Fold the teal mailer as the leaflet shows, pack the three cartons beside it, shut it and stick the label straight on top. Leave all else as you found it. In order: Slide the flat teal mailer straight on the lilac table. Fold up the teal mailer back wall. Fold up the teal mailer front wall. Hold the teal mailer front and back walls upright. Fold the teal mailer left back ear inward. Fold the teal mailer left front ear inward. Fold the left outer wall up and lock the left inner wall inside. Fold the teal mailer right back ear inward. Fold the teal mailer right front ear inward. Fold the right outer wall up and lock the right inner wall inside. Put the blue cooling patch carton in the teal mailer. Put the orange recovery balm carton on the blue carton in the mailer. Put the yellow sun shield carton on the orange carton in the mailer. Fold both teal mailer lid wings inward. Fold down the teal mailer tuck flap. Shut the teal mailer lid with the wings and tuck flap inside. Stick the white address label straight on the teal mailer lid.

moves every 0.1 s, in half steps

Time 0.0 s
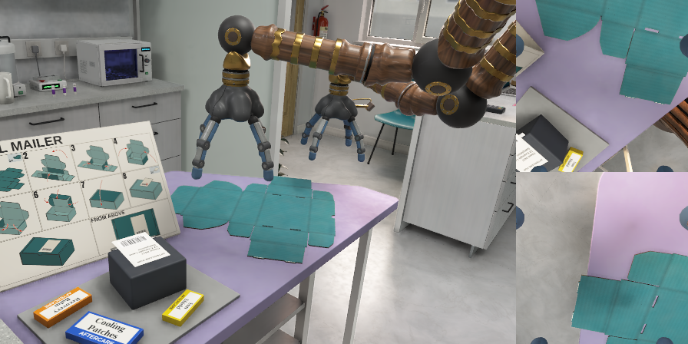C521 R567612596500600500434500425196t500390679i609500679m500609679r391500679e625553509 L490591496500600500566500575195t500610679i610500679m500390679r390500679e591526467

R501498497 L501498496
R501496496
Re494504506 Le493502505
Re494512506 L501498497e494508506
Re492518507 Le494514508
Re490522508 L499496498e493516511
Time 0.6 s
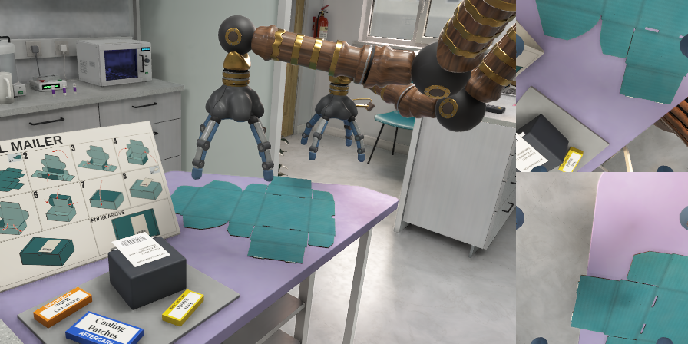C521 R567612596500600500434500425196t500390679i609500679m500609679r391500679e624556509 L490591496500600500566500575195t500610679i610500679m500390679r390500679e591529467

Re491526510 Le493520511
R499496498e491528510 Le494522513
Re489530512 Le492524513
Re489532512 Le492524513
Re489530510 Le492522513
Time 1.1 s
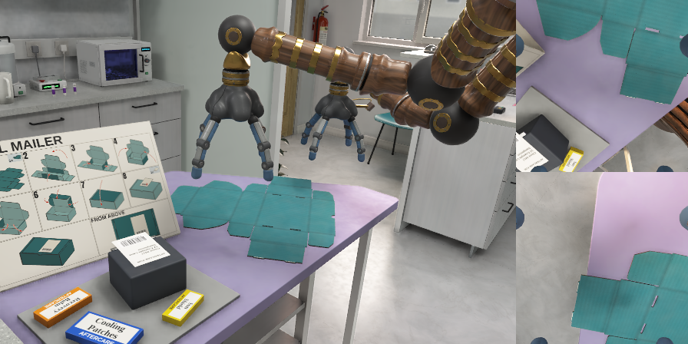C521 R567612596500600500434500425196t500390679i609500679m500609679r391500679e623565510 L490591496500600500566500575195t500610679i610500679m500390679r390500679e591535470

R501498497e489528510 Le491522511
Re489524510 Le491520511
Re491520510 L501500497e493516509
Re493514509 Le492510507
hold
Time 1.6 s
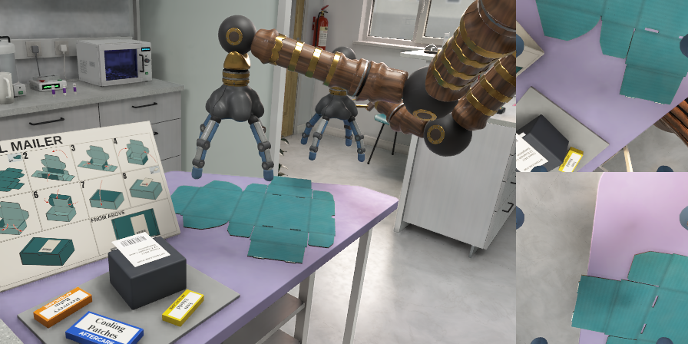C521 R567612596500600500434500425196t500390679i609500679m500609679r391500679e621572512 L490591496500600500566500575195t500610679i610500679m500390679r390500679e590541472

hold
hold
hold
hold
B499498500
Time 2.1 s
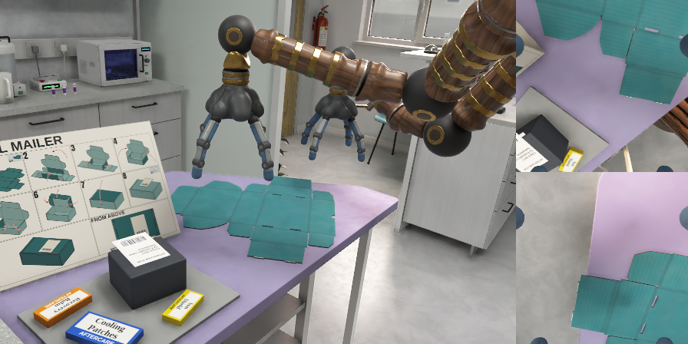C521 R567612596500600500434500425196t500390679i609500679m500609679r391500679e621572512 L490591496500600500566500575195t500610679i610500679m500390679r390500679e590541472

B496490502
B490477504
B484464506
R511500502 B480456507
B479453508
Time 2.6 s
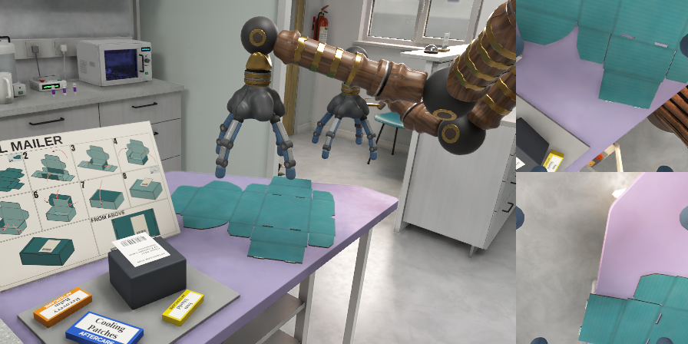C521 R580612602500600500436500423196t500390679i609500679m500609679r391500679e634572518 L506591500500600500564500576195t500610679i610500679m500390679r390500679e604541478

B481457507
B485465506
B491478504
hold
hold
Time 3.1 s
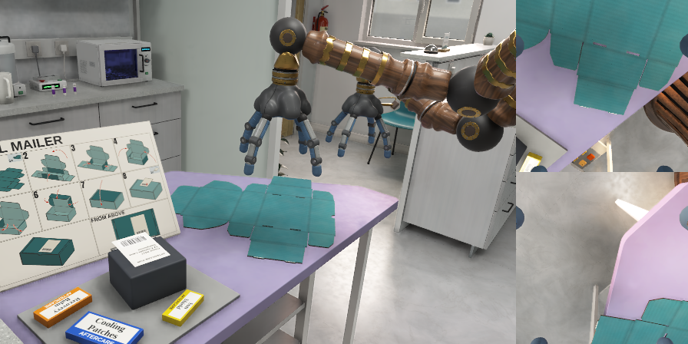C521 R590612608500600499437499422196t500390679i609500679m500609679r391500679e647572526 L517591505500600500563500578195t500610679i610500679m500390679r390500679e617541485

hold
hold
hold
hold
hold
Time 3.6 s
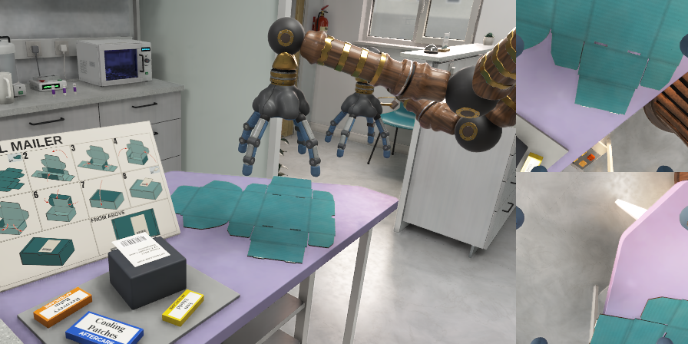C521 R590612607500600500437500422196t500390679i609500679m500609679r391500679e647572525 L517590505500600500563500577195t500610679i610500679m500390679r390500679e617541485

hold
hold
hold
hold
hold
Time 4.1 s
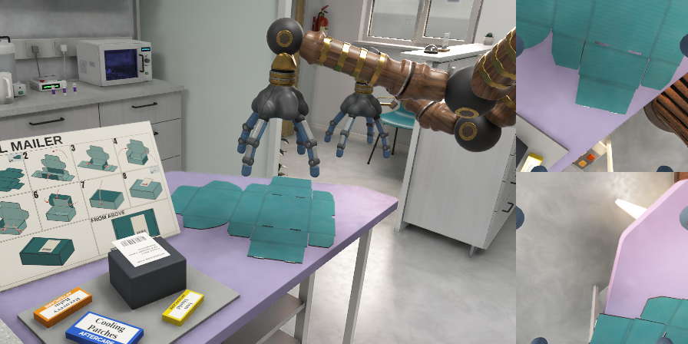C521 R589612607500600500437500422196t500390679i609500679m500609679r391500679e647572525 L516591504500600500563500578195t500610679i610500679m500390679r390500679e617541485

L501496496
L497496492499500503500
L494498487497498503500
L493498486497498503500e489510493
L490496484495498504500e486514490
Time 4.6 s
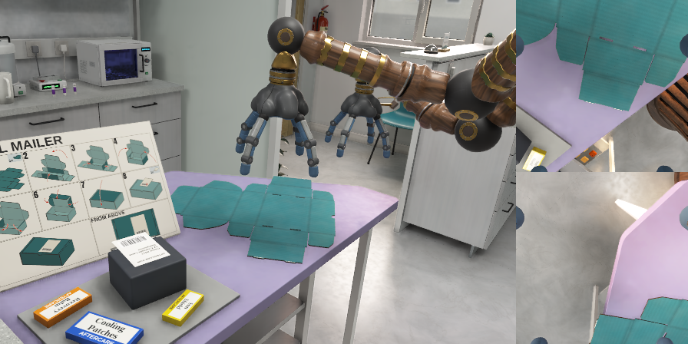C521 R590612607500600500437500422196t500390679i609500679m500609679r391500679e647572525 L515590502498600497562503578195t500610679i610500679m500390679r390500679e617542484

L489496481493498505500e486514490
R501498497 L488496479493498505500e486514490
L488494477494498506500e485516488
L486492473492496507500e484518484
L484492472492496507500e481520483
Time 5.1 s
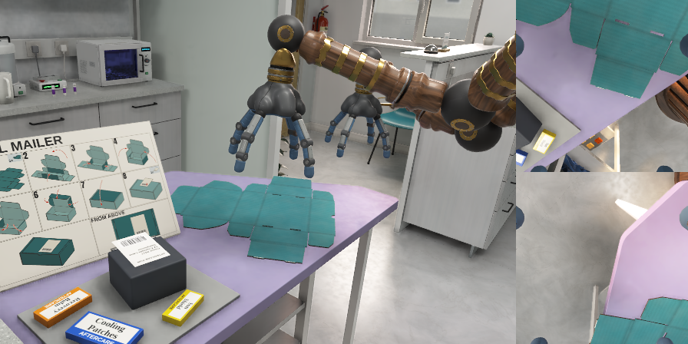C521 R590612607500600500437500422196t500390679i609500679m500609679r391500679e647572525 L511589497493599490560513579195t500610679i610500679m500390679r390500679e615547480

L483494470490496508500e481522483
L484494467488496508500e483524481
L486492467488496508500e483526476
L486492465489496510500e483526474
L486492465487496511500e484528472
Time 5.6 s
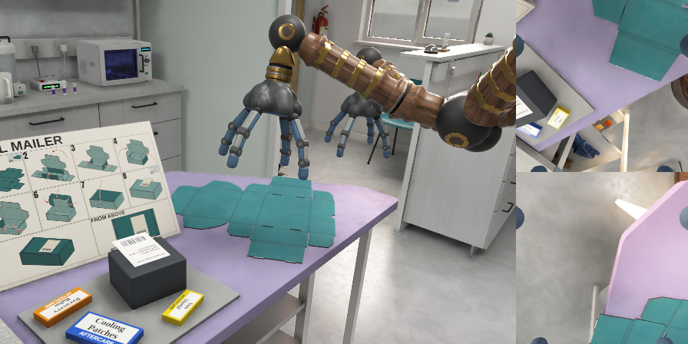C521 R590612607500600500437500422196t500390679i609500679m500609679r391500679e647572525 L507587488485596479555526579195t500610679i610500679m500390679r390500679e611554473

L488492464487496511500e481528470
L489492463487496511500e482530466
L489492463485496512500e481530464
L491492463486496513500e481530462
L492492465486496513500e482532460
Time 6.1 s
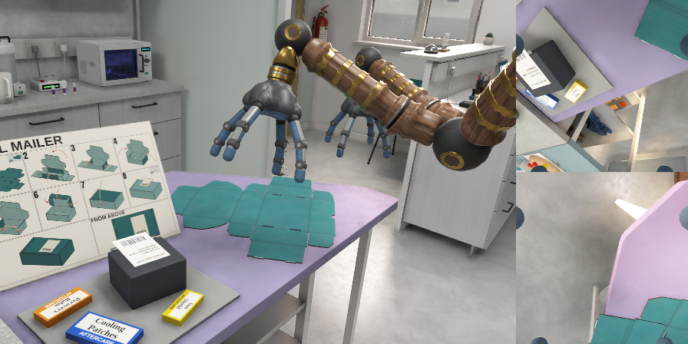C521 R590612607500600500437500422196t500390679i609500679m500609679r391500679e647572525 L503584478475590465548543577195t500610679i610500679m500390679r390500679e607563463

L492490465487498513500e479530458
L493490467489500512500e478530455
L493488475492504513500e475530453
L490486484498508511500e474526456
L488482496503512508500e470518462
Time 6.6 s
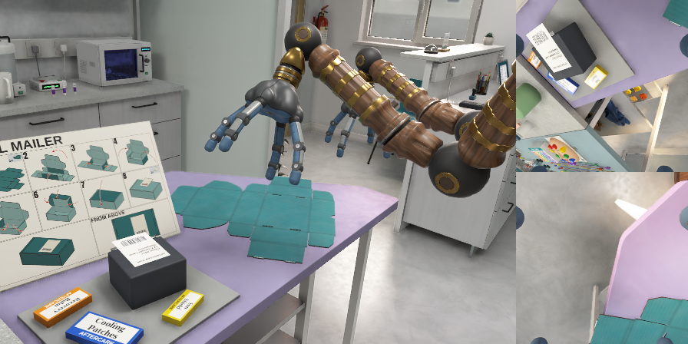C521 R590612607500600500437500422196t500390679i609500679m500609679r391500679e647572525 L501581472463584460545553572195t500610679i610500679m500390679r390500679e602572450

L486478507508516504500e468512469
L487476517511522502500e470508474
L487472524515526501500e470506481
L488468527517528500500e469502485
L490466531517528500500e468500486
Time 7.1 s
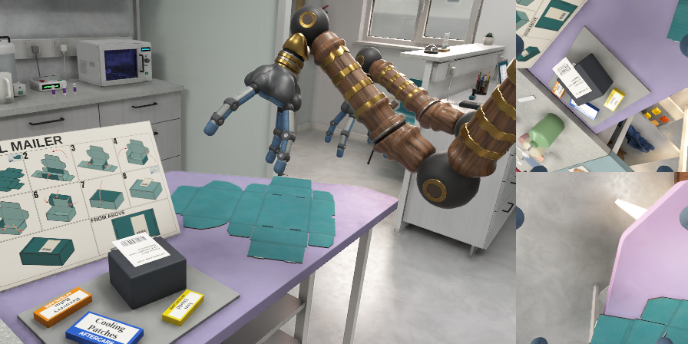C521 R590612607500600500437500422196t500390679i609500679m500609679r391500679e647572525 L497574480455587480560546566195t500610679i610500679m500390679r390500679e594575442

L491462535517530500500e468500486
L495460535516534503500e468500486
L500458536516534503500e469500483
L504458537516536503500e469498483
L509456537514536504500e469498485
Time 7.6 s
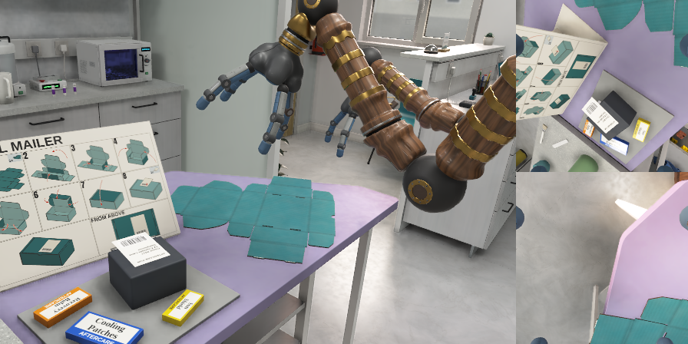C521 R590612607500600500437500422196t500390679i609500679m500609679r391500679e647572525 L496563492451587507578540549195t500610679i610500679m500390679r390500679e586575438

L513456538512538504500e469498483
L519458536510538505500e469498483
L523460535509540507500e470500481
L529460534509540507500e472500480
L532462531508540506500e472496480
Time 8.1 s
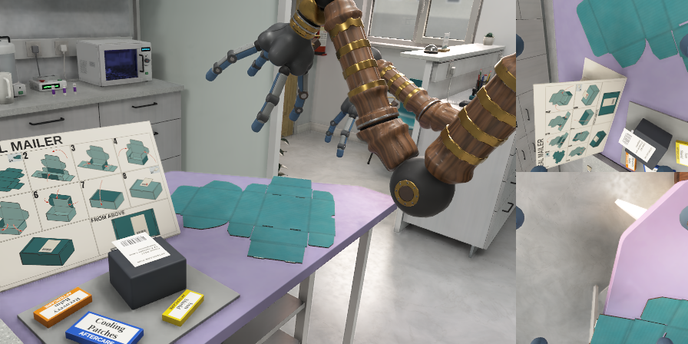C521 R590612607500600500437500422196t500390679i609500679m500609679r391500679e647572525 L503552503453583531588542521195t500610679i610500679m500390679r390500679e579575432

L537464527506540506500e471496478
L541468526506540506500e473498478
L545470525505540507500e473498478
L546474522503540508500e473496478
L545476520503540508500e471496478
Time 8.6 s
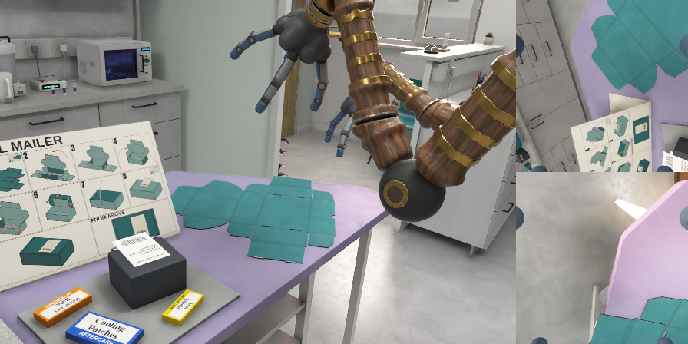C521 R590612607500600500437500422196t500390679i609500679m500609679r391500679e647572525 L513545510462579548587548492195t500610679i610500679m500390679r390500679e572575426

L543478521503540508500e469494477
L541482522501540510500e466492476
L535486522498538511500e464488481
L529490522496536512500e458484483
L522494522495534510500e456480481
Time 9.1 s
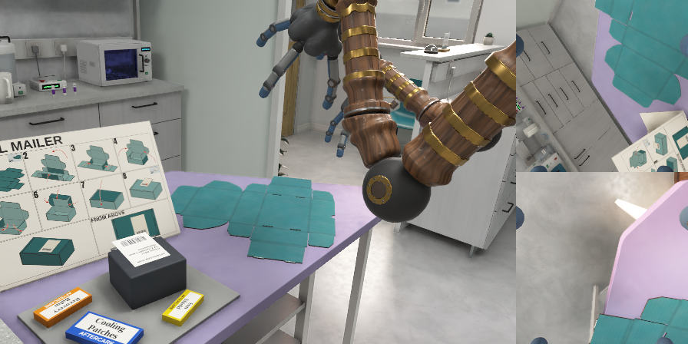C521 R590612607500600500437500422196t500390679i609500679m500609679r391500679e647572525 L525540518474576559571556458195t500610679i610500679m500390679r390500679e563572420

L515500520493532511500e453478480
L508506518492530513500e450476477
L503512516491530511500e449476475
L499518511491528510500e453474474
L498522507489526510500e454474471
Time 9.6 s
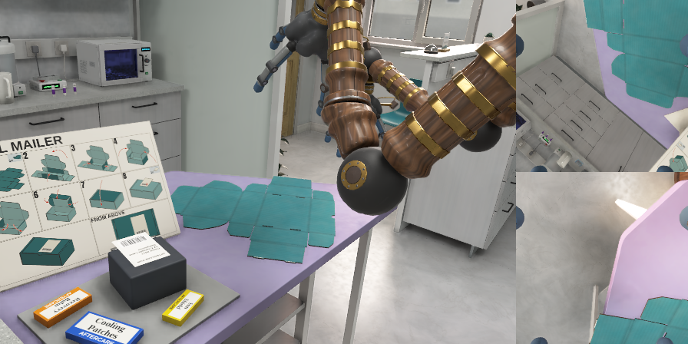C521 R590612607500600500437500422196t500390679i609500679m500609679r391500679e647572525 L527544523482579558550558436195t500610679i610500679m500390679r390500679e550566414

L498528501489524510500e455474469
L497532497488522508500e459474468
L495536491487520506500e463474466
L493538486487520505500e465474466
L492540482487518505500e467476467
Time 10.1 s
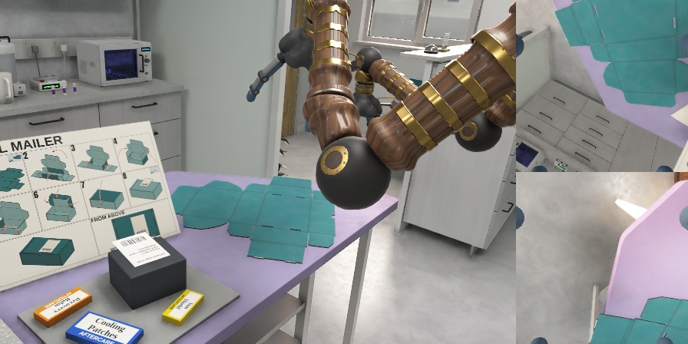C521 R590612607500600500437500422196t500390679i609500679m500609679r391500679e647572525 L525555521487585551531553421195t500610679i610500679m500390679r390500679e540560404

L491542480486516503500e470476468
L492544477487516500500e472476467
L492542475487514500500e474478467
L492540471488512502500e477480470
L492540471487510500500e479480471
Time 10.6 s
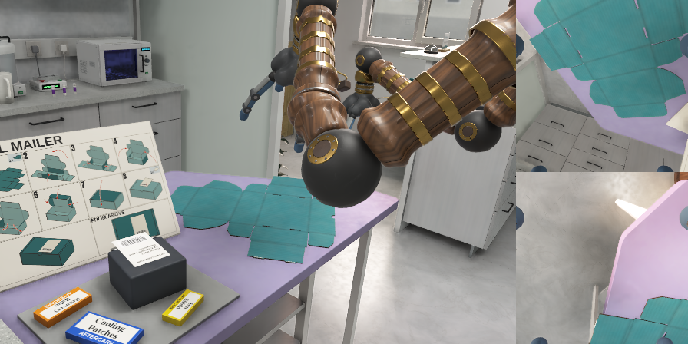C521 R590612607500600500437500422196t500390679i609500679m500609679r391500679e647572525 L522567514491590542519543412195t500610679i610500679m500390679r390500679e533554394

L492540471489510499500e482480472
L492536471489508499500e485480474
L494534470491508499500e488484477
L493530473491506499500e486484479
L493528475491506499500e488486483
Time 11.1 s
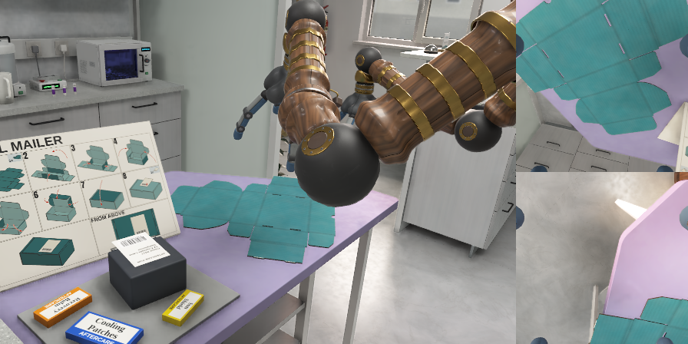C521 R590612607500600500437500422196t500390679i609500679m500609679r391500679e647572525 L520577507494594534513535407195t500610679i610500679m500390679r390500679e530550386

L496524476493506498500e491488486
L497520478493504498500e492488488
L498516482495502498500e492490490
L499514485496502499500e494492494
L500510487e494494496
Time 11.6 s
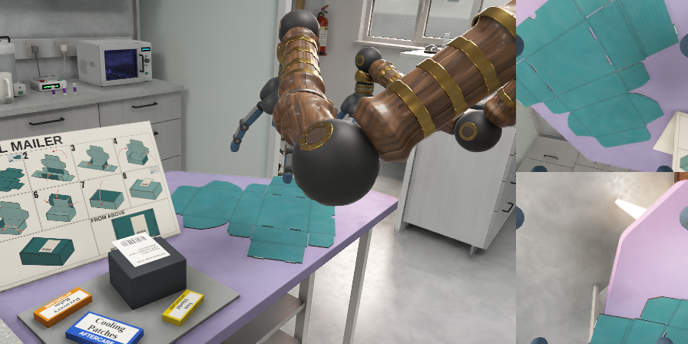C521 R590612607500600500437500422196t500390679i609500679m500609679r391500679e647572525 L519583502496595530510530405195t500610679i610500679m500390679r390500679e528548382

L499504492497500499500
L502502495
hold
hold
L502498499
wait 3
L504496499
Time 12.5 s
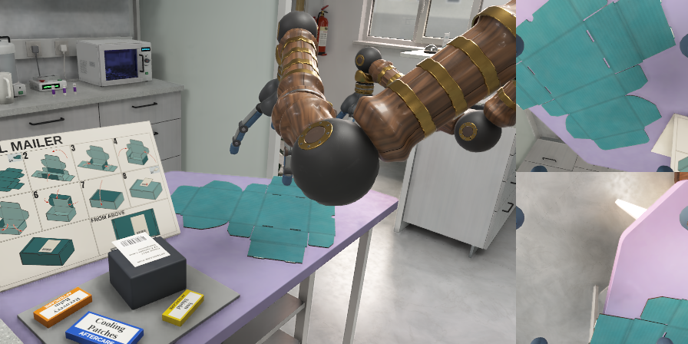C521 R590612607500600500437500422196t500390679i609500679m500609679r391500679e647572525 L519584501497596529510529405195t500610679i610500679m500390679r390500679e528548381

L506496498
hold
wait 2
R502498499
R498496501
R492490501501500502500
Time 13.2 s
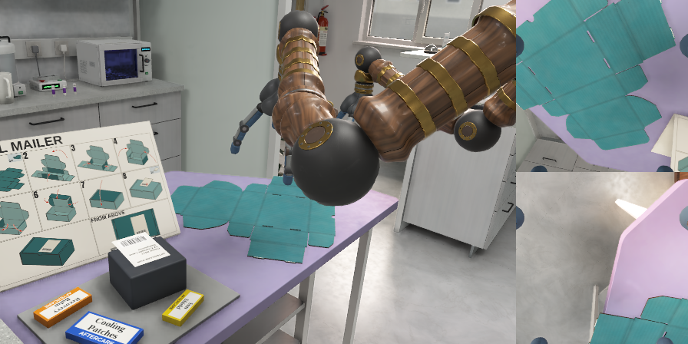C521 R589611607500600500437500422196t500390679i609500679m500609679r391500679e647572526 L519583501497596529510529405195t500610679i610500679m500390679r390500679e528548381

R482484504503500503500
R474478505506500504500e494490513
R466472505506500506500e495488516
R461466509507500508500e491486518
R453458510508498510500e488486521
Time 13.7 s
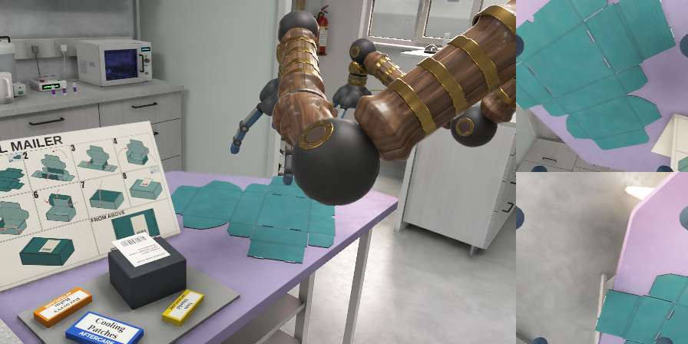C521 R579604609495600505437501422196t500390679i609500679m500609679r391500679e645570528 L519583501497596529510529405195t500610679i610500679m500390679r390500679e528547381

R444452509510498511500e487484524
R439448508511498513500e486480526
R434442506511498513500e486478528
R432438505511498513500e486476532
R431436503512498515500e488474534
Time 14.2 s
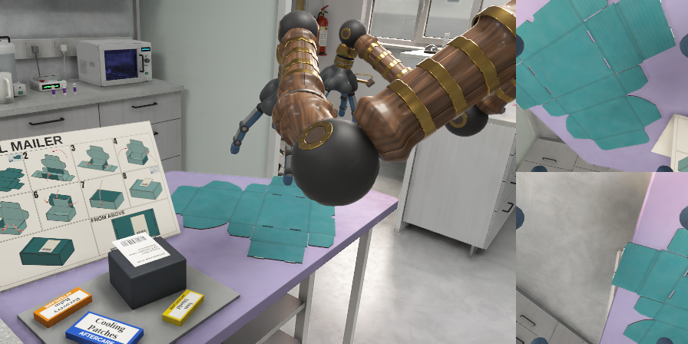C521 R560589612484597515438502421196t500390679i609500679m500609679r391500679e642565535 L519583501497596529510529405195t500610679i610500679m500390679r390500679e528548381

R430432499512498515500e489472536
R428430495512498515500e490472537
R429432491512498515500e492472539
R432434486510496516500e495468540
R435438482510496516500e497468539
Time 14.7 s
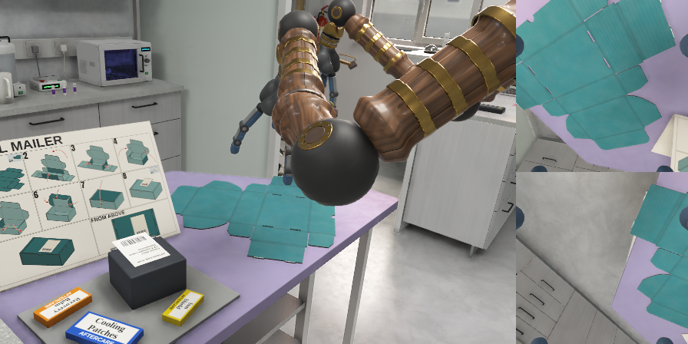C521 R540571610471592525440503420196t500390679i609500679m500609679r391500679e640557545 L519583501497596529510529405195t500610679i610500679m500390679r390500679e528547381

R440444480507496514500e499468540
R445450477506496513500e500466542
R450458473506496511500e502464544
R456466471506496511500e506464542
R462476471503496509500e508464542
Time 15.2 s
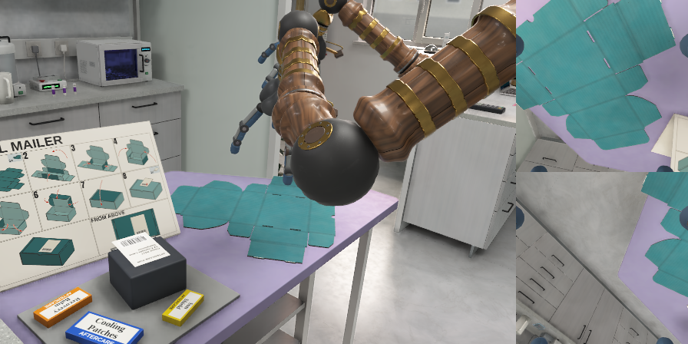C521 R525559603461587531442503419196t500390679i609500679m500609679r391500679e640549556 L519583501497596529510529405195t500610679i610500679m500390679r390500679e528547381

R471486472502496506500e510464541
R478496472501496504500e512464540
R485504474e513466538
R492512477e515466537
R499520479e517466537
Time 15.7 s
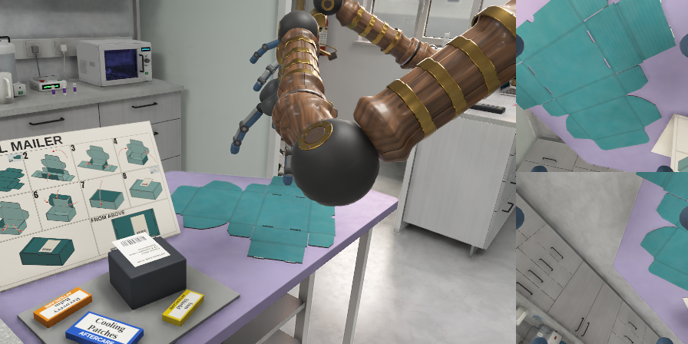C521 R519561596459586531443503418196t500390679i609500679m500609679r391500679e644540567 L519583501497596529510529405195t500610679i610500679m500390679r390500679e528548381

R507526483497500499500e517468532
R512532485497502497500e514470529
R517536488496502495500e514470529
R521538493496502495500e516470528
R524538496496504495500e517472524
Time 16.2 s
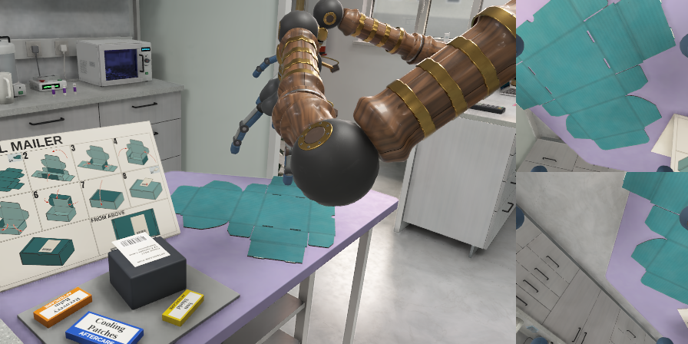C521 R523571593463588531441503420196t500390679i609500679m500609679r391500679e650532575 L519583501497596529510529405195t500610679i610500679m500390679r390500679e528548381

R528538497496504495500e514476521
R529536498495504493500e513476519
R528534501495504493500e510480516
R527530504498504494500e509480514 L502498499
R526528502498504494500e508486510
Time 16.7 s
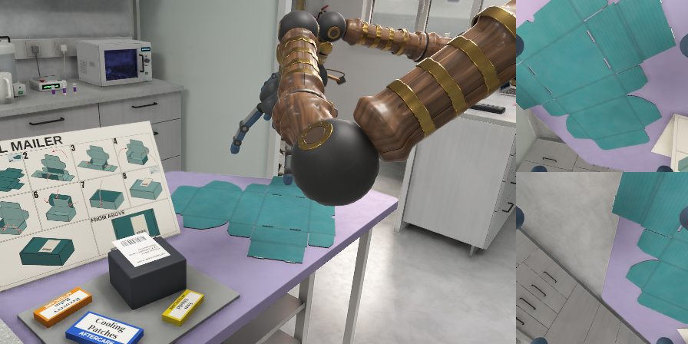C521 R530581594469590530437505422196t500390679i609500679m500609679r391500679e656527581 L519583501497596529510529405195t500610679i610500679m500390679r390500679e528548381

R522522501e505488507
R517518500497502497500e502490506
R513510502e499492504
R508504499499502498500
R504498499
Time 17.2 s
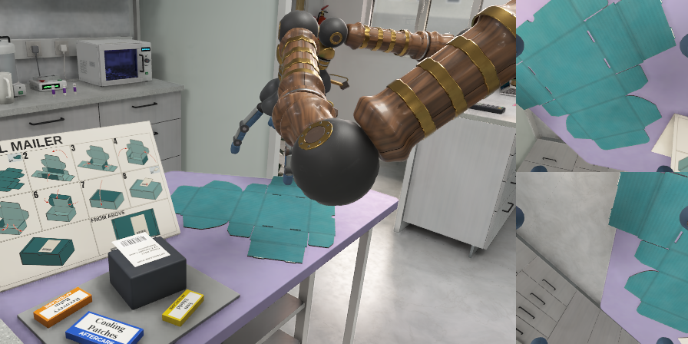C521 R533585594472591529436505423196t500390679i609500679m500609679r391500679e658525582 L519583501497596529510529405195t500610679i610500679m500390679r390500679e528548381

hold
hold
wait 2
R506498498
R506496498
hold
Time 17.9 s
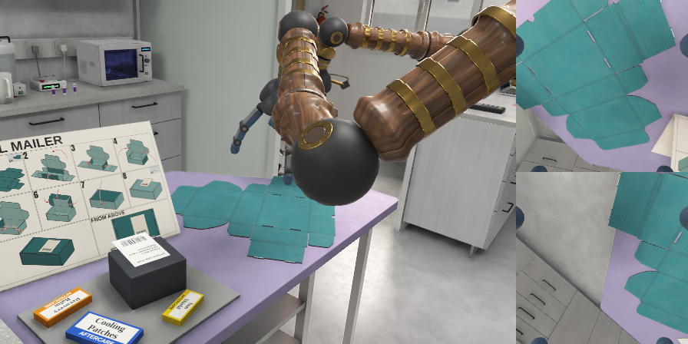C521 R534584594472591529436505423196t500390679i609500679m500609679r391500679e658525583 L519583501497596529510529405195t500610679i610500679m500390679r390500679e528548381

hold
hold
R504502499 L502502499
R504510499e496510499 L502510499e498508505
R502524499e494524500 L504524499e498524505
R502536499e493538498 L502536499e498538505
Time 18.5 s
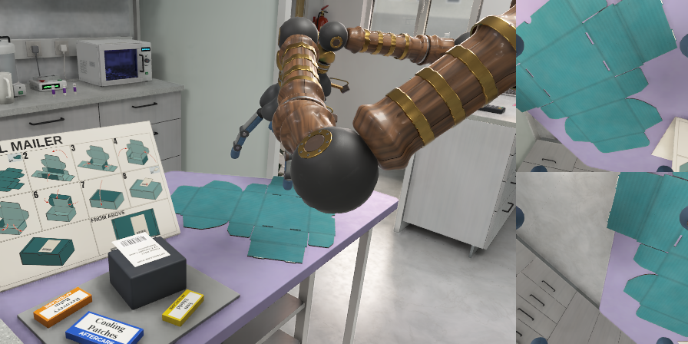C521 R534589594472591529436505423196t500390679i609500679m500609679r391500679e658527583 L519587501497596529510529405195t500610679i610500679m500390679r390500679e528550381

R502546499e495546498 L502546499e501544504
R501552497e494548496 L501552497e503546501
R501548497e494546496 L501548497e501544502
R501540497e495542498 L502540499e499540504
R504534499e496538499 L502534499e498538505
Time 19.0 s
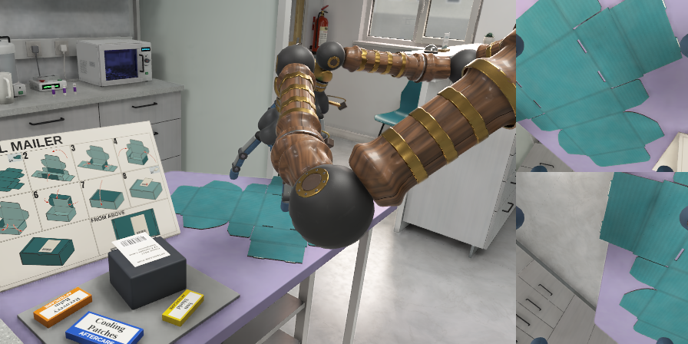C521 R534602594472591529436505423196t500390679i609500679m500609679r391500679e658540582 L519601501497596529510529405195t500610679i610500679m500390679r390500679e529563381

R504538499e496540499 L502538499e498538505
R502540499e493540498 L502540499e498540505
R501540497e493542498 L502540499e498540505
R501538497e495542498 L502540499e498540505
R502538499e495540498 L502538499e498540505
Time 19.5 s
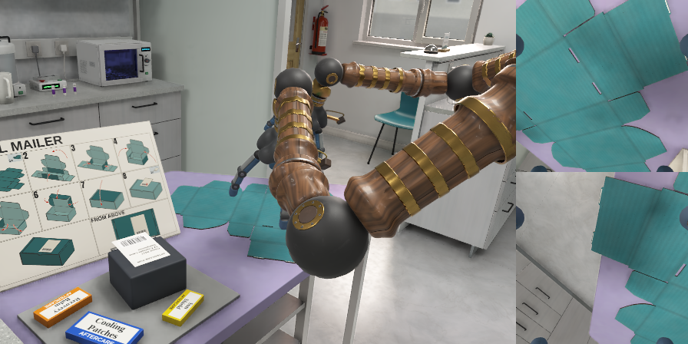C521 R534613594472591529436505423196t500390679i609500679m500609679r391500679e658551582 L519612501497596529510529405195t500610679i610500679m500390679r390500679e529574381

R502536499e496538499 L501534497e498538505
R502528499e494536500 L503528497e495534504
R501514497e494524500 L504516499e494522506
L502504499
R502498499
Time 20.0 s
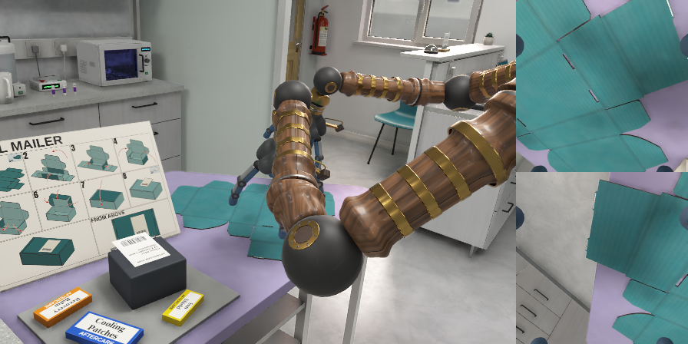C521 R534618594472591529436505423196t500390679i609500679m500609679r391500679e658558583 L519617501497596529510529405195t500610679i610500679m500390679r390500679e528581381

hold
hold
hold
Rt500505502i497500501m500497501r503500501
Rt500537511i487501506m500487506r513501506
Rt500576510i460503512m499460512r540502512
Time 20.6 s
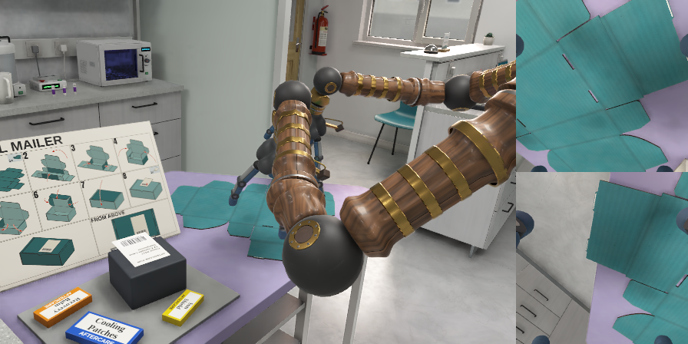C521 R534618594472591529436505423174t500410686i603500682m500603682r397500682e658558583 L519617501497596529510529405195t500610679i610500679m500390679r390500679e528581381

Rt500606494i435505510m499435510r565503510
Rt500602472i435504505m499435505r565503505
Rt500564473i458503500m500458500r542502500
Rt500528483m500481499
Rt500510492i491500499m500492499r509500499
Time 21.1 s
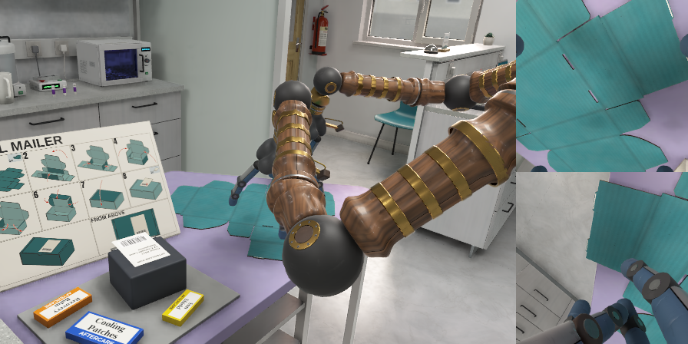C521 R534618594472591529436505423000t500524664i536505690m499536690r464504690e658558583 L519617501497596529510529405195t500610679i610500679m500390679r390500679e528581381

Rt500507494m500495499
R497500499t500504497 L506500500t500495500i495500500m500505500r505500500
R490502501t500503497 L515504499t500489500i489500500m500511500r511500500
R484504501t500504497m500498500 L521508499t500488500i488500500m500512500r512500500
R480506503 L523510500t500491500i489500500m500511500r511500500
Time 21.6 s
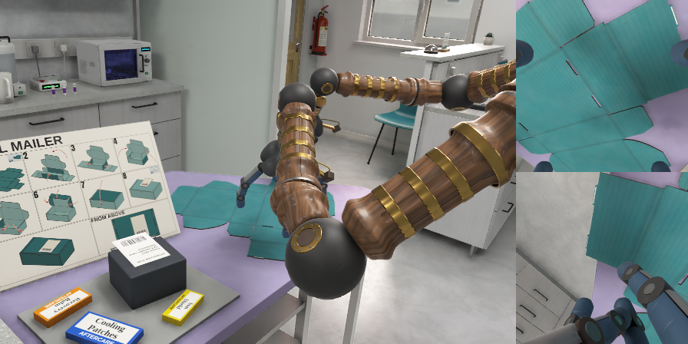C521 R531619594472592529436505423000t500527662i532505690m499535690r468504690e656558582 L522619501497596529510529405177t500598679i598500679m500402679r402500679e529582381

R480506503 L523510500t500494500i489500500m500511500r511500500
R481506500t500501499m500496499 L523510500500502500500t500495500i489500500m500511500r511500500
R481506500t500503498 L523510500t500495500i489500500m500511500r511500500
R482506502 L523508500t500493500i489500500m500511500r511500500
R480506503 L523508500t500492500i489500500m500511500r511500500
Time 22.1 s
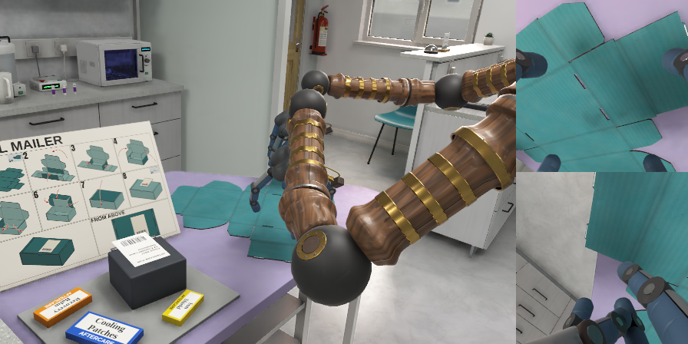C521 R525622595472592529436505423000t500527661i532505690m499535690r468504690e650558580 L528621502497596529510529405152t500589679i582500679m500418679r418500679e531585381

R480506503 L523510500t500492500i489500500m500511500r511500500
R481504500 L523510500t500492500i488500500m500512500r512500500
R482504502 L523510500t500491500i488500500m500512500r512500500
R482506504m500498499 L523508500t500491500i488500500m500512500r512500500
R479506501 L524508502t500491500i488500500m500512500r512500500
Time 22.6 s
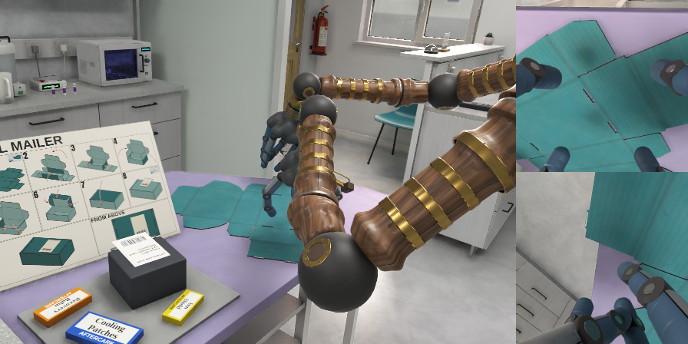C521 R519624596472592529436505423000t500527661i532505690m499535690r468504690e644557577 L534624502497596529510529405121t500576679i565500679m500435679r435500679e534588382

R480506503m500498500 L523510500t500491500i488500500m500512500r512500500
R482506502m500501500 L523510500t500489500i488500500m500512500r512500500
R481506500 L523510500t500488500i494500500m500506500r505500500
R481504500m500498500 L525510500t500488500i495500500m500505500r505500500
R481504500 L523508500t500488500
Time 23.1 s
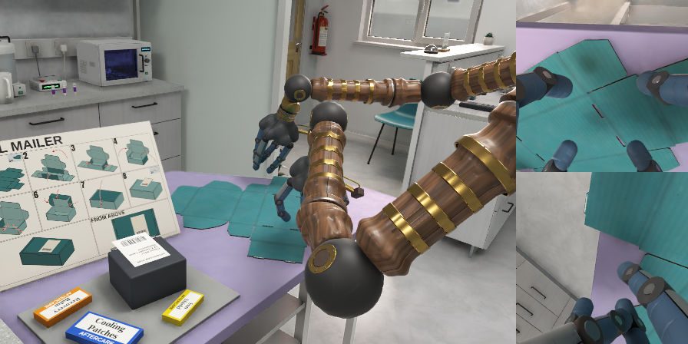C521 R513626597472592529436505423000t500528660i532505690m499537690r468504690e638556575 L540628502497596529509529405092t500559679i553500679m500447679r447500679e537591382

R482506502501500502500t500502498m500499500 L523508500t500494498i488500497m500512497r512500497
R486504503m500495499 L520508502t500498500i499500500m500501500r501500500
R494500502 L511504501t500498500
R500498500m500496499
hold
Lt500499500
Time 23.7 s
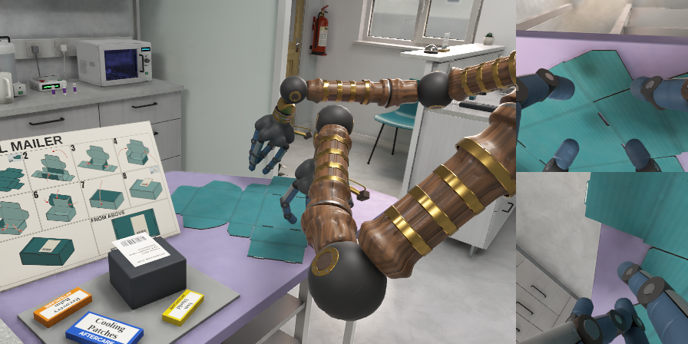C521 R510627598472591529436505423000t500528660i532505690m499536690r468504690e635556573 L543629503497596529509529405084t500552679i551500679m500449679r449500679e538592383

R503508497 L501508497
R503530497m500498500e491506493 L500530500e502504495
R502542495 L500542500
R503536497 L498536501
R506522494m500495499 L497522503
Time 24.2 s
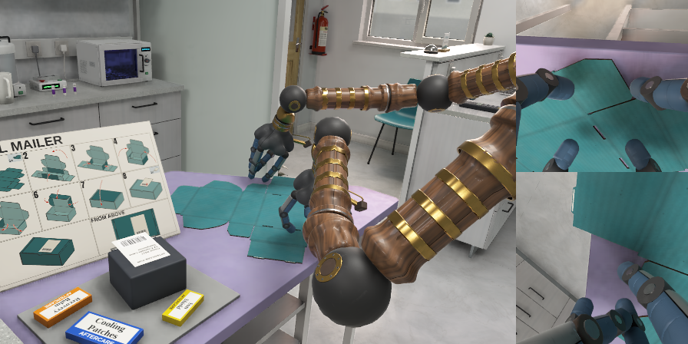C521 R510635597472591529436505423000t500528660i532505690m499537691r468504690e634558571 L542637503498596529509529405083t500552679i551500679m500449679r449500679e540594381

R511506490 L497508510501500502500
R518500485m500496499 L498502507
R530500483t500502498i502501500 L502502493
R541500484t500501498 L508502480
R550498480i503500501 L514500472t500503501
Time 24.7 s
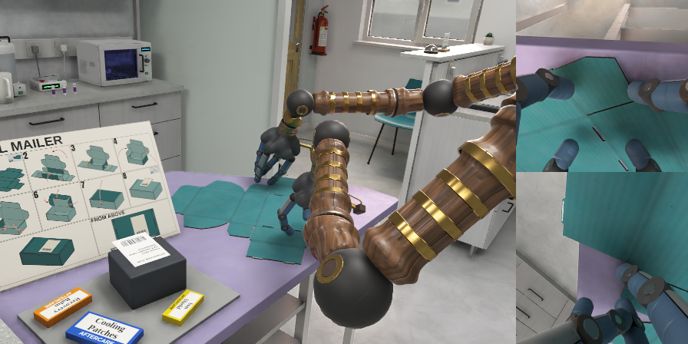C521 R516636593471591529436505423000t500528660i529506689m499536690r468504690e641562573 L542638502497596529509529405080t500549678i551500679m500449679r449500679e540594380

R560498477t500500499i504500501 L516500467t500505502
R563500474t500505495i504500501e554516515 L517500464
R567500473t500502498 L517500464t500506502
R571500471t500503498i505500501 L517502463
R574500468 L518504460t500506501
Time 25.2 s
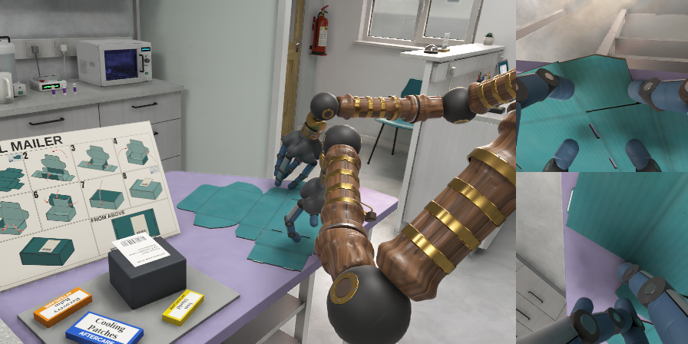C521 R534635587471591530436505423000t500527660i531506689m499536690r468504690e658568577 L546637493497596529509529405081t500549679i551500679m500449679r449500679e544595371

R575500466 L520508459
R575500466t500502498e558518503 L518508460t500502500
R574502464t500500499i504500501e558514501 L517504463t500498500
R570502465m500498499e555514500 L515502465t500497499
R569502468t500498501 L514502468
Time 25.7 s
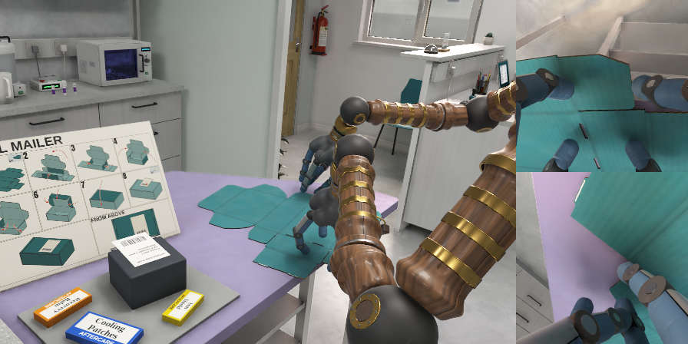C521 R554635577471591530436504423000t500527660i532505689m499535690r468504690e676573578 L551639483497595530509530405085t500554679i551500679m500449679r449500679e548595361

R565502467t500500501i504500501 L514500472t500498499
R559502469t500501499m500501500 L512498475t500498500
R552502474t500502499 L512498479
R545500476m500497500 L509498482
R537500479 L497500486
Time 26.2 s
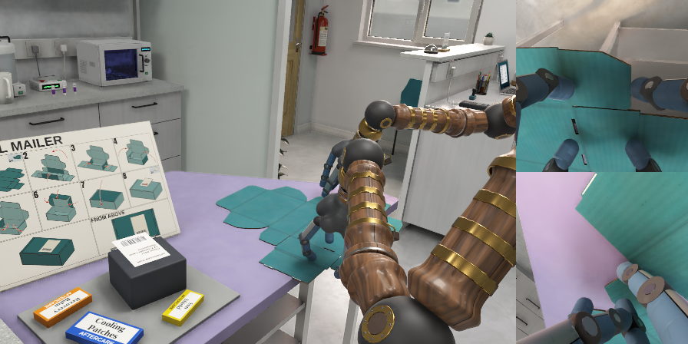C521 R568635570471591530436504423000t500527660i531505689m499536690r468504690e690577577 L553639477497596529509530405083t500552679i551500679m500449679r449500679e550594354

R531502481t500501499i505501501 L478500493
R524502483m500498500 L472500497
Rm500497499 L483500500
Rm500496499 Lt500501500
R502500499t500501499i506500501
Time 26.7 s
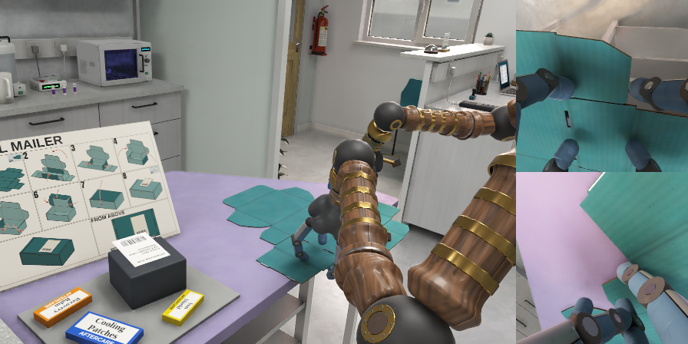C521 R574635566471591529436505423000t500527661i531505689m499535690r468504690e693578576 L549639476497596529509529405083t500551679i551500679m500449679r449500679e549592353

Rm500498500 L501498497
R502492499 L501490497t500504500i505500500m500495500r496500500
R502474499m500497500 L502472499t500509500i510500500m500490500r490500500
R501466502492496503500i502500501m500496499 L511466509497500499500t500514500i515500500m500485500r485500500
R499478509476490504500t500501499i497500500 L529480530491502499500t500517500i518500500m500482500r482500500
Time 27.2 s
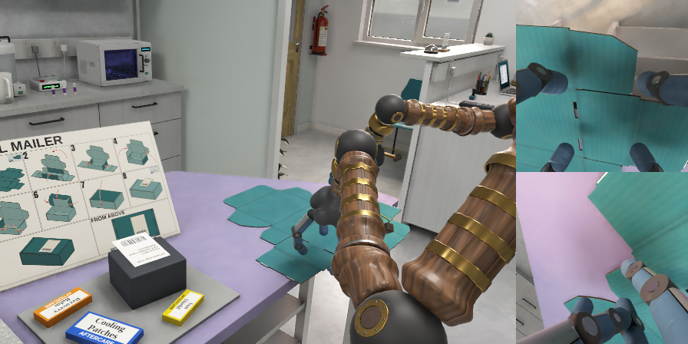C521 R574631566470592524438500422000t500527661i537506691m499536691r468504690e694577577 L550634477497596528509528404105t500563679i562500679m500438679r438500679e547592355

R500494517462486507500i495500499m500496499 L545494550485502499500t500516500i516500500m500484500r484500500
R498498526459486510500 L553498562483500500500t500510500
R495498529460486512500 L558498565485500499500e501528618
R492498526462486511500 L557498561487500500500e514528614
R492498526465486510500m500496499 L556498559489500499500e510516609
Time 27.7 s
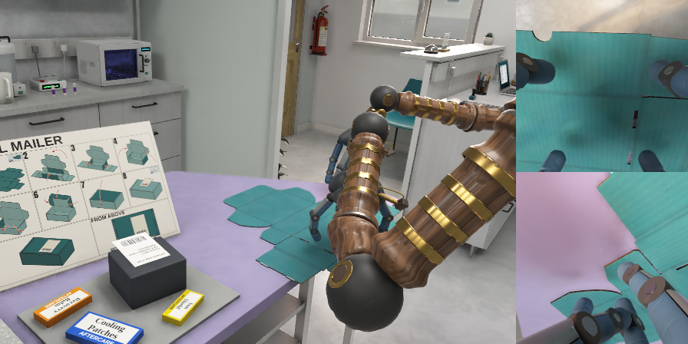C521 R572630572462591486450467420000t500527661i532505689m499536690r468504690e702576576 L565634493499599513509513401131t500575679i575500679m500425679r425500679e545598385

R488500525467488509500 L556500559489500499500e502504605
R486502526468488507500m500497499 L557500561489500499500e487484604
R484502527470488506500 L557500561489502499500e464458605
R483502531471490508500 L558498565491502499500e451436610
R483502529471490508500m500498500 L559498566491500499500e453424616
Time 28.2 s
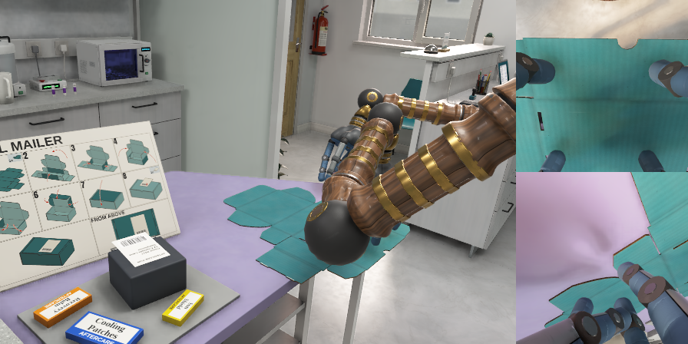C521 R568631578460582458460444428000t500527661i532505689m499535690r468504690e696576577 L579634509499600502509503400131t500575679i575500679m500425679r425500679e539591415

R481502532469488509500 L544496548e470440584
R478504535469488509500m500498500 L519496519499500498500e486472534
R478504533470490506500m500497499
R478502527474492505500
R481504524479492505500
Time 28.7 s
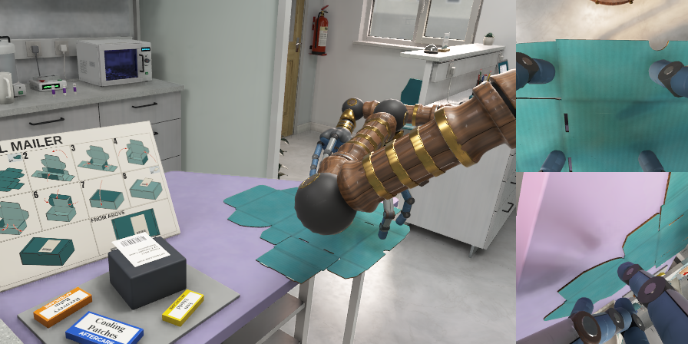C521 R561632588461561431472421445000t500527661i532505689m499535690r468504690e677573578 L585634515500600500509500400131t500575679i575500679m500425679r425500679e535583426

R483504525482492504500
R486502522484494503500
R491500511491498503500
hold
R501496497502500499500
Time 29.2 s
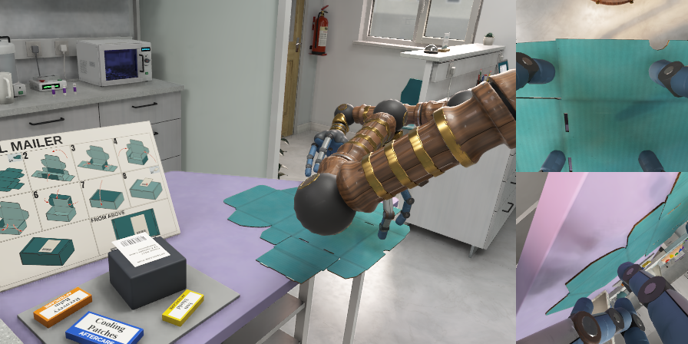C521 R559632592462553424477415453000t500527661i532505689m499535690r468504690e662569578 L585634516500600500509500400131t500575679i575500679m500425679r425500679e535583426

R502496495
hold
hold
L497500497
hold
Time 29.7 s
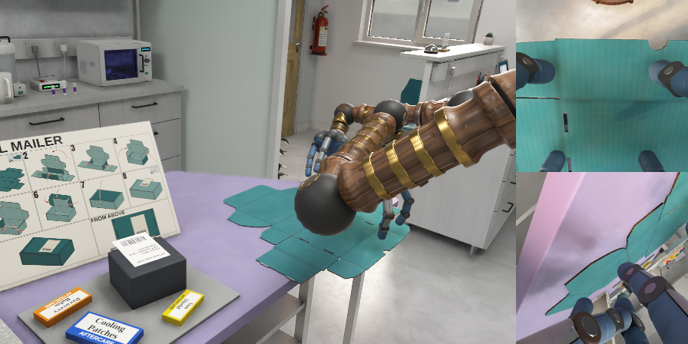C521 R559632591462553424476415452000t500527661i532505689m499535690r468504690e662569578 L584634515500600500509500400131t500575679i575500679m500425679r425500679e535583426

L499500496
hold
hold
L501502497
L501518497500502500500e490488501
L501534496e481478500
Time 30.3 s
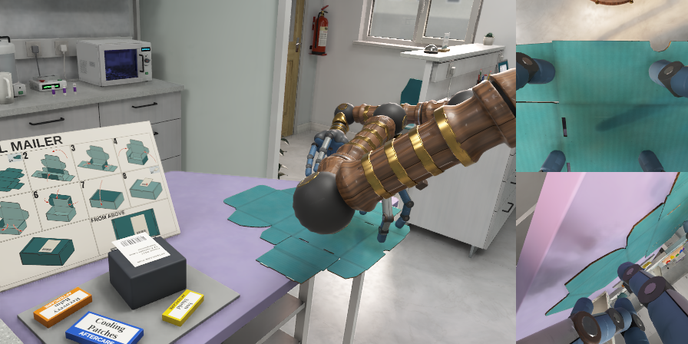C521 R559632591462553424476415452000t500527661i532505689m499535690r468504690e662569578 L585637515500600500508500400131t500575679i575500679m500425679r425500679e535583426

L499534496e487486498
L499524496499500498500
L501516496
L501520496497500497500m500499500
hold
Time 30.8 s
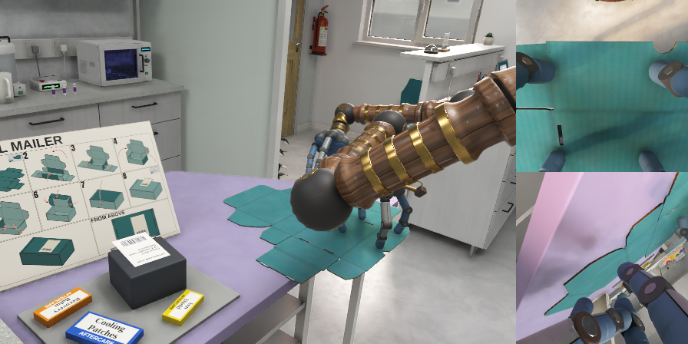C521 R559632591462553424477415452000t500527661i532505689m499535690r468504690e662568578 L584640515499600501508501400131t500575679i576500679m500425678r425500678e533581425

hold
Lm500498501r499499501
L501518496
R501498497 L502520495503500503500m499498502
R501500497 L504522492512500515500r498499502
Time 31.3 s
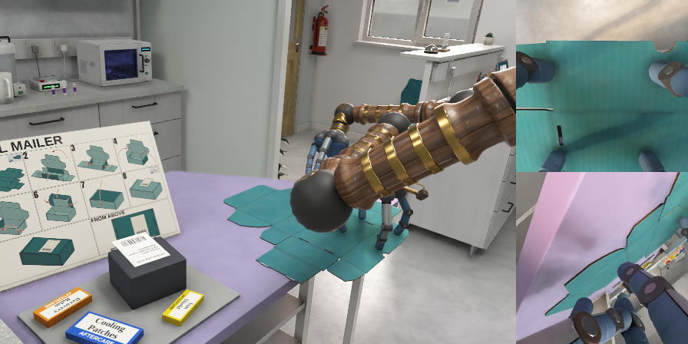C521 R559632591462553424476415452000t500527661i532505689m499535690r468504690e662568578 L584641515494600505508506400130t500575679i576500679m500426678r425501678e533581425

R501500496 L506522492515500520500i500499500m499497502
R500500494 L506522492519500523500
R500502494500502500500 L504522492519500523500r498499501
R500506494 L502522495518500521500r498499501e500500500
R494512487 L501520497518500521500
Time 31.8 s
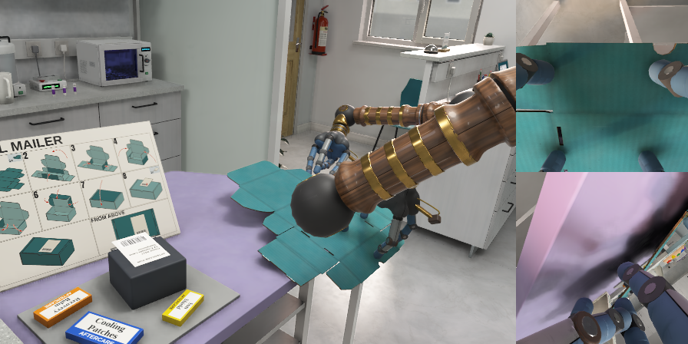C521 R559634590462553424476415453000t500527661i532505689m499535690r468504690e663569578 L585644514471593524504527404131t500575679i575499679m500425680r424500679e533582423

R486516477 L499520498516500522500i501501500m500497500
R476518466 L497516499511500513500
R471518459e482506489 Li502501500m500497499
R467512452 Lm501498499
R463504447
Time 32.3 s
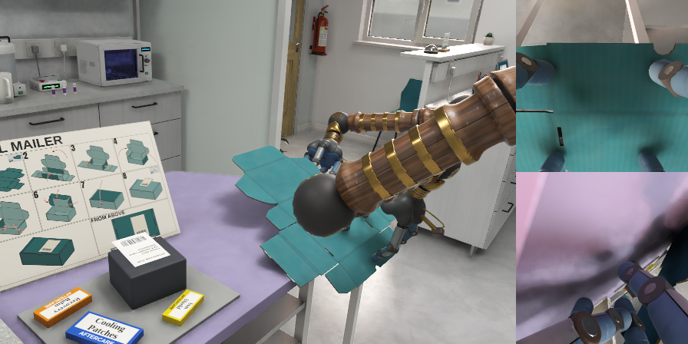C521 R551638580462553424476415453000t500527661i532505689m499535690r468504690e660572575 L586645514463588531502534406134t500576679i575500678m500422679r424500679e534583424

R456500439 Lm501501500
R454500435 L494508500498502494500m500502500r499500500
R470498455m500497500 L494504500491502486500i502501501
R487496481 L492500503482502479500m500503500
R498494494e498494505 L491498503478500474500
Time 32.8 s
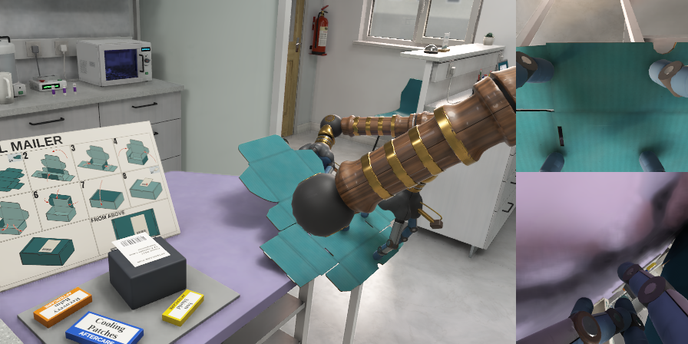C521 R543638570462553424476415453000t500527661i532505689m499536691r468504690e658576571 L586644515470592524504526404134t500576679i577500679m499422678r424501678e534582424

R501494496m500494499 L491500503477500470500m501504501
R501490496m500493499 L491502503474500469500m501504501
R499488492 L491506503474500469500e499496504
R495482480m500492498 L491510503474500467500i499500500e501496508
R494474470t500501499m500491497 L492514503472500467500i499499500m500505502
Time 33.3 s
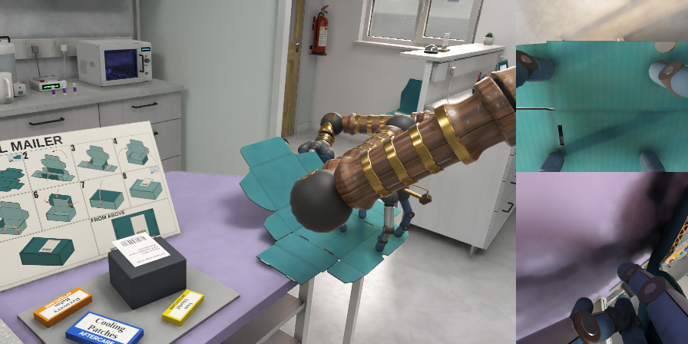C521 R543635567462553424476415453000t500526662i532505689m499535691r468504690e659576572 L585641515494600505508506400133t500576679i577501679m500423678r424501678e533581424

R503468472m500491497 L494516500479502476500r498498502
R515466476m500495498 Li498498500
R522462478m500496498
R526462476t500499500 Li498499499r497496502
R531466472e542506505
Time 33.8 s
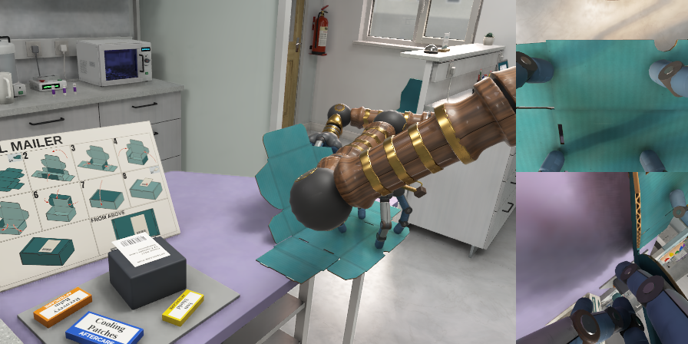C521 R548626561461553425476415452000t500526661i530503689m499532689r468504690e669579573 L584640516499600502508502400132t500576679i576500679m501424679r425502678e533581425

R535472467t500499500m500503500 Li498499499r497495502
R538480464t500501499i503504501m500505501 Li499500500
R540490463t500502498m500506501 Li500501500m499504501r496494502
R538500464t500502499i504504501m500500501
R536508464t500502499i504504501m500498500e535520486 Li501501501
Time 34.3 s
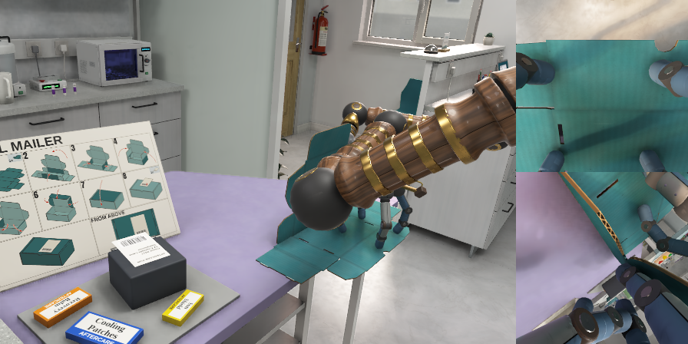C521 R558623552461553425476415452000t500527660i529506689m499536690r468504690e683584570 L584640516498600502508502400132t500576679i575500678m501424679r425502679e533581425

R533516467t500502498m500495500e531518487 Lm498504501r496493502
R531522472t500501499i505501501m500499500e528520482
R526524476i509499501m500498500e521520482 Li502501500m498505501
R522524478i507497501e518516483 Li502501500r495493502
R519524481m500498500
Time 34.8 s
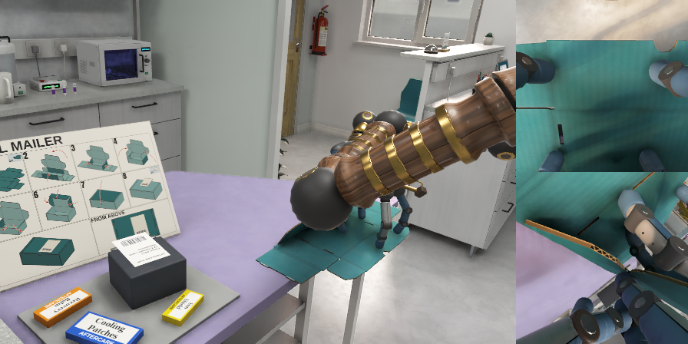C521 R566628545461553424476415453000t500527660i522512687m499536690r468504690e691590566 L584640516498600501508501400132t500576679i576500679m501424679r425501679e533581426

R514522485t500502499 Lr495492502
R508516487i516494503m500497500 Lm497505501
Ri519492504m500496499
R501506496t500501499i521491504 Lm497506501r495492501
Rt500502498i523490504m500496499
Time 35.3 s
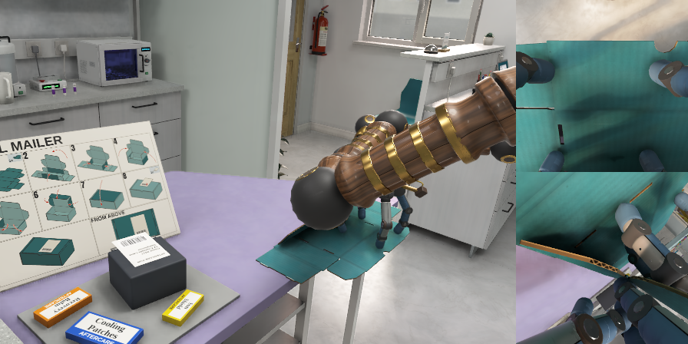C521 R567630544461552424476415453000t500528661i518514686m499536690r468504690e693591564 L584640516498600501508501400132t500576679i576500679m500424679r425501679e533580426

R497504499t500501499i525489504 Lr495491501
R485490512i525487503m500497499
R467474526i527487504 Lr495491501
R453472542i526489504 Li502499501
R443480556i525492503m500499500e435456537
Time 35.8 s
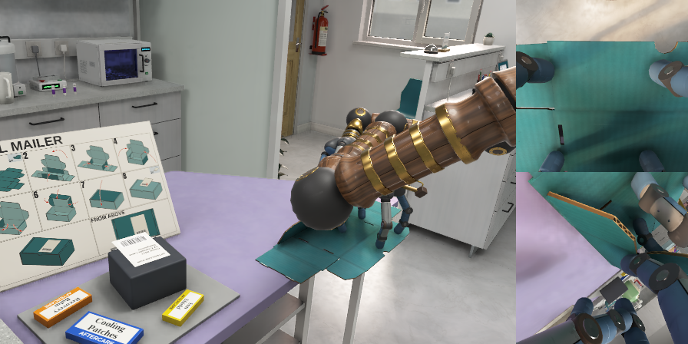C521 R560626551462553424476415453000t500528660i544499689m499535690r468504690e686587568 L584640516498600501508501400133t500576679i576500679m500423679r424501679e533581426

R441502563i509496502e426456532 Li501499500m497507501
R445522568i501497501e422462520
R473532575i495497501e441470514
R507532582i488504499m500497499e466474512
R536526587i486508499e487478513 Lm497508501r495490501
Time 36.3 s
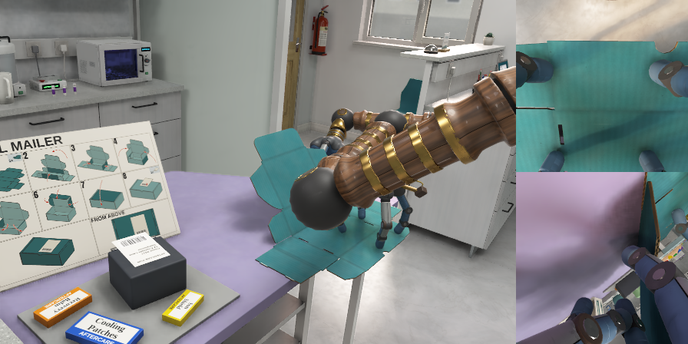C521 R554632572462553424476415453000t500528660i544498691m499536690r468504690e670577574 L584640516498600501508501400132t500576679i577500679m500424679r424501679e533581426

R552514584504502499500i488509499e505480515 Li499500500r494490500
R559498554516504490500t500501499i490506499m500498500e543484521 Lm496508501
R558482520528506482500m500498500
R558474501536506477500 L500524494r497493501
R559474494540508474500 Li499500500r498493501
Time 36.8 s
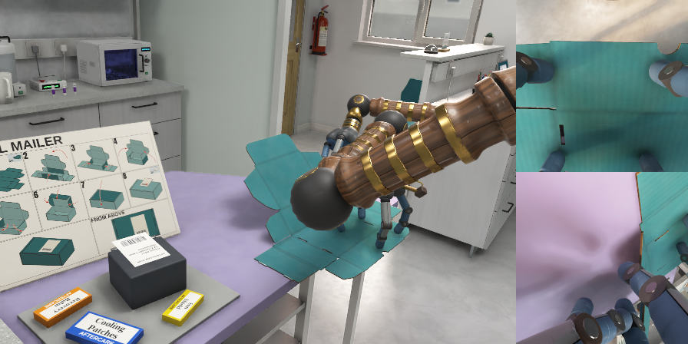C521 R570631582467572439463431438000t500528660i532505689m499537690r468503690e685573579 L584640516499600502508502400132t500576679i576500679m500424679r422498678e533581425

R557478489540508474500m500496499e567466523 Li499500500
R556484485538508474500e555460523 Lr499494501
R554490477537506472500 Lm497508501r500495502
R552492472539506472500
R551494465539506472500m500498500 Lr501496502
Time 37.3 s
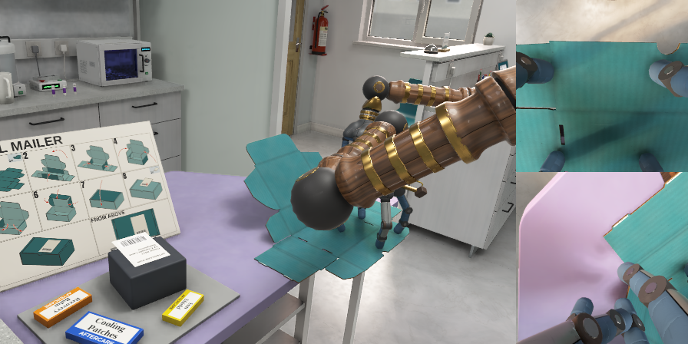C521 R586628578485595474445470422000t500528660i532505689m499536690r468503690e700564584 L584640516498600502508502400132t500576679i576500679m500424679r422498679e533581425

R553496463538508474500
R553498458537508472500 Lr501496501
R552498455538508470500m500495499 Lm497508501r502497501
R545498459533506474500m500496499e462468519
R534500465527504480500t500501499 Lr503497502
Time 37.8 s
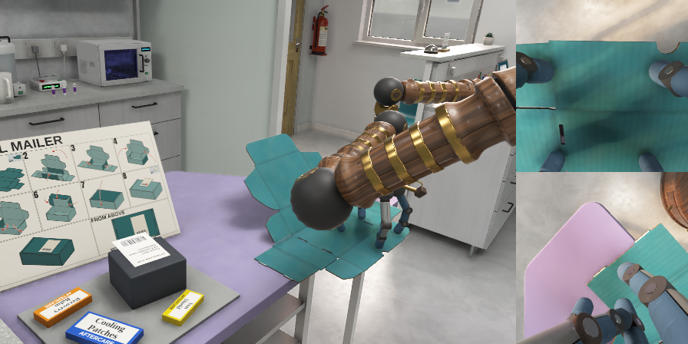C521 R601628569506599508436510423000t500528660i532505689m499536690r468503690e698555589 L584640516498600502507502400132t500576679i576500679m500424679r422498678e533581425

R521500476516502486500 Li498501500m497508501
R509500489506502494500 Lr503498502
Rt500500499
Lr504498501
Rt500503497
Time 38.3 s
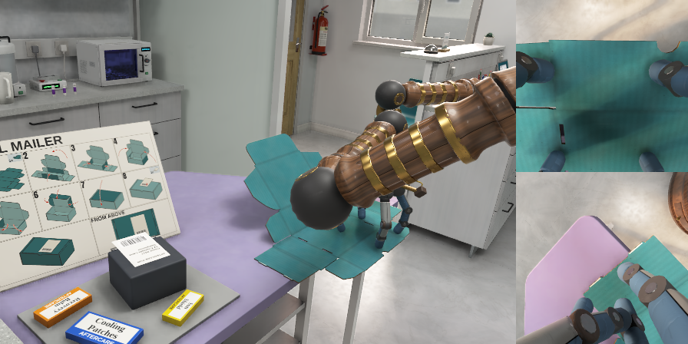C521 R603628567511599513436517425000t500527660i532505689m499536690r468503690e694554590 L584640516498600502507502400131t500576679i576500679m500425679r423499679e533581426

Rt500505495 Li498500500
Rt500503498 Lm497507501r505498501
R495500498
Rt500501499m500498499
Rt500500499
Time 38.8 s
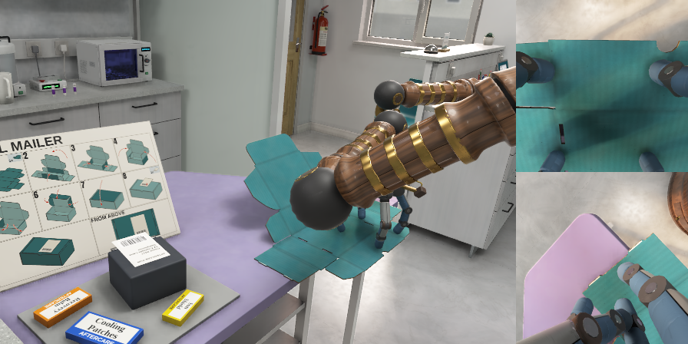C521 R602628567511599513436517425000t500528660i532505689m499536690r468503690e694554590 L584640516498600502507502400131t500576679i576500679m500425679r423499679e533581425

Lr506499502
Rt500497502m500499500 Lm497506501
Rt500496504i501500500r499500500 Li498499500
Rt500476517i515499502m500513501r486499502
Rt500440529i541497501m501538500r459498501 Lm496506501r507499501
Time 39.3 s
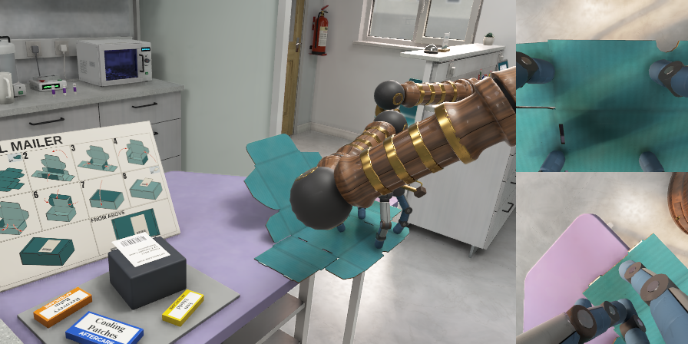C521 R603628567511599513436517425007t500514670i538505690m499540690r462503691e694554590 L584640516498600502507502400131t500576679i575500679m500425679r423499679e533580426

Rt500406524i564495494m501557495r438497494
Rt500393504i561496489m501556491r442497490
Rt500425493i545497488m501544488r454498488
hold
Rt500483493m500513495 Li499500501r507500502
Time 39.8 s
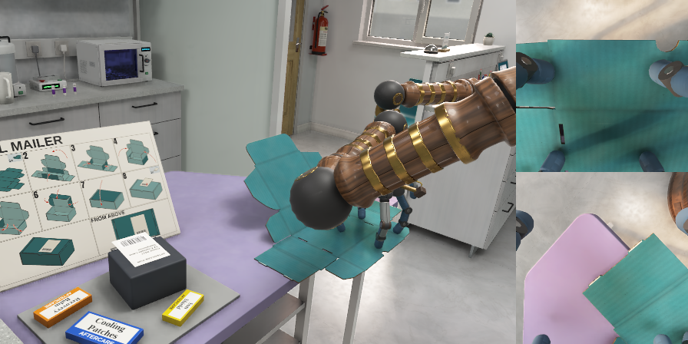C521 R603628567511599513436517425190t500397682i608500680m500607680r392500680e694554590 L584640516498600502507502400131t500576679i575500679m500425679r423500679e533580426

Rr496500498
R499500496t500494497 L501518491r508500502
R498500494 L502498489m496505501r508500501
R497502491500502500500 L504480482495498493500i499500500
R495502485 L509474470503498503500i500500499m499502501
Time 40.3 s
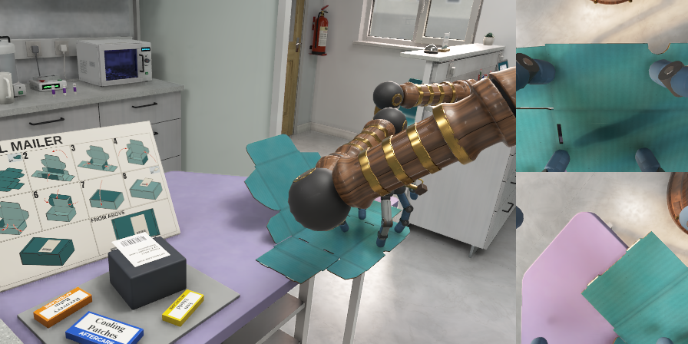C521 R602629566511599513436517425196t500390679i609500679m500609679r391500679e693555589 L584638514499600501507501400127t500576679i575500679m497429680r430499680e532581425

R493504481 L514478455513500514500i501500499m503497499r497501499
R488506477 L523488439517500519500m503495499r494501499e489500463
R483510474 L530492428518500521500m503496499
R478516472 L535496424518502521500
R476520472500502500500 L540500425518502521500
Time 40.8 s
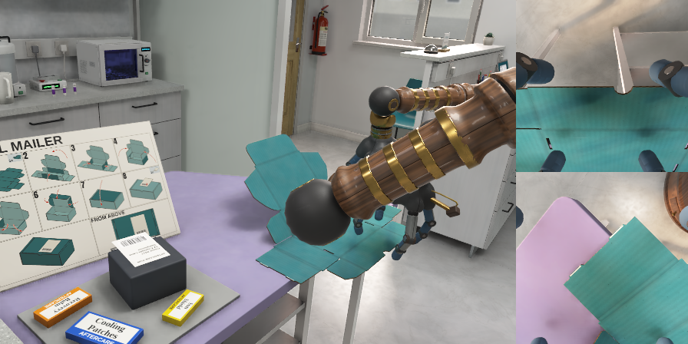C521 R598631561511599513436517425196t500390679i609500679m500609679r390500679e688558588 L591635499482597516505517402131t500576679i575500679m500425679r425500679e530582415

R476522472 L540504431518500521500
R481524475 L544512443518500521500
R490530484 L549526458517500524500e522514533
R498530494 L551538470519500525500
R503524501 L547548482519500525500
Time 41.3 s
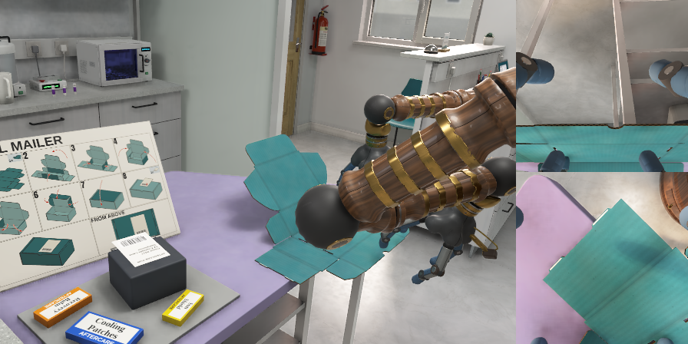C521 R594637556508599510435513426196t500390679i609500679m500610678r390500679e684562586 L603641485460585535498538407131t500576679i576500679m500425679r425500679e535586419

L538556487518500521500
R501516497 L520558491510500511500
Rm499498501 L505556496506500504500
L491556503511500513500
Rm499497502 L486554509517502519500
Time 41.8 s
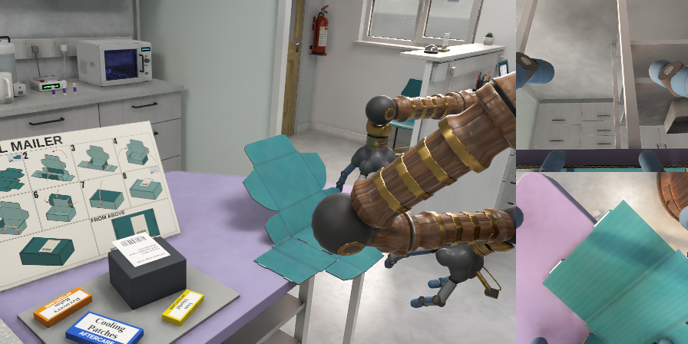C521 R593638556507599509434511425196t500390679i609500679m500612678r390500679e686563585 L605657485448573545492548413131t500576679i576500679m500425679r425500679e543591424

Rm499496502 L492532507511502513500
hold
Rm499495502
hold
Rm499494503 L496500499
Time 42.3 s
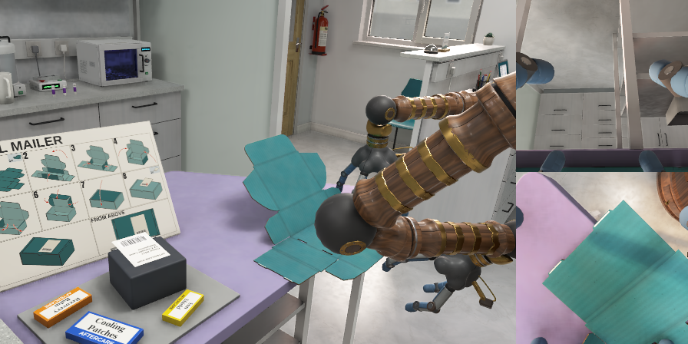C521 R594638556507599509434511425196t500390679i609500679m500612678r390500679e686563585 L605659486446570547490550414131t500576679i576500679m500425679r425500679e545592426

Rm499493503 L486502509500498500500e491492505
L480500515
L486480513502498499500
Rm499492503 L490458508
R503512497511500490500 L487444511503496497500r499499500
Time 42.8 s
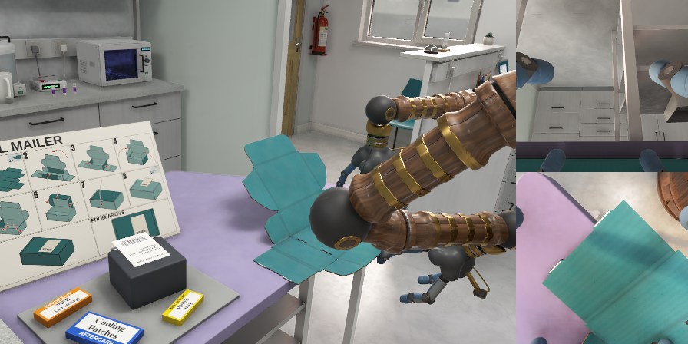C521 R593638556507599508434511425196t500390679i609500679m500612678r390500679e686563585 L601654489446569547491551414129t500576679i576500679m502427679r425502679e542590426

L479436520502494495500m499497500r499498500
Rm500491503 L471434527497492491500m497495500
R502512499m501490503 L467436533491492486500m496493500e475478490
L461444535484492484500m495492500
Rm502489504 L459456535482494485500m495492500
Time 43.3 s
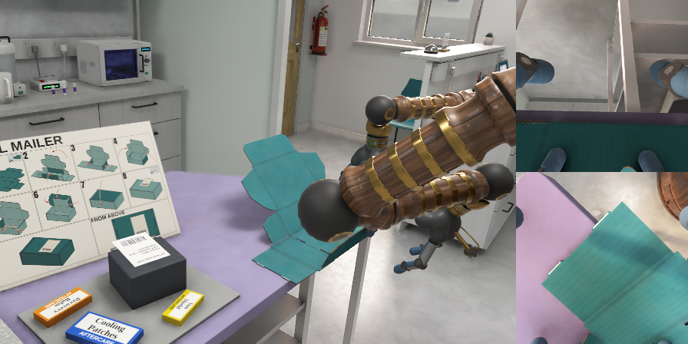C521 R593638556507599509434511426196t500390679i609500679m498612678r390500679e686563585 L594638497451579537502543410128t500576679i576500679m502428679r425500679e536585424

Rm502489504 L458470531482498485500m495492500
Rm502488505 L462482530485500486500m495491500
Rm503487505 L465494527485500488500m495491500
L469502521489500491500m494490500
L475506515494500496500m495490499
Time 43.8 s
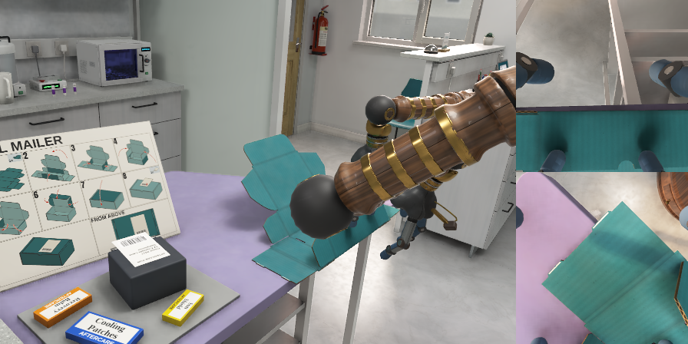C521 R593638556507599509434511426196t500390679i609500679m499612678r390500679e686563585 L585636504460588526505530405131t500576679i576500679m500425679r425500679e533582421

Rm503486505 L482508510m495491499
L491506505e495492504
Rm503485505 Lm498495500e498494505
Lm499496500
Rm503485505
Rm504484505 L499500496500500500500m500497501
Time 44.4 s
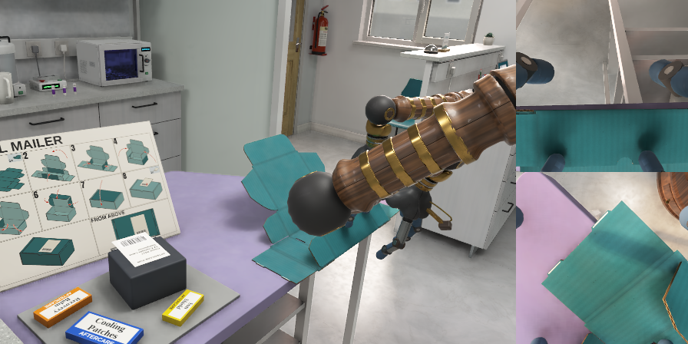C521 R593638556507599509434511426196t500390679i609500679m499612678r390500679e686563585 L584637505460588526505530405135t500576679i576500679m497421678r425500679e531581421

L507494489503506497500m501498501
L518488479504510492500
Rm504483505 L533482467499506490500m502500501
L545480459492502490500t500497500i496500500m502502500r503500500
L551484457487500486500t500491500i491500500m501509500r509500500
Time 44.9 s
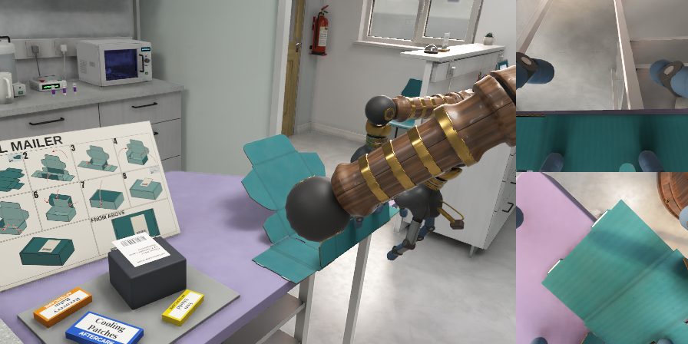C521 R593638556507599509434511426196t500390679i609500679m500611678r390500679e686563585 L589634500467590529501531405136t500576679i576500679m499420679r425500679e531582417

L544482457483498481500t500488500i488500501m501511500r512500500e500498506
L525456457479498476500t500488500i488500500m500512500r512500500e464450519
Rm504483506 L498434463476500474500t500488500i488500500m500512500r512500500e436412518
Rm504482506 L458446483480500477500t500488500i488500500m500512500r512500500e433410489
L425468503486500484500t500487500i488500500m500512500r512500500e446436455
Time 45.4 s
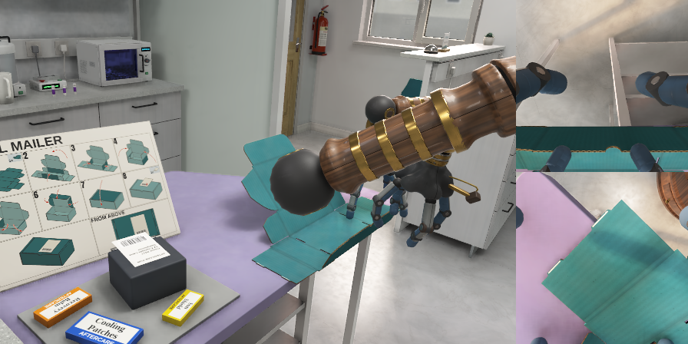C521 R593638556506599509434511426196t500390679i609500679m500611678r390500679e686563585 L594623489486598512506512401100t500557679i558500679m500437679r442500679e522569419

L408478510488500485500t500487500i488500500m500512500r512500500e461456442
Rm503481506 L405478512489500487500t500494500i489500500m500513500r511500500
L405478512489500487500t500495500i495500500m500512500r505500500
L407480511490500489500i496500500m500506500r504500500
L405490512494500494500i499500500m500501500
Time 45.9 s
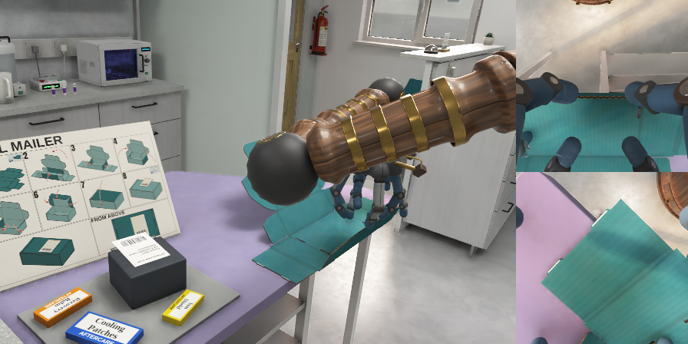C521 R593638556506599509434511426196t500390679i609500679m500610679r390500679e686563585 L568617492499600501507501400071t500545679i546500679m500454679r454500679e513559404

L405502512i498500500m500502500
L419512509e491482474
Rm503481505 L436522510e495488485
L457546511
L474572509
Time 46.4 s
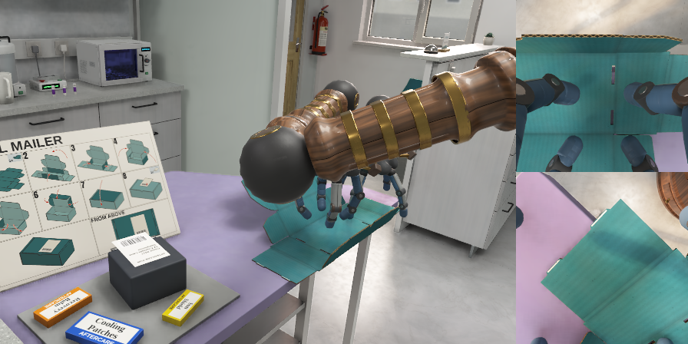C521 R593638556506599509434511426196t500390679i609500679m500610679r390500679e686563585 L549621495500600500507500400069t500544679i544500679m500455679r456500679e512556398

L487586505
L494584502e516532499
L500564500
L502540499
L504518499
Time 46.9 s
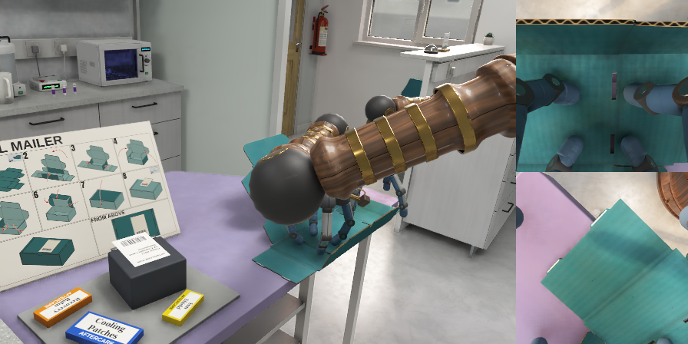C521 R593638556507599509434511426196t500390679i609500679m500610679r390500679e686563585 L546640496500600500507500400068t500544679i544500679m500456679r456500679e515563397

hold
L502518499
Rm504481506
L503518497
L508518493
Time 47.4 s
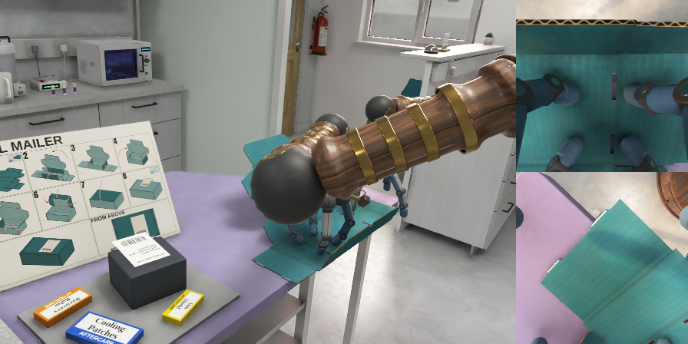C521 R593638556506599509434511426196t500390679i609500679m500610679r390500679e686563585 L546640496500600500507500400068t500544679i544500678m500456679r456500679e515563397

Rm504481506 L513518489
Rm504481506 L513518489i501501501m501501500r501500500
L512518492
L507518495i502503501r502502500
L504518499m502503500
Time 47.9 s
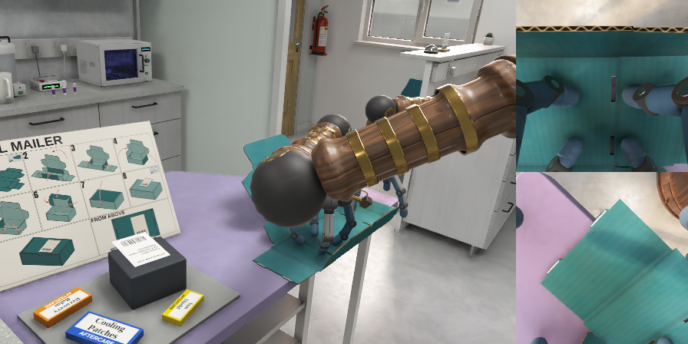C521 R593638556506599508434511426196t500390679i609500679m500610679r390500679e686563585 L547640495499600501507501400068t500542678i543498678m499455679r455499679e515564396

Lt500503501i502504502
L504518499i503504502m502502501
Lr503502501
Lm503502501
R506508500t500504500i498500500m502487503r503500500
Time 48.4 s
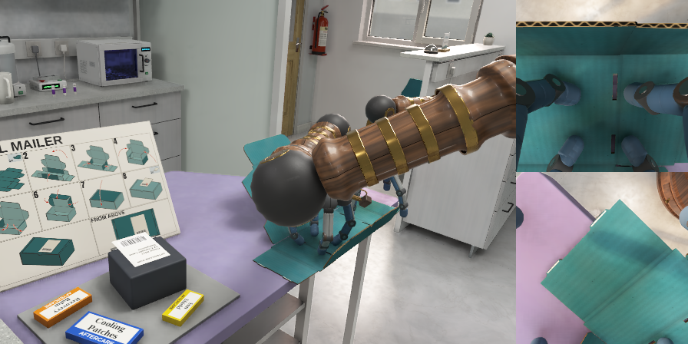C521 R593638556506599509434511426196t500390679i609500679m500610679r390500679e686563585 L546640496500600500507500400068t500544679i543500679m500457679r455500679e515564396

R510492503t500505502i494500502m500491503r506500502 Lm503501500r503501500
R509474507509494490500t500514504i480500505m500478506r520500505 Li504502502
R500472519499482498500t500523505i465500506m499467505r535500506 Lm502500500
R492482526489470506500t500523504i465500505m499468504r535500505 Lr503500500
R490494527484466510500t500490496i514500495m500516494r485500495
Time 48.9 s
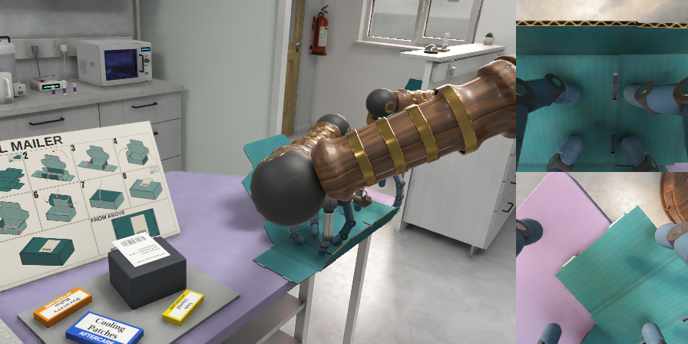C521 R593633559505600507443509418146t500413684i579500685m500578685r421500685e688559588 L546640496499600500507500400067t500544679i543500679m501458679r456501679e515564396

R489498517484468510500t500481495m500528494 Lm501498501
R481498494490480508500
R476498472e475500500 Li505502502
R474498462i504500499
R479496463r499500500 Lm500497500
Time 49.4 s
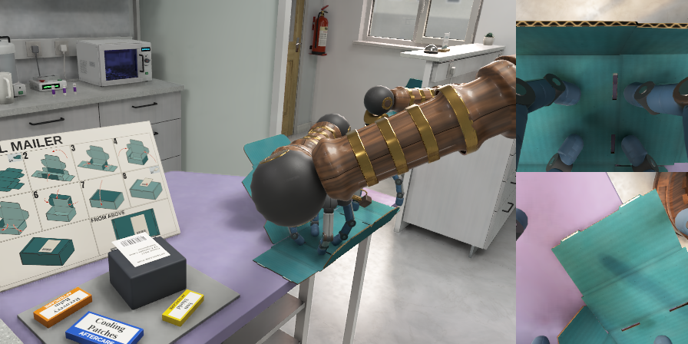C521 R588633558500600500457500410192t500394679i605500679m500605679r394500679e687558588 L546640496499600500507500400067t500544679i543500679m501458679r456500679e515564396

R498492463500500500500
R517486463 Li505502502
R522486467 Lt500501501r504500500
R520488466 Li506502502
R522494454499506498500 Lm499498501
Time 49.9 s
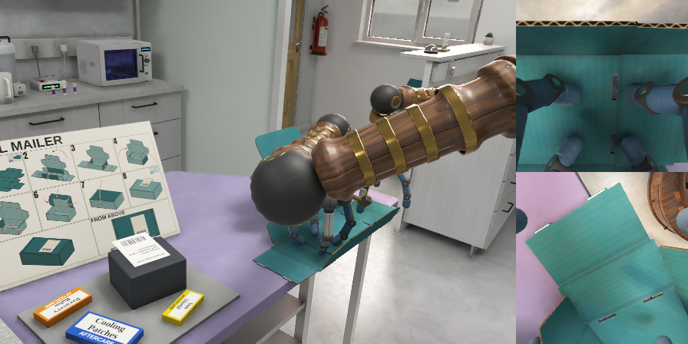C521 R590630548499600500456500410192t500394679i606500679m500606679r391498678e687559587 L546640496499600500507500400068t500544679i543500679m501456679r456500679e515564397

R522500446499516498500r503503501
R505506447499530498500r504503501 Lr504500499
R484508455500542500500r504504501
R472514461499548498500r504504501
R465522466499548498500 Lt500501501m498499501r499500500
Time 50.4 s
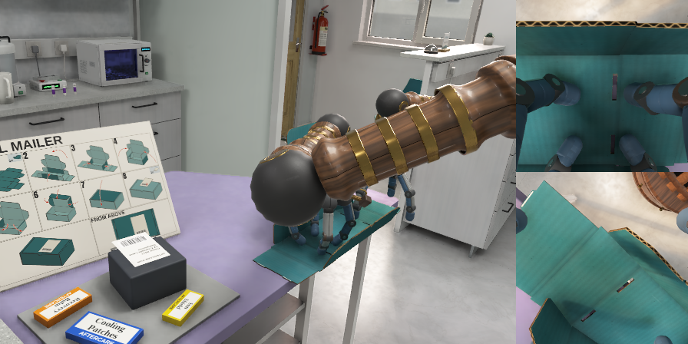C521 R590632535500600500430500429192t500394679i606500679m500606679r393500678e682569582 L546640496500600500507500400068t500544679i543500679m501456679r459500678e515564397

R461526473500546500500r504502501 Lr497500501
R459530478500546500500 Li506502502
R457530481498554501500e462540464
R458530483498558501500e465538461
R473530490500538500500r503500502 L505518496500498500500i506502502r497500500
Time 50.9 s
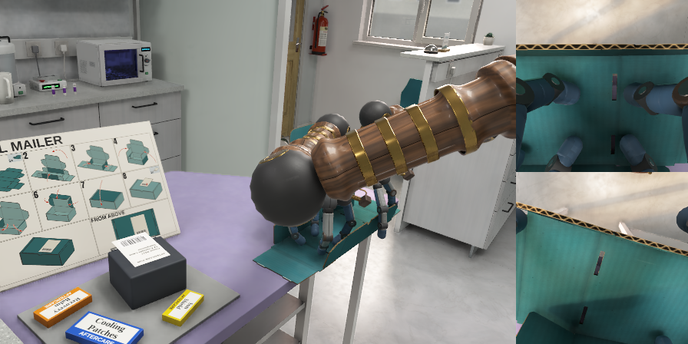C521 R580638530500600500406500466192t500394679i607499679m500606679r394502678e673581572 L546640496500600500506500400068t500544679i544500679m500456679r458500678e515564397

R492530494 L505514496t500498500i501501501m499502500r501500500
R499518498 L505494496t500492500i493500500m499508500r508500500
R500516500i499501500r503499501 L502466495t500488500i488500500m500512500r511500500
L495438493t500488500i487499500m500512500r511500500e482470498
R502516499t500501501i499502501r502499501 L490426489t500488500i487499500m500512500r512500500
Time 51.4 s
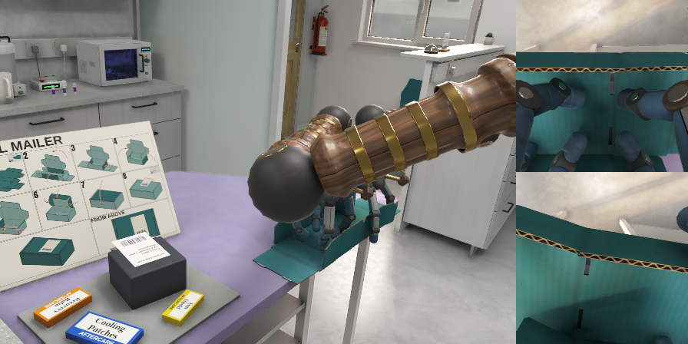C521 R577641529500600500403500477193t500393678i607499678m500606679r395501679e672582570 L546633495500600500507500400048t500533679i535500679m500465679r466500679e514561396

L483434482t500488500i487500500m500512500r512500500
Rm499501500 L478448472502504499500t500488500i487500500m500512500r512500500
L470468457511526501500t500494500i487500500m500513500r512500500
Rt500502501 L467484446522548501500t500494500i493500500m500506500r506500500
Ri498501501 L464494438528558503500i495500499m500506500r505500500e512478363
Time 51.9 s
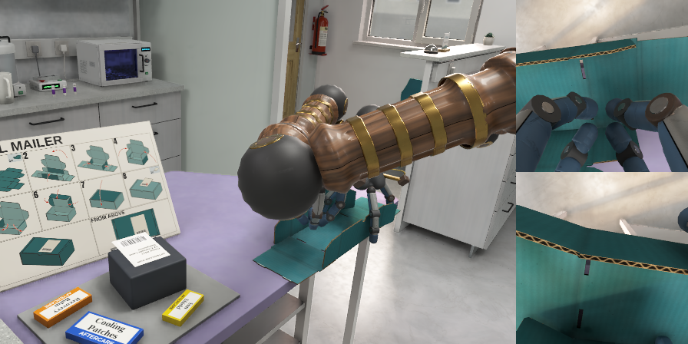C521 R577641529500600500403500477193t500393679i607500679m500606679r394500679e672582570 L539622486500600509488509401018t500519679i518500680m500481680r482500679e511554379

L464498438530558502500t500488494i484500490m500515491r515500491
L463502449528558501500t500499499i498500499m500503499r502500499
Ri498500500r502500500 L465506466528558501500r499500501
L465512478526556502500t500503502e523478424
Ri498500500r501500500 L467516484526554502500e515472444
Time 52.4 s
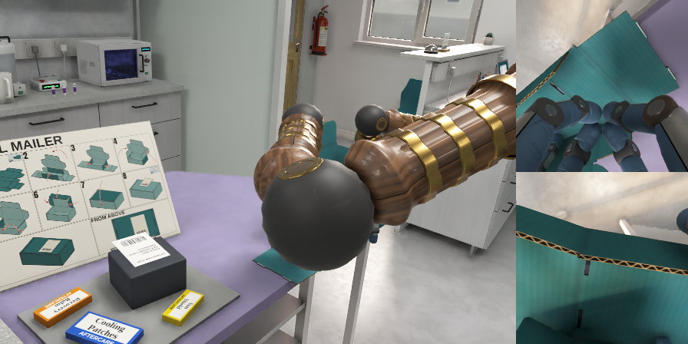C521 R577641529500600500403500477194t500393679i606500679m500606679r395500679e672582571 L530623475510594533439532427011t500515678i515500678m500485678r485500679e519549348

L466516493524552502500e512486462
Rt500503501 L468516500524550502500e514506478
L465520510524548502500e509518497
L454524526526546502500e502532523
L443526543525546500500e493540547
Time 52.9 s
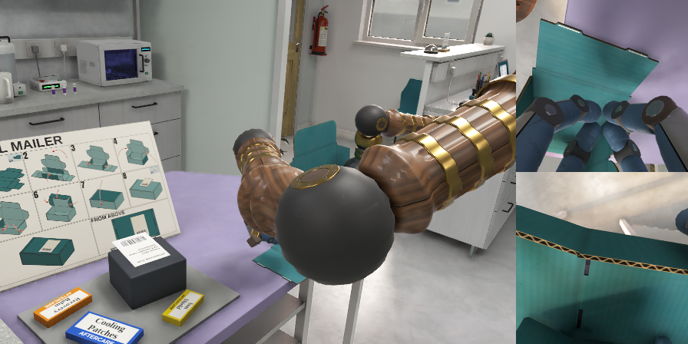C521 R577641529500600500403500477194t500393679i605500679m500606679r394500679e672582571 L519628476528585545414543472011t500515679i515500679m500485678r484500679e521550344

Ri501500500 L434528553525544500500e488546570
Rr500500501 L433530557527542499500e495562584
L456532562533526491500e515584580
Rt500504501 L484532563533508480500
Rm500502499 L497522541522500484500
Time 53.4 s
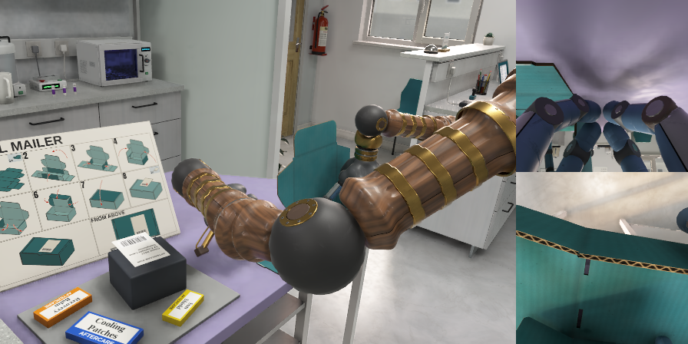C521 R577641529500600500403500477194t500393679i606500679m500606679r392500679e672582570 L506635491547569554415551509011t500515679i515500679m500485678r484500679e523568364

L503508516509500495500
Rr503501500
hold
Rt500504501m500501500
hold
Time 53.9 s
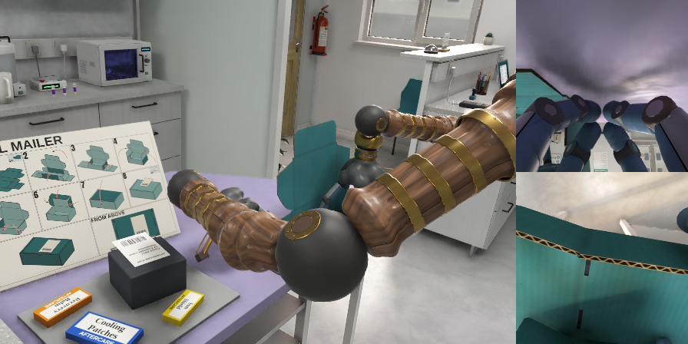C521 R577641529500600500403500477194t500393678i607500679m500607678r394501679e672582570 L506636495551563559417555513011t500515679i515500679m500485678r484500679e524571366

Rt500505501r501500501
L503498503
Rt500505502
Rr502499501
Rm500500501
hold
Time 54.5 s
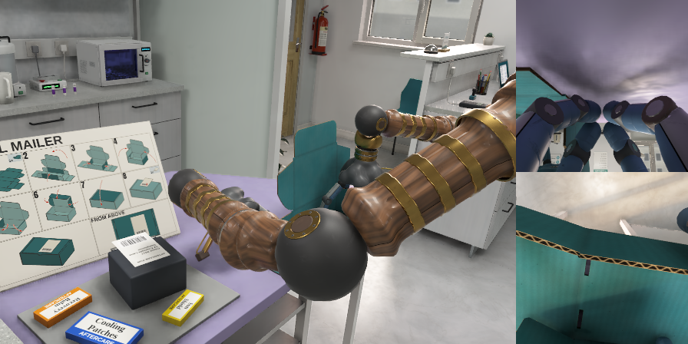C521 R577641529500600500403500477194t500393679i607500679m500607678r394500679e672582570 L507636495551563559417555513011t500515679i515500679m500485678r484500679e524571366

Rt500505502i499501500 L500500494497500503500
L492498475491500510500
L488496464484502514500
L489496468480502515500
Rt500506502 L496496482479502520500e471448495
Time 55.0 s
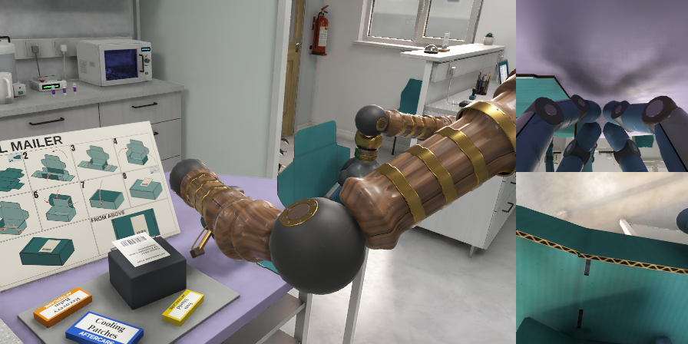C521 R577641529500600500403500477194t500393679i606500679m500606679r394500679e672582570 L504636489545573551413548508011t500515679i515500679m500485678r484500679e521565362

L504496494479500526500e466442501
Rr501500500 L508496499477498531500
L510496503476498534500
L508496504476498534500
L510498503475498532500
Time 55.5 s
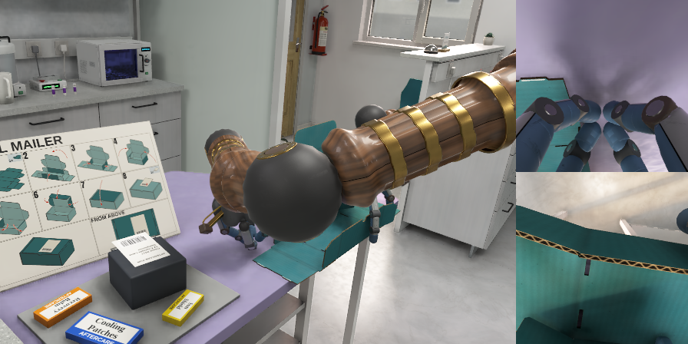C521 R577641529500600500403500477194t500393679i606500679m500607679r394500679e672582571 L504636487520592534402522499011t500515679i515500679m500485678r484500679e512549364

L509504501479498526500
Ri500500501 L508520499488500515500e488484527
R500512500 L511528494
R500502500 L515518488
R500496500r500500501 L518504483
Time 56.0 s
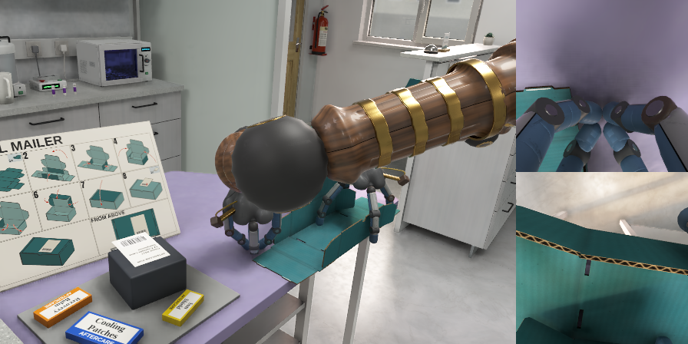C521 R577641529500600500403500477193t500395679i607500679m500607679r394500679e672582570 L506640486508597525400509497010t500514678i514500678m500485678r484500679e510545369

Rt500505501 L518502483500498500500
R502498499501498502500t500502500m501499500 L514502487500496500500t500502501i503500502
R503498501501496502500m500499500r501499500 L513502487500494500500i504499502
R503502501t500499499i498500500 L511502488t500503502
R502512499t500498499 L506504494499498498500
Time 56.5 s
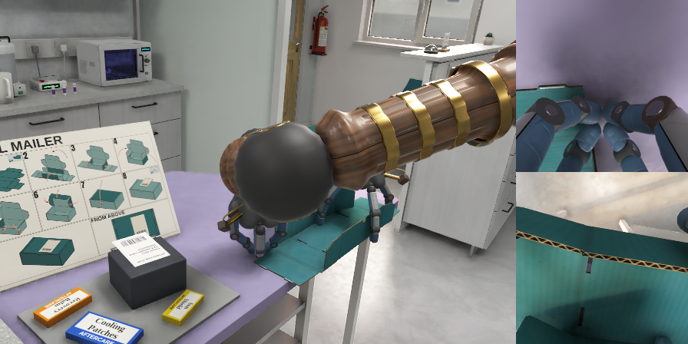C521 R577640529500600500403500475188t500398680i607500679m500606679r394500679e672582571 L509640483507597525401509494011t500515678i514500678m500485678r484500679e511545364

R502518499500500500500t500497499 Li505499503
R502518499i499500500
Rt500497500 L502498499
Rt500496500m500501500 L497480503i505500503
Ri500501500 L494466506504500494500t500501500i505500502
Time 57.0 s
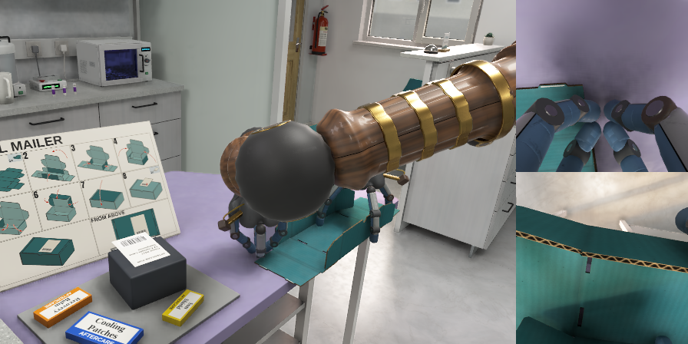C521 R577641529500600500403500474189t500397679i605499679m500606679r393499679e671582571 L509639483507597525401509493012t500517680i517500680m500485678r484500679e511544365

Rt500495499r501501500 L495470504515500482500t500499500i500500499
L496482501522502471500t500499499i498500499
Ri500501500 L496486501525502468500i497500499
Rt500497499 L497492503527502467500i498500499e529552479
Ri500501500 L498496507527502467500
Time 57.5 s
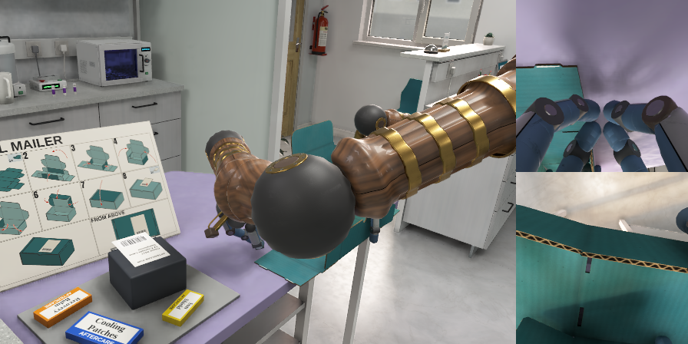C521 R577641529500600500403500474193t500394679i606500679m500606679r393500678e672582571 L508633484527588540405531498011t500516679i516500680m500485678r484500679e517553357

L498504520527502467500
L498520543531502468500
Rm500502499r502500501 L497526552531500474500
L500516532518498485500
R504516501t500499500 L503504508
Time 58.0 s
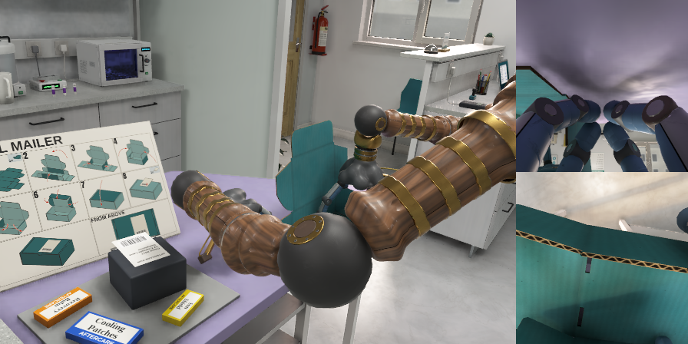C521 R577641529500600500403500474194t500393678i606500679m500606679r393500678e672582571 L508636493549563560417555511011t500516679i515500679m500485678r484500679e525572363

Ri500501501
hold
hold
Rt500499500i498501501m500501500 L522504516505502496500e502510512
L546508522510506492500e513526514
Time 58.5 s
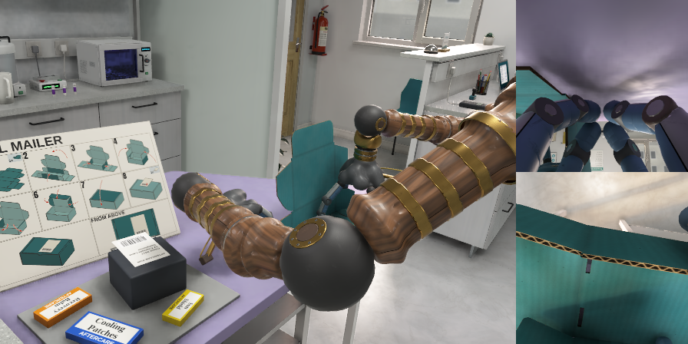C521 R577641529500600500403500474194t500393679i608500679m500606678r394500679e672582571 L509637494550561561418556512011t500516679i515500679m500485678r484500679e526573363

Ri497501501 L556506498508504493500e525528487
Rm500501501 L558500467504500499500e530516454
Rt500500501i497501501 L565498461499500509500m501499501e526502440
Ri497501501 L572498475496500518500e518492447
Rr501501501 L580494498494500525500
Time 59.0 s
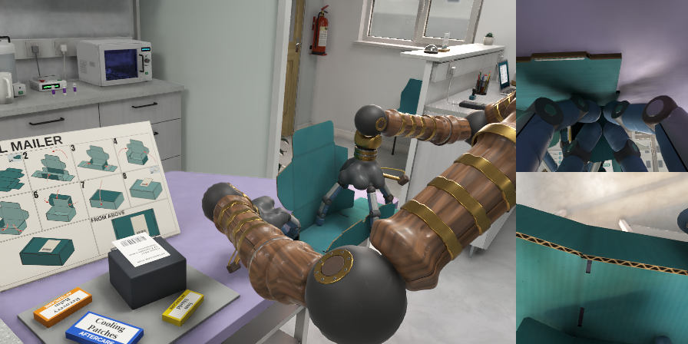C521 R577641529500600500403500474194t500393679i606501679m500606679r394500679e672582571 L526638489548562562416552514011t500516679i515500679m500485679r484500679e533576352

Ri498500500 L584490517491500529500
L578482541485498531500m501498501
Rt500500499i498499500 L562476557479496531500m500498501
Ri499499500r502500501 L539478558479496526500
Ri500499500m499501499 L518482547484496520500m499500499
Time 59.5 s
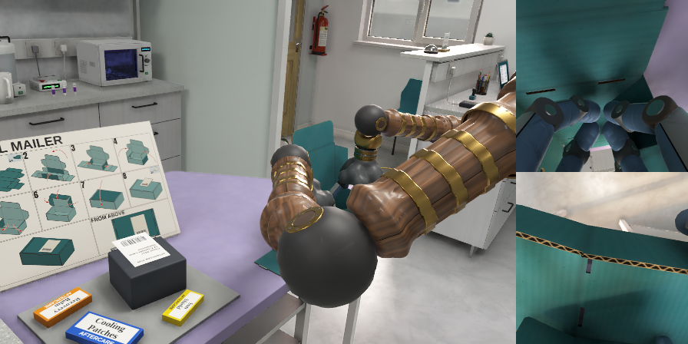C521 R577641529500600500403500474194t500393679i605500679m500607679r393501679e672582571 L543634499528581552404529506013t500516679i515500679m500484679r486500679e522566359

L504484524491498511500r498499500
L496488501
Rr502499501 L483488474503500497500
Ri500500501 L469490454505500490500r498501501
L459500438504502482500
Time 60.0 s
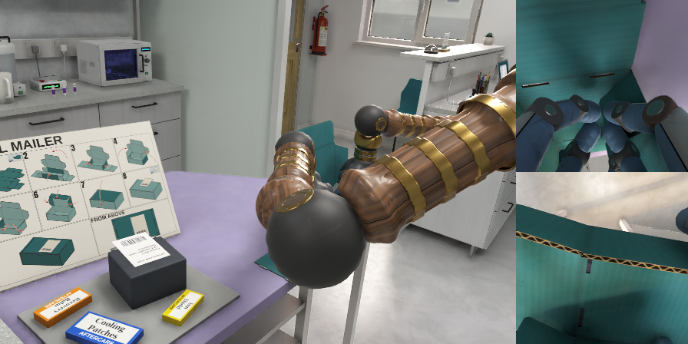C521 R577641529500600500403500474194t500393678i606500679m500607678r393500679e672582571 L539630497526582550404527505012t500516679i515500679m500484678r485499678e521562358

Rt500501501i500501500m499500500 L458510428505504473500
Rr503500500 L463520418509502465500r500501500
L474526414512502462500
Ri499500501m499500501 L489522419512502473500r501500500e557536444
Rt500501501 L499514430512502485500e551522451
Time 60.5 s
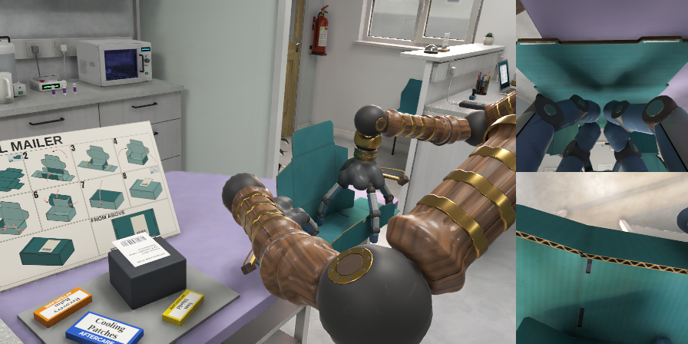C521 R577641529500600500403500474194t500393679i606500679m500607678r395500679e672582571 L532635478547568556414551510012t500516679i515500679m500484678r484500679e535569340

L511510441509500490500e548520456
Rm499500501r500500501 L521510450508500493500e546520463
L530508458508502497500e545516463
Ri498500500m499499500r499500500 L538504464507502502500e544510462
L545504465506500504500e545506459
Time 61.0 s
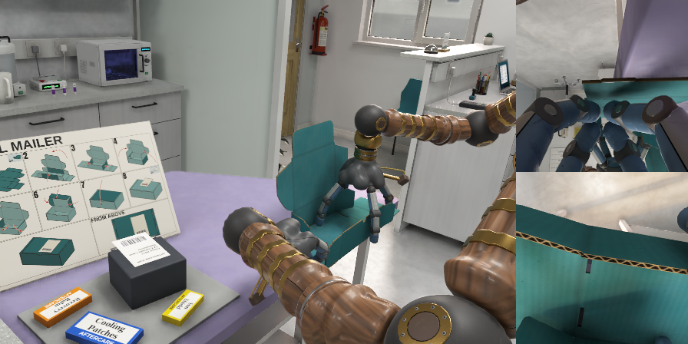C521 R577641529500600500403500474194t500393679i607500679m500607679r394500679e672582571 L538637462551560562417554515012t500516679i515500679m500484678r484500679e549574327

L548504467506500506500e549502458
L562504478507500514500e553500458
Rt500502500 L572502494507500521500e539488459
Ri499501501 L549498502505500515500e514484474
Rm500499501r502501501 L517498500e499492492
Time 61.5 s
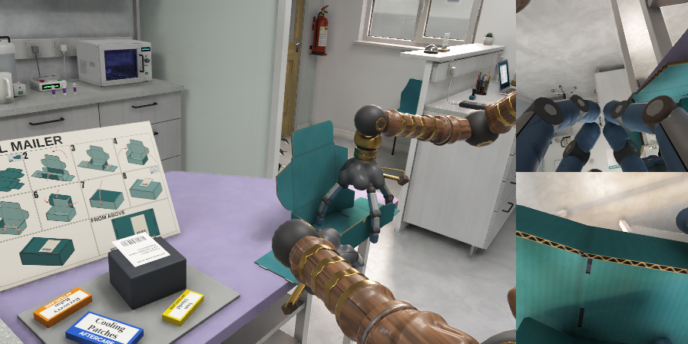C521 R577641529500600500403500474194t500394679i606500679m500607678r393500679e671582571 L552638458542561567411542518012t500516679i515500679m500484678r484500679e560572316

L503500501500502500500e496498501
Rm500498501
Rt500502501
L501498504501500502500
Ri499500500r502500500 L503498522500498506500
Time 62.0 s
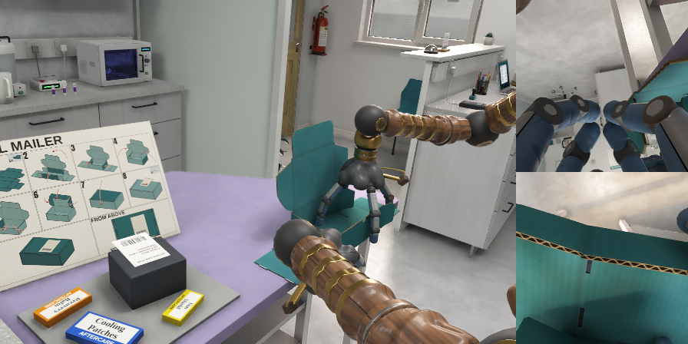C521 R577641529500600500403500474194t500393678i606500679m500607679r393500679e672582571 L552638458542561567411542519012t500516679i515500679m500484678r484500679e560572317

L502500542499498509500
L481500549498500507500
L459500548
Rm499498501 L457500553497500499500
Rr500499500 L467498562494498494500
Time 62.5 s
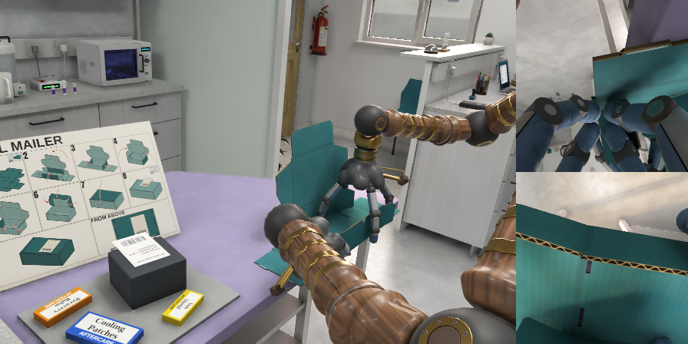C521 R577641529500600500403500474194t500393679i606500679m500607679r395500679e672582571 L545638470540564566410539518012t500516679i515500679m500484678r485499679e550575327

Rm499498501 L486494575486498490500e426496579
Rt500503502r500499501 L506490585478498491500r498502500
L527484579475498500500
Rm500497501 L542480562475498508500r497501501
L541482539479496512500m499499501
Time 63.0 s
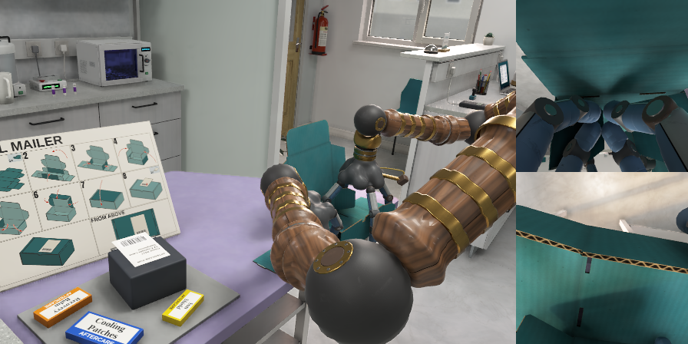C521 R577641529500600500403500475194t500393679i606500679m499606679r392500679e671582571 L547636488543572554411545510010t500516679i515500679m501486677r486499678e530570350

L531482521483498512500m499497502
L520476508490498514500m500497502r500500501
L509472497494498513500r501499500
Rm502497502 L493470475500500506500m500498502
Rt500503500m502496502 L475472452506502500500t500503500i503500500m501495501r498499499e513478440
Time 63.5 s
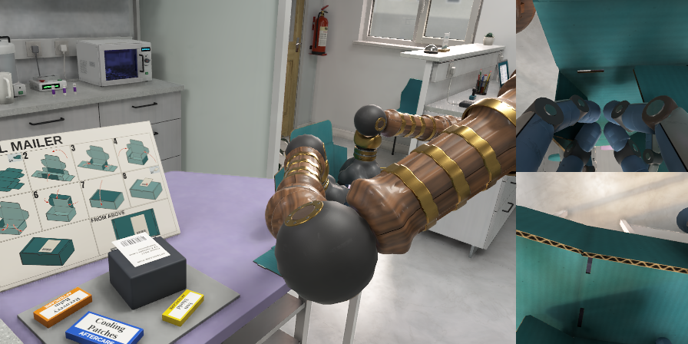C521 R577641529500600501403500475194t500394680i606500679m499607678r393499679e671582571 L552630491533582546407536503012t500516679i515500679m499485679r484500679e523563354

L459484436515502488500t500508500i509500500m501489501r492500500e537492417
Rr502501501 L450494428517498477500t500514500i514500500m501482500r486500500
L450494418505482460500t500517500i518500500m500482499r482500500
L456490409489466444500t500518500i519500500m500483499r481500500
Rm502495502 L461492416483460438500t500518500i520500500m500484499r480500500e547506446
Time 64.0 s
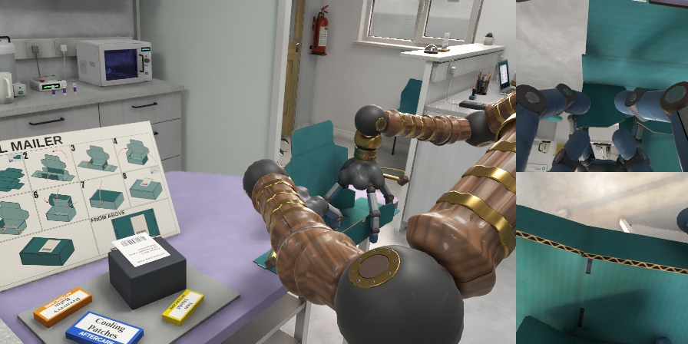C521 R577641529500600501403500475194t500394679i606500679m499607679r394500679e672582571 L539626469547568557420560494050t500534679i533500678m500465679r467500678e537564331

Rr502500500 L462500426481458439500t500517500i519500500m500483500r481500500e538506462
L463508441481458439500e530512477
Rm503495501 L465516455482462443500e526518489
L477528465489478463500t500502500e518518498
L491540474e511516502
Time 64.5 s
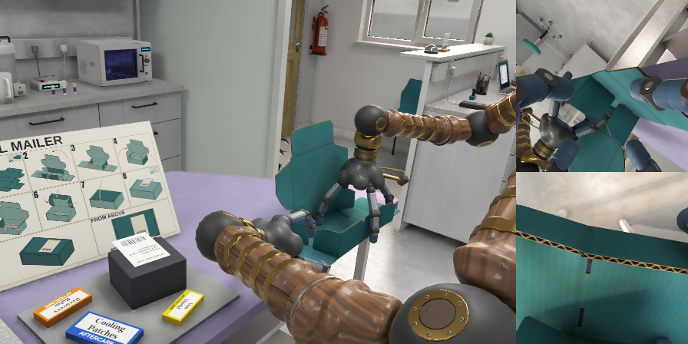C521 R577641529500600500403500475194t500393678i606500679m500607679r395500679e672582571 L530627455556551566465586463083t500551679i551500678m500449679r449500678e547567324

L500546487497500499500
L504542501
Rm503494502 L506526504
Rt500504502i499500501r500500501
Rr499500500
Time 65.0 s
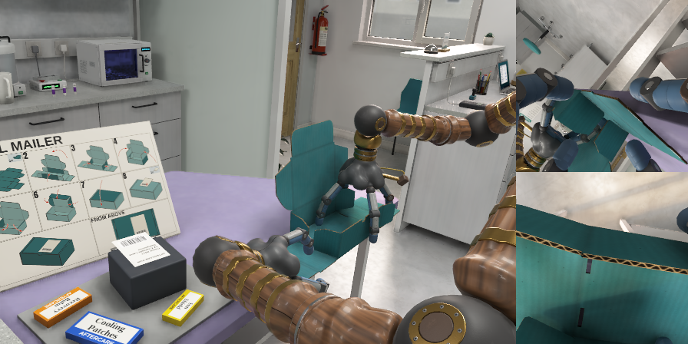C521 R577641529500600500403500475194t500393678i606500679m500607678r395500679e672582571 L530637453557550566468587462084t500552679i552500678m500448679r448500678e548571326

hold
Rr501500500
Rm503494503 L503500503
Ri498501501 L513504513
Rm503493503 L523508524
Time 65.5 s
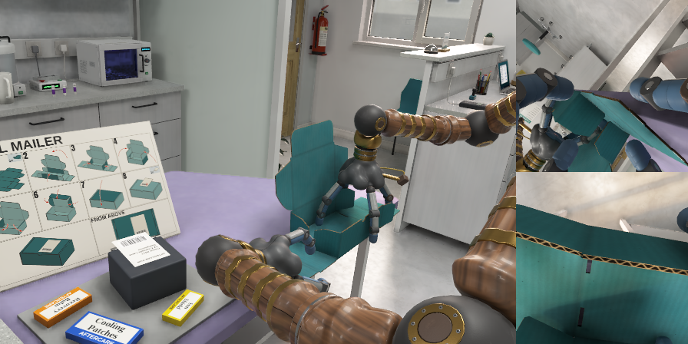C521 R577641529500600500403500475194t500393679i607500679m500607679r394500679e672582571 L531638454557550566467587462084t500552679i552500678m500448679r448500678e548571326

L528504533e496508512
Rt500505501 L528494533e493502509
L520474521e494494500
Ri498500500m503493502r501500501 L509456507e493484492
L506432506e488472485
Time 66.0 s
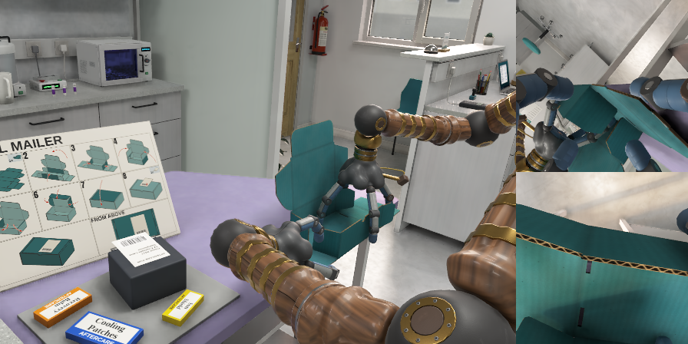C521 R577641529500600500403500475194t500393679i606501679m500607679r393500679e672582571 L536633460556550566467586462084t500552679i552500678m500448679r448500678e547571327

Ri499499500 L510414511e485466486
L517412519e482466489
Rr502500500 L524420528i500500501e480472496
Rm503493502 L531430534e479478505
Rr502500500 L535440539502500499500e478482510
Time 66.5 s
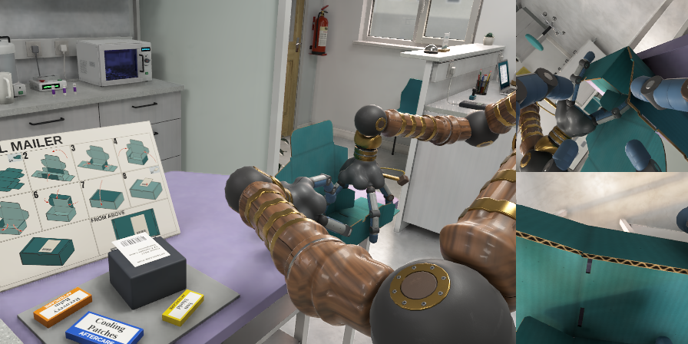C521 R577641529500600500403500475194t500393678i606499679m500607679r394500679e672582571 L541612466556551565467586462085t500553679i552500679m500448679r448500678e541562325

L537450540
L538458542t500498499
Rt500506502 L538466544
L538472544e475494526
Ri499501500m503492501 L540476541t500498500e474494528
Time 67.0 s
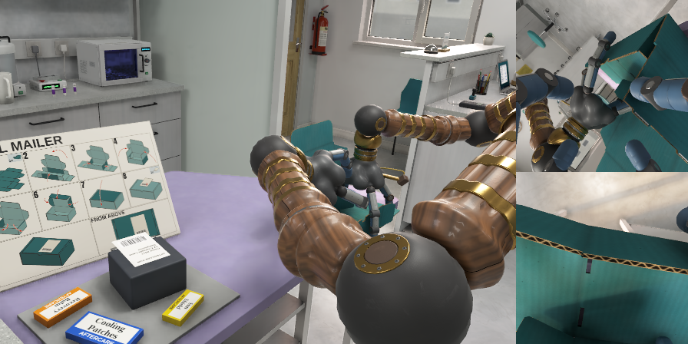C521 R577641529500600500403500475194t500393679i606499679m500607679r395500679e672582571 L551600478556550566467586462084t500552678i552500679m500448679r448500678e535559330

Rm503492502 L534480537t500498500e478496527
L521476524
Rr500500501 L506470506
Rt500506503i499501501 L490468484
Rm502491503 L474474469501502504500t500497500i497500499m500502500r502500500
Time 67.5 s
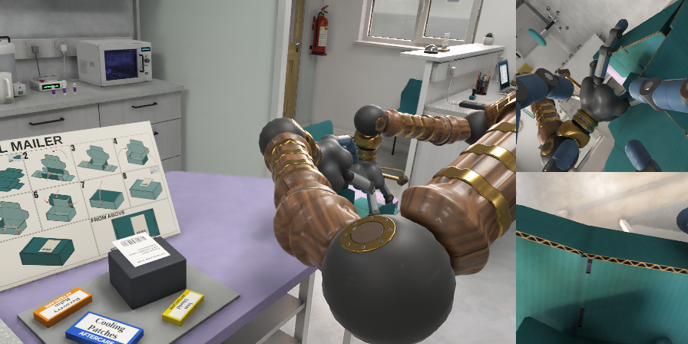C521 R577641529500600500403500475194t500393679i606500679m500607678r393500679e672582571 L554594481556550566467586462083t500551679i552500679m500448679r448500678e532556332

L451506462507514519500t500496500i495500499m500505500r504500500e506492485
L433542460512526534500i495500500e503502497
Rt500506501 L425558460514530542500t500499500i499500500m500501500r501500500e501506504
Rr502500500 L426558462513532544500t500494499i491500498m500508498r509500498e499504504
Rt500506501m502491503 L426556462514532546500t500499500i499500500m500501500r501500500e498502505
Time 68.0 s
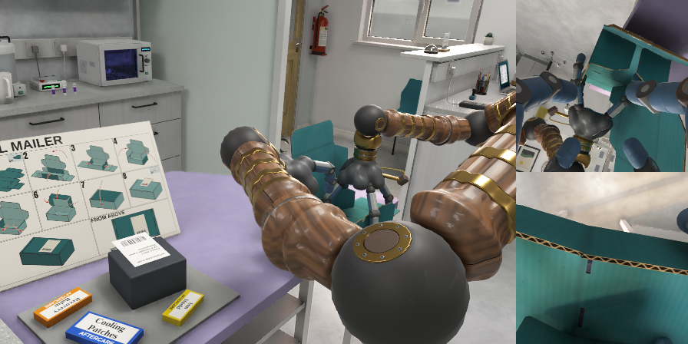C521 R577641529500600501403500475194t500394679i606500679m500607678r394500679e672582571 L534605468552562559432572485071t500545678i544500678m500455678r455500678e533556330

L428556463514532546500t500496499i494500499m500506499r505500499e497502503
Rm502490503 L428556463513530544500t500503501i503500501m500498501r498500501e499502503
Rm502490504 L433550466511528543500m500498501r498500501
Ri499500500 L459528478505518528500
L489508493501506510500t500501500
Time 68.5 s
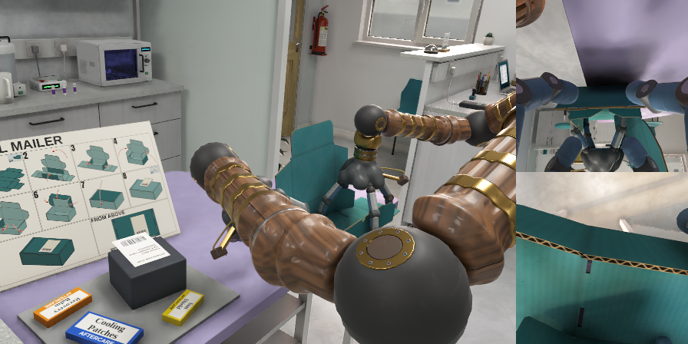C521 R577641529500600500403500475194t500393679i606500679m500607679r394500679e672582571 L517617460544571554412547509073t500547679i546500678m500454679r454500679e534557329

hold
hold
L485524488495500504500
Rm502490503 L471548476490500508500
L476552479489500510500e492496507
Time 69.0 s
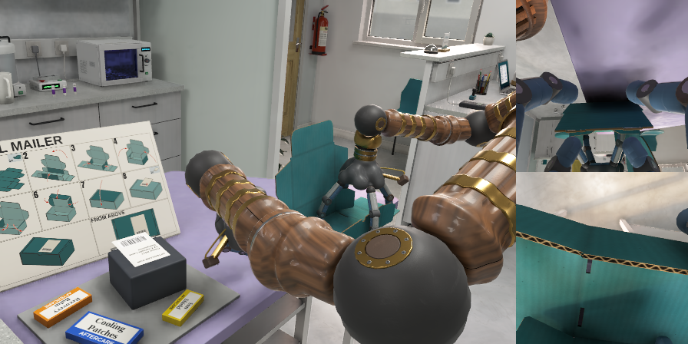C521 R577641529500600500403500475194t500393679i606500679m500607679r394500679e672582571 L514623457542575552411544508074t500547679i546500679m500454679r454500679e534557330

Ri500499500 L488544489491500510500e488492508
L504536505491500510500
Rr500500501 L517528518492500507500
Rt500507502 L527500529
L533472535
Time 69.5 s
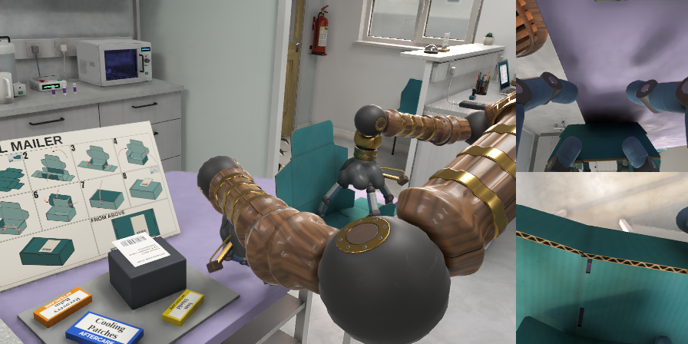C521 R577641529500600500403500475194t500393679i606499679m500606679r393500679e672582571 L515631459537580547408539505074t500547679i546500679m500454679r454500679e531556333

Rr501500500 L536456538
Ri500501501 L538450542e477478519
Rr502500500 L538454544
Rm502490502 L540464543498500501500
L541482545495500504500
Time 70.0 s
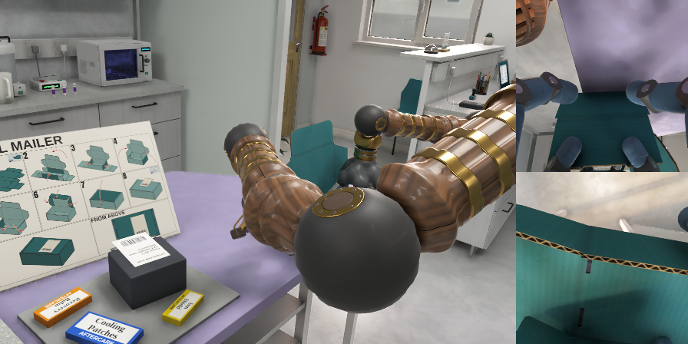C521 R577641529500600500403500475194t500393679i608500679m500606679r394500679e672582571 L526619471536581546408538504074t500547679i546500679m500454679r453500679e526552338

L542496547492500507500
Ri497501501 L544502546491500510500
Rt500508502 L540502543489500510500e462480555
L536498536484500514500
L529494530479500518500
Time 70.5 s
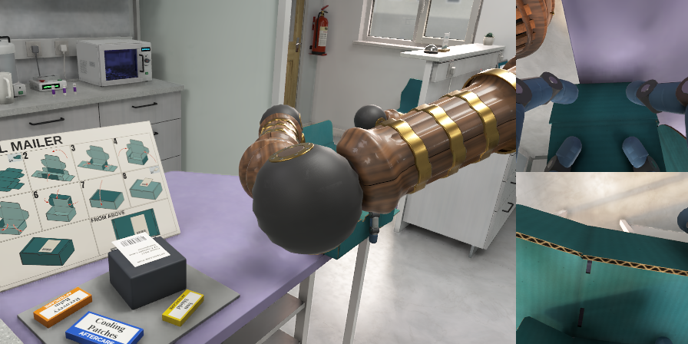C521 R577641529500600500403500475194t500393679i607500679m500607678r394500679e672582571 L535620482527590535404529500074t500547679i546500679m500454679r453500679e516547352

Rm502489504 L524492528476498521500
Rt500508503i497500500 L524494526476498523500r499500501
L523498524476500521500
L522506522477500519500
L520516521486500513500
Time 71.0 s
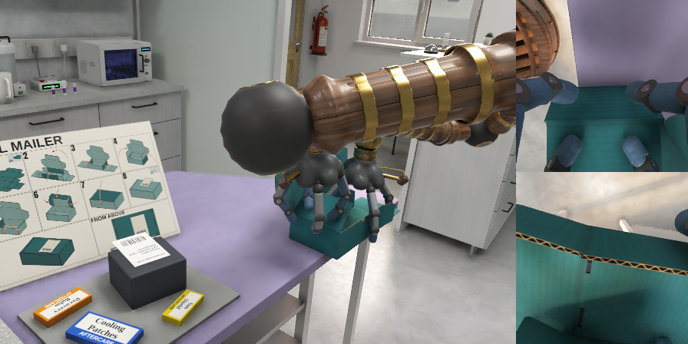C521 R577641529500600500403500475193t500394679i604500679m500607679r394500679e672582571 L540619488509598515401510494072t500547679i546500679m501455678r455501679e506536376

Ri501500500 L519526519m498498501r498499501
L517532518m498497501
L517534518m497495501r498498500
Ri501499500 L516534516495500504500m496493502r500500499e499508540
Rt500508502 L515530514493500509500m498494502e499502551
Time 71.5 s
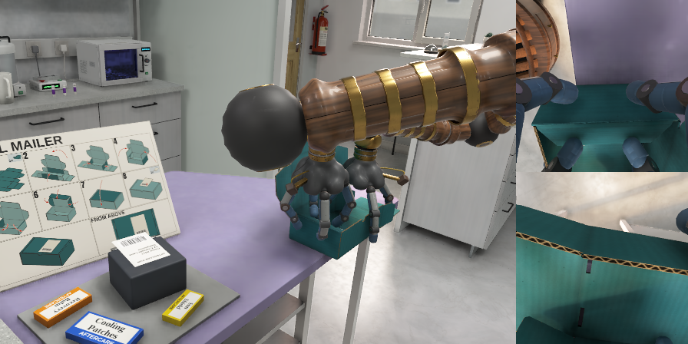C521 R577641529500600500403500475193t500394679i606500679m500607679r394500679e672582571 L544627492506599512400507495074t500547679i546500679m498453678r453500679e506539386

L510526511491500510500
L509526507489500510500t500497500i498500500m502500501r503500500
Rm501488504r501499501 L509530507491500510500t500495500i496500500m502505500r505500500
L508532510493500509500m503506500r499500500
L504528505497500503500t500495500i496500500m502502500r498500500
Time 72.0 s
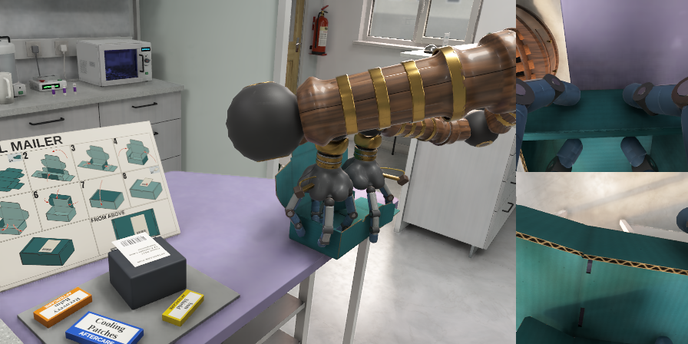C521 R577641529500600500403500475193t500394679i606500679m500607679r393500679e672582571 L546635495499600504400499494069t500542679i543500679m499454679r455500679e506541399

Rm501488503 L499522496502500499500t500495500i496500500m501499500
Ri500501500 L495512493504500499500t500501500i496500500m501498500
L497504492504500499500t500502500i496500500
Rm501488503 L498502494i496500500
Rt500507501 L496502495501500497500i496500500
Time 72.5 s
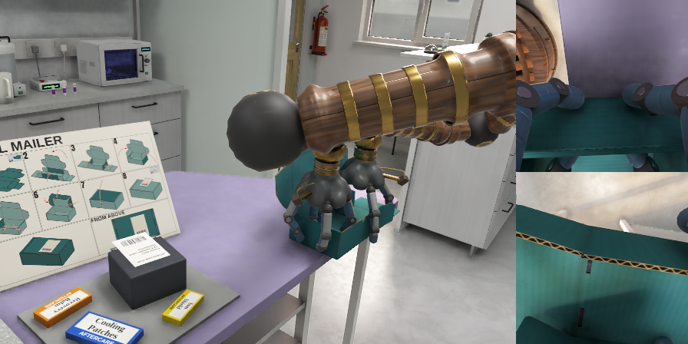C521 R577641529500600500403500475193t500394679i606500679m500607679r393500679e672582571 L545637494501600506400501494070t500542679i537500679m498452679r453500679e507543396

L496500495501500497500i496500500
L496498495502500499500i496500500
Rm501487503r502500500 Li496500500
Li496500500
Rt500508503i499500500m501487504 L502500499i496500500
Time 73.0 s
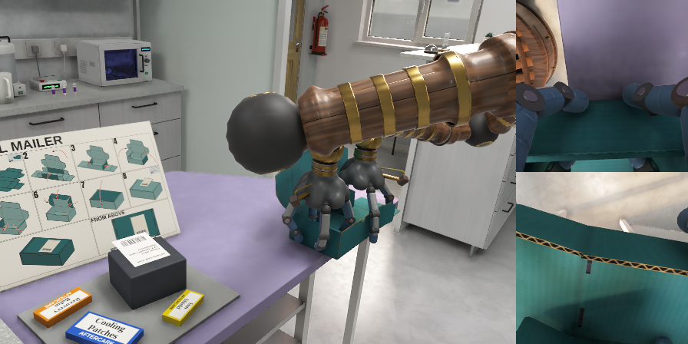C521 R577641529500600500403500475194t500393678i607500679m500607678r394500679e672582570 L544637493502600507400502494072t500542679i532500679m498451679r453499679e507543394

Li496500500
Rr500501500 Li495500500
Li495500500
Rt500508503 Li495500500
Ri500500501 Lt500496499i496500498m502506498r505500499
Lt500487495i482500490m502521493r519500493
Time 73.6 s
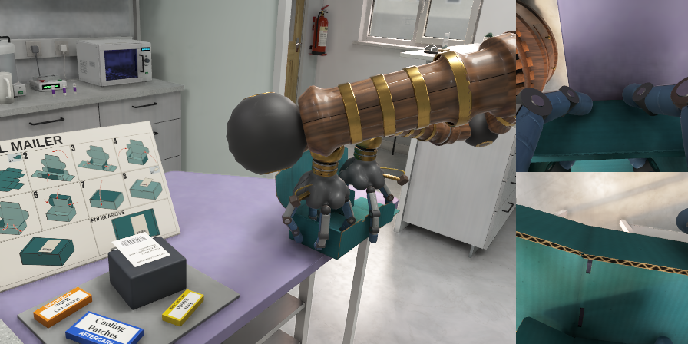C521 R577641529500600500403500475193t500394679i606500679m500607679r394500679e672582571 L545637493502600507400502494071t500542679i527500679m498451679r453499679e507543394

Lt500476489i468500479m502536484r535500485
Rm501486504 Lt500472485i460500471m501543477r541501478
Rr500500501 L501498502502500499500t500481490i465498474m501531483r529501484
Lt500485493i463495474m504523488r524504488
Rt500508502 Li470493478m505510496r512504495
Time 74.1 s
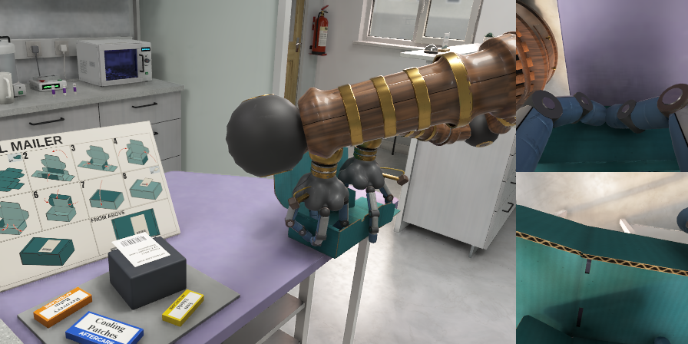C521 R577641529500600500403500476193t500393679i607500679m498606679r392500679e672582570 L544638492502600507400502494012t500517668i512506671m497486665r485498666e507544393

Lt500490496i470493478m505509498r511504496
Ri499499500m504487504 Lt500490495i469493477
Lm505509496r511505494
Rm505487504r503500501
Rm505488503 Lt500490493i469493475m506509494r512506493
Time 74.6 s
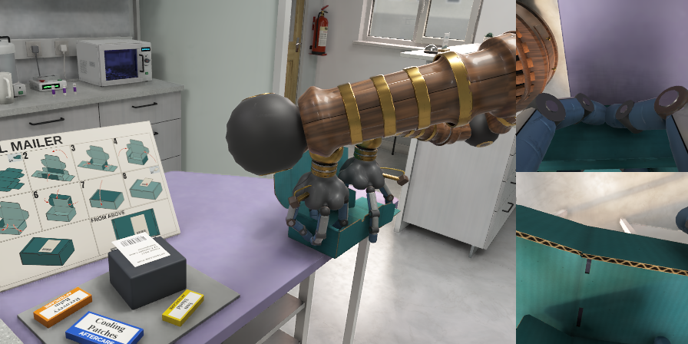C521 R577641529500600501403500476193t500393679i606499679m498606679r393500679e672582570 L544637492501600507400502494011t500517670i511506673m497486668r485498668e507543393

L505496507500500500500
Rt500509502i500501499m506488503 L505496507496500506500i469493474
Rr503501500 L506496506489500510500t500489493r511507493
L506496506486500513500m507509495
Rm506488503 L505496507486500513500r511508493
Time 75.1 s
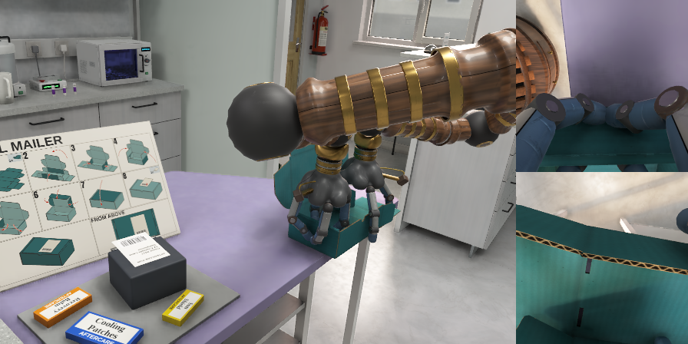C521 R577641530500600501403500476193t500393679i606500678m499606679r395500679e672582570 L544637492494600498400494493012t500517670i511506673m497486668r485498668e506541401

L505496507486500513500t500489492i468493473m507508495
Rm506488503 L504496505484500514500t500488492m508508495r511509493
Ri500500501r500500501 L504496505484500514500
L504496505484500514500t500487491i467492472r511510493
Rt500509503m507488504r500500501 L503496503489500510500
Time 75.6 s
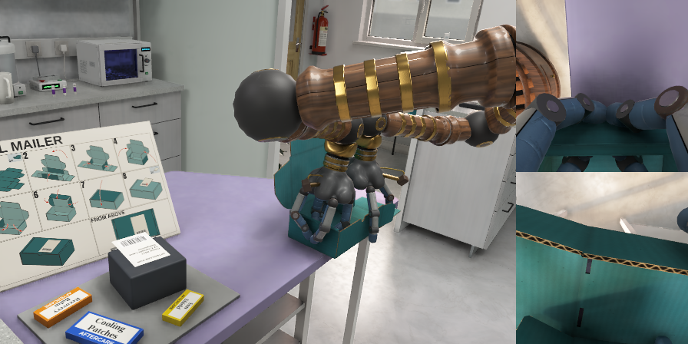C521 R577641530500600500403500476192t500394679i607500679m500606679r394501679e672582570 L544637493484598486402483494013t500518671i511506674m497485668r485497668e508539415

Rm506489503 L500496500498500505500i467492471m509507497r510511494
L499496498507500495500e497498484
Rr501499500 L497496497511502490500t500486489i466491469m510507497r510512494e493502460
L497498497514502487500
Rm504491503 L497498497515502488500m511506497r510513494
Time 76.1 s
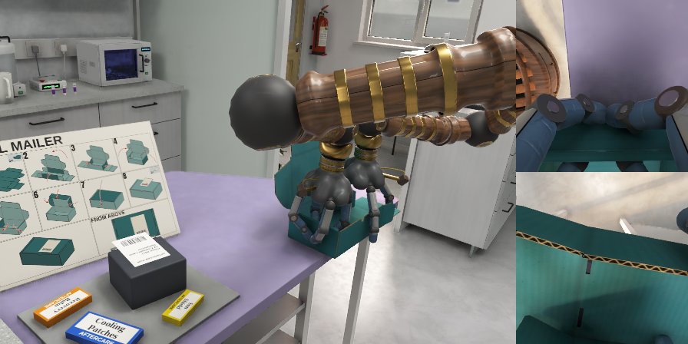C521 R577641530500600500403500476191t500394679i606500679m502604679r394500679e672582571 L544637492491599495401491494012t500517670i510505673m497485668r484497668e507540408

L499498496508500493500
Rm503492503 L499498498r510514494
Li466492469
L501498502501500502500r510515494
Rm502492502 Lm512506497
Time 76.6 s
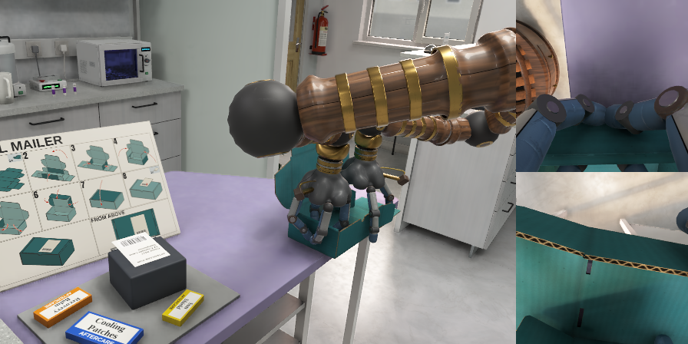C521 R577641529500600500403500476191t500395679i606500679m501605680r394500679e672582571 L544637492493600498400493494012t500516669i510505673m497485668r484497669e506541403

Rt500507502 L500498500i466491468r509515494
Rm502493502r500501500 Lt500490493i473493477m504505498r507507496
L499498503499500498500t500497498i490497493m503502499r502504499
Rr500501500 L498498505501500496500t500501500i501500500m500499500r499500500
Rm502494502 L498498505502502495500t500502500i501500500m500499500
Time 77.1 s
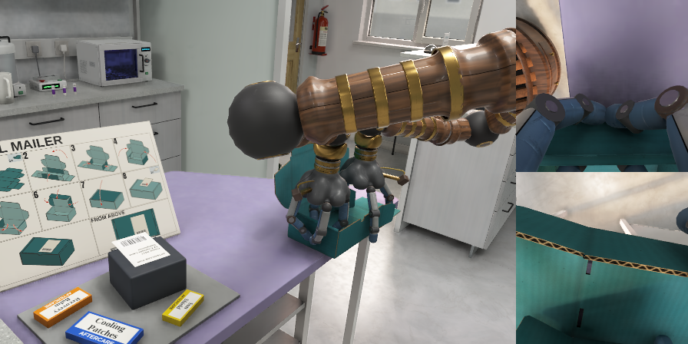C521 R577641529500600500403500476191t500395679i606500679m501605679r394500679e672582571 L543637492495600498400495494013t500517670i511505673m497484669r484497669e506541402

L498498505502502495500t500502500i501500500m500498500r498500500
Rt500506502r500501500 L498496505502502495500t500502500i501500499m500498500r497501500
Rm501494502 L498494505502500495500t500508502i508499500m500492502r491501503
Rm501495502 L499484503t500522506i525497502m502480506r480502507
L500472500t500529508i537495503m502477508r477502508e494480502
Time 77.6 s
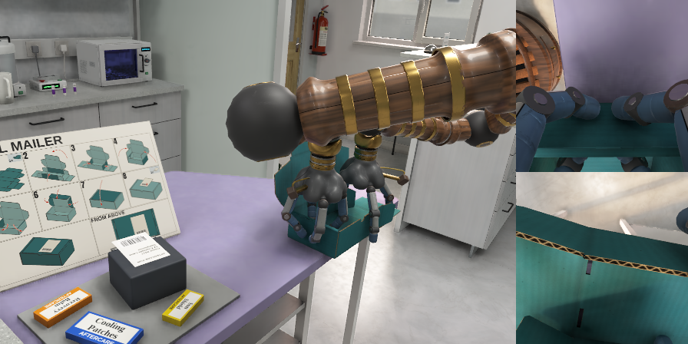C521 R577641529500600500403500476191t500395679i606500679m501605679r394500679e672582571 L543635494500600500400500495032t500527672i521504674m497476671r475498671e506541399

Rt500506501m501495501r500501500 L499458498t500519506i527496504m502481507r481502507
Rt500505501 L499448496t500507503i513498503m502488504r489501504
Rm501496501 L494446494r494501502
L490452489
Rt500504502 L484464484m500498500
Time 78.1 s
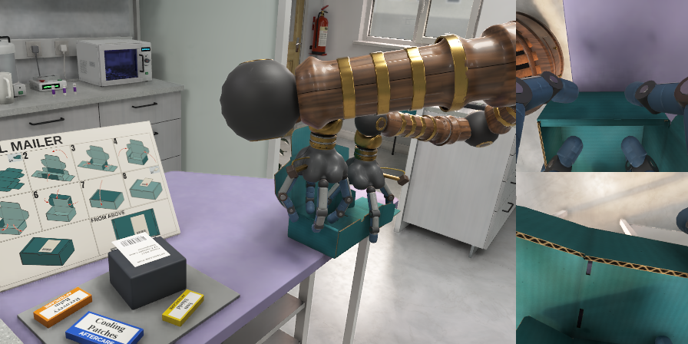C521 R577641529500600500403500476191t500395679i606500679m500605679r393500679e672582571 L541622492499600500400499495070t500545679i546500679m500456678r455500678e504533397

L482480479t500501500m500498501
Rm501496502 L483490481m500499501
Rt500504501 L488496485
Rt500503501 L495508493
Rm501497502 L499520498
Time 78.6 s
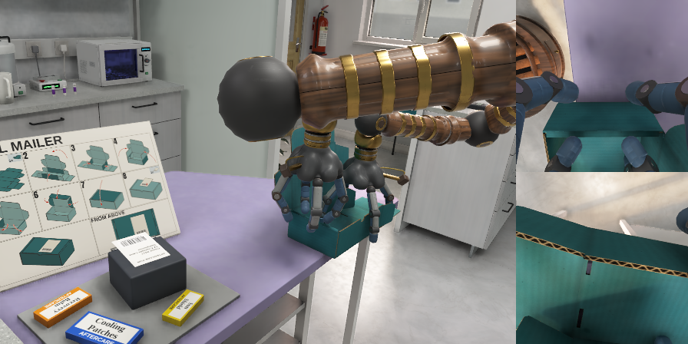C521 R577641529500600500403500476191t500395679i606500679m500605679r393500679e672582571 L537621488500600500400500495072t500546679i546500679m500454679r455500678e504531391

Rt500503501r501500501 L500526500
L499526498e502508506
Rt500502501m501498501 L499530496m499499501r498500501
R501516497 L496534495
R501500497 Lr497498502
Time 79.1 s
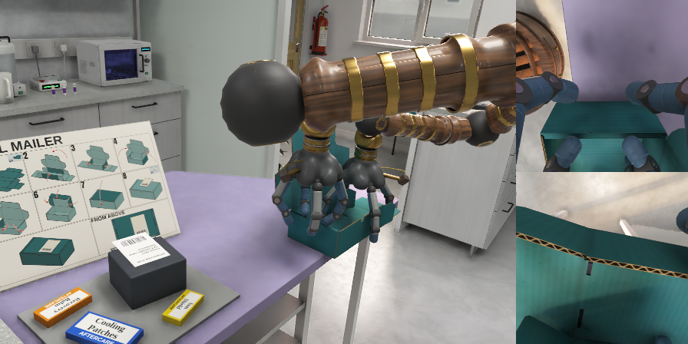C521 R577641529500600500403500475191t500395679i606500679m500606680r393500679e672582570 L538623488501600502400501495071t500546679i546500679m502456676r456502677e504533390

R503484501500492500500t500501500m502498500 L496532495495500504500m497497503r497498503
R513476519500466500500 Lm497497504r496497504
R528474539500438500500t500499499m500501499r501500500 Lm495497505r494497505
R545476563500426500500t500498500m499502499e550430559 Lm494496505r493496505
R555476578498428501500t500501500i498500500m499499499r501500499 Lm493495506r491495506
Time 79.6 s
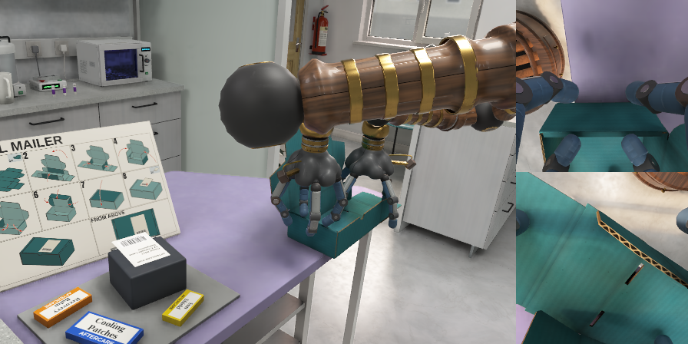C521 R584635539499600501424500435190t500395679i606500679m501605679r395500680e678572579 L537623488502600503400502495070t500546679i546500679m504457677r458503677e504533389

R562474580497450503500t500507500i492500500m499493500r506500500 Lm492494505
R560474575496476506500t500511500i489500500m499489500r510500500 L499530496m492493505r490494505
R544480553496486508500t500510500i489500500m500489500r511500500 L499512496m492494505r490495505
R523486530495488510500t500507499i490500499m500489499r510500499 L501496496r489495504
R510492511t500504499i490500499m500489499r510500499 L502496499m494495503r491497503
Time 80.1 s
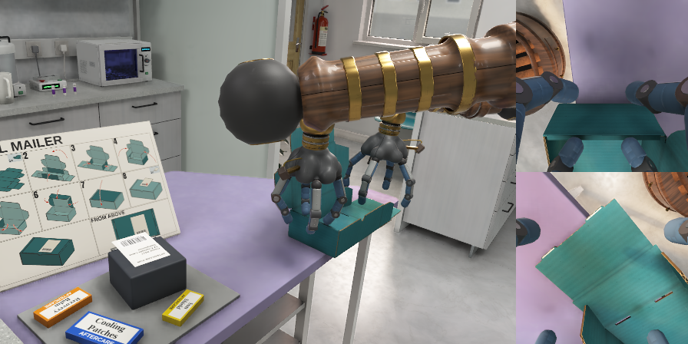C521 R595630554492600496441492420162t500408679i591500679m500590679r409500679e700564585 L537621488501600501400501495074t500546679i546500679m496452682r451496681e504532390

R505494502499498503500t500504500i489500500m500489500r510500500 L502498499
Rt500506500i488500500m500487500r512500500 Lm499498500r497501500
Rt500508500i487500500m500487500r512500500 Lm500499499r500502499
Rt500509500i488500500m500488500r512500500 Lm501499499r502503499
Rt500508500i488500500m500488500r512500500 Lm502500499r505503498
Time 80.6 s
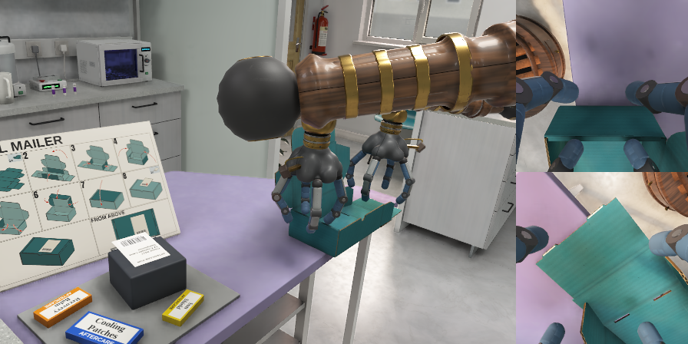C521 R596629554492600495441491419137t500417679i575500679m500573679r424500679e702563585 L537621488500600500400500495075t500546679i546500679m495451681r448498681e504531391

R501502497t500508500i488500500m500488500r512500500 L501502497m504502498r505502498
R503502497t500509500i488500500m500488500r512500500 L501502496m504503498r505501498
Rt500509500i488500500m500488500r512500500
Rt500511500i488500500m500488500r512500500
Rt500512500i488500500m500488500r512500500
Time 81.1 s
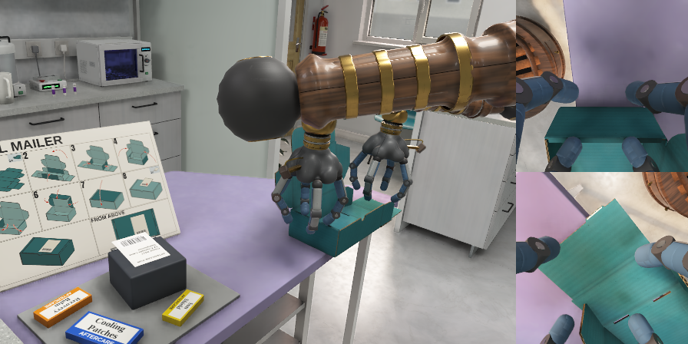C521 R596630554492600495441491419102t500433679i556500679m500555679r443500679e702563585 L537621488500600500400500495073t500546679i546500679m499454679r454500679e504531391

Rt500512500i488500500m500488500r512500500
Rt500512500i488500500m500488500r512500500
R503498503499496503500t500512500i488500500m500488500r512500500 L502494499t500506500i506500500m501494500r494500500
R510494509496490508500t500512500i488500500m500488500r512500500 L504484499
R513490514496486512500t500512500i488500500m500488500r513500500 L514486510
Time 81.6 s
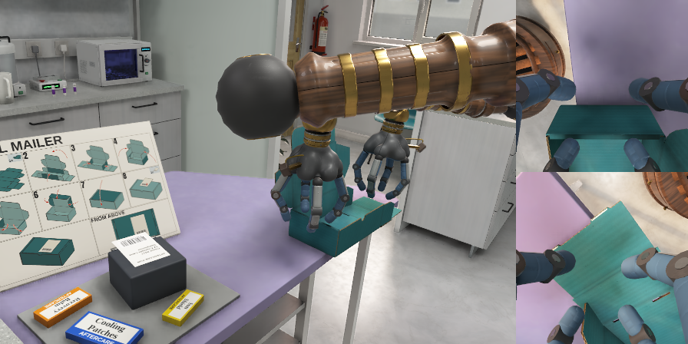C521 R597629555488599493446488417066t500452679i539500679m500537679r460500679e705563584 L537620488500600500400500495082t500551679i551500679m500449679r449500679e503531391

R513490514494484513500t500513500i488500500m500488500r513500500 L529500530m500498500
R510492511494484513500t500513500i487500500m500488500r513500500 L536530536e506522555
R508494510494484513500t500513500i487500500m500487500r513500500 L532564531e511538549
R505496507494484513500t500513500i487500500m500487500r513500500 L522580520e514548533
R501498504494486513500t500513499i494500499m500494499r507500499 L513580508e514546523
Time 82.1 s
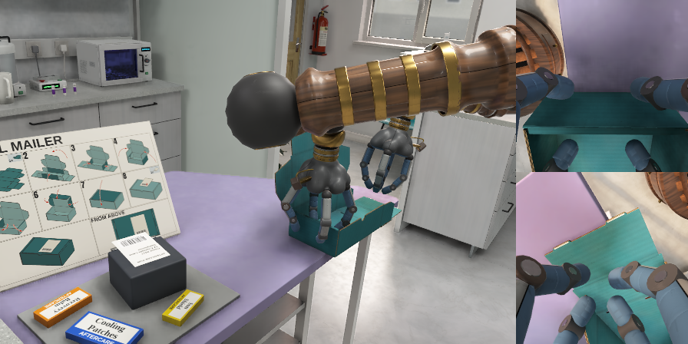C521 R598627559478596485461477411029t500472679i521500680m500520680r479500680e716563582 L545633496500600499400500495084t500552679i552500679m500448679r448500679e505538402

R501498502494486513500t500513500i493500499m500494499r507500499 L507566502
R501498502496486512500t500506498i491500496m500491496r509500496 L504550501
R499500503496488512500t500514491i474500485m500474485r526500485 L504532499
R499502503496488512500t500503500i499500500m500500501r501500500 L499522496
R498502505495486510500t500505499i494501497m500494497r506501497 Lm497498502
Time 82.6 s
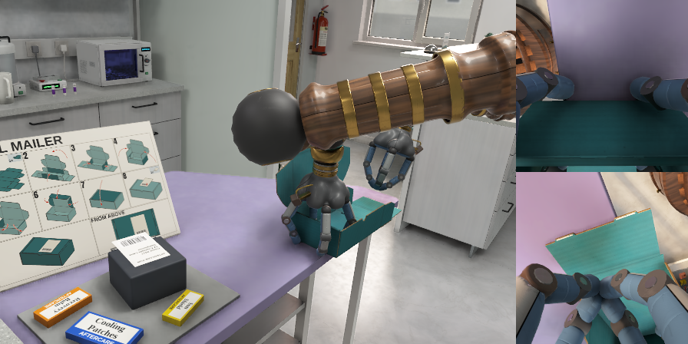C521 R598627559470593477476469408008t500484677i511499676m500511677r489499676e723564579 L546641497501600501400501495083t500552679i552500679m502450677r450502677e507544403

R494502506495486510500t500499502i502502501m500502501r498502501e508500497 Lr497498502
R494502506495488510500t500499502i504501503m500504502r496501503
R496502506495488510500t500498501i502501501m500501501r498501501 Lm496497502r496497502
R496502506495488510500t500508495i488501493m500487492r512501493 Li499500500m495497503r496497503
R492502507496488512500t500501500i502500501m500502501r498500501
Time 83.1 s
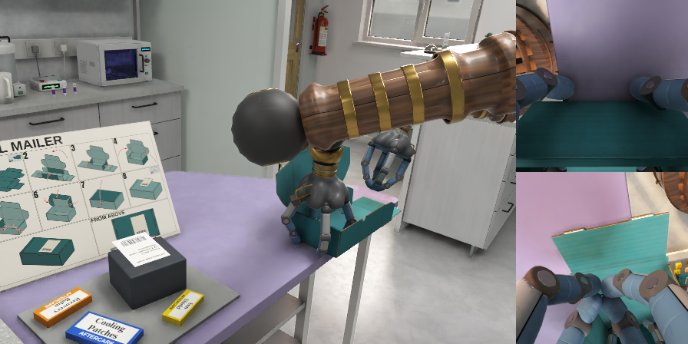C521 R597628561465589469489464407008t500485677i512500677m500512677r488500677e725566577 L546641497502600502400502495083t500552679i552500679m502449677r450501677e507544403

R492504507496486512500 Lm495497503r495497503
R493504509495486510500 Lm494497503r495496503
R489502510495488510500 L501520496m494496503r494496503
R485504512494492508500
R481506513494494508500 Lm493496503r494496503
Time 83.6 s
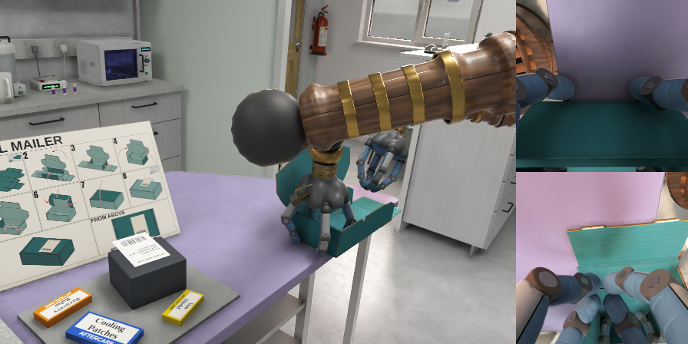C521 R593629564460583460505458409012t500484678i516500679m500516679r485500679e724568576 L546641497502600502400502495083t500552679i551500679m502449678r450501678e507544402

R476506517496492508500 Lr493496503
R469508519496492508500
R465510521496494508500e463504511 Lm493495503r493496503
R463510521496494508500 Lm492495503r493495503
R461510522496494508500
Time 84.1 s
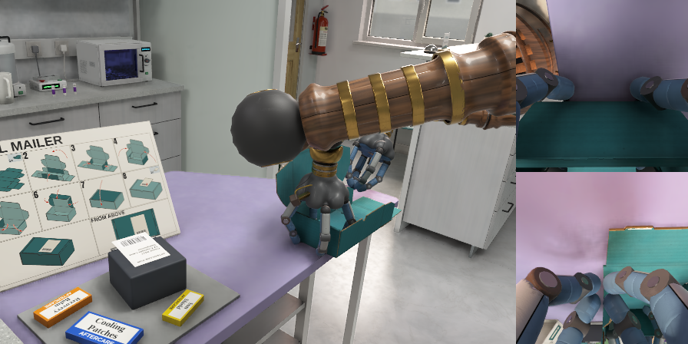C521 R584632570458578453514455412012t500484678i516500679m500516679r485500679e716571577 L546640497502600502400502495083t500552679i551500679m501449678r450501678e507544402

R454518514490494514500 Lr492495503
R442528505477498525500 Lm492495503
R451526500474502524500 Lr492495503
R476514498487502513500 Lm492494503
Lm491494503r491495503
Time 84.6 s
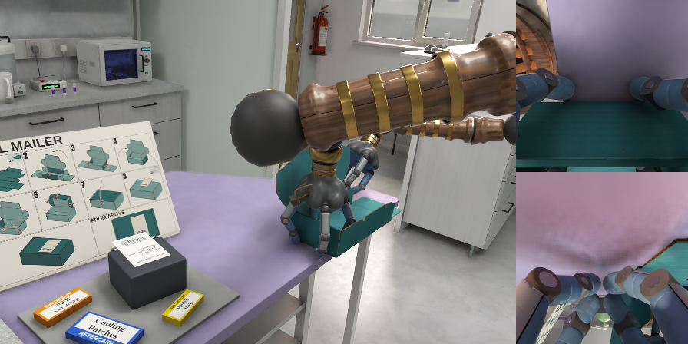C521 R573637571448563442523445420012t500484678i516500679m500516679r485500679e705581572 L546640497502600502400502495084t500552679i551500679m501449679r449500679e507544402

hold
hold
Lr491495503
hold
R498498501
hold
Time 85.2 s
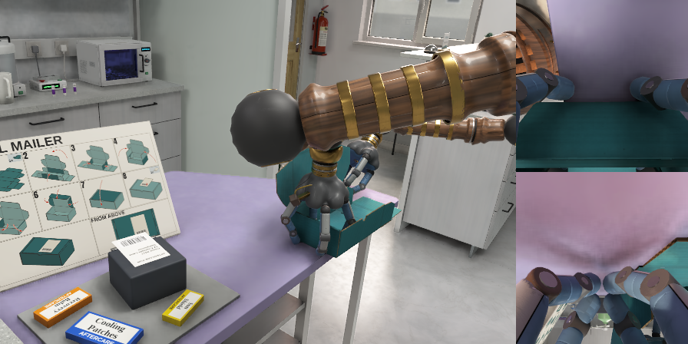C521 R573636571448563443523445419012t500484678i516500679m500516679r485500679e706581572 L546640497502600502400502495084t500552679i551500679m500449679r449500679e507544402

Lm491493502
Lr490494503
hold
R499500496498500501500
R496504476493500505500 Lr490495503
R497508454490500508500e506528475
R520506447492500507500e528526471
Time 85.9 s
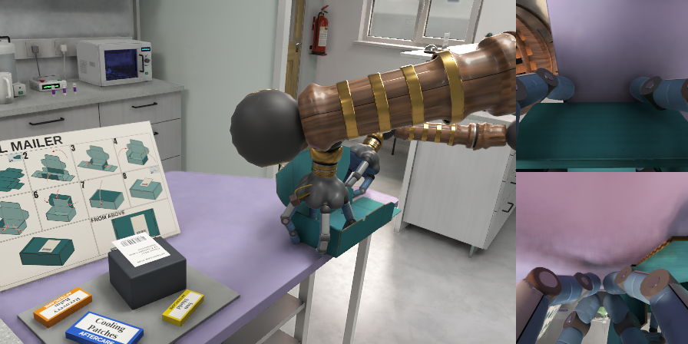C521 R573637564446558439525442422012t500484678i516500679m500516679r484500679e706584569 L545640497502600502400502495084t500552679i551500679m500448679r449500679e507544402

R544502449499500503500e549518470
R546500444509500501500e557510474
R535498435518500498500 Lr489495503
R514494423525500498500 Lm490494503
R492488416528500497500 Lr489495503
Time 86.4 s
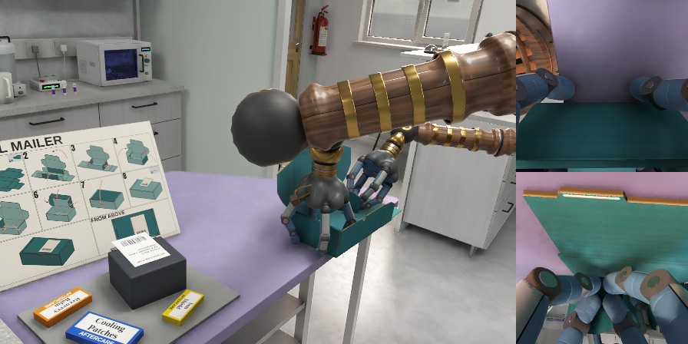C521 R581637547445566449524454414011t500484678i516500679m500515678r485500679e721587562 L546640497501600502400502495084t500552679i551500679m500448679r448500679e507544402

R468482420532502489500
R451478432534504482500
R448480454530504483500
R458484476521504486500
R478486493511502494500 Lm491493502
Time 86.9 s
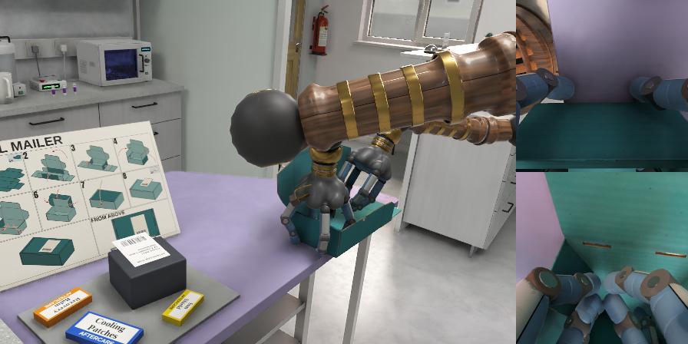C521 R570633534454583470517475405012t500484678i516500679m500516679r485500678e706581571 L545640497502600502400502495084t500552679i551500679m500448679r448500679e507544402

R498488505504500499500r498500501
R523488524496500501500 Lr490496503
R543490538491498503500r498500501 Lm493494502
R559498547482498502500 Lm494495502
R566510551471498502500
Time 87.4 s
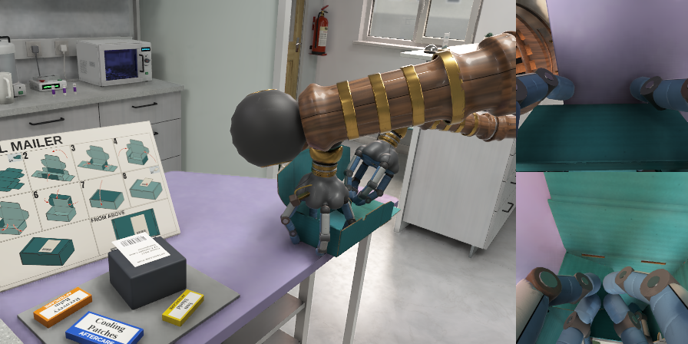C521 R580631543453580462518467407012t500484678i516500679m500516679r484500679e715579571 L545640497502600502400502495085t500552679i551500679m498447679r447499679e507544402

R576522550463496504500 Lm495495502
R584526541462496507500r500500499 Lr492497502
R581522525471498508500
R571516509482500508500r501500500 Lm496495502
R562512496488500508500 Lr492497502
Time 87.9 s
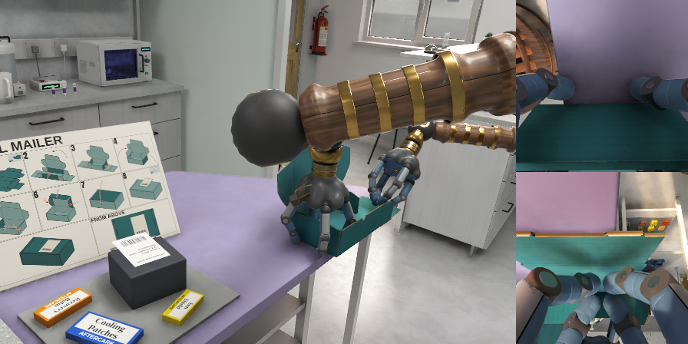C521 R599635550449565443522446419012t500484678i516500679m500516679r484500679e734583559 L546640497502600502400502495085t500552679i551500679m498448679r447500679e507544402

R554510486490500508500 Lm496495503r493497503
R547508475496498508500
R541506467503498508500e545500463 Lm497495503
R539504461505498507500e554474484
R540502457505498509500e558452503
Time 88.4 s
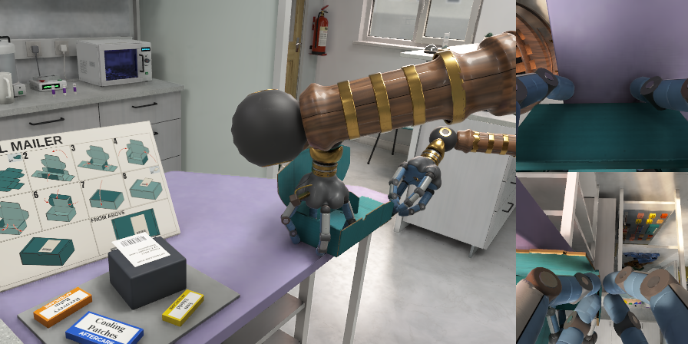C521 R613637542443559442527447419012t500484679i516500679m500516679r485500679e748583548 L546640497502600502400502495084t500552679i551500679m499448679r448500679e507544402

R531504443514500510500e558440509
R516504431520502510500e548442511
R506500451513500506500e527464510 Lm497495502
R502498480
R499498498500500500500 Lr493497502
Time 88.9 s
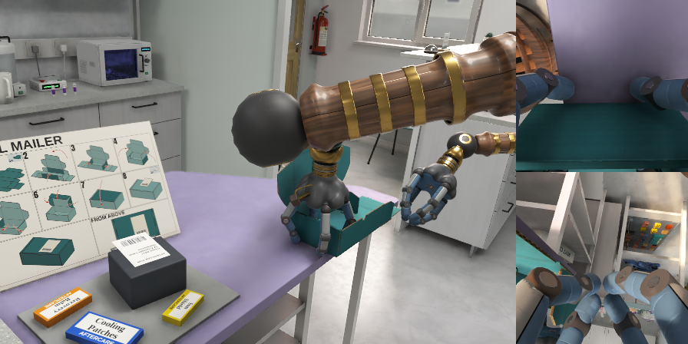C521 R616638531440561449530457415012t500484678i516500679m500516679r485500679e759572550 L546640497502600502400502495084t500552679i551500679m499448679r448500679e507544402

hold
Lm498495502
R495500498 Lm498495503
R477500495506500500500e481488532
R456500496511500501500e463476557
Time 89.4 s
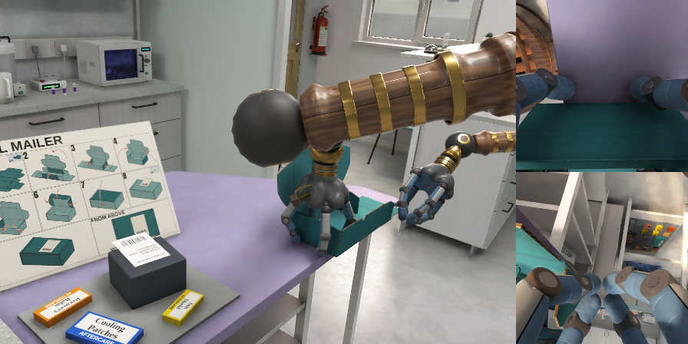C521 R613638531440562451530460413012t500484678i516500679m500516679r485500679e757571552 L546640497502600502400502495084t500552679i551500679m499448679r448500679e507544402

R448500514e453486554
R447500535
R443500537499502498500
R435498527495502493500
R424494505493502486500r499498500 Lr493496503
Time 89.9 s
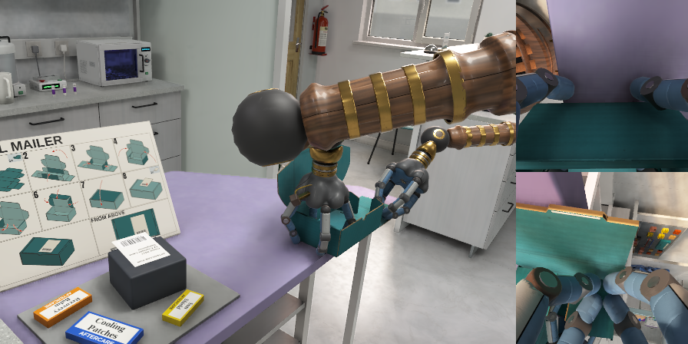C521 R596638538442564450528458414012t500484678i516500679m500516679r486501679e741572565 L546640497502600502400502495084t500552679i551500679m500448679r448500679e507544402

R416490484494502477500r498498500e391504557
R426484464502502474500e392494556 Lm498495503
R443480450510502475500e403482550 Lm498495503
R467482454514502480500r499500500e425476541
R484482467516502486500r500501500
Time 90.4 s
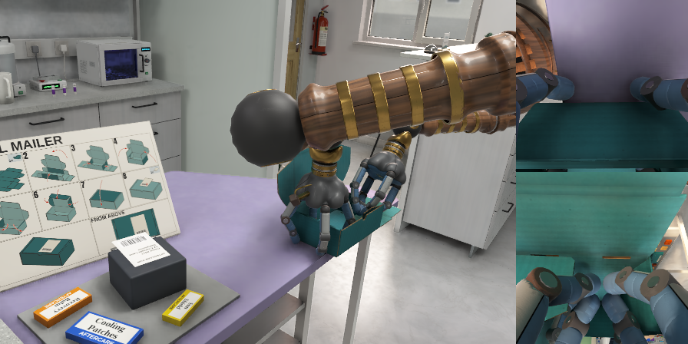C521 R582635530456576453518456412010t500484678i516500679m500514678r484499679e715569579 L546640497502600502400502495084t500552679i551500679m500448679r449500679e507544402

R495478480516502490500m499503501 Lr492497503
R503472490513502495500
R525470510507500502500m500503501
R546472530498498507500t500497500i503500500m501506501r497500500
R557484550486498513500t500491500i509500500m501512501r492500500
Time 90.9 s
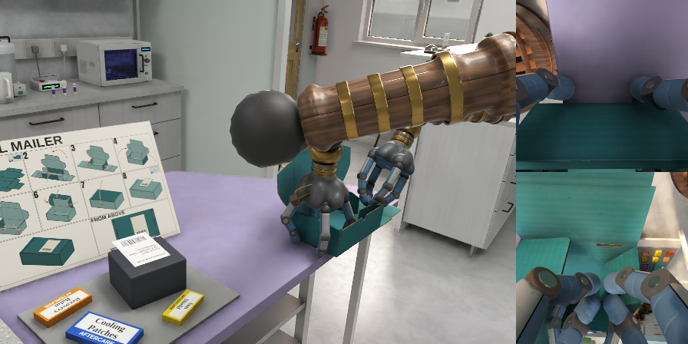C521 R588627532456580459517463409015t500483678i517500679m499518679r483500679e718562582 L546640497502600502400502495084t500552679i551500679m500448679r448500679e507544402

R563494561475502513500t500486500i514500500m501519500r486500500
R573494564460518499500t500483500i518500500m500519499r482500500
R578490560448534484500t500482501i519500501m500517500r481500501 Lr492497502
R572494556443540475500t500482500i520500500m500516500r481500500e564508459
R561500553440542474500t500483500i519500500m500516500r481500500e547510465 Lm498495502
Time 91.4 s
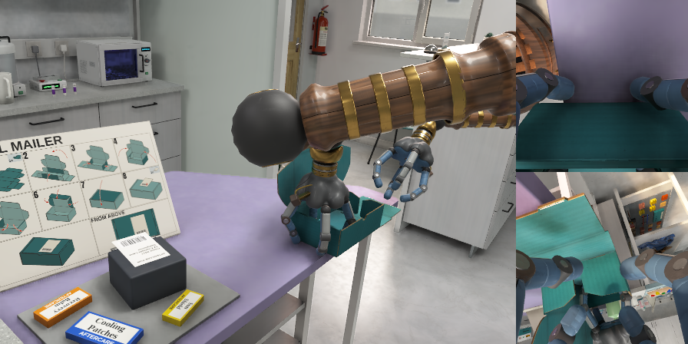C521 R607625548448562441491428432066t500457679i542500679m500543679r459500679e743564570 L546640497502600502400502495084t500552679i551500679m500448679r448500679e507544402

R547508551440542472500i513500500m500511500r487500500e529516469
R538516544445538475500e518520473 Lm499494502
R531530528467522484500
R525542512
R511546501
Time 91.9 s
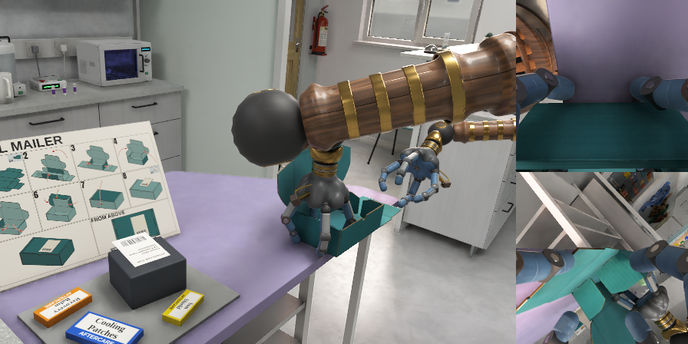C521 R616632557442550435467413463083t500449679i551500679m500551679r449500679e749569562 L546640497502600502400502495084t500552679i551500679m500448679r448500679e507544402

R501542496500500500500
R496526495
R499508498e496496506 Lr492498502
Re499490509
hold
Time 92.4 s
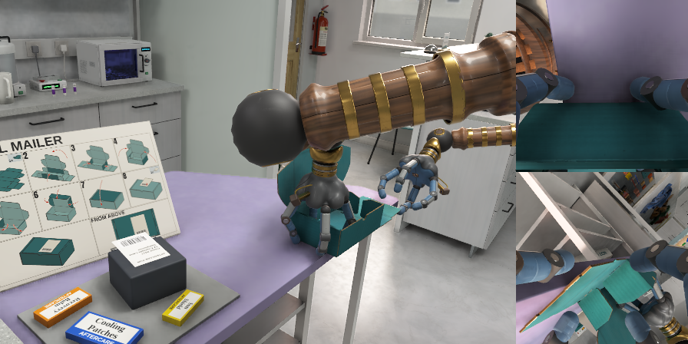C521 R616637556442549435467413463083t500449679i551500679m500551679r449500679e747571561 L546640497502600502400502495084t500552679i551500679m500448678r448500678e507544402

R496500495
R487504486 Lr492498503
R478508474
R472504469
R472494469
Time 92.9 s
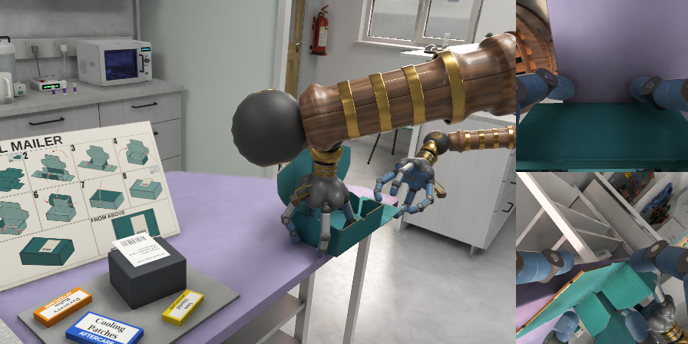C521 R611638551442550435467413463083t500449679i551500679m500551679r449500679e745573561 L546640497502600502400502495084t500552679i551500679m500448678r448500678e507544402

R482476479
R492456490e505478513
R495432493e511466519 Lm499494503
R492414488e510462522
R483414481e503466522
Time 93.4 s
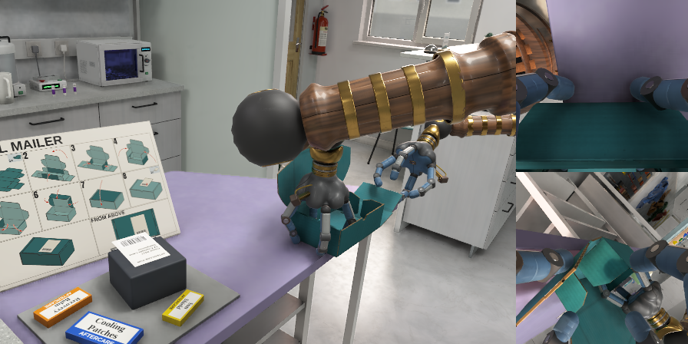C521 R609624548442550436467413463084t500448679i551500679m500551679r449500679e747567565 L546640497502600502400502495084t500552679i551500679m500448678r448500678e507544402

R476420472e495472523
R471430466t500501500e489478523
R467440461
R465450459t500502500
R462460456
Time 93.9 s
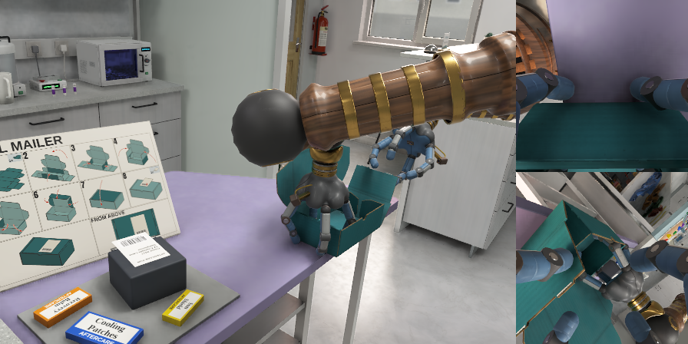C521 R600605538442550436467414463085t500447679i551500679m500551679r449500679e744560571 L546640497502600502400502495084t500552679i551500679m500448678r448500679e507544402

R462466456e468492524
R462472456e467490526 Lm499494503
R463478455t500502499 Lm499494503
R465480461 Lm499494504r491498504
R479476476
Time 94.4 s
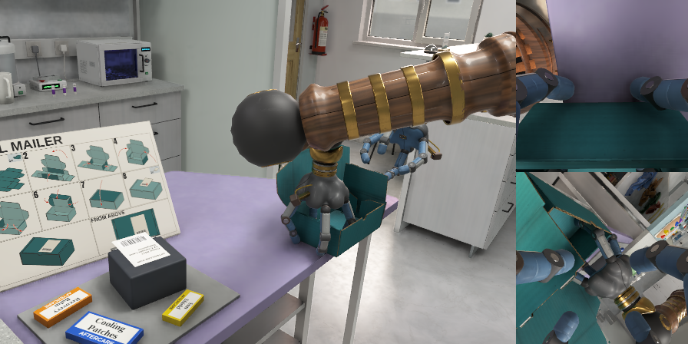C521 R590598527442550435467413463083t500449679i551500679m500551679r449500679e735558577 L546640497502600502400502495084t500552679i551500679m500448679r448500679e507544402

R496472495
R513468514t500501500
R528472531503498501500t500503500i497500500m500498500r503500500e524482496
R535506551518486509500t500504500i495500500m500496500r505500500e521488495
R534542569533474516500i494500499m500495499r506500499e512504492 Lr491498502
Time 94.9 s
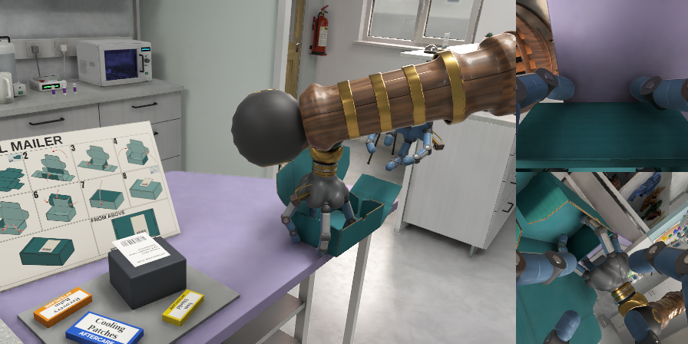C521 R596595536444553437474416452077t500452678i548500679m500549679r452500679e739554577 L546640497502600502400502495084t500552679i551500679m500449679r448500680e507544402

R532558576541470520500t500506498i490500497m500490497r510500497e504508492 Lm499493502
R532560576543468519500t500501500i497500500m500498500r503500500e505502496
R534558575543468519500t500510497i486500496m500486496r514500496e506498498
R532556576543470519500t500498502i504500502m500503502r496500502e506498498
R532554576544470519500e505500496
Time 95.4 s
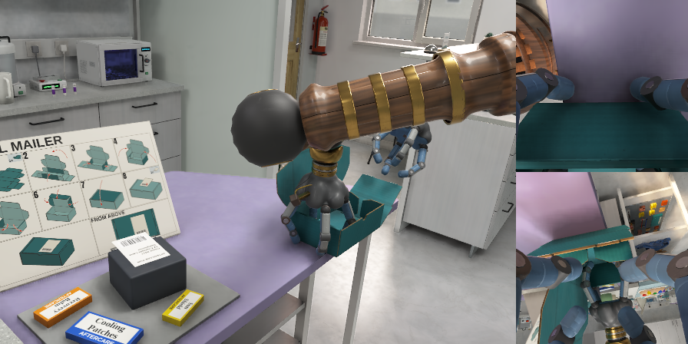C521 R604610556450565443504436423060t500459677i538500676m500539676r462500676e742556575 L546640497502600502400502495084t500552679i551500679m500448679r448500679e507544402

R529550566541470515500t500494502e505502496
R518530540525482510500e502498499 Lr491498502
Re499498503
hold
hold
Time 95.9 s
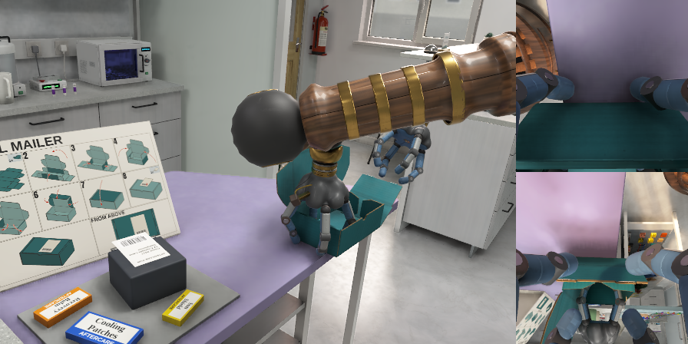C521 R609617566451571449521453414073t500453679i546500679m500546679r454500679e743556574 L546640497502600502400502495084t500552679i551500679m500448679r448500679e507544402

hold
hold
R512522515505500496500
R523542530510500492500
R522546526511500490500
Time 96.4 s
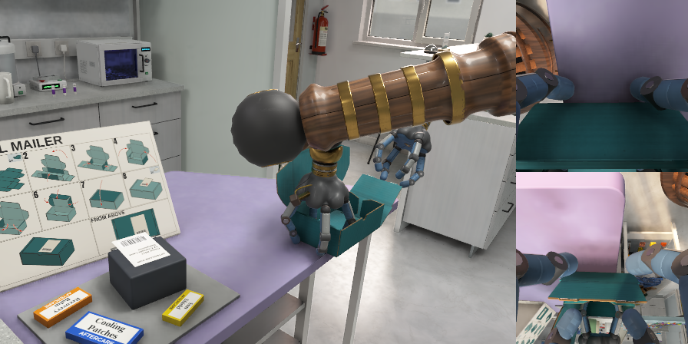C521 R612623570454575453519456412073t500453679i546500679m500546679r454500679e743556574 L546640497502600502400502495084t500552679i551500679m500448679r448500679e507544402

R511542513511500490500
R497536497509502490500 Lm499493503r491498503
R485528482508502493500e479496514
R475502471505500496500e476490517
R469474464e477488519
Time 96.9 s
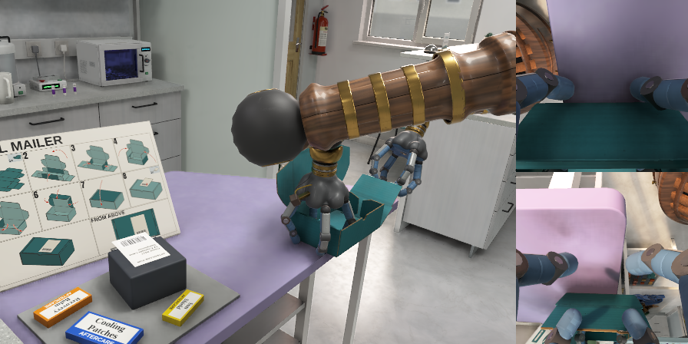C521 R609629567459581458516461409073t500453679i546500679m500546679r454500679e739555577 L546640497502600502400502495084t500552679i551500679m500448679r448500679e507544402

R465458459e477488519
R464454457m500501500e475488519
R463458460e472490518
R462468458e468494517
R461484454503500497500e457490523
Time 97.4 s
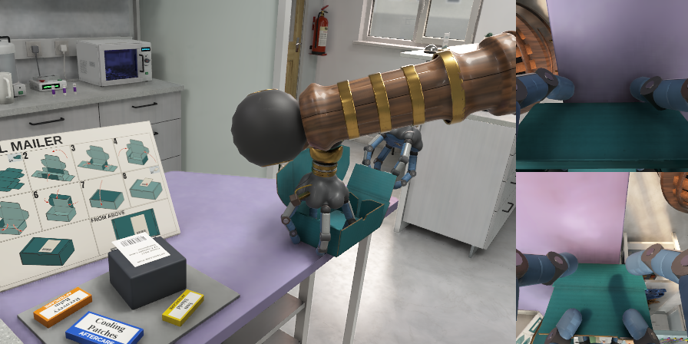C521 R599619556459581458516461409074t500453679i546500679m500547679r454500679e733551582 L546640497502600502400502495084t500552679i551500679m500448679r448500679e507544402

R458496453508500493500
R458502453510500492500
R463504455511500490500
R469500460516500486500r499500500
R474494467521502482500
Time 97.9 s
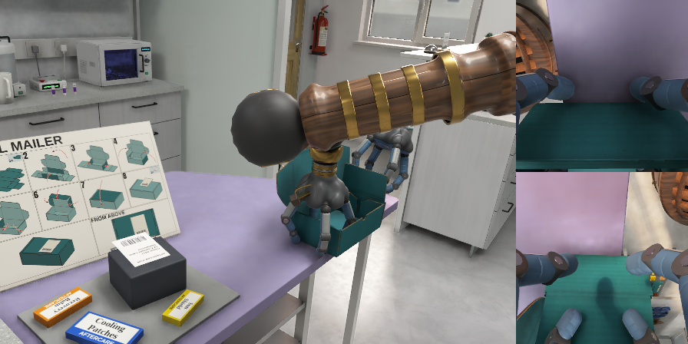C521 R590620545468590469512471405074t500453679i546500679m500547679r454500679e715547589 L546640497502600502400502495084t500552679i551500679m500448679r448500679e507544402

R476492472524502479500
R477494476524502479500 Lm500492502
R479498476524500479500
R481504477523500480500 Lm500492503
R482516479514500487500
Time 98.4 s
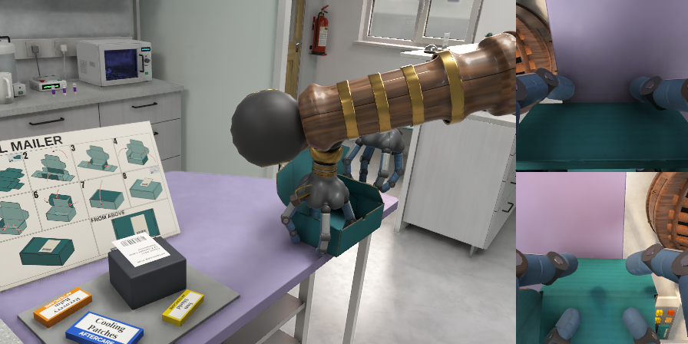C521 R586619541485598488507489401072t500453679i546500679m501545678r454499679e688537595 L546640497502600502400502495085t500552679i551500679m500448678r448500679e507544402

R484526478m498502501e453504497
R485532480 Lr491499503
R485534482502500499500m497504502 Lm500493503
R485534482505502496500m496506503
R487530486508502493500m498506503
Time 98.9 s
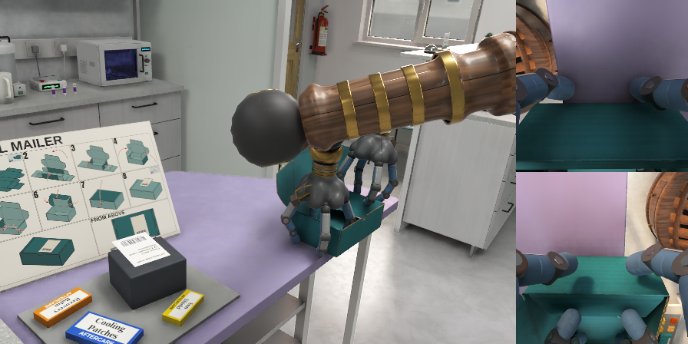C521 R581627535489599492506493400074t500453679i546500679m498546679r453500679e678540594 L546640497502600502400502495085t500552679i551500679m500448678r448500679e507544402

R490528489512500492500
R494528489512500492500t500503500i497500500m501498501r503500500
R492530490510500492500t500505500i495500500m502493499r505500500 Lr491500503
R493532492508500493500t500505500i495500500m502492499r501500500
R497528497t500505500i495500500m502497499r499500500
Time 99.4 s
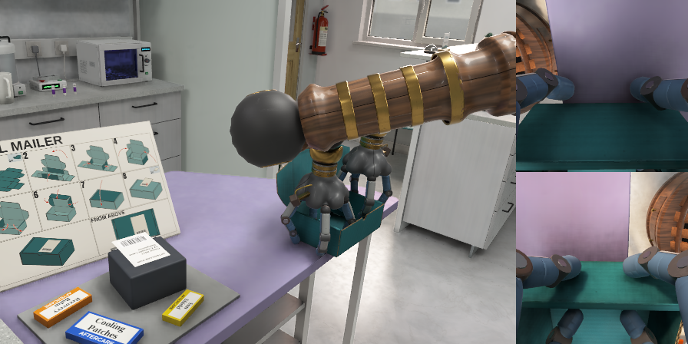C521 R578634533496600500506500400066t500458679i542500679m498544679r456500679e665542591 L546640497502600502400502495085t500552679i551500679m500448678r448500679e507544402

R503522503501500502500t500505500i495500500r497500500
R506512506497500503500t500505500i495500500
R508504506497500503500t500505500i495500500
R506502504t500505500i495500500 Lm500494503
R505502502499500503500t500505500i495500500 Lm500494503
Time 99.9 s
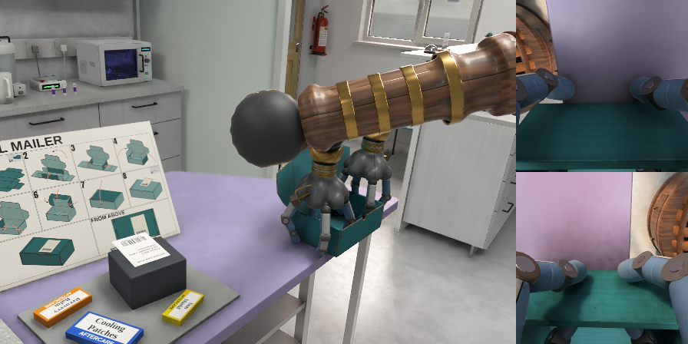C521 R580637534494600498506499400060t500466679i535500679m498545679r453500679e668544591 L546640497502600502400502495084t500552679i551500679m500448679r448500679e507544402

R504500505t500505500i494500500 Lm500494504
R504500505498498501500t500505500i494500500
R503500501498498501500t500505500i494500500
Rt500505500i494500500 Lr491500503
Rt500505500i494500500 Lm501493503
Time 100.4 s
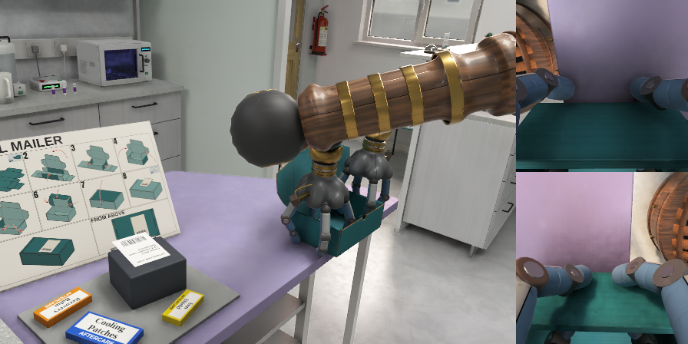C521 R580637535493600497506497400053t500473679i527500680m498546679r453500679e671544592 L546640497502600502400502495084t500552679i551500679m499449679r448500679e507544402

Rt500501500i494500499
Rt500510494i484500491m502481493r517500494
Rt500521487i469500480m502465484r533500486
Rt500529481i459501469m502454474r544500477 Lm501492503
Ri464503473m502468482r530499484 Lr491499503
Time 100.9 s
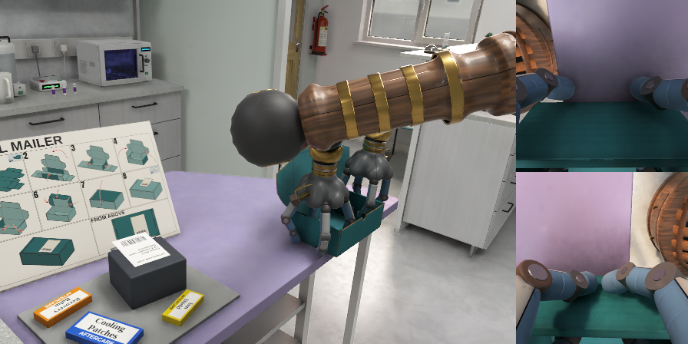C521 R581638536493600497506498400019t500483674i513496673m496521669r478503669e671544592 L546640497502600502400502495083t500552679i551500679m501449679r449501679e507544402

R497496497i468504476m505478488r520495490
Ri475505480m505493497r506494498
Rm506493497r505493498 Lr489498503
Ri474504479m506493497r505492497 Lm499491502
Rt501518487m507493497r506491497 Lm499490502
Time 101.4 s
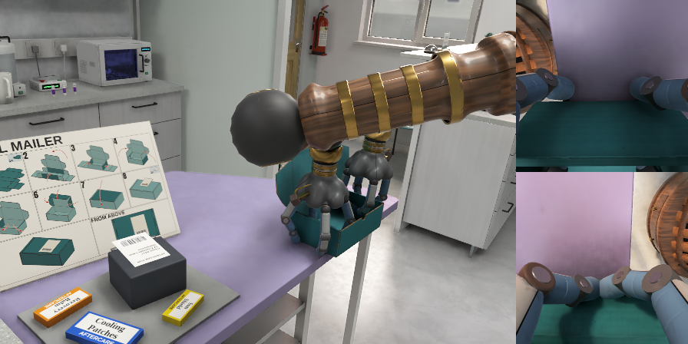C521 R581638536494600498506498400011t500486672i511497671m497517668r482502668e671544592 L546640497502600502400502495083t500552679i551500679m501449679r449501679e507544402

Lr488497503
R495494491505500496500t501519486i473505478r505490497
R493494492512500492500
R493494492515500488500t501519486m508494497r505488497 Lm498491503
R493494492514500487500t501519485r504487497 Lr488498503
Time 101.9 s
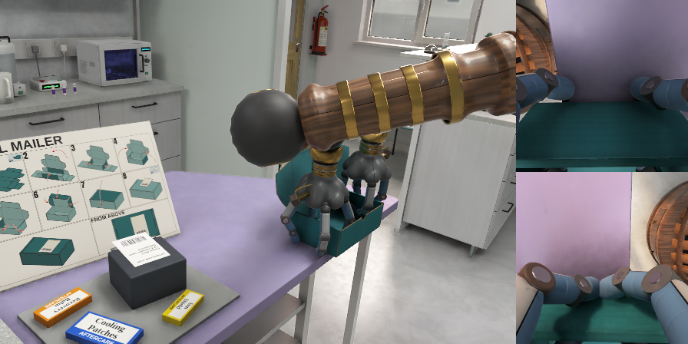C521 R581638536501600506506506400011t500486672i511497671m497517668r482502668e663542591 L545640497501600502400501495084t500552679i551500679m501448678r449500679e507544402

R495494491516500486500t501520485i473505478m509495498 Lm498491503
R495494491516502486500t501520484i472505477r504486498
R495494493516500486500t501521484m510496498r504485498 Lr488498502
R495494493515500488500t501521483i471505475m511496498r503484498e438482481
R496496495510500492500t501521483r505484497e459490487
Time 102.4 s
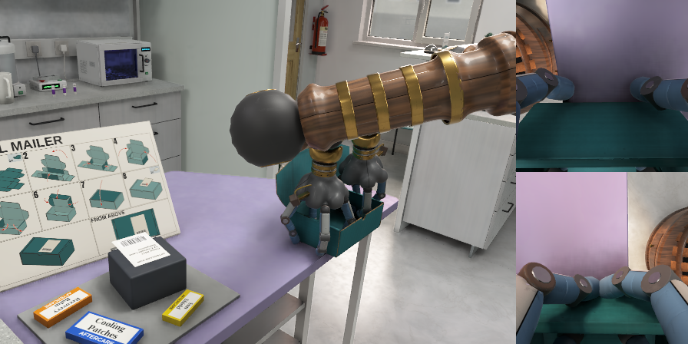C521 R581637536512598518506517402013t500486672i511496671m497519670r479501670e649539587 L545640497502600502400502495084t500552679i551500679m500448678r448500678e507544402

R499496496t501521483 Lr488498503
R499496498495500504500t501522483i471506475r506483496
R502496499489500510500t501522482
R503496501486498515500t502522482i470506474r506482496
R503498501486498515500t502522482m512495498
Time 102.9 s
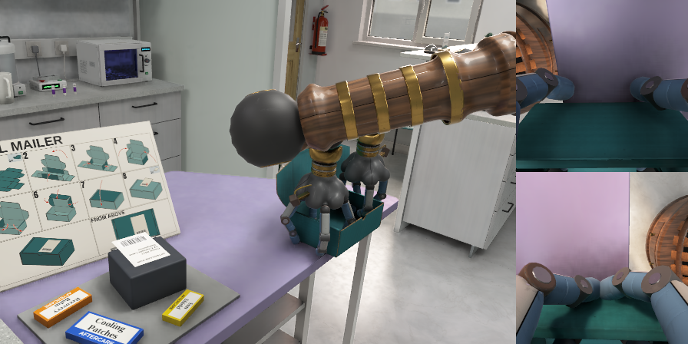C521 R581637536504599510506510401012t500487671i510498671m497519670r479501670e656540589 L545640497502600502400502495084t500552679i551500679m500448678r448500678e507544402

R500498500491500510500t502522483r506481496 Lm499491504r488498504
R499496498t502521483
Rt502521483i471504475 Lm499490504
Rt502521483
Rt502521483m512495497 L503518497
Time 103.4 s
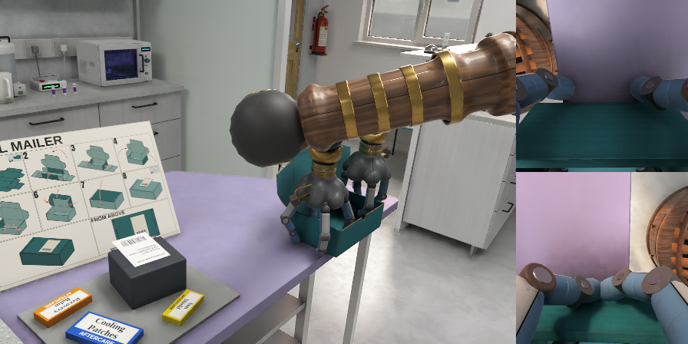C521 R581638536501600507506507400012t500488671i510498671m498520671r479500670e662541591 L545640497502600502400502495084t500552679i551500679m500448679r448500679e507544402

R497498497505502496500t502521483 L503500497
R496498499506502494500t502521482m513495497 L500482500
R486498509505500496500t502521482i472504476r506481495 L489478510r493499501
R476498521t502521482 L474478517m501501499r505501498
R464498531502498499500t502521483i471503475e473488495 L464482523498498501500m501507497r510502497
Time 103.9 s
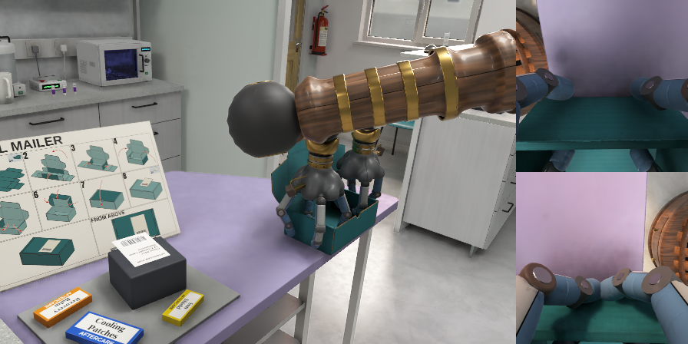C521 R577637539503600509507509401012t500488671i510498671m498520670r478501670e658540590 L541636500500600500400500495092t500552679i551500679m499440682r440499681e506541404

R456498538t502521483i472503476m513496498r506481496 L457484530500496500500m501508497r510502497
R450500540502498499500t502521482i471503475m514496498 L452486533
R450500540t502521482 L449486537501498502500m500503499e500486525
R451500542504498499500t502521482i472503476 L450486534501496502500e501486527
R454500539t502521482 L456484532e501486527
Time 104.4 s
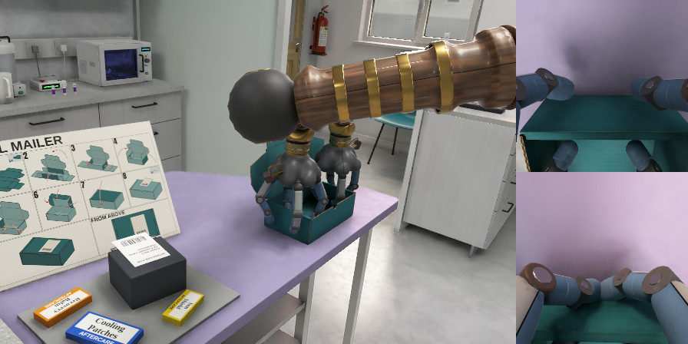C521 R563637551504600509509509401012t500488671i510498671m498520670r478500670e651538588 L528632509500600500400500492085t500552679i551500679m500447679r448500679e506538410

R462502532t502521482i471502475r506482496 L462484526m500501500
R471502525503498501500t502521482m515496498 L469486519500498500500
R484502514t502522482 L482492510
R496500506t502522482i472502476 L497496503
Rt502522482r505482496
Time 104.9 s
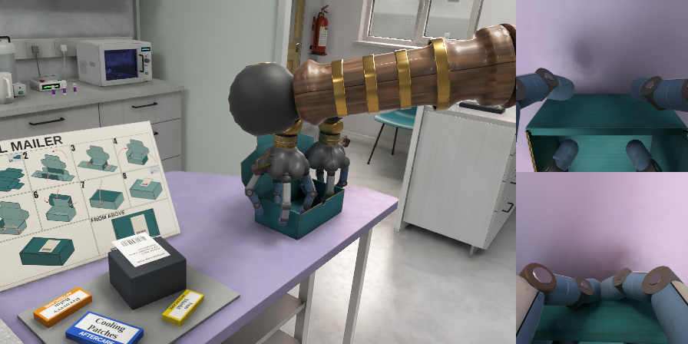C521 R557638556503600509511509401013t500488671i510498671m498521671r478500670e648538587 L522630513500600500400500491084t500552679i551500679m500448679r448500679e506536413

Rt503522482i471502475
Rt503522482
Rt503522482r506483496
Rt503521482
R504500499t503521482i472501476
Rt503521482
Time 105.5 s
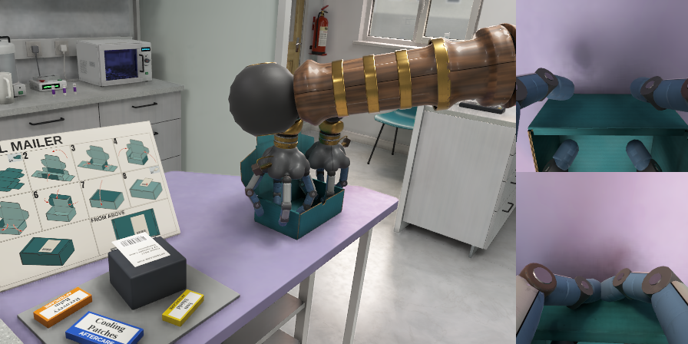C521 R557638556503600509510509401013t500488671i510499670m498521671r477499671e648538587 L522630513500600500400500491084t500552679i551500679m500448679r448500679e506536413

Rt503522482m515495497
Rt503517487i476500481m513500500r501486499
Rt502512491i481499486m512504502r497489501
R501500497500500500500t501506496i490499494m504502501r499496501
R499500498496502501500t500499500i499500500m499498499r502501499
R500498500494502502500i501500500m498498499r502502499
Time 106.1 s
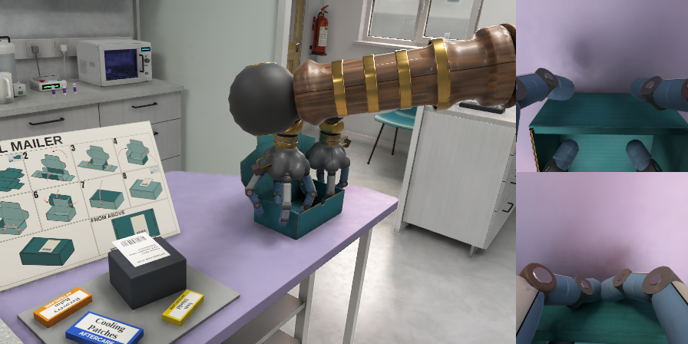C521 R557638556502600508510507401017t500488671i510499671m499524673r474498672e649538587 L522630513500600500400500491084t500552679i551500679m500448679r448500679e506536413

R500496500492500503500t500499500i501500500m499499499r501501499
R500496500491500503500t500499499i502500499m500500499r500500499
R500496500491502503500t500498499i502500499m500501499r498500499
R501488502492502503500t500484504i517500504m501514503r486500504 L499488498
R501476502t500476506i528501506m501523505r472501506e501488504 L496468495
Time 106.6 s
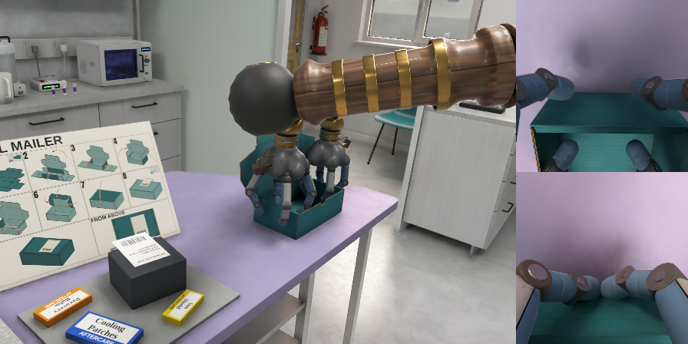C521 R557637556500600500509500400021t500485671i513499671m498525672r473499671e653540588 L522630513500600500400500491084t500552679i551500679m500448679r448500679e506535413

R502462499t500475507i529501507m502522506r475501507 L494454494
R502450499t500483504r486501504 L491450493
R503444503t500491502i510501502m501505502r497500502 L492458488t500506500i506500500m500494500r495500500
R508446510m500500501r502500500 L495468480500498500500
R514456516t500498500i503500501m500498501r504500500 L495474474500480500500e495488479
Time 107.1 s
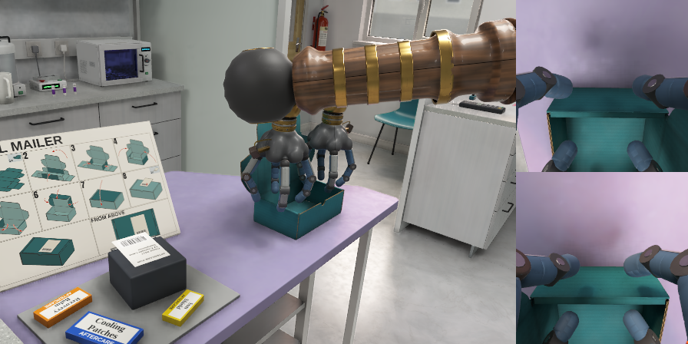C521 R558624557500600500509500400073t500455679i544500678m500548678r449500679e655533591 L520618510500600500400500490092t500556679i555500679m500444679r445500679e504530408

R520472521r504500500 L493476473500450500500e496496476
R520484521r504500500 L493478475500430500500e498504475
R516492516 L492482475500424500500e499506479
R510502509 L490482476500424500500e500506481
R505516502 L487484475499424498500e500508481
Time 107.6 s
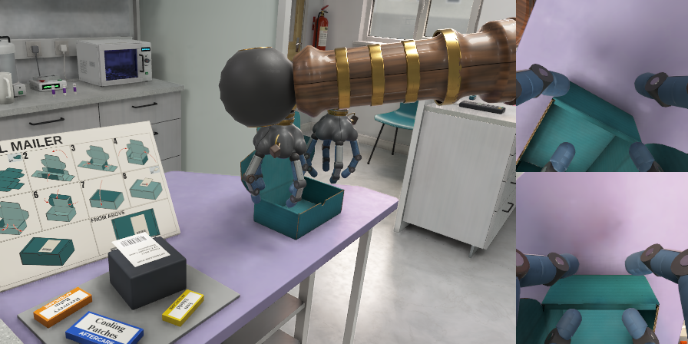C521 R561620562500600499509499400072t500455679i546500679m500546679r454500679e660531593 L517613504500600500425500434096t500558679i557500679m500442679r443500679e504529400

R502522499e492508496 L485484475499424498500
R502524499 L483484476498424501500
R504528501 L482486479498424501500
R505534502m499502501r499501502 L481490481500424500500
R505534502m498502502 L479490482500424500500e502512480
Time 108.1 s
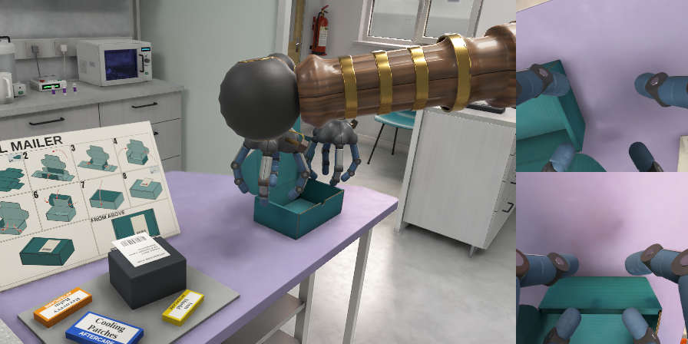C521 R561623562498600498509498400070t500455679i546500679m502544677r455498677e661532593 L512609497500600500488500401096t500558679i557500679m500442679r443500679e504532394

R506534504m498503503r498502503 L477490483500424500500e500506483
R505522502m497503503r498503503 L475488483500424500500e501506485
R504500501m496503504r497503504 L475490483499424498500e503512484
R510482505500500500500t500505500i494500500m498499502r502501502 L475490481500424500500e503512484
R523468511487500511500t500511500i489500500m499492500r508500500 L475490481500424500500e504512486
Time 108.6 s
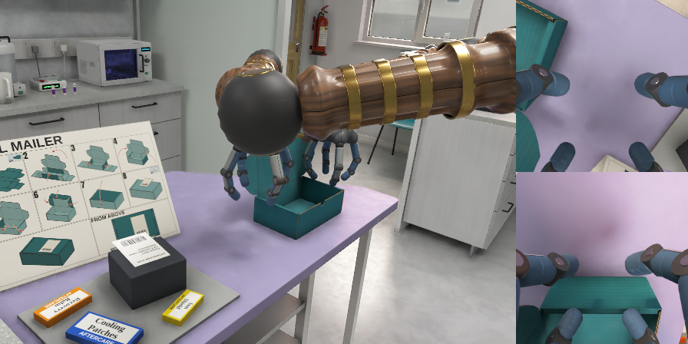C521 R562621563497600496509497400072t500455679i545500679m499547680r454501680e663532593 L505607493500600500558500418096t500558679i557500679m500442679r443500679e504535388

R528466514484500514500t500508500i492500500m501490499r505499499 L479490482500432500500e503510490
R518480509t500507497i489500496m501485495r515499495 L484492484498446501500
Rt500501500i498500500m500498500r503500500 L488496489498466501500
Rt500502501i497500501m500497501r504500501 L492500496500486500500
R499500498500500500500i500500502m500500502r500500502
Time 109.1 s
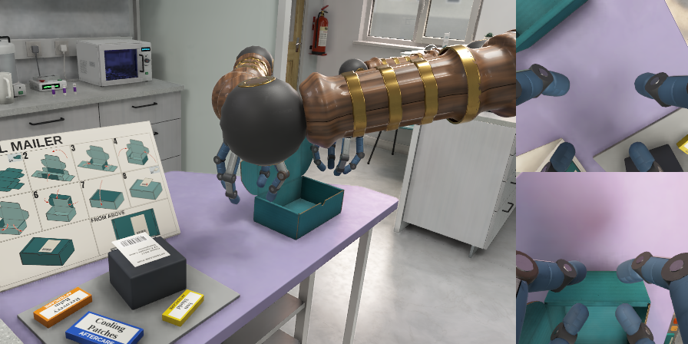C521 R565617564491599489509490401052t500465678i535500678m500536678r464500678e672533595 L501605489501600500587499450096t500558679i557500679m500442679r443500679e505537385

Rt500507497i489500496m500489496r511500496
Rt500518491i473500486m500473486r528500486
Rt500499500i501500500m500501500r500500501
Rt500494503m500508504r492500504
R502498499 L502496499
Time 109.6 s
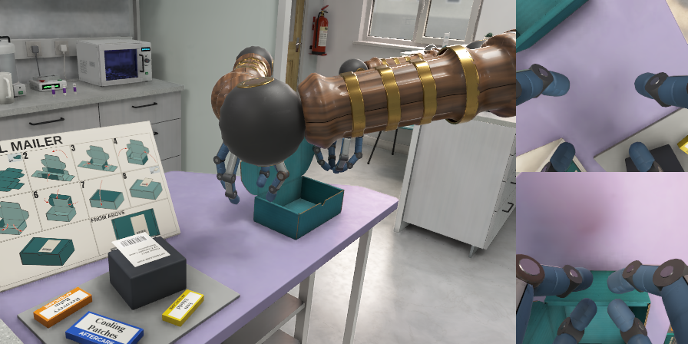C521 R565617564491599489509490401037t500470677i526500676m500527676r474500676e672533595 L501605490500600500586499450096t500558679i557500679m500442679r443500679e505537385

hold
hold
hold
R502504495489500510500 L487502475501516502500t500506500i506500500m500494500r494500500
R503512490479500518500 L468504452501536502500
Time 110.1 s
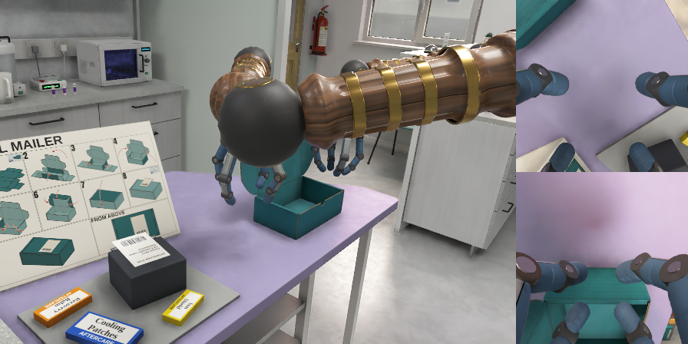C521 R565618564486598484510485402047t500466679i533500678m500533678r467500679e675535595 L498606486500600500582500442101t500561679i559500679m500440679r440500679e505537383

R503514490474500522500 L452506428500552500500e504486439
R501514489474500524500 L440506413500564500500e507482430
R501516489474502524500 L433508405500568500500e511482427
R500516487474502522500 L435510404500570500500e513484432
R499516490474500522500 L435510404500570500500e514482436
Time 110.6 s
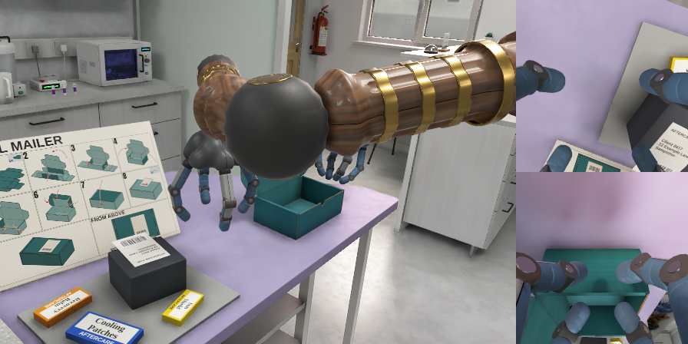C521 R564622560467586461515464408047t500466679i533500678m500533678r467500679e690552591 L481608462500600500533500405107t500564679i563500679m500437679r437500679e508532363

R499516490474500522500 L436510406500570500500e515484444
R501516489474500522500 L436508408498568501500e515484451
R501514489476502521500 L437508410498566501500e516488454
R500508494486502513500 L439508409498566501500e515488459
R501502497496500506500 L440508411501568502500e515490463
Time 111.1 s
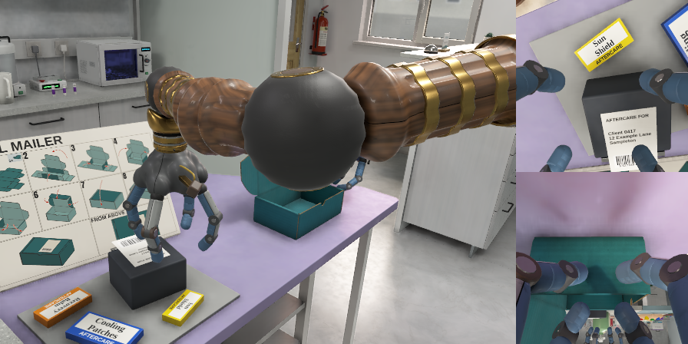C521 R563625557454571446522450416047t500466679i533500678m500533678r467500679e699568582 L463611437501600500469500405107t500564679i563500679m500437679r437500679e513528347

L438508411501568502500e514490468
L437508410498566501500e514490472
L440508411499566503500e508492480
L440508411501566502500e510494480
L447506421501558502500
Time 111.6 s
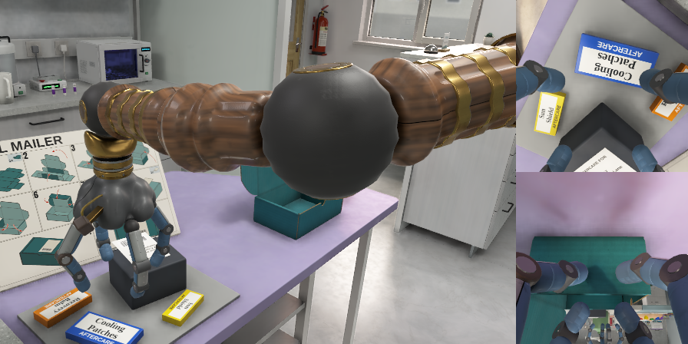C521 R562625557454571446522450416047t500466679i533500678m500533678r467500679e699569582 L446614412501600501419501442107t500564679i563500679m500437679r437500679e517525338

L457504437499548503500
L474502462499530503500
L493498486499512503500
hold
hold
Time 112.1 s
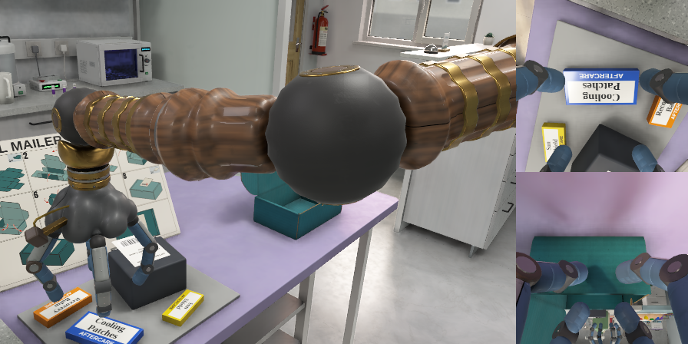C521 R563625557454571446522450416047t500466679i533500678m500533678r467500679e699569582 L441615405500600500409500458108t500564679i563500679m500437679r437500679e518526336

hold
L502498499
L503506501t500501500i502500500m500499500r498500500
L505534502
L507564502e494532519
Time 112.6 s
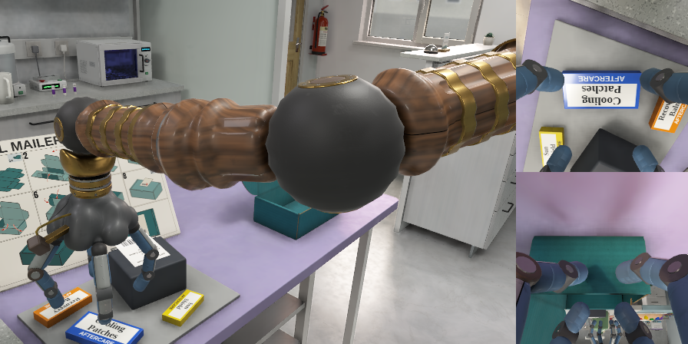C521 R563625557454571446522450416047t500466679i533500678m500533678r467500679e699569582 L441620405500600500409500458109t500564679i564500679m500436679r436500679e518528337

L506584500500500500500e495544523
L504588501e498548524
L504570501
L503542501t500497500i497500500m500503500r503500500
L504518501t500495500i495500500m500505500r505500500
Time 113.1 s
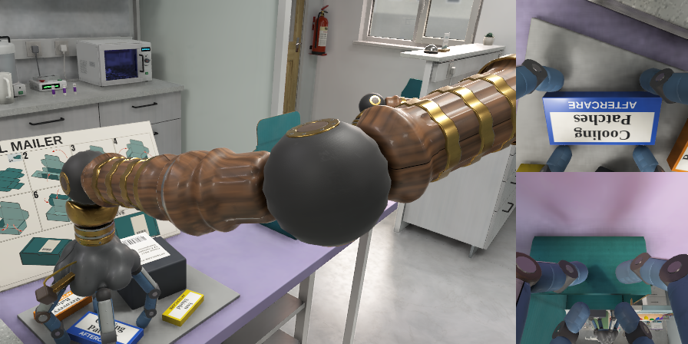C521 R562625557454571446522450416047t500466679i533500678m500533678r467500679e699568582 L441639406500600500409500458107t500563679i563500679m500437679r436500679e519538341

L504504499
Lt500495500i495500500m500505500r505500500
L502500499t500495500i495500500m500505500r505500500
Lt500495500m501505500r505500500
Lt500495500i495500500m500505500r505500500
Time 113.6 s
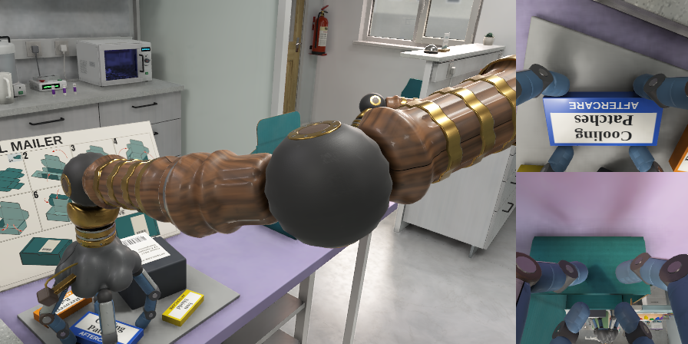C521 R563625557454571446522450416047t500466679i533500678m500533678r467500679e699568582 L442639406500600500409500458096t500555679i557500679m500440679r443500679e519538341

R502498499 Lt500495500i495500500m500505500r505500500
L502498499t500501500r500499500
Lt500501500i496500500m500506500r499500500
L501492497i496500500m500506500
L501474497i501500500
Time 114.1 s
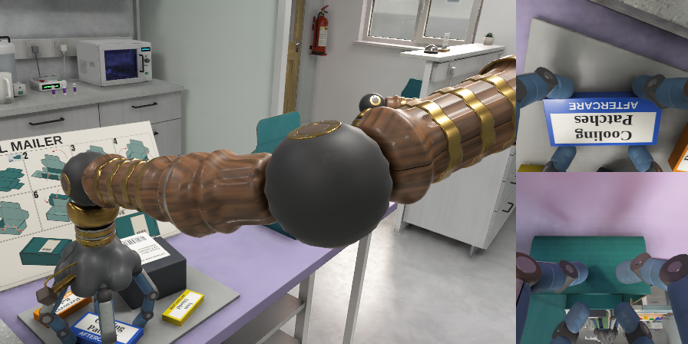C521 R562625557454571446522450416047t500466679i533500678m500533678r467500679e699568582 L442638405500600500409500458091t500555679i552501679m499444679r444500679e519538341

L502452499t500498499i498499499m500503499r504500499
L504436499t500494499i493499498m501507498r509500498
L504424499t500491498i488499497m501511497r513500497e492458494
L501412496i488499497m501512497e492452494
L500414494e495456493
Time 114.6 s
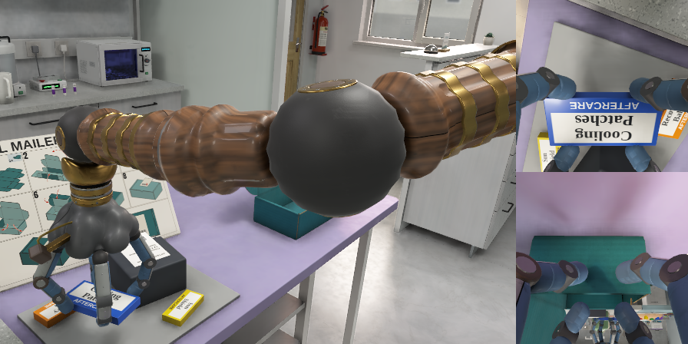C521 R563625557454571446522450416047t500466679i533500678m500533678r467500679e699569582 L441619404499600500409499458083t500551678i550502678m498448678r447498678e519529336

L502448495i489497497m502508498r511503498
Lm504507498r510504498
Lr509505498
Li490496498m505506499r509506498
hold
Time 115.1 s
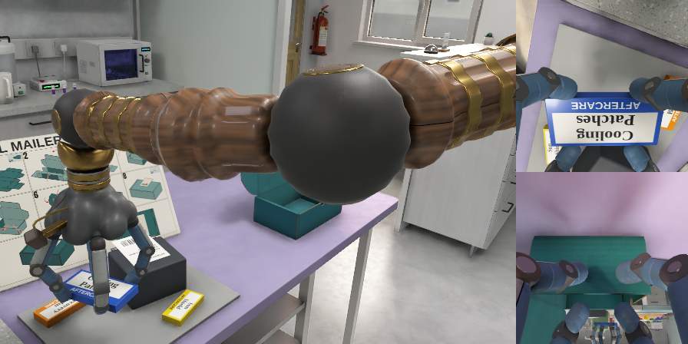C521 R562625557454571446522450416047t500466679i533500678m500533678r467500679e699568582 L441615404500600500409500458082t500551678i550503678m497449678r448497678e519525335

L502496499
L503496501i490495497m506506498r509507497
hold
hold
L508496506i490494497m507506499r509507498
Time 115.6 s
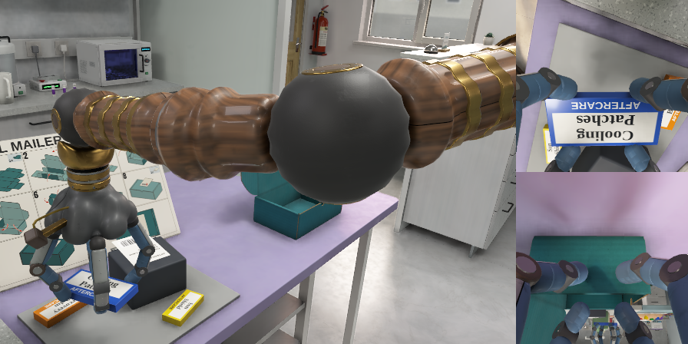C521 R562625557454571446522450416047t500466679i533500678m500533678r467500679e699568582 L441615404500600500409500458082t500551678i549502678m497449678r448498678e519525336

L536494538500494500500
L565494573500488500500e491502516
L578494592500480500500i490493497m508506498r509508498e487504524
L579494593500470500500e484506529
L578498592500466500500e484512533
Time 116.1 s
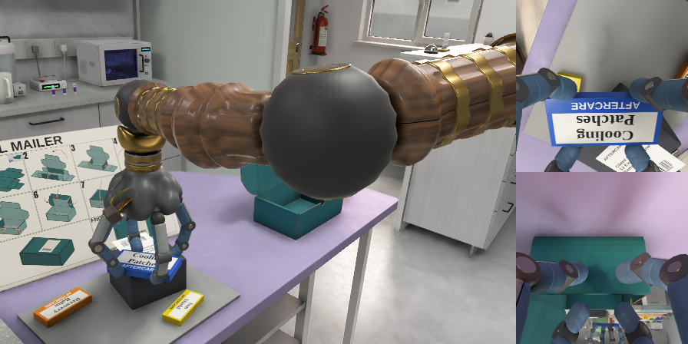C521 R563625557454571446522450416047t500466679i533500678m500533678r467500679e699569582 L459614425499600500419499442083t500551678i549502678m498449678r448498678e517526338

L577498590499466498500e480510541
L577496590501466497500e480512545
L577496590502466499500e479516550
L578496592502466499500e478520558
L578496592499464498500e477518563
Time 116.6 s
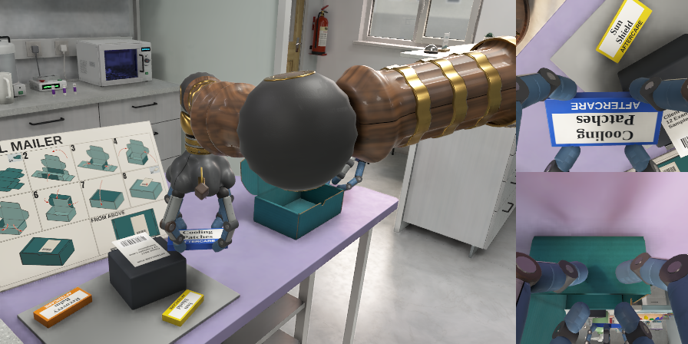C521 R563625557454571446522450416047t500466679i533500678m500533678r467500679e699569582 L479614450500600500442500418083t500551678i549502678m498449678r448498678e512529350

R502502499 L576498590499464498500e478522571
R502508499 L576498590502466499500e481522572
R504510499 L576498590502466499500e482520576
R504508499 L576498590500466500500i490492497r509508498e483520584
R502508499 L576498590500466500500e486522589
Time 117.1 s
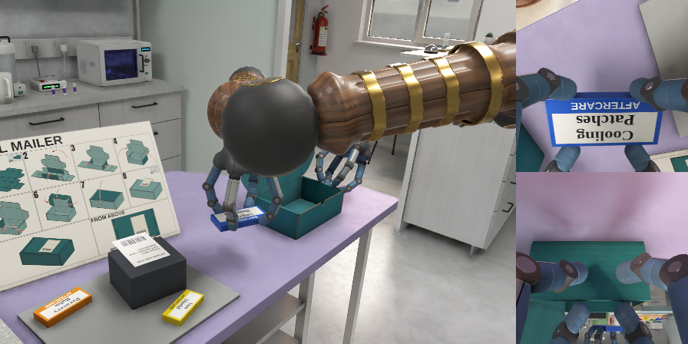C521 R563627557454570446522450416048t500466679i533500678m499534679r466501679e699569581 L500614476500600499472499404083t500551678i549501678m497449678r448498678e507534369

R502510499 L576498592502466499500e490522594
L576498590502466499500e495522595
Rm502499500r501498500 L574498591502466499500e499524596
Rm503498500r501497499 L572500592502470499500e503520601
Rr502496499 L574502591500474500500e508518603
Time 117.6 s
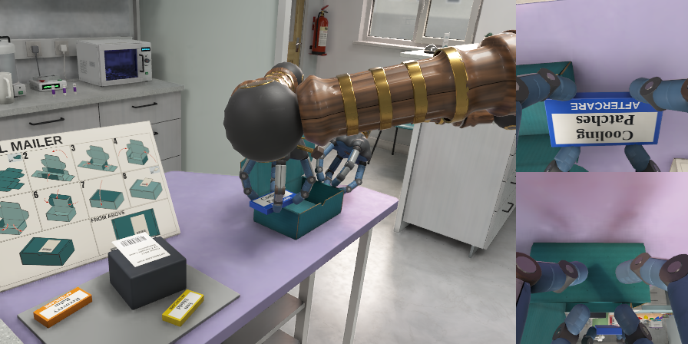C521 R563627557454570445522450417049t500466679i533500678m498535679r465502679e699570581 L520614501500600499503499400083t500551678i549501678m497448678r448498678e505539395

Rm504498500 L574500593e512514604
Rm504497500r502496500 L574502593502496499500e517508604
Rm505497500r503495500 L572508592e523508604
L563516590e529510602
L540540586e533520590
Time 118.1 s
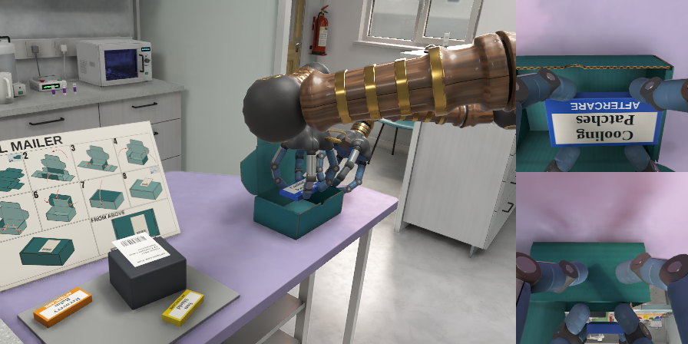C521 R563627557454570445523449417049t500466679i533500678m498535679r465502679e699570581 L538617527500600499508499400083t500551678i549501678m497448678r448498678e511542424

Rm506497500r503494500 L517566573e536530572
L502582542e529538541
Rm506496499r503494499 L494582515e522540514
Rm506496499r503493499 L493568498e513532502
Rm507496499 L496548495e510526499
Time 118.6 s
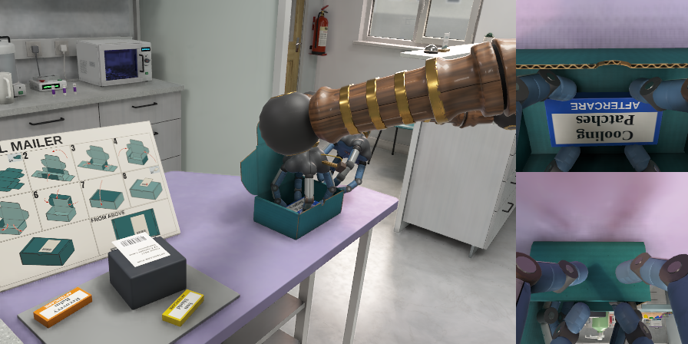C521 R563627557454570445523449417048t500466679i533500678m499534679r466501679e699570581 L539637536500600499508499400083t500551678i549501678m497448678r448498678e518550435

L499530496e508520497
Rr503493499 L499516496t500496499i493496498m504505499r507504498e504510501
L499506496t500499500i497498500m502502500r502502500
Rm507497499 Lt500501500i501500500m500499500r499500500
Lt500502500m500498500r498501500
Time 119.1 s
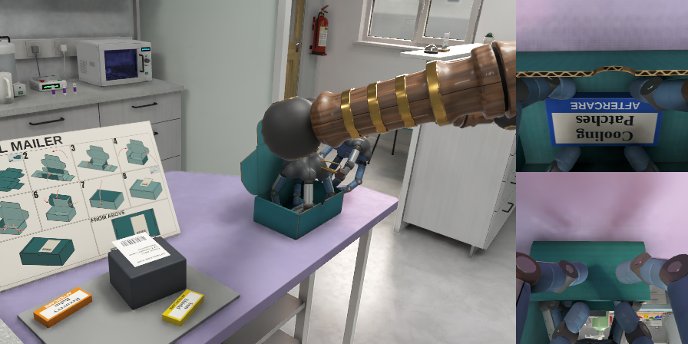C521 R563627557453569445523449417048t500466679i533500678m499534679r466500679e699570581 L539640536500600499507499400085t500552678i551502679m496447678r447497678e519553435

Lt500502500i502499500m501498500r498501500
Rr502493498 Lt500503500i502499500m501497500r497501500
Lt500505500i505499500m501495500r495501500
Lt500505500i505499500m501495500r494501500
Rm508497498 Lt500505500i506499500m501495500
Lm501496500r496500500
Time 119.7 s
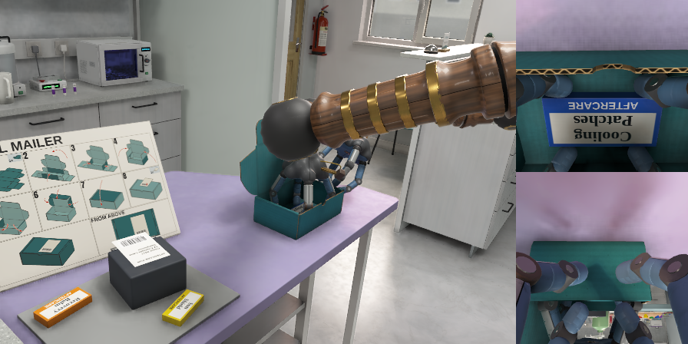C521 R563627557453569445523449417048t500466679i533500678m499534679r466499678e699570581 L539640536500600500507500400095t500557678i555501678m498443678r443499678e519553435

Rr503495500 Li504499500r496500500
hold
hold
Rm507496499 Lr497499501
Li501500501m500499501
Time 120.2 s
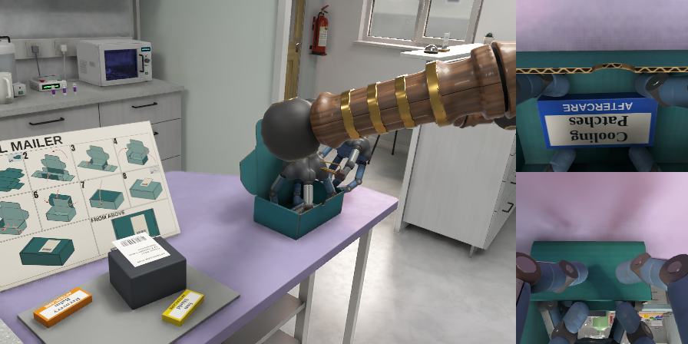C521 R563627557453569445522449417048t500466679i533500678m501534678r466499679e699570581 L539640536500600500507500400097t500558678i557500678m498441678r442499678e519553435

Lm500500501
Rr502495500 Li500501501
Rm506496499 L499498498t500500499m499501500
Rm506496499 L499492498t500499500i499501500r498499500
R501510496m506496500r502496500 L501476497m499502500
L501456497m500502500r499498500
L502438495r501500500
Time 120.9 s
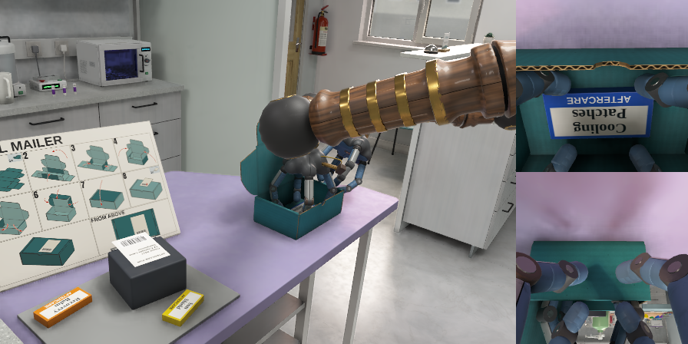C521 R563626557453569445522449417048t500466679i533500678m500534679r466499679e699570581 L539635535500600500508500400095t500557678i557501679m497443678r439498679e518551434

L504428492t500501500i501499500m502500500r502501500e485464501
Rm506496499 L506426485i502499500m502499500r502502500
L505432473t500499500i498499500m502502500r502502500
L487444443t500496500i495499500m501504500r504501500
L464456415i495500500r504501500e469480422
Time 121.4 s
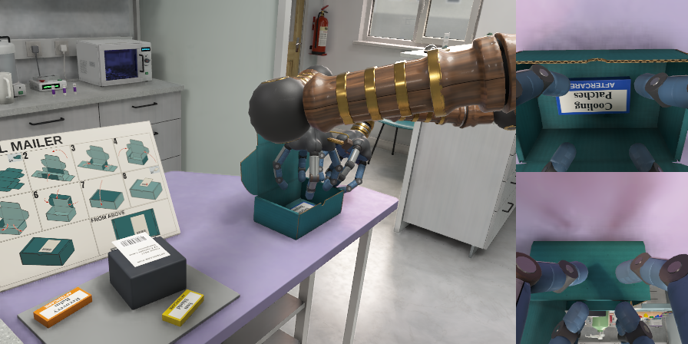C521 R563627557453569445523449417048t500466679i533500678m500534679r466499679e699570581 L539617529500600500507500400093t500556678i556500679m499444678r442500679e512543427

L443474401t500496500m501503500r505500500e469484405
Rr503497499 L431490399t500501500i499500500m501500500r501500500e476492398
L427500400t500497500i494500499m500505499r505500499e483500396
L424500402497502499500t500499500i500500501m500501500r502500500e489496400
Rm505497499 L422500404498512501500i498500500m500502500r503500500e493490405
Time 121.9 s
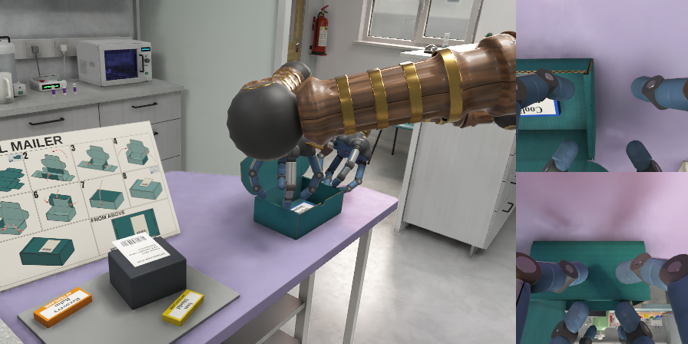C521 R563626557453569445522449417048t500466679i533500678m500534679r466499679e699570581 L521613502500600501507501400084t500552678i550500678m500449678r448500678e506541398

L421498407498522501500t500496500i494500499m500506499r507500499e496484408
L420498409498532501500t500500501i502500500m500499501r500500501e498480416
L417500412498540501500i503500500e501476423
Rm505497499 L416500415500542500500e505478428
Rr503498499 L412498418500542500500r498500500e507478434
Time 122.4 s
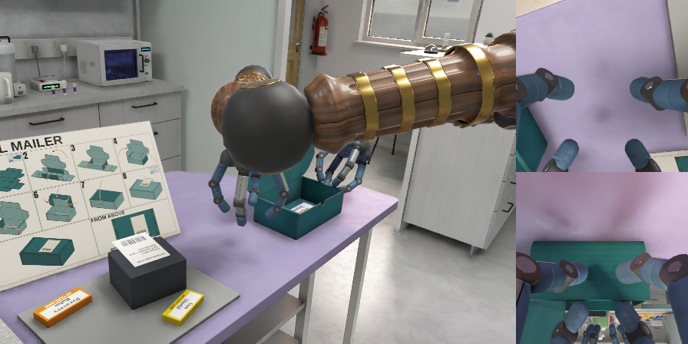C521 R563626557453569445522449417048t500466679i533500678m500534679r466499679e699570581 L498613477500600500475500403084t500552679i552500679m500448679r449500679e506535373

L412500418498544501500e508478442
L411500421498544501500e508482451
L410498423500542500500e508482457
L407500426501542502500e507484466
L403500428499542503500e504480475
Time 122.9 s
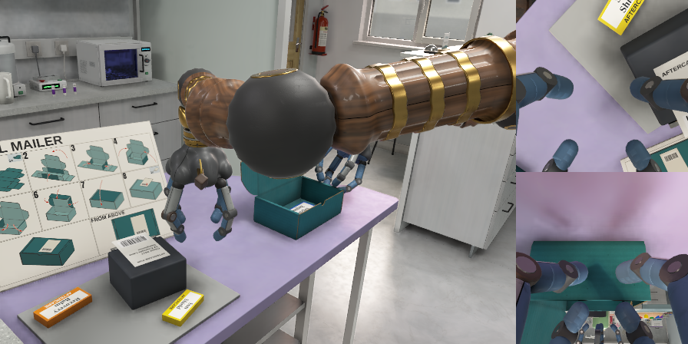C521 R563627557453570445522449417048t500466679i533500678m500534679r466500679e699570581 L476614458501600500442501419085t500552679i553500679m500448679r448500679e509530358

L403500428499544503500e501482485
L400498431501544502500
Rm504496499 L399498433501542502500
Rr503498499 L397500434499542503500e496494512
L396500438499542503500e491492524
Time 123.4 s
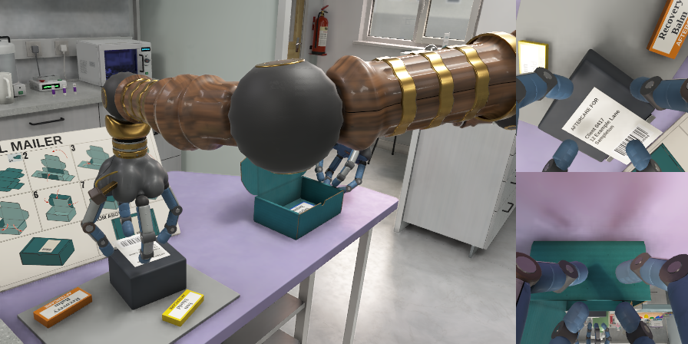C521 R563627557453570445522449417048t500466679i533500678m501534679r466499679e699570581 L445614437501600500412501453085t500552679i553500679m500448679r448500679e509527356

Rr503499499 L393500442499542503500e488494538
L396500445499538503500e484502552
L412500454499522503500e487504553
L435500470e488500551
Rm503496499 L466498486
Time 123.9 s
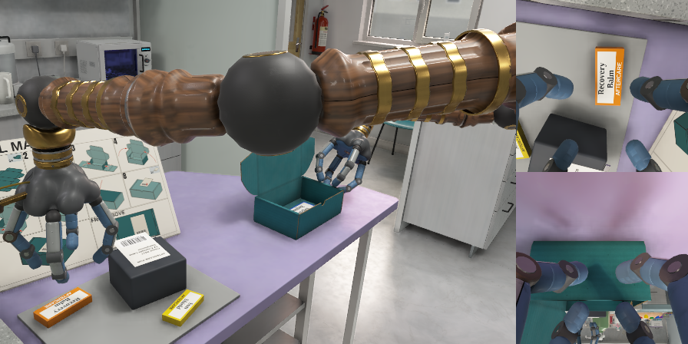C521 R563627557454570445522449417048t500466679i533500678m501534679r466500679e699570581 L419615423502600500403502477085t500552679i553500679m500448679r448500679e506526367

hold
L503498501
hold
hold
hold
hold
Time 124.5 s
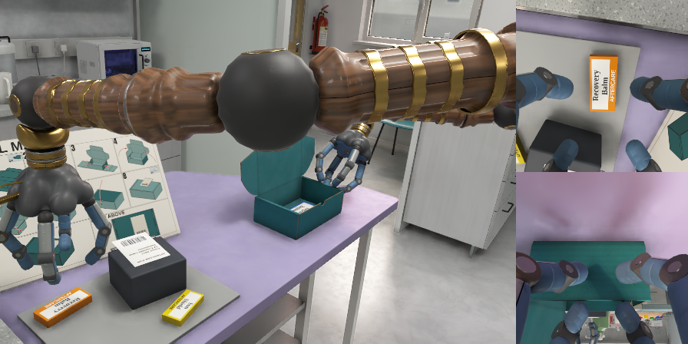C521 R563627557454570445522449417048t500466679i533500678m500534679r466500679e699570581 L418615422500600500403500477085t500552679i553500679m500448679r448500679e506526368

Rr503500499 L501498504
hold
L503498501
hold
Rm503496499
L501514497500502500500
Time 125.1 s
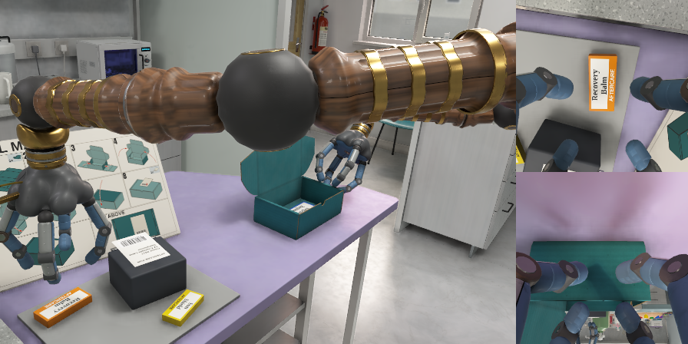C521 R563627557454570445522449417048t500466679i533500678m500534679r466500679e699570581 L417615423500600500403500477085t500552679i553500679m500448679r448500679e505526368

L500544494501504502500
Rm503496500 L500574494501504502500
L501590496
L502582499e502544537
Rm503496500 L504560501e500530532
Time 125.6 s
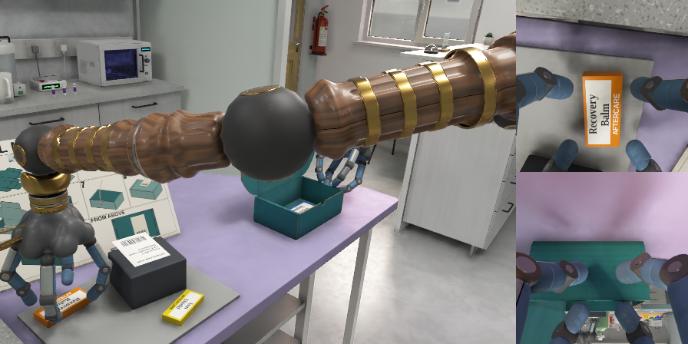C521 R563627557454570445522449417048t500466679i533500678m500534679r466500679e699570581 L417636421500600500402500479085t500552679i553500679m500448679r448500679e507537374

L504532501t500495500i496500500m500505500r505500500
L504512501
L503502501t500495500i496500500m500505500r505500500
Rm503496499 L502500499t500495500i496500500m500505500r505500500
Rr502499500 Lt500495500i496500500m500505500r505500500
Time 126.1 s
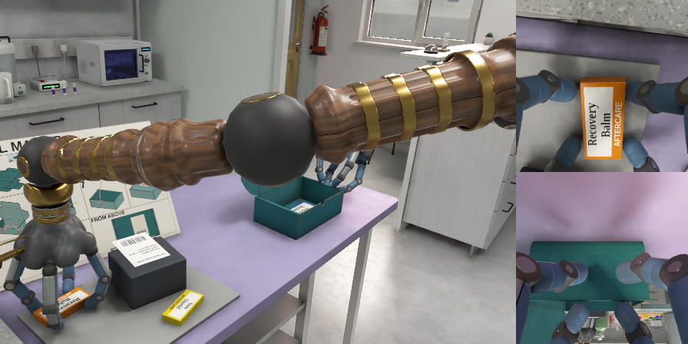C521 R563627557454570445522449417048t500466679i533500678m500533679r467500679e699570581 L417639421500600500402500479073t500546679i548500679m500453679r453500679e507539375

Lt500495500i496500500m500505500r505500500
Lt500495500i496500500m500505500r505500500
L503498501t500495500i496500500m500505500r505500500
L503496501t500495500i496500500m500505500r505500500
Lt500498499i498500499m500504499r503500499
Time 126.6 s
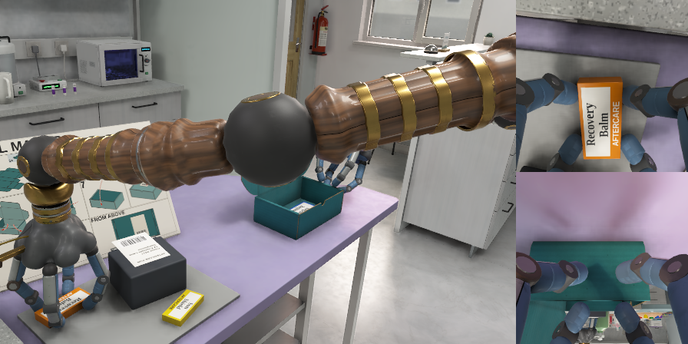C521 R563627557454570445522449417048t500466679i533500678m500534679r467500679e699570581 L417638422500600500402500479062t500539680i544500679m500458680r459500679e507539375

L502484499t500496498i493500498m500508497r507500497
Rr501498500 L502464499t500493496i489501496m500512495r511500495
L502446499t500492497i488501496m499512495r511499496
L501434497
L497420497i492503497m496509497r507496498e492458494
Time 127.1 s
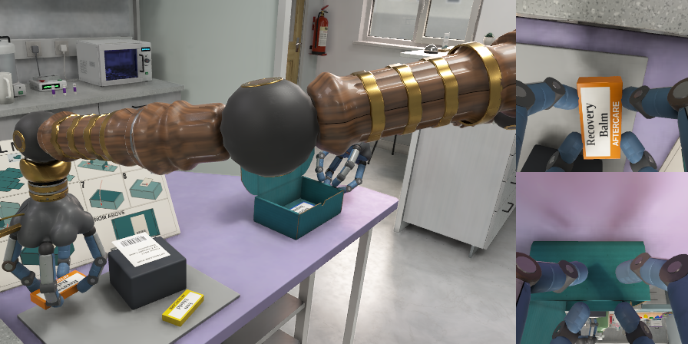C521 R563627557454570445522449417048t500466679i533500678m500534679r467500679e699570581 L417626421499600500402499479057t500538678i540497677m503462678r463502677e507534371

L495410498i493505498e490450497
L497426497e491464503
L501464497i493506497m495508497r507495497e496484506
L502492499
Li492507497r507494497
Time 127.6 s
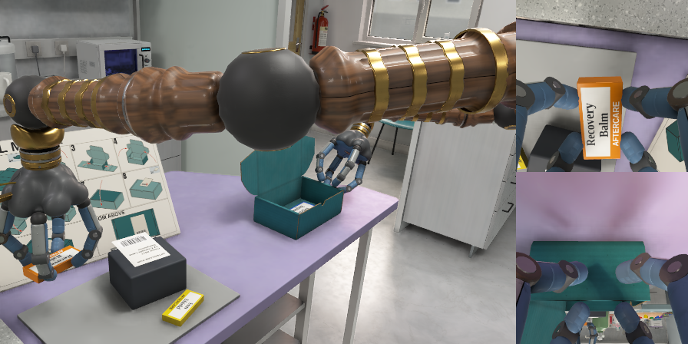C521 R563627557454570445522449417048t500466679i533500678m500534679r467500679e699570581 L416614421499600500402499479057t500538678i540498677m502461678r462502677e506526368

Rr500498500
L525498510
Rr500497500 L563496529t500493497i492508497m494508497
L591496543500502500500
L604496551500504500500m493508497r507493497e512500460
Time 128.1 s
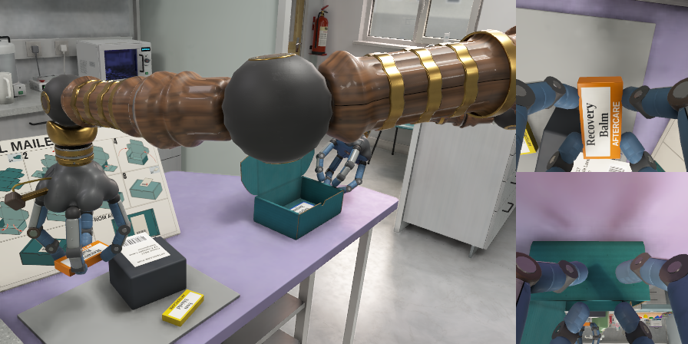C521 R563627557454570445522449417048t500466679i533500678m500533679r467500679e699570581 L430614427499600500402499480057t500538678i540498677m502461678r462502677e508527360

L609496560501504497500e509496471
Rm504497499 L609494564501504497500e507500483
L609496564501504497500e502506495
L605498565501504497500e499506504
Rm504497499 L604498568501504497500m492508497r507492497e494502515
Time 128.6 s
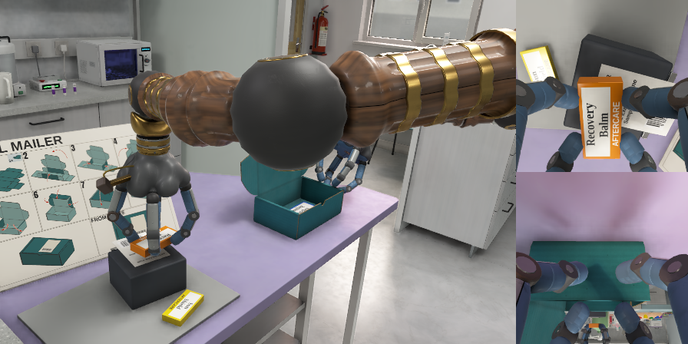C521 R563627557454570445522449417048t500466679i533500678m500533679r467500679e699570581 L459613445499600500401499483057t500538678i540498677m502461678r462501677e510526354

L603498572499504498500
L599498574499504498500
L598498574501504497500e488510540
L596498575501504497500e486508551
L592498576499504498500e486512558
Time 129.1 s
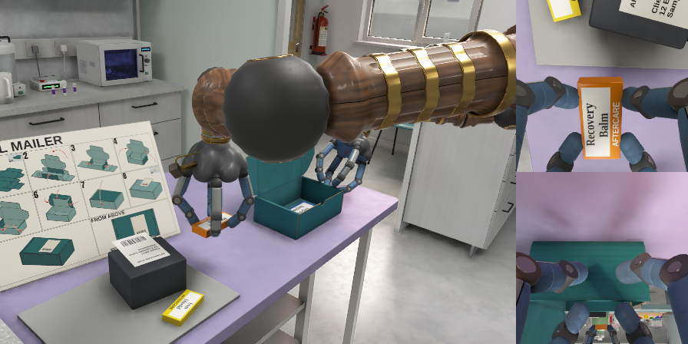C521 R563627557454570445522449417048t500466679i533500678m500534679r467500679e699570581 L485613465499600500401499487057t500538678i540498677m502461678r462501677e507527362

Rr500497501 L591500579499504498500e486514568
L589500581502504499500e486508570
L588498582502506499500
L584498583
L583500586499504498500e493512591
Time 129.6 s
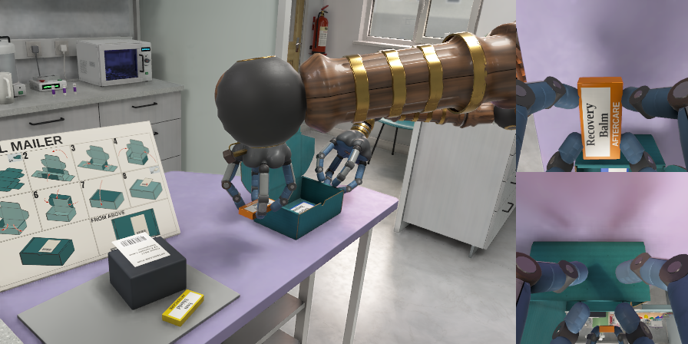C521 R563627557453570445522450417048t500466679i533500678m500534679r467501679e699570581 L507613485499600500400499490057t500538678i540498677m502461678r462501677e504530382

L581500588e497506601
L579498589502504499500
Rm505496499r499496500 L578500592502502499500
L574502593e514512609
L571504594e519506610
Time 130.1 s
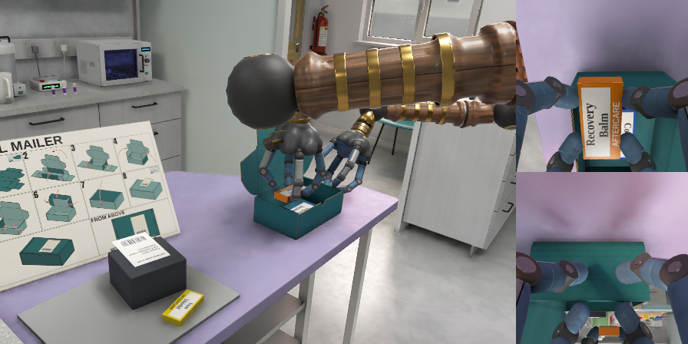C521 R563627557454570445522449417048t500466679i533500678m499534679r466501679e699570581 L530614514500600500400500492057t500538678i540498677m502461678r462501677e505532410

Rr499495501 L564510594e526512607
L548530596e533522603
L528550588e537530589
L510568554e530536555
L498576518
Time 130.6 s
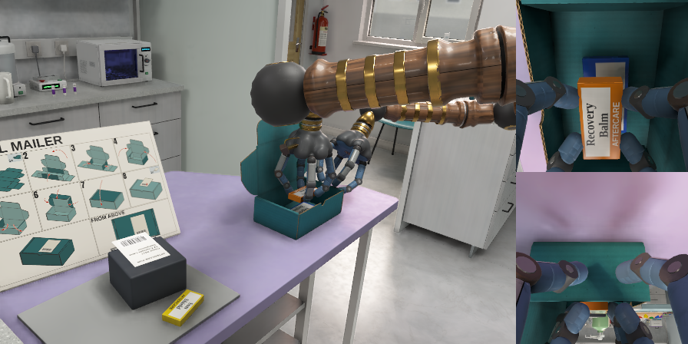C521 R563627557453569445522449417049t500466679i533500678m499534679r466501679e699570581 L539627535500600499400500492057t500538678i540498677m502461678r462501677e513538435

Rm506495499 L492566496
L495548493
Rr500494500 L499528496
L501514497t501495498i495504498m496506498r505496498
Rm506496499 L499504498t500499500i498502500m498502500r501499500
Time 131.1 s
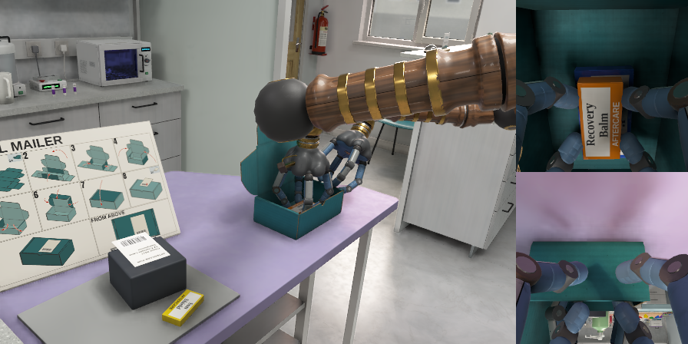C521 R563627557454569445522449417048t500466679i533500678m499534679r466500679e699570581 L539636534500600500400500492057t500538678i541498677m502461678r462501677e515545435

Lt500501500i501500500m500499500r499500500
Rm507496499 Lt500502500i501501500m500499500r498500500
Lt500502500i502501500m499498500r498499500
Lt500502500i502501500m499497500r497499500
Lt500504500i504501500m499495500r496499500
Li504501500r496499500
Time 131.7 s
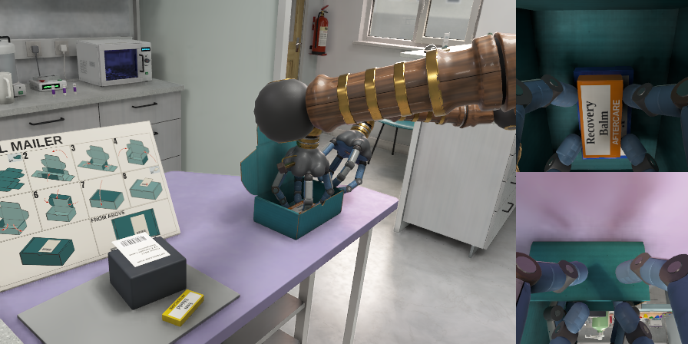C521 R563627557454569445523449417048t500466679i533500678m499534679r466500679e699570581 L539636534500600500400500492066t500542678i544498678m502457678r458502678e515545434

Lt500504500i503501500m499498500
Lm499499500r498499500
Lt500502500i500501501m499499501r498499501
Lm499498501r498499501
Rm508496499
Rr500494501 Lm499499500
Lr499500500
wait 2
L499500496
L498500494
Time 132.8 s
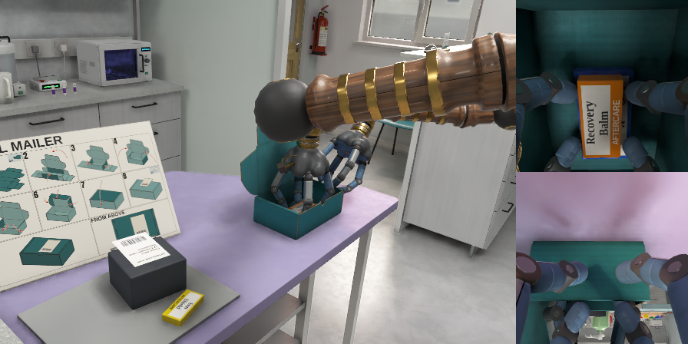C521 R563627557453569445522449417048t500466679i533500678m500534679r467500679e699570581 L538636534500600500400500492073t500546678i546499679m500453679r454500679e515545434

Rr499494500 L500500494
hold
hold
hold
L499496498
L499490498
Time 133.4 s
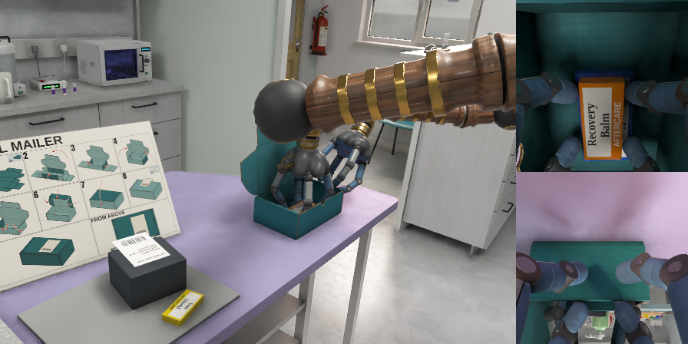C521 R563627557453569445522449417048t500466679i533500678m500534679r466500679e699570581 L538636534500600500400500492073t500546678i546499679m500453679r454500679e515545434

L499474498
Rm508496498 L499456496e492474503
Rr500495500 L501440496
L506434492
Rr500495500 L507438478
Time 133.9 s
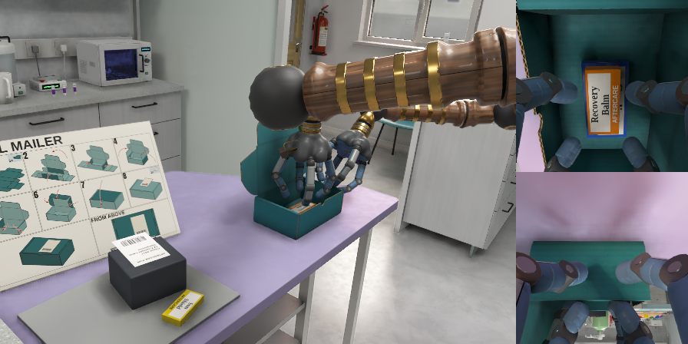C521 R563627557453569445522449417048t500466679i533500678m500534679r466500679e699570581 L539624533500600501400500492073t500546678i546499679m500453679r454500679e513538433

L501446461t500504500i503501500m500497500r497500500
L479458433t500509500i509501500m500491500r491500500e473474441
L452468409t500514500i514500500m500486500r486500500
L435482398t500517500i518500500m500483500r483500500
L427494398t500518500i519500500m500482500r481500500e479490397
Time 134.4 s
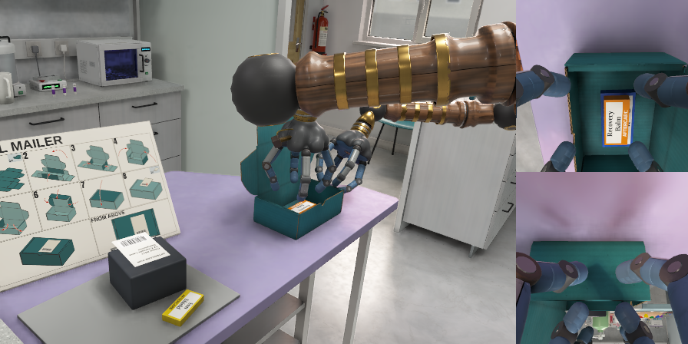C521 R563627557453569445522449417048t500466679i533500678m500533678r466499679e699570581 L531613514500600501400500492099t500560679i559500679m500441679r441500679e506533413

L425500399497496499500t500518500i519500500m500481500r481500500
Rm507497499 L426498401498490501500t500518500i519500500m500481500r481500500
Rr500496501 L428498402500488500500t500515500i516500500m500484500r484500500e498494401
Rm507497500 L429500400500488500500
L429500400498486501500
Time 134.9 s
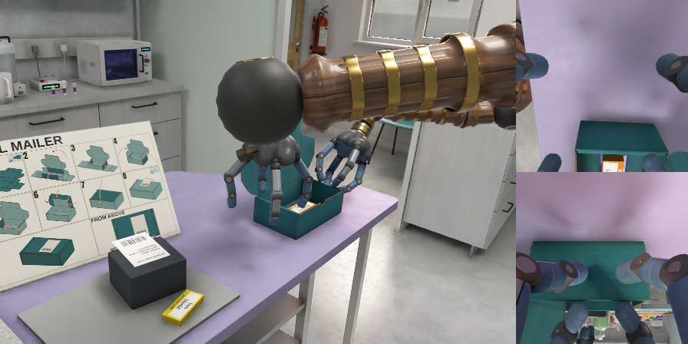C521 R563627557453569445522449417048t500466679i533500678m500534679r466499679e699570581 L511613487500600501401500484149t500585679i584500679m500416679r416500679e504531383

Rr500496501 L431500399497486499500e512494411
L433500398497486499500e515490410
L435502398498486501500e519492415
Rr500497500 L435502398498488501500e523492418
L435500398500488500500e526492421
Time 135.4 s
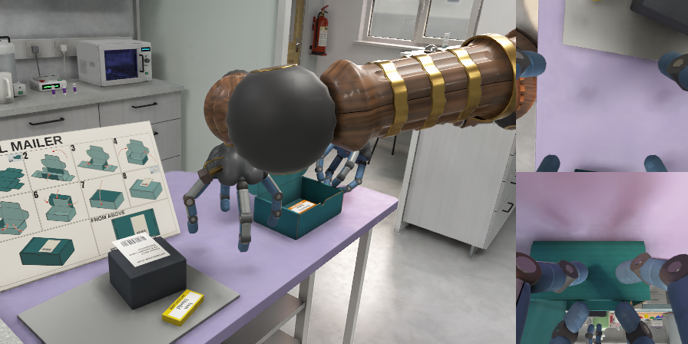C521 R563626557453569445522449417048t500466679i533500678m500534679r466500679e699570581 L494614462500600500404500473151t500586679i586500679m500415679r414500679e509529357

L437500397500486500500e528494427
L440502400499488503500e528496435
L452502417499492503500e524498452
L466502438e516494467
L483500468
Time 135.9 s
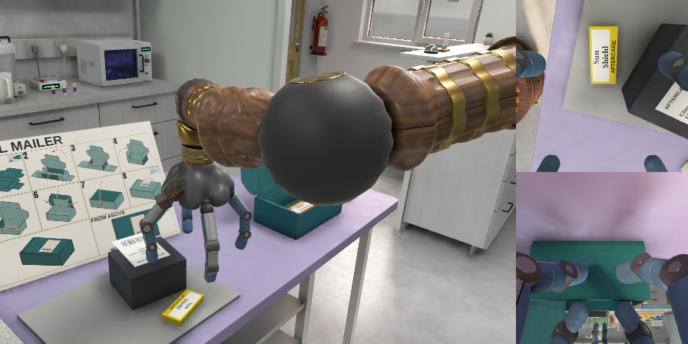C521 R563626557453570445522449417048t500466679i533500678m500533679r466499679e699570581 L478614436500600501407500463151t500586679i586500679m500415679r414500679e517527339

Rm506497499 L495498491
hold
hold
Rm506497499r500498500
hold
L504498501
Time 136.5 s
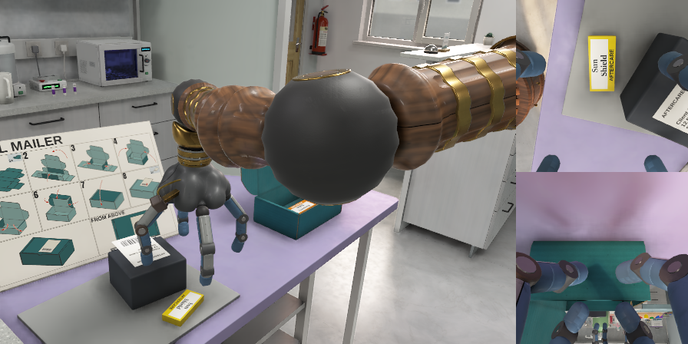C521 R563627557453570445522449417048t500466679i533500678m500534679r466500679e699570581 L476614434499600500407500464151t500586679i586500679m500415679r414500679e517527338

L505498502
hold
hold
hold
L516502503t500491500i495500500m500505500r506500500
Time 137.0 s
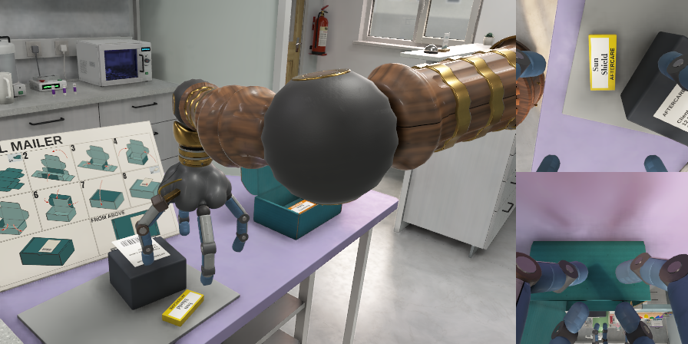C521 R563627557454570445522449417048t500466679i533500678m500534679r466500679e699570581 L477614434499600500407500464151t500586679i586500679m500415679r414500679e517527339

L527506505t500486500i489500500m500511500r511500500
L527512505i489500500m500511500r512500500
L518520504t500503500i499500500m500501500r501500500
L511542502t500502500i497500500m500503500r504500500
L504562501t500507500
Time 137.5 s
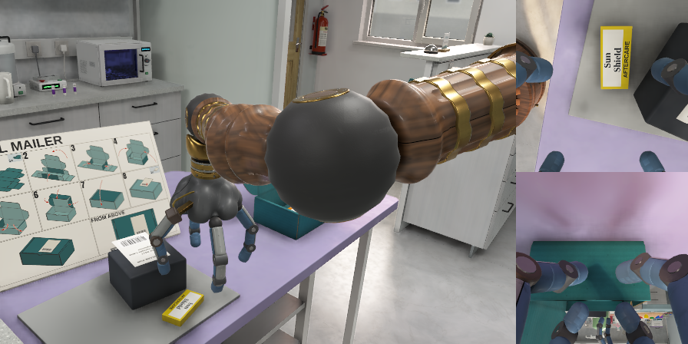C521 R563627557454570445522449417048t500466679i533500678m500534679r466500679e699570581 L482622435499600500407500464135t500578679i577500679m500423679r424500679e518531338

L502574499t500498500i496500500m500505500r505500500
L500572500t500496500i496500500m500504500e501536516
Rr500499500 L503558501
L502538499t500495500
Rm505497500 L502520499i495500500m500505500r506500500
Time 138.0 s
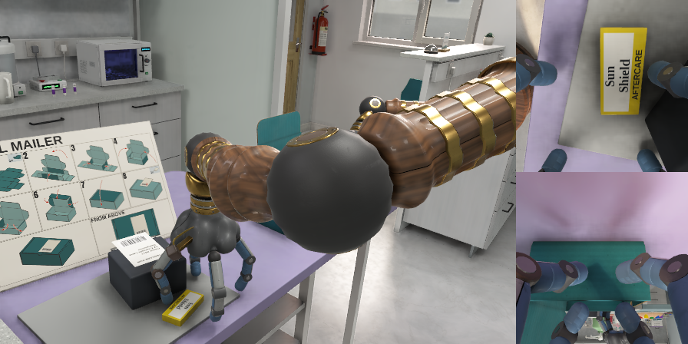C521 R563627557454570445522449417048t500466679i533500678m500534679r466500679e699570581 L482638435500600500407500464126t500573679i572500679m500428679r428500679e519540341

L504508499i499500500m500501500r501500500
L509502497
Rr501499501 L516498492m500498500
L526498489r498500500
L533498486
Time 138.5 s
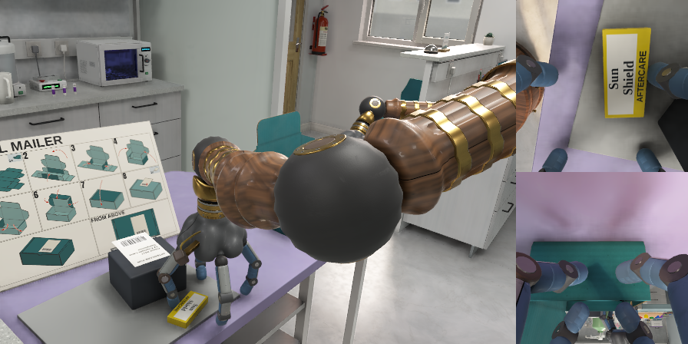C521 R563627557454570445522449417048t500466679i533500678m500534679r466500679e699570581 L486639433499600500407499464124t500572679i571500679m500429679r429500679e521541339

L530498488
L520494491
Rr501498500 L508476497
Rm505497499 L498454501t500497500i497500500m500503500r503500500
L499436503t500492500i492500500m500508500r508500500e487460500
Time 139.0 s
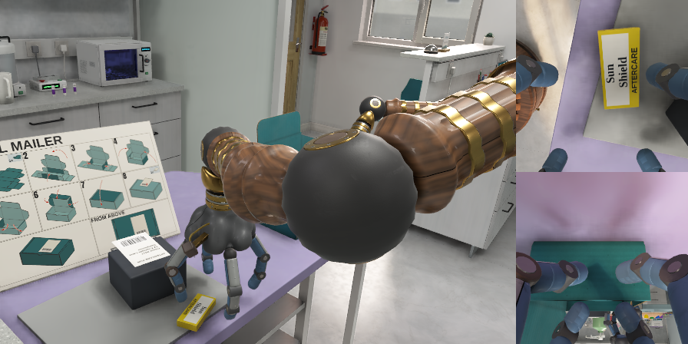C521 R563627557453570445522449417048t500466679i533500678m500534679r466500679e699570581 L489632432499600501407499464122t500571679i570500679m500430679r429500679e522539335

Rr501498499 L503428501t500488500i488500500m500512500r512500500
L500432500t500488500i488500500m500512500r512500500
L499446498t500488500i488500500m500512500r512500500
Rm505496499 L492460494t500499500i498500500m500502500r502500500
L483470489t500495499i493500498m500508498r507500498
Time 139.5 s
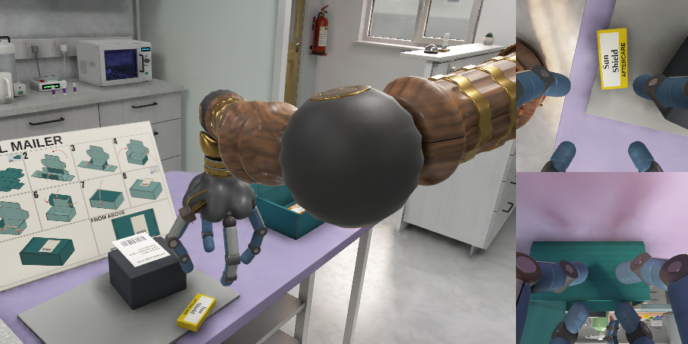C521 R563627557454570445522449417048t500466679i533500678m500534679r466500679e699570581 L487617431499600500407499464094t500557679i556500679m500443679r443500679e521529334

L473478482t500496500i496500500m500504500r504500500
L467486478t500497499i496500499m500504499r504500499
L478492484t500495499i493500499m500507499r507500499
Lt500501500i501500500m500499500r499500500
Lt500497500i497500500m500504500r503500500
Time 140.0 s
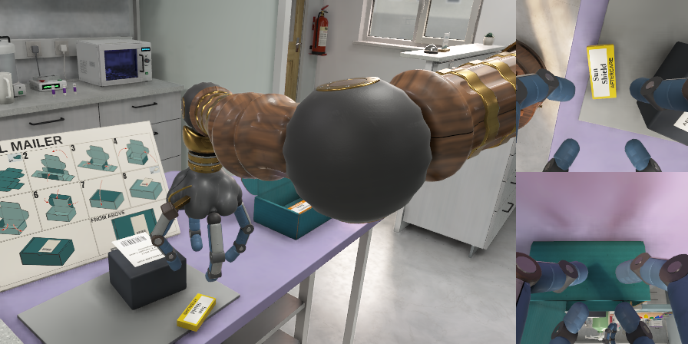C521 R563627557454570445522449417048t500466679i533500678m500534679r466500679e699570581 L482614428500600500407500464083t500552678i551500678m500450678r449500678e521527332

Lt500500501i501500501m500498501r499500501
L503504501t500499500i497500500m500503500r503500500
L501532504500496500500t500500501i501500501m500498501r499500501
L500562506500492500500e496534518
Rr502499500 L500584506500494500500e497546522
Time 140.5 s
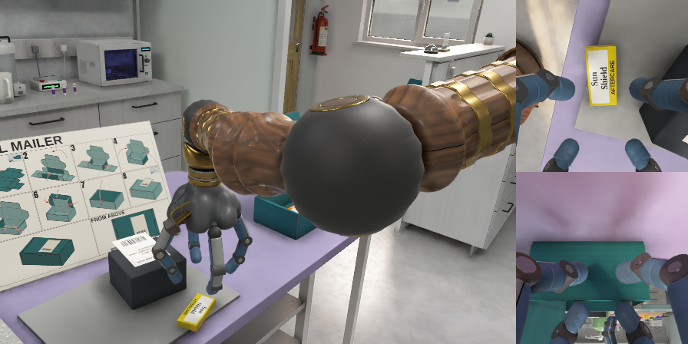C521 R563627557454570445522449417048t500466679i533500678m500534679r466500679e699570581 L482624429500600500408500460082t500551679i551500679m500449679r449500679e521531334

L501590502i501500500m500499500e502550518
L504574501e503540514
L504546499t500497500i497500500m500504500r503500500
L502522499t500494500i495500500m500505500r505500500
Li495500500m500505500r505500500
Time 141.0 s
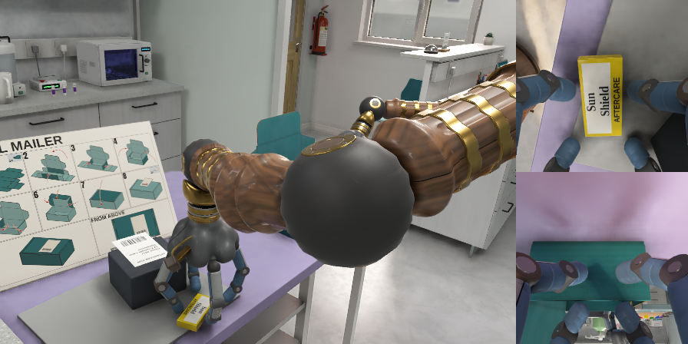C521 R563627557454570445522449417048t500466679i533500678m500534679r466500679e699570581 L482639429500600500408500460075t500547679i548500679m500452679r452500679e522540336

L503500501t500494500i495500500m500506500r505500500
Lt500494500i495500500m500505500r505500500
Lt500494500i495500500m500505500r505500500
Lt500494500i495500500m500506500r505500500
Lt500494500i495500500m500505500r505500500
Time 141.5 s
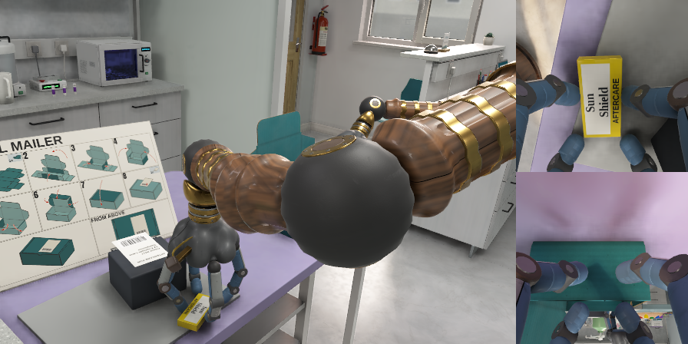C521 R563627557454570445522449417048t500466679i533500678m500534679r466500679e699570581 L482639429500600500408500460060t500539679i542500679m500459679r459500679e522540336

Lt500499500i499500500m500506500r505500500
L502500499m500506500r505500500
Lt500501499m500506500r505500500
Lm500500499r505500499
Lt500498499i498501499m500502499r501500499
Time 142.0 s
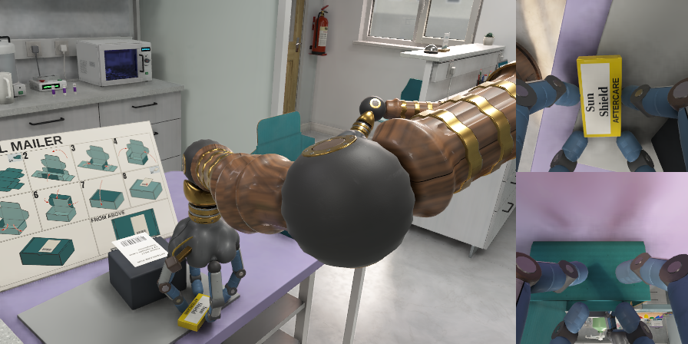C521 R563627557454570445522449417048t500466679i533500678m500534679r466500679e699570581 L482639429500600500408500460056t500539679i542499679m500463679r464500679e522540336

Lt500495499i493501498m500506498r505499498
Lt500492497i489501496m500511496r509499496
Lt500490497i486501495m500514495r512500495
hold
Li489501496
Lr510499496
Rr503499499 Li490502496
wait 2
L502496499
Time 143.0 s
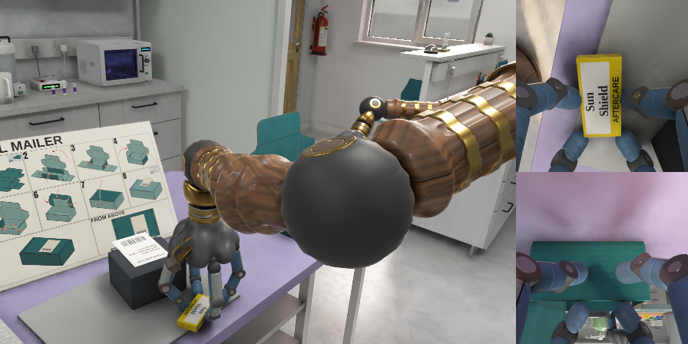C521 R563627557454570445522449417048t500466679i533500678m500534679r466500679e699570581 L482639429500600500408500460051t500537679i539498678m501466678r466501678e522540336

hold
L503492501i490504497m498511496r510498497
L503476501
L502456499
L501440497
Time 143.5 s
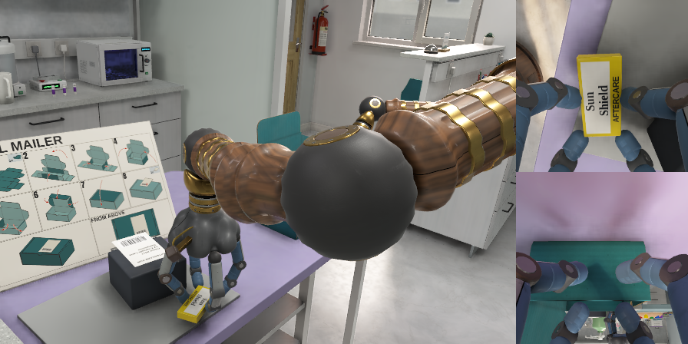C521 R563627557454570445522449417048t500466679i533500678m500534679r466500679e699570581 L482632429499600500408500460052t500537679i539499678m501466679r466501678e522538335

L504428499
L508418497e493452492
L509414497
L508444497
hold
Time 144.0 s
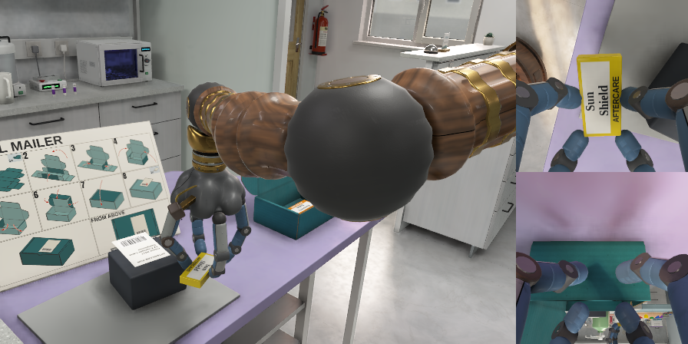C521 R563627557454570445522449417048t500466679i533500678m500534679r466500679e699570581 L483614428499600500408499460052t500537679i539499678m501466679r466501678e521527332

Rm504496499 L501498502t500491496i490504496m497511495r509497496
hold
hold
hold
L520498546500502500500i490506496m501507498r502502499
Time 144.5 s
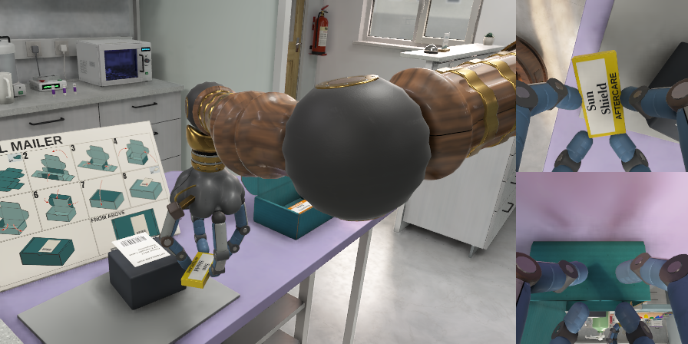C521 R563627557454570445522449417048t500466679i533500678m500534679r466500679e699570581 L483614429500600500408500460049t500538679i538498678m498470677r472497676e521527332

L536496593500506500500m503506498r500503500
Rr503499500 L545496613500510500500e453506590
Rm504496500 L547496613500512500500
L550496608500512500500m503505498r501503500
L553496604500512500500
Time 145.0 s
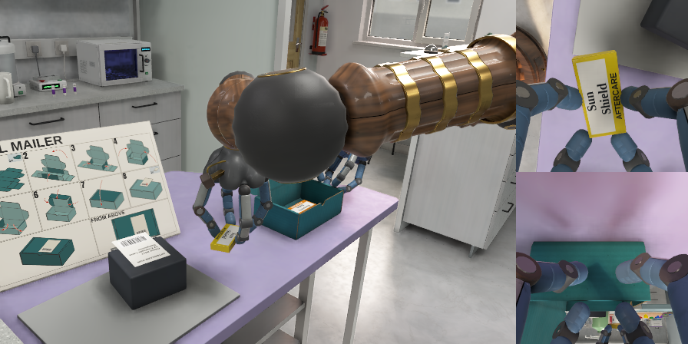C521 R563627557454570445522449417048t500466679i533500678m500534679r466501679e699570581 L496613459500600500405500469048t500538679i538499678m500470677r471499676e510529354

L554496602500512500500e470504597
L554498602502512499500t500490496m500503500r502504500e475504600
L556498601502512499500e481508599
Rr502498499 L559498598503514501500i490507497m500501500r502504499e487508602
L562498595501514502500e491508603
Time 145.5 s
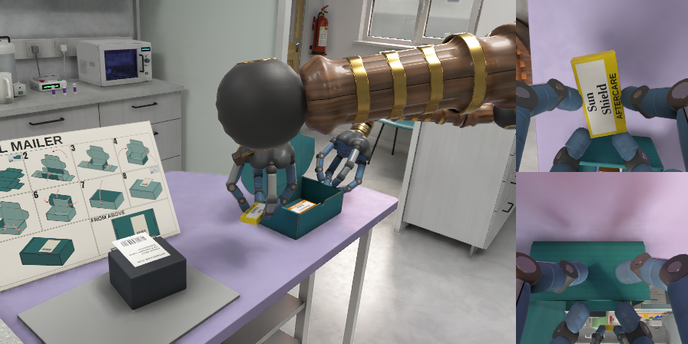C521 R563627557454570445522449417048t500466679i533500678m500534679r466500679e699570581 L511613487500600500402500481047t500538679i537498678m501471677r470500677e504531381

Rm504496498r502498498 L565500592500512500500e497510601
L568500593502512499500e502506603
L570500592502512499500
L573500589502510499500
Rm505495499r503497499 L573502589502506499500r502505499
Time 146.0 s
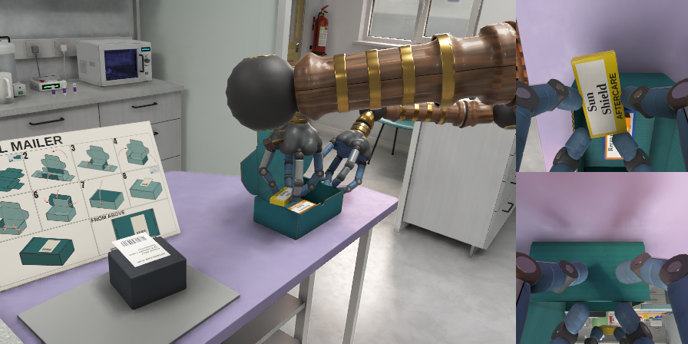C521 R563627557454570445522449417048t500466679i533500678m500534678r466500678e699570581 L530614513500600500400500491047t500538679i537498678m501471677r470500677e505533409

L571504588503504501500e523506604
L564506588t500489496m499500500e527500603
Rr504497499 L548510591i491506497m499506497r501503500
L531518589
L511544556i492507497m499503499
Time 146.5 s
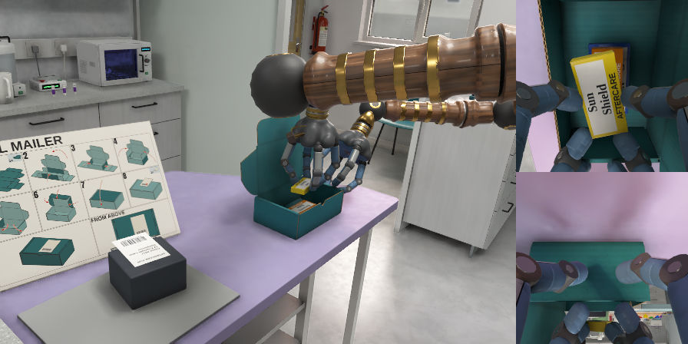C521 R563627557454569445522449417048t500466679i533500678m500534679r466500679e699570581 L543618538500600500400500493046t500538679i537498678m501473676r469501677e513535436

L498570518
Rr504497499 L495568498e512534504
Rm506495499 L496550495e508520504
L499530496e505514502
L501516496500500500500t500492497i494504498m500501499r502502499
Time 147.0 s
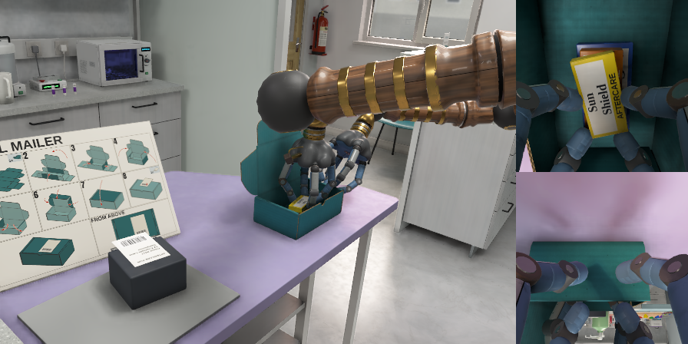C521 R563627557454569445522449417048t500466679i533500678m500534679r466500679e699570581 L543632539500600500400500492046t500538679i537498678m501473677r469501677e516542439

Lt500497499i498502500r501501500
L499502498t500501500i501500500m500499500r499500500
Rr504497499 L499500498i501501500m500499500r498500500
Lt500502500i502501500m500498501r497500500
Lt500502500i503501500m500497500r497500500
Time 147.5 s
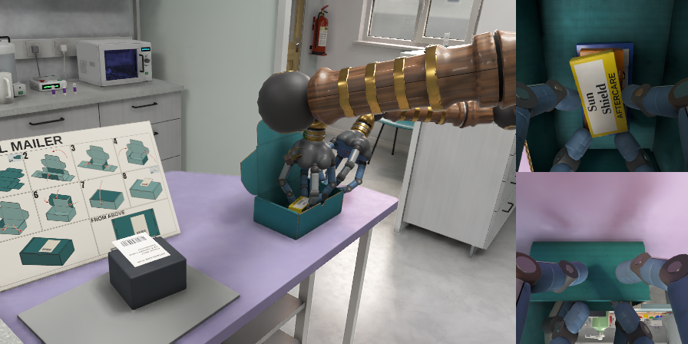C521 R563627557454569445522449417048t500466679i533500678m500534679r466500679e699570581 L543632539500600500400500493050t500541679i539497678m501471677r467500678e517542439

Lt500505500i506502500m500492501r493500501
Li507503500m499488501r492500501
Rr504496499 Lt500502500m499489502r492500501
Lt500499499i501501500m499492501
Li498500501m500496501
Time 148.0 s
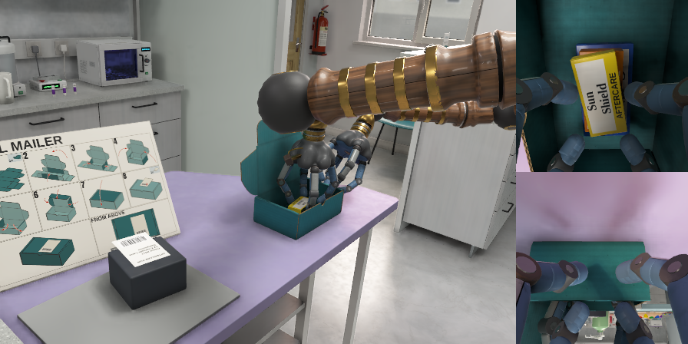C521 R563627557454569445522449417048t500466679i533500678m500534679r466500679e699570581 L543632539500600500400500492066t500545679i545500678m500459678r458500679e517542439

hold
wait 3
L498498494
hold
Rm506495499 L499500496
hold
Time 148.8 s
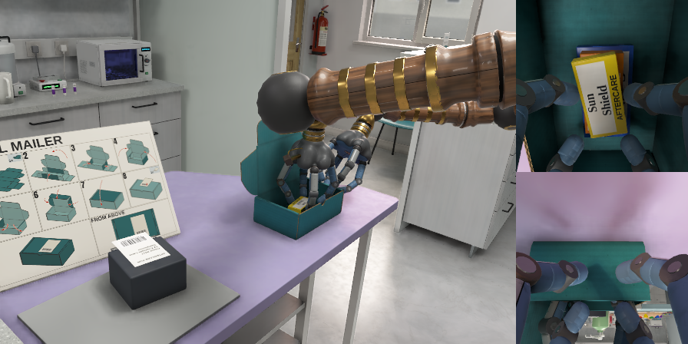C521 R563627557454569445522449417048t500466679i533500678m500534679r466500679e699570581 L542632538500600500400500492066t500543678i543499679m500458679r457500679e516542439

hold
L501496497
L499490498
L499474498
L501456497
L502440495
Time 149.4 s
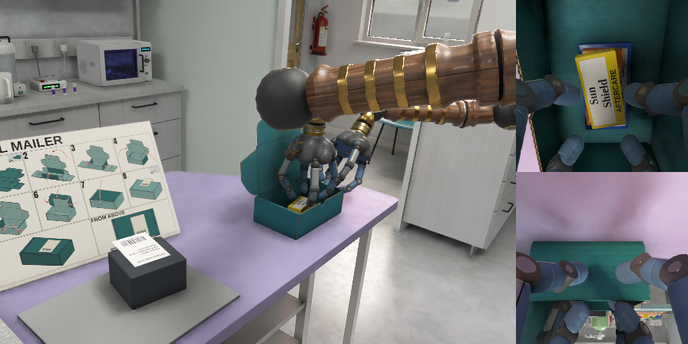C521 R563627557454569445523449417048t500466679i533500678m500534679r466500679e699570581 L543627538500600500400500492066t500543678i543499679m500458679r457500679e516540438

L500432487t500498500i496501499m500503500r503500500
L493438456t500492500i494501499m500505500r505500500e477468464
L479446421t500491500i494501500e465470430
L458460402t500496500i496500500m500505500r505500500e464480407
R501506497503502497500 L443470401t500497500i496500500m500505500r505500500e469484403
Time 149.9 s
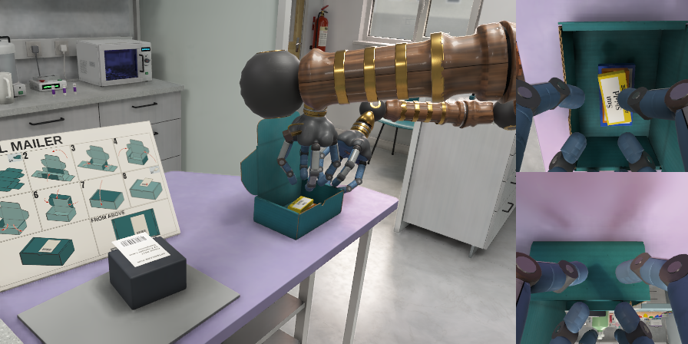C521 R563627557454569445523449417048t500466679i533500678m500533679r466500679e699570581 L538612524499600501400499492053t500535678i537500679m500462679r462500679e508532424

R507488508506502494500m506496499r504496498 L433478403i497500499m500503499r503500499e474486401
R516464522511500488500 L429484404499500498500t500495498i493500497m500507497r507500497e480488399
R530436543513498483500m502499499r501500499e492420543 L422484408503500490500t500499500i499500500m500501500r501500500e486498386
R538424561516498480500m496503500r497503501e491404548 L414482416509498484500t500498499i496500499m500505499r505500499e497510380
R532426567516498478500m495504500e478406541 L402484437514498478500t500501502i502500502m500498502r498500502e503520399
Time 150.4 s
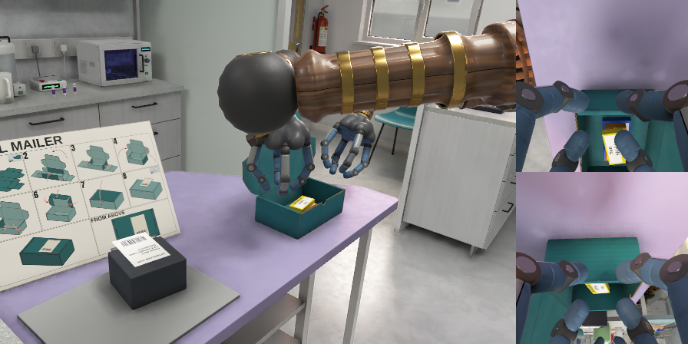C521 R569616567462579452517455412045t500466679i533500678m505530678r469497678e700555589 L518606500506600505400506492046t500533678i533500678m500468678r467500678e503531392

R514438565515498476500m495503501r497502501e457414536 L393486465517498475500t500499500i499500500m500501500r501500500e508524436
R477452569515496476500e419418530 L394488505516498473500t500496499i495500498m500505498r505500498e506526487
R448462569514496478500e389426521 L402490536517498475500t500501500i501500500m500499500r499500500e502524531
R435472563512498481500e385440510 L420492549514498480500i502500501m500498501r498500501e501516552
R443482549510500486500e401458500 L438492542510498486500m500496502e501510559
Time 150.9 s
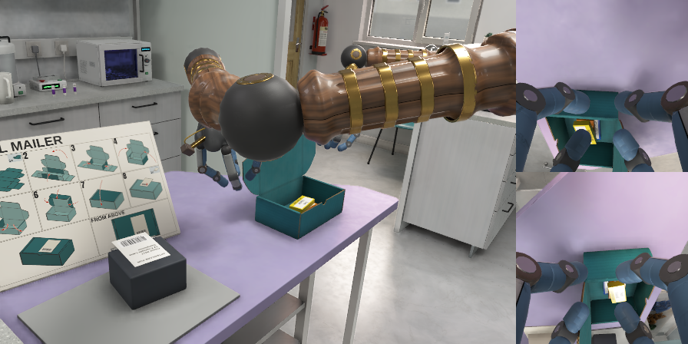C521 R562604586481590462510463407048t500466679i533500678m500534679r467499678e680535596 L491603502529594520405531494044t500532678i532500678m500469678r469500678e505536389

R471490525506500494500 L471494525506498494500e501506540
R493494505 L496496508
hold
L506496498501500502500
hold
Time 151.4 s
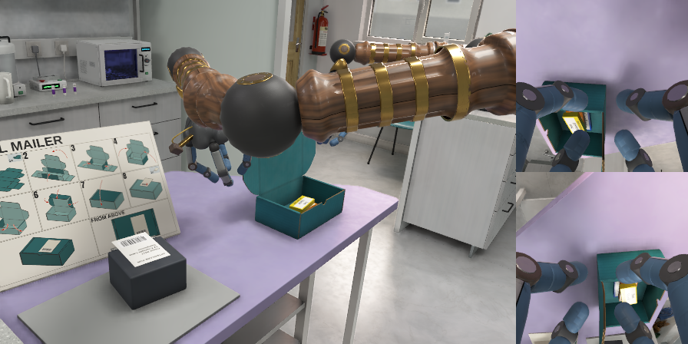C521 R558602589483592465509466407048t500466679i533500678m500533679r467499678e673531595 L487602505532592523406534494047t500534679i533500679m500467679r467500679e505537392

R500502500 L500502500
R500502500 L500502500
R500502500 L501502502
R500502500
hold
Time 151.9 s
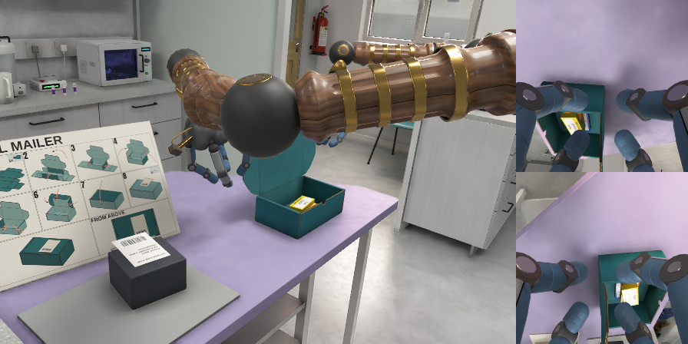C521 R558603590483592465509466407048t500466679i533500678m500533679r467499678e673532595 L487603506532592523406534494047t500534679i533500679m500467679r467500679e505537393

hold
R500498494 L507498502
R483498474499500498500 L526498527499500498500
R463498454t500502500i498500500m500497500r502501500 L548498553497500497500t500498500i498500500m500503500r502500500e502500556
R457500449499500498500t500504500i496500500m500495500r504501500 L552500558t500495500i496500500m500505500r504500500e503498558
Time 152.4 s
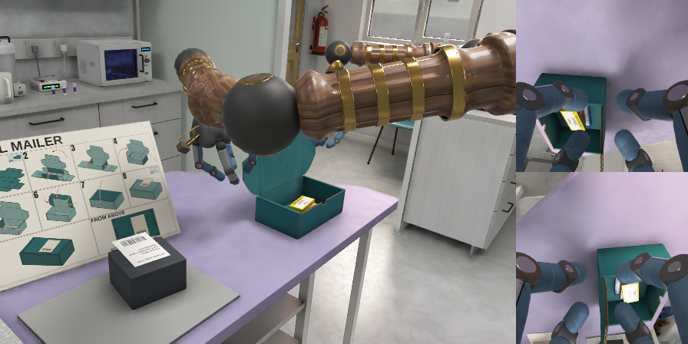C521 R553603585484592464509465407047t500467679i533500678m500533679r467500678e668532594 L492603512533592522407535494047t500533679i533500679m500467679r467500679e505537398

R463500455t500504500 L542500547e504500543
R477498470t500504500i496500500m500495500r504500500 L526498527t500495500i495500500m500505500r505500500
R492496482t500504500i496500500m500495500r504500500 L514496510t500495500i495500500m500505500r505500500
R503494490500510500500t500504500i496500500m500495500r504500500 L510496499501490502500m500505500r505500500
R509496490502520499500t500504500i496500500m500495500r504500500e512496504 L513496494499478503500t500495500i495500500m500505500r505500500
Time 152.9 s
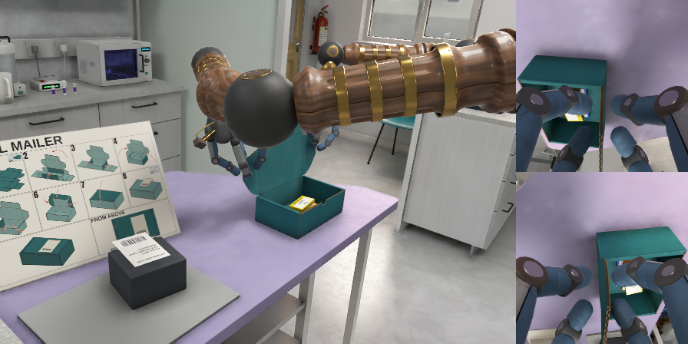C521 R548603578484592464506465407033t500473679i527500679m500526679r472500679e664532593 L498603519532592522407534491031t500525679i527500679m500475679r474500679e505537403

R513496487504532499500t500504500i496500500m500494500r504500500e523492507 L515496488499468503500t500495500i495500500m500505500r505500500
R515496482504542499500t500504500i496500500m500494500r504500500e528494507 L519496487497458503500i495500500m500506500r505500500
R517496477506550498500t500504500i496500500m500494499r505500500e539494508 L526496485498450505500t500495500i495500500m500506500r505500500
R519496470509556501500t500504500i495500500m500494499r505500500e537488508 L533496484501444508500t500495500i495500500m500506500r505500500
R520496466510558503500t500499500i495500500m500494500r505500500e535502505 L536498488501442510500t500500499i495500500m500501500r505500500e514550468
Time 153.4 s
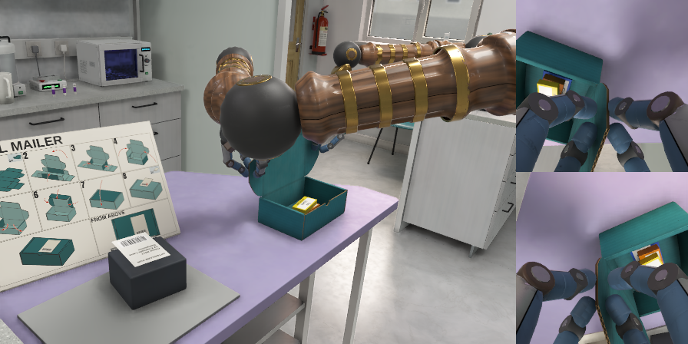C521 R551603573473594479467470410020t500478679i522500679m500518679r478500679e675529596 L504602516516594531417529452020t500520680i520500679m501481680r481500679e505537391

R517498464508558504500i495500500m500501500r505500500e528548495 L538500489503442509500t500501499i495500500m499500499r506500500e533598484
R512502462508558506500i495500500r505500500e516596480 L538502493503440509500i495500500r506500500e539608497
R510504461509562507500i495500500m499503500r505500500e505608471 L539504497505438509500i494500500r506500500e532580506
R508506461510564509500i495500500r505500500e491582474 L540506501508436510500i494500499r506500499
R505506458508566512500i495500500r506500500 L541508503510434511500i494500500r506500500
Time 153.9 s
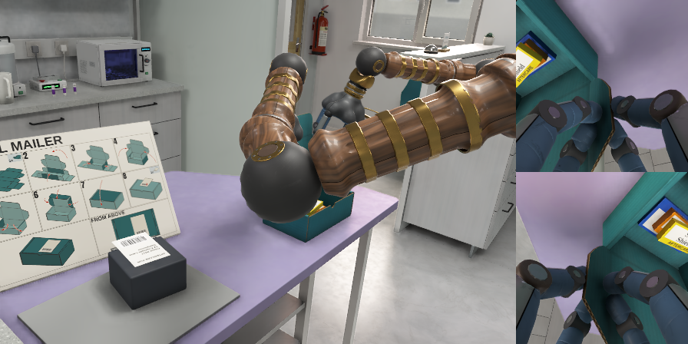C521 R554603565463593503428473436024t500475680i515500679m501518678r485500679e680548592 L512602515490593536449526418021t500523679i514500679m503482678r488500680e513559388

R501508455509568514500i494500500r506500500 L544510504512434511500i494500500r502499500
R498510456507566514500i494500499r501500499 L542512507514436510500t500495498i494500497m498505498r507499496
R497512461506560517500i494500499 L537514508514440510500t500483491i478500484m499522487r524499483
R502518468508542518500t500511495i486500491m499487493r518501490 L531518504517456511500t500474484i465500470m500536474r540498468
R508520474513524519500t500521488i472500479m499472481r535501476 L527520497518476515500t500474482i460501464m500537469r545498460
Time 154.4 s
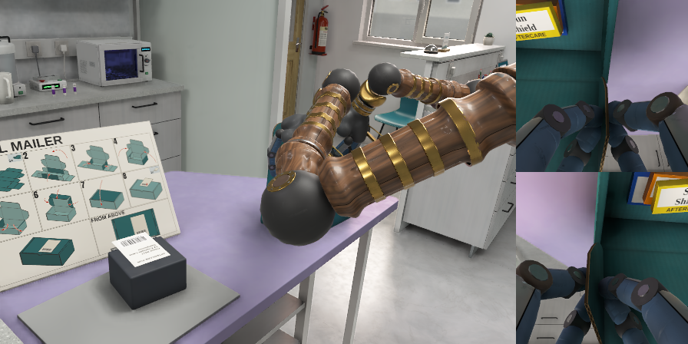C521 R554605556459584534409462485019t500477678i507500678m501515678r485499680e672562584 L521605516459584534501538408008t500516676i508499678m500488676r490502679e521572396

R512522481515510518500t500530480i461500464m499461468r548501460e510526486 L522522490517490518500t500477484m500535471r544497462
R513524483517504518500t500526482m500465471e518520492 L517524488515498518500t500479485i462501467
R514526485517500518500t500523484i462500466m500466473 L514526487513500519500r543496463e514518468
R514532487517500518500t500522485m501467473 L514530487514502521500r542496464e514518466
R515540488520498521500r545503461 L514536487517504526500e517520456
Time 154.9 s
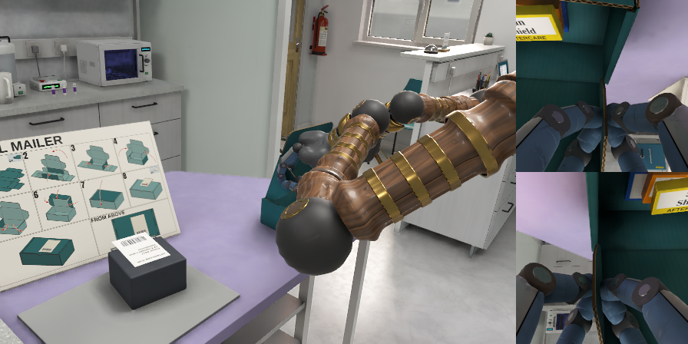C521 R557608552447570547416448483008t500483675i507500677m499511675r489498679e678568581 L525608514445571544498551414006t500514675i508499677m499489675r490503678e526579388

R518546490524494521500 L516542484519506530500e518518449
R517546494523492517500t500523484m501466472r544502463 L512540485516508528500
R515542499518494511500 L509534489510508522500t500483489i468501475m501528479r535496473
R508534504510498503500 L502524493504506511500t500493496i487500492m500511493r515498491
R504524505503500497500 L499514498499502504500t500501500i500499500m499500500r499500500
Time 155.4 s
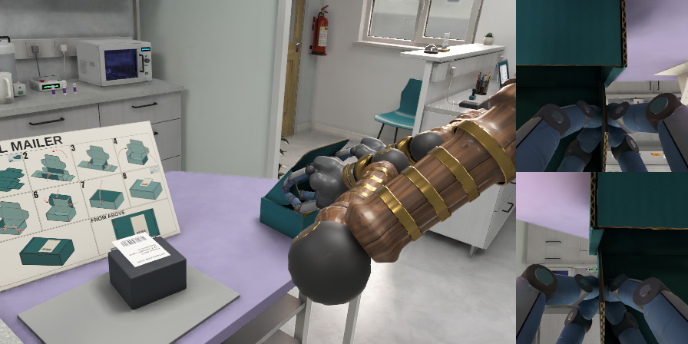C521 R561614549431546556430437466005t500486674i507502677m499511675r489497679e686572580 L528615511433548557479562424007t500515676i509499678m500489675r490503679e529581377

Li501500500m499499500r499500500
Lt500501499i501500499m499499499r498500499
Lt500501499i501500499m500498499r498499499
Lt500505500i505500499m500495500r494499499
Lt500509502i511501501m500494502r488498500
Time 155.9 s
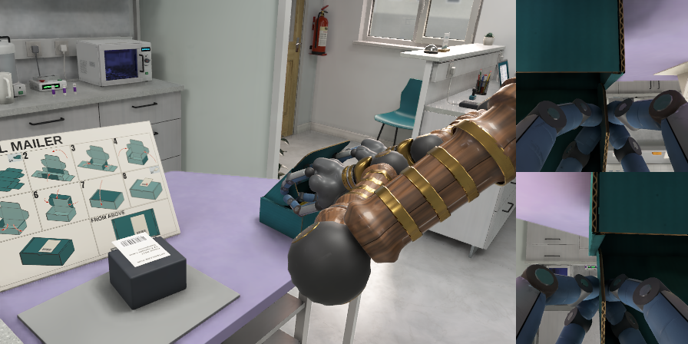C521 R561614549431545556430438465005t500486674i507502677m499511675r489497678e686572580 L528616511433548557479561424014t500518675i512499677m499485675r486503678e529582378

Lt500511503i511501501m500493503r488497500
Lt500506503i509501502r492498501
Lt500501501m501496502r497499501
L502498499t500497501
L505496496t500496500
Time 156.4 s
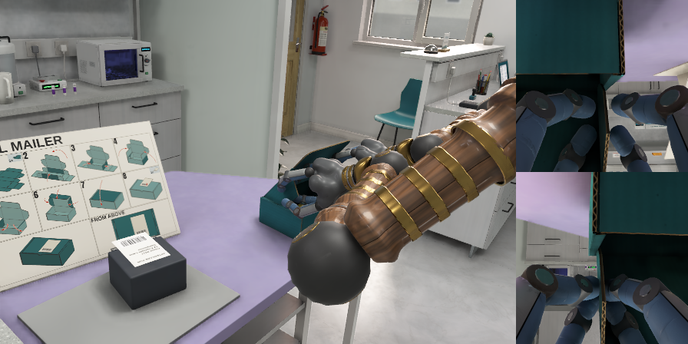C521 R561614549431546556430438465005t500486674i507502677m499511675r489497678e686572580 L528616511433548557479561423029t500526679i523500679m500477678r475500679e529582378

L511492490i501500500
L519486483t500499500
L533474472
L548462462497500499500t500498500i497500500m500501500r502500500
L552448472488498485500t500495500i495500500m500504500r505500500
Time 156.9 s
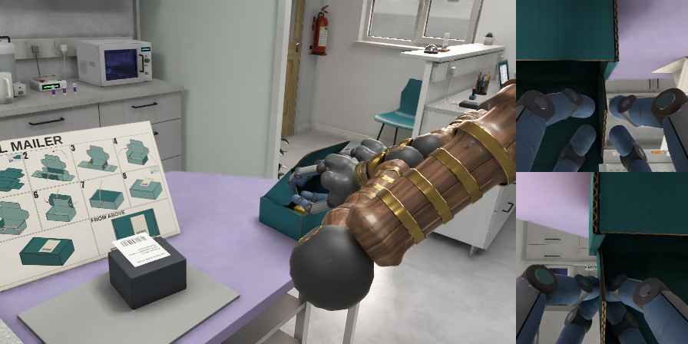C521 R561614549431546556430438465005t500486674i507502677m499511675r489497678e686572580 L535610504434549557479560423027t500524679i523500679m500477678r476500679e530582375

L547436488478498472500t500495500i495500500e497510554
L539432503471500466500t500495500i494500500m500504500r505500500e489502584
L531432510469500466500t500496500m500504500r505500500e472476603
R503514508 L525432517470498468500t500496498i493500497m500506498r507500497e456446612
L519430525472498469500t500499500i498500500m500500501r501499500e456432612
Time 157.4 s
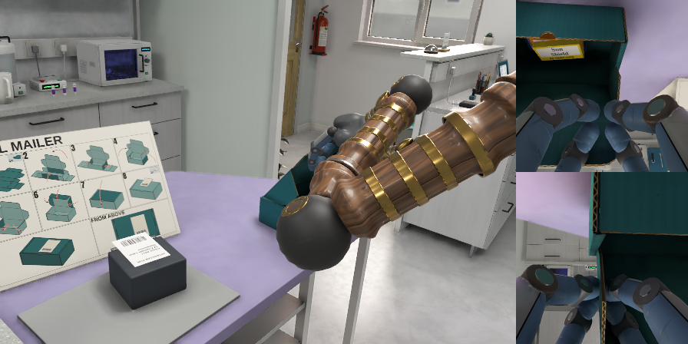C521 R561614549431546556430438465005t500486674i507502677m499511675r489497678e686572580 L545594504452578540495544410014t500516679i516500679m500483678r483501679e524577396

L514432529472500469500t500497499i496500498m500503498r504499498e461428602
L511438532472500467500t500492496i488500494m500511494r512500494e459414588
L506446536474498469500t500501500i501500500m499500500r499500500e463408576
L493460541478498474500t500502501i504500502m500498502r497500502e468414555
L486474539484500478500t500503502e477428538
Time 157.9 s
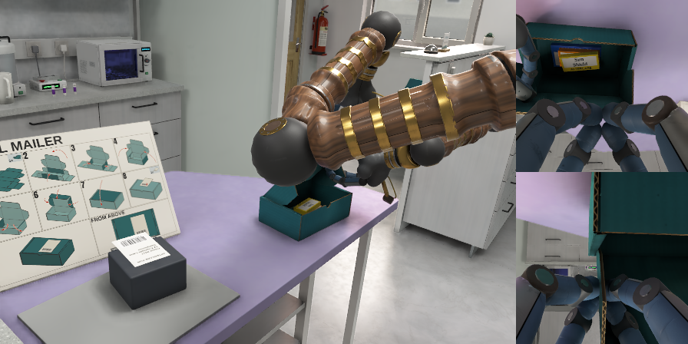C521 R561614550431546556430438465005t500486674i507502677m499511675r489497678e686572580 L547580512476595519505521402010t500515678i513500678m500485677r486500677e514555419

L490486525492500488500e487460517
L496494508499500496500
hold
hold
hold
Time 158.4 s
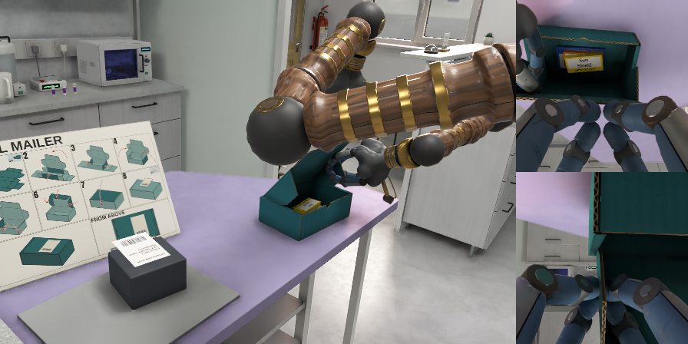C521 R561614550431546556430438465005t500486674i507502677m499511675r489497678e686572580 L546578515481597515506517402012t500516679i515500679m500484679r484500679e513550421

hold
L503498497
Rt500519486r543504464
hold
hold
L509512489500508500500t500497500i497500500m500503500r503500500e489486481
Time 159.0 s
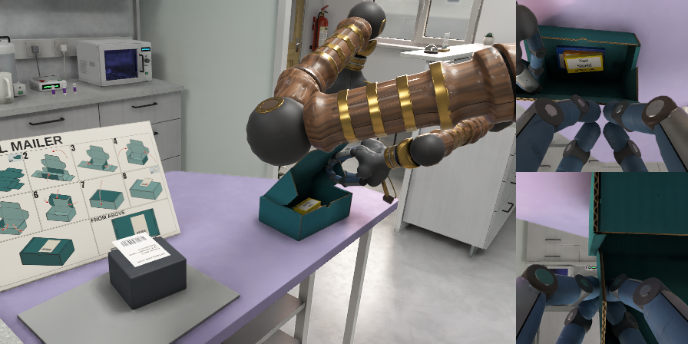C521 R561614550431546556430438465005t500486674i507502677m499511675r489497678e686572580 L546578515481597515506517402012t500516679i515500679m500484679r484500679e513550421

L514522480500516500500t500495500i495500500m500505500r505500500e483476468
L508520487503512501500t500495500e484476472
L499514498503504501500t500495500i494500500m500505500r505500500e491482486
L495510504503500503500t500494500i494500500m500506500r506500500e492482490
L497508503506500504500t500494499i493500499m500507499r507500499e492480488
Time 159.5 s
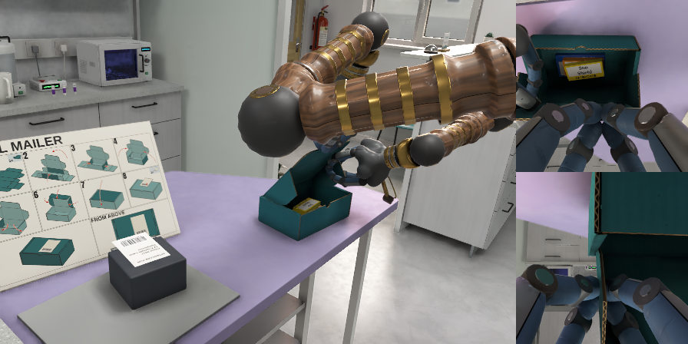C521 R561614550431546556430438465005t500486674i507502677m499511675r489497678e686572580 L547582513481596518499518402004t500511680i512500680m500488680r488500680e509544415

Lt500495497i493500496m500505497r506500497e495488491
Lt500492496i490500495m500508496r509500496
Li490500495r509500495
Li489500495m500509496
Rt500514490i469498475m502473479r534504474 Li490500495
Rt500505497i488499493m501490494r513501493 L500504500t500493496m500508496r508499496e497492499
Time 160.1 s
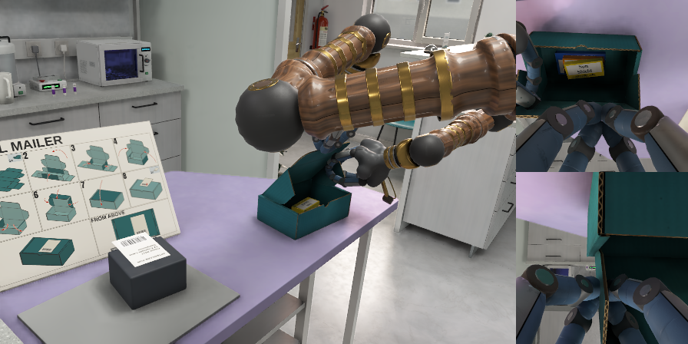C521 R561615550431546557430438465005t500487674i507502677m499511675r489497678e686572580 L547583514479596520498520402002t500510681i511500681m500489681r489500681e508542414

Rt500499500i501500500m500501500r499500500 Li491500495m499508496e492480496
R504512499t500499500m500501500r499500500 L500504500m499507496
R505510496t500498499i501499499m500501499r499500499
R511502490t500497500i501499499m500501499r499500499 L502500499t500494496i491499495
R523492480t500497500i502499499r498500499 Lm500507495r508500495
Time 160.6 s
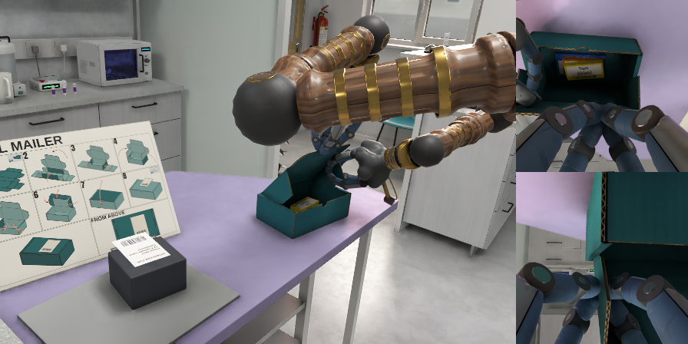C521 R562616549432548556429439466011t500484674i511502678m498515676r485497679e686573579 L547584514479596520498520402002t500510680i511500681m500489680r489500681e507539414

R538476464t500497500 Lm500507496
R550464460499498498500t500498500i502500499m500502500r498501499e510494503
R555472494500486487500t500489503i515499500m501510502r487502500e545458527 Li492499495r507500496
R557486535501472472500t500482504i526498499m501518502r481502500e595434537
R556492557501466466500t500477504i534497498m501522503r477502501e622428530 Lt500495497
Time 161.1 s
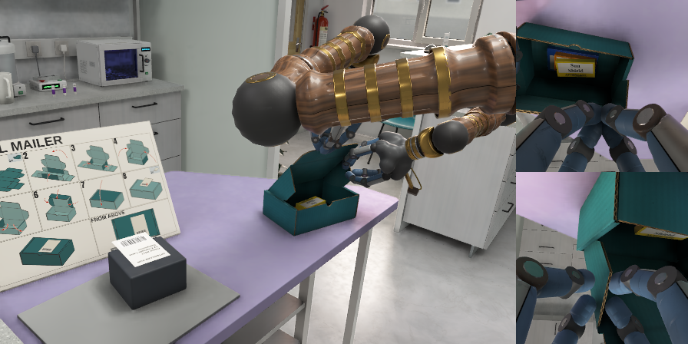C521 R574610546432555549427446458031t500473677i523503677m499523677r476498678e697566584 L547584514479596520498520402002t500510680i511499681m500488680r488500680e507540414

R542498568500460464500t500477502i536496497m501523502r478501501e613424522 Li492499496m500507496
R525506574501456461500t500479501i525498500m501521501r479501501e586420521 Lr507500496
R503510577501456460500t500485500i511500502m500517500r484501500e542424524
R474512577500456462500t500493500i500501503e488434525 Li492500496m499507496
R450514575500458462500t500499500e447446531
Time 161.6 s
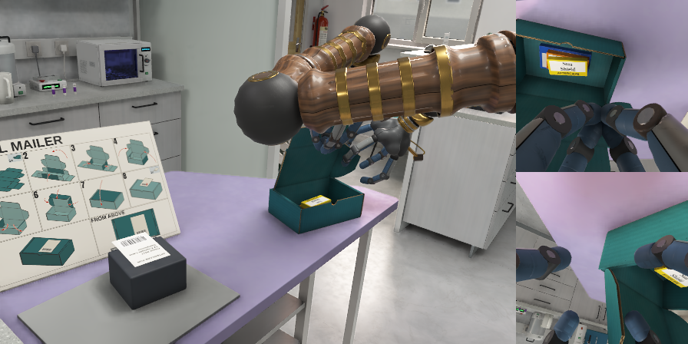C521 R579613565442578524435473430088t500444679i557500678m500552678r448500679e714547590 L547584514479596520498520402002t500510680i511499681m500488680r488500680e508540414

R436514573499456460500t500502500e406424539 Li493500496
R429512569501454460500 Lr506500496
R424508562501454460500 Lm500506496
R425510551500454458500
R425508541503454459500e342462491 Lt500496497i493499496
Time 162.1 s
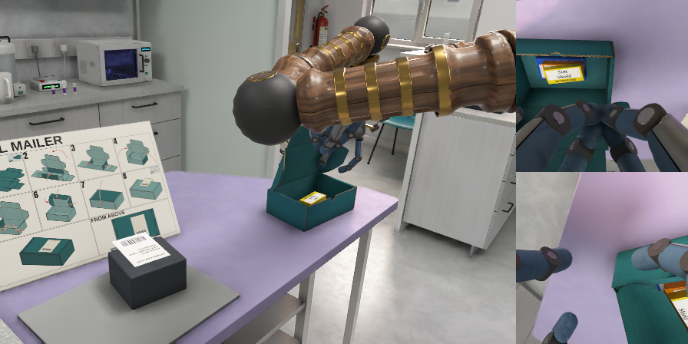C521 R560618583470595504464493407088t500446679i554500678m500554678r447500679e681523598 L547584514479596520498520402002t500510680i511499680m500488679r488499679e508539414

R420508519501458461500m500500501e344516471
R418510501502462463500e345550454
R416514484502466470500e348562440
R413518462504478480500e365550434 Lm499506497
R413522443503490490500e382530435 Li494499497
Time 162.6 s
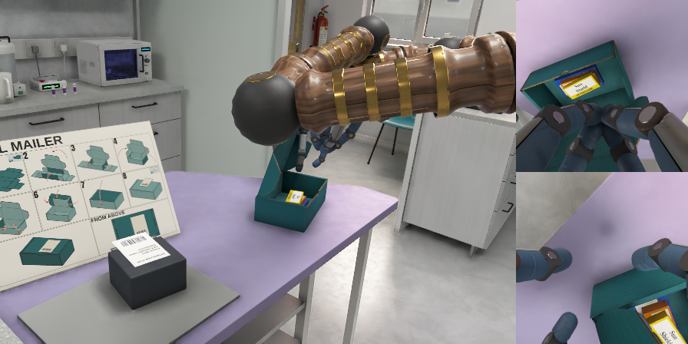C521 R537621583498600498496498400089t500446679i554500678m500554679r447500679e642532586 L547584514479596520498520402003t500510679i511499680m499488679r488499679e508539414

R421522432e401516441
R432520424e417514444
R438518413e425516443 Lr506501497
R448518410e432514445
R461516418
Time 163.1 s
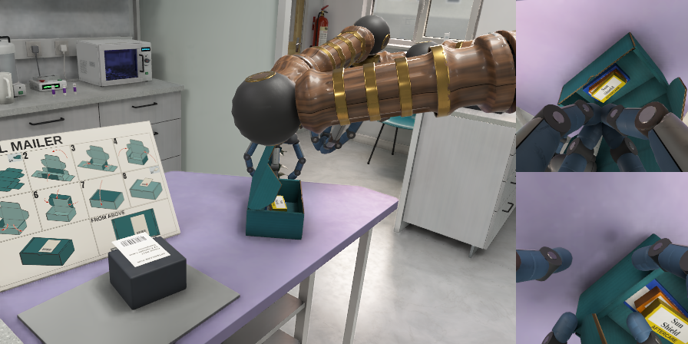C521 R519625564500600499497499400088t500446679i554500678m500554679r447500679e621535571 L547584514479596520498520402003t500511679i511499680m499488679r488500679e508539414

R478514436
R493510467 Lt500496498m500505497
Lr505500497
hold
Lm499505497
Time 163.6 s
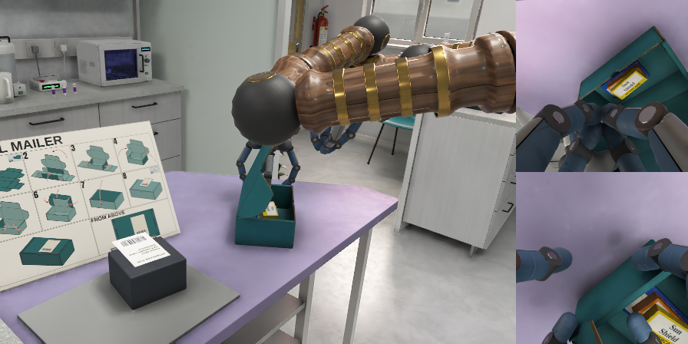C521 R514627553499600499497499400088t500446679i554500678m500554679r447500679e617536567 L547584514479596520498520402003t500511679i511499680m499488679r488500679e508539414

R505500502501502504500t500503500i497500500m500495499r504500500 L502500493501500502500t500498498i496499497
R510486503496502518500t500509500i492500500m500489499r509500500 L499502473501500508500t500505499i504499499m499496499r497501499e489474481
R514470504490502533500t500511500i489500500m500487499r512500500 L496506451503500514500t500517500i517499500m499485500r485501500e483456462
R517460507486504539500t500511500i489500500m500488500r512500500 L492510433504500518500t500522500i523499500m499479500r479500500e483456445
R516460505484504539500t500511500i489500500m500489500r512500500 L486514422503500522500i519500500m500482501e480440437
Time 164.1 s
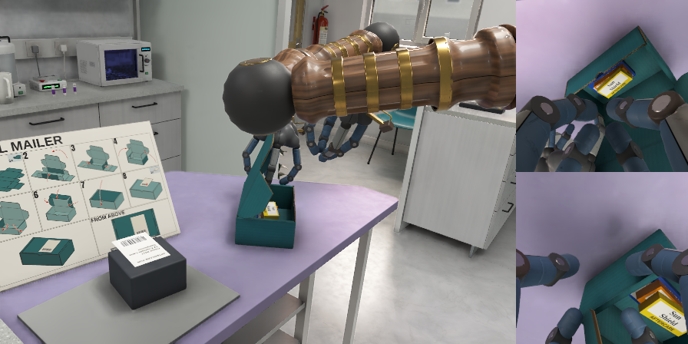C521 R515622553479598493496492400066t500457679i544500678m500542679r457500679e632539578 L545586504470593522496522403028t500525679i523498679m498477678r478500679e504532406

R512462504485502541500t500511500i489500500m500489500r512500500 L476518424502500523500t500508500i510500500m501490501r490500501e486452441
R510464505487502541500t500511500i489500500m500495500r506500500 L468522433502500523500t500501500i503501500m501497500r497500500e493480443
R510466505484502539500t500505500i496500500m500495500r505500500 L461524443503500522500i500501500m501500500e499492448
R510466503485502537500t500503500i495500500m500496500r504500500 L454526452503500522500t500498500i499501500r501500500
R510472503488502532500t500503499i495500498m500494498r506500498 L445528458502500525500m500501500
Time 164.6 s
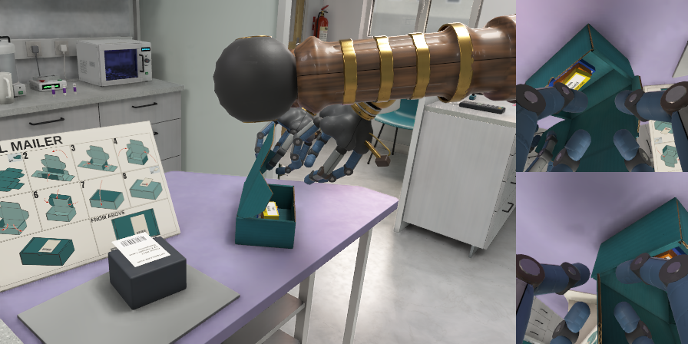C521 R516611554446582482500478402043t500469679i533500679m500532679r468500679e657551586 L534592487451583526491524403044t500532679i532499679m499468679r468500679e503525390

R506478500491502522500t500501500i500500501m500499500r501500500e544530500 L440528466503498522500i499501500m500501500r501500500
Rt500501499i498500499m500498499r503500499 L445524475502498518500i499501500
R502498499499500503500t500507497i490500496m500490496r511500496 L459518485503500514500m500501500r501500500
Rt500499500i501500500m500501500r499500500 L480508492i499500500
Rt500503499i495500498m500495498r505500498 L497500497t500499500i499500500m501501500r501500500
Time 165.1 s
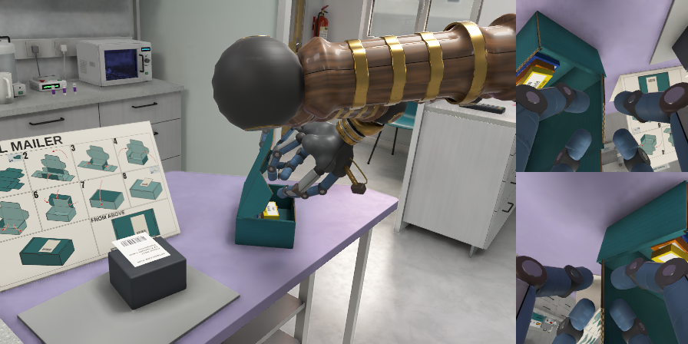C521 R516609554438575479501474403030t500474677i525500676m500524676r477500676e663555586 L521597481439575527488525404042t500531679i531500679m499469679r469500679e503525380

Rt500496502i504500503m500505503r494500503 Li499500500
Rr496500502
Ri503500502m500504502
hold
R503496497
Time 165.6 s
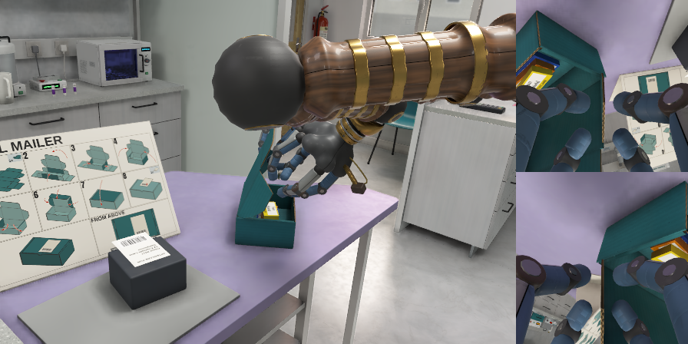C521 R516608554438575479501474403039t500471678i529500679m500529679r471500679e664555586 L521597481439575527488525404040t500530679i530500679m500470679r470500679e503525380

hold
R503496497
hold
hold
L498502501
R501498496498502501500 L484518508500502500500e499496498
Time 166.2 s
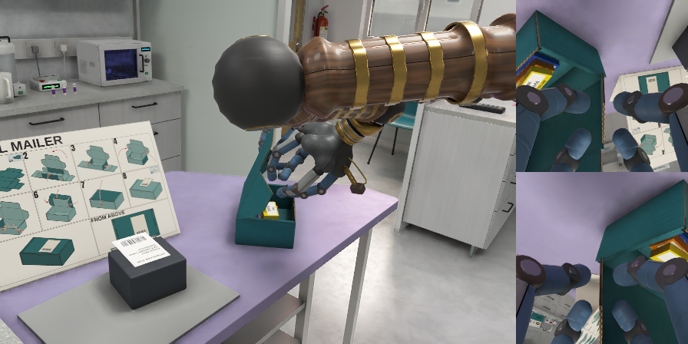C521 R516608554438575479501474403039t500471679i529500679m500529679r471500679e664555586 L521598482440575527487525404040t500530679i530500679m500470679r470500679e503525380

R498496494498504501500t500502500i497500500m500498500r503500500 L469536513499504498500t500498500i497500500m500503500r503500500
R498496494t500504500i495500500m500495500r505500500 L465542514t500495500i495500500m500505500r505500500
Rt500504500 L469538513i495500500r505500500
Rt500504500i495500500m500495500r505500500 L480526509t500495500i494500500m500505500r506500500
Rt500504500i495500500m500495500r505500500 L491512505t500495500i494500500m500505500r506500500
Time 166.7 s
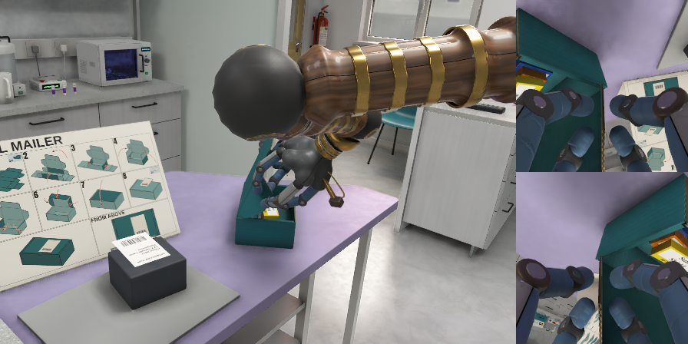C521 R516608553437575479500473404030t500475679i524500679m500524679r476500679e663555586 L512607485441575528486525404029t500524679i524500679m500475679r476500679e504527379

Rt500504500i495500500m500495500r505500500 Lt500495500i494500500m500505500r506500500
Rt500504500i494500500m500495500r505500500 Lt500495500i494500500m500505500r506500500
Rt500504500i494500500m500495500r506500500 Lt500495500i494500500m500505500r506500500
R504498499500504500500t500504500i494500500m500495500r506500500 L502498499500498500500t500495500i494500500m500505500r506500500
R514498497497516497500t500504501i494500500m500495500r506500500 L502498506503494497500t500495500i494500499m500506500r506500499
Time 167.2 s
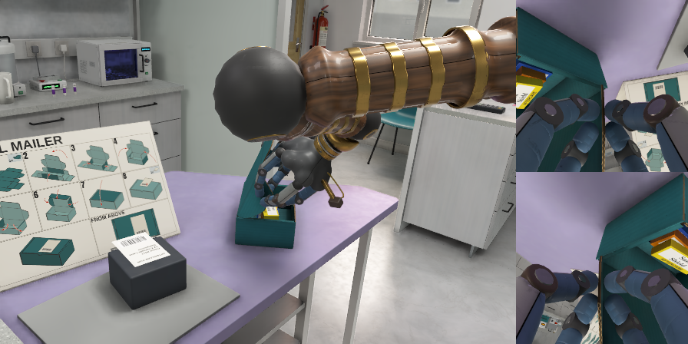C521 R516608553437575481497473404017t500481679i516500679m500517679r483500680e663555586 L512608486441576527487525404015t500517679i516500680m500482679r484500680e504527379

R526496495494528494500t500504500i494500499m500494499r506500499 L505496513508490493500t500495500i493500499m500506500r507500499
R535494496492536494500t500505500i494500499m500494499r502500499 L507494519507490491500t500495500i494500500m500506500r506500500
R539494497492538494500t500506499i494500499m500494499 L505494521507492491500t500500499i499500499m500506499r500500499
R543496496492540494500t500506497i491500495m500492496r510500495 L507496525507494491500t500493496i489500494m500510494r510500494
R545496495492542494500t500517489i475500483m500476484r528500483 L508498525508496493500t500481488i473500481m500526482r527500481e501510515
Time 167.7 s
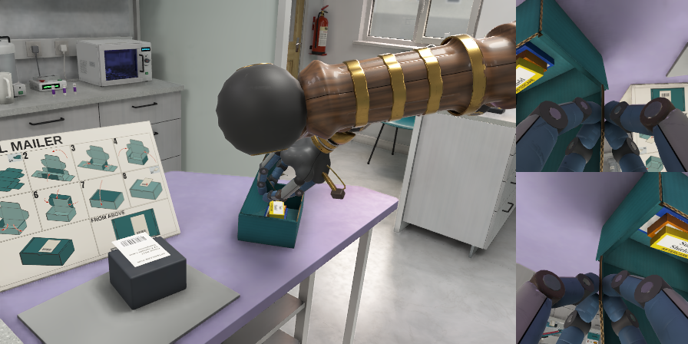C521 R526607553437578497463466414008t500485679i511500679m500513679r487499679e670562584 L513607492445578528498532405007t500514679i512500679m500488679r487501679e505532381

R549498494490544497500t500527480i462500468m500462469r540500469 L511498526507498495500t500471479i461500468m499538468r540499468
R551500493492546501500t500529478i459500464m500460465r541501466 L512498528508498497500t500470478i459501465m499540466r542499465
R552500492494546502500m499461466e519546475 L514498529508498497500
R550500491494546502500t500526480i460499465e512542473 L516498528508498497500
R548500492494546502500i460499466r539502468 L517498530508498497500r539499467
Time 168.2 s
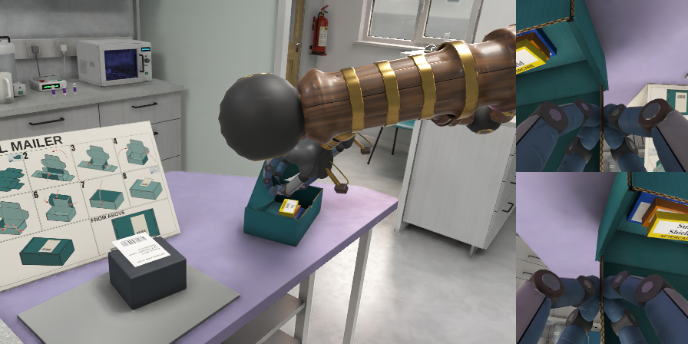C521 R540607552440578518431460440003t500488677i510500678m501511677r490499677e676574578 L517607500447578532501539408003t500511678i510499678m501489678r490501678e505536386

R545500489494546502500 L515500531508498497500
R540500488494546502500 L517500530508498497500
R537500489494544502500 L518500528508496497500
R532500489495542504500 L518498528508494497500
R530502488498538505500 L517500526508496499500e505516528
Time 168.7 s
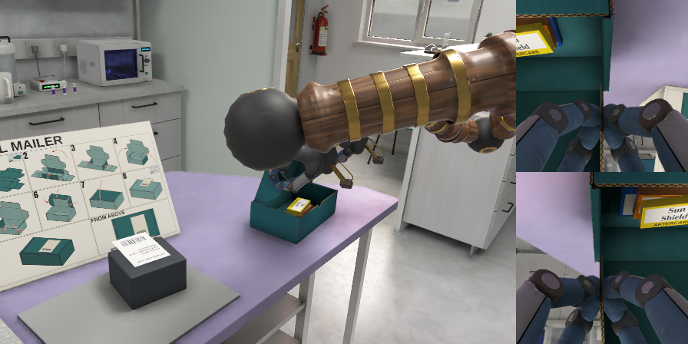C521 R550607550448577536415454475003t500488677i510500678m500511677r490499677e676586568 L521607508448578536505545411003t500511677i510499678m501489678r490501678e506541393

R532508489503528509500e502528476 L518506515511502507500e505512513
R534516488512518515500e529524479 L518514504513508514500
R531524487520508521500t500524482i463499468m499464470r536503471e553524482 L521522493519508523500
R526530485526498527500t500519487i469499476m498470477r529503479e567518485 L520528485521506531500
R521532488528492526500t500521486i467499474m498468475r531503477e566508496 L519532481520508533500i460503466r539498467
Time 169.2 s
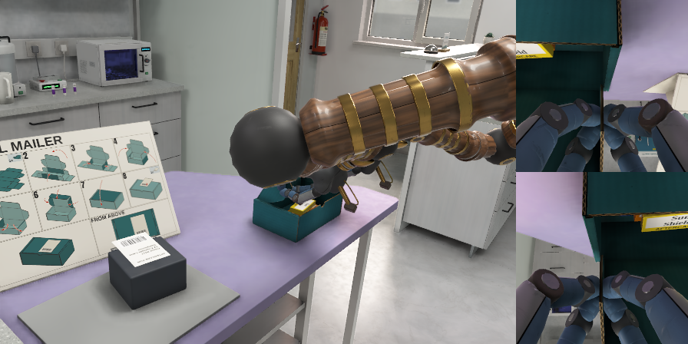C521 R557612548439559552423442474004t500488677i510500678m500511677r490499677e686593562 L525612508437560550490557418003t500511677i510499678m501489678r490501678e508548393

R518528492526490521500t500524483i463499469m498464470r535503472e554496504 L513528483517510530500
R511520496517492511500t500523484i464499470m498465472r534503473 L507518489511508519500
R506510498508496504500t500520487i467498475m498469476r530504478 L502508495503504509500
R504504499503498501500t500518488i470498478m499472479r528504481
Rt500521486i466498474m499468475r532504477 Lt500475482i462503469m499537470r537498470
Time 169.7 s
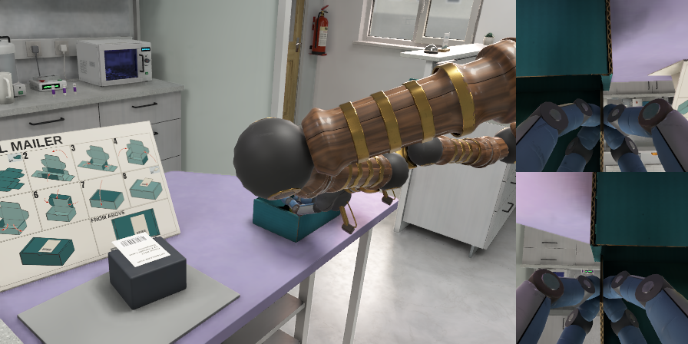C521 R559615547431548555429439464004t500488677i510501678m500511678r489499678e695592563 L526616507433549556479560423003t500511677i510499678m501489678r490501678e509551391

Rt500524483i463498469m499464470r535504472 Lt500480487i469504477m499530478r530498478
Rt500526481i459498465m499461466r539504468 L501498497t500481487i470504478m499528479r529497479
Lt500485491i477503484m499522485r523498485
Ri460498465 Lt500495497i491501495m500508495r508499495
Lt500501500i500500499m500500499r500500499
Li501500500m500499500r499500500
Lt500501499i501501499m500499499r499500499
Lt500502499i501501499m499499499r498500499
Lt500506500i506501500m499495500r494500500
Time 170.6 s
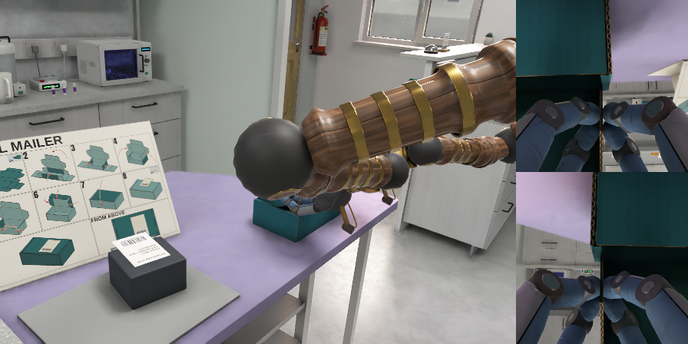C521 R559615547431548555429439464003t500488677i510501678m500511677r490499677e695592564 L526616507433549556479560423009t500514678i514498678m501486678r487501678e509551391

Lt500509501i511502500m499490500r490499501
Li513502500m498489500
Li507501501m499493501r493499501
Rt501525481i460497465r538505468 Li502500501m500498501
Lt500501500
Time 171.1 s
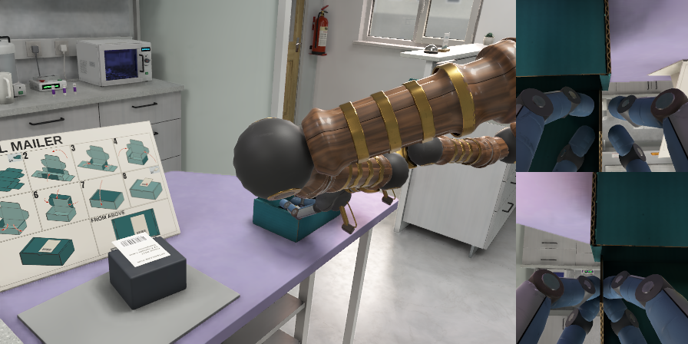C521 R559615547431548555429440464003t500488677i510501678m500511677r490499677e695592564 L526616506433549556479560423028t500523679i525500679m500476679r476500679e509551391

Lm500501500
L504498499
L505496496
L513490489
L521484482
Rt501525482m498461466r538506469 L536474471e501500496
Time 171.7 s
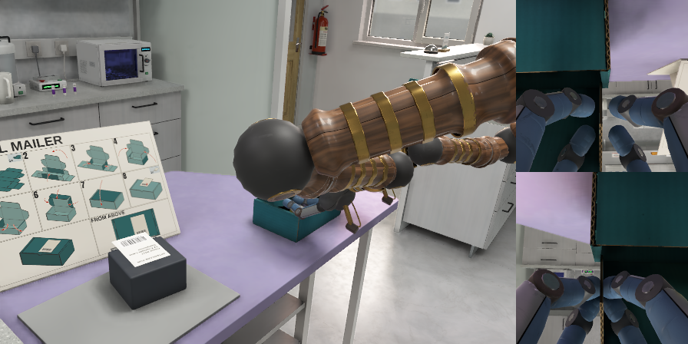C521 R559615547431548555429440464003t500488677i510501678m500511677r490499677e695592564 L528614504433549556479560423028t500524679i524500679m500476679r476500679e509551390

L550460462499500498500t500498500i497500500m500503500r503500500e502502493
L552442467489498487500t500496500i495500500m500505500r505500500e502506489
L550426480478498474500t500496500
L541420496472498467500t500496500i495500500m500505500r505500500
L530422513472498467500t500496500i495500500m500505500r505500500
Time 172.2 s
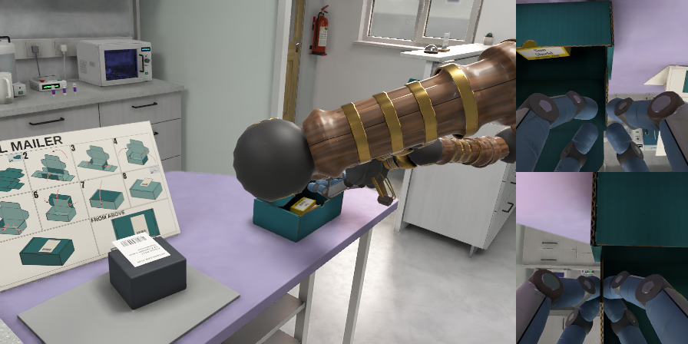C521 R559615547432548555429440464003t500488677i510501678m500511677r490499677e695591563 L541598498442566548489552415019t500520679i519500679m500481679r481500679e509550391

L523422524474498469500t500496498i493500497m500507497r507500497e492476558
L521422531474498467500t500500501i499500500m500501500r501500500e493470570
L516424541472498467500t500497499i495500498m500505498r505500498e491464579
L494438561471500464500t500490495i485500492m500515492r515500492e486426575
Rt501525482i459496464m498460465r538507469 L469458581470500462500t500499500i500500501m500499501r499500501e483390567
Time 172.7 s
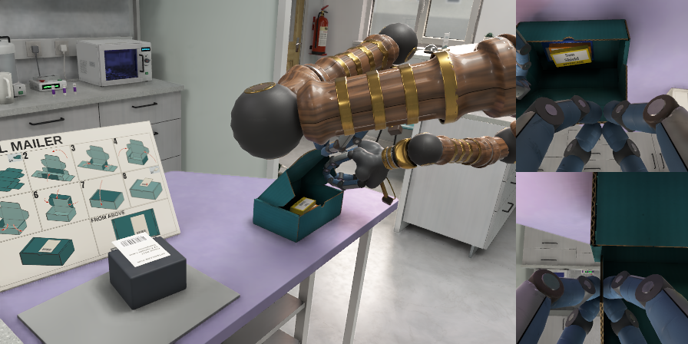C521 R559615547432548555429440464003t500488677i510501678m500511677r490499677e695592564 L546581505463588529502532405010t500516678i514500678m500486678r486500678e507539409

L456496581470498462500i504500502e491408558
L453532571472496461500e506470555
L462550549483498474500t500501501m500498501e512512540
L474550530494500489500e508522518
L489534510
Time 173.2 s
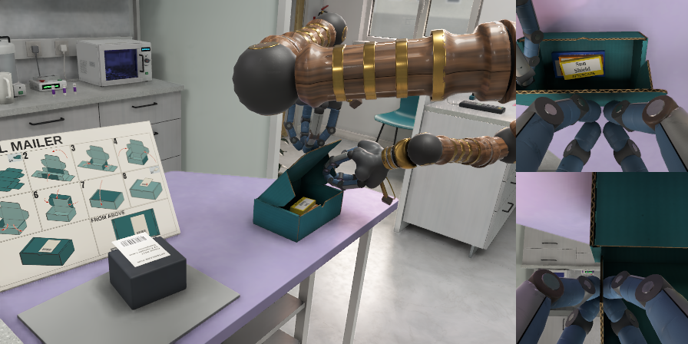C521 R559616547432548555429440464003t500488677i510501678m500511677r490499677e695591563 L536588523492600505509506401012t500516679i516500679m500485679r484500679e507530421

R501498497 L496512501
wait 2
Rt501521485i464497470m498465471r534506474
Rt500509495i483498490m499484490r515504491
Rt500499500i500500501m500501500r500500501
Rt500499500i501500500r499500500
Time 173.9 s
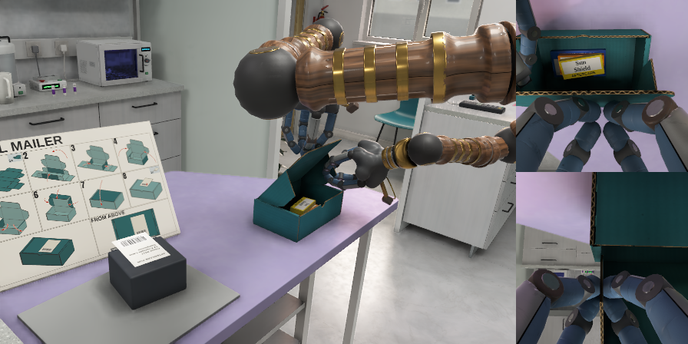C521 R559615547431548555429440464006t500487678i511501679m500512678r489499678e695591564 L535590523492599506509507401012t500516679i516500679m500485679r484500679e507531421

Rt500499499i501500499m500501499r499500499
Rt500499499i502499499m500501499r498501499
Rt500496499i504499499m500504499r495501499
Rt500490501i512499500m499508501r489501501
Rt500489501i514499500m499508501r487502501
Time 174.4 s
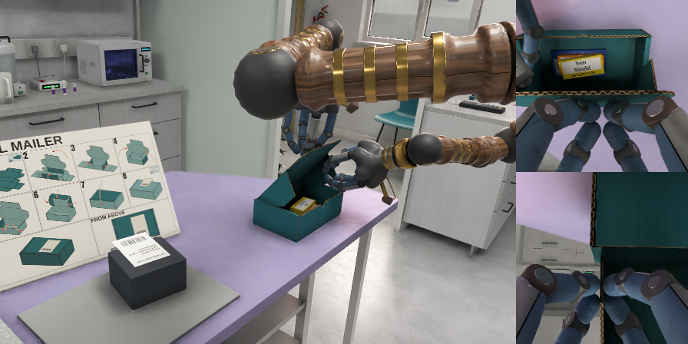C521 R559616547432548555429440464016t500481677i516501678m501517677r483499677e695591564 L535590523492599506509507401012t500516679i516500679m500485679r484500679e507531421

Rt500494501i509499501r492501501
Rt500499501i503499501m500504501r497500501
Ri499500501
R505496496
R511492490
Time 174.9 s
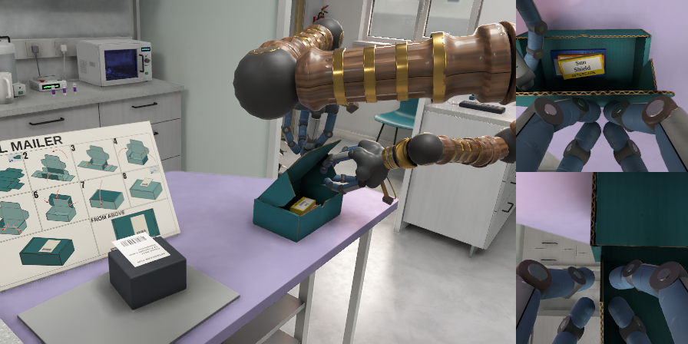C521 R560615547432548555429440464028t500476679i524500679m500524679r476500679e695591564 L535590523492599506509507401012t500516679i516500679m500485679r484500679e507531421

R520486485
R533474474
R547464465t500498500i502500500m500502500r499500500
R556472496502486487500t500493500i508500500m500508500r493500500e551480514
R555484544503468472500t500487500i513500500m500513500r487500500e593454531 Li500500501
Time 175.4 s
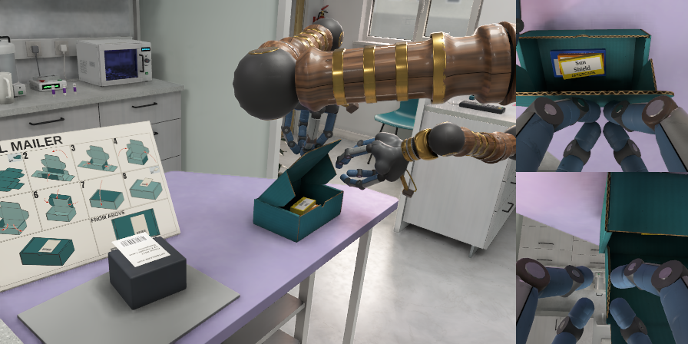C521 R571609544431553550428445458036t500472679i527500679m500527679r473500679e702590565 L535590523492599506509507401012t500516679i516500679m500485679r484500679e507531421

R553492573503460465500t500484500i517500500m500517500r483500500e607436535
R534498579502456463500t500482500i518500500m500519500r481500500e580434536
R513504580504454463500t500482500i519500500m500519500r481500500e543436538
R488508580503454461500e498446543 L504502494503500501500i501500500
R458512582503452459500e446450551 L513508489505498507500
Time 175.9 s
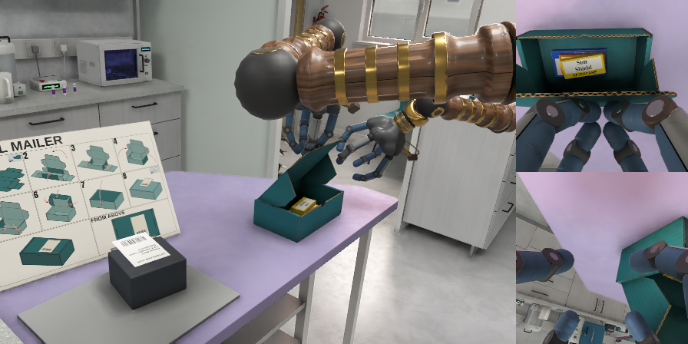C521 R574611565439575524437472427085t500447679i552500679m500552679r448500679e718573575 L536590523491599507509508401012t500516679i515500679m500485679r484500679e507531421

R437516581503452459500e407430568 L519516483507498508500
R425512570503452461500e381436560 L523522480510500511500
R419508560504454463500e363448543 L526526476512500515500i502501500
R420508549504454463500e352434536 L528524476512500517500
R421508542504454463500 L524522477511500513500
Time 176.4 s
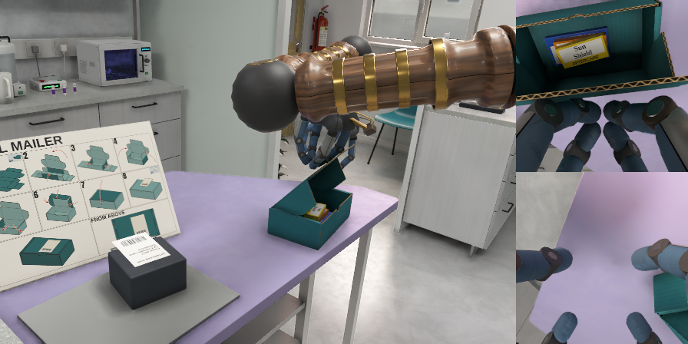C521 R554616583465594504470492405088t500446679i554500679m500553679r447500679e687556589 L542596519478596516508519402012t500516679i515500678m500485679r484500679e507535416

R422506538506456462500 L519522481510500511500i502501501
R425508522505460465500 L513514487i502501501
R427508502506462468500 Li502501501
R429510491507464470500
R421512472505472477500 L494490502499500498500
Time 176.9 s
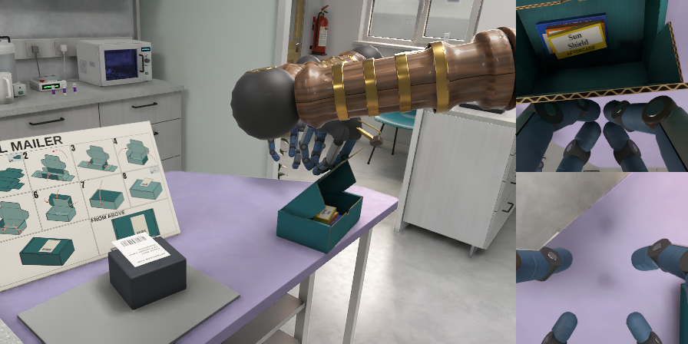C521 R534619585496600499506499400088t500446679i554500679m500553679r447500679e645539585 L543599517475595520508522403012t500516679i516500679m500485679r484500679e507537415

R405516446504484488500e363486427 L486478509495500493500
R409518426502494495500e385494425 L480470515492502490500
R424518416e411504431 L479470518492502490500
R441518408e430510439 L486478513493500492500
R448518399e439510441
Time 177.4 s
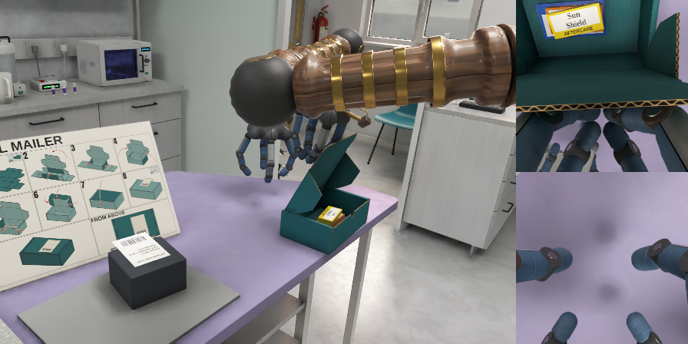C521 R512624564500600499511499401088t500446679i554500679m500553679r447500679e617538567 L538593521483598513509515402012t500516679i517501679m500485679r484500679e507533417

R460514404 Li499499500
R476510417
R488504447 L502498499
R497500480501500502500
hold
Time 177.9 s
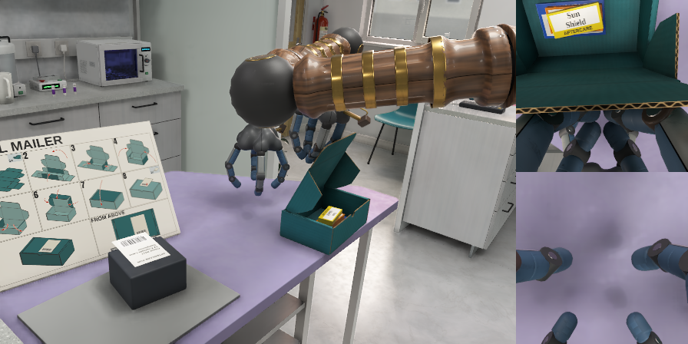C521 R506626548500600500511500401088t500446679i554500679m500553679r447500679e610540559 L538592521482598514509515402012t500516679i516500679m500485679r484500679e507533418

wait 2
R504498499
hold
L504498499
hold
Li500501500
R504496499
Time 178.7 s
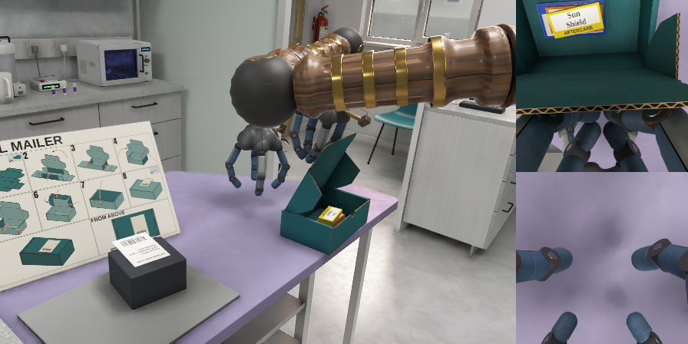C521 R506626549499600500511500401088t500446679i554500679m500553679r447500679e610540560 L538592521482598514509515402012t500516679i515500679m500485679r484500679e507533417

hold
R509496507t500503500i497500500m500497500r503500500
R533494535t500509500i491500500m500491500r509500500
R560492564500502500500t500512500i488500500m500488500r512500500e551498550
R589490586499516503500t500508500i493500500m500493500r507500500
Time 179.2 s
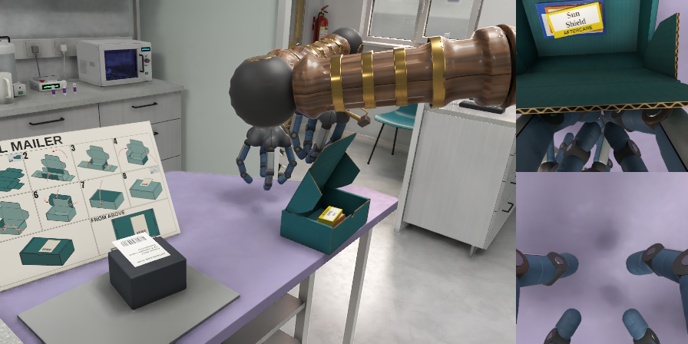C521 R513625556499600500510500401074t500454679i547500679m500547679r453500679e617540567 L538592520483598514509515402012t500516679i515500679m500485679r484500679e507533418

R606486592498528505500t500509497i487500496m500486496r514500496
R616490585498540507500t500503500i497500500m500497500r503500500e621518575
R619494569498548507500t500507498i490500497m500489497r511500497e625518563
R624498548498550507500t500516494i478500491m500478491r522500491e631526550
R632500526498550507500t500499500i500500501m500500501r500500501e638536537
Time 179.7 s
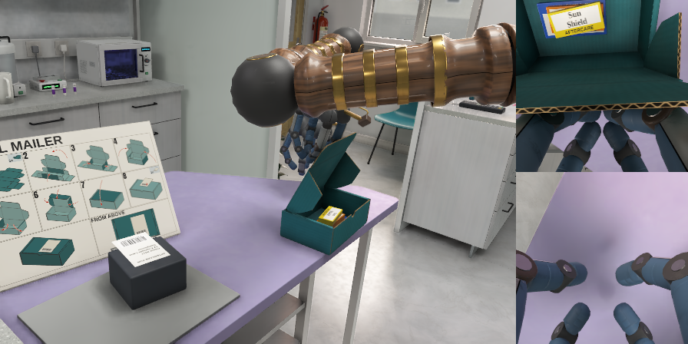C521 R544623577492600501472499404046t500466676i532500675m500532675r468500675e653544587 L539592521482597514509515402012t500516679i515500679m500485679r484500679e507533417

R639500503498548507500t500494503i508500504m500508504r492500504e641512534
R644502482498546507500i514500506m500515506r485500506e638466537
R643506455498548507500e627470524
R636510428498550505500e614514501
R624514406496550506500e602548482
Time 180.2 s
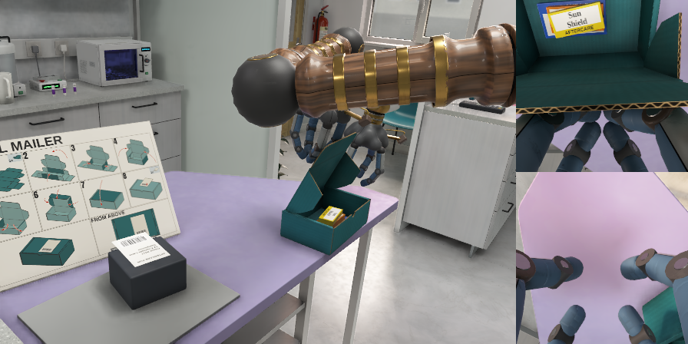C521 R581624569485599506433494426060t500460679i539500679m500540679r460500679e692544593 L539592521482598514509515402012t500516679i515500679m500485679r484500679e507533417

R615518393496552506500e591562471
R601520387498552507500
R581520385498552507500
R545520374498550505500
R505518354498550505500
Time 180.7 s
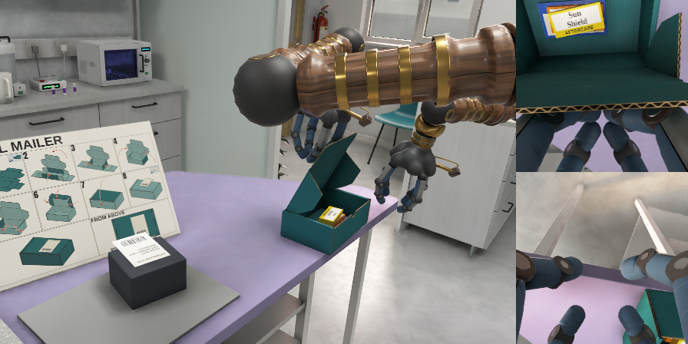C521 R605630536480597513405484472061t500460679i540500679m500540679r460500679e709565582 L539592521482598513509515402012t500516679i515500679m500485679r484500679e507533417

R471516354505538513500
R444512373518518528500
R429510391528504537500
R424510402531498540500
R425510412530498538500
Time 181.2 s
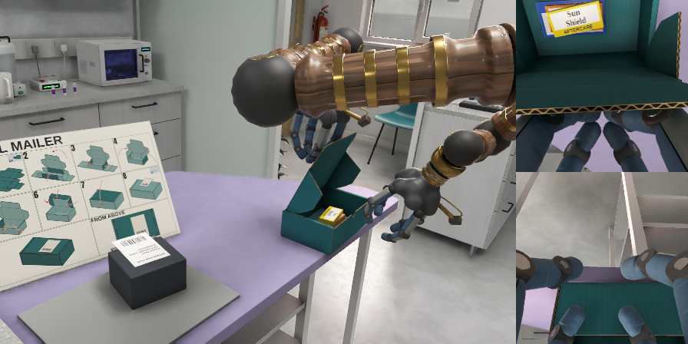C521 R587633505456583534410461478061t500460679i540500679m500540679r460500679e680587567 L539592521482598513509515402012t500516679i515500679m500485679r484500679e507533418

R435508429524498532500e428548438
R451506449517498526500
R475502477
R494500494504498505500
Li500499500
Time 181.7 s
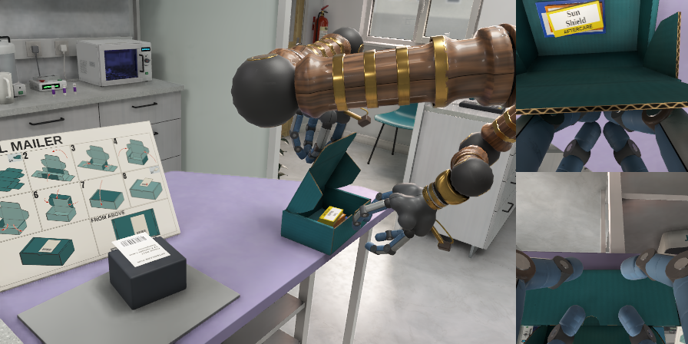C521 R578633497444572542417451474061t500460679i540500679m500540679r460500679e668595557 L539592521482598514509515402012t500516679i515500679m500485679r484500679e507533418

hold
R500500500
hold
R498500501 Li500501500
R498502501
hold
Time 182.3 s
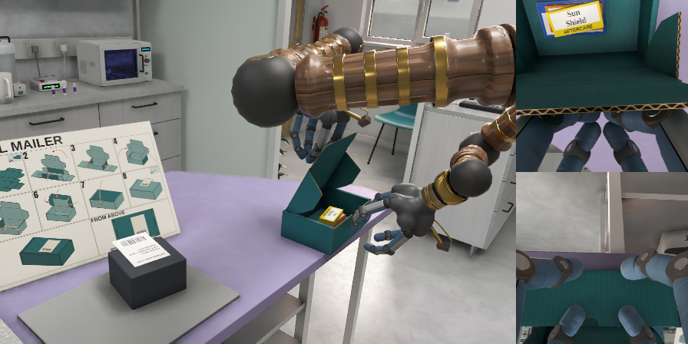C521 R578634497444572542417451473061t500460679i540500679m500540679r460500679e668595557 L539592521482597514509515402012t500516679i515500679m500485679r484500679e507533418

hold
R502498499
hold
R497498503 L506506498495498493500
R490496508 L509518497485494480500
R487496511 L511530501478494472500
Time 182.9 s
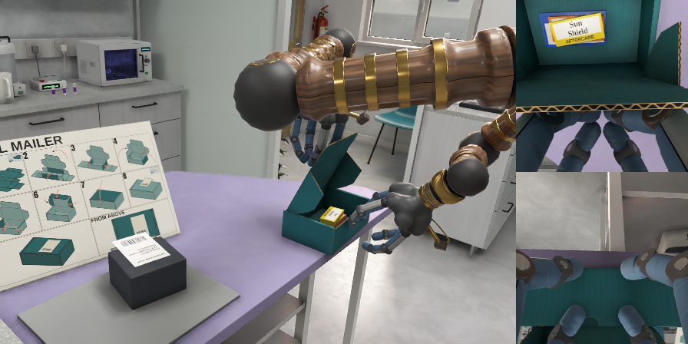C521 R576633498444572542417451473061t500460679i540500679m500540679r460500679e668594557 L540595520492600506513507401012t500516679i515500679m500485679r484500679e508535419

R490496508 L506538506474496469500e514520535
R495498504 L501540508477498470500
L500538506481500475500i501500500
L501532502487500481500
Rr499501500 L504524499492500488500i502501501
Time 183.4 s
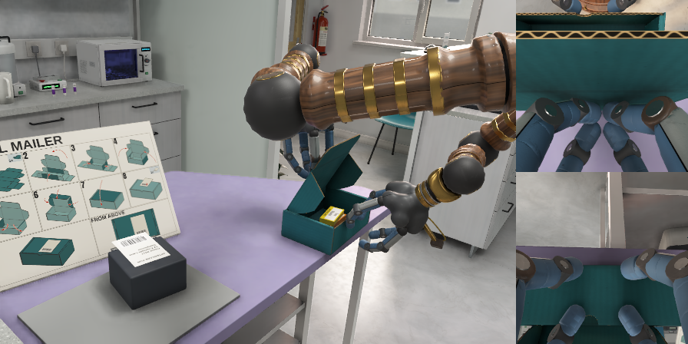C521 R575633499444572542417451473060t500460679i540500679m501539679r460499679e668594558 L541605521516598488513485402010t500515678i514500678m500485679r484500679e511541427

L505516496496500495500i503501501
L509510495
Rm499501501r499502501 L510510492i504501502
L510508492t500504502
Rm498502501 L511506494i505502503
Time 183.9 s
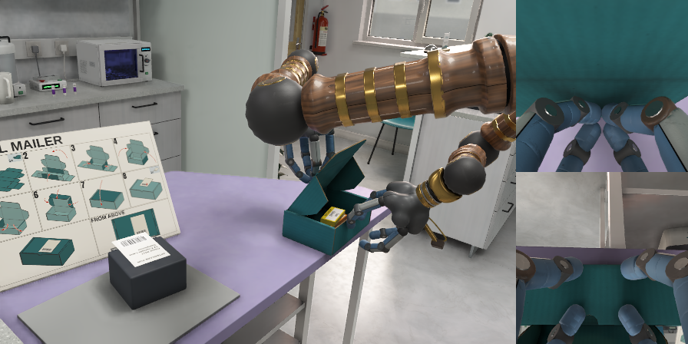C521 R575633499444572542417451473060t500460679i540500679m501539679r461499679e668594558 L542608520518597487513484402009t500514678i514500678m500485679r484500679e512543427

L505502496t500505503i505501503
Rr498502501
hold
Rm498502500
Rr498502500 Lt500503501
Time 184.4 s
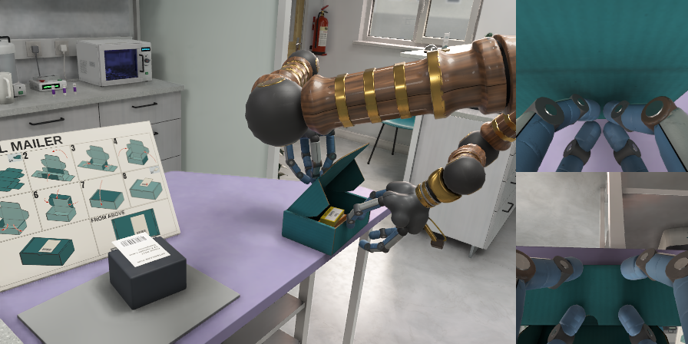C521 R575633499444572542417451473060t500460679i540500679m500539679r460500679e668594558 L542608520518598487513484402012t500516679i516500680m500485679r484500679e512544427

R495498504500502500500 L500500500501502504500
R483498512 L495502504505502509500
R471500521500502500500m498503501 L488504508508502512500i502500500
R462500526 L479506514511504513500e497492497
R459498527500502500500 L474506517511504513500e496486499
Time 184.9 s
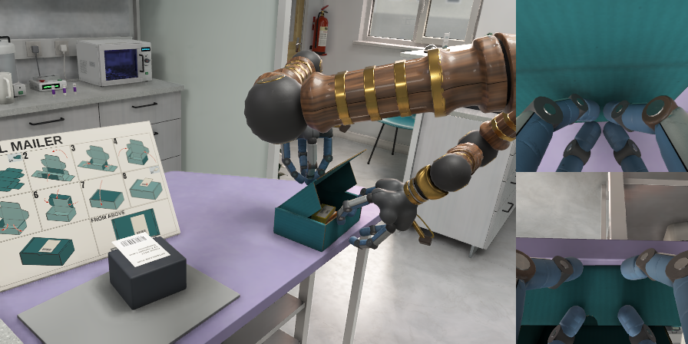C521 R568633503445572543417451474060t500460679i540500679m500539678r460501679e667594558 L538609523509599492511491401012t500516679i517500679m500485679r484500679e512542426

R453498529 L471506521511502513500
R454498531500504500500m498504502r499501501 L471508521512502515500
R455498530m499504502 L473508520512502515500i501501500
R462500526 L478508516511502513500i500501501
R467500522500502500500 L482508510511502513500
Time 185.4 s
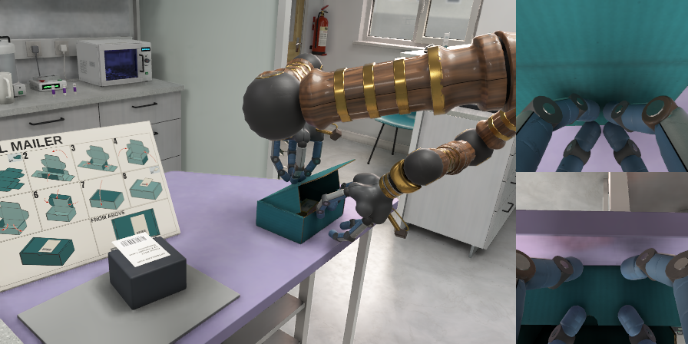C521 R557633511446572544416451476060t500460679i540500679m500540679r460501679e663593557 L530611529497600502510502401011t500516679i517500679m500485679r484500679e511541426

R476498517m499504501r499500500 L490506508510502511500
R488498508 Li500501500
L499496503499500498500
L493486509492500490500
L482480517486500484500
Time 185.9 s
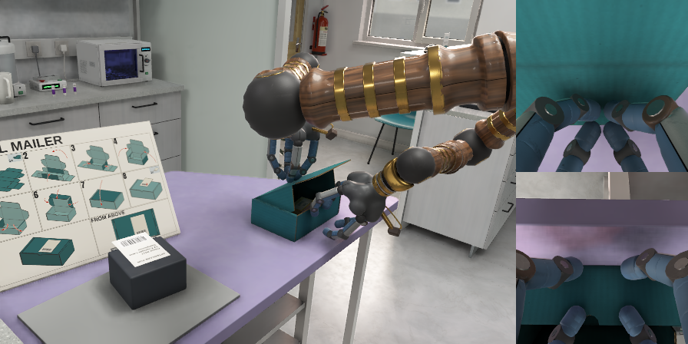C521 R555633512446572544416451477062t500460679i540500679m500541679r460501679e662593557 L527610531498600501509501400013t500517679i516501679m500485679r484500679e511541427

Rr500499500 L476476521485500482500i500499500
L479480518489500487500
Lt500501501
Rm499500500 L500496500t500500501
Lt500499500
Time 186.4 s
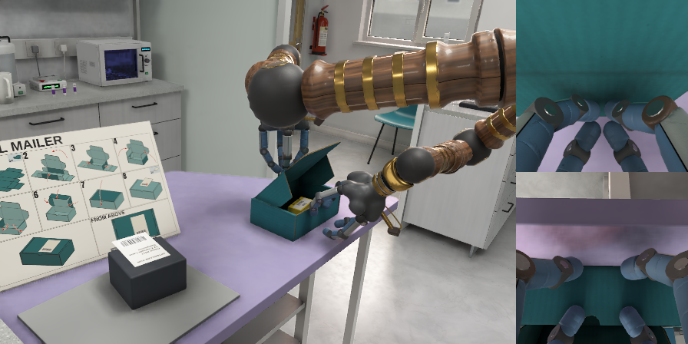C521 R554633512446572544416451477063t500460679i540500679m499543680r460500679e662593557 L524607534506600494509493401013t500517680i516500679m500485679r484500679e513538434

Rm500499500 Lt500499499
Rm501498500 Lt500499499
Rm501498499 Lt500499499
R504498499
hold
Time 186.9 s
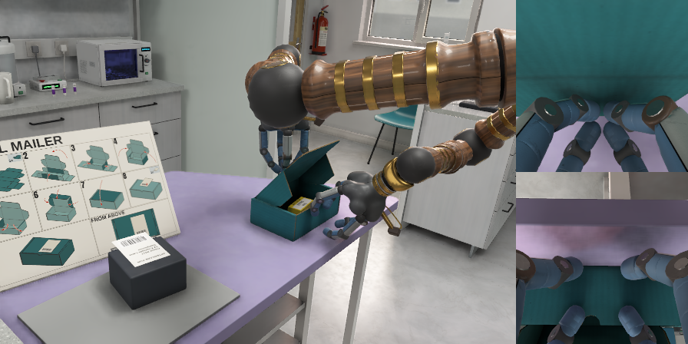C521 R555633512446572544416451477061t500460679i540500679m500540679r460500679e662593557 L524607534506600494509494401012t500516679i516500679m500485679r484500679e513538434

hold
hold
Rt500506500i495500500m500496500r505500500 L494490506t500505500i505500500m500494500r494500500
L484484516500502500500t500511500i511500500m500489500r489500500e505484521
Rt500506500m500496500r505500500 L478488529500512500500t500516500i516500500m500484500r484500500e510480535
R506496498t500506500i495500500m500495500r505500500 L478500539502524499500t500518500i519500500m500481500r482500500e516482545
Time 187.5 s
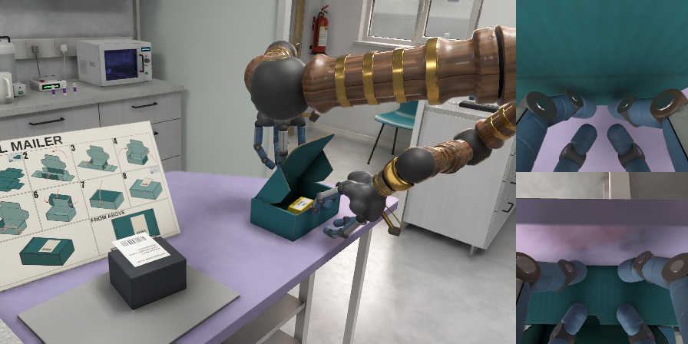C521 R555633512446572544416451477053t500465679i536500679m500537679r463500679e662593557 L521605537506600494507494400025t500523679i522500679m500478678r478500679e514535438

R524482490t500506500i495500500r505500500 L478508541504548501500t500518500i519500500m500480500r481500500
R542462481t500506500i495500500m500495500r505500500e507494508 L480512541505570502500t500518500i519500500m500480500r480500500
R552440478497500497500t500506500i495500500m500495500r505500500e503494508 L484518539505578502500t500517500i518500500m500482500r481500500
R550420485492500490500t500506500i495500500m500495500r505500500e497496503 L482520540507578502500
R534404501488502485500t500506500i495500500m500495500r505500500e485496501 L482526540507578502500
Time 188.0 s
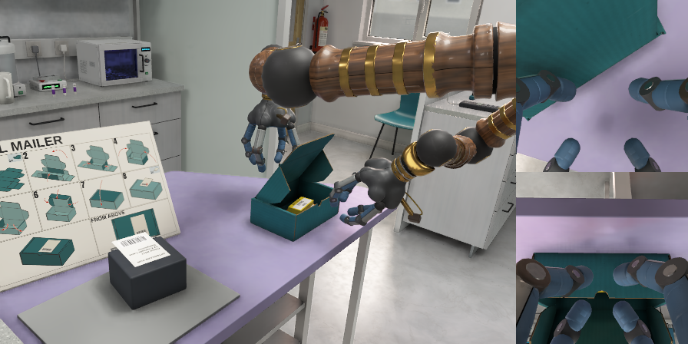C521 R565621509448575542414453478036t500474679i529500679m500530679r471500679e663592559 L515610550503600495447497415083t500552679i551500679m500449678r449500679e519532449

R516400516486502484500t500506500i495500500m500495500r506500500e469488502 L483530537507576502500
R506418517488502485500t500506500i495500500m500495500r506500500e456460526 L491526524505560502500
R502438512492502490500t500506500i495500500m500495500r506500500e446418557 L498520511505544502500
R501446510495502491500t500506500i495500500m500495500r506500500e448404564 L504516505504536501500
R503448508495500491500t500506500i494500500m500495500r506500500e459416552 L504516505503532501500
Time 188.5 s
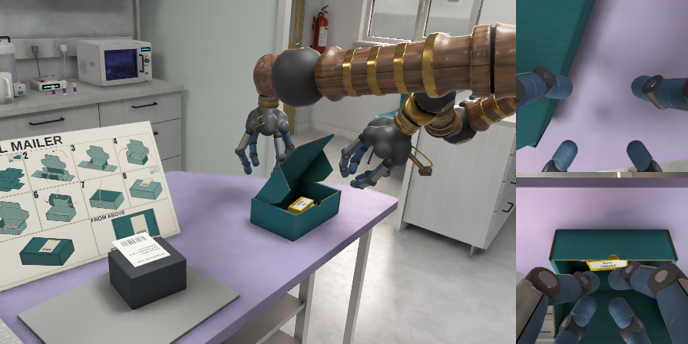C521 R568602512457583535409461483022t500483679i523500679m500524679r478500679e652577568 L512616556501600498412499452087t500554679i553500679m500447678r446500679e523533454

R498438513492500490500t500506500i494500500m500495500r506500500e468420547 L506520504503540501500
R493416528487502486500t500506500i494500500m500495500r506500500e468404549 L511532502504556501500
R480406541485502482500t500507499i494500499m500494499r506500499e473380556 L513540500504552501500
R461416552485500480500i494500499m500494499r507500499e482360557 L514536497503526501500
R449436554485500482500i494500499m500495500r507500499e492360551 L511522496503506501500
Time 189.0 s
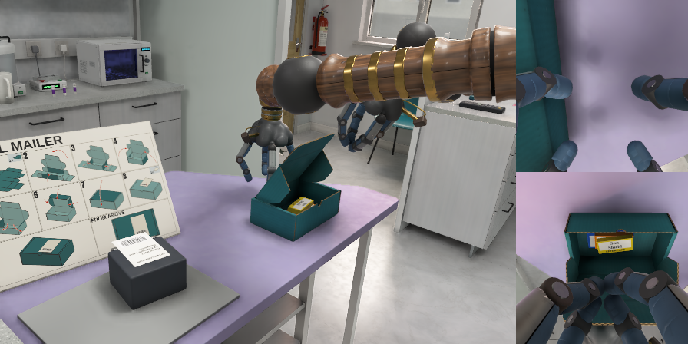C521 R564581521471592525404473487005t500492680i515501679m500516679r486501680e644548582 L515625558500600500400500492087t500554679i553500679m500447678r446500679e524537454

R449462549487502487500i494499499m500496500r507499499e497384535
R461482535491502493500i493499499m500495500r508499499e501420521
R482492515i493499499m500494500e501462508
R496496501
Ri495500498m500495499r507500497
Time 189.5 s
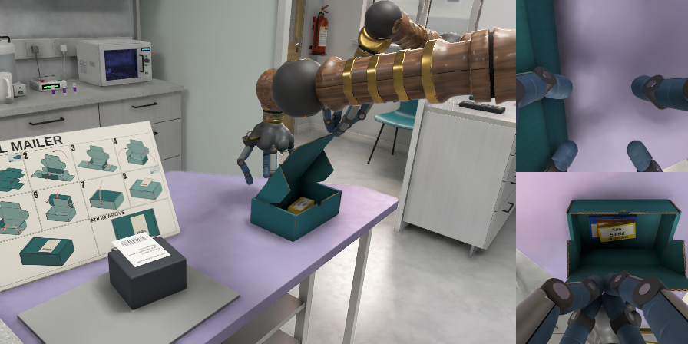C521 R556576529478596519403480490002t500490681i513500682m500512681r488500682e643529587 L515627557500600501400500492087t500554679i553500679m500447678r446500679e524538454

Rt500507497i490500495m500493496r511500494
Rt500506496i491500495m500494496
Rr510501494
hold
R501498496i491501495m500494496
hold
Ri492501495
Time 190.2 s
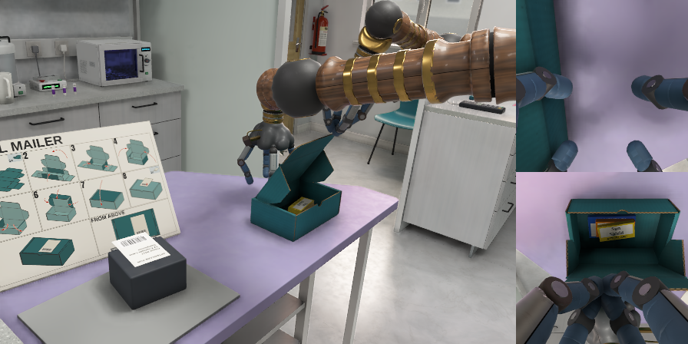C521 R556576529477595519403479489001t500491680i512500681m500511679r488500681e643529587 L515627557500600501400500492087t500554679i553500679m500447678r446500679e524538454

Rr509501495
R499500498499500498500t500505497
R488506508496498495500i492501496e499482503 L505498496
R477510519493498492500r509501495e500464506 L506498494
R481510517m501494497r508502495e496476501 L507500491
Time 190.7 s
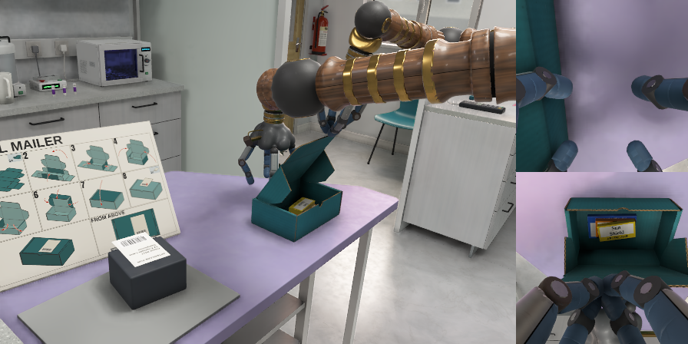C521 R552577532482597516402483489001t500491679i512501680m500511679r488500681e643525587 L516627557500600501400500492087t500554679i553500679m500447678r446500679e523538453

R492512507t500504497i493501496e500498500 L507500491
R499510498r508502496 L506498494
R505510496i493502496
R513518489504500505500 Lm501499501
R518526485510500511500i494502497 Li501499500
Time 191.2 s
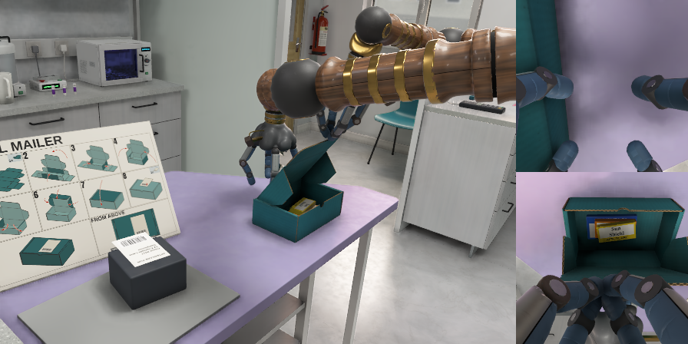C521 R554581530479596517403481489001t500491679i512500680m500511679r488501681e644526588 L517627556500600501400500492087t500554679i553501679m499447679r446500679e523538452

R525536481517502519500 Lm501498501
R528544478524502526500t500504498 L503500497i502499500
R528552476527502529500i494503497m500495497 Lm503497500
R523558480528500531500t500503497r507502496e498528494 Li503498501m504496500
R518566485528500533500i495503498e492532490 Li504496501m505495501
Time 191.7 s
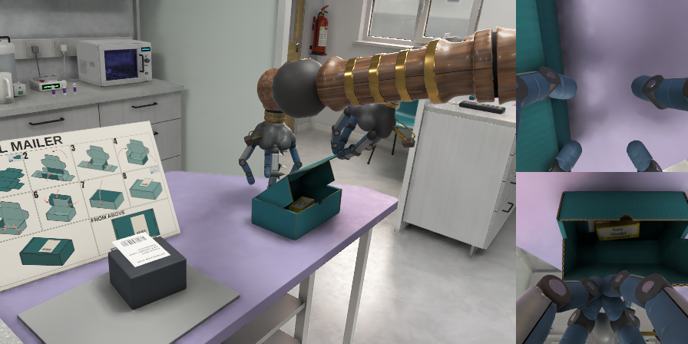C521 R561592524456582537410460482002t500490679i511500679m500511679r488501681e645532587 L516626556500600501400500491084t500554679i550503678m496451678r446500679e523538453

R513570489526502531500e486538484 Li506495501m506493501
R506548494517502519500t500503498i496504498 Lm507492501
R503518497t500507497i491503495m500491495r513502496 Li506495501m506492501
Ri490502495r514501496
Rt500508497i489502495 Lm505493501
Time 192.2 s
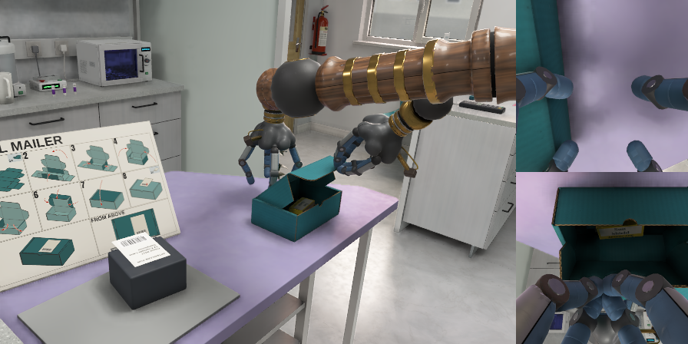C521 R562599523447572545415452478002t500490679i512500680m501512679r489502682e643537585 L516626556500600500400500491087t500554679i553500679m499448678r446500679e523538453

Rt500509496i488501494m499490494r515499493
R498504501501500502500t500510496i486501493m499488494r516499492 Lm505493502
R497518503508500510500t500511495i485501492m499487493r518499491
R497532503512498517500t500512494i483501491m499486492r519499490 Li505497501m505493502
R494540506512498517500t500513493i482500490m499485491r521498489 Lm505493501
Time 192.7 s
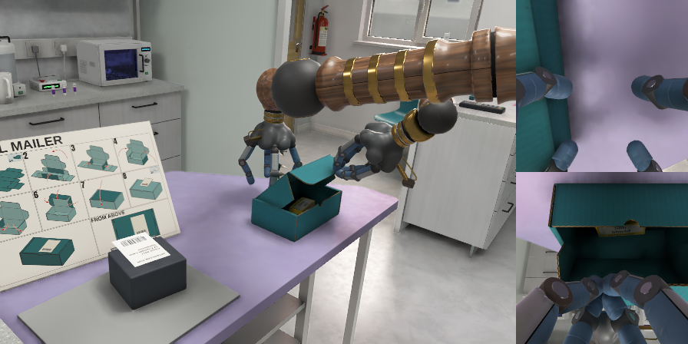C521 R562602524442566548419447475001t500490680i512500680m501511679r490502683e642539584 L516626556500600501400500491087t500554679i553500679m500447679r446500679e523538453

R491542510511500513500t500515492i481501489m499484491r522498488
R484540514t500516491i479501488m499483490r523498487e499510496 Lm505493501
R478532516t500513493i481500490m498485492r521498489 Li503498501
R475526519t500512493m498486492r518498487
R478524516497498497500m498485492
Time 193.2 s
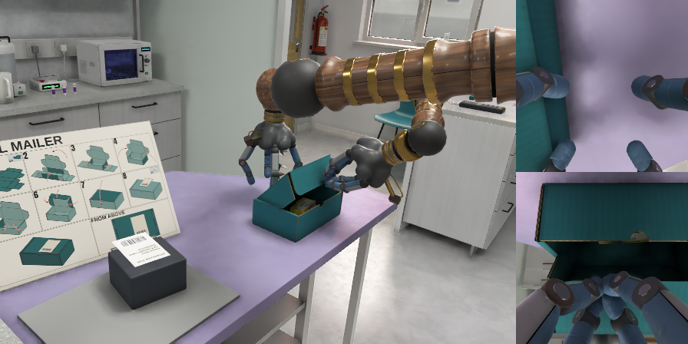C521 R556612529439560551422444472000t500492680i512500681m502510679r490502682e642542582 L516626556500600500400500491089t500554679i556498680m502445679r446500679e523538453

R491510505t500505496i490500493m498493495r508498492 Li501500500m502495500
R508490493497500497500t500488499i508500497m499510499r492498496
R519470483494500494500t500479500i522500499m499523501r478498499e505486507 Li500501500
R523452480490500491500t500476500i522500499m499523501r473498501e506474513 Lm501496500
R514442485492500488500t500483500m499519502r475499501e504472511 Li498502499m500497500
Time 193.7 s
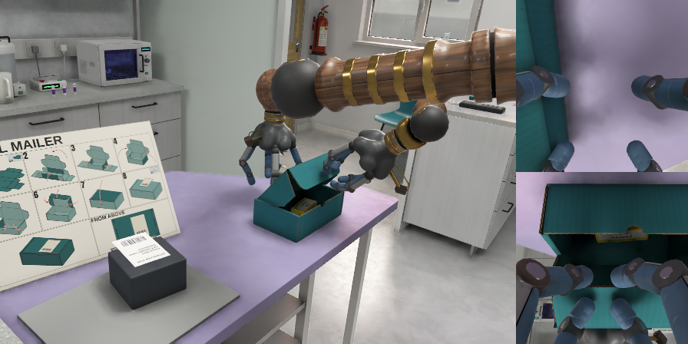C521 R559606526442567547419448475040t500470679i529500679m500529679r471500679e643540584 L517626556500600501400500491091t500554679i556499680m502443679r446500679e523538452

R501436489492500490500m500509500r483500499e499468509 Lm500499500
R490428491494500494500r490500498e493466505
R482422491m500501500r499500500e483460500 Li499500500m499501500
R470434498r504500501 Lm499502500
R457452504r506500501 Lm499503500
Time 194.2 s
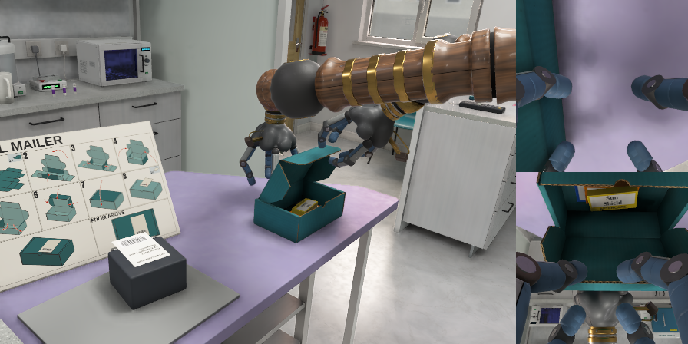C521 R554588525445571545416450477050t500465679i534500679m500535679r462500679e640530585 L517627556500600501400500492091t500554679i554500679m501443679r446500679e523538452

R453474510 Lm499503500
R460490512
R475498508
hold
hold
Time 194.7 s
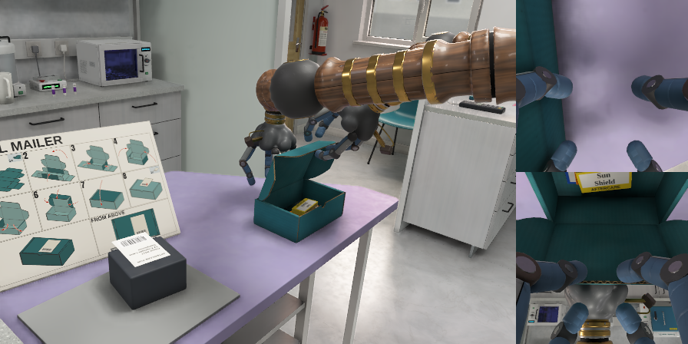C521 R546586527445571545416450477050t500465679i534500679m500535679r465500679e638528584 L517627556500600500400500492088t500554679i554500679m500446679r446500679e523538452

hold
hold
hold
R516502486 L485494486
R535504477502496499500e502502499 L468490475
R552502492502480499500e553480530 L459486468
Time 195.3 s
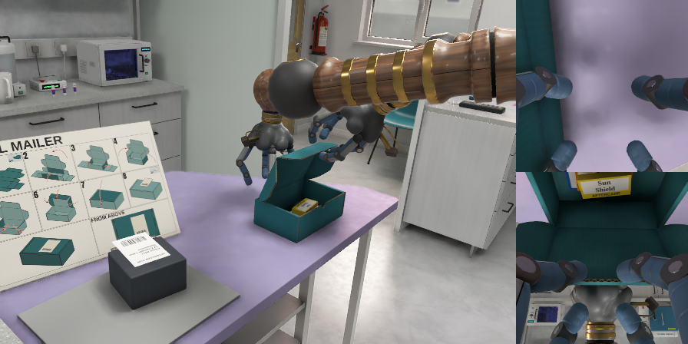C521 R550587525445571544417450476050t500465679i534500679m500535679r465500679e638529584 L513626554500600501400500492088t500554679i554500679m500446679r446500679e521538450

R565500516501460497500e617462557 L461484467
R573500528499450496500e658448564 L463484466
R566502539499452496500e669440556 L467484467501502497500
R553506549499454496500e669438537 L468484462504502494500
R544506553499454498500e662426522 L467484461506502494500
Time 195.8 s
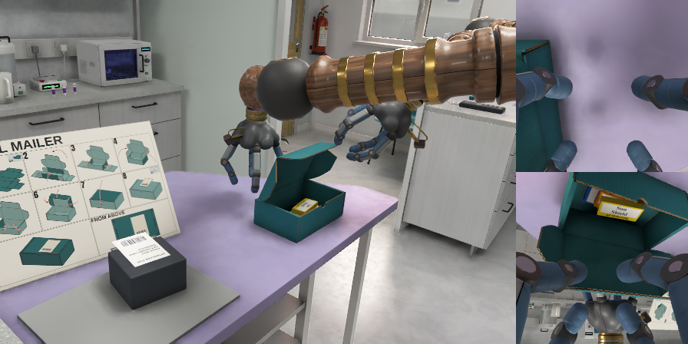C521 R566588533433572520432453444050t500465679i535500679m500535679r465500679e676515598 L503622545502600502400502493088t500554679i554500679m500446679r446500679e515537440

R541508551499454498500e648426506 L467484459508502493500
R540512550499454496500e625426495 L468482456511504488500
R538514550499454496500e588404486 L467480454514506485500
R537514551499456498500e544374481 L467480454514506485500
R526516552499458498500e492360475 L472484457514506485500
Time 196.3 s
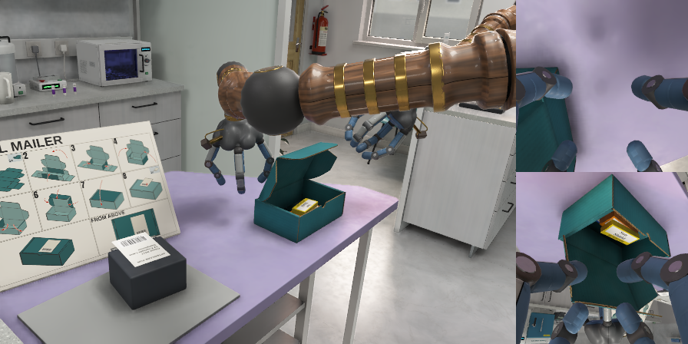C521 R577592545433573491460454421050t500465679i535500679m500535679r465500679e705491596 L494617534513598512401513498088t500554679i554500679m500446679r446500679e510539423

R515518556499460498500 L476486462513506487500
R508518559501460497500 L477486465513506487500
R506518559501462497500 L479486465512506485500
R494520561501458497500e367426463 L484486461514506485500
R480524566501450497500e372476479 L493486460516506484500
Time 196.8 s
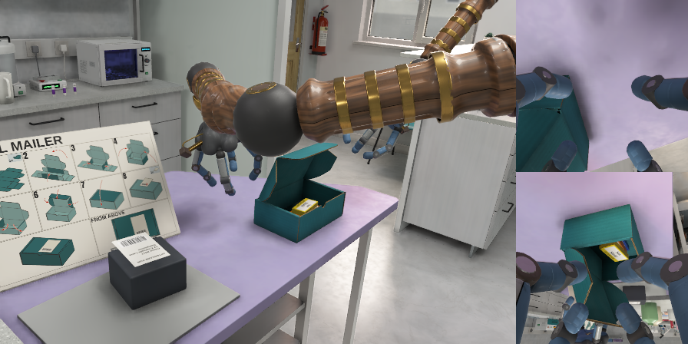C521 R579597559440574470488454412050t500465679i535500679m500535679r465500679e683462588 L489614526525594522403524505088t500554679i554500679m500446679r446500679e508544410

R474530566501446496500e389522496 L497488461517508481500
R456532551502444493500e398556506 L512490449518508479500
R434532529502442495500e395584509 L531492436522508478500e511548428
R422526508501454496500e407590507 L539492434520508478500e516546431
R422520489501478497500e439578506 L539494442517508481500e518542447
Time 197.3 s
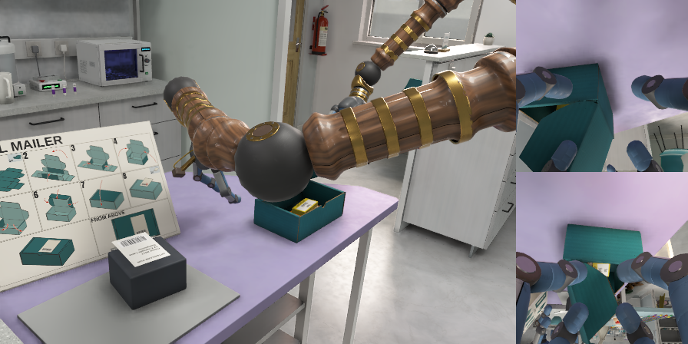C521 R565606572468576443535454418050t500465679i535500679m500535679r465500679e657476588 L494611511545582537411541519088t500554679i554500679m500446679r446500679e511554391

R442512484e465552504 L533496461512506485500e515532469
R476502491e484526501
Re496510501
hold
hold
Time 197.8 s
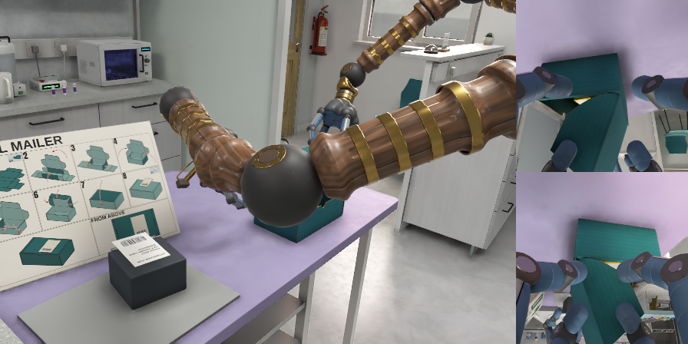C521 R558608570469577444536455419050t500465679i535500679m500535679r465500679e653482589 L498610506551576540414545523088t500554679i554500679m500446679r446500679e513558386

hold
hold
L503498497
hold
hold
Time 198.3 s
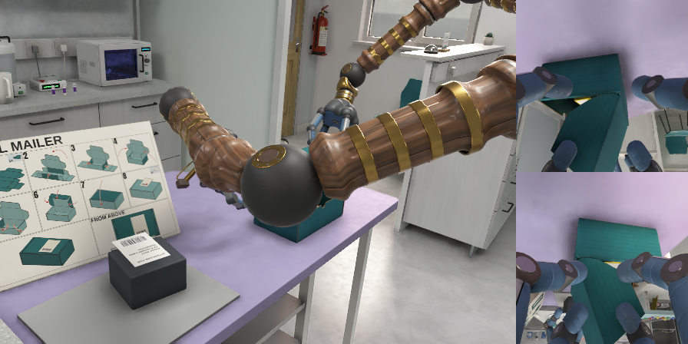C521 R558608570469576444536455419050t500465679i535500679m500535679r465500679e653482589 L498610506551576540414545523088t500554679i554500679m500446679r446500679e513558386

hold
R500502487e497516503 L509502501
R498506475e503524508 L515504501
R498504477e505522507 L520504502
R497498484e499518504 L518500504
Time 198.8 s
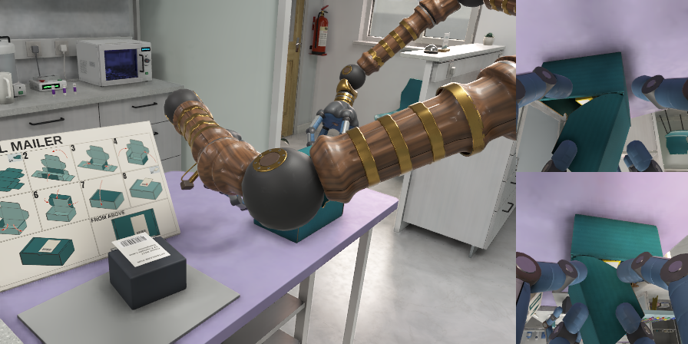C521 R557609566469576444536455419050t500465679i535500679m500535679r465500679e655484590 L501611507551576540414545523088t500554679i554500679m500446679r446500679e513559385

R495496485e497518503 L520498508
R493498481e494516502 L520498510
R493500479e494516502 L521500512
R492498477e494516502 L521500512
R495502479e494518502 L520502510
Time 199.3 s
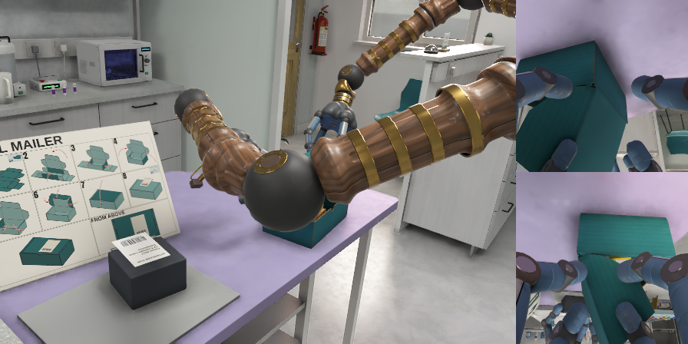C521 R554609562469576443536455419049t500465679i535500679m501534679r465500679e656486591 L506611510551576540414545523087t500554679i554500679m501447679r446500679e514560386

R497506480e492522503 L519506506
R505514479m499501500e500528506 L520514497m499499500
R514522480e512534511 L521522488
R519528483e510534509 L522526484
R521528486e502528506 L518526483
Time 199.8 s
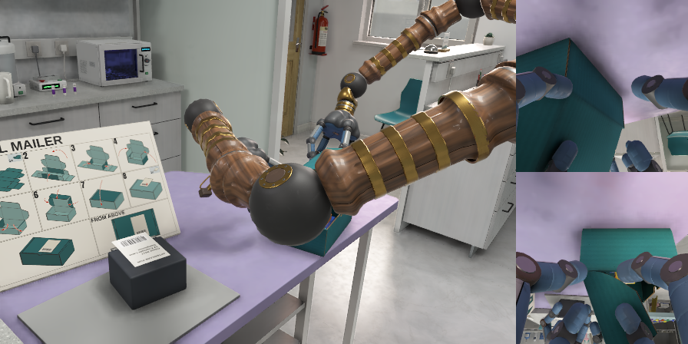C521 R557615557469576443536455419050t500465679i535500679m499535679r465500679e658492593 L511617508551576540414545523088t500554679i554500679m500446679r446500679e516564384

R512516492e499518503 L509516490
L503506497
Rm501500500
hold
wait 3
R504500499
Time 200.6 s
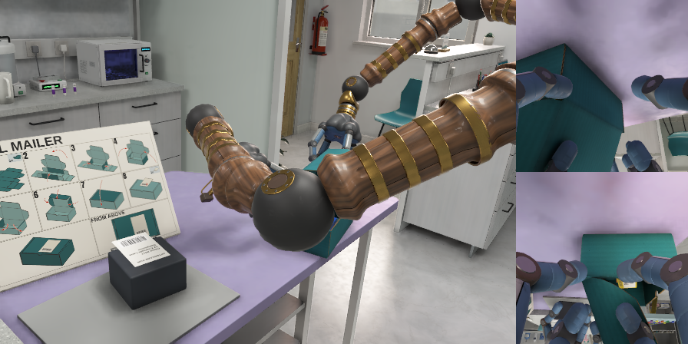C521 R558616556469576443536455419050t500465679i535500679m500535679r465500679e659493593 L512619507551576540414545523088t500554679i554500679m500446679r446500679e517565383

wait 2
R502498499
hold
R503496503501500502500t500506500i495500500m500495500r506500500 L498496494503498501500t500494500i494500500m500505500r505500500
R506494513503498508500t500511500i489500500m500489500r511500500 L488490485505496502500t500489500i489500500m500511500r511500500
R510492516503498514500t500512500i488500500m500488500r512500500 L478486474508492504500t500488500i488500500m500512500r511500500
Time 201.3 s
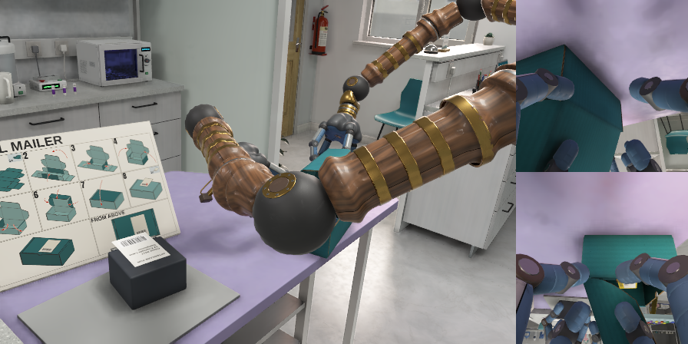C521 R558616558467576444538456419042t500470679i531500679m500532679r469500679e661493594 L510618506550576542413544523079t500549679i549500679m500450679r450500679e517566381

R512490515502498518500t500512500i487500500m500487500r513500500 L472482463508490506500t500488500i488500500m500512500r511500500
R513488508503498520500t500503499i495500498m500495498r505500498 L477480453511488507500t500488500i488500500m500512500r512500500e518510441
R513486500503498522500t500513493i481500490m500481490r519500490 L483480445513486506500t500488500i488500500m500512500r511500500e525514430
R516486492503498522500t500503500i496500500m500496500r504500500 L492480439513486506500t500488500i488500500m500512500r512500500
R521486488503498520500t500508497i490500496m500490496r510500496 L499482435511488507500t500488500i487500500m500513500r512500500
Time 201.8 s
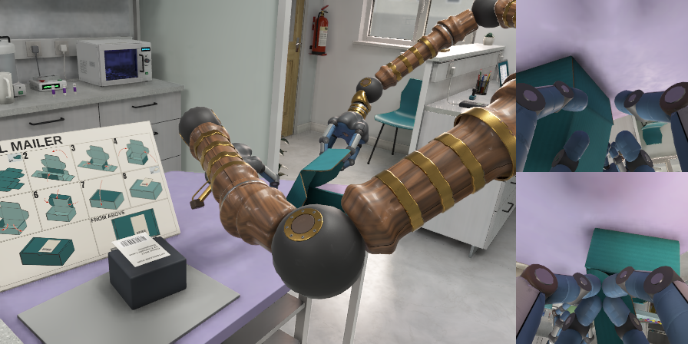C521 R561613559455570445547467418007t500486675i512500674m500513674r488500674e675498597 L504613494539574555408537516043t500530679i532500679m500468679r467500679e524570362

R526484485501498521500t500513492i481500487m500481487r519500487 L508484436511488507500t500488500i487500500m500513500r512500500
R530484483502498523500t500497502i503500502m500503502r497500502 L516486444511488507500t500495500i488500500m500512500r512500500
R532486483503498520500t500499501i500500501m500500501r500500501 L527488457511488507500t500494499i493500499m500506499r506500499
R528488482501498515500t500495504i507500505m500507505r493500505 L536490469511488507500i496500499m500505499r506500499e556530453
R517490488501498510500t500501500i499500500m500499500r501500500 L542494475511488507500t500496498i495500497m500505497r504500497e559532456
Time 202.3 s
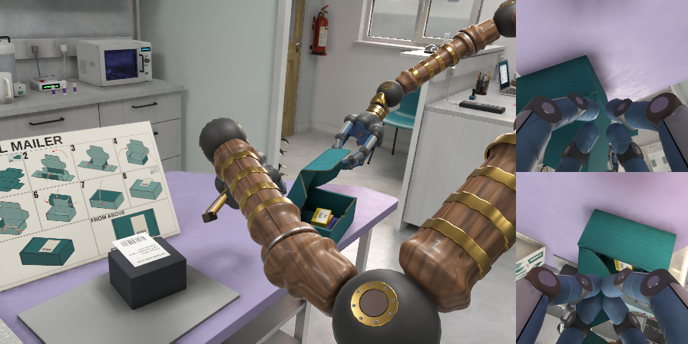C521 R568609555444563446554477419009t500485677i513500676m500514676r487500676e693504599 L509609481526570567404528508017t500518679i518500679m500481679r480500679e541579344

R509496495t500509495i488500493m500488493r512500493 L547496477512488504500t500493496i488500493m500512493r511500494e567536460
Rt500499501i502500502m500502502r497500502 L553496475512488504500t500501500i499500499m500501499r501500500
Rm500504503r495500503 L559496473511488507500t500496498i494500497m500506497r506500497
R501498497 L558496478511490507500t500492496i488500493m501512493r512500493
L550496485508492504500t500486492i480500487m501520487r520500487
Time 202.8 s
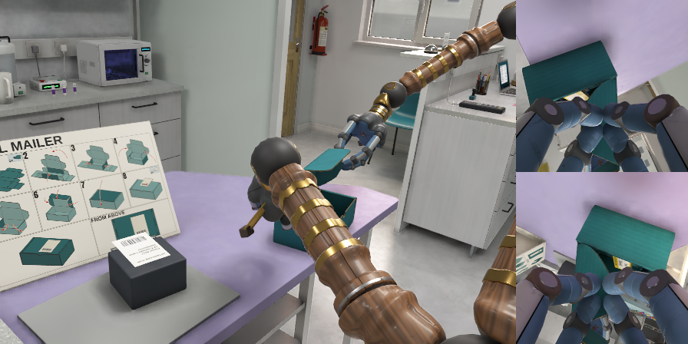C521 R569608554443562446555479419012t500484679i515500679m500516679r484500679e695505599 L523608475513563576402522499004t500513676i511500675m499489675r488500675e563590333

L533498491504494501500t500491495i485500491m501515491r514500492
Lt500497499i494500497m501505497r504499498
Lt500504502i504500502m500496502r495500503
L501500497500502500500
Lt500505503i507500504m500494504r495500504
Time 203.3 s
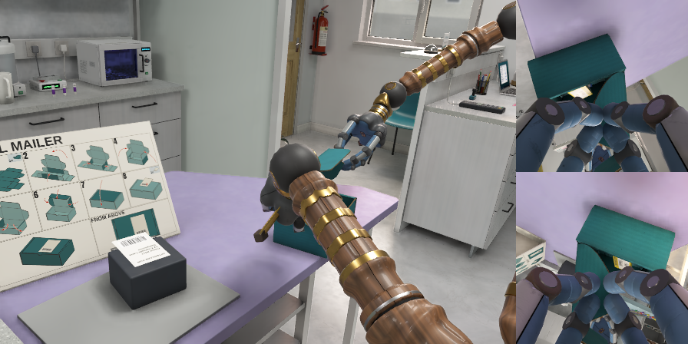C521 R569608554443562446554479419013t500483679i516500679m500516679r484500679e695505599 L527608474511561578402521497008t500515677i513500676m500487676r486501676e569592331

Lt500503502i505500503
hold
R501498497 L503500501i501500500r500499500
R501500489499500498500 L510500505t500499500
R499500479 L518500511499498498500
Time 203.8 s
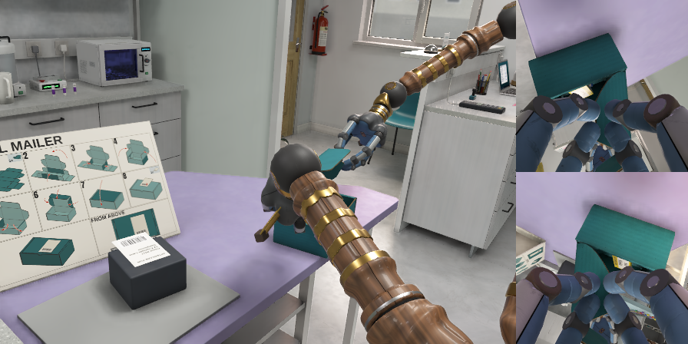C521 R569608553443562445554478419013t500483679i516500679m500516679r484500679e694505599 L528608474511561578402521497015t500517679i517500679m500483679r483500679e569592331

R498500475 L519500512
R499500479 L517500511
R499498484499500498500 L515500512
R497498486 L514500510499500498500
R498498488497500499500 L511498509497500497500
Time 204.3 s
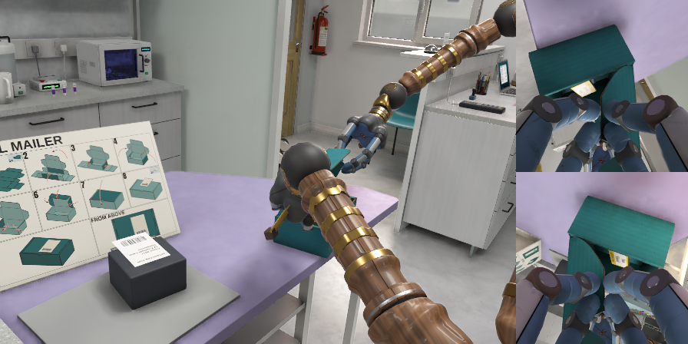C521 R568609549444562445554477419013t500483679i516500679m500516679r484500679e691503599 L532609478511562578403523496014t500516679i517500678m500483679r484500678e569593333

R499496490497500497500 L509498507497500497500
R500496494499500496500 L508498506499502496500r499500501
R498496494499500496500r499501500 L505498502499500496500
L503498501
hold
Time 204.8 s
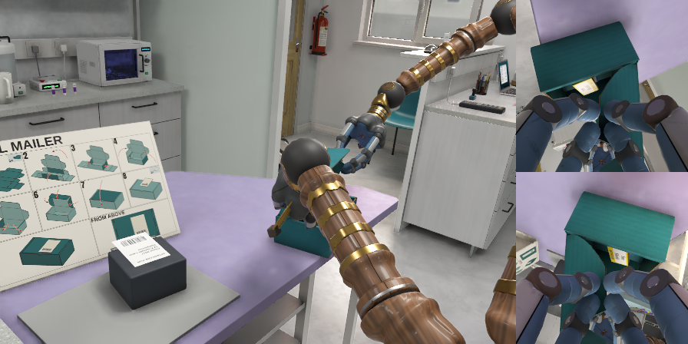C521 R567608547446563444553474419014t500483679i516500679m501516679r484499678e689502598 L533608479513563577403525496014t500516679i517500678m500483679r484501679e567593335

Lr499499501
Rm499501500
R502498499 L502498499
R502498506r499502501 L496498508500502500500
R500498513500502500500m499500500 L491498516500504500500
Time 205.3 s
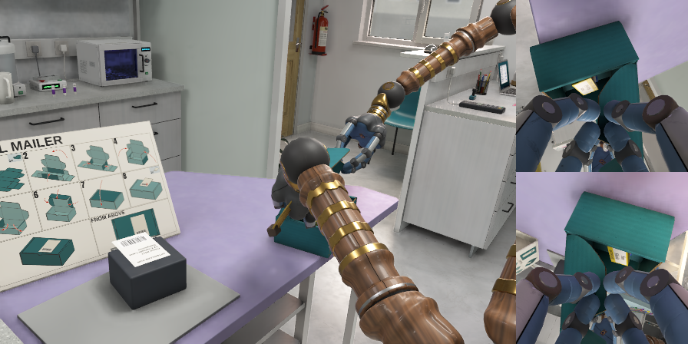C521 R567608548446563444553474419014t500483679i516500679m500517679r483500679e689502598 L533608480514563576403525496014t500516679i517500678m500483679r483500679e565593335

R496498514499506498500 L484498522499506498500r499499500
R496498514499508498500 L479498526499508498500
R494498515499510498500m500499500 L476498529499510498500
R494496515499510498500 L472498531499510498500m500501500r498499500
R494496515499510498500 L473498533500508500500
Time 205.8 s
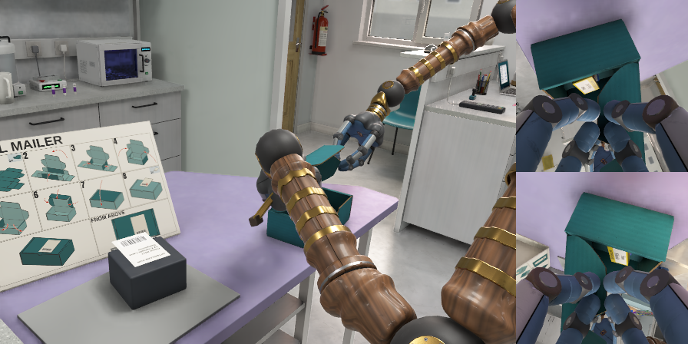C521 R566608552443563448547473416014t500483679i516500679m500517679r483501679e689501598 L526608488521563574404528504014t500516679i517500678m500482679r483500679e553591343

R494498515500510500500r499500500 L474498534500508500500
R494498513500510500500 L476498534500510500500m500501499
R496498512500510500500m499499499 L475498532500508500500
R496498512500510500500 L476498529503506501500
R497500510498512501500 L480498528503504501500r499499501
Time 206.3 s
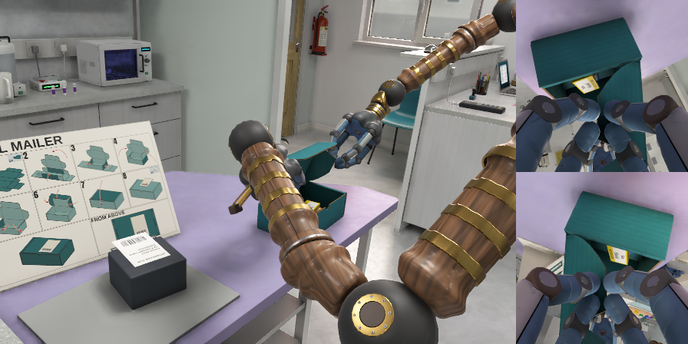C521 R563608556439563453538472412014t500483679i516500679m500517679r483500679e690500598 L519608497528563572405528512014t500516679i517500678m500483679r483500678e542587353

R496500506499512503500r500500499 L485498524502502499500
R497500503501510502500r501500500 L489498518
R500498500500506500500r500500501 L495500510
Rr500500501 Lm499500500
Rr500501500 Lr500499501
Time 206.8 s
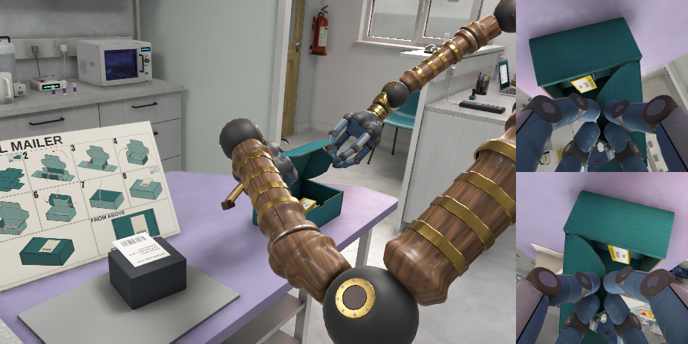C521 R563608558435563457532471410014t500483679i516500679m500517679r483499679e691500598 L516608501529563572405528513013t500516679i517500678m500483679r483500679e539586357

hold
hold
Rr499501500
R500498500
R499498498
Lr500499500
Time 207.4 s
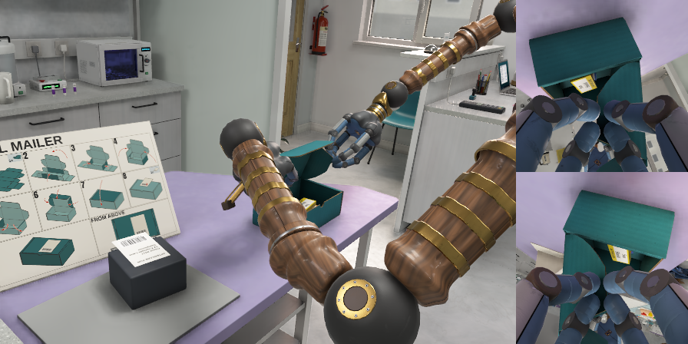C521 R562608558435563457532471410014t500483679i516500679m500517679r483500678e691500598 L516608501529563572405528513013t500516679i517500678m500483679r483500680e539586357

hold
Rr499501501 Lr500500499
Lm500500501
R502500493499508503500m499500501 L508500497504492499500
R502504480496522506500 L520504497508478497500m500499501
R501504472493532509500 L528504501509468495500
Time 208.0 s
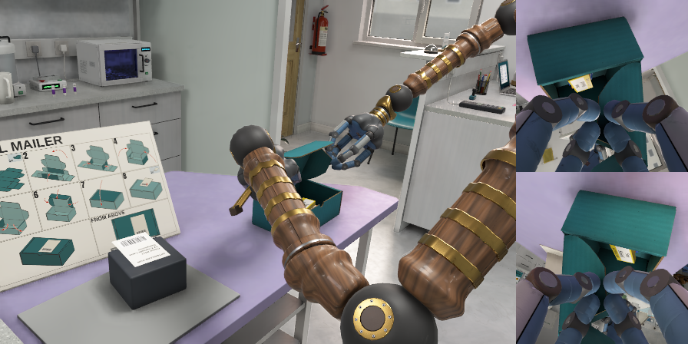C521 R562609556429560463523470407014t500483679i516500679m500517679r483500679e693502598 L519609501521560577405529504013t500516679i517500678m500483679r483500678e545590355

R501502472493534509500 L529502505508466493500
R500504475493534509500 L526504508511466494500e575550495
R497508473493532511500 L524508509512468498500r499499501e582552499
R498510477498524513500m500501499r500502500 L520510504513476502500m500500499
R504512482505514515500 L516512499513486506500
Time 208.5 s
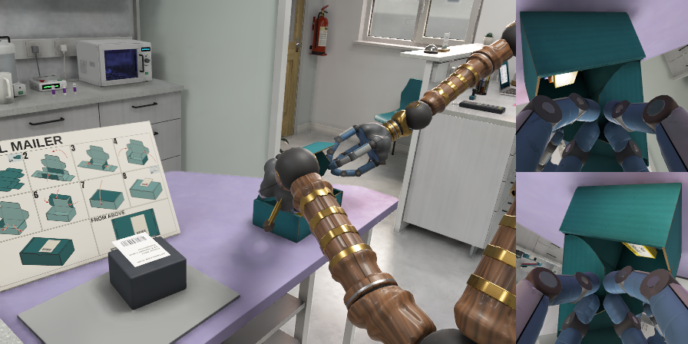C521 R561610550416551482501467406014t500483679i516500679m500517679r483500679e701517598 L524610503500550587407533481014t500516679i517500678m500483679r484501679e567604353

R508516487510506518500 L513516495513494513500e542508479
R509520489515500518500 L513520494512500517500e516488461
R509522490515500518500 L511522490515500518500e498474450
R509524490514500516500 L509524490515500518500r499498501e487468450
R506518494511500513500 L506518492511500513500e486474465
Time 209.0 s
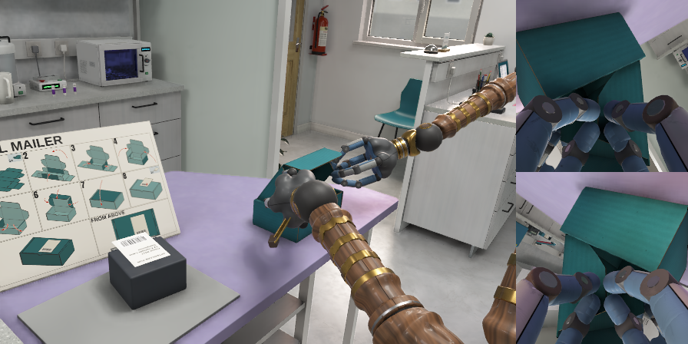C521 R563615548409540488503478402014t500483679i516500679m500517678r483500679e714541592 L526615502492539592404521483014t500516679i517500678m500483678r484501679e572601342

R503508497 L502508495
R501500497501500502500
hold
hold
R507500502 L501500491r499499500e489490491
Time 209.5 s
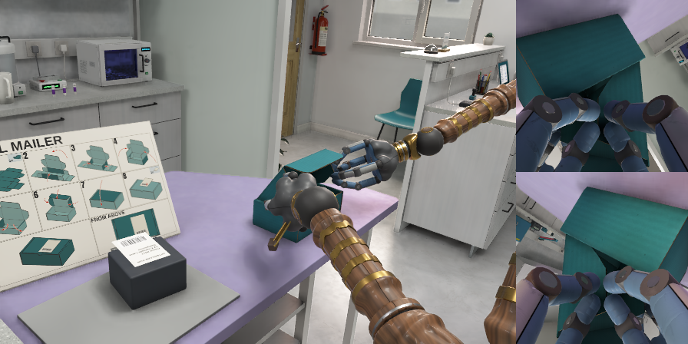C521 R563616548408537489504480402014t500483679i516500679m500517678r483500679e717546589 L526616502491537592403519483014t500516679i517500678m500483678r483500679e572600340

R513502506 L498502482501500502500e480476477
R520502514501498502500 L489502474e465460467
R524500519m500499500r499500500 L484500472e454450465
R518500515r500499500 L489498481r500501500e464464476
Lr501501500
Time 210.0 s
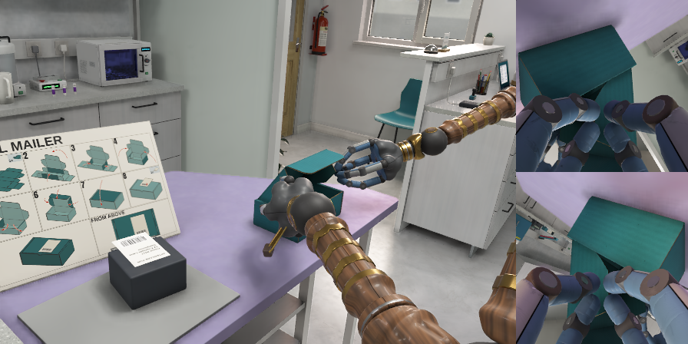C521 R568617552408536488505481402014t500483679i516500679m500517678r483501679e724547587 L524617496491537593403518483014t500516679i517500678m500483678r482499679e564590332

hold
R500498500
hold
hold
R520482514499504498500t500495500i506500500m500505501r495499500 L469482479489502499500t500506500i505500500m500495500r494500499
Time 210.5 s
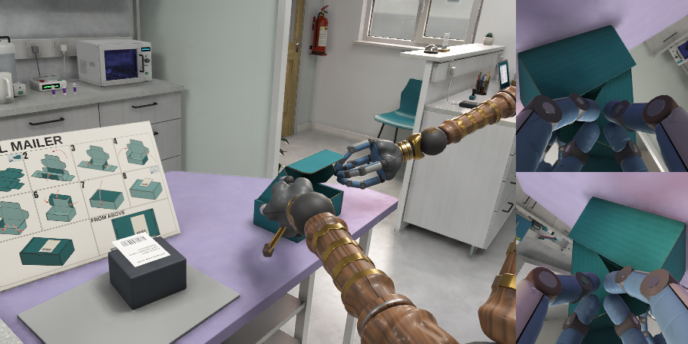C521 R568616552408536488505480402014t500483679i516500679m500517678r483501679e724547587 L523617496491538592403519483014t500516679i517500679m500483678r483500679e564590332

R536462530497508499500t500489500i511500500m500511501r489499500 L436468467477504500500t500512500i511500500m500489500r489500499e433448496
R529448522492516496500t500484500i516500500m500516500r484500500 L423464484466504501500t500516500i516500500m500484500r484500500e421462529
R514444504485526493500t500486500i515500500m500515500r485500500 L425470509462504500500t500518500i519500501m500481501r481500501e419486570
R504442494483530493500r490500500 L426476525460504501500t500518500i519500501m500481501r481500501e416494594
R502444495483530493500 L431482534462504500500t500518500i519500500m500481500r480500500e410480601
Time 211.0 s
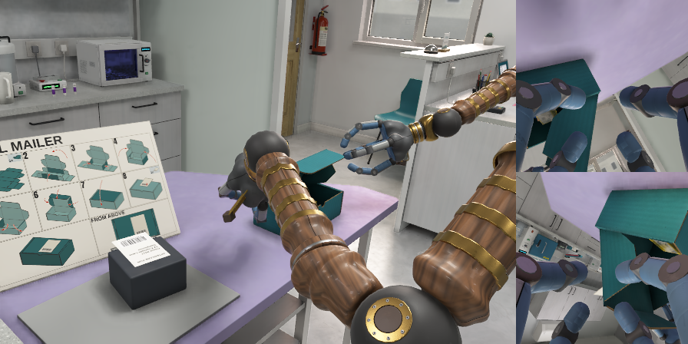C521 R573602557409541503483470406049t500466679i534500679m500534679r466500679e725531591 L502610495495565575402513483061t500541679i539500679m500461679r461500679e544582343

R504444494485528493500 L437486539462504500500t500516500i517500500m500483500r483500500e398448597
R500444487485528494500 L447490548465504502500t500510500
R493444479485528494500 L456492557465504502500
R490446476485528494500 L463498564465504502500
R485452474485526494500e427482517 L472502571465504502500
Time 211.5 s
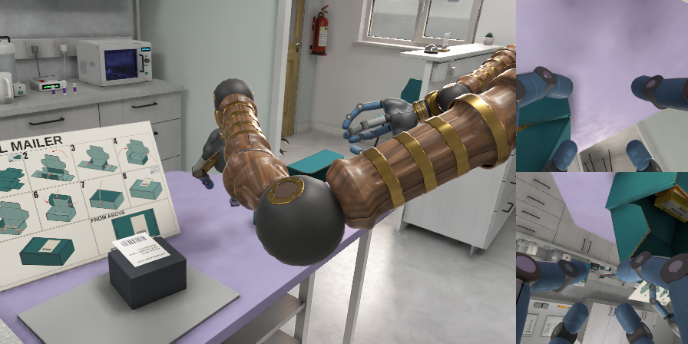C521 R572588553415548520457459419050t500465679i535500679m500535679r465500679e714520596 L489610510499587549402508484087t500554679i553500679m500447679r447500679e517563371

R478458467487526494500 L482504576466504501500
R475460464487528494500 L489504580467504503500
R474472460485530493500 L505506575463504502500
R471486459483530493500 L519510567461504503500e493434657
R465494455483532493500 L534512569463504502500e512444657
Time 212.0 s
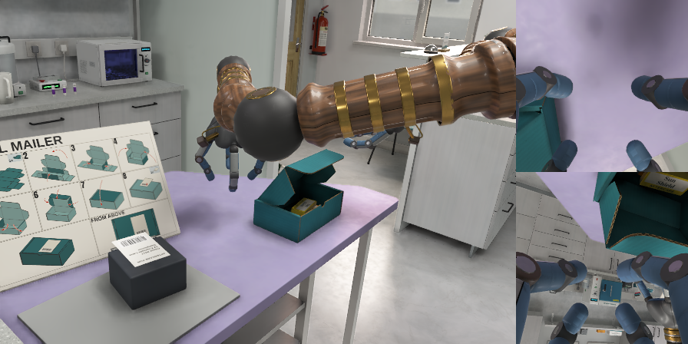C521 R565581544426558534435452441051t500465679i535500679m500535679r465500679e688524598 L489613530500599516401502487088t500554679i554500679m500446679r447500679e508545411

R458498453483536493500e357550479 L548514572465504502500e532460654
R448502448480538492500e351552467 L559522573473504503500e543478644
R442506444480538490500e352556452 L561528572488502502500e543496612
R445510445483532493500e374550448 L561530568
R454512452490520497500e412534459 L565532558501500502500
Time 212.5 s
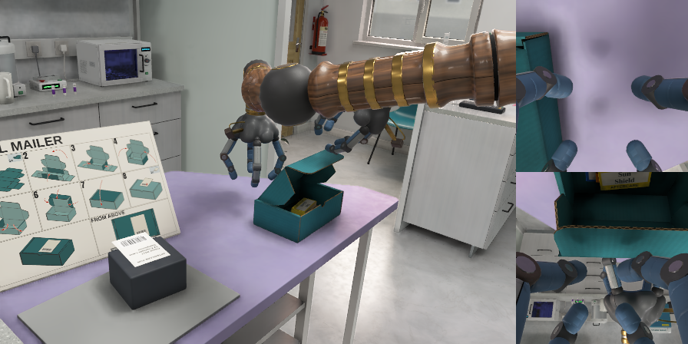C521 R552584531443570543418450473051t500465679i535500679m500535679r465500679e651537588 L505620549500600500401500488088t500554679i554500679m500446679r447500679e518539444

R470508468497508499500 L563532548
R488502485 L555528538
R501500496 L538520523
L518508509
hold
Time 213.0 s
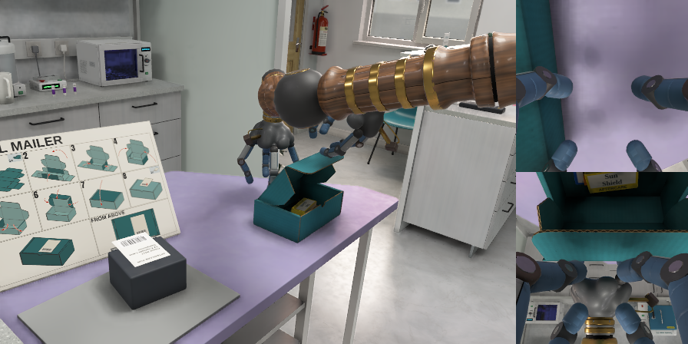C521 R549585529445571544417450475051t500465679i535500679m500535679r465500679e644539584 L515626557499600500401499489088t500554679i554500679m500446679r447500679e525543453

R499498498500500500500
hold
hold
R501512497 L506500494
R501522496 L509502490
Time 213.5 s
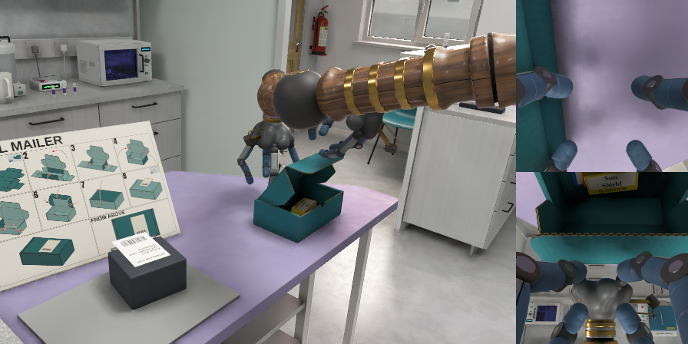C521 R549586529445571544417450475051t500465679i535500679m500535679r465500679e644540584 L515626556500600500401500489088t500554679i554500679m500446679r447500679e524543452

R501524496 L511502488
R501520497 L511502488
R506522494
R511526490e504510499
R515532488 Li500499500
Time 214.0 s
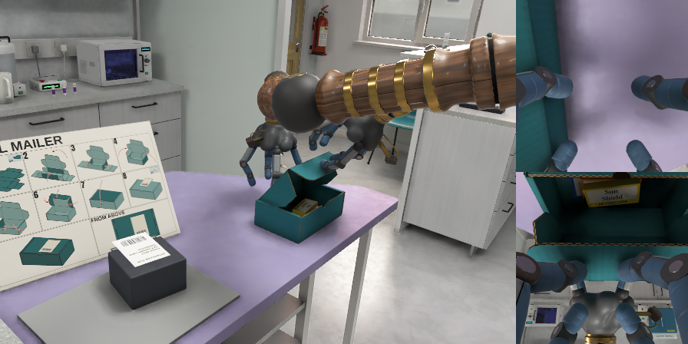C521 R550593528445571544417450475050t500466679i535500679m500535679r465500679e645544584 L517627555500600500401500489087t500554679i553501679m500447679r447500679e523544450

R514534487
R511536490 L501498497
R507536491
R506536494
R503532497
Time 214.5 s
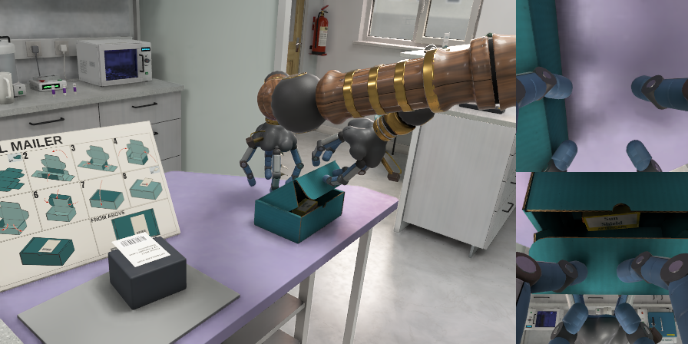C521 R553603525445571544417450475050t500466679i535500679m500535679r465500679e646549582 L517627555500600500401500489087t500554679i553500679m500447679r447500679e523544450

R500520500t500498500i500501500e504504501
Re503498503
hold
Rt500499501i501500501 Li501500500
R500500500
R496506501t500500501i502500501
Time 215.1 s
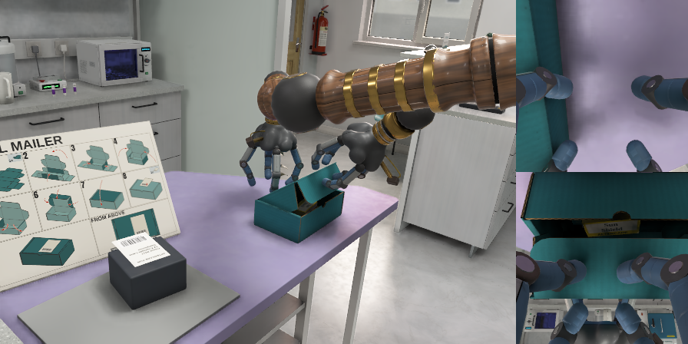C521 R553605525445571544417450475051t500465679i534501679m500535679r465500679e647550582 L517627555500600500401500489087t500554679i553500679m500447679r447500679e524544450

R492512503i502499501
R489516506 Lm500499500
R487516506
R495522504t500501499 Li502499500
R501528497i503500502e501510496
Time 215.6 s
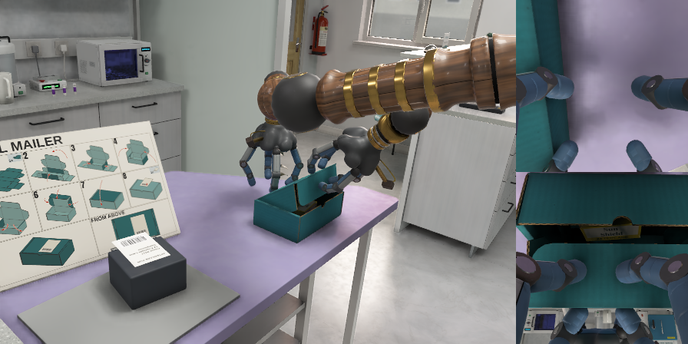C521 R551609527445571544417450475051t500465679i534499678m500535679r465500679e647552582 L517627555500600500401500489087t500554679i552501678m499447679r447500679e524544450

R504530494i503500502e501510496 Li503499501
R506528494e501512496 Lm501498501
R503518497i502502501m501499500
Li503498501
hold
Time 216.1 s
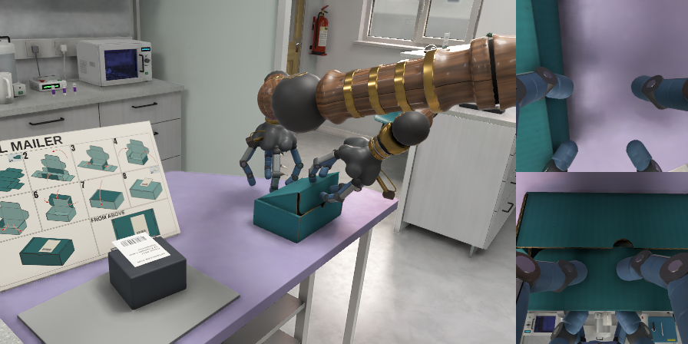C521 R552615526445571544417450475050t500465679i536498680m499535679r465500679e647554581 L517627555500600500401500489087t500554679i553501679m500447679r447500679e524544451

Ri501503500r501500501
Li503498500
R501508497500502500500 Lm501499500
R501514497499504498500i500504500 Li504498500
R501512497492502490500m502499499
R502508495485500482500i498504499
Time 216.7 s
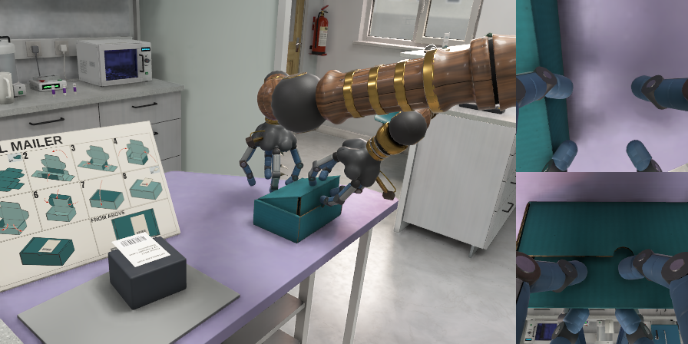C521 R552617525447573543415452477050t500465679i538499680m499535679r465501680e647555580 L517627555500600500401500489088t500554679i553500679m500446679r447500679e524544450

R506508494482500479500i497504499r501499499
R508510493481500477500e501494502
R506516492478500472500i496503499r501498499
R506520492475500471500i498500499m501498500 Lm499500500
R504526494478500474500i499498500 Li499501500
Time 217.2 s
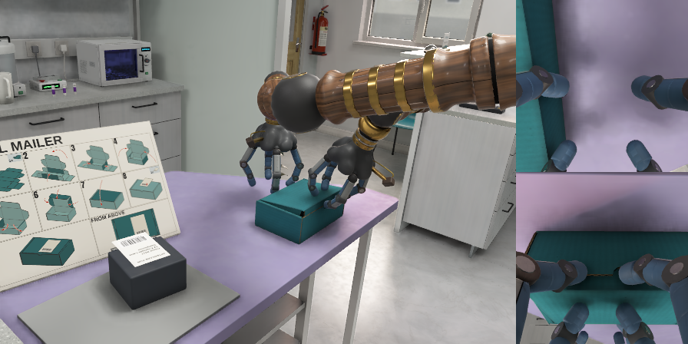C521 R555622523469592525405472486050t500465679i534503679m500535679r465500679e648555581 L517627555500600500401500489088t500554679i557499679m500446679r447500679e524544450

R503526497483500481500i500497500 Li498501500
R503516497490500489500 Li497501500m500501500
hold
R501504497
R501504497r500499500
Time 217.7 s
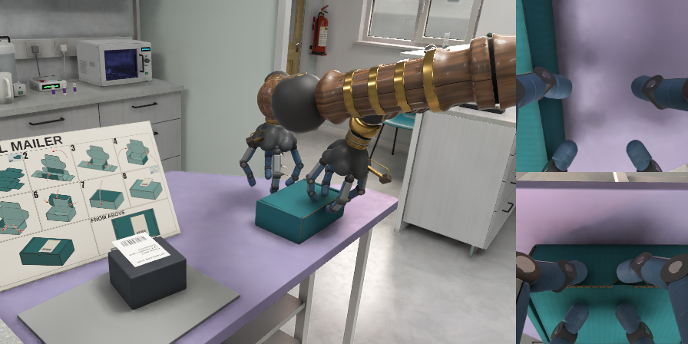C521 R555625523476595519403478487050t500465679i534500679m500535679r465500679e648556580 L517627555500600500401500489088t500554679i554500679m500446679r447500679e523544450

R503502497 L499494498t500497500i497500500m500504500r503500500
R505490496 L496474499t500495500i495500500m500506500r505500500
R508474497t500497500i503500500m502502500r497500500 L489452499t500495500r505500500
R512454504t500491500i509500500m500509500r491501500e502474512 L485436488t500495500i495500500m500506500r505500500
R519444512502494499500i509500500 L483430474503500503500t500495500i495500500m500505500r505500500
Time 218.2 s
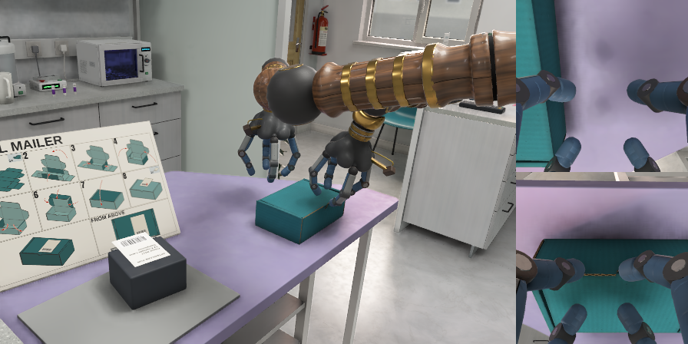C521 R557618524476595519403478486059t500460679i539500679m501538679r461500679e649553581 L514616553499600501401499489075t500547679i548500679m500453679r452500679e521540449

R524450521502468493500m499507500 L476434449506500504500t500499500i499500500m500501500r501500500e461476443
R526464527502442487500 L472444425506500506500t500493498i489500497m500512497r511500497e454480421
R524474532502430482500 L471454410505502509500t500498500i498500500m500501500r502500500e456486409
R525480536502426482500 L474464405505502509500t500494498i491500497m500509497r509500497e463494405
R527484541500426483500 L480472405506500506500t500502501i502500501m500496501r497500501e470502402
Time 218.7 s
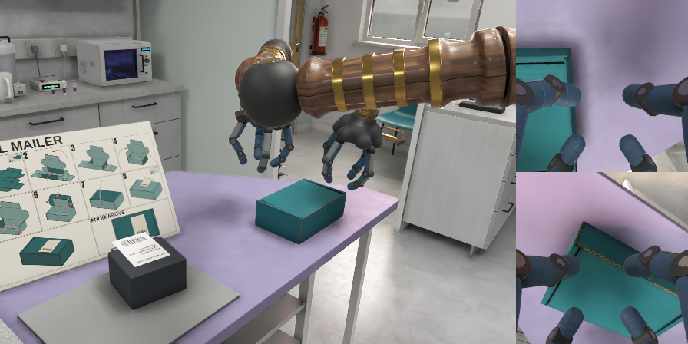C521 R563610531480597510421489440067t500457679i544500679m500543679r456500679e658537590 L507604535492599507401492489063t500542678i542500678m500460678r459500678e509536425

R530486545500428483500 L489476407506500506500e477506402
R533488546500428483500 L499480405505502509500r496500502e482504405
R534490550503428484500 L507484404505500507500e488506405
R533490554503426484500 L510490418504500505500e494506422
R534492556500428483500 L509496440503500503500
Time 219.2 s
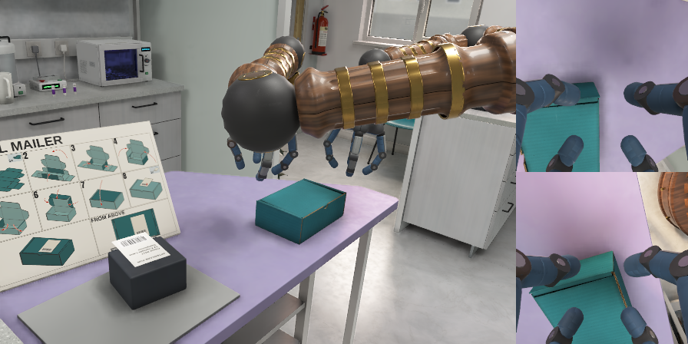C521 R573607546493600501484499401067t500456679i544500679m500543679r456500679e667523596 L507599509484598514402485489068t500544679i543500678m500457679r456500679e505537398

R530496549501442485500 L506500468501500502500
R524498538501458491500 L503500490
R514500521501476496500
R506500506501492497500
hold
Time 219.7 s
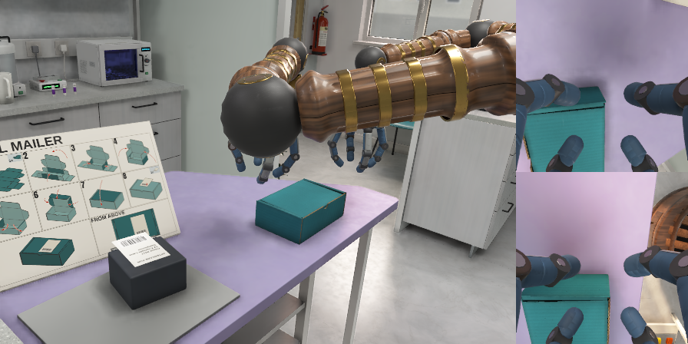C521 R577607553500600500511500401067t500456679i544500679m500543679r456500679e671519597 L507599507484598514402485489068t500544679i543500678m500457679r456500679e505537394

hold
hold
hold
L503498497
R503498497 L504498494 B502501498
R506498494500498500500 L507498491 B504502497
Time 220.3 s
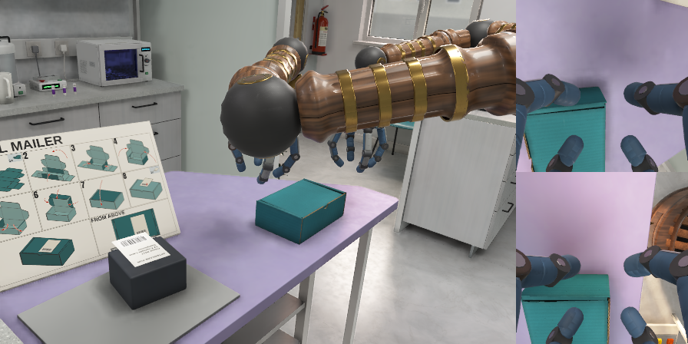C521 R577607553500600500511500401067t500456679i544500679m500543679r456500679e671519597 L507599506484598514402485489068t500544679i543500678m500457679r456500679e505537394

R507500491 L511500488500498500500 B506504495
R509500490500498500500 L512500485 B507505494
R511498488500498500500 L515500482500498500500 B509507493
R512498485500496500500 L518498479500496500500 B510508493
R514498485 L519498476 B512508492
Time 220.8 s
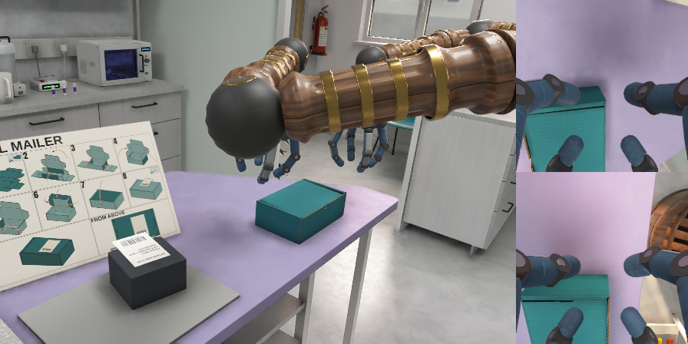C521 R577607553499600500511500401067t500456679i544500679m500543679r456500679e670519597 L507599507483598514402485489068t500544679i543500678m500457679r456500679e499538395

R514498485500496500500 L519498476500496500500 B512508491
R514500487500496500500 L522500478 B513508490
R516500486500496500500 L524500477500496500500 B512508490
R516498484 L521498476 B512508491
R514498485500496500500 L519498476497498499500 B512508492
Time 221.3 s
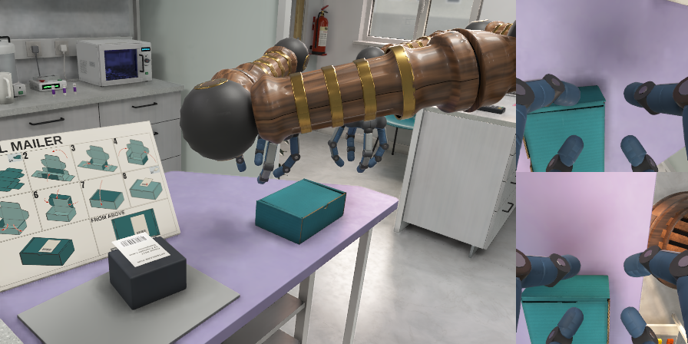C521 R578607553499600500511500401067t500456679i544500679m500543679r456500679e670519598 L507599507483598514402485489068t500544679i543500678m500457679r456500679e490540397

R513498487 L518498479497496499500 B511508492
R511500490500498500500e500496500 L515500482500496500500 B509507492
R511498490500498500500 L516500484 B508506494
R509498490500498500500 L514498487 B507505495
R508500493 L509498490500498500500 B505503496
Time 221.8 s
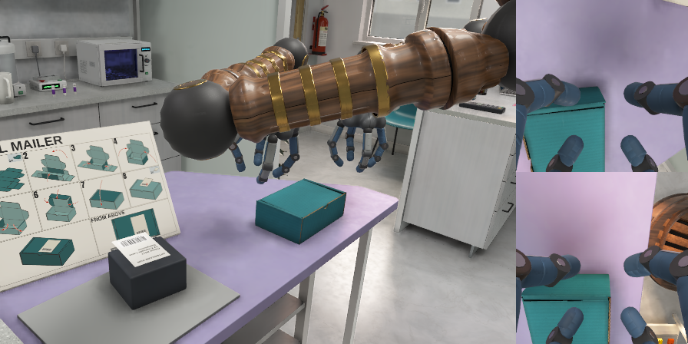C521 R577607553499600500511500401067t500456679i544500679m500543679r456500679e670518598 L507599507483598514402485489068t500544679i543500678m500457679r456500679e483541400

L504498494
R504498499 B501501500
hold
hold
hold
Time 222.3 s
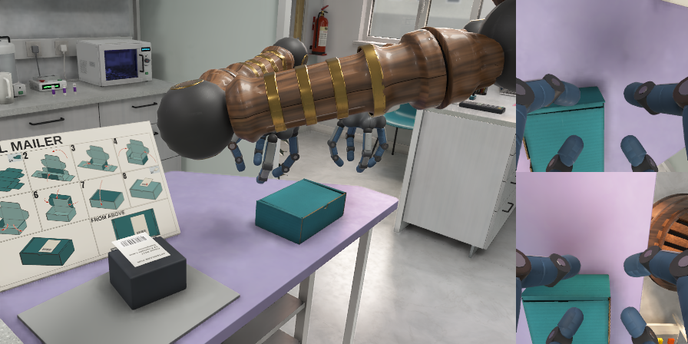C521 R577607553499600500510500401067t500456679i544500679m500543679r456500679e669518598 L507599507483598514402485489068t500544679i543500678m500457679r456500679e483541400

hold
hold
L475498483499470492500
L448498467499438484500
L438498460496426482500e507520477
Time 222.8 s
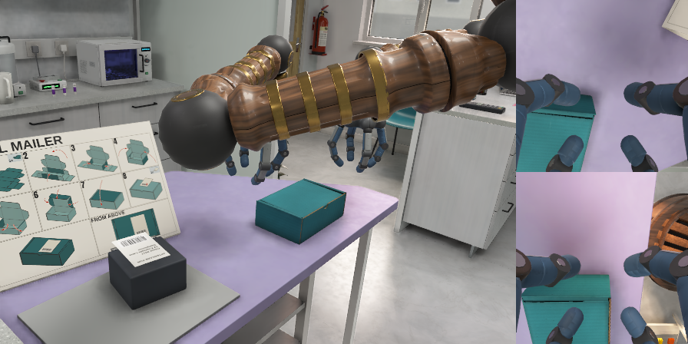C521 R577607553499600500510500401067t500456679i544500679m500543679r456500679e669518598 L500599502488599509409492460068t500544679i543500678m500457679r456500679e483544397

L438498460494426483500e495480479
L438498460492426484500e493474479
L440498461491426486500e492470484
L442498461488426489500e490464491
L442498461487426492500e492468496
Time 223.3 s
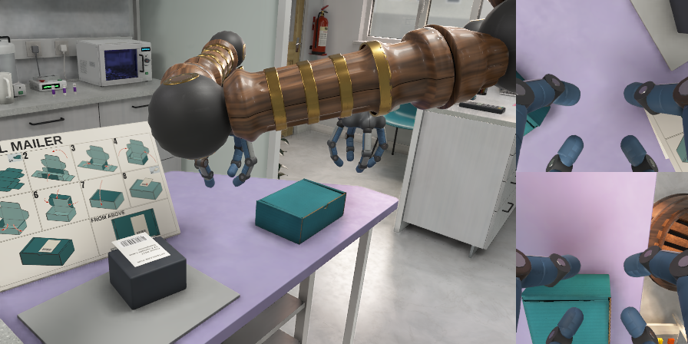C521 R577607553500600500510500401067t500456679i544500679m500543679r456500679e669518598 L483599491500600495456496410068t500544679i543500678m500457679r456500679e482538390

L443498458485426493500e490456497
L445498458483426493500e492462501
L445498456480426496500e491456505
L443502452478428499500e492458507
L439504447477428502500e495470504
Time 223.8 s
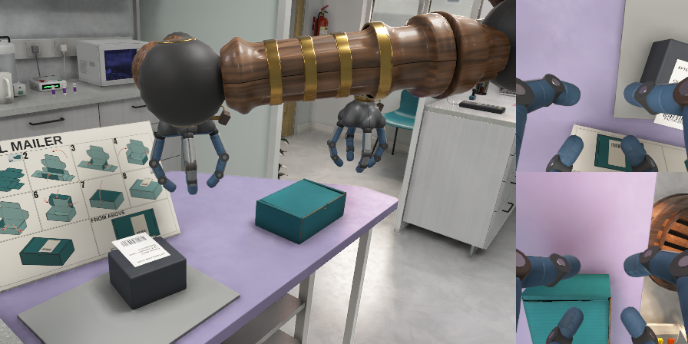C521 R577607553500600500510500401067t500456679i544500679m500543679r456500679e669518598 L467599478513598482525479405068t500544679i543500678m500457679r456500679e480527389

L440508442475426502500e495460504
L439510439472426505500e495462510
L439512439471428508500e497484516
L444518441471430508500e498500520
L446520449470432510500e495482535
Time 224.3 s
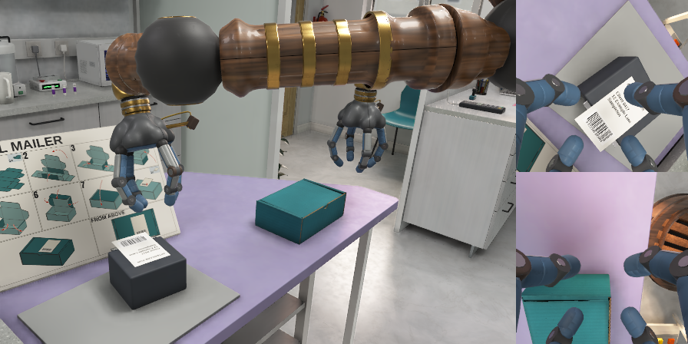C521 R577607553500600500510500401067t500456679i544500679m500543679r456500679e669518598 L450604462526592470579462452068t500544679i543500678m500457679r456500679e479521390

L452522459467436514500e495482553
L459522472469442513500e497500558
L471530489476456510500
L476532504484472508500
L479530514491488505500
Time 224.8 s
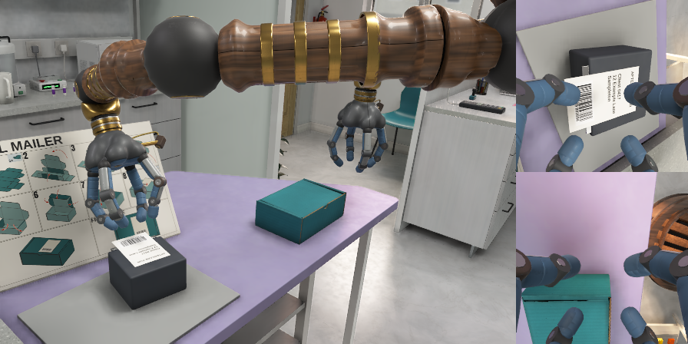C521 R577607553500600500510500401067t500456679i544500679m500543679r456500679e669518598 L440611457533586462593463499068t500544679i543500678m500457679r456500679e479521402

L482528517
L491516511
L499504503
hold
hold
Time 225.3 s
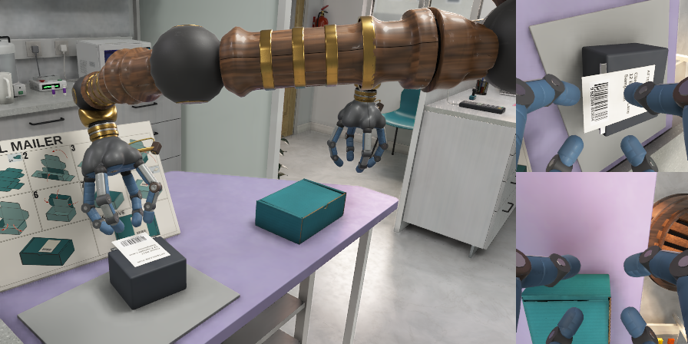C521 R577607553500600500510500401067t500456679i544500679m500543679r456500679e669518598 L438615459532586461593464498068t500544679i543500678m500457679r456500679e479524408

hold
hold
L503498501
hold
hold
hold
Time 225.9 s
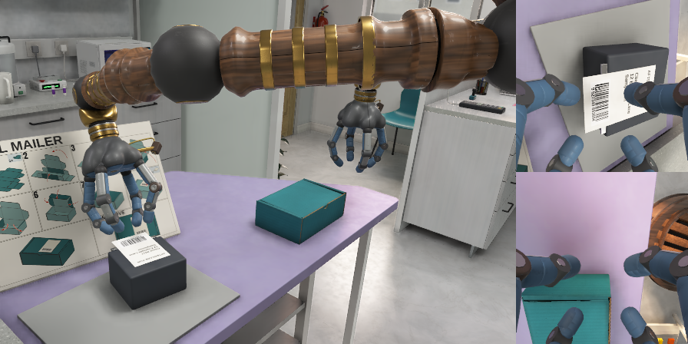C521 R577607553500600500510500401067t500456679i544500679m500543679r456500679e669518598 L438615460532586461593464498068t500544679i543500678m500457679r456500679e479524408

L506520498
L509542497
L514538491
L518522483e501508491
L519506476
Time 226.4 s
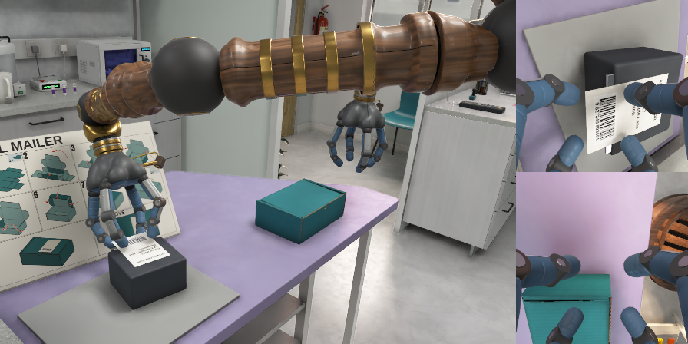C521 R577607553500600500510500401067t500456679i544500679m500543679r456500679e669518598 L441623457532586461593464498068t500544679i543500678m500457679r456500679e480528407

L519496476t500497500i498500500m500503500r503500500
L511488488t500495500i496500500m500505500r505500500
L504484501t500493500i493500500m500507500r508500500
L500484506i490500500m500505500r505500500
L499488504t500494500i494500500m500507500r507500500
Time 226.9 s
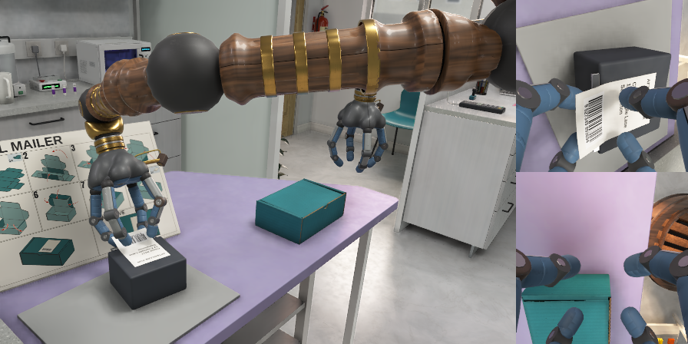C521 R577607553500600500510500401067t500456679i544500679m500543679r456500679e669518598 L442620455532587461594465498056t500538679i537500679m500462679r463500679e479526402

L501490502t500490500i491500500m500510500r506500500
L502490499t500488500m500507500r508500500
L502490499t500490500i490500500m500510500r511500500
L502492499i494500500r508500500
L502492499t500495500i494500500m500507500r507500500
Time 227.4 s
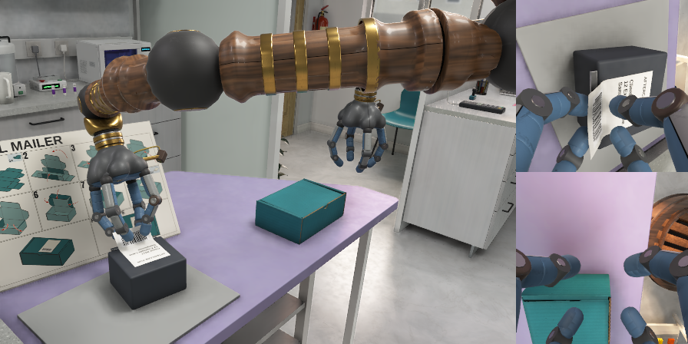C521 R577607553500600500510500401067t500456679i544500679m500543679r456500679e669518598 L441618456532586461593464498030t500524679i525500679m500475679r475500679e479526403

L504492499t500495500i495500500m500506499r506500499
Lt500495500i495500500m500506500r506500500
L504496499t500496500i495500500m500505500r506500500
Lt500498499i497500499m500503499r503500499
Lt500494497i492500496m500508496r508500496
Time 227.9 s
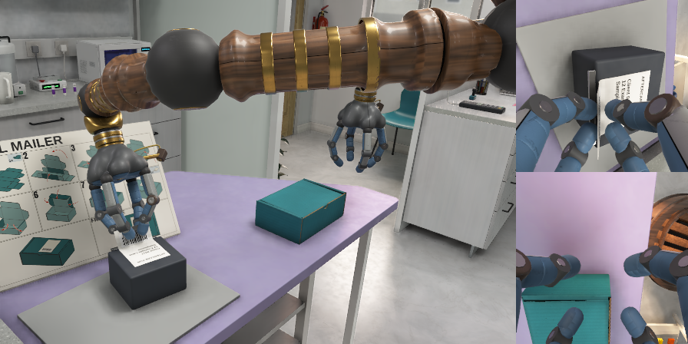C521 R577607553500600500510500401067t500456679i544500679m500543679r456500679e669518598 L442617456532586461593464498016t500518678i519500679m500482679r482500679e479525402

Lt500495500i495500500m500505500r505500500
Lt500497501m500503501
Lt500498502m500502502r502500502
Lt500496500i496500500m500504500r505500500
Lt500495500i495500500m500505500r506500500
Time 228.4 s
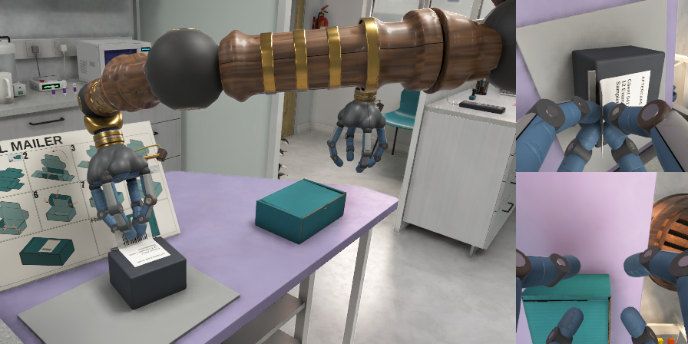C521 R577607553500600500510500401067t500456679i544500679m500543679r456500679e669518598 L442617456532586461593464498007t500513679i514500679m500486679r487500680e479525402

Lt500499499i495500500m500506499r506500499
Lt500500499i494500500m500502499r501500499
Lt500495497i494501496m500507496r508500495
Lt500490496i489500493m500512493r514500492
L504494499t500490495
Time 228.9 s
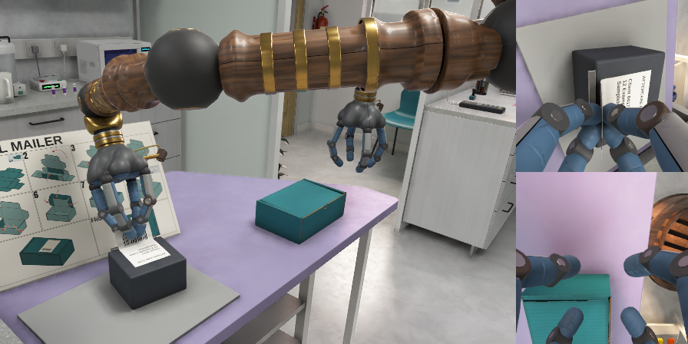C521 R577607553500600500510500401067t500456679i544500679m500543679r456500679e669518598 L442617456532586461593464498003t500511679i511499679m500488679r489500680e479525402

L502476499t500492496i489500493m500512493
L504458499
L508452493e498472494
L511450490
L509440490e496462495
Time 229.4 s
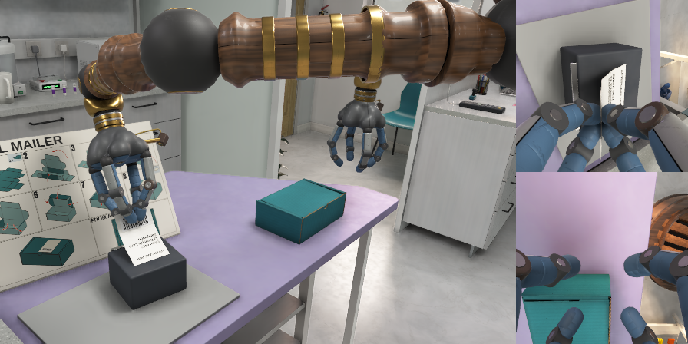C521 R577607553500600500510500401067t500456679i544500679m500543679r456500679e669518598 L443606454532587461594465498003t500511679i511500679m500488679r489500680e479519398

L505436496e498444505
L503456501e498462513
L503482501r512500493e499486515
Lt500492495r513500492e501506515
Lt500493496r512500493
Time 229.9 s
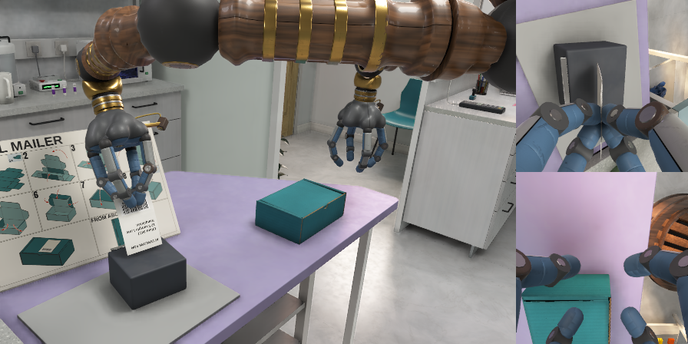C521 R577607553500600500510500401067t500456679i544500679m500543679r456500679e669518598 L443599454532586461593465498003t500511679i511500679m500488679r489500679e478510398

Lt500492496
Lm499511494
hold
hold
L504496499
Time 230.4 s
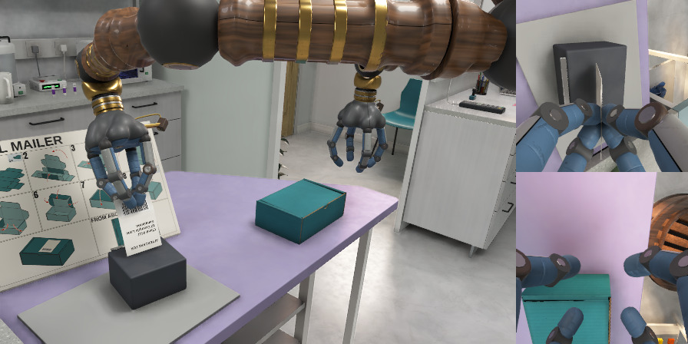C521 R577607553500600500510500401067t500456679i544500679m500543679r456500679e669518598 L443599454532586461593464498003t500510679i511499679m500488679r489500679e478511398

hold
hold
hold
L519480512510516499500
L534464526520532497500
L554464539529550498500t500491495m499512493r512501493
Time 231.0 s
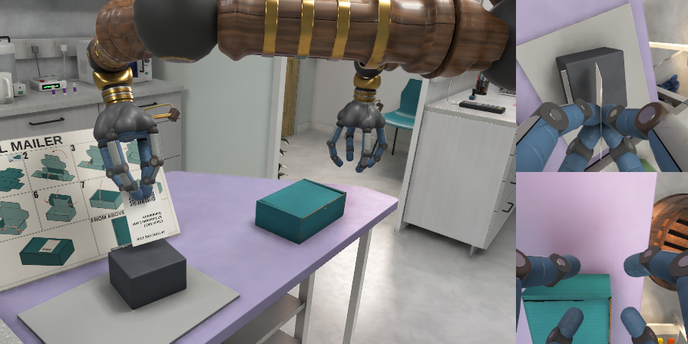C521 R577607553500600500510500401067t500456679i544500679m500543679r456500679e669518598 L447595458527590465591465479003t500510679i511499679m500488679r489500679e478508394

L568478551535564498500t500490494i487500492m499513492r514501492e504484463
L576486556537572502500t500489493i486500491m499515491r515501491e503490467
R500500500 L580490561536576507500i485500491r516501491e504496469
R487500505498494501500 L585494564534578512500e504500473
R472502510498486501500 L587496561531580517500e503502478
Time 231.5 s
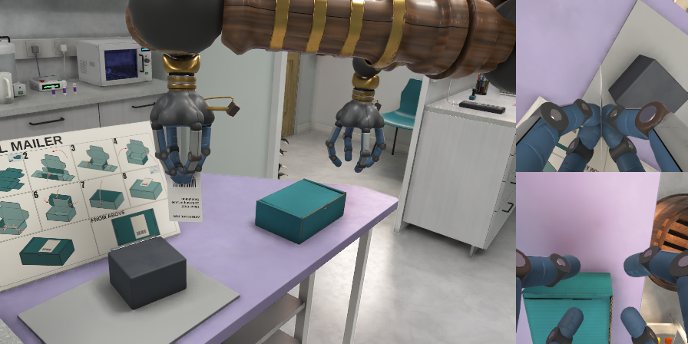C521 R575607554499600499514499401067t500456679i544500679m500543679r456500679e669519598 L468592475501599486553487416002t500510679i511499678m500488679r489500679e480504383

R454504514496480501500 L587496563529580524500e502500487
R441506514497476503500 L589500560524580528500e500502500
R438504515497474503500 L589500560520580533500e498496513
R436504518495474504500 L590502558516580539500e497492533
R438504517495474504500 L589502556509580545500e494486551
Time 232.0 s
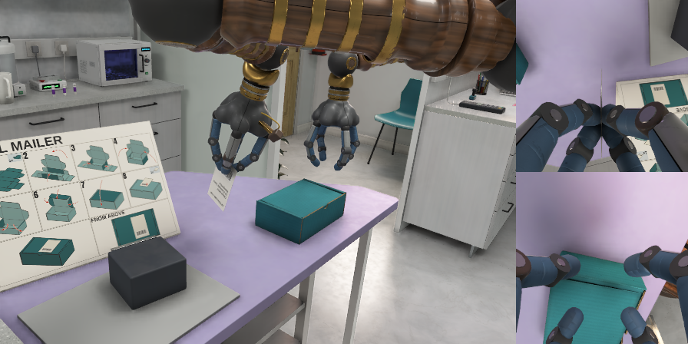C521 R558609558499600494536495407067t500456679i544500679m500543679r456500679e657520597 L490592493470594515478509403002t500510679i511499678m500488679r489500679e479502384

R438506517497474503500 L589502556504582549500e494480574
R438506517495474504500 L589508556497580552500
R438504517495474504500 L588508554491576554500
R453506512497480503500 L585512551487566555500e506508635
R465502510499486503500 L583512550487558553500
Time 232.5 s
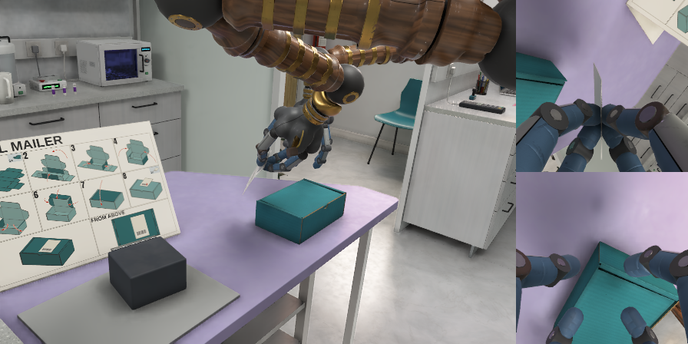C521 R542611562499599489556492418067t500456679i544500679m500543679r456500679e644523594 L512594509447574540422476442002t500510679i511499678m500488679r489500679e479499413

R483500506501492502500 L581514546487548549500
R496498499501496502500 L579512545488538546500
L581514546490530537500e556520650
L585518549493520528500i487501492m498513492r514501492e563528639
L577516545495510516500t500491494i489501493m498512493r512501493
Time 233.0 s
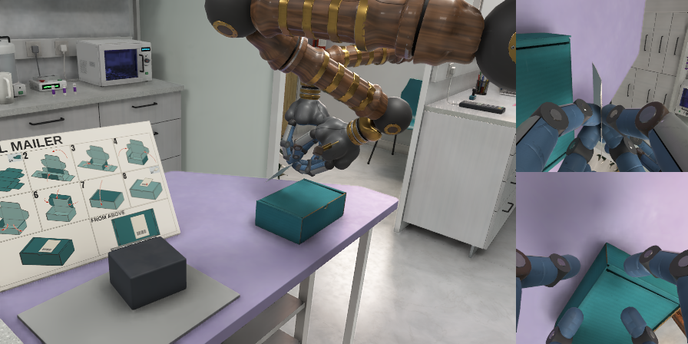C521 R540611562499599489559492420067t500456679i544500679m500543679r456500679e642524593 L534598523437558552423443470002t500510679i511499678m500488679r489500679e492504455

L563512535498504507500t500492495i490501494m498510494r511501494
L541508520
hold
hold
L499498496
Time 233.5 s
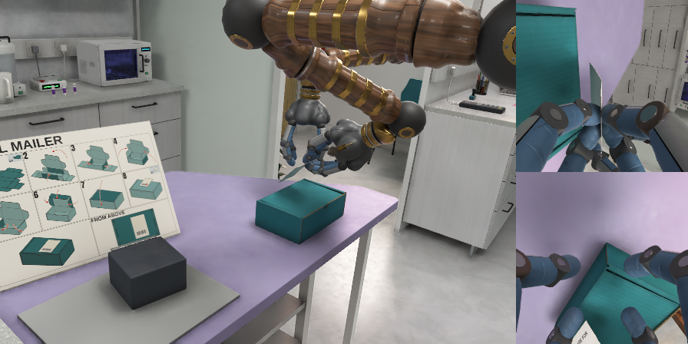C521 R540611562499599489559492420067t500456679i544500679m500543679r456500679e642524593 L541600527436557552424442471003t500510678i511499678m500488679r489500679e499510465

hold
hold
hold
L499500496
hold
L499500498
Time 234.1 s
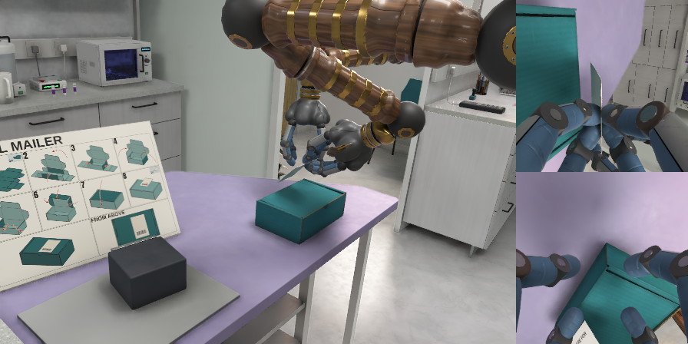C521 R541611563499599489559492419067t500456679i544500679m500543679r456500679e642524593 L541600527437557552424442471003t500510678i511499678m500488679r489500679e499510465

hold
hold
Rt500502500i497500500m500497500r502500500 L501518496
R499498496500502500500t500504500i495500500m500495500r505500500 L501534496500502500500
R484500491503512501500t500504500 L502536495
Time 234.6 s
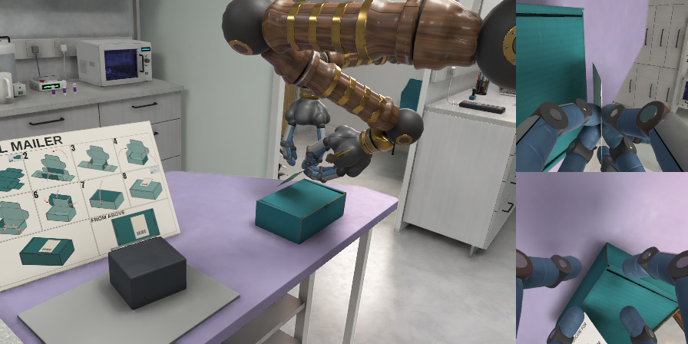C521 R540611562498599490557492418062t500459679i541500679m500540679r459500679e642524593 L541605527437557552424442471003t500510678i511499678m500488679r489500679e499512465

R471502483504520501500t500504500i495500500m500495500r505500500 L507530491
R466504474506524500500t500504500i495500500m500495500r505500500e457498487 L516530486e510522509
R465504467507524502500t500504500e457496485 L521534480e511528513
R469506464507524502500t500503499i494500498m500494498r506500498 L518532483e510530509
R471508459507526502500t500511496i483500493m500484493r516500493 L511526490
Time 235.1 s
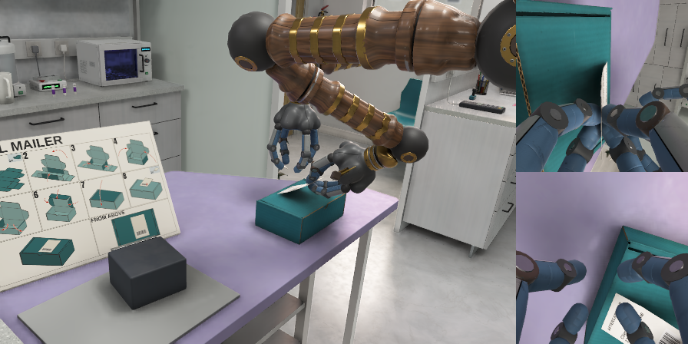C521 R531613555496600496537498407049t500465678i534500678m500533678r466500678e633523590 L545614524437557553424442471003t500510678i511499678m500488679r489500679e502520468

R472510448507528502500t500501500i497500499m500497499r503500499 L504520494
R475512439507530502500t500506498i491500497m500491497r508500497 L501514497
R482514436509530501500t500495503i509500504m500509504r492500504 L501506497
R491516444507528502500r493500503e461510478
R500522462504516501500e476510485
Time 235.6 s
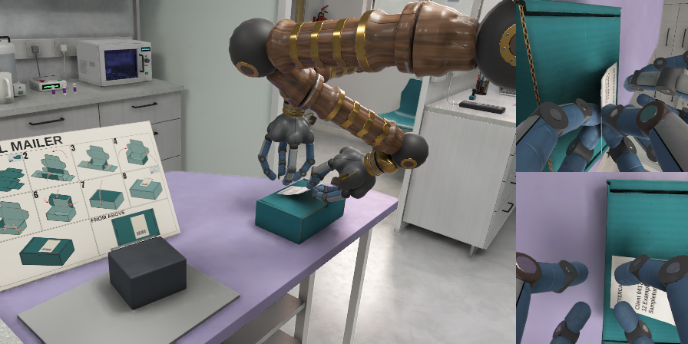C521 R525616542495600503513504401045t500467678i531500678m500531678r469500677e621526584 L545616523437557552424442471003t500510678i511499678m500488679r489500679e502523469

R504528480e489516491
R503526490
R503520497
R502514499 Lt500490495m497510495
R502512499m500501501 Lt500492497m498510495
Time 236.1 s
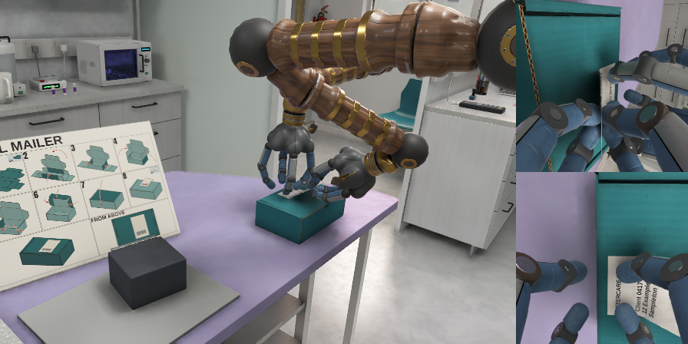C521 R526622539495600504511504401049t500465679i534499678m500534678r465500679e620528583 L545616523437557552424442471003t500510679i511499678m500488679r489500680e502523469

R502512499 Lt500492496m498511494r512501493
Lt500491495i488501493m498512493r514501492
R501512502i502501502m500503502 Li490501494m498511494r513501493
Ri502502502 Lt500492495m498510494r511501493
Lt500494496i493500496m498508496r508501495
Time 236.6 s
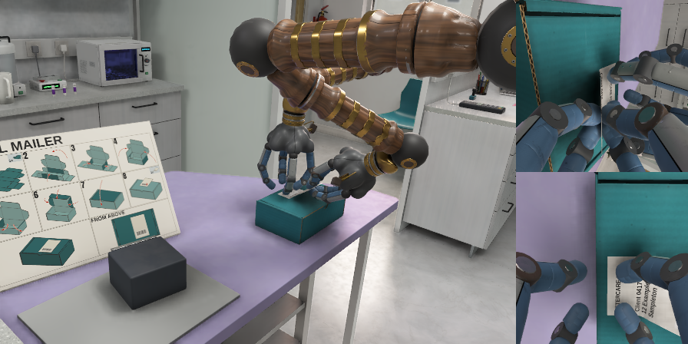C521 R526622539496600503511504401049t500465679i534499678m500534678r465500679e619529583 L545616523437557552424442471002t500510679i511499679m500488679r489500679e502523469

Ri503502502m501503502 L503498497t500498499i497500499m499503499r503500499
L505496496t500501500i501500500m500499500r499500500
Rm501504502 L507494495t500501500i501500500m500499500r499500500
Ri503502502 L508494493t500502499i502500499m500498499r498500499
Rm500504503 L512494492t500502500i502501499m499498499r498500500
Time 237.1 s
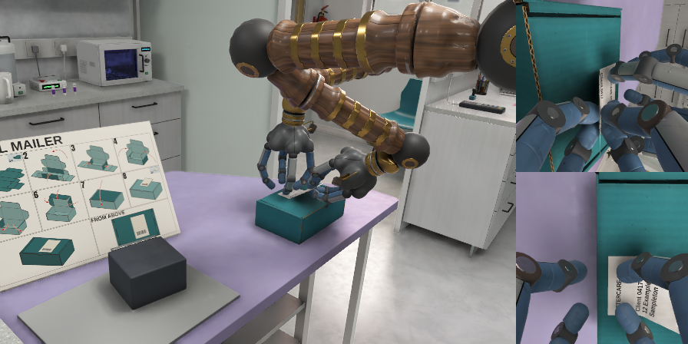C521 R526622539496600503511504401049t500465679i534500678m500534678r465500679e619529583 L545616523437557552424442471007t500512679i514498679m501485680r487499680e502523469

Ri504502503m500504503 L513492489t500506500i505501499m499495499r494500500
L517490488t500510500i511502499m499490498r490500500
L522490484t500513500i516503499m499486497r487501499
Ri502500502 L529492479t500509500i514503499m498487497r490501500
Ri501498501m497502501 L533492478i508501500m498493496
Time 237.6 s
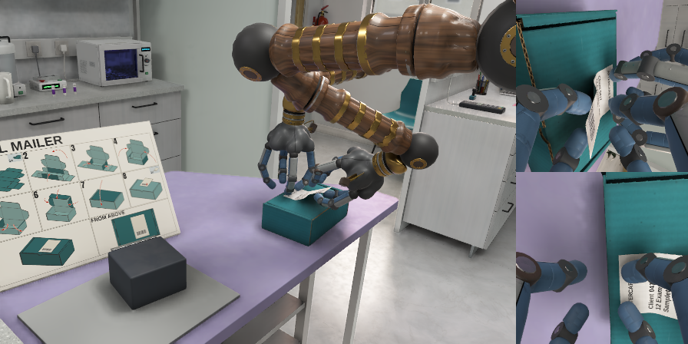C521 R526621539497600503511503401051t500465679i537504679m503536679r465500679e619529583 L549615519436557552424442471040t500526679i530501678m501467680r474500679e504525470

Ri500496501m496502501 L524494483i499500501m498498496r498500500
Rm495502501 Li495499501m498502497
Ri502496502 Lm499503499
Rm496503502 Lm500503500
Rm496503502 L500500500m500504501
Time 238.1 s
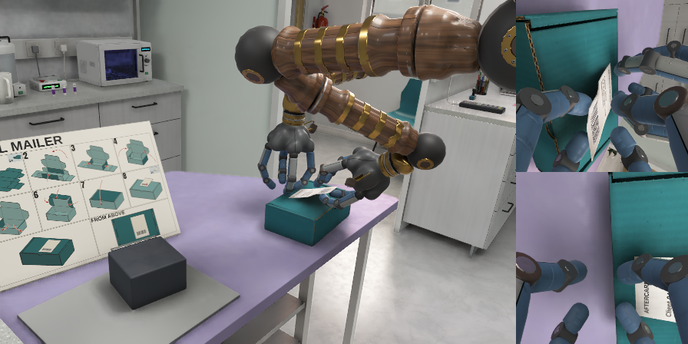C521 R526622539496600503511504401050t500465679i533501679m501534678r465500679e619529583 L552614518437557552424442471038t500526679i527500679m499469676r474500679e505527471

Ri504496502
L500500500m501503501
L500500500m501503501
Ri505496502 L500500500m501502501
Rm496505502 Lm501502501
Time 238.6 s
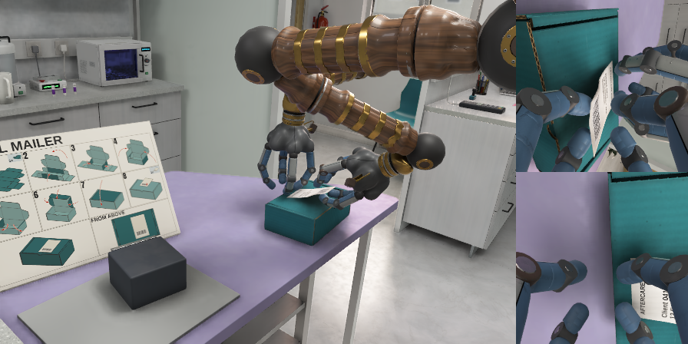C521 R526622539496600503511503401049t500465679i533501678m500534678r465500679e619529583 L552614518437557552424442471034t500526679i527500679m500473678r474500679e505527471

Rm496505503
Ri506496503
Lm500500501
R501506502503502503500m496506503
R501496502i507496503
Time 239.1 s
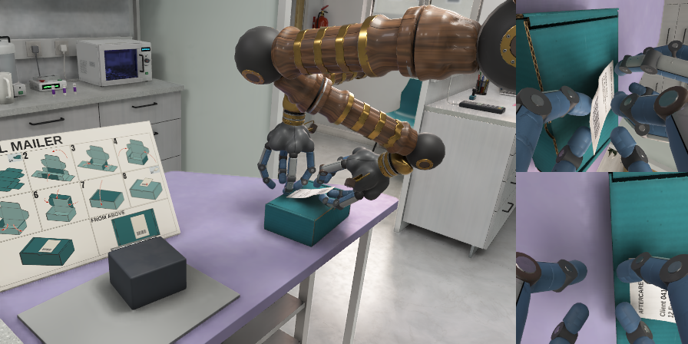C521 R526621539496600503510504401050t500465679i535499679m500535679r465500679e619529583 L552615518437557552424442472034t500526679i527500679m500473680r474500679e505527471

R501486502499498498500
R500478500492496490500
R501478497488496483500i498502499m502498499 L501500497m500499499
R502488495485494480500i496503498m503496498 L498502501e497492499
R504496492485494480500i495503498 L496504501e497492499
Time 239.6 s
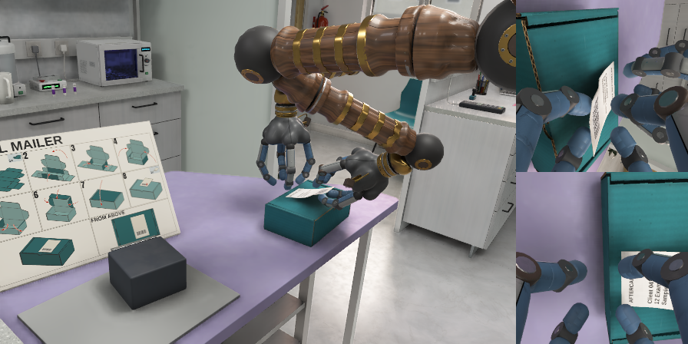C521 R526618538509599493514492401052t500465679i537499680m499536680r465500679e616528581 L551615519437557552424442471034t500526679i527500679m500473679r474500679e505526471

R504500492485496480500 L494506502e494494496
R504504492486496479500 L496504501m499500500
R506504492487494481500
R506504492488496485500
hold
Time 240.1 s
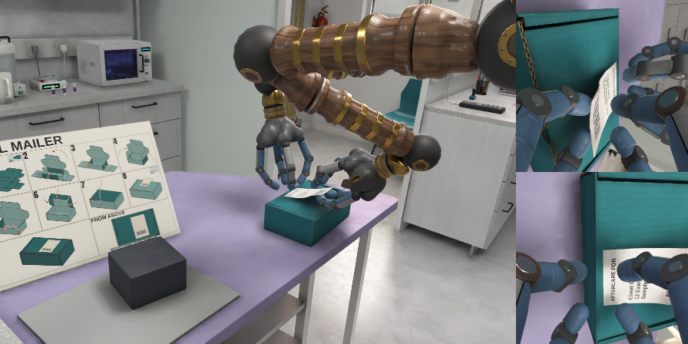C521 R528619537526595482515478404051t500465679i535500679m500535679r465500679e610532576 L550616519437557552424442471034t500526679i527500679m499472679r474500679e505526471

hold
hold
hold
Lm501500500
L501500497
hold
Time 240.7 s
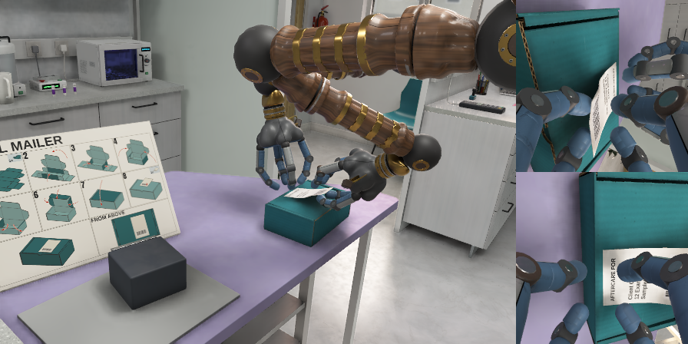C521 R528619536526595482515478404051t500465679i535500679m500535679r465500679e609532575 L550616519437557552424442472034t500526679i527500679m500472679r474500679e505526471

L503498497
hold
hold
hold
R509510495500502500500e497500499 L503500497
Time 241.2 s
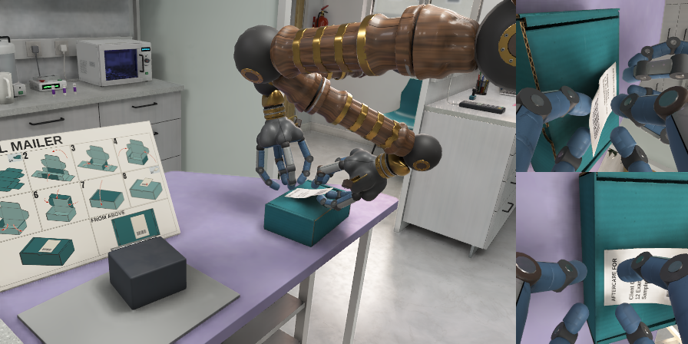C521 R528619536525595482515478404051t500465679i535500679m500535679r465500679e609532575 L551616519437557552424442471034t500526679i527500679m500472679r474500679e505526471

R514522493500504500500 L505500496
R511522494 Lm500500501
R506518498 L504500499
R504516499
R501514497 L499502498499500498500
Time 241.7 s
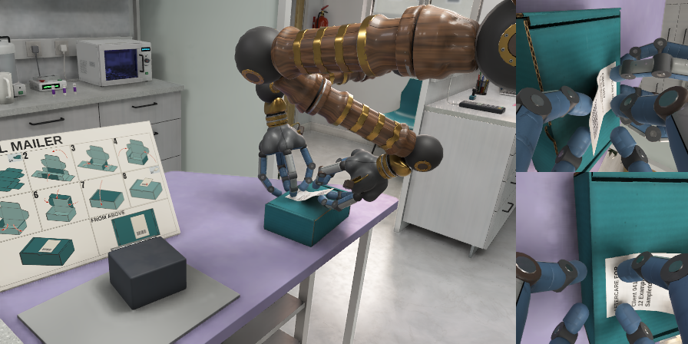C521 R530624536525595482514478403051t500465679i535500679m500535679r465500679e610534576 L551616519437557552423442472035t500526679i527500679m500472680r474500679e505527472

R501518497 L497502499491500486500
R501520497 L496502501483500476500m499500499
Rm500499500 L496502501479500471500
R503520497 L496504501479500469500e458462445
L496504501479502469500
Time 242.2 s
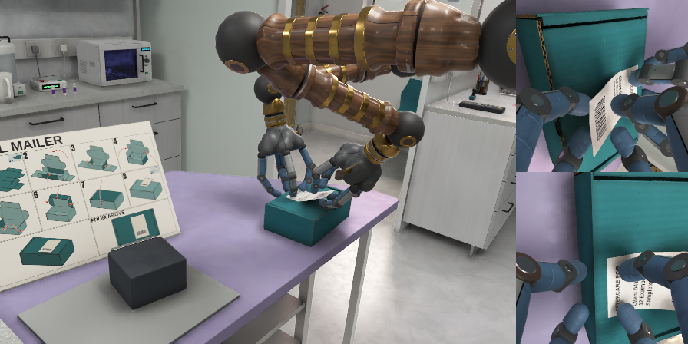C521 R529624536527595481513477404051t500465679i537500679m501536678r465500679e609534575 L551618519453578541412457480035t500526679i527500679m499472679r474500679e496520461

L497502503479502469500
Ri497500501 L499502503479500469500m501501500
Rm499498501 L498502501479500471500
L502500499484500478500m501500500
Ri496500501 L505498496490500484500
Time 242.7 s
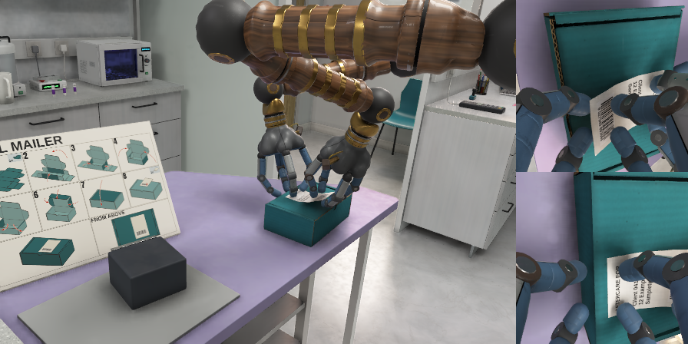C521 R529624536527594481513477404051t500465679i537500679m501536679r465500679e609534575 L551619518474593526404477485034t500526679i527500679m500473679r474500679e489515449

L507498495m500501500
Rm498497500 L505500496
Ri495499500 L504500499
hold
hold
hold
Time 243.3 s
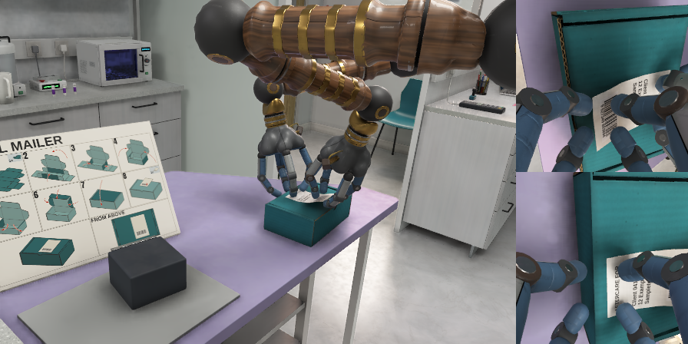C521 R530624536527594481513477404051t500465679i536500679m500535679r465500679e609534574 L552619518476594525403479486033t500526679i527500679m500474679r474500679e489515447

Rm498497501 L514498493496496499500t500506500i506500500m500494500r494500500
L525498487491494499500t500508500i508500500m500492500r492500500
Ri495500499 L525496493490492497500m500492500e514496527
Ri494500499 L517496500490492497500t500504500e512496523
Rm497498500 L509502501
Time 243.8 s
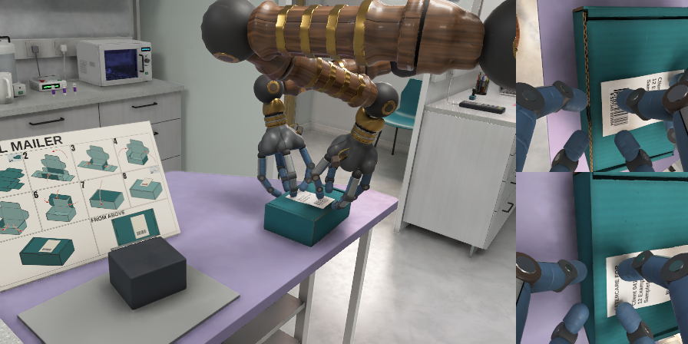C521 R530624535527594481513477404050t500465679i536499679m501535679r465500679e609534575 L556619516476595519404479482048t500534679i534500679m500466679r467500679e491515453

R504520499 L504510501r499500500
Ri494500499 L501516497
L501522497
L500522500
L500518500
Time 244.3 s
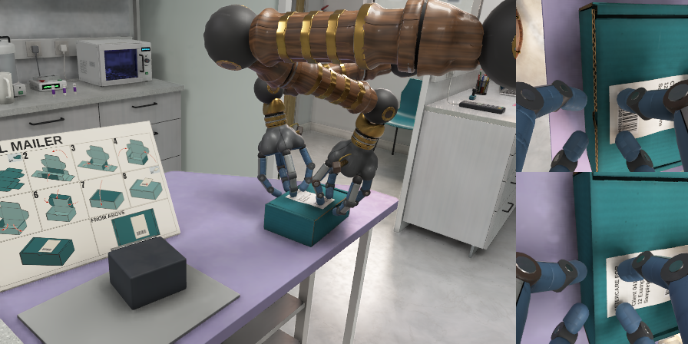C521 R530624536527594481513477404051t500465679i536500679m500535679r465500679e609534575 L557623516476596517404479482050t500535679i534500679m500465679r465500679e492518454

Ri493500499 L500512500
R504518499 L502510499
R504508499
R501494497m498497499 L499510498
R501482497
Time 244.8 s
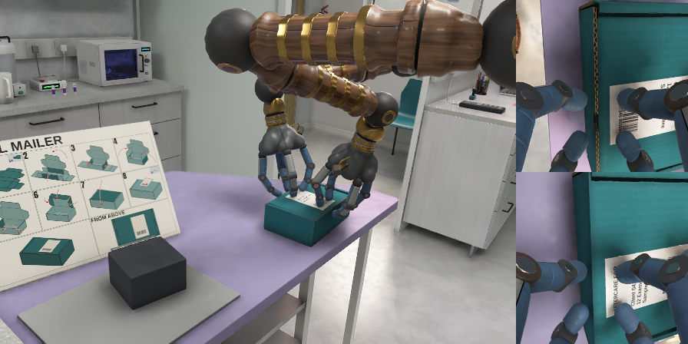C521 R530623536526595481513477404049t500465679i531500679m498534679r465500679e610534575 L557625516476595518404479481050t500535679i534500679m500465679r465500678e492519454

R502472499i500500499m500499499 Lr499499501
R502478499i504500500m502502500
Ri505500501 Lr499500502
hold
R502500499
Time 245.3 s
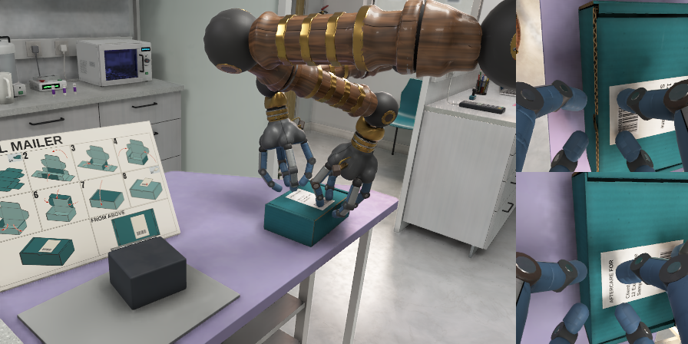C521 R530620536525595482514478403050t500465679i533500678m500534679r465500679e611532576 L557625516476595518404479482050t500535679i534500679m500465679r465500678e492519454

hold
Ri501500500
L501500497
L501486497r498499502
L494460487t500506500i506500500m500494500r492499501
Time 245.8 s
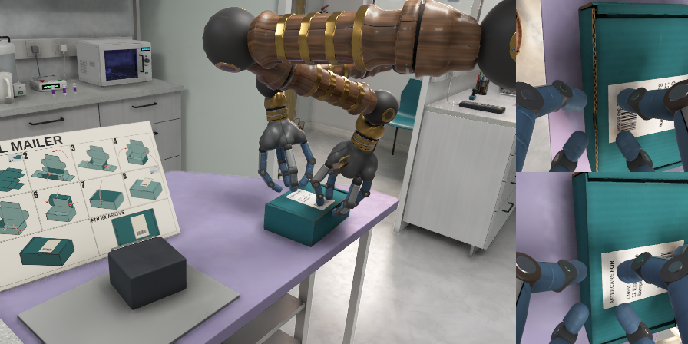C521 R530620536525595482514478403050t500465679i535500679m500535679r465500679e611532576 L557622516476596517404480482050t500535679i535500679m500465679r464500680e492519453

L483434463t500511500i512500500m500489500r489500499e479448463
Re497506497 L465430442t500516500i517500500m500484500r485500499e467438435
Re494498496 L448446429497500499500t500516500i517500500m500483500r485500499e463444405
L434462425496500495500m500488500e460450385
L423470425493498492500t500505500
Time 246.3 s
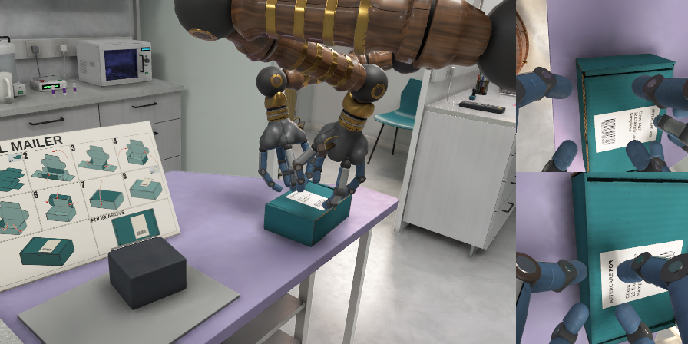C521 R530620535525595482514478403050t500465679i535500679m500535679r465500679e611532576 L544608499479596516403482482090t500555679i554500679m500446679r446500679e483504433

R506496498504500505500 L420474426490498491500
R513488494509500514500 L423474429492500490500
R523486488515500520500 L423476431492500490500e495454370
R533490480520500527500e540476531 L420478434492500490500e505454380
R538494476521498531500 L427482443492500490500
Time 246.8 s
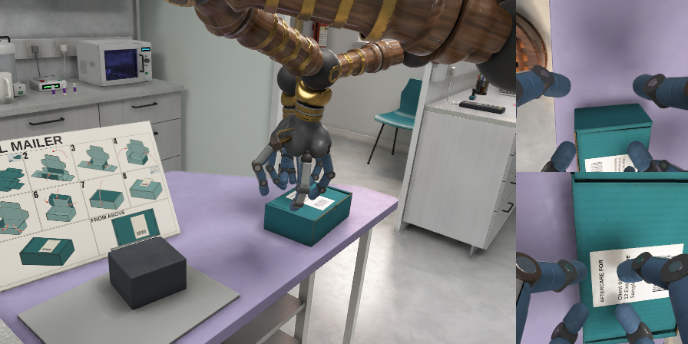C521 R534618533508600495516494402050t500465679i535500679m500535679r465500679e618528582 L522601480489599509402490483092t500556679i556500679m500444679r445500679e480491396

R538498476521498531500 L442488454493498492500
R529506479514500523500 L461494473
R516516490506500511500 L484498491
R506522498 L498500501498500501500
R504520501
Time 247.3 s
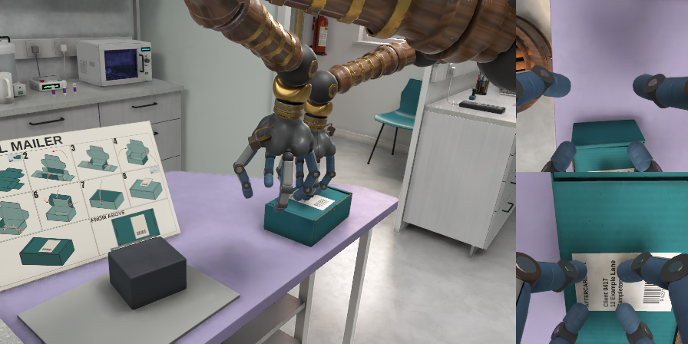C521 R538621530494600504517505402050t500465679i535500679m500535679r465500679e625528586 L515600475492599506402493483092t500556679i556500679m500444679r445500679e482488384

R504514499
R504510499
hold
Ri501501501m501501501
R501508502
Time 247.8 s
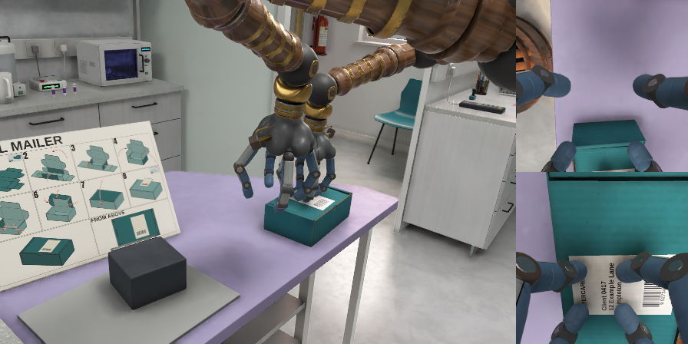C521 R538622529495600504517505402049t500465679i534499678m499534678r465500679e625529586 L515600475491599506402493483092t500556679i556500679m500444679r445500679e481488384

L503498501
hold
Ri501502502m501502502
hold
Ri502502502 L503498501
hold
Rm501503501
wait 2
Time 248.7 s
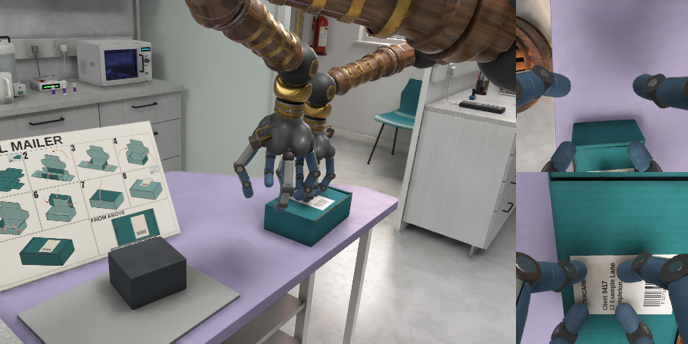C521 R538622530495600503517504402050t500465679i534500679m500534679r465500679e625529586 L515600475492599506402493483092t500556679i556500679m500444679r445500679e481488384

R504488499
R506464500t500498499i505502501m501505501r497500500e505474507
R517436513t500492500i509500500m500508500r492500500
R532420525t500487500i512499499m500512499r487500500
R546432535t500483500i516499499m499515499r483500500
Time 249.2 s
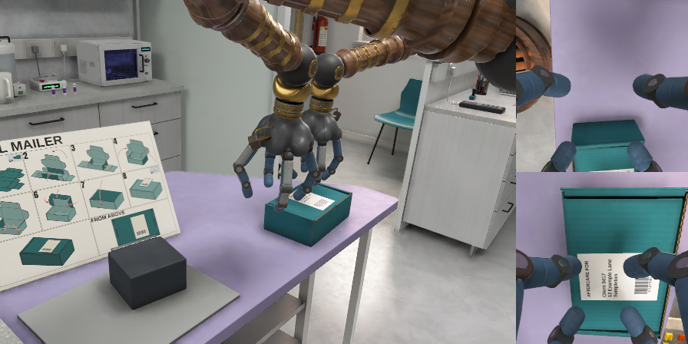C521 R543608533494600504517505402069t500455679i544501679m501544679r457500679e629521589 L515600475492599506402493483092t500556679i556500679m500444679r445500679e481488384

R552452541t500486500i513499500m499514500r485500501
R557466548i509499500r490500500e566472526
R559470554m500504500
R567474559
R573478564
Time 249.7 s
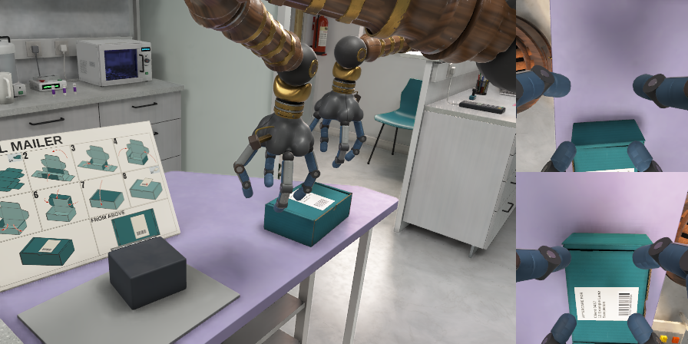C521 R559600548494600504517505402091t500444679i555500679m500555679r444500679e650514596 L515600475492599506402493482092t500556679i556500679m500444679r445500679e482488384

R579482570e599482517
R580486572e599478512
R570492563e587486506
R555498549e564496501
R529498528
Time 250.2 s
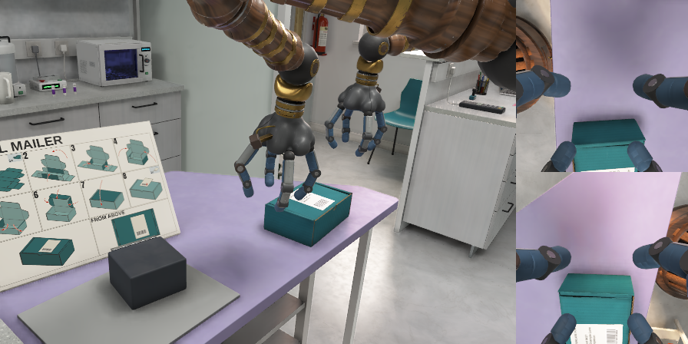C521 R577597564494600504517505402092t500444679i556500679m500555679r444500679e676510599 L515600475491599506402493482092t500556679i556500679m500444679r445500679e482488384

R509500507
hold
hold
R501498497
L504498499
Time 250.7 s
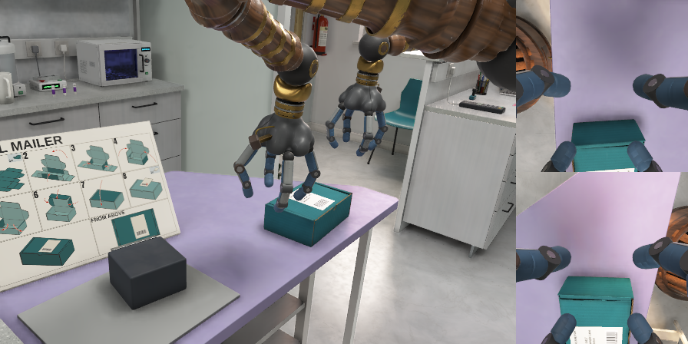C521 R577597565494600504517505402092t500444679i556500679m500555679r444500679e677510599 L515600475492599506402493483092t500556679i556500679m500444679r445500679e481488384

hold
hold
hold
hold
hold
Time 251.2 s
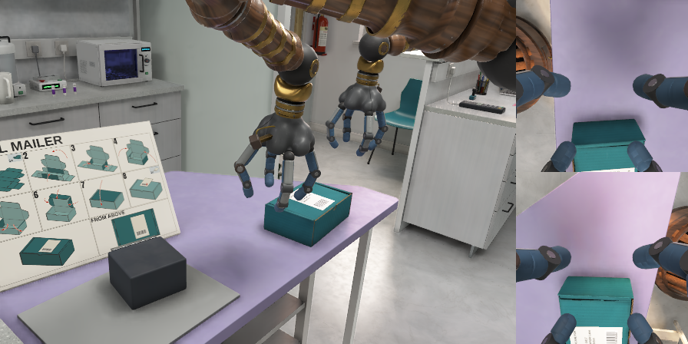C521 R577597565494600504517505402092t500444679i556500679m500555679r444500679e677510599 L515600475491599506402493483092t500556679i556500679m500444679r445500679e481488384

hold
hold
hold
hold
hold
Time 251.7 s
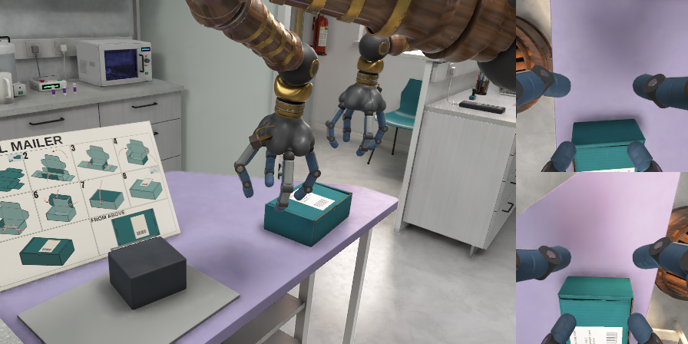C521 R577597565494600504517505402092t500444679i556500679m500555679r444500679e677510599 L515600475491599506402493483092t500556679i556500679m500444679r445500679e481488384

done
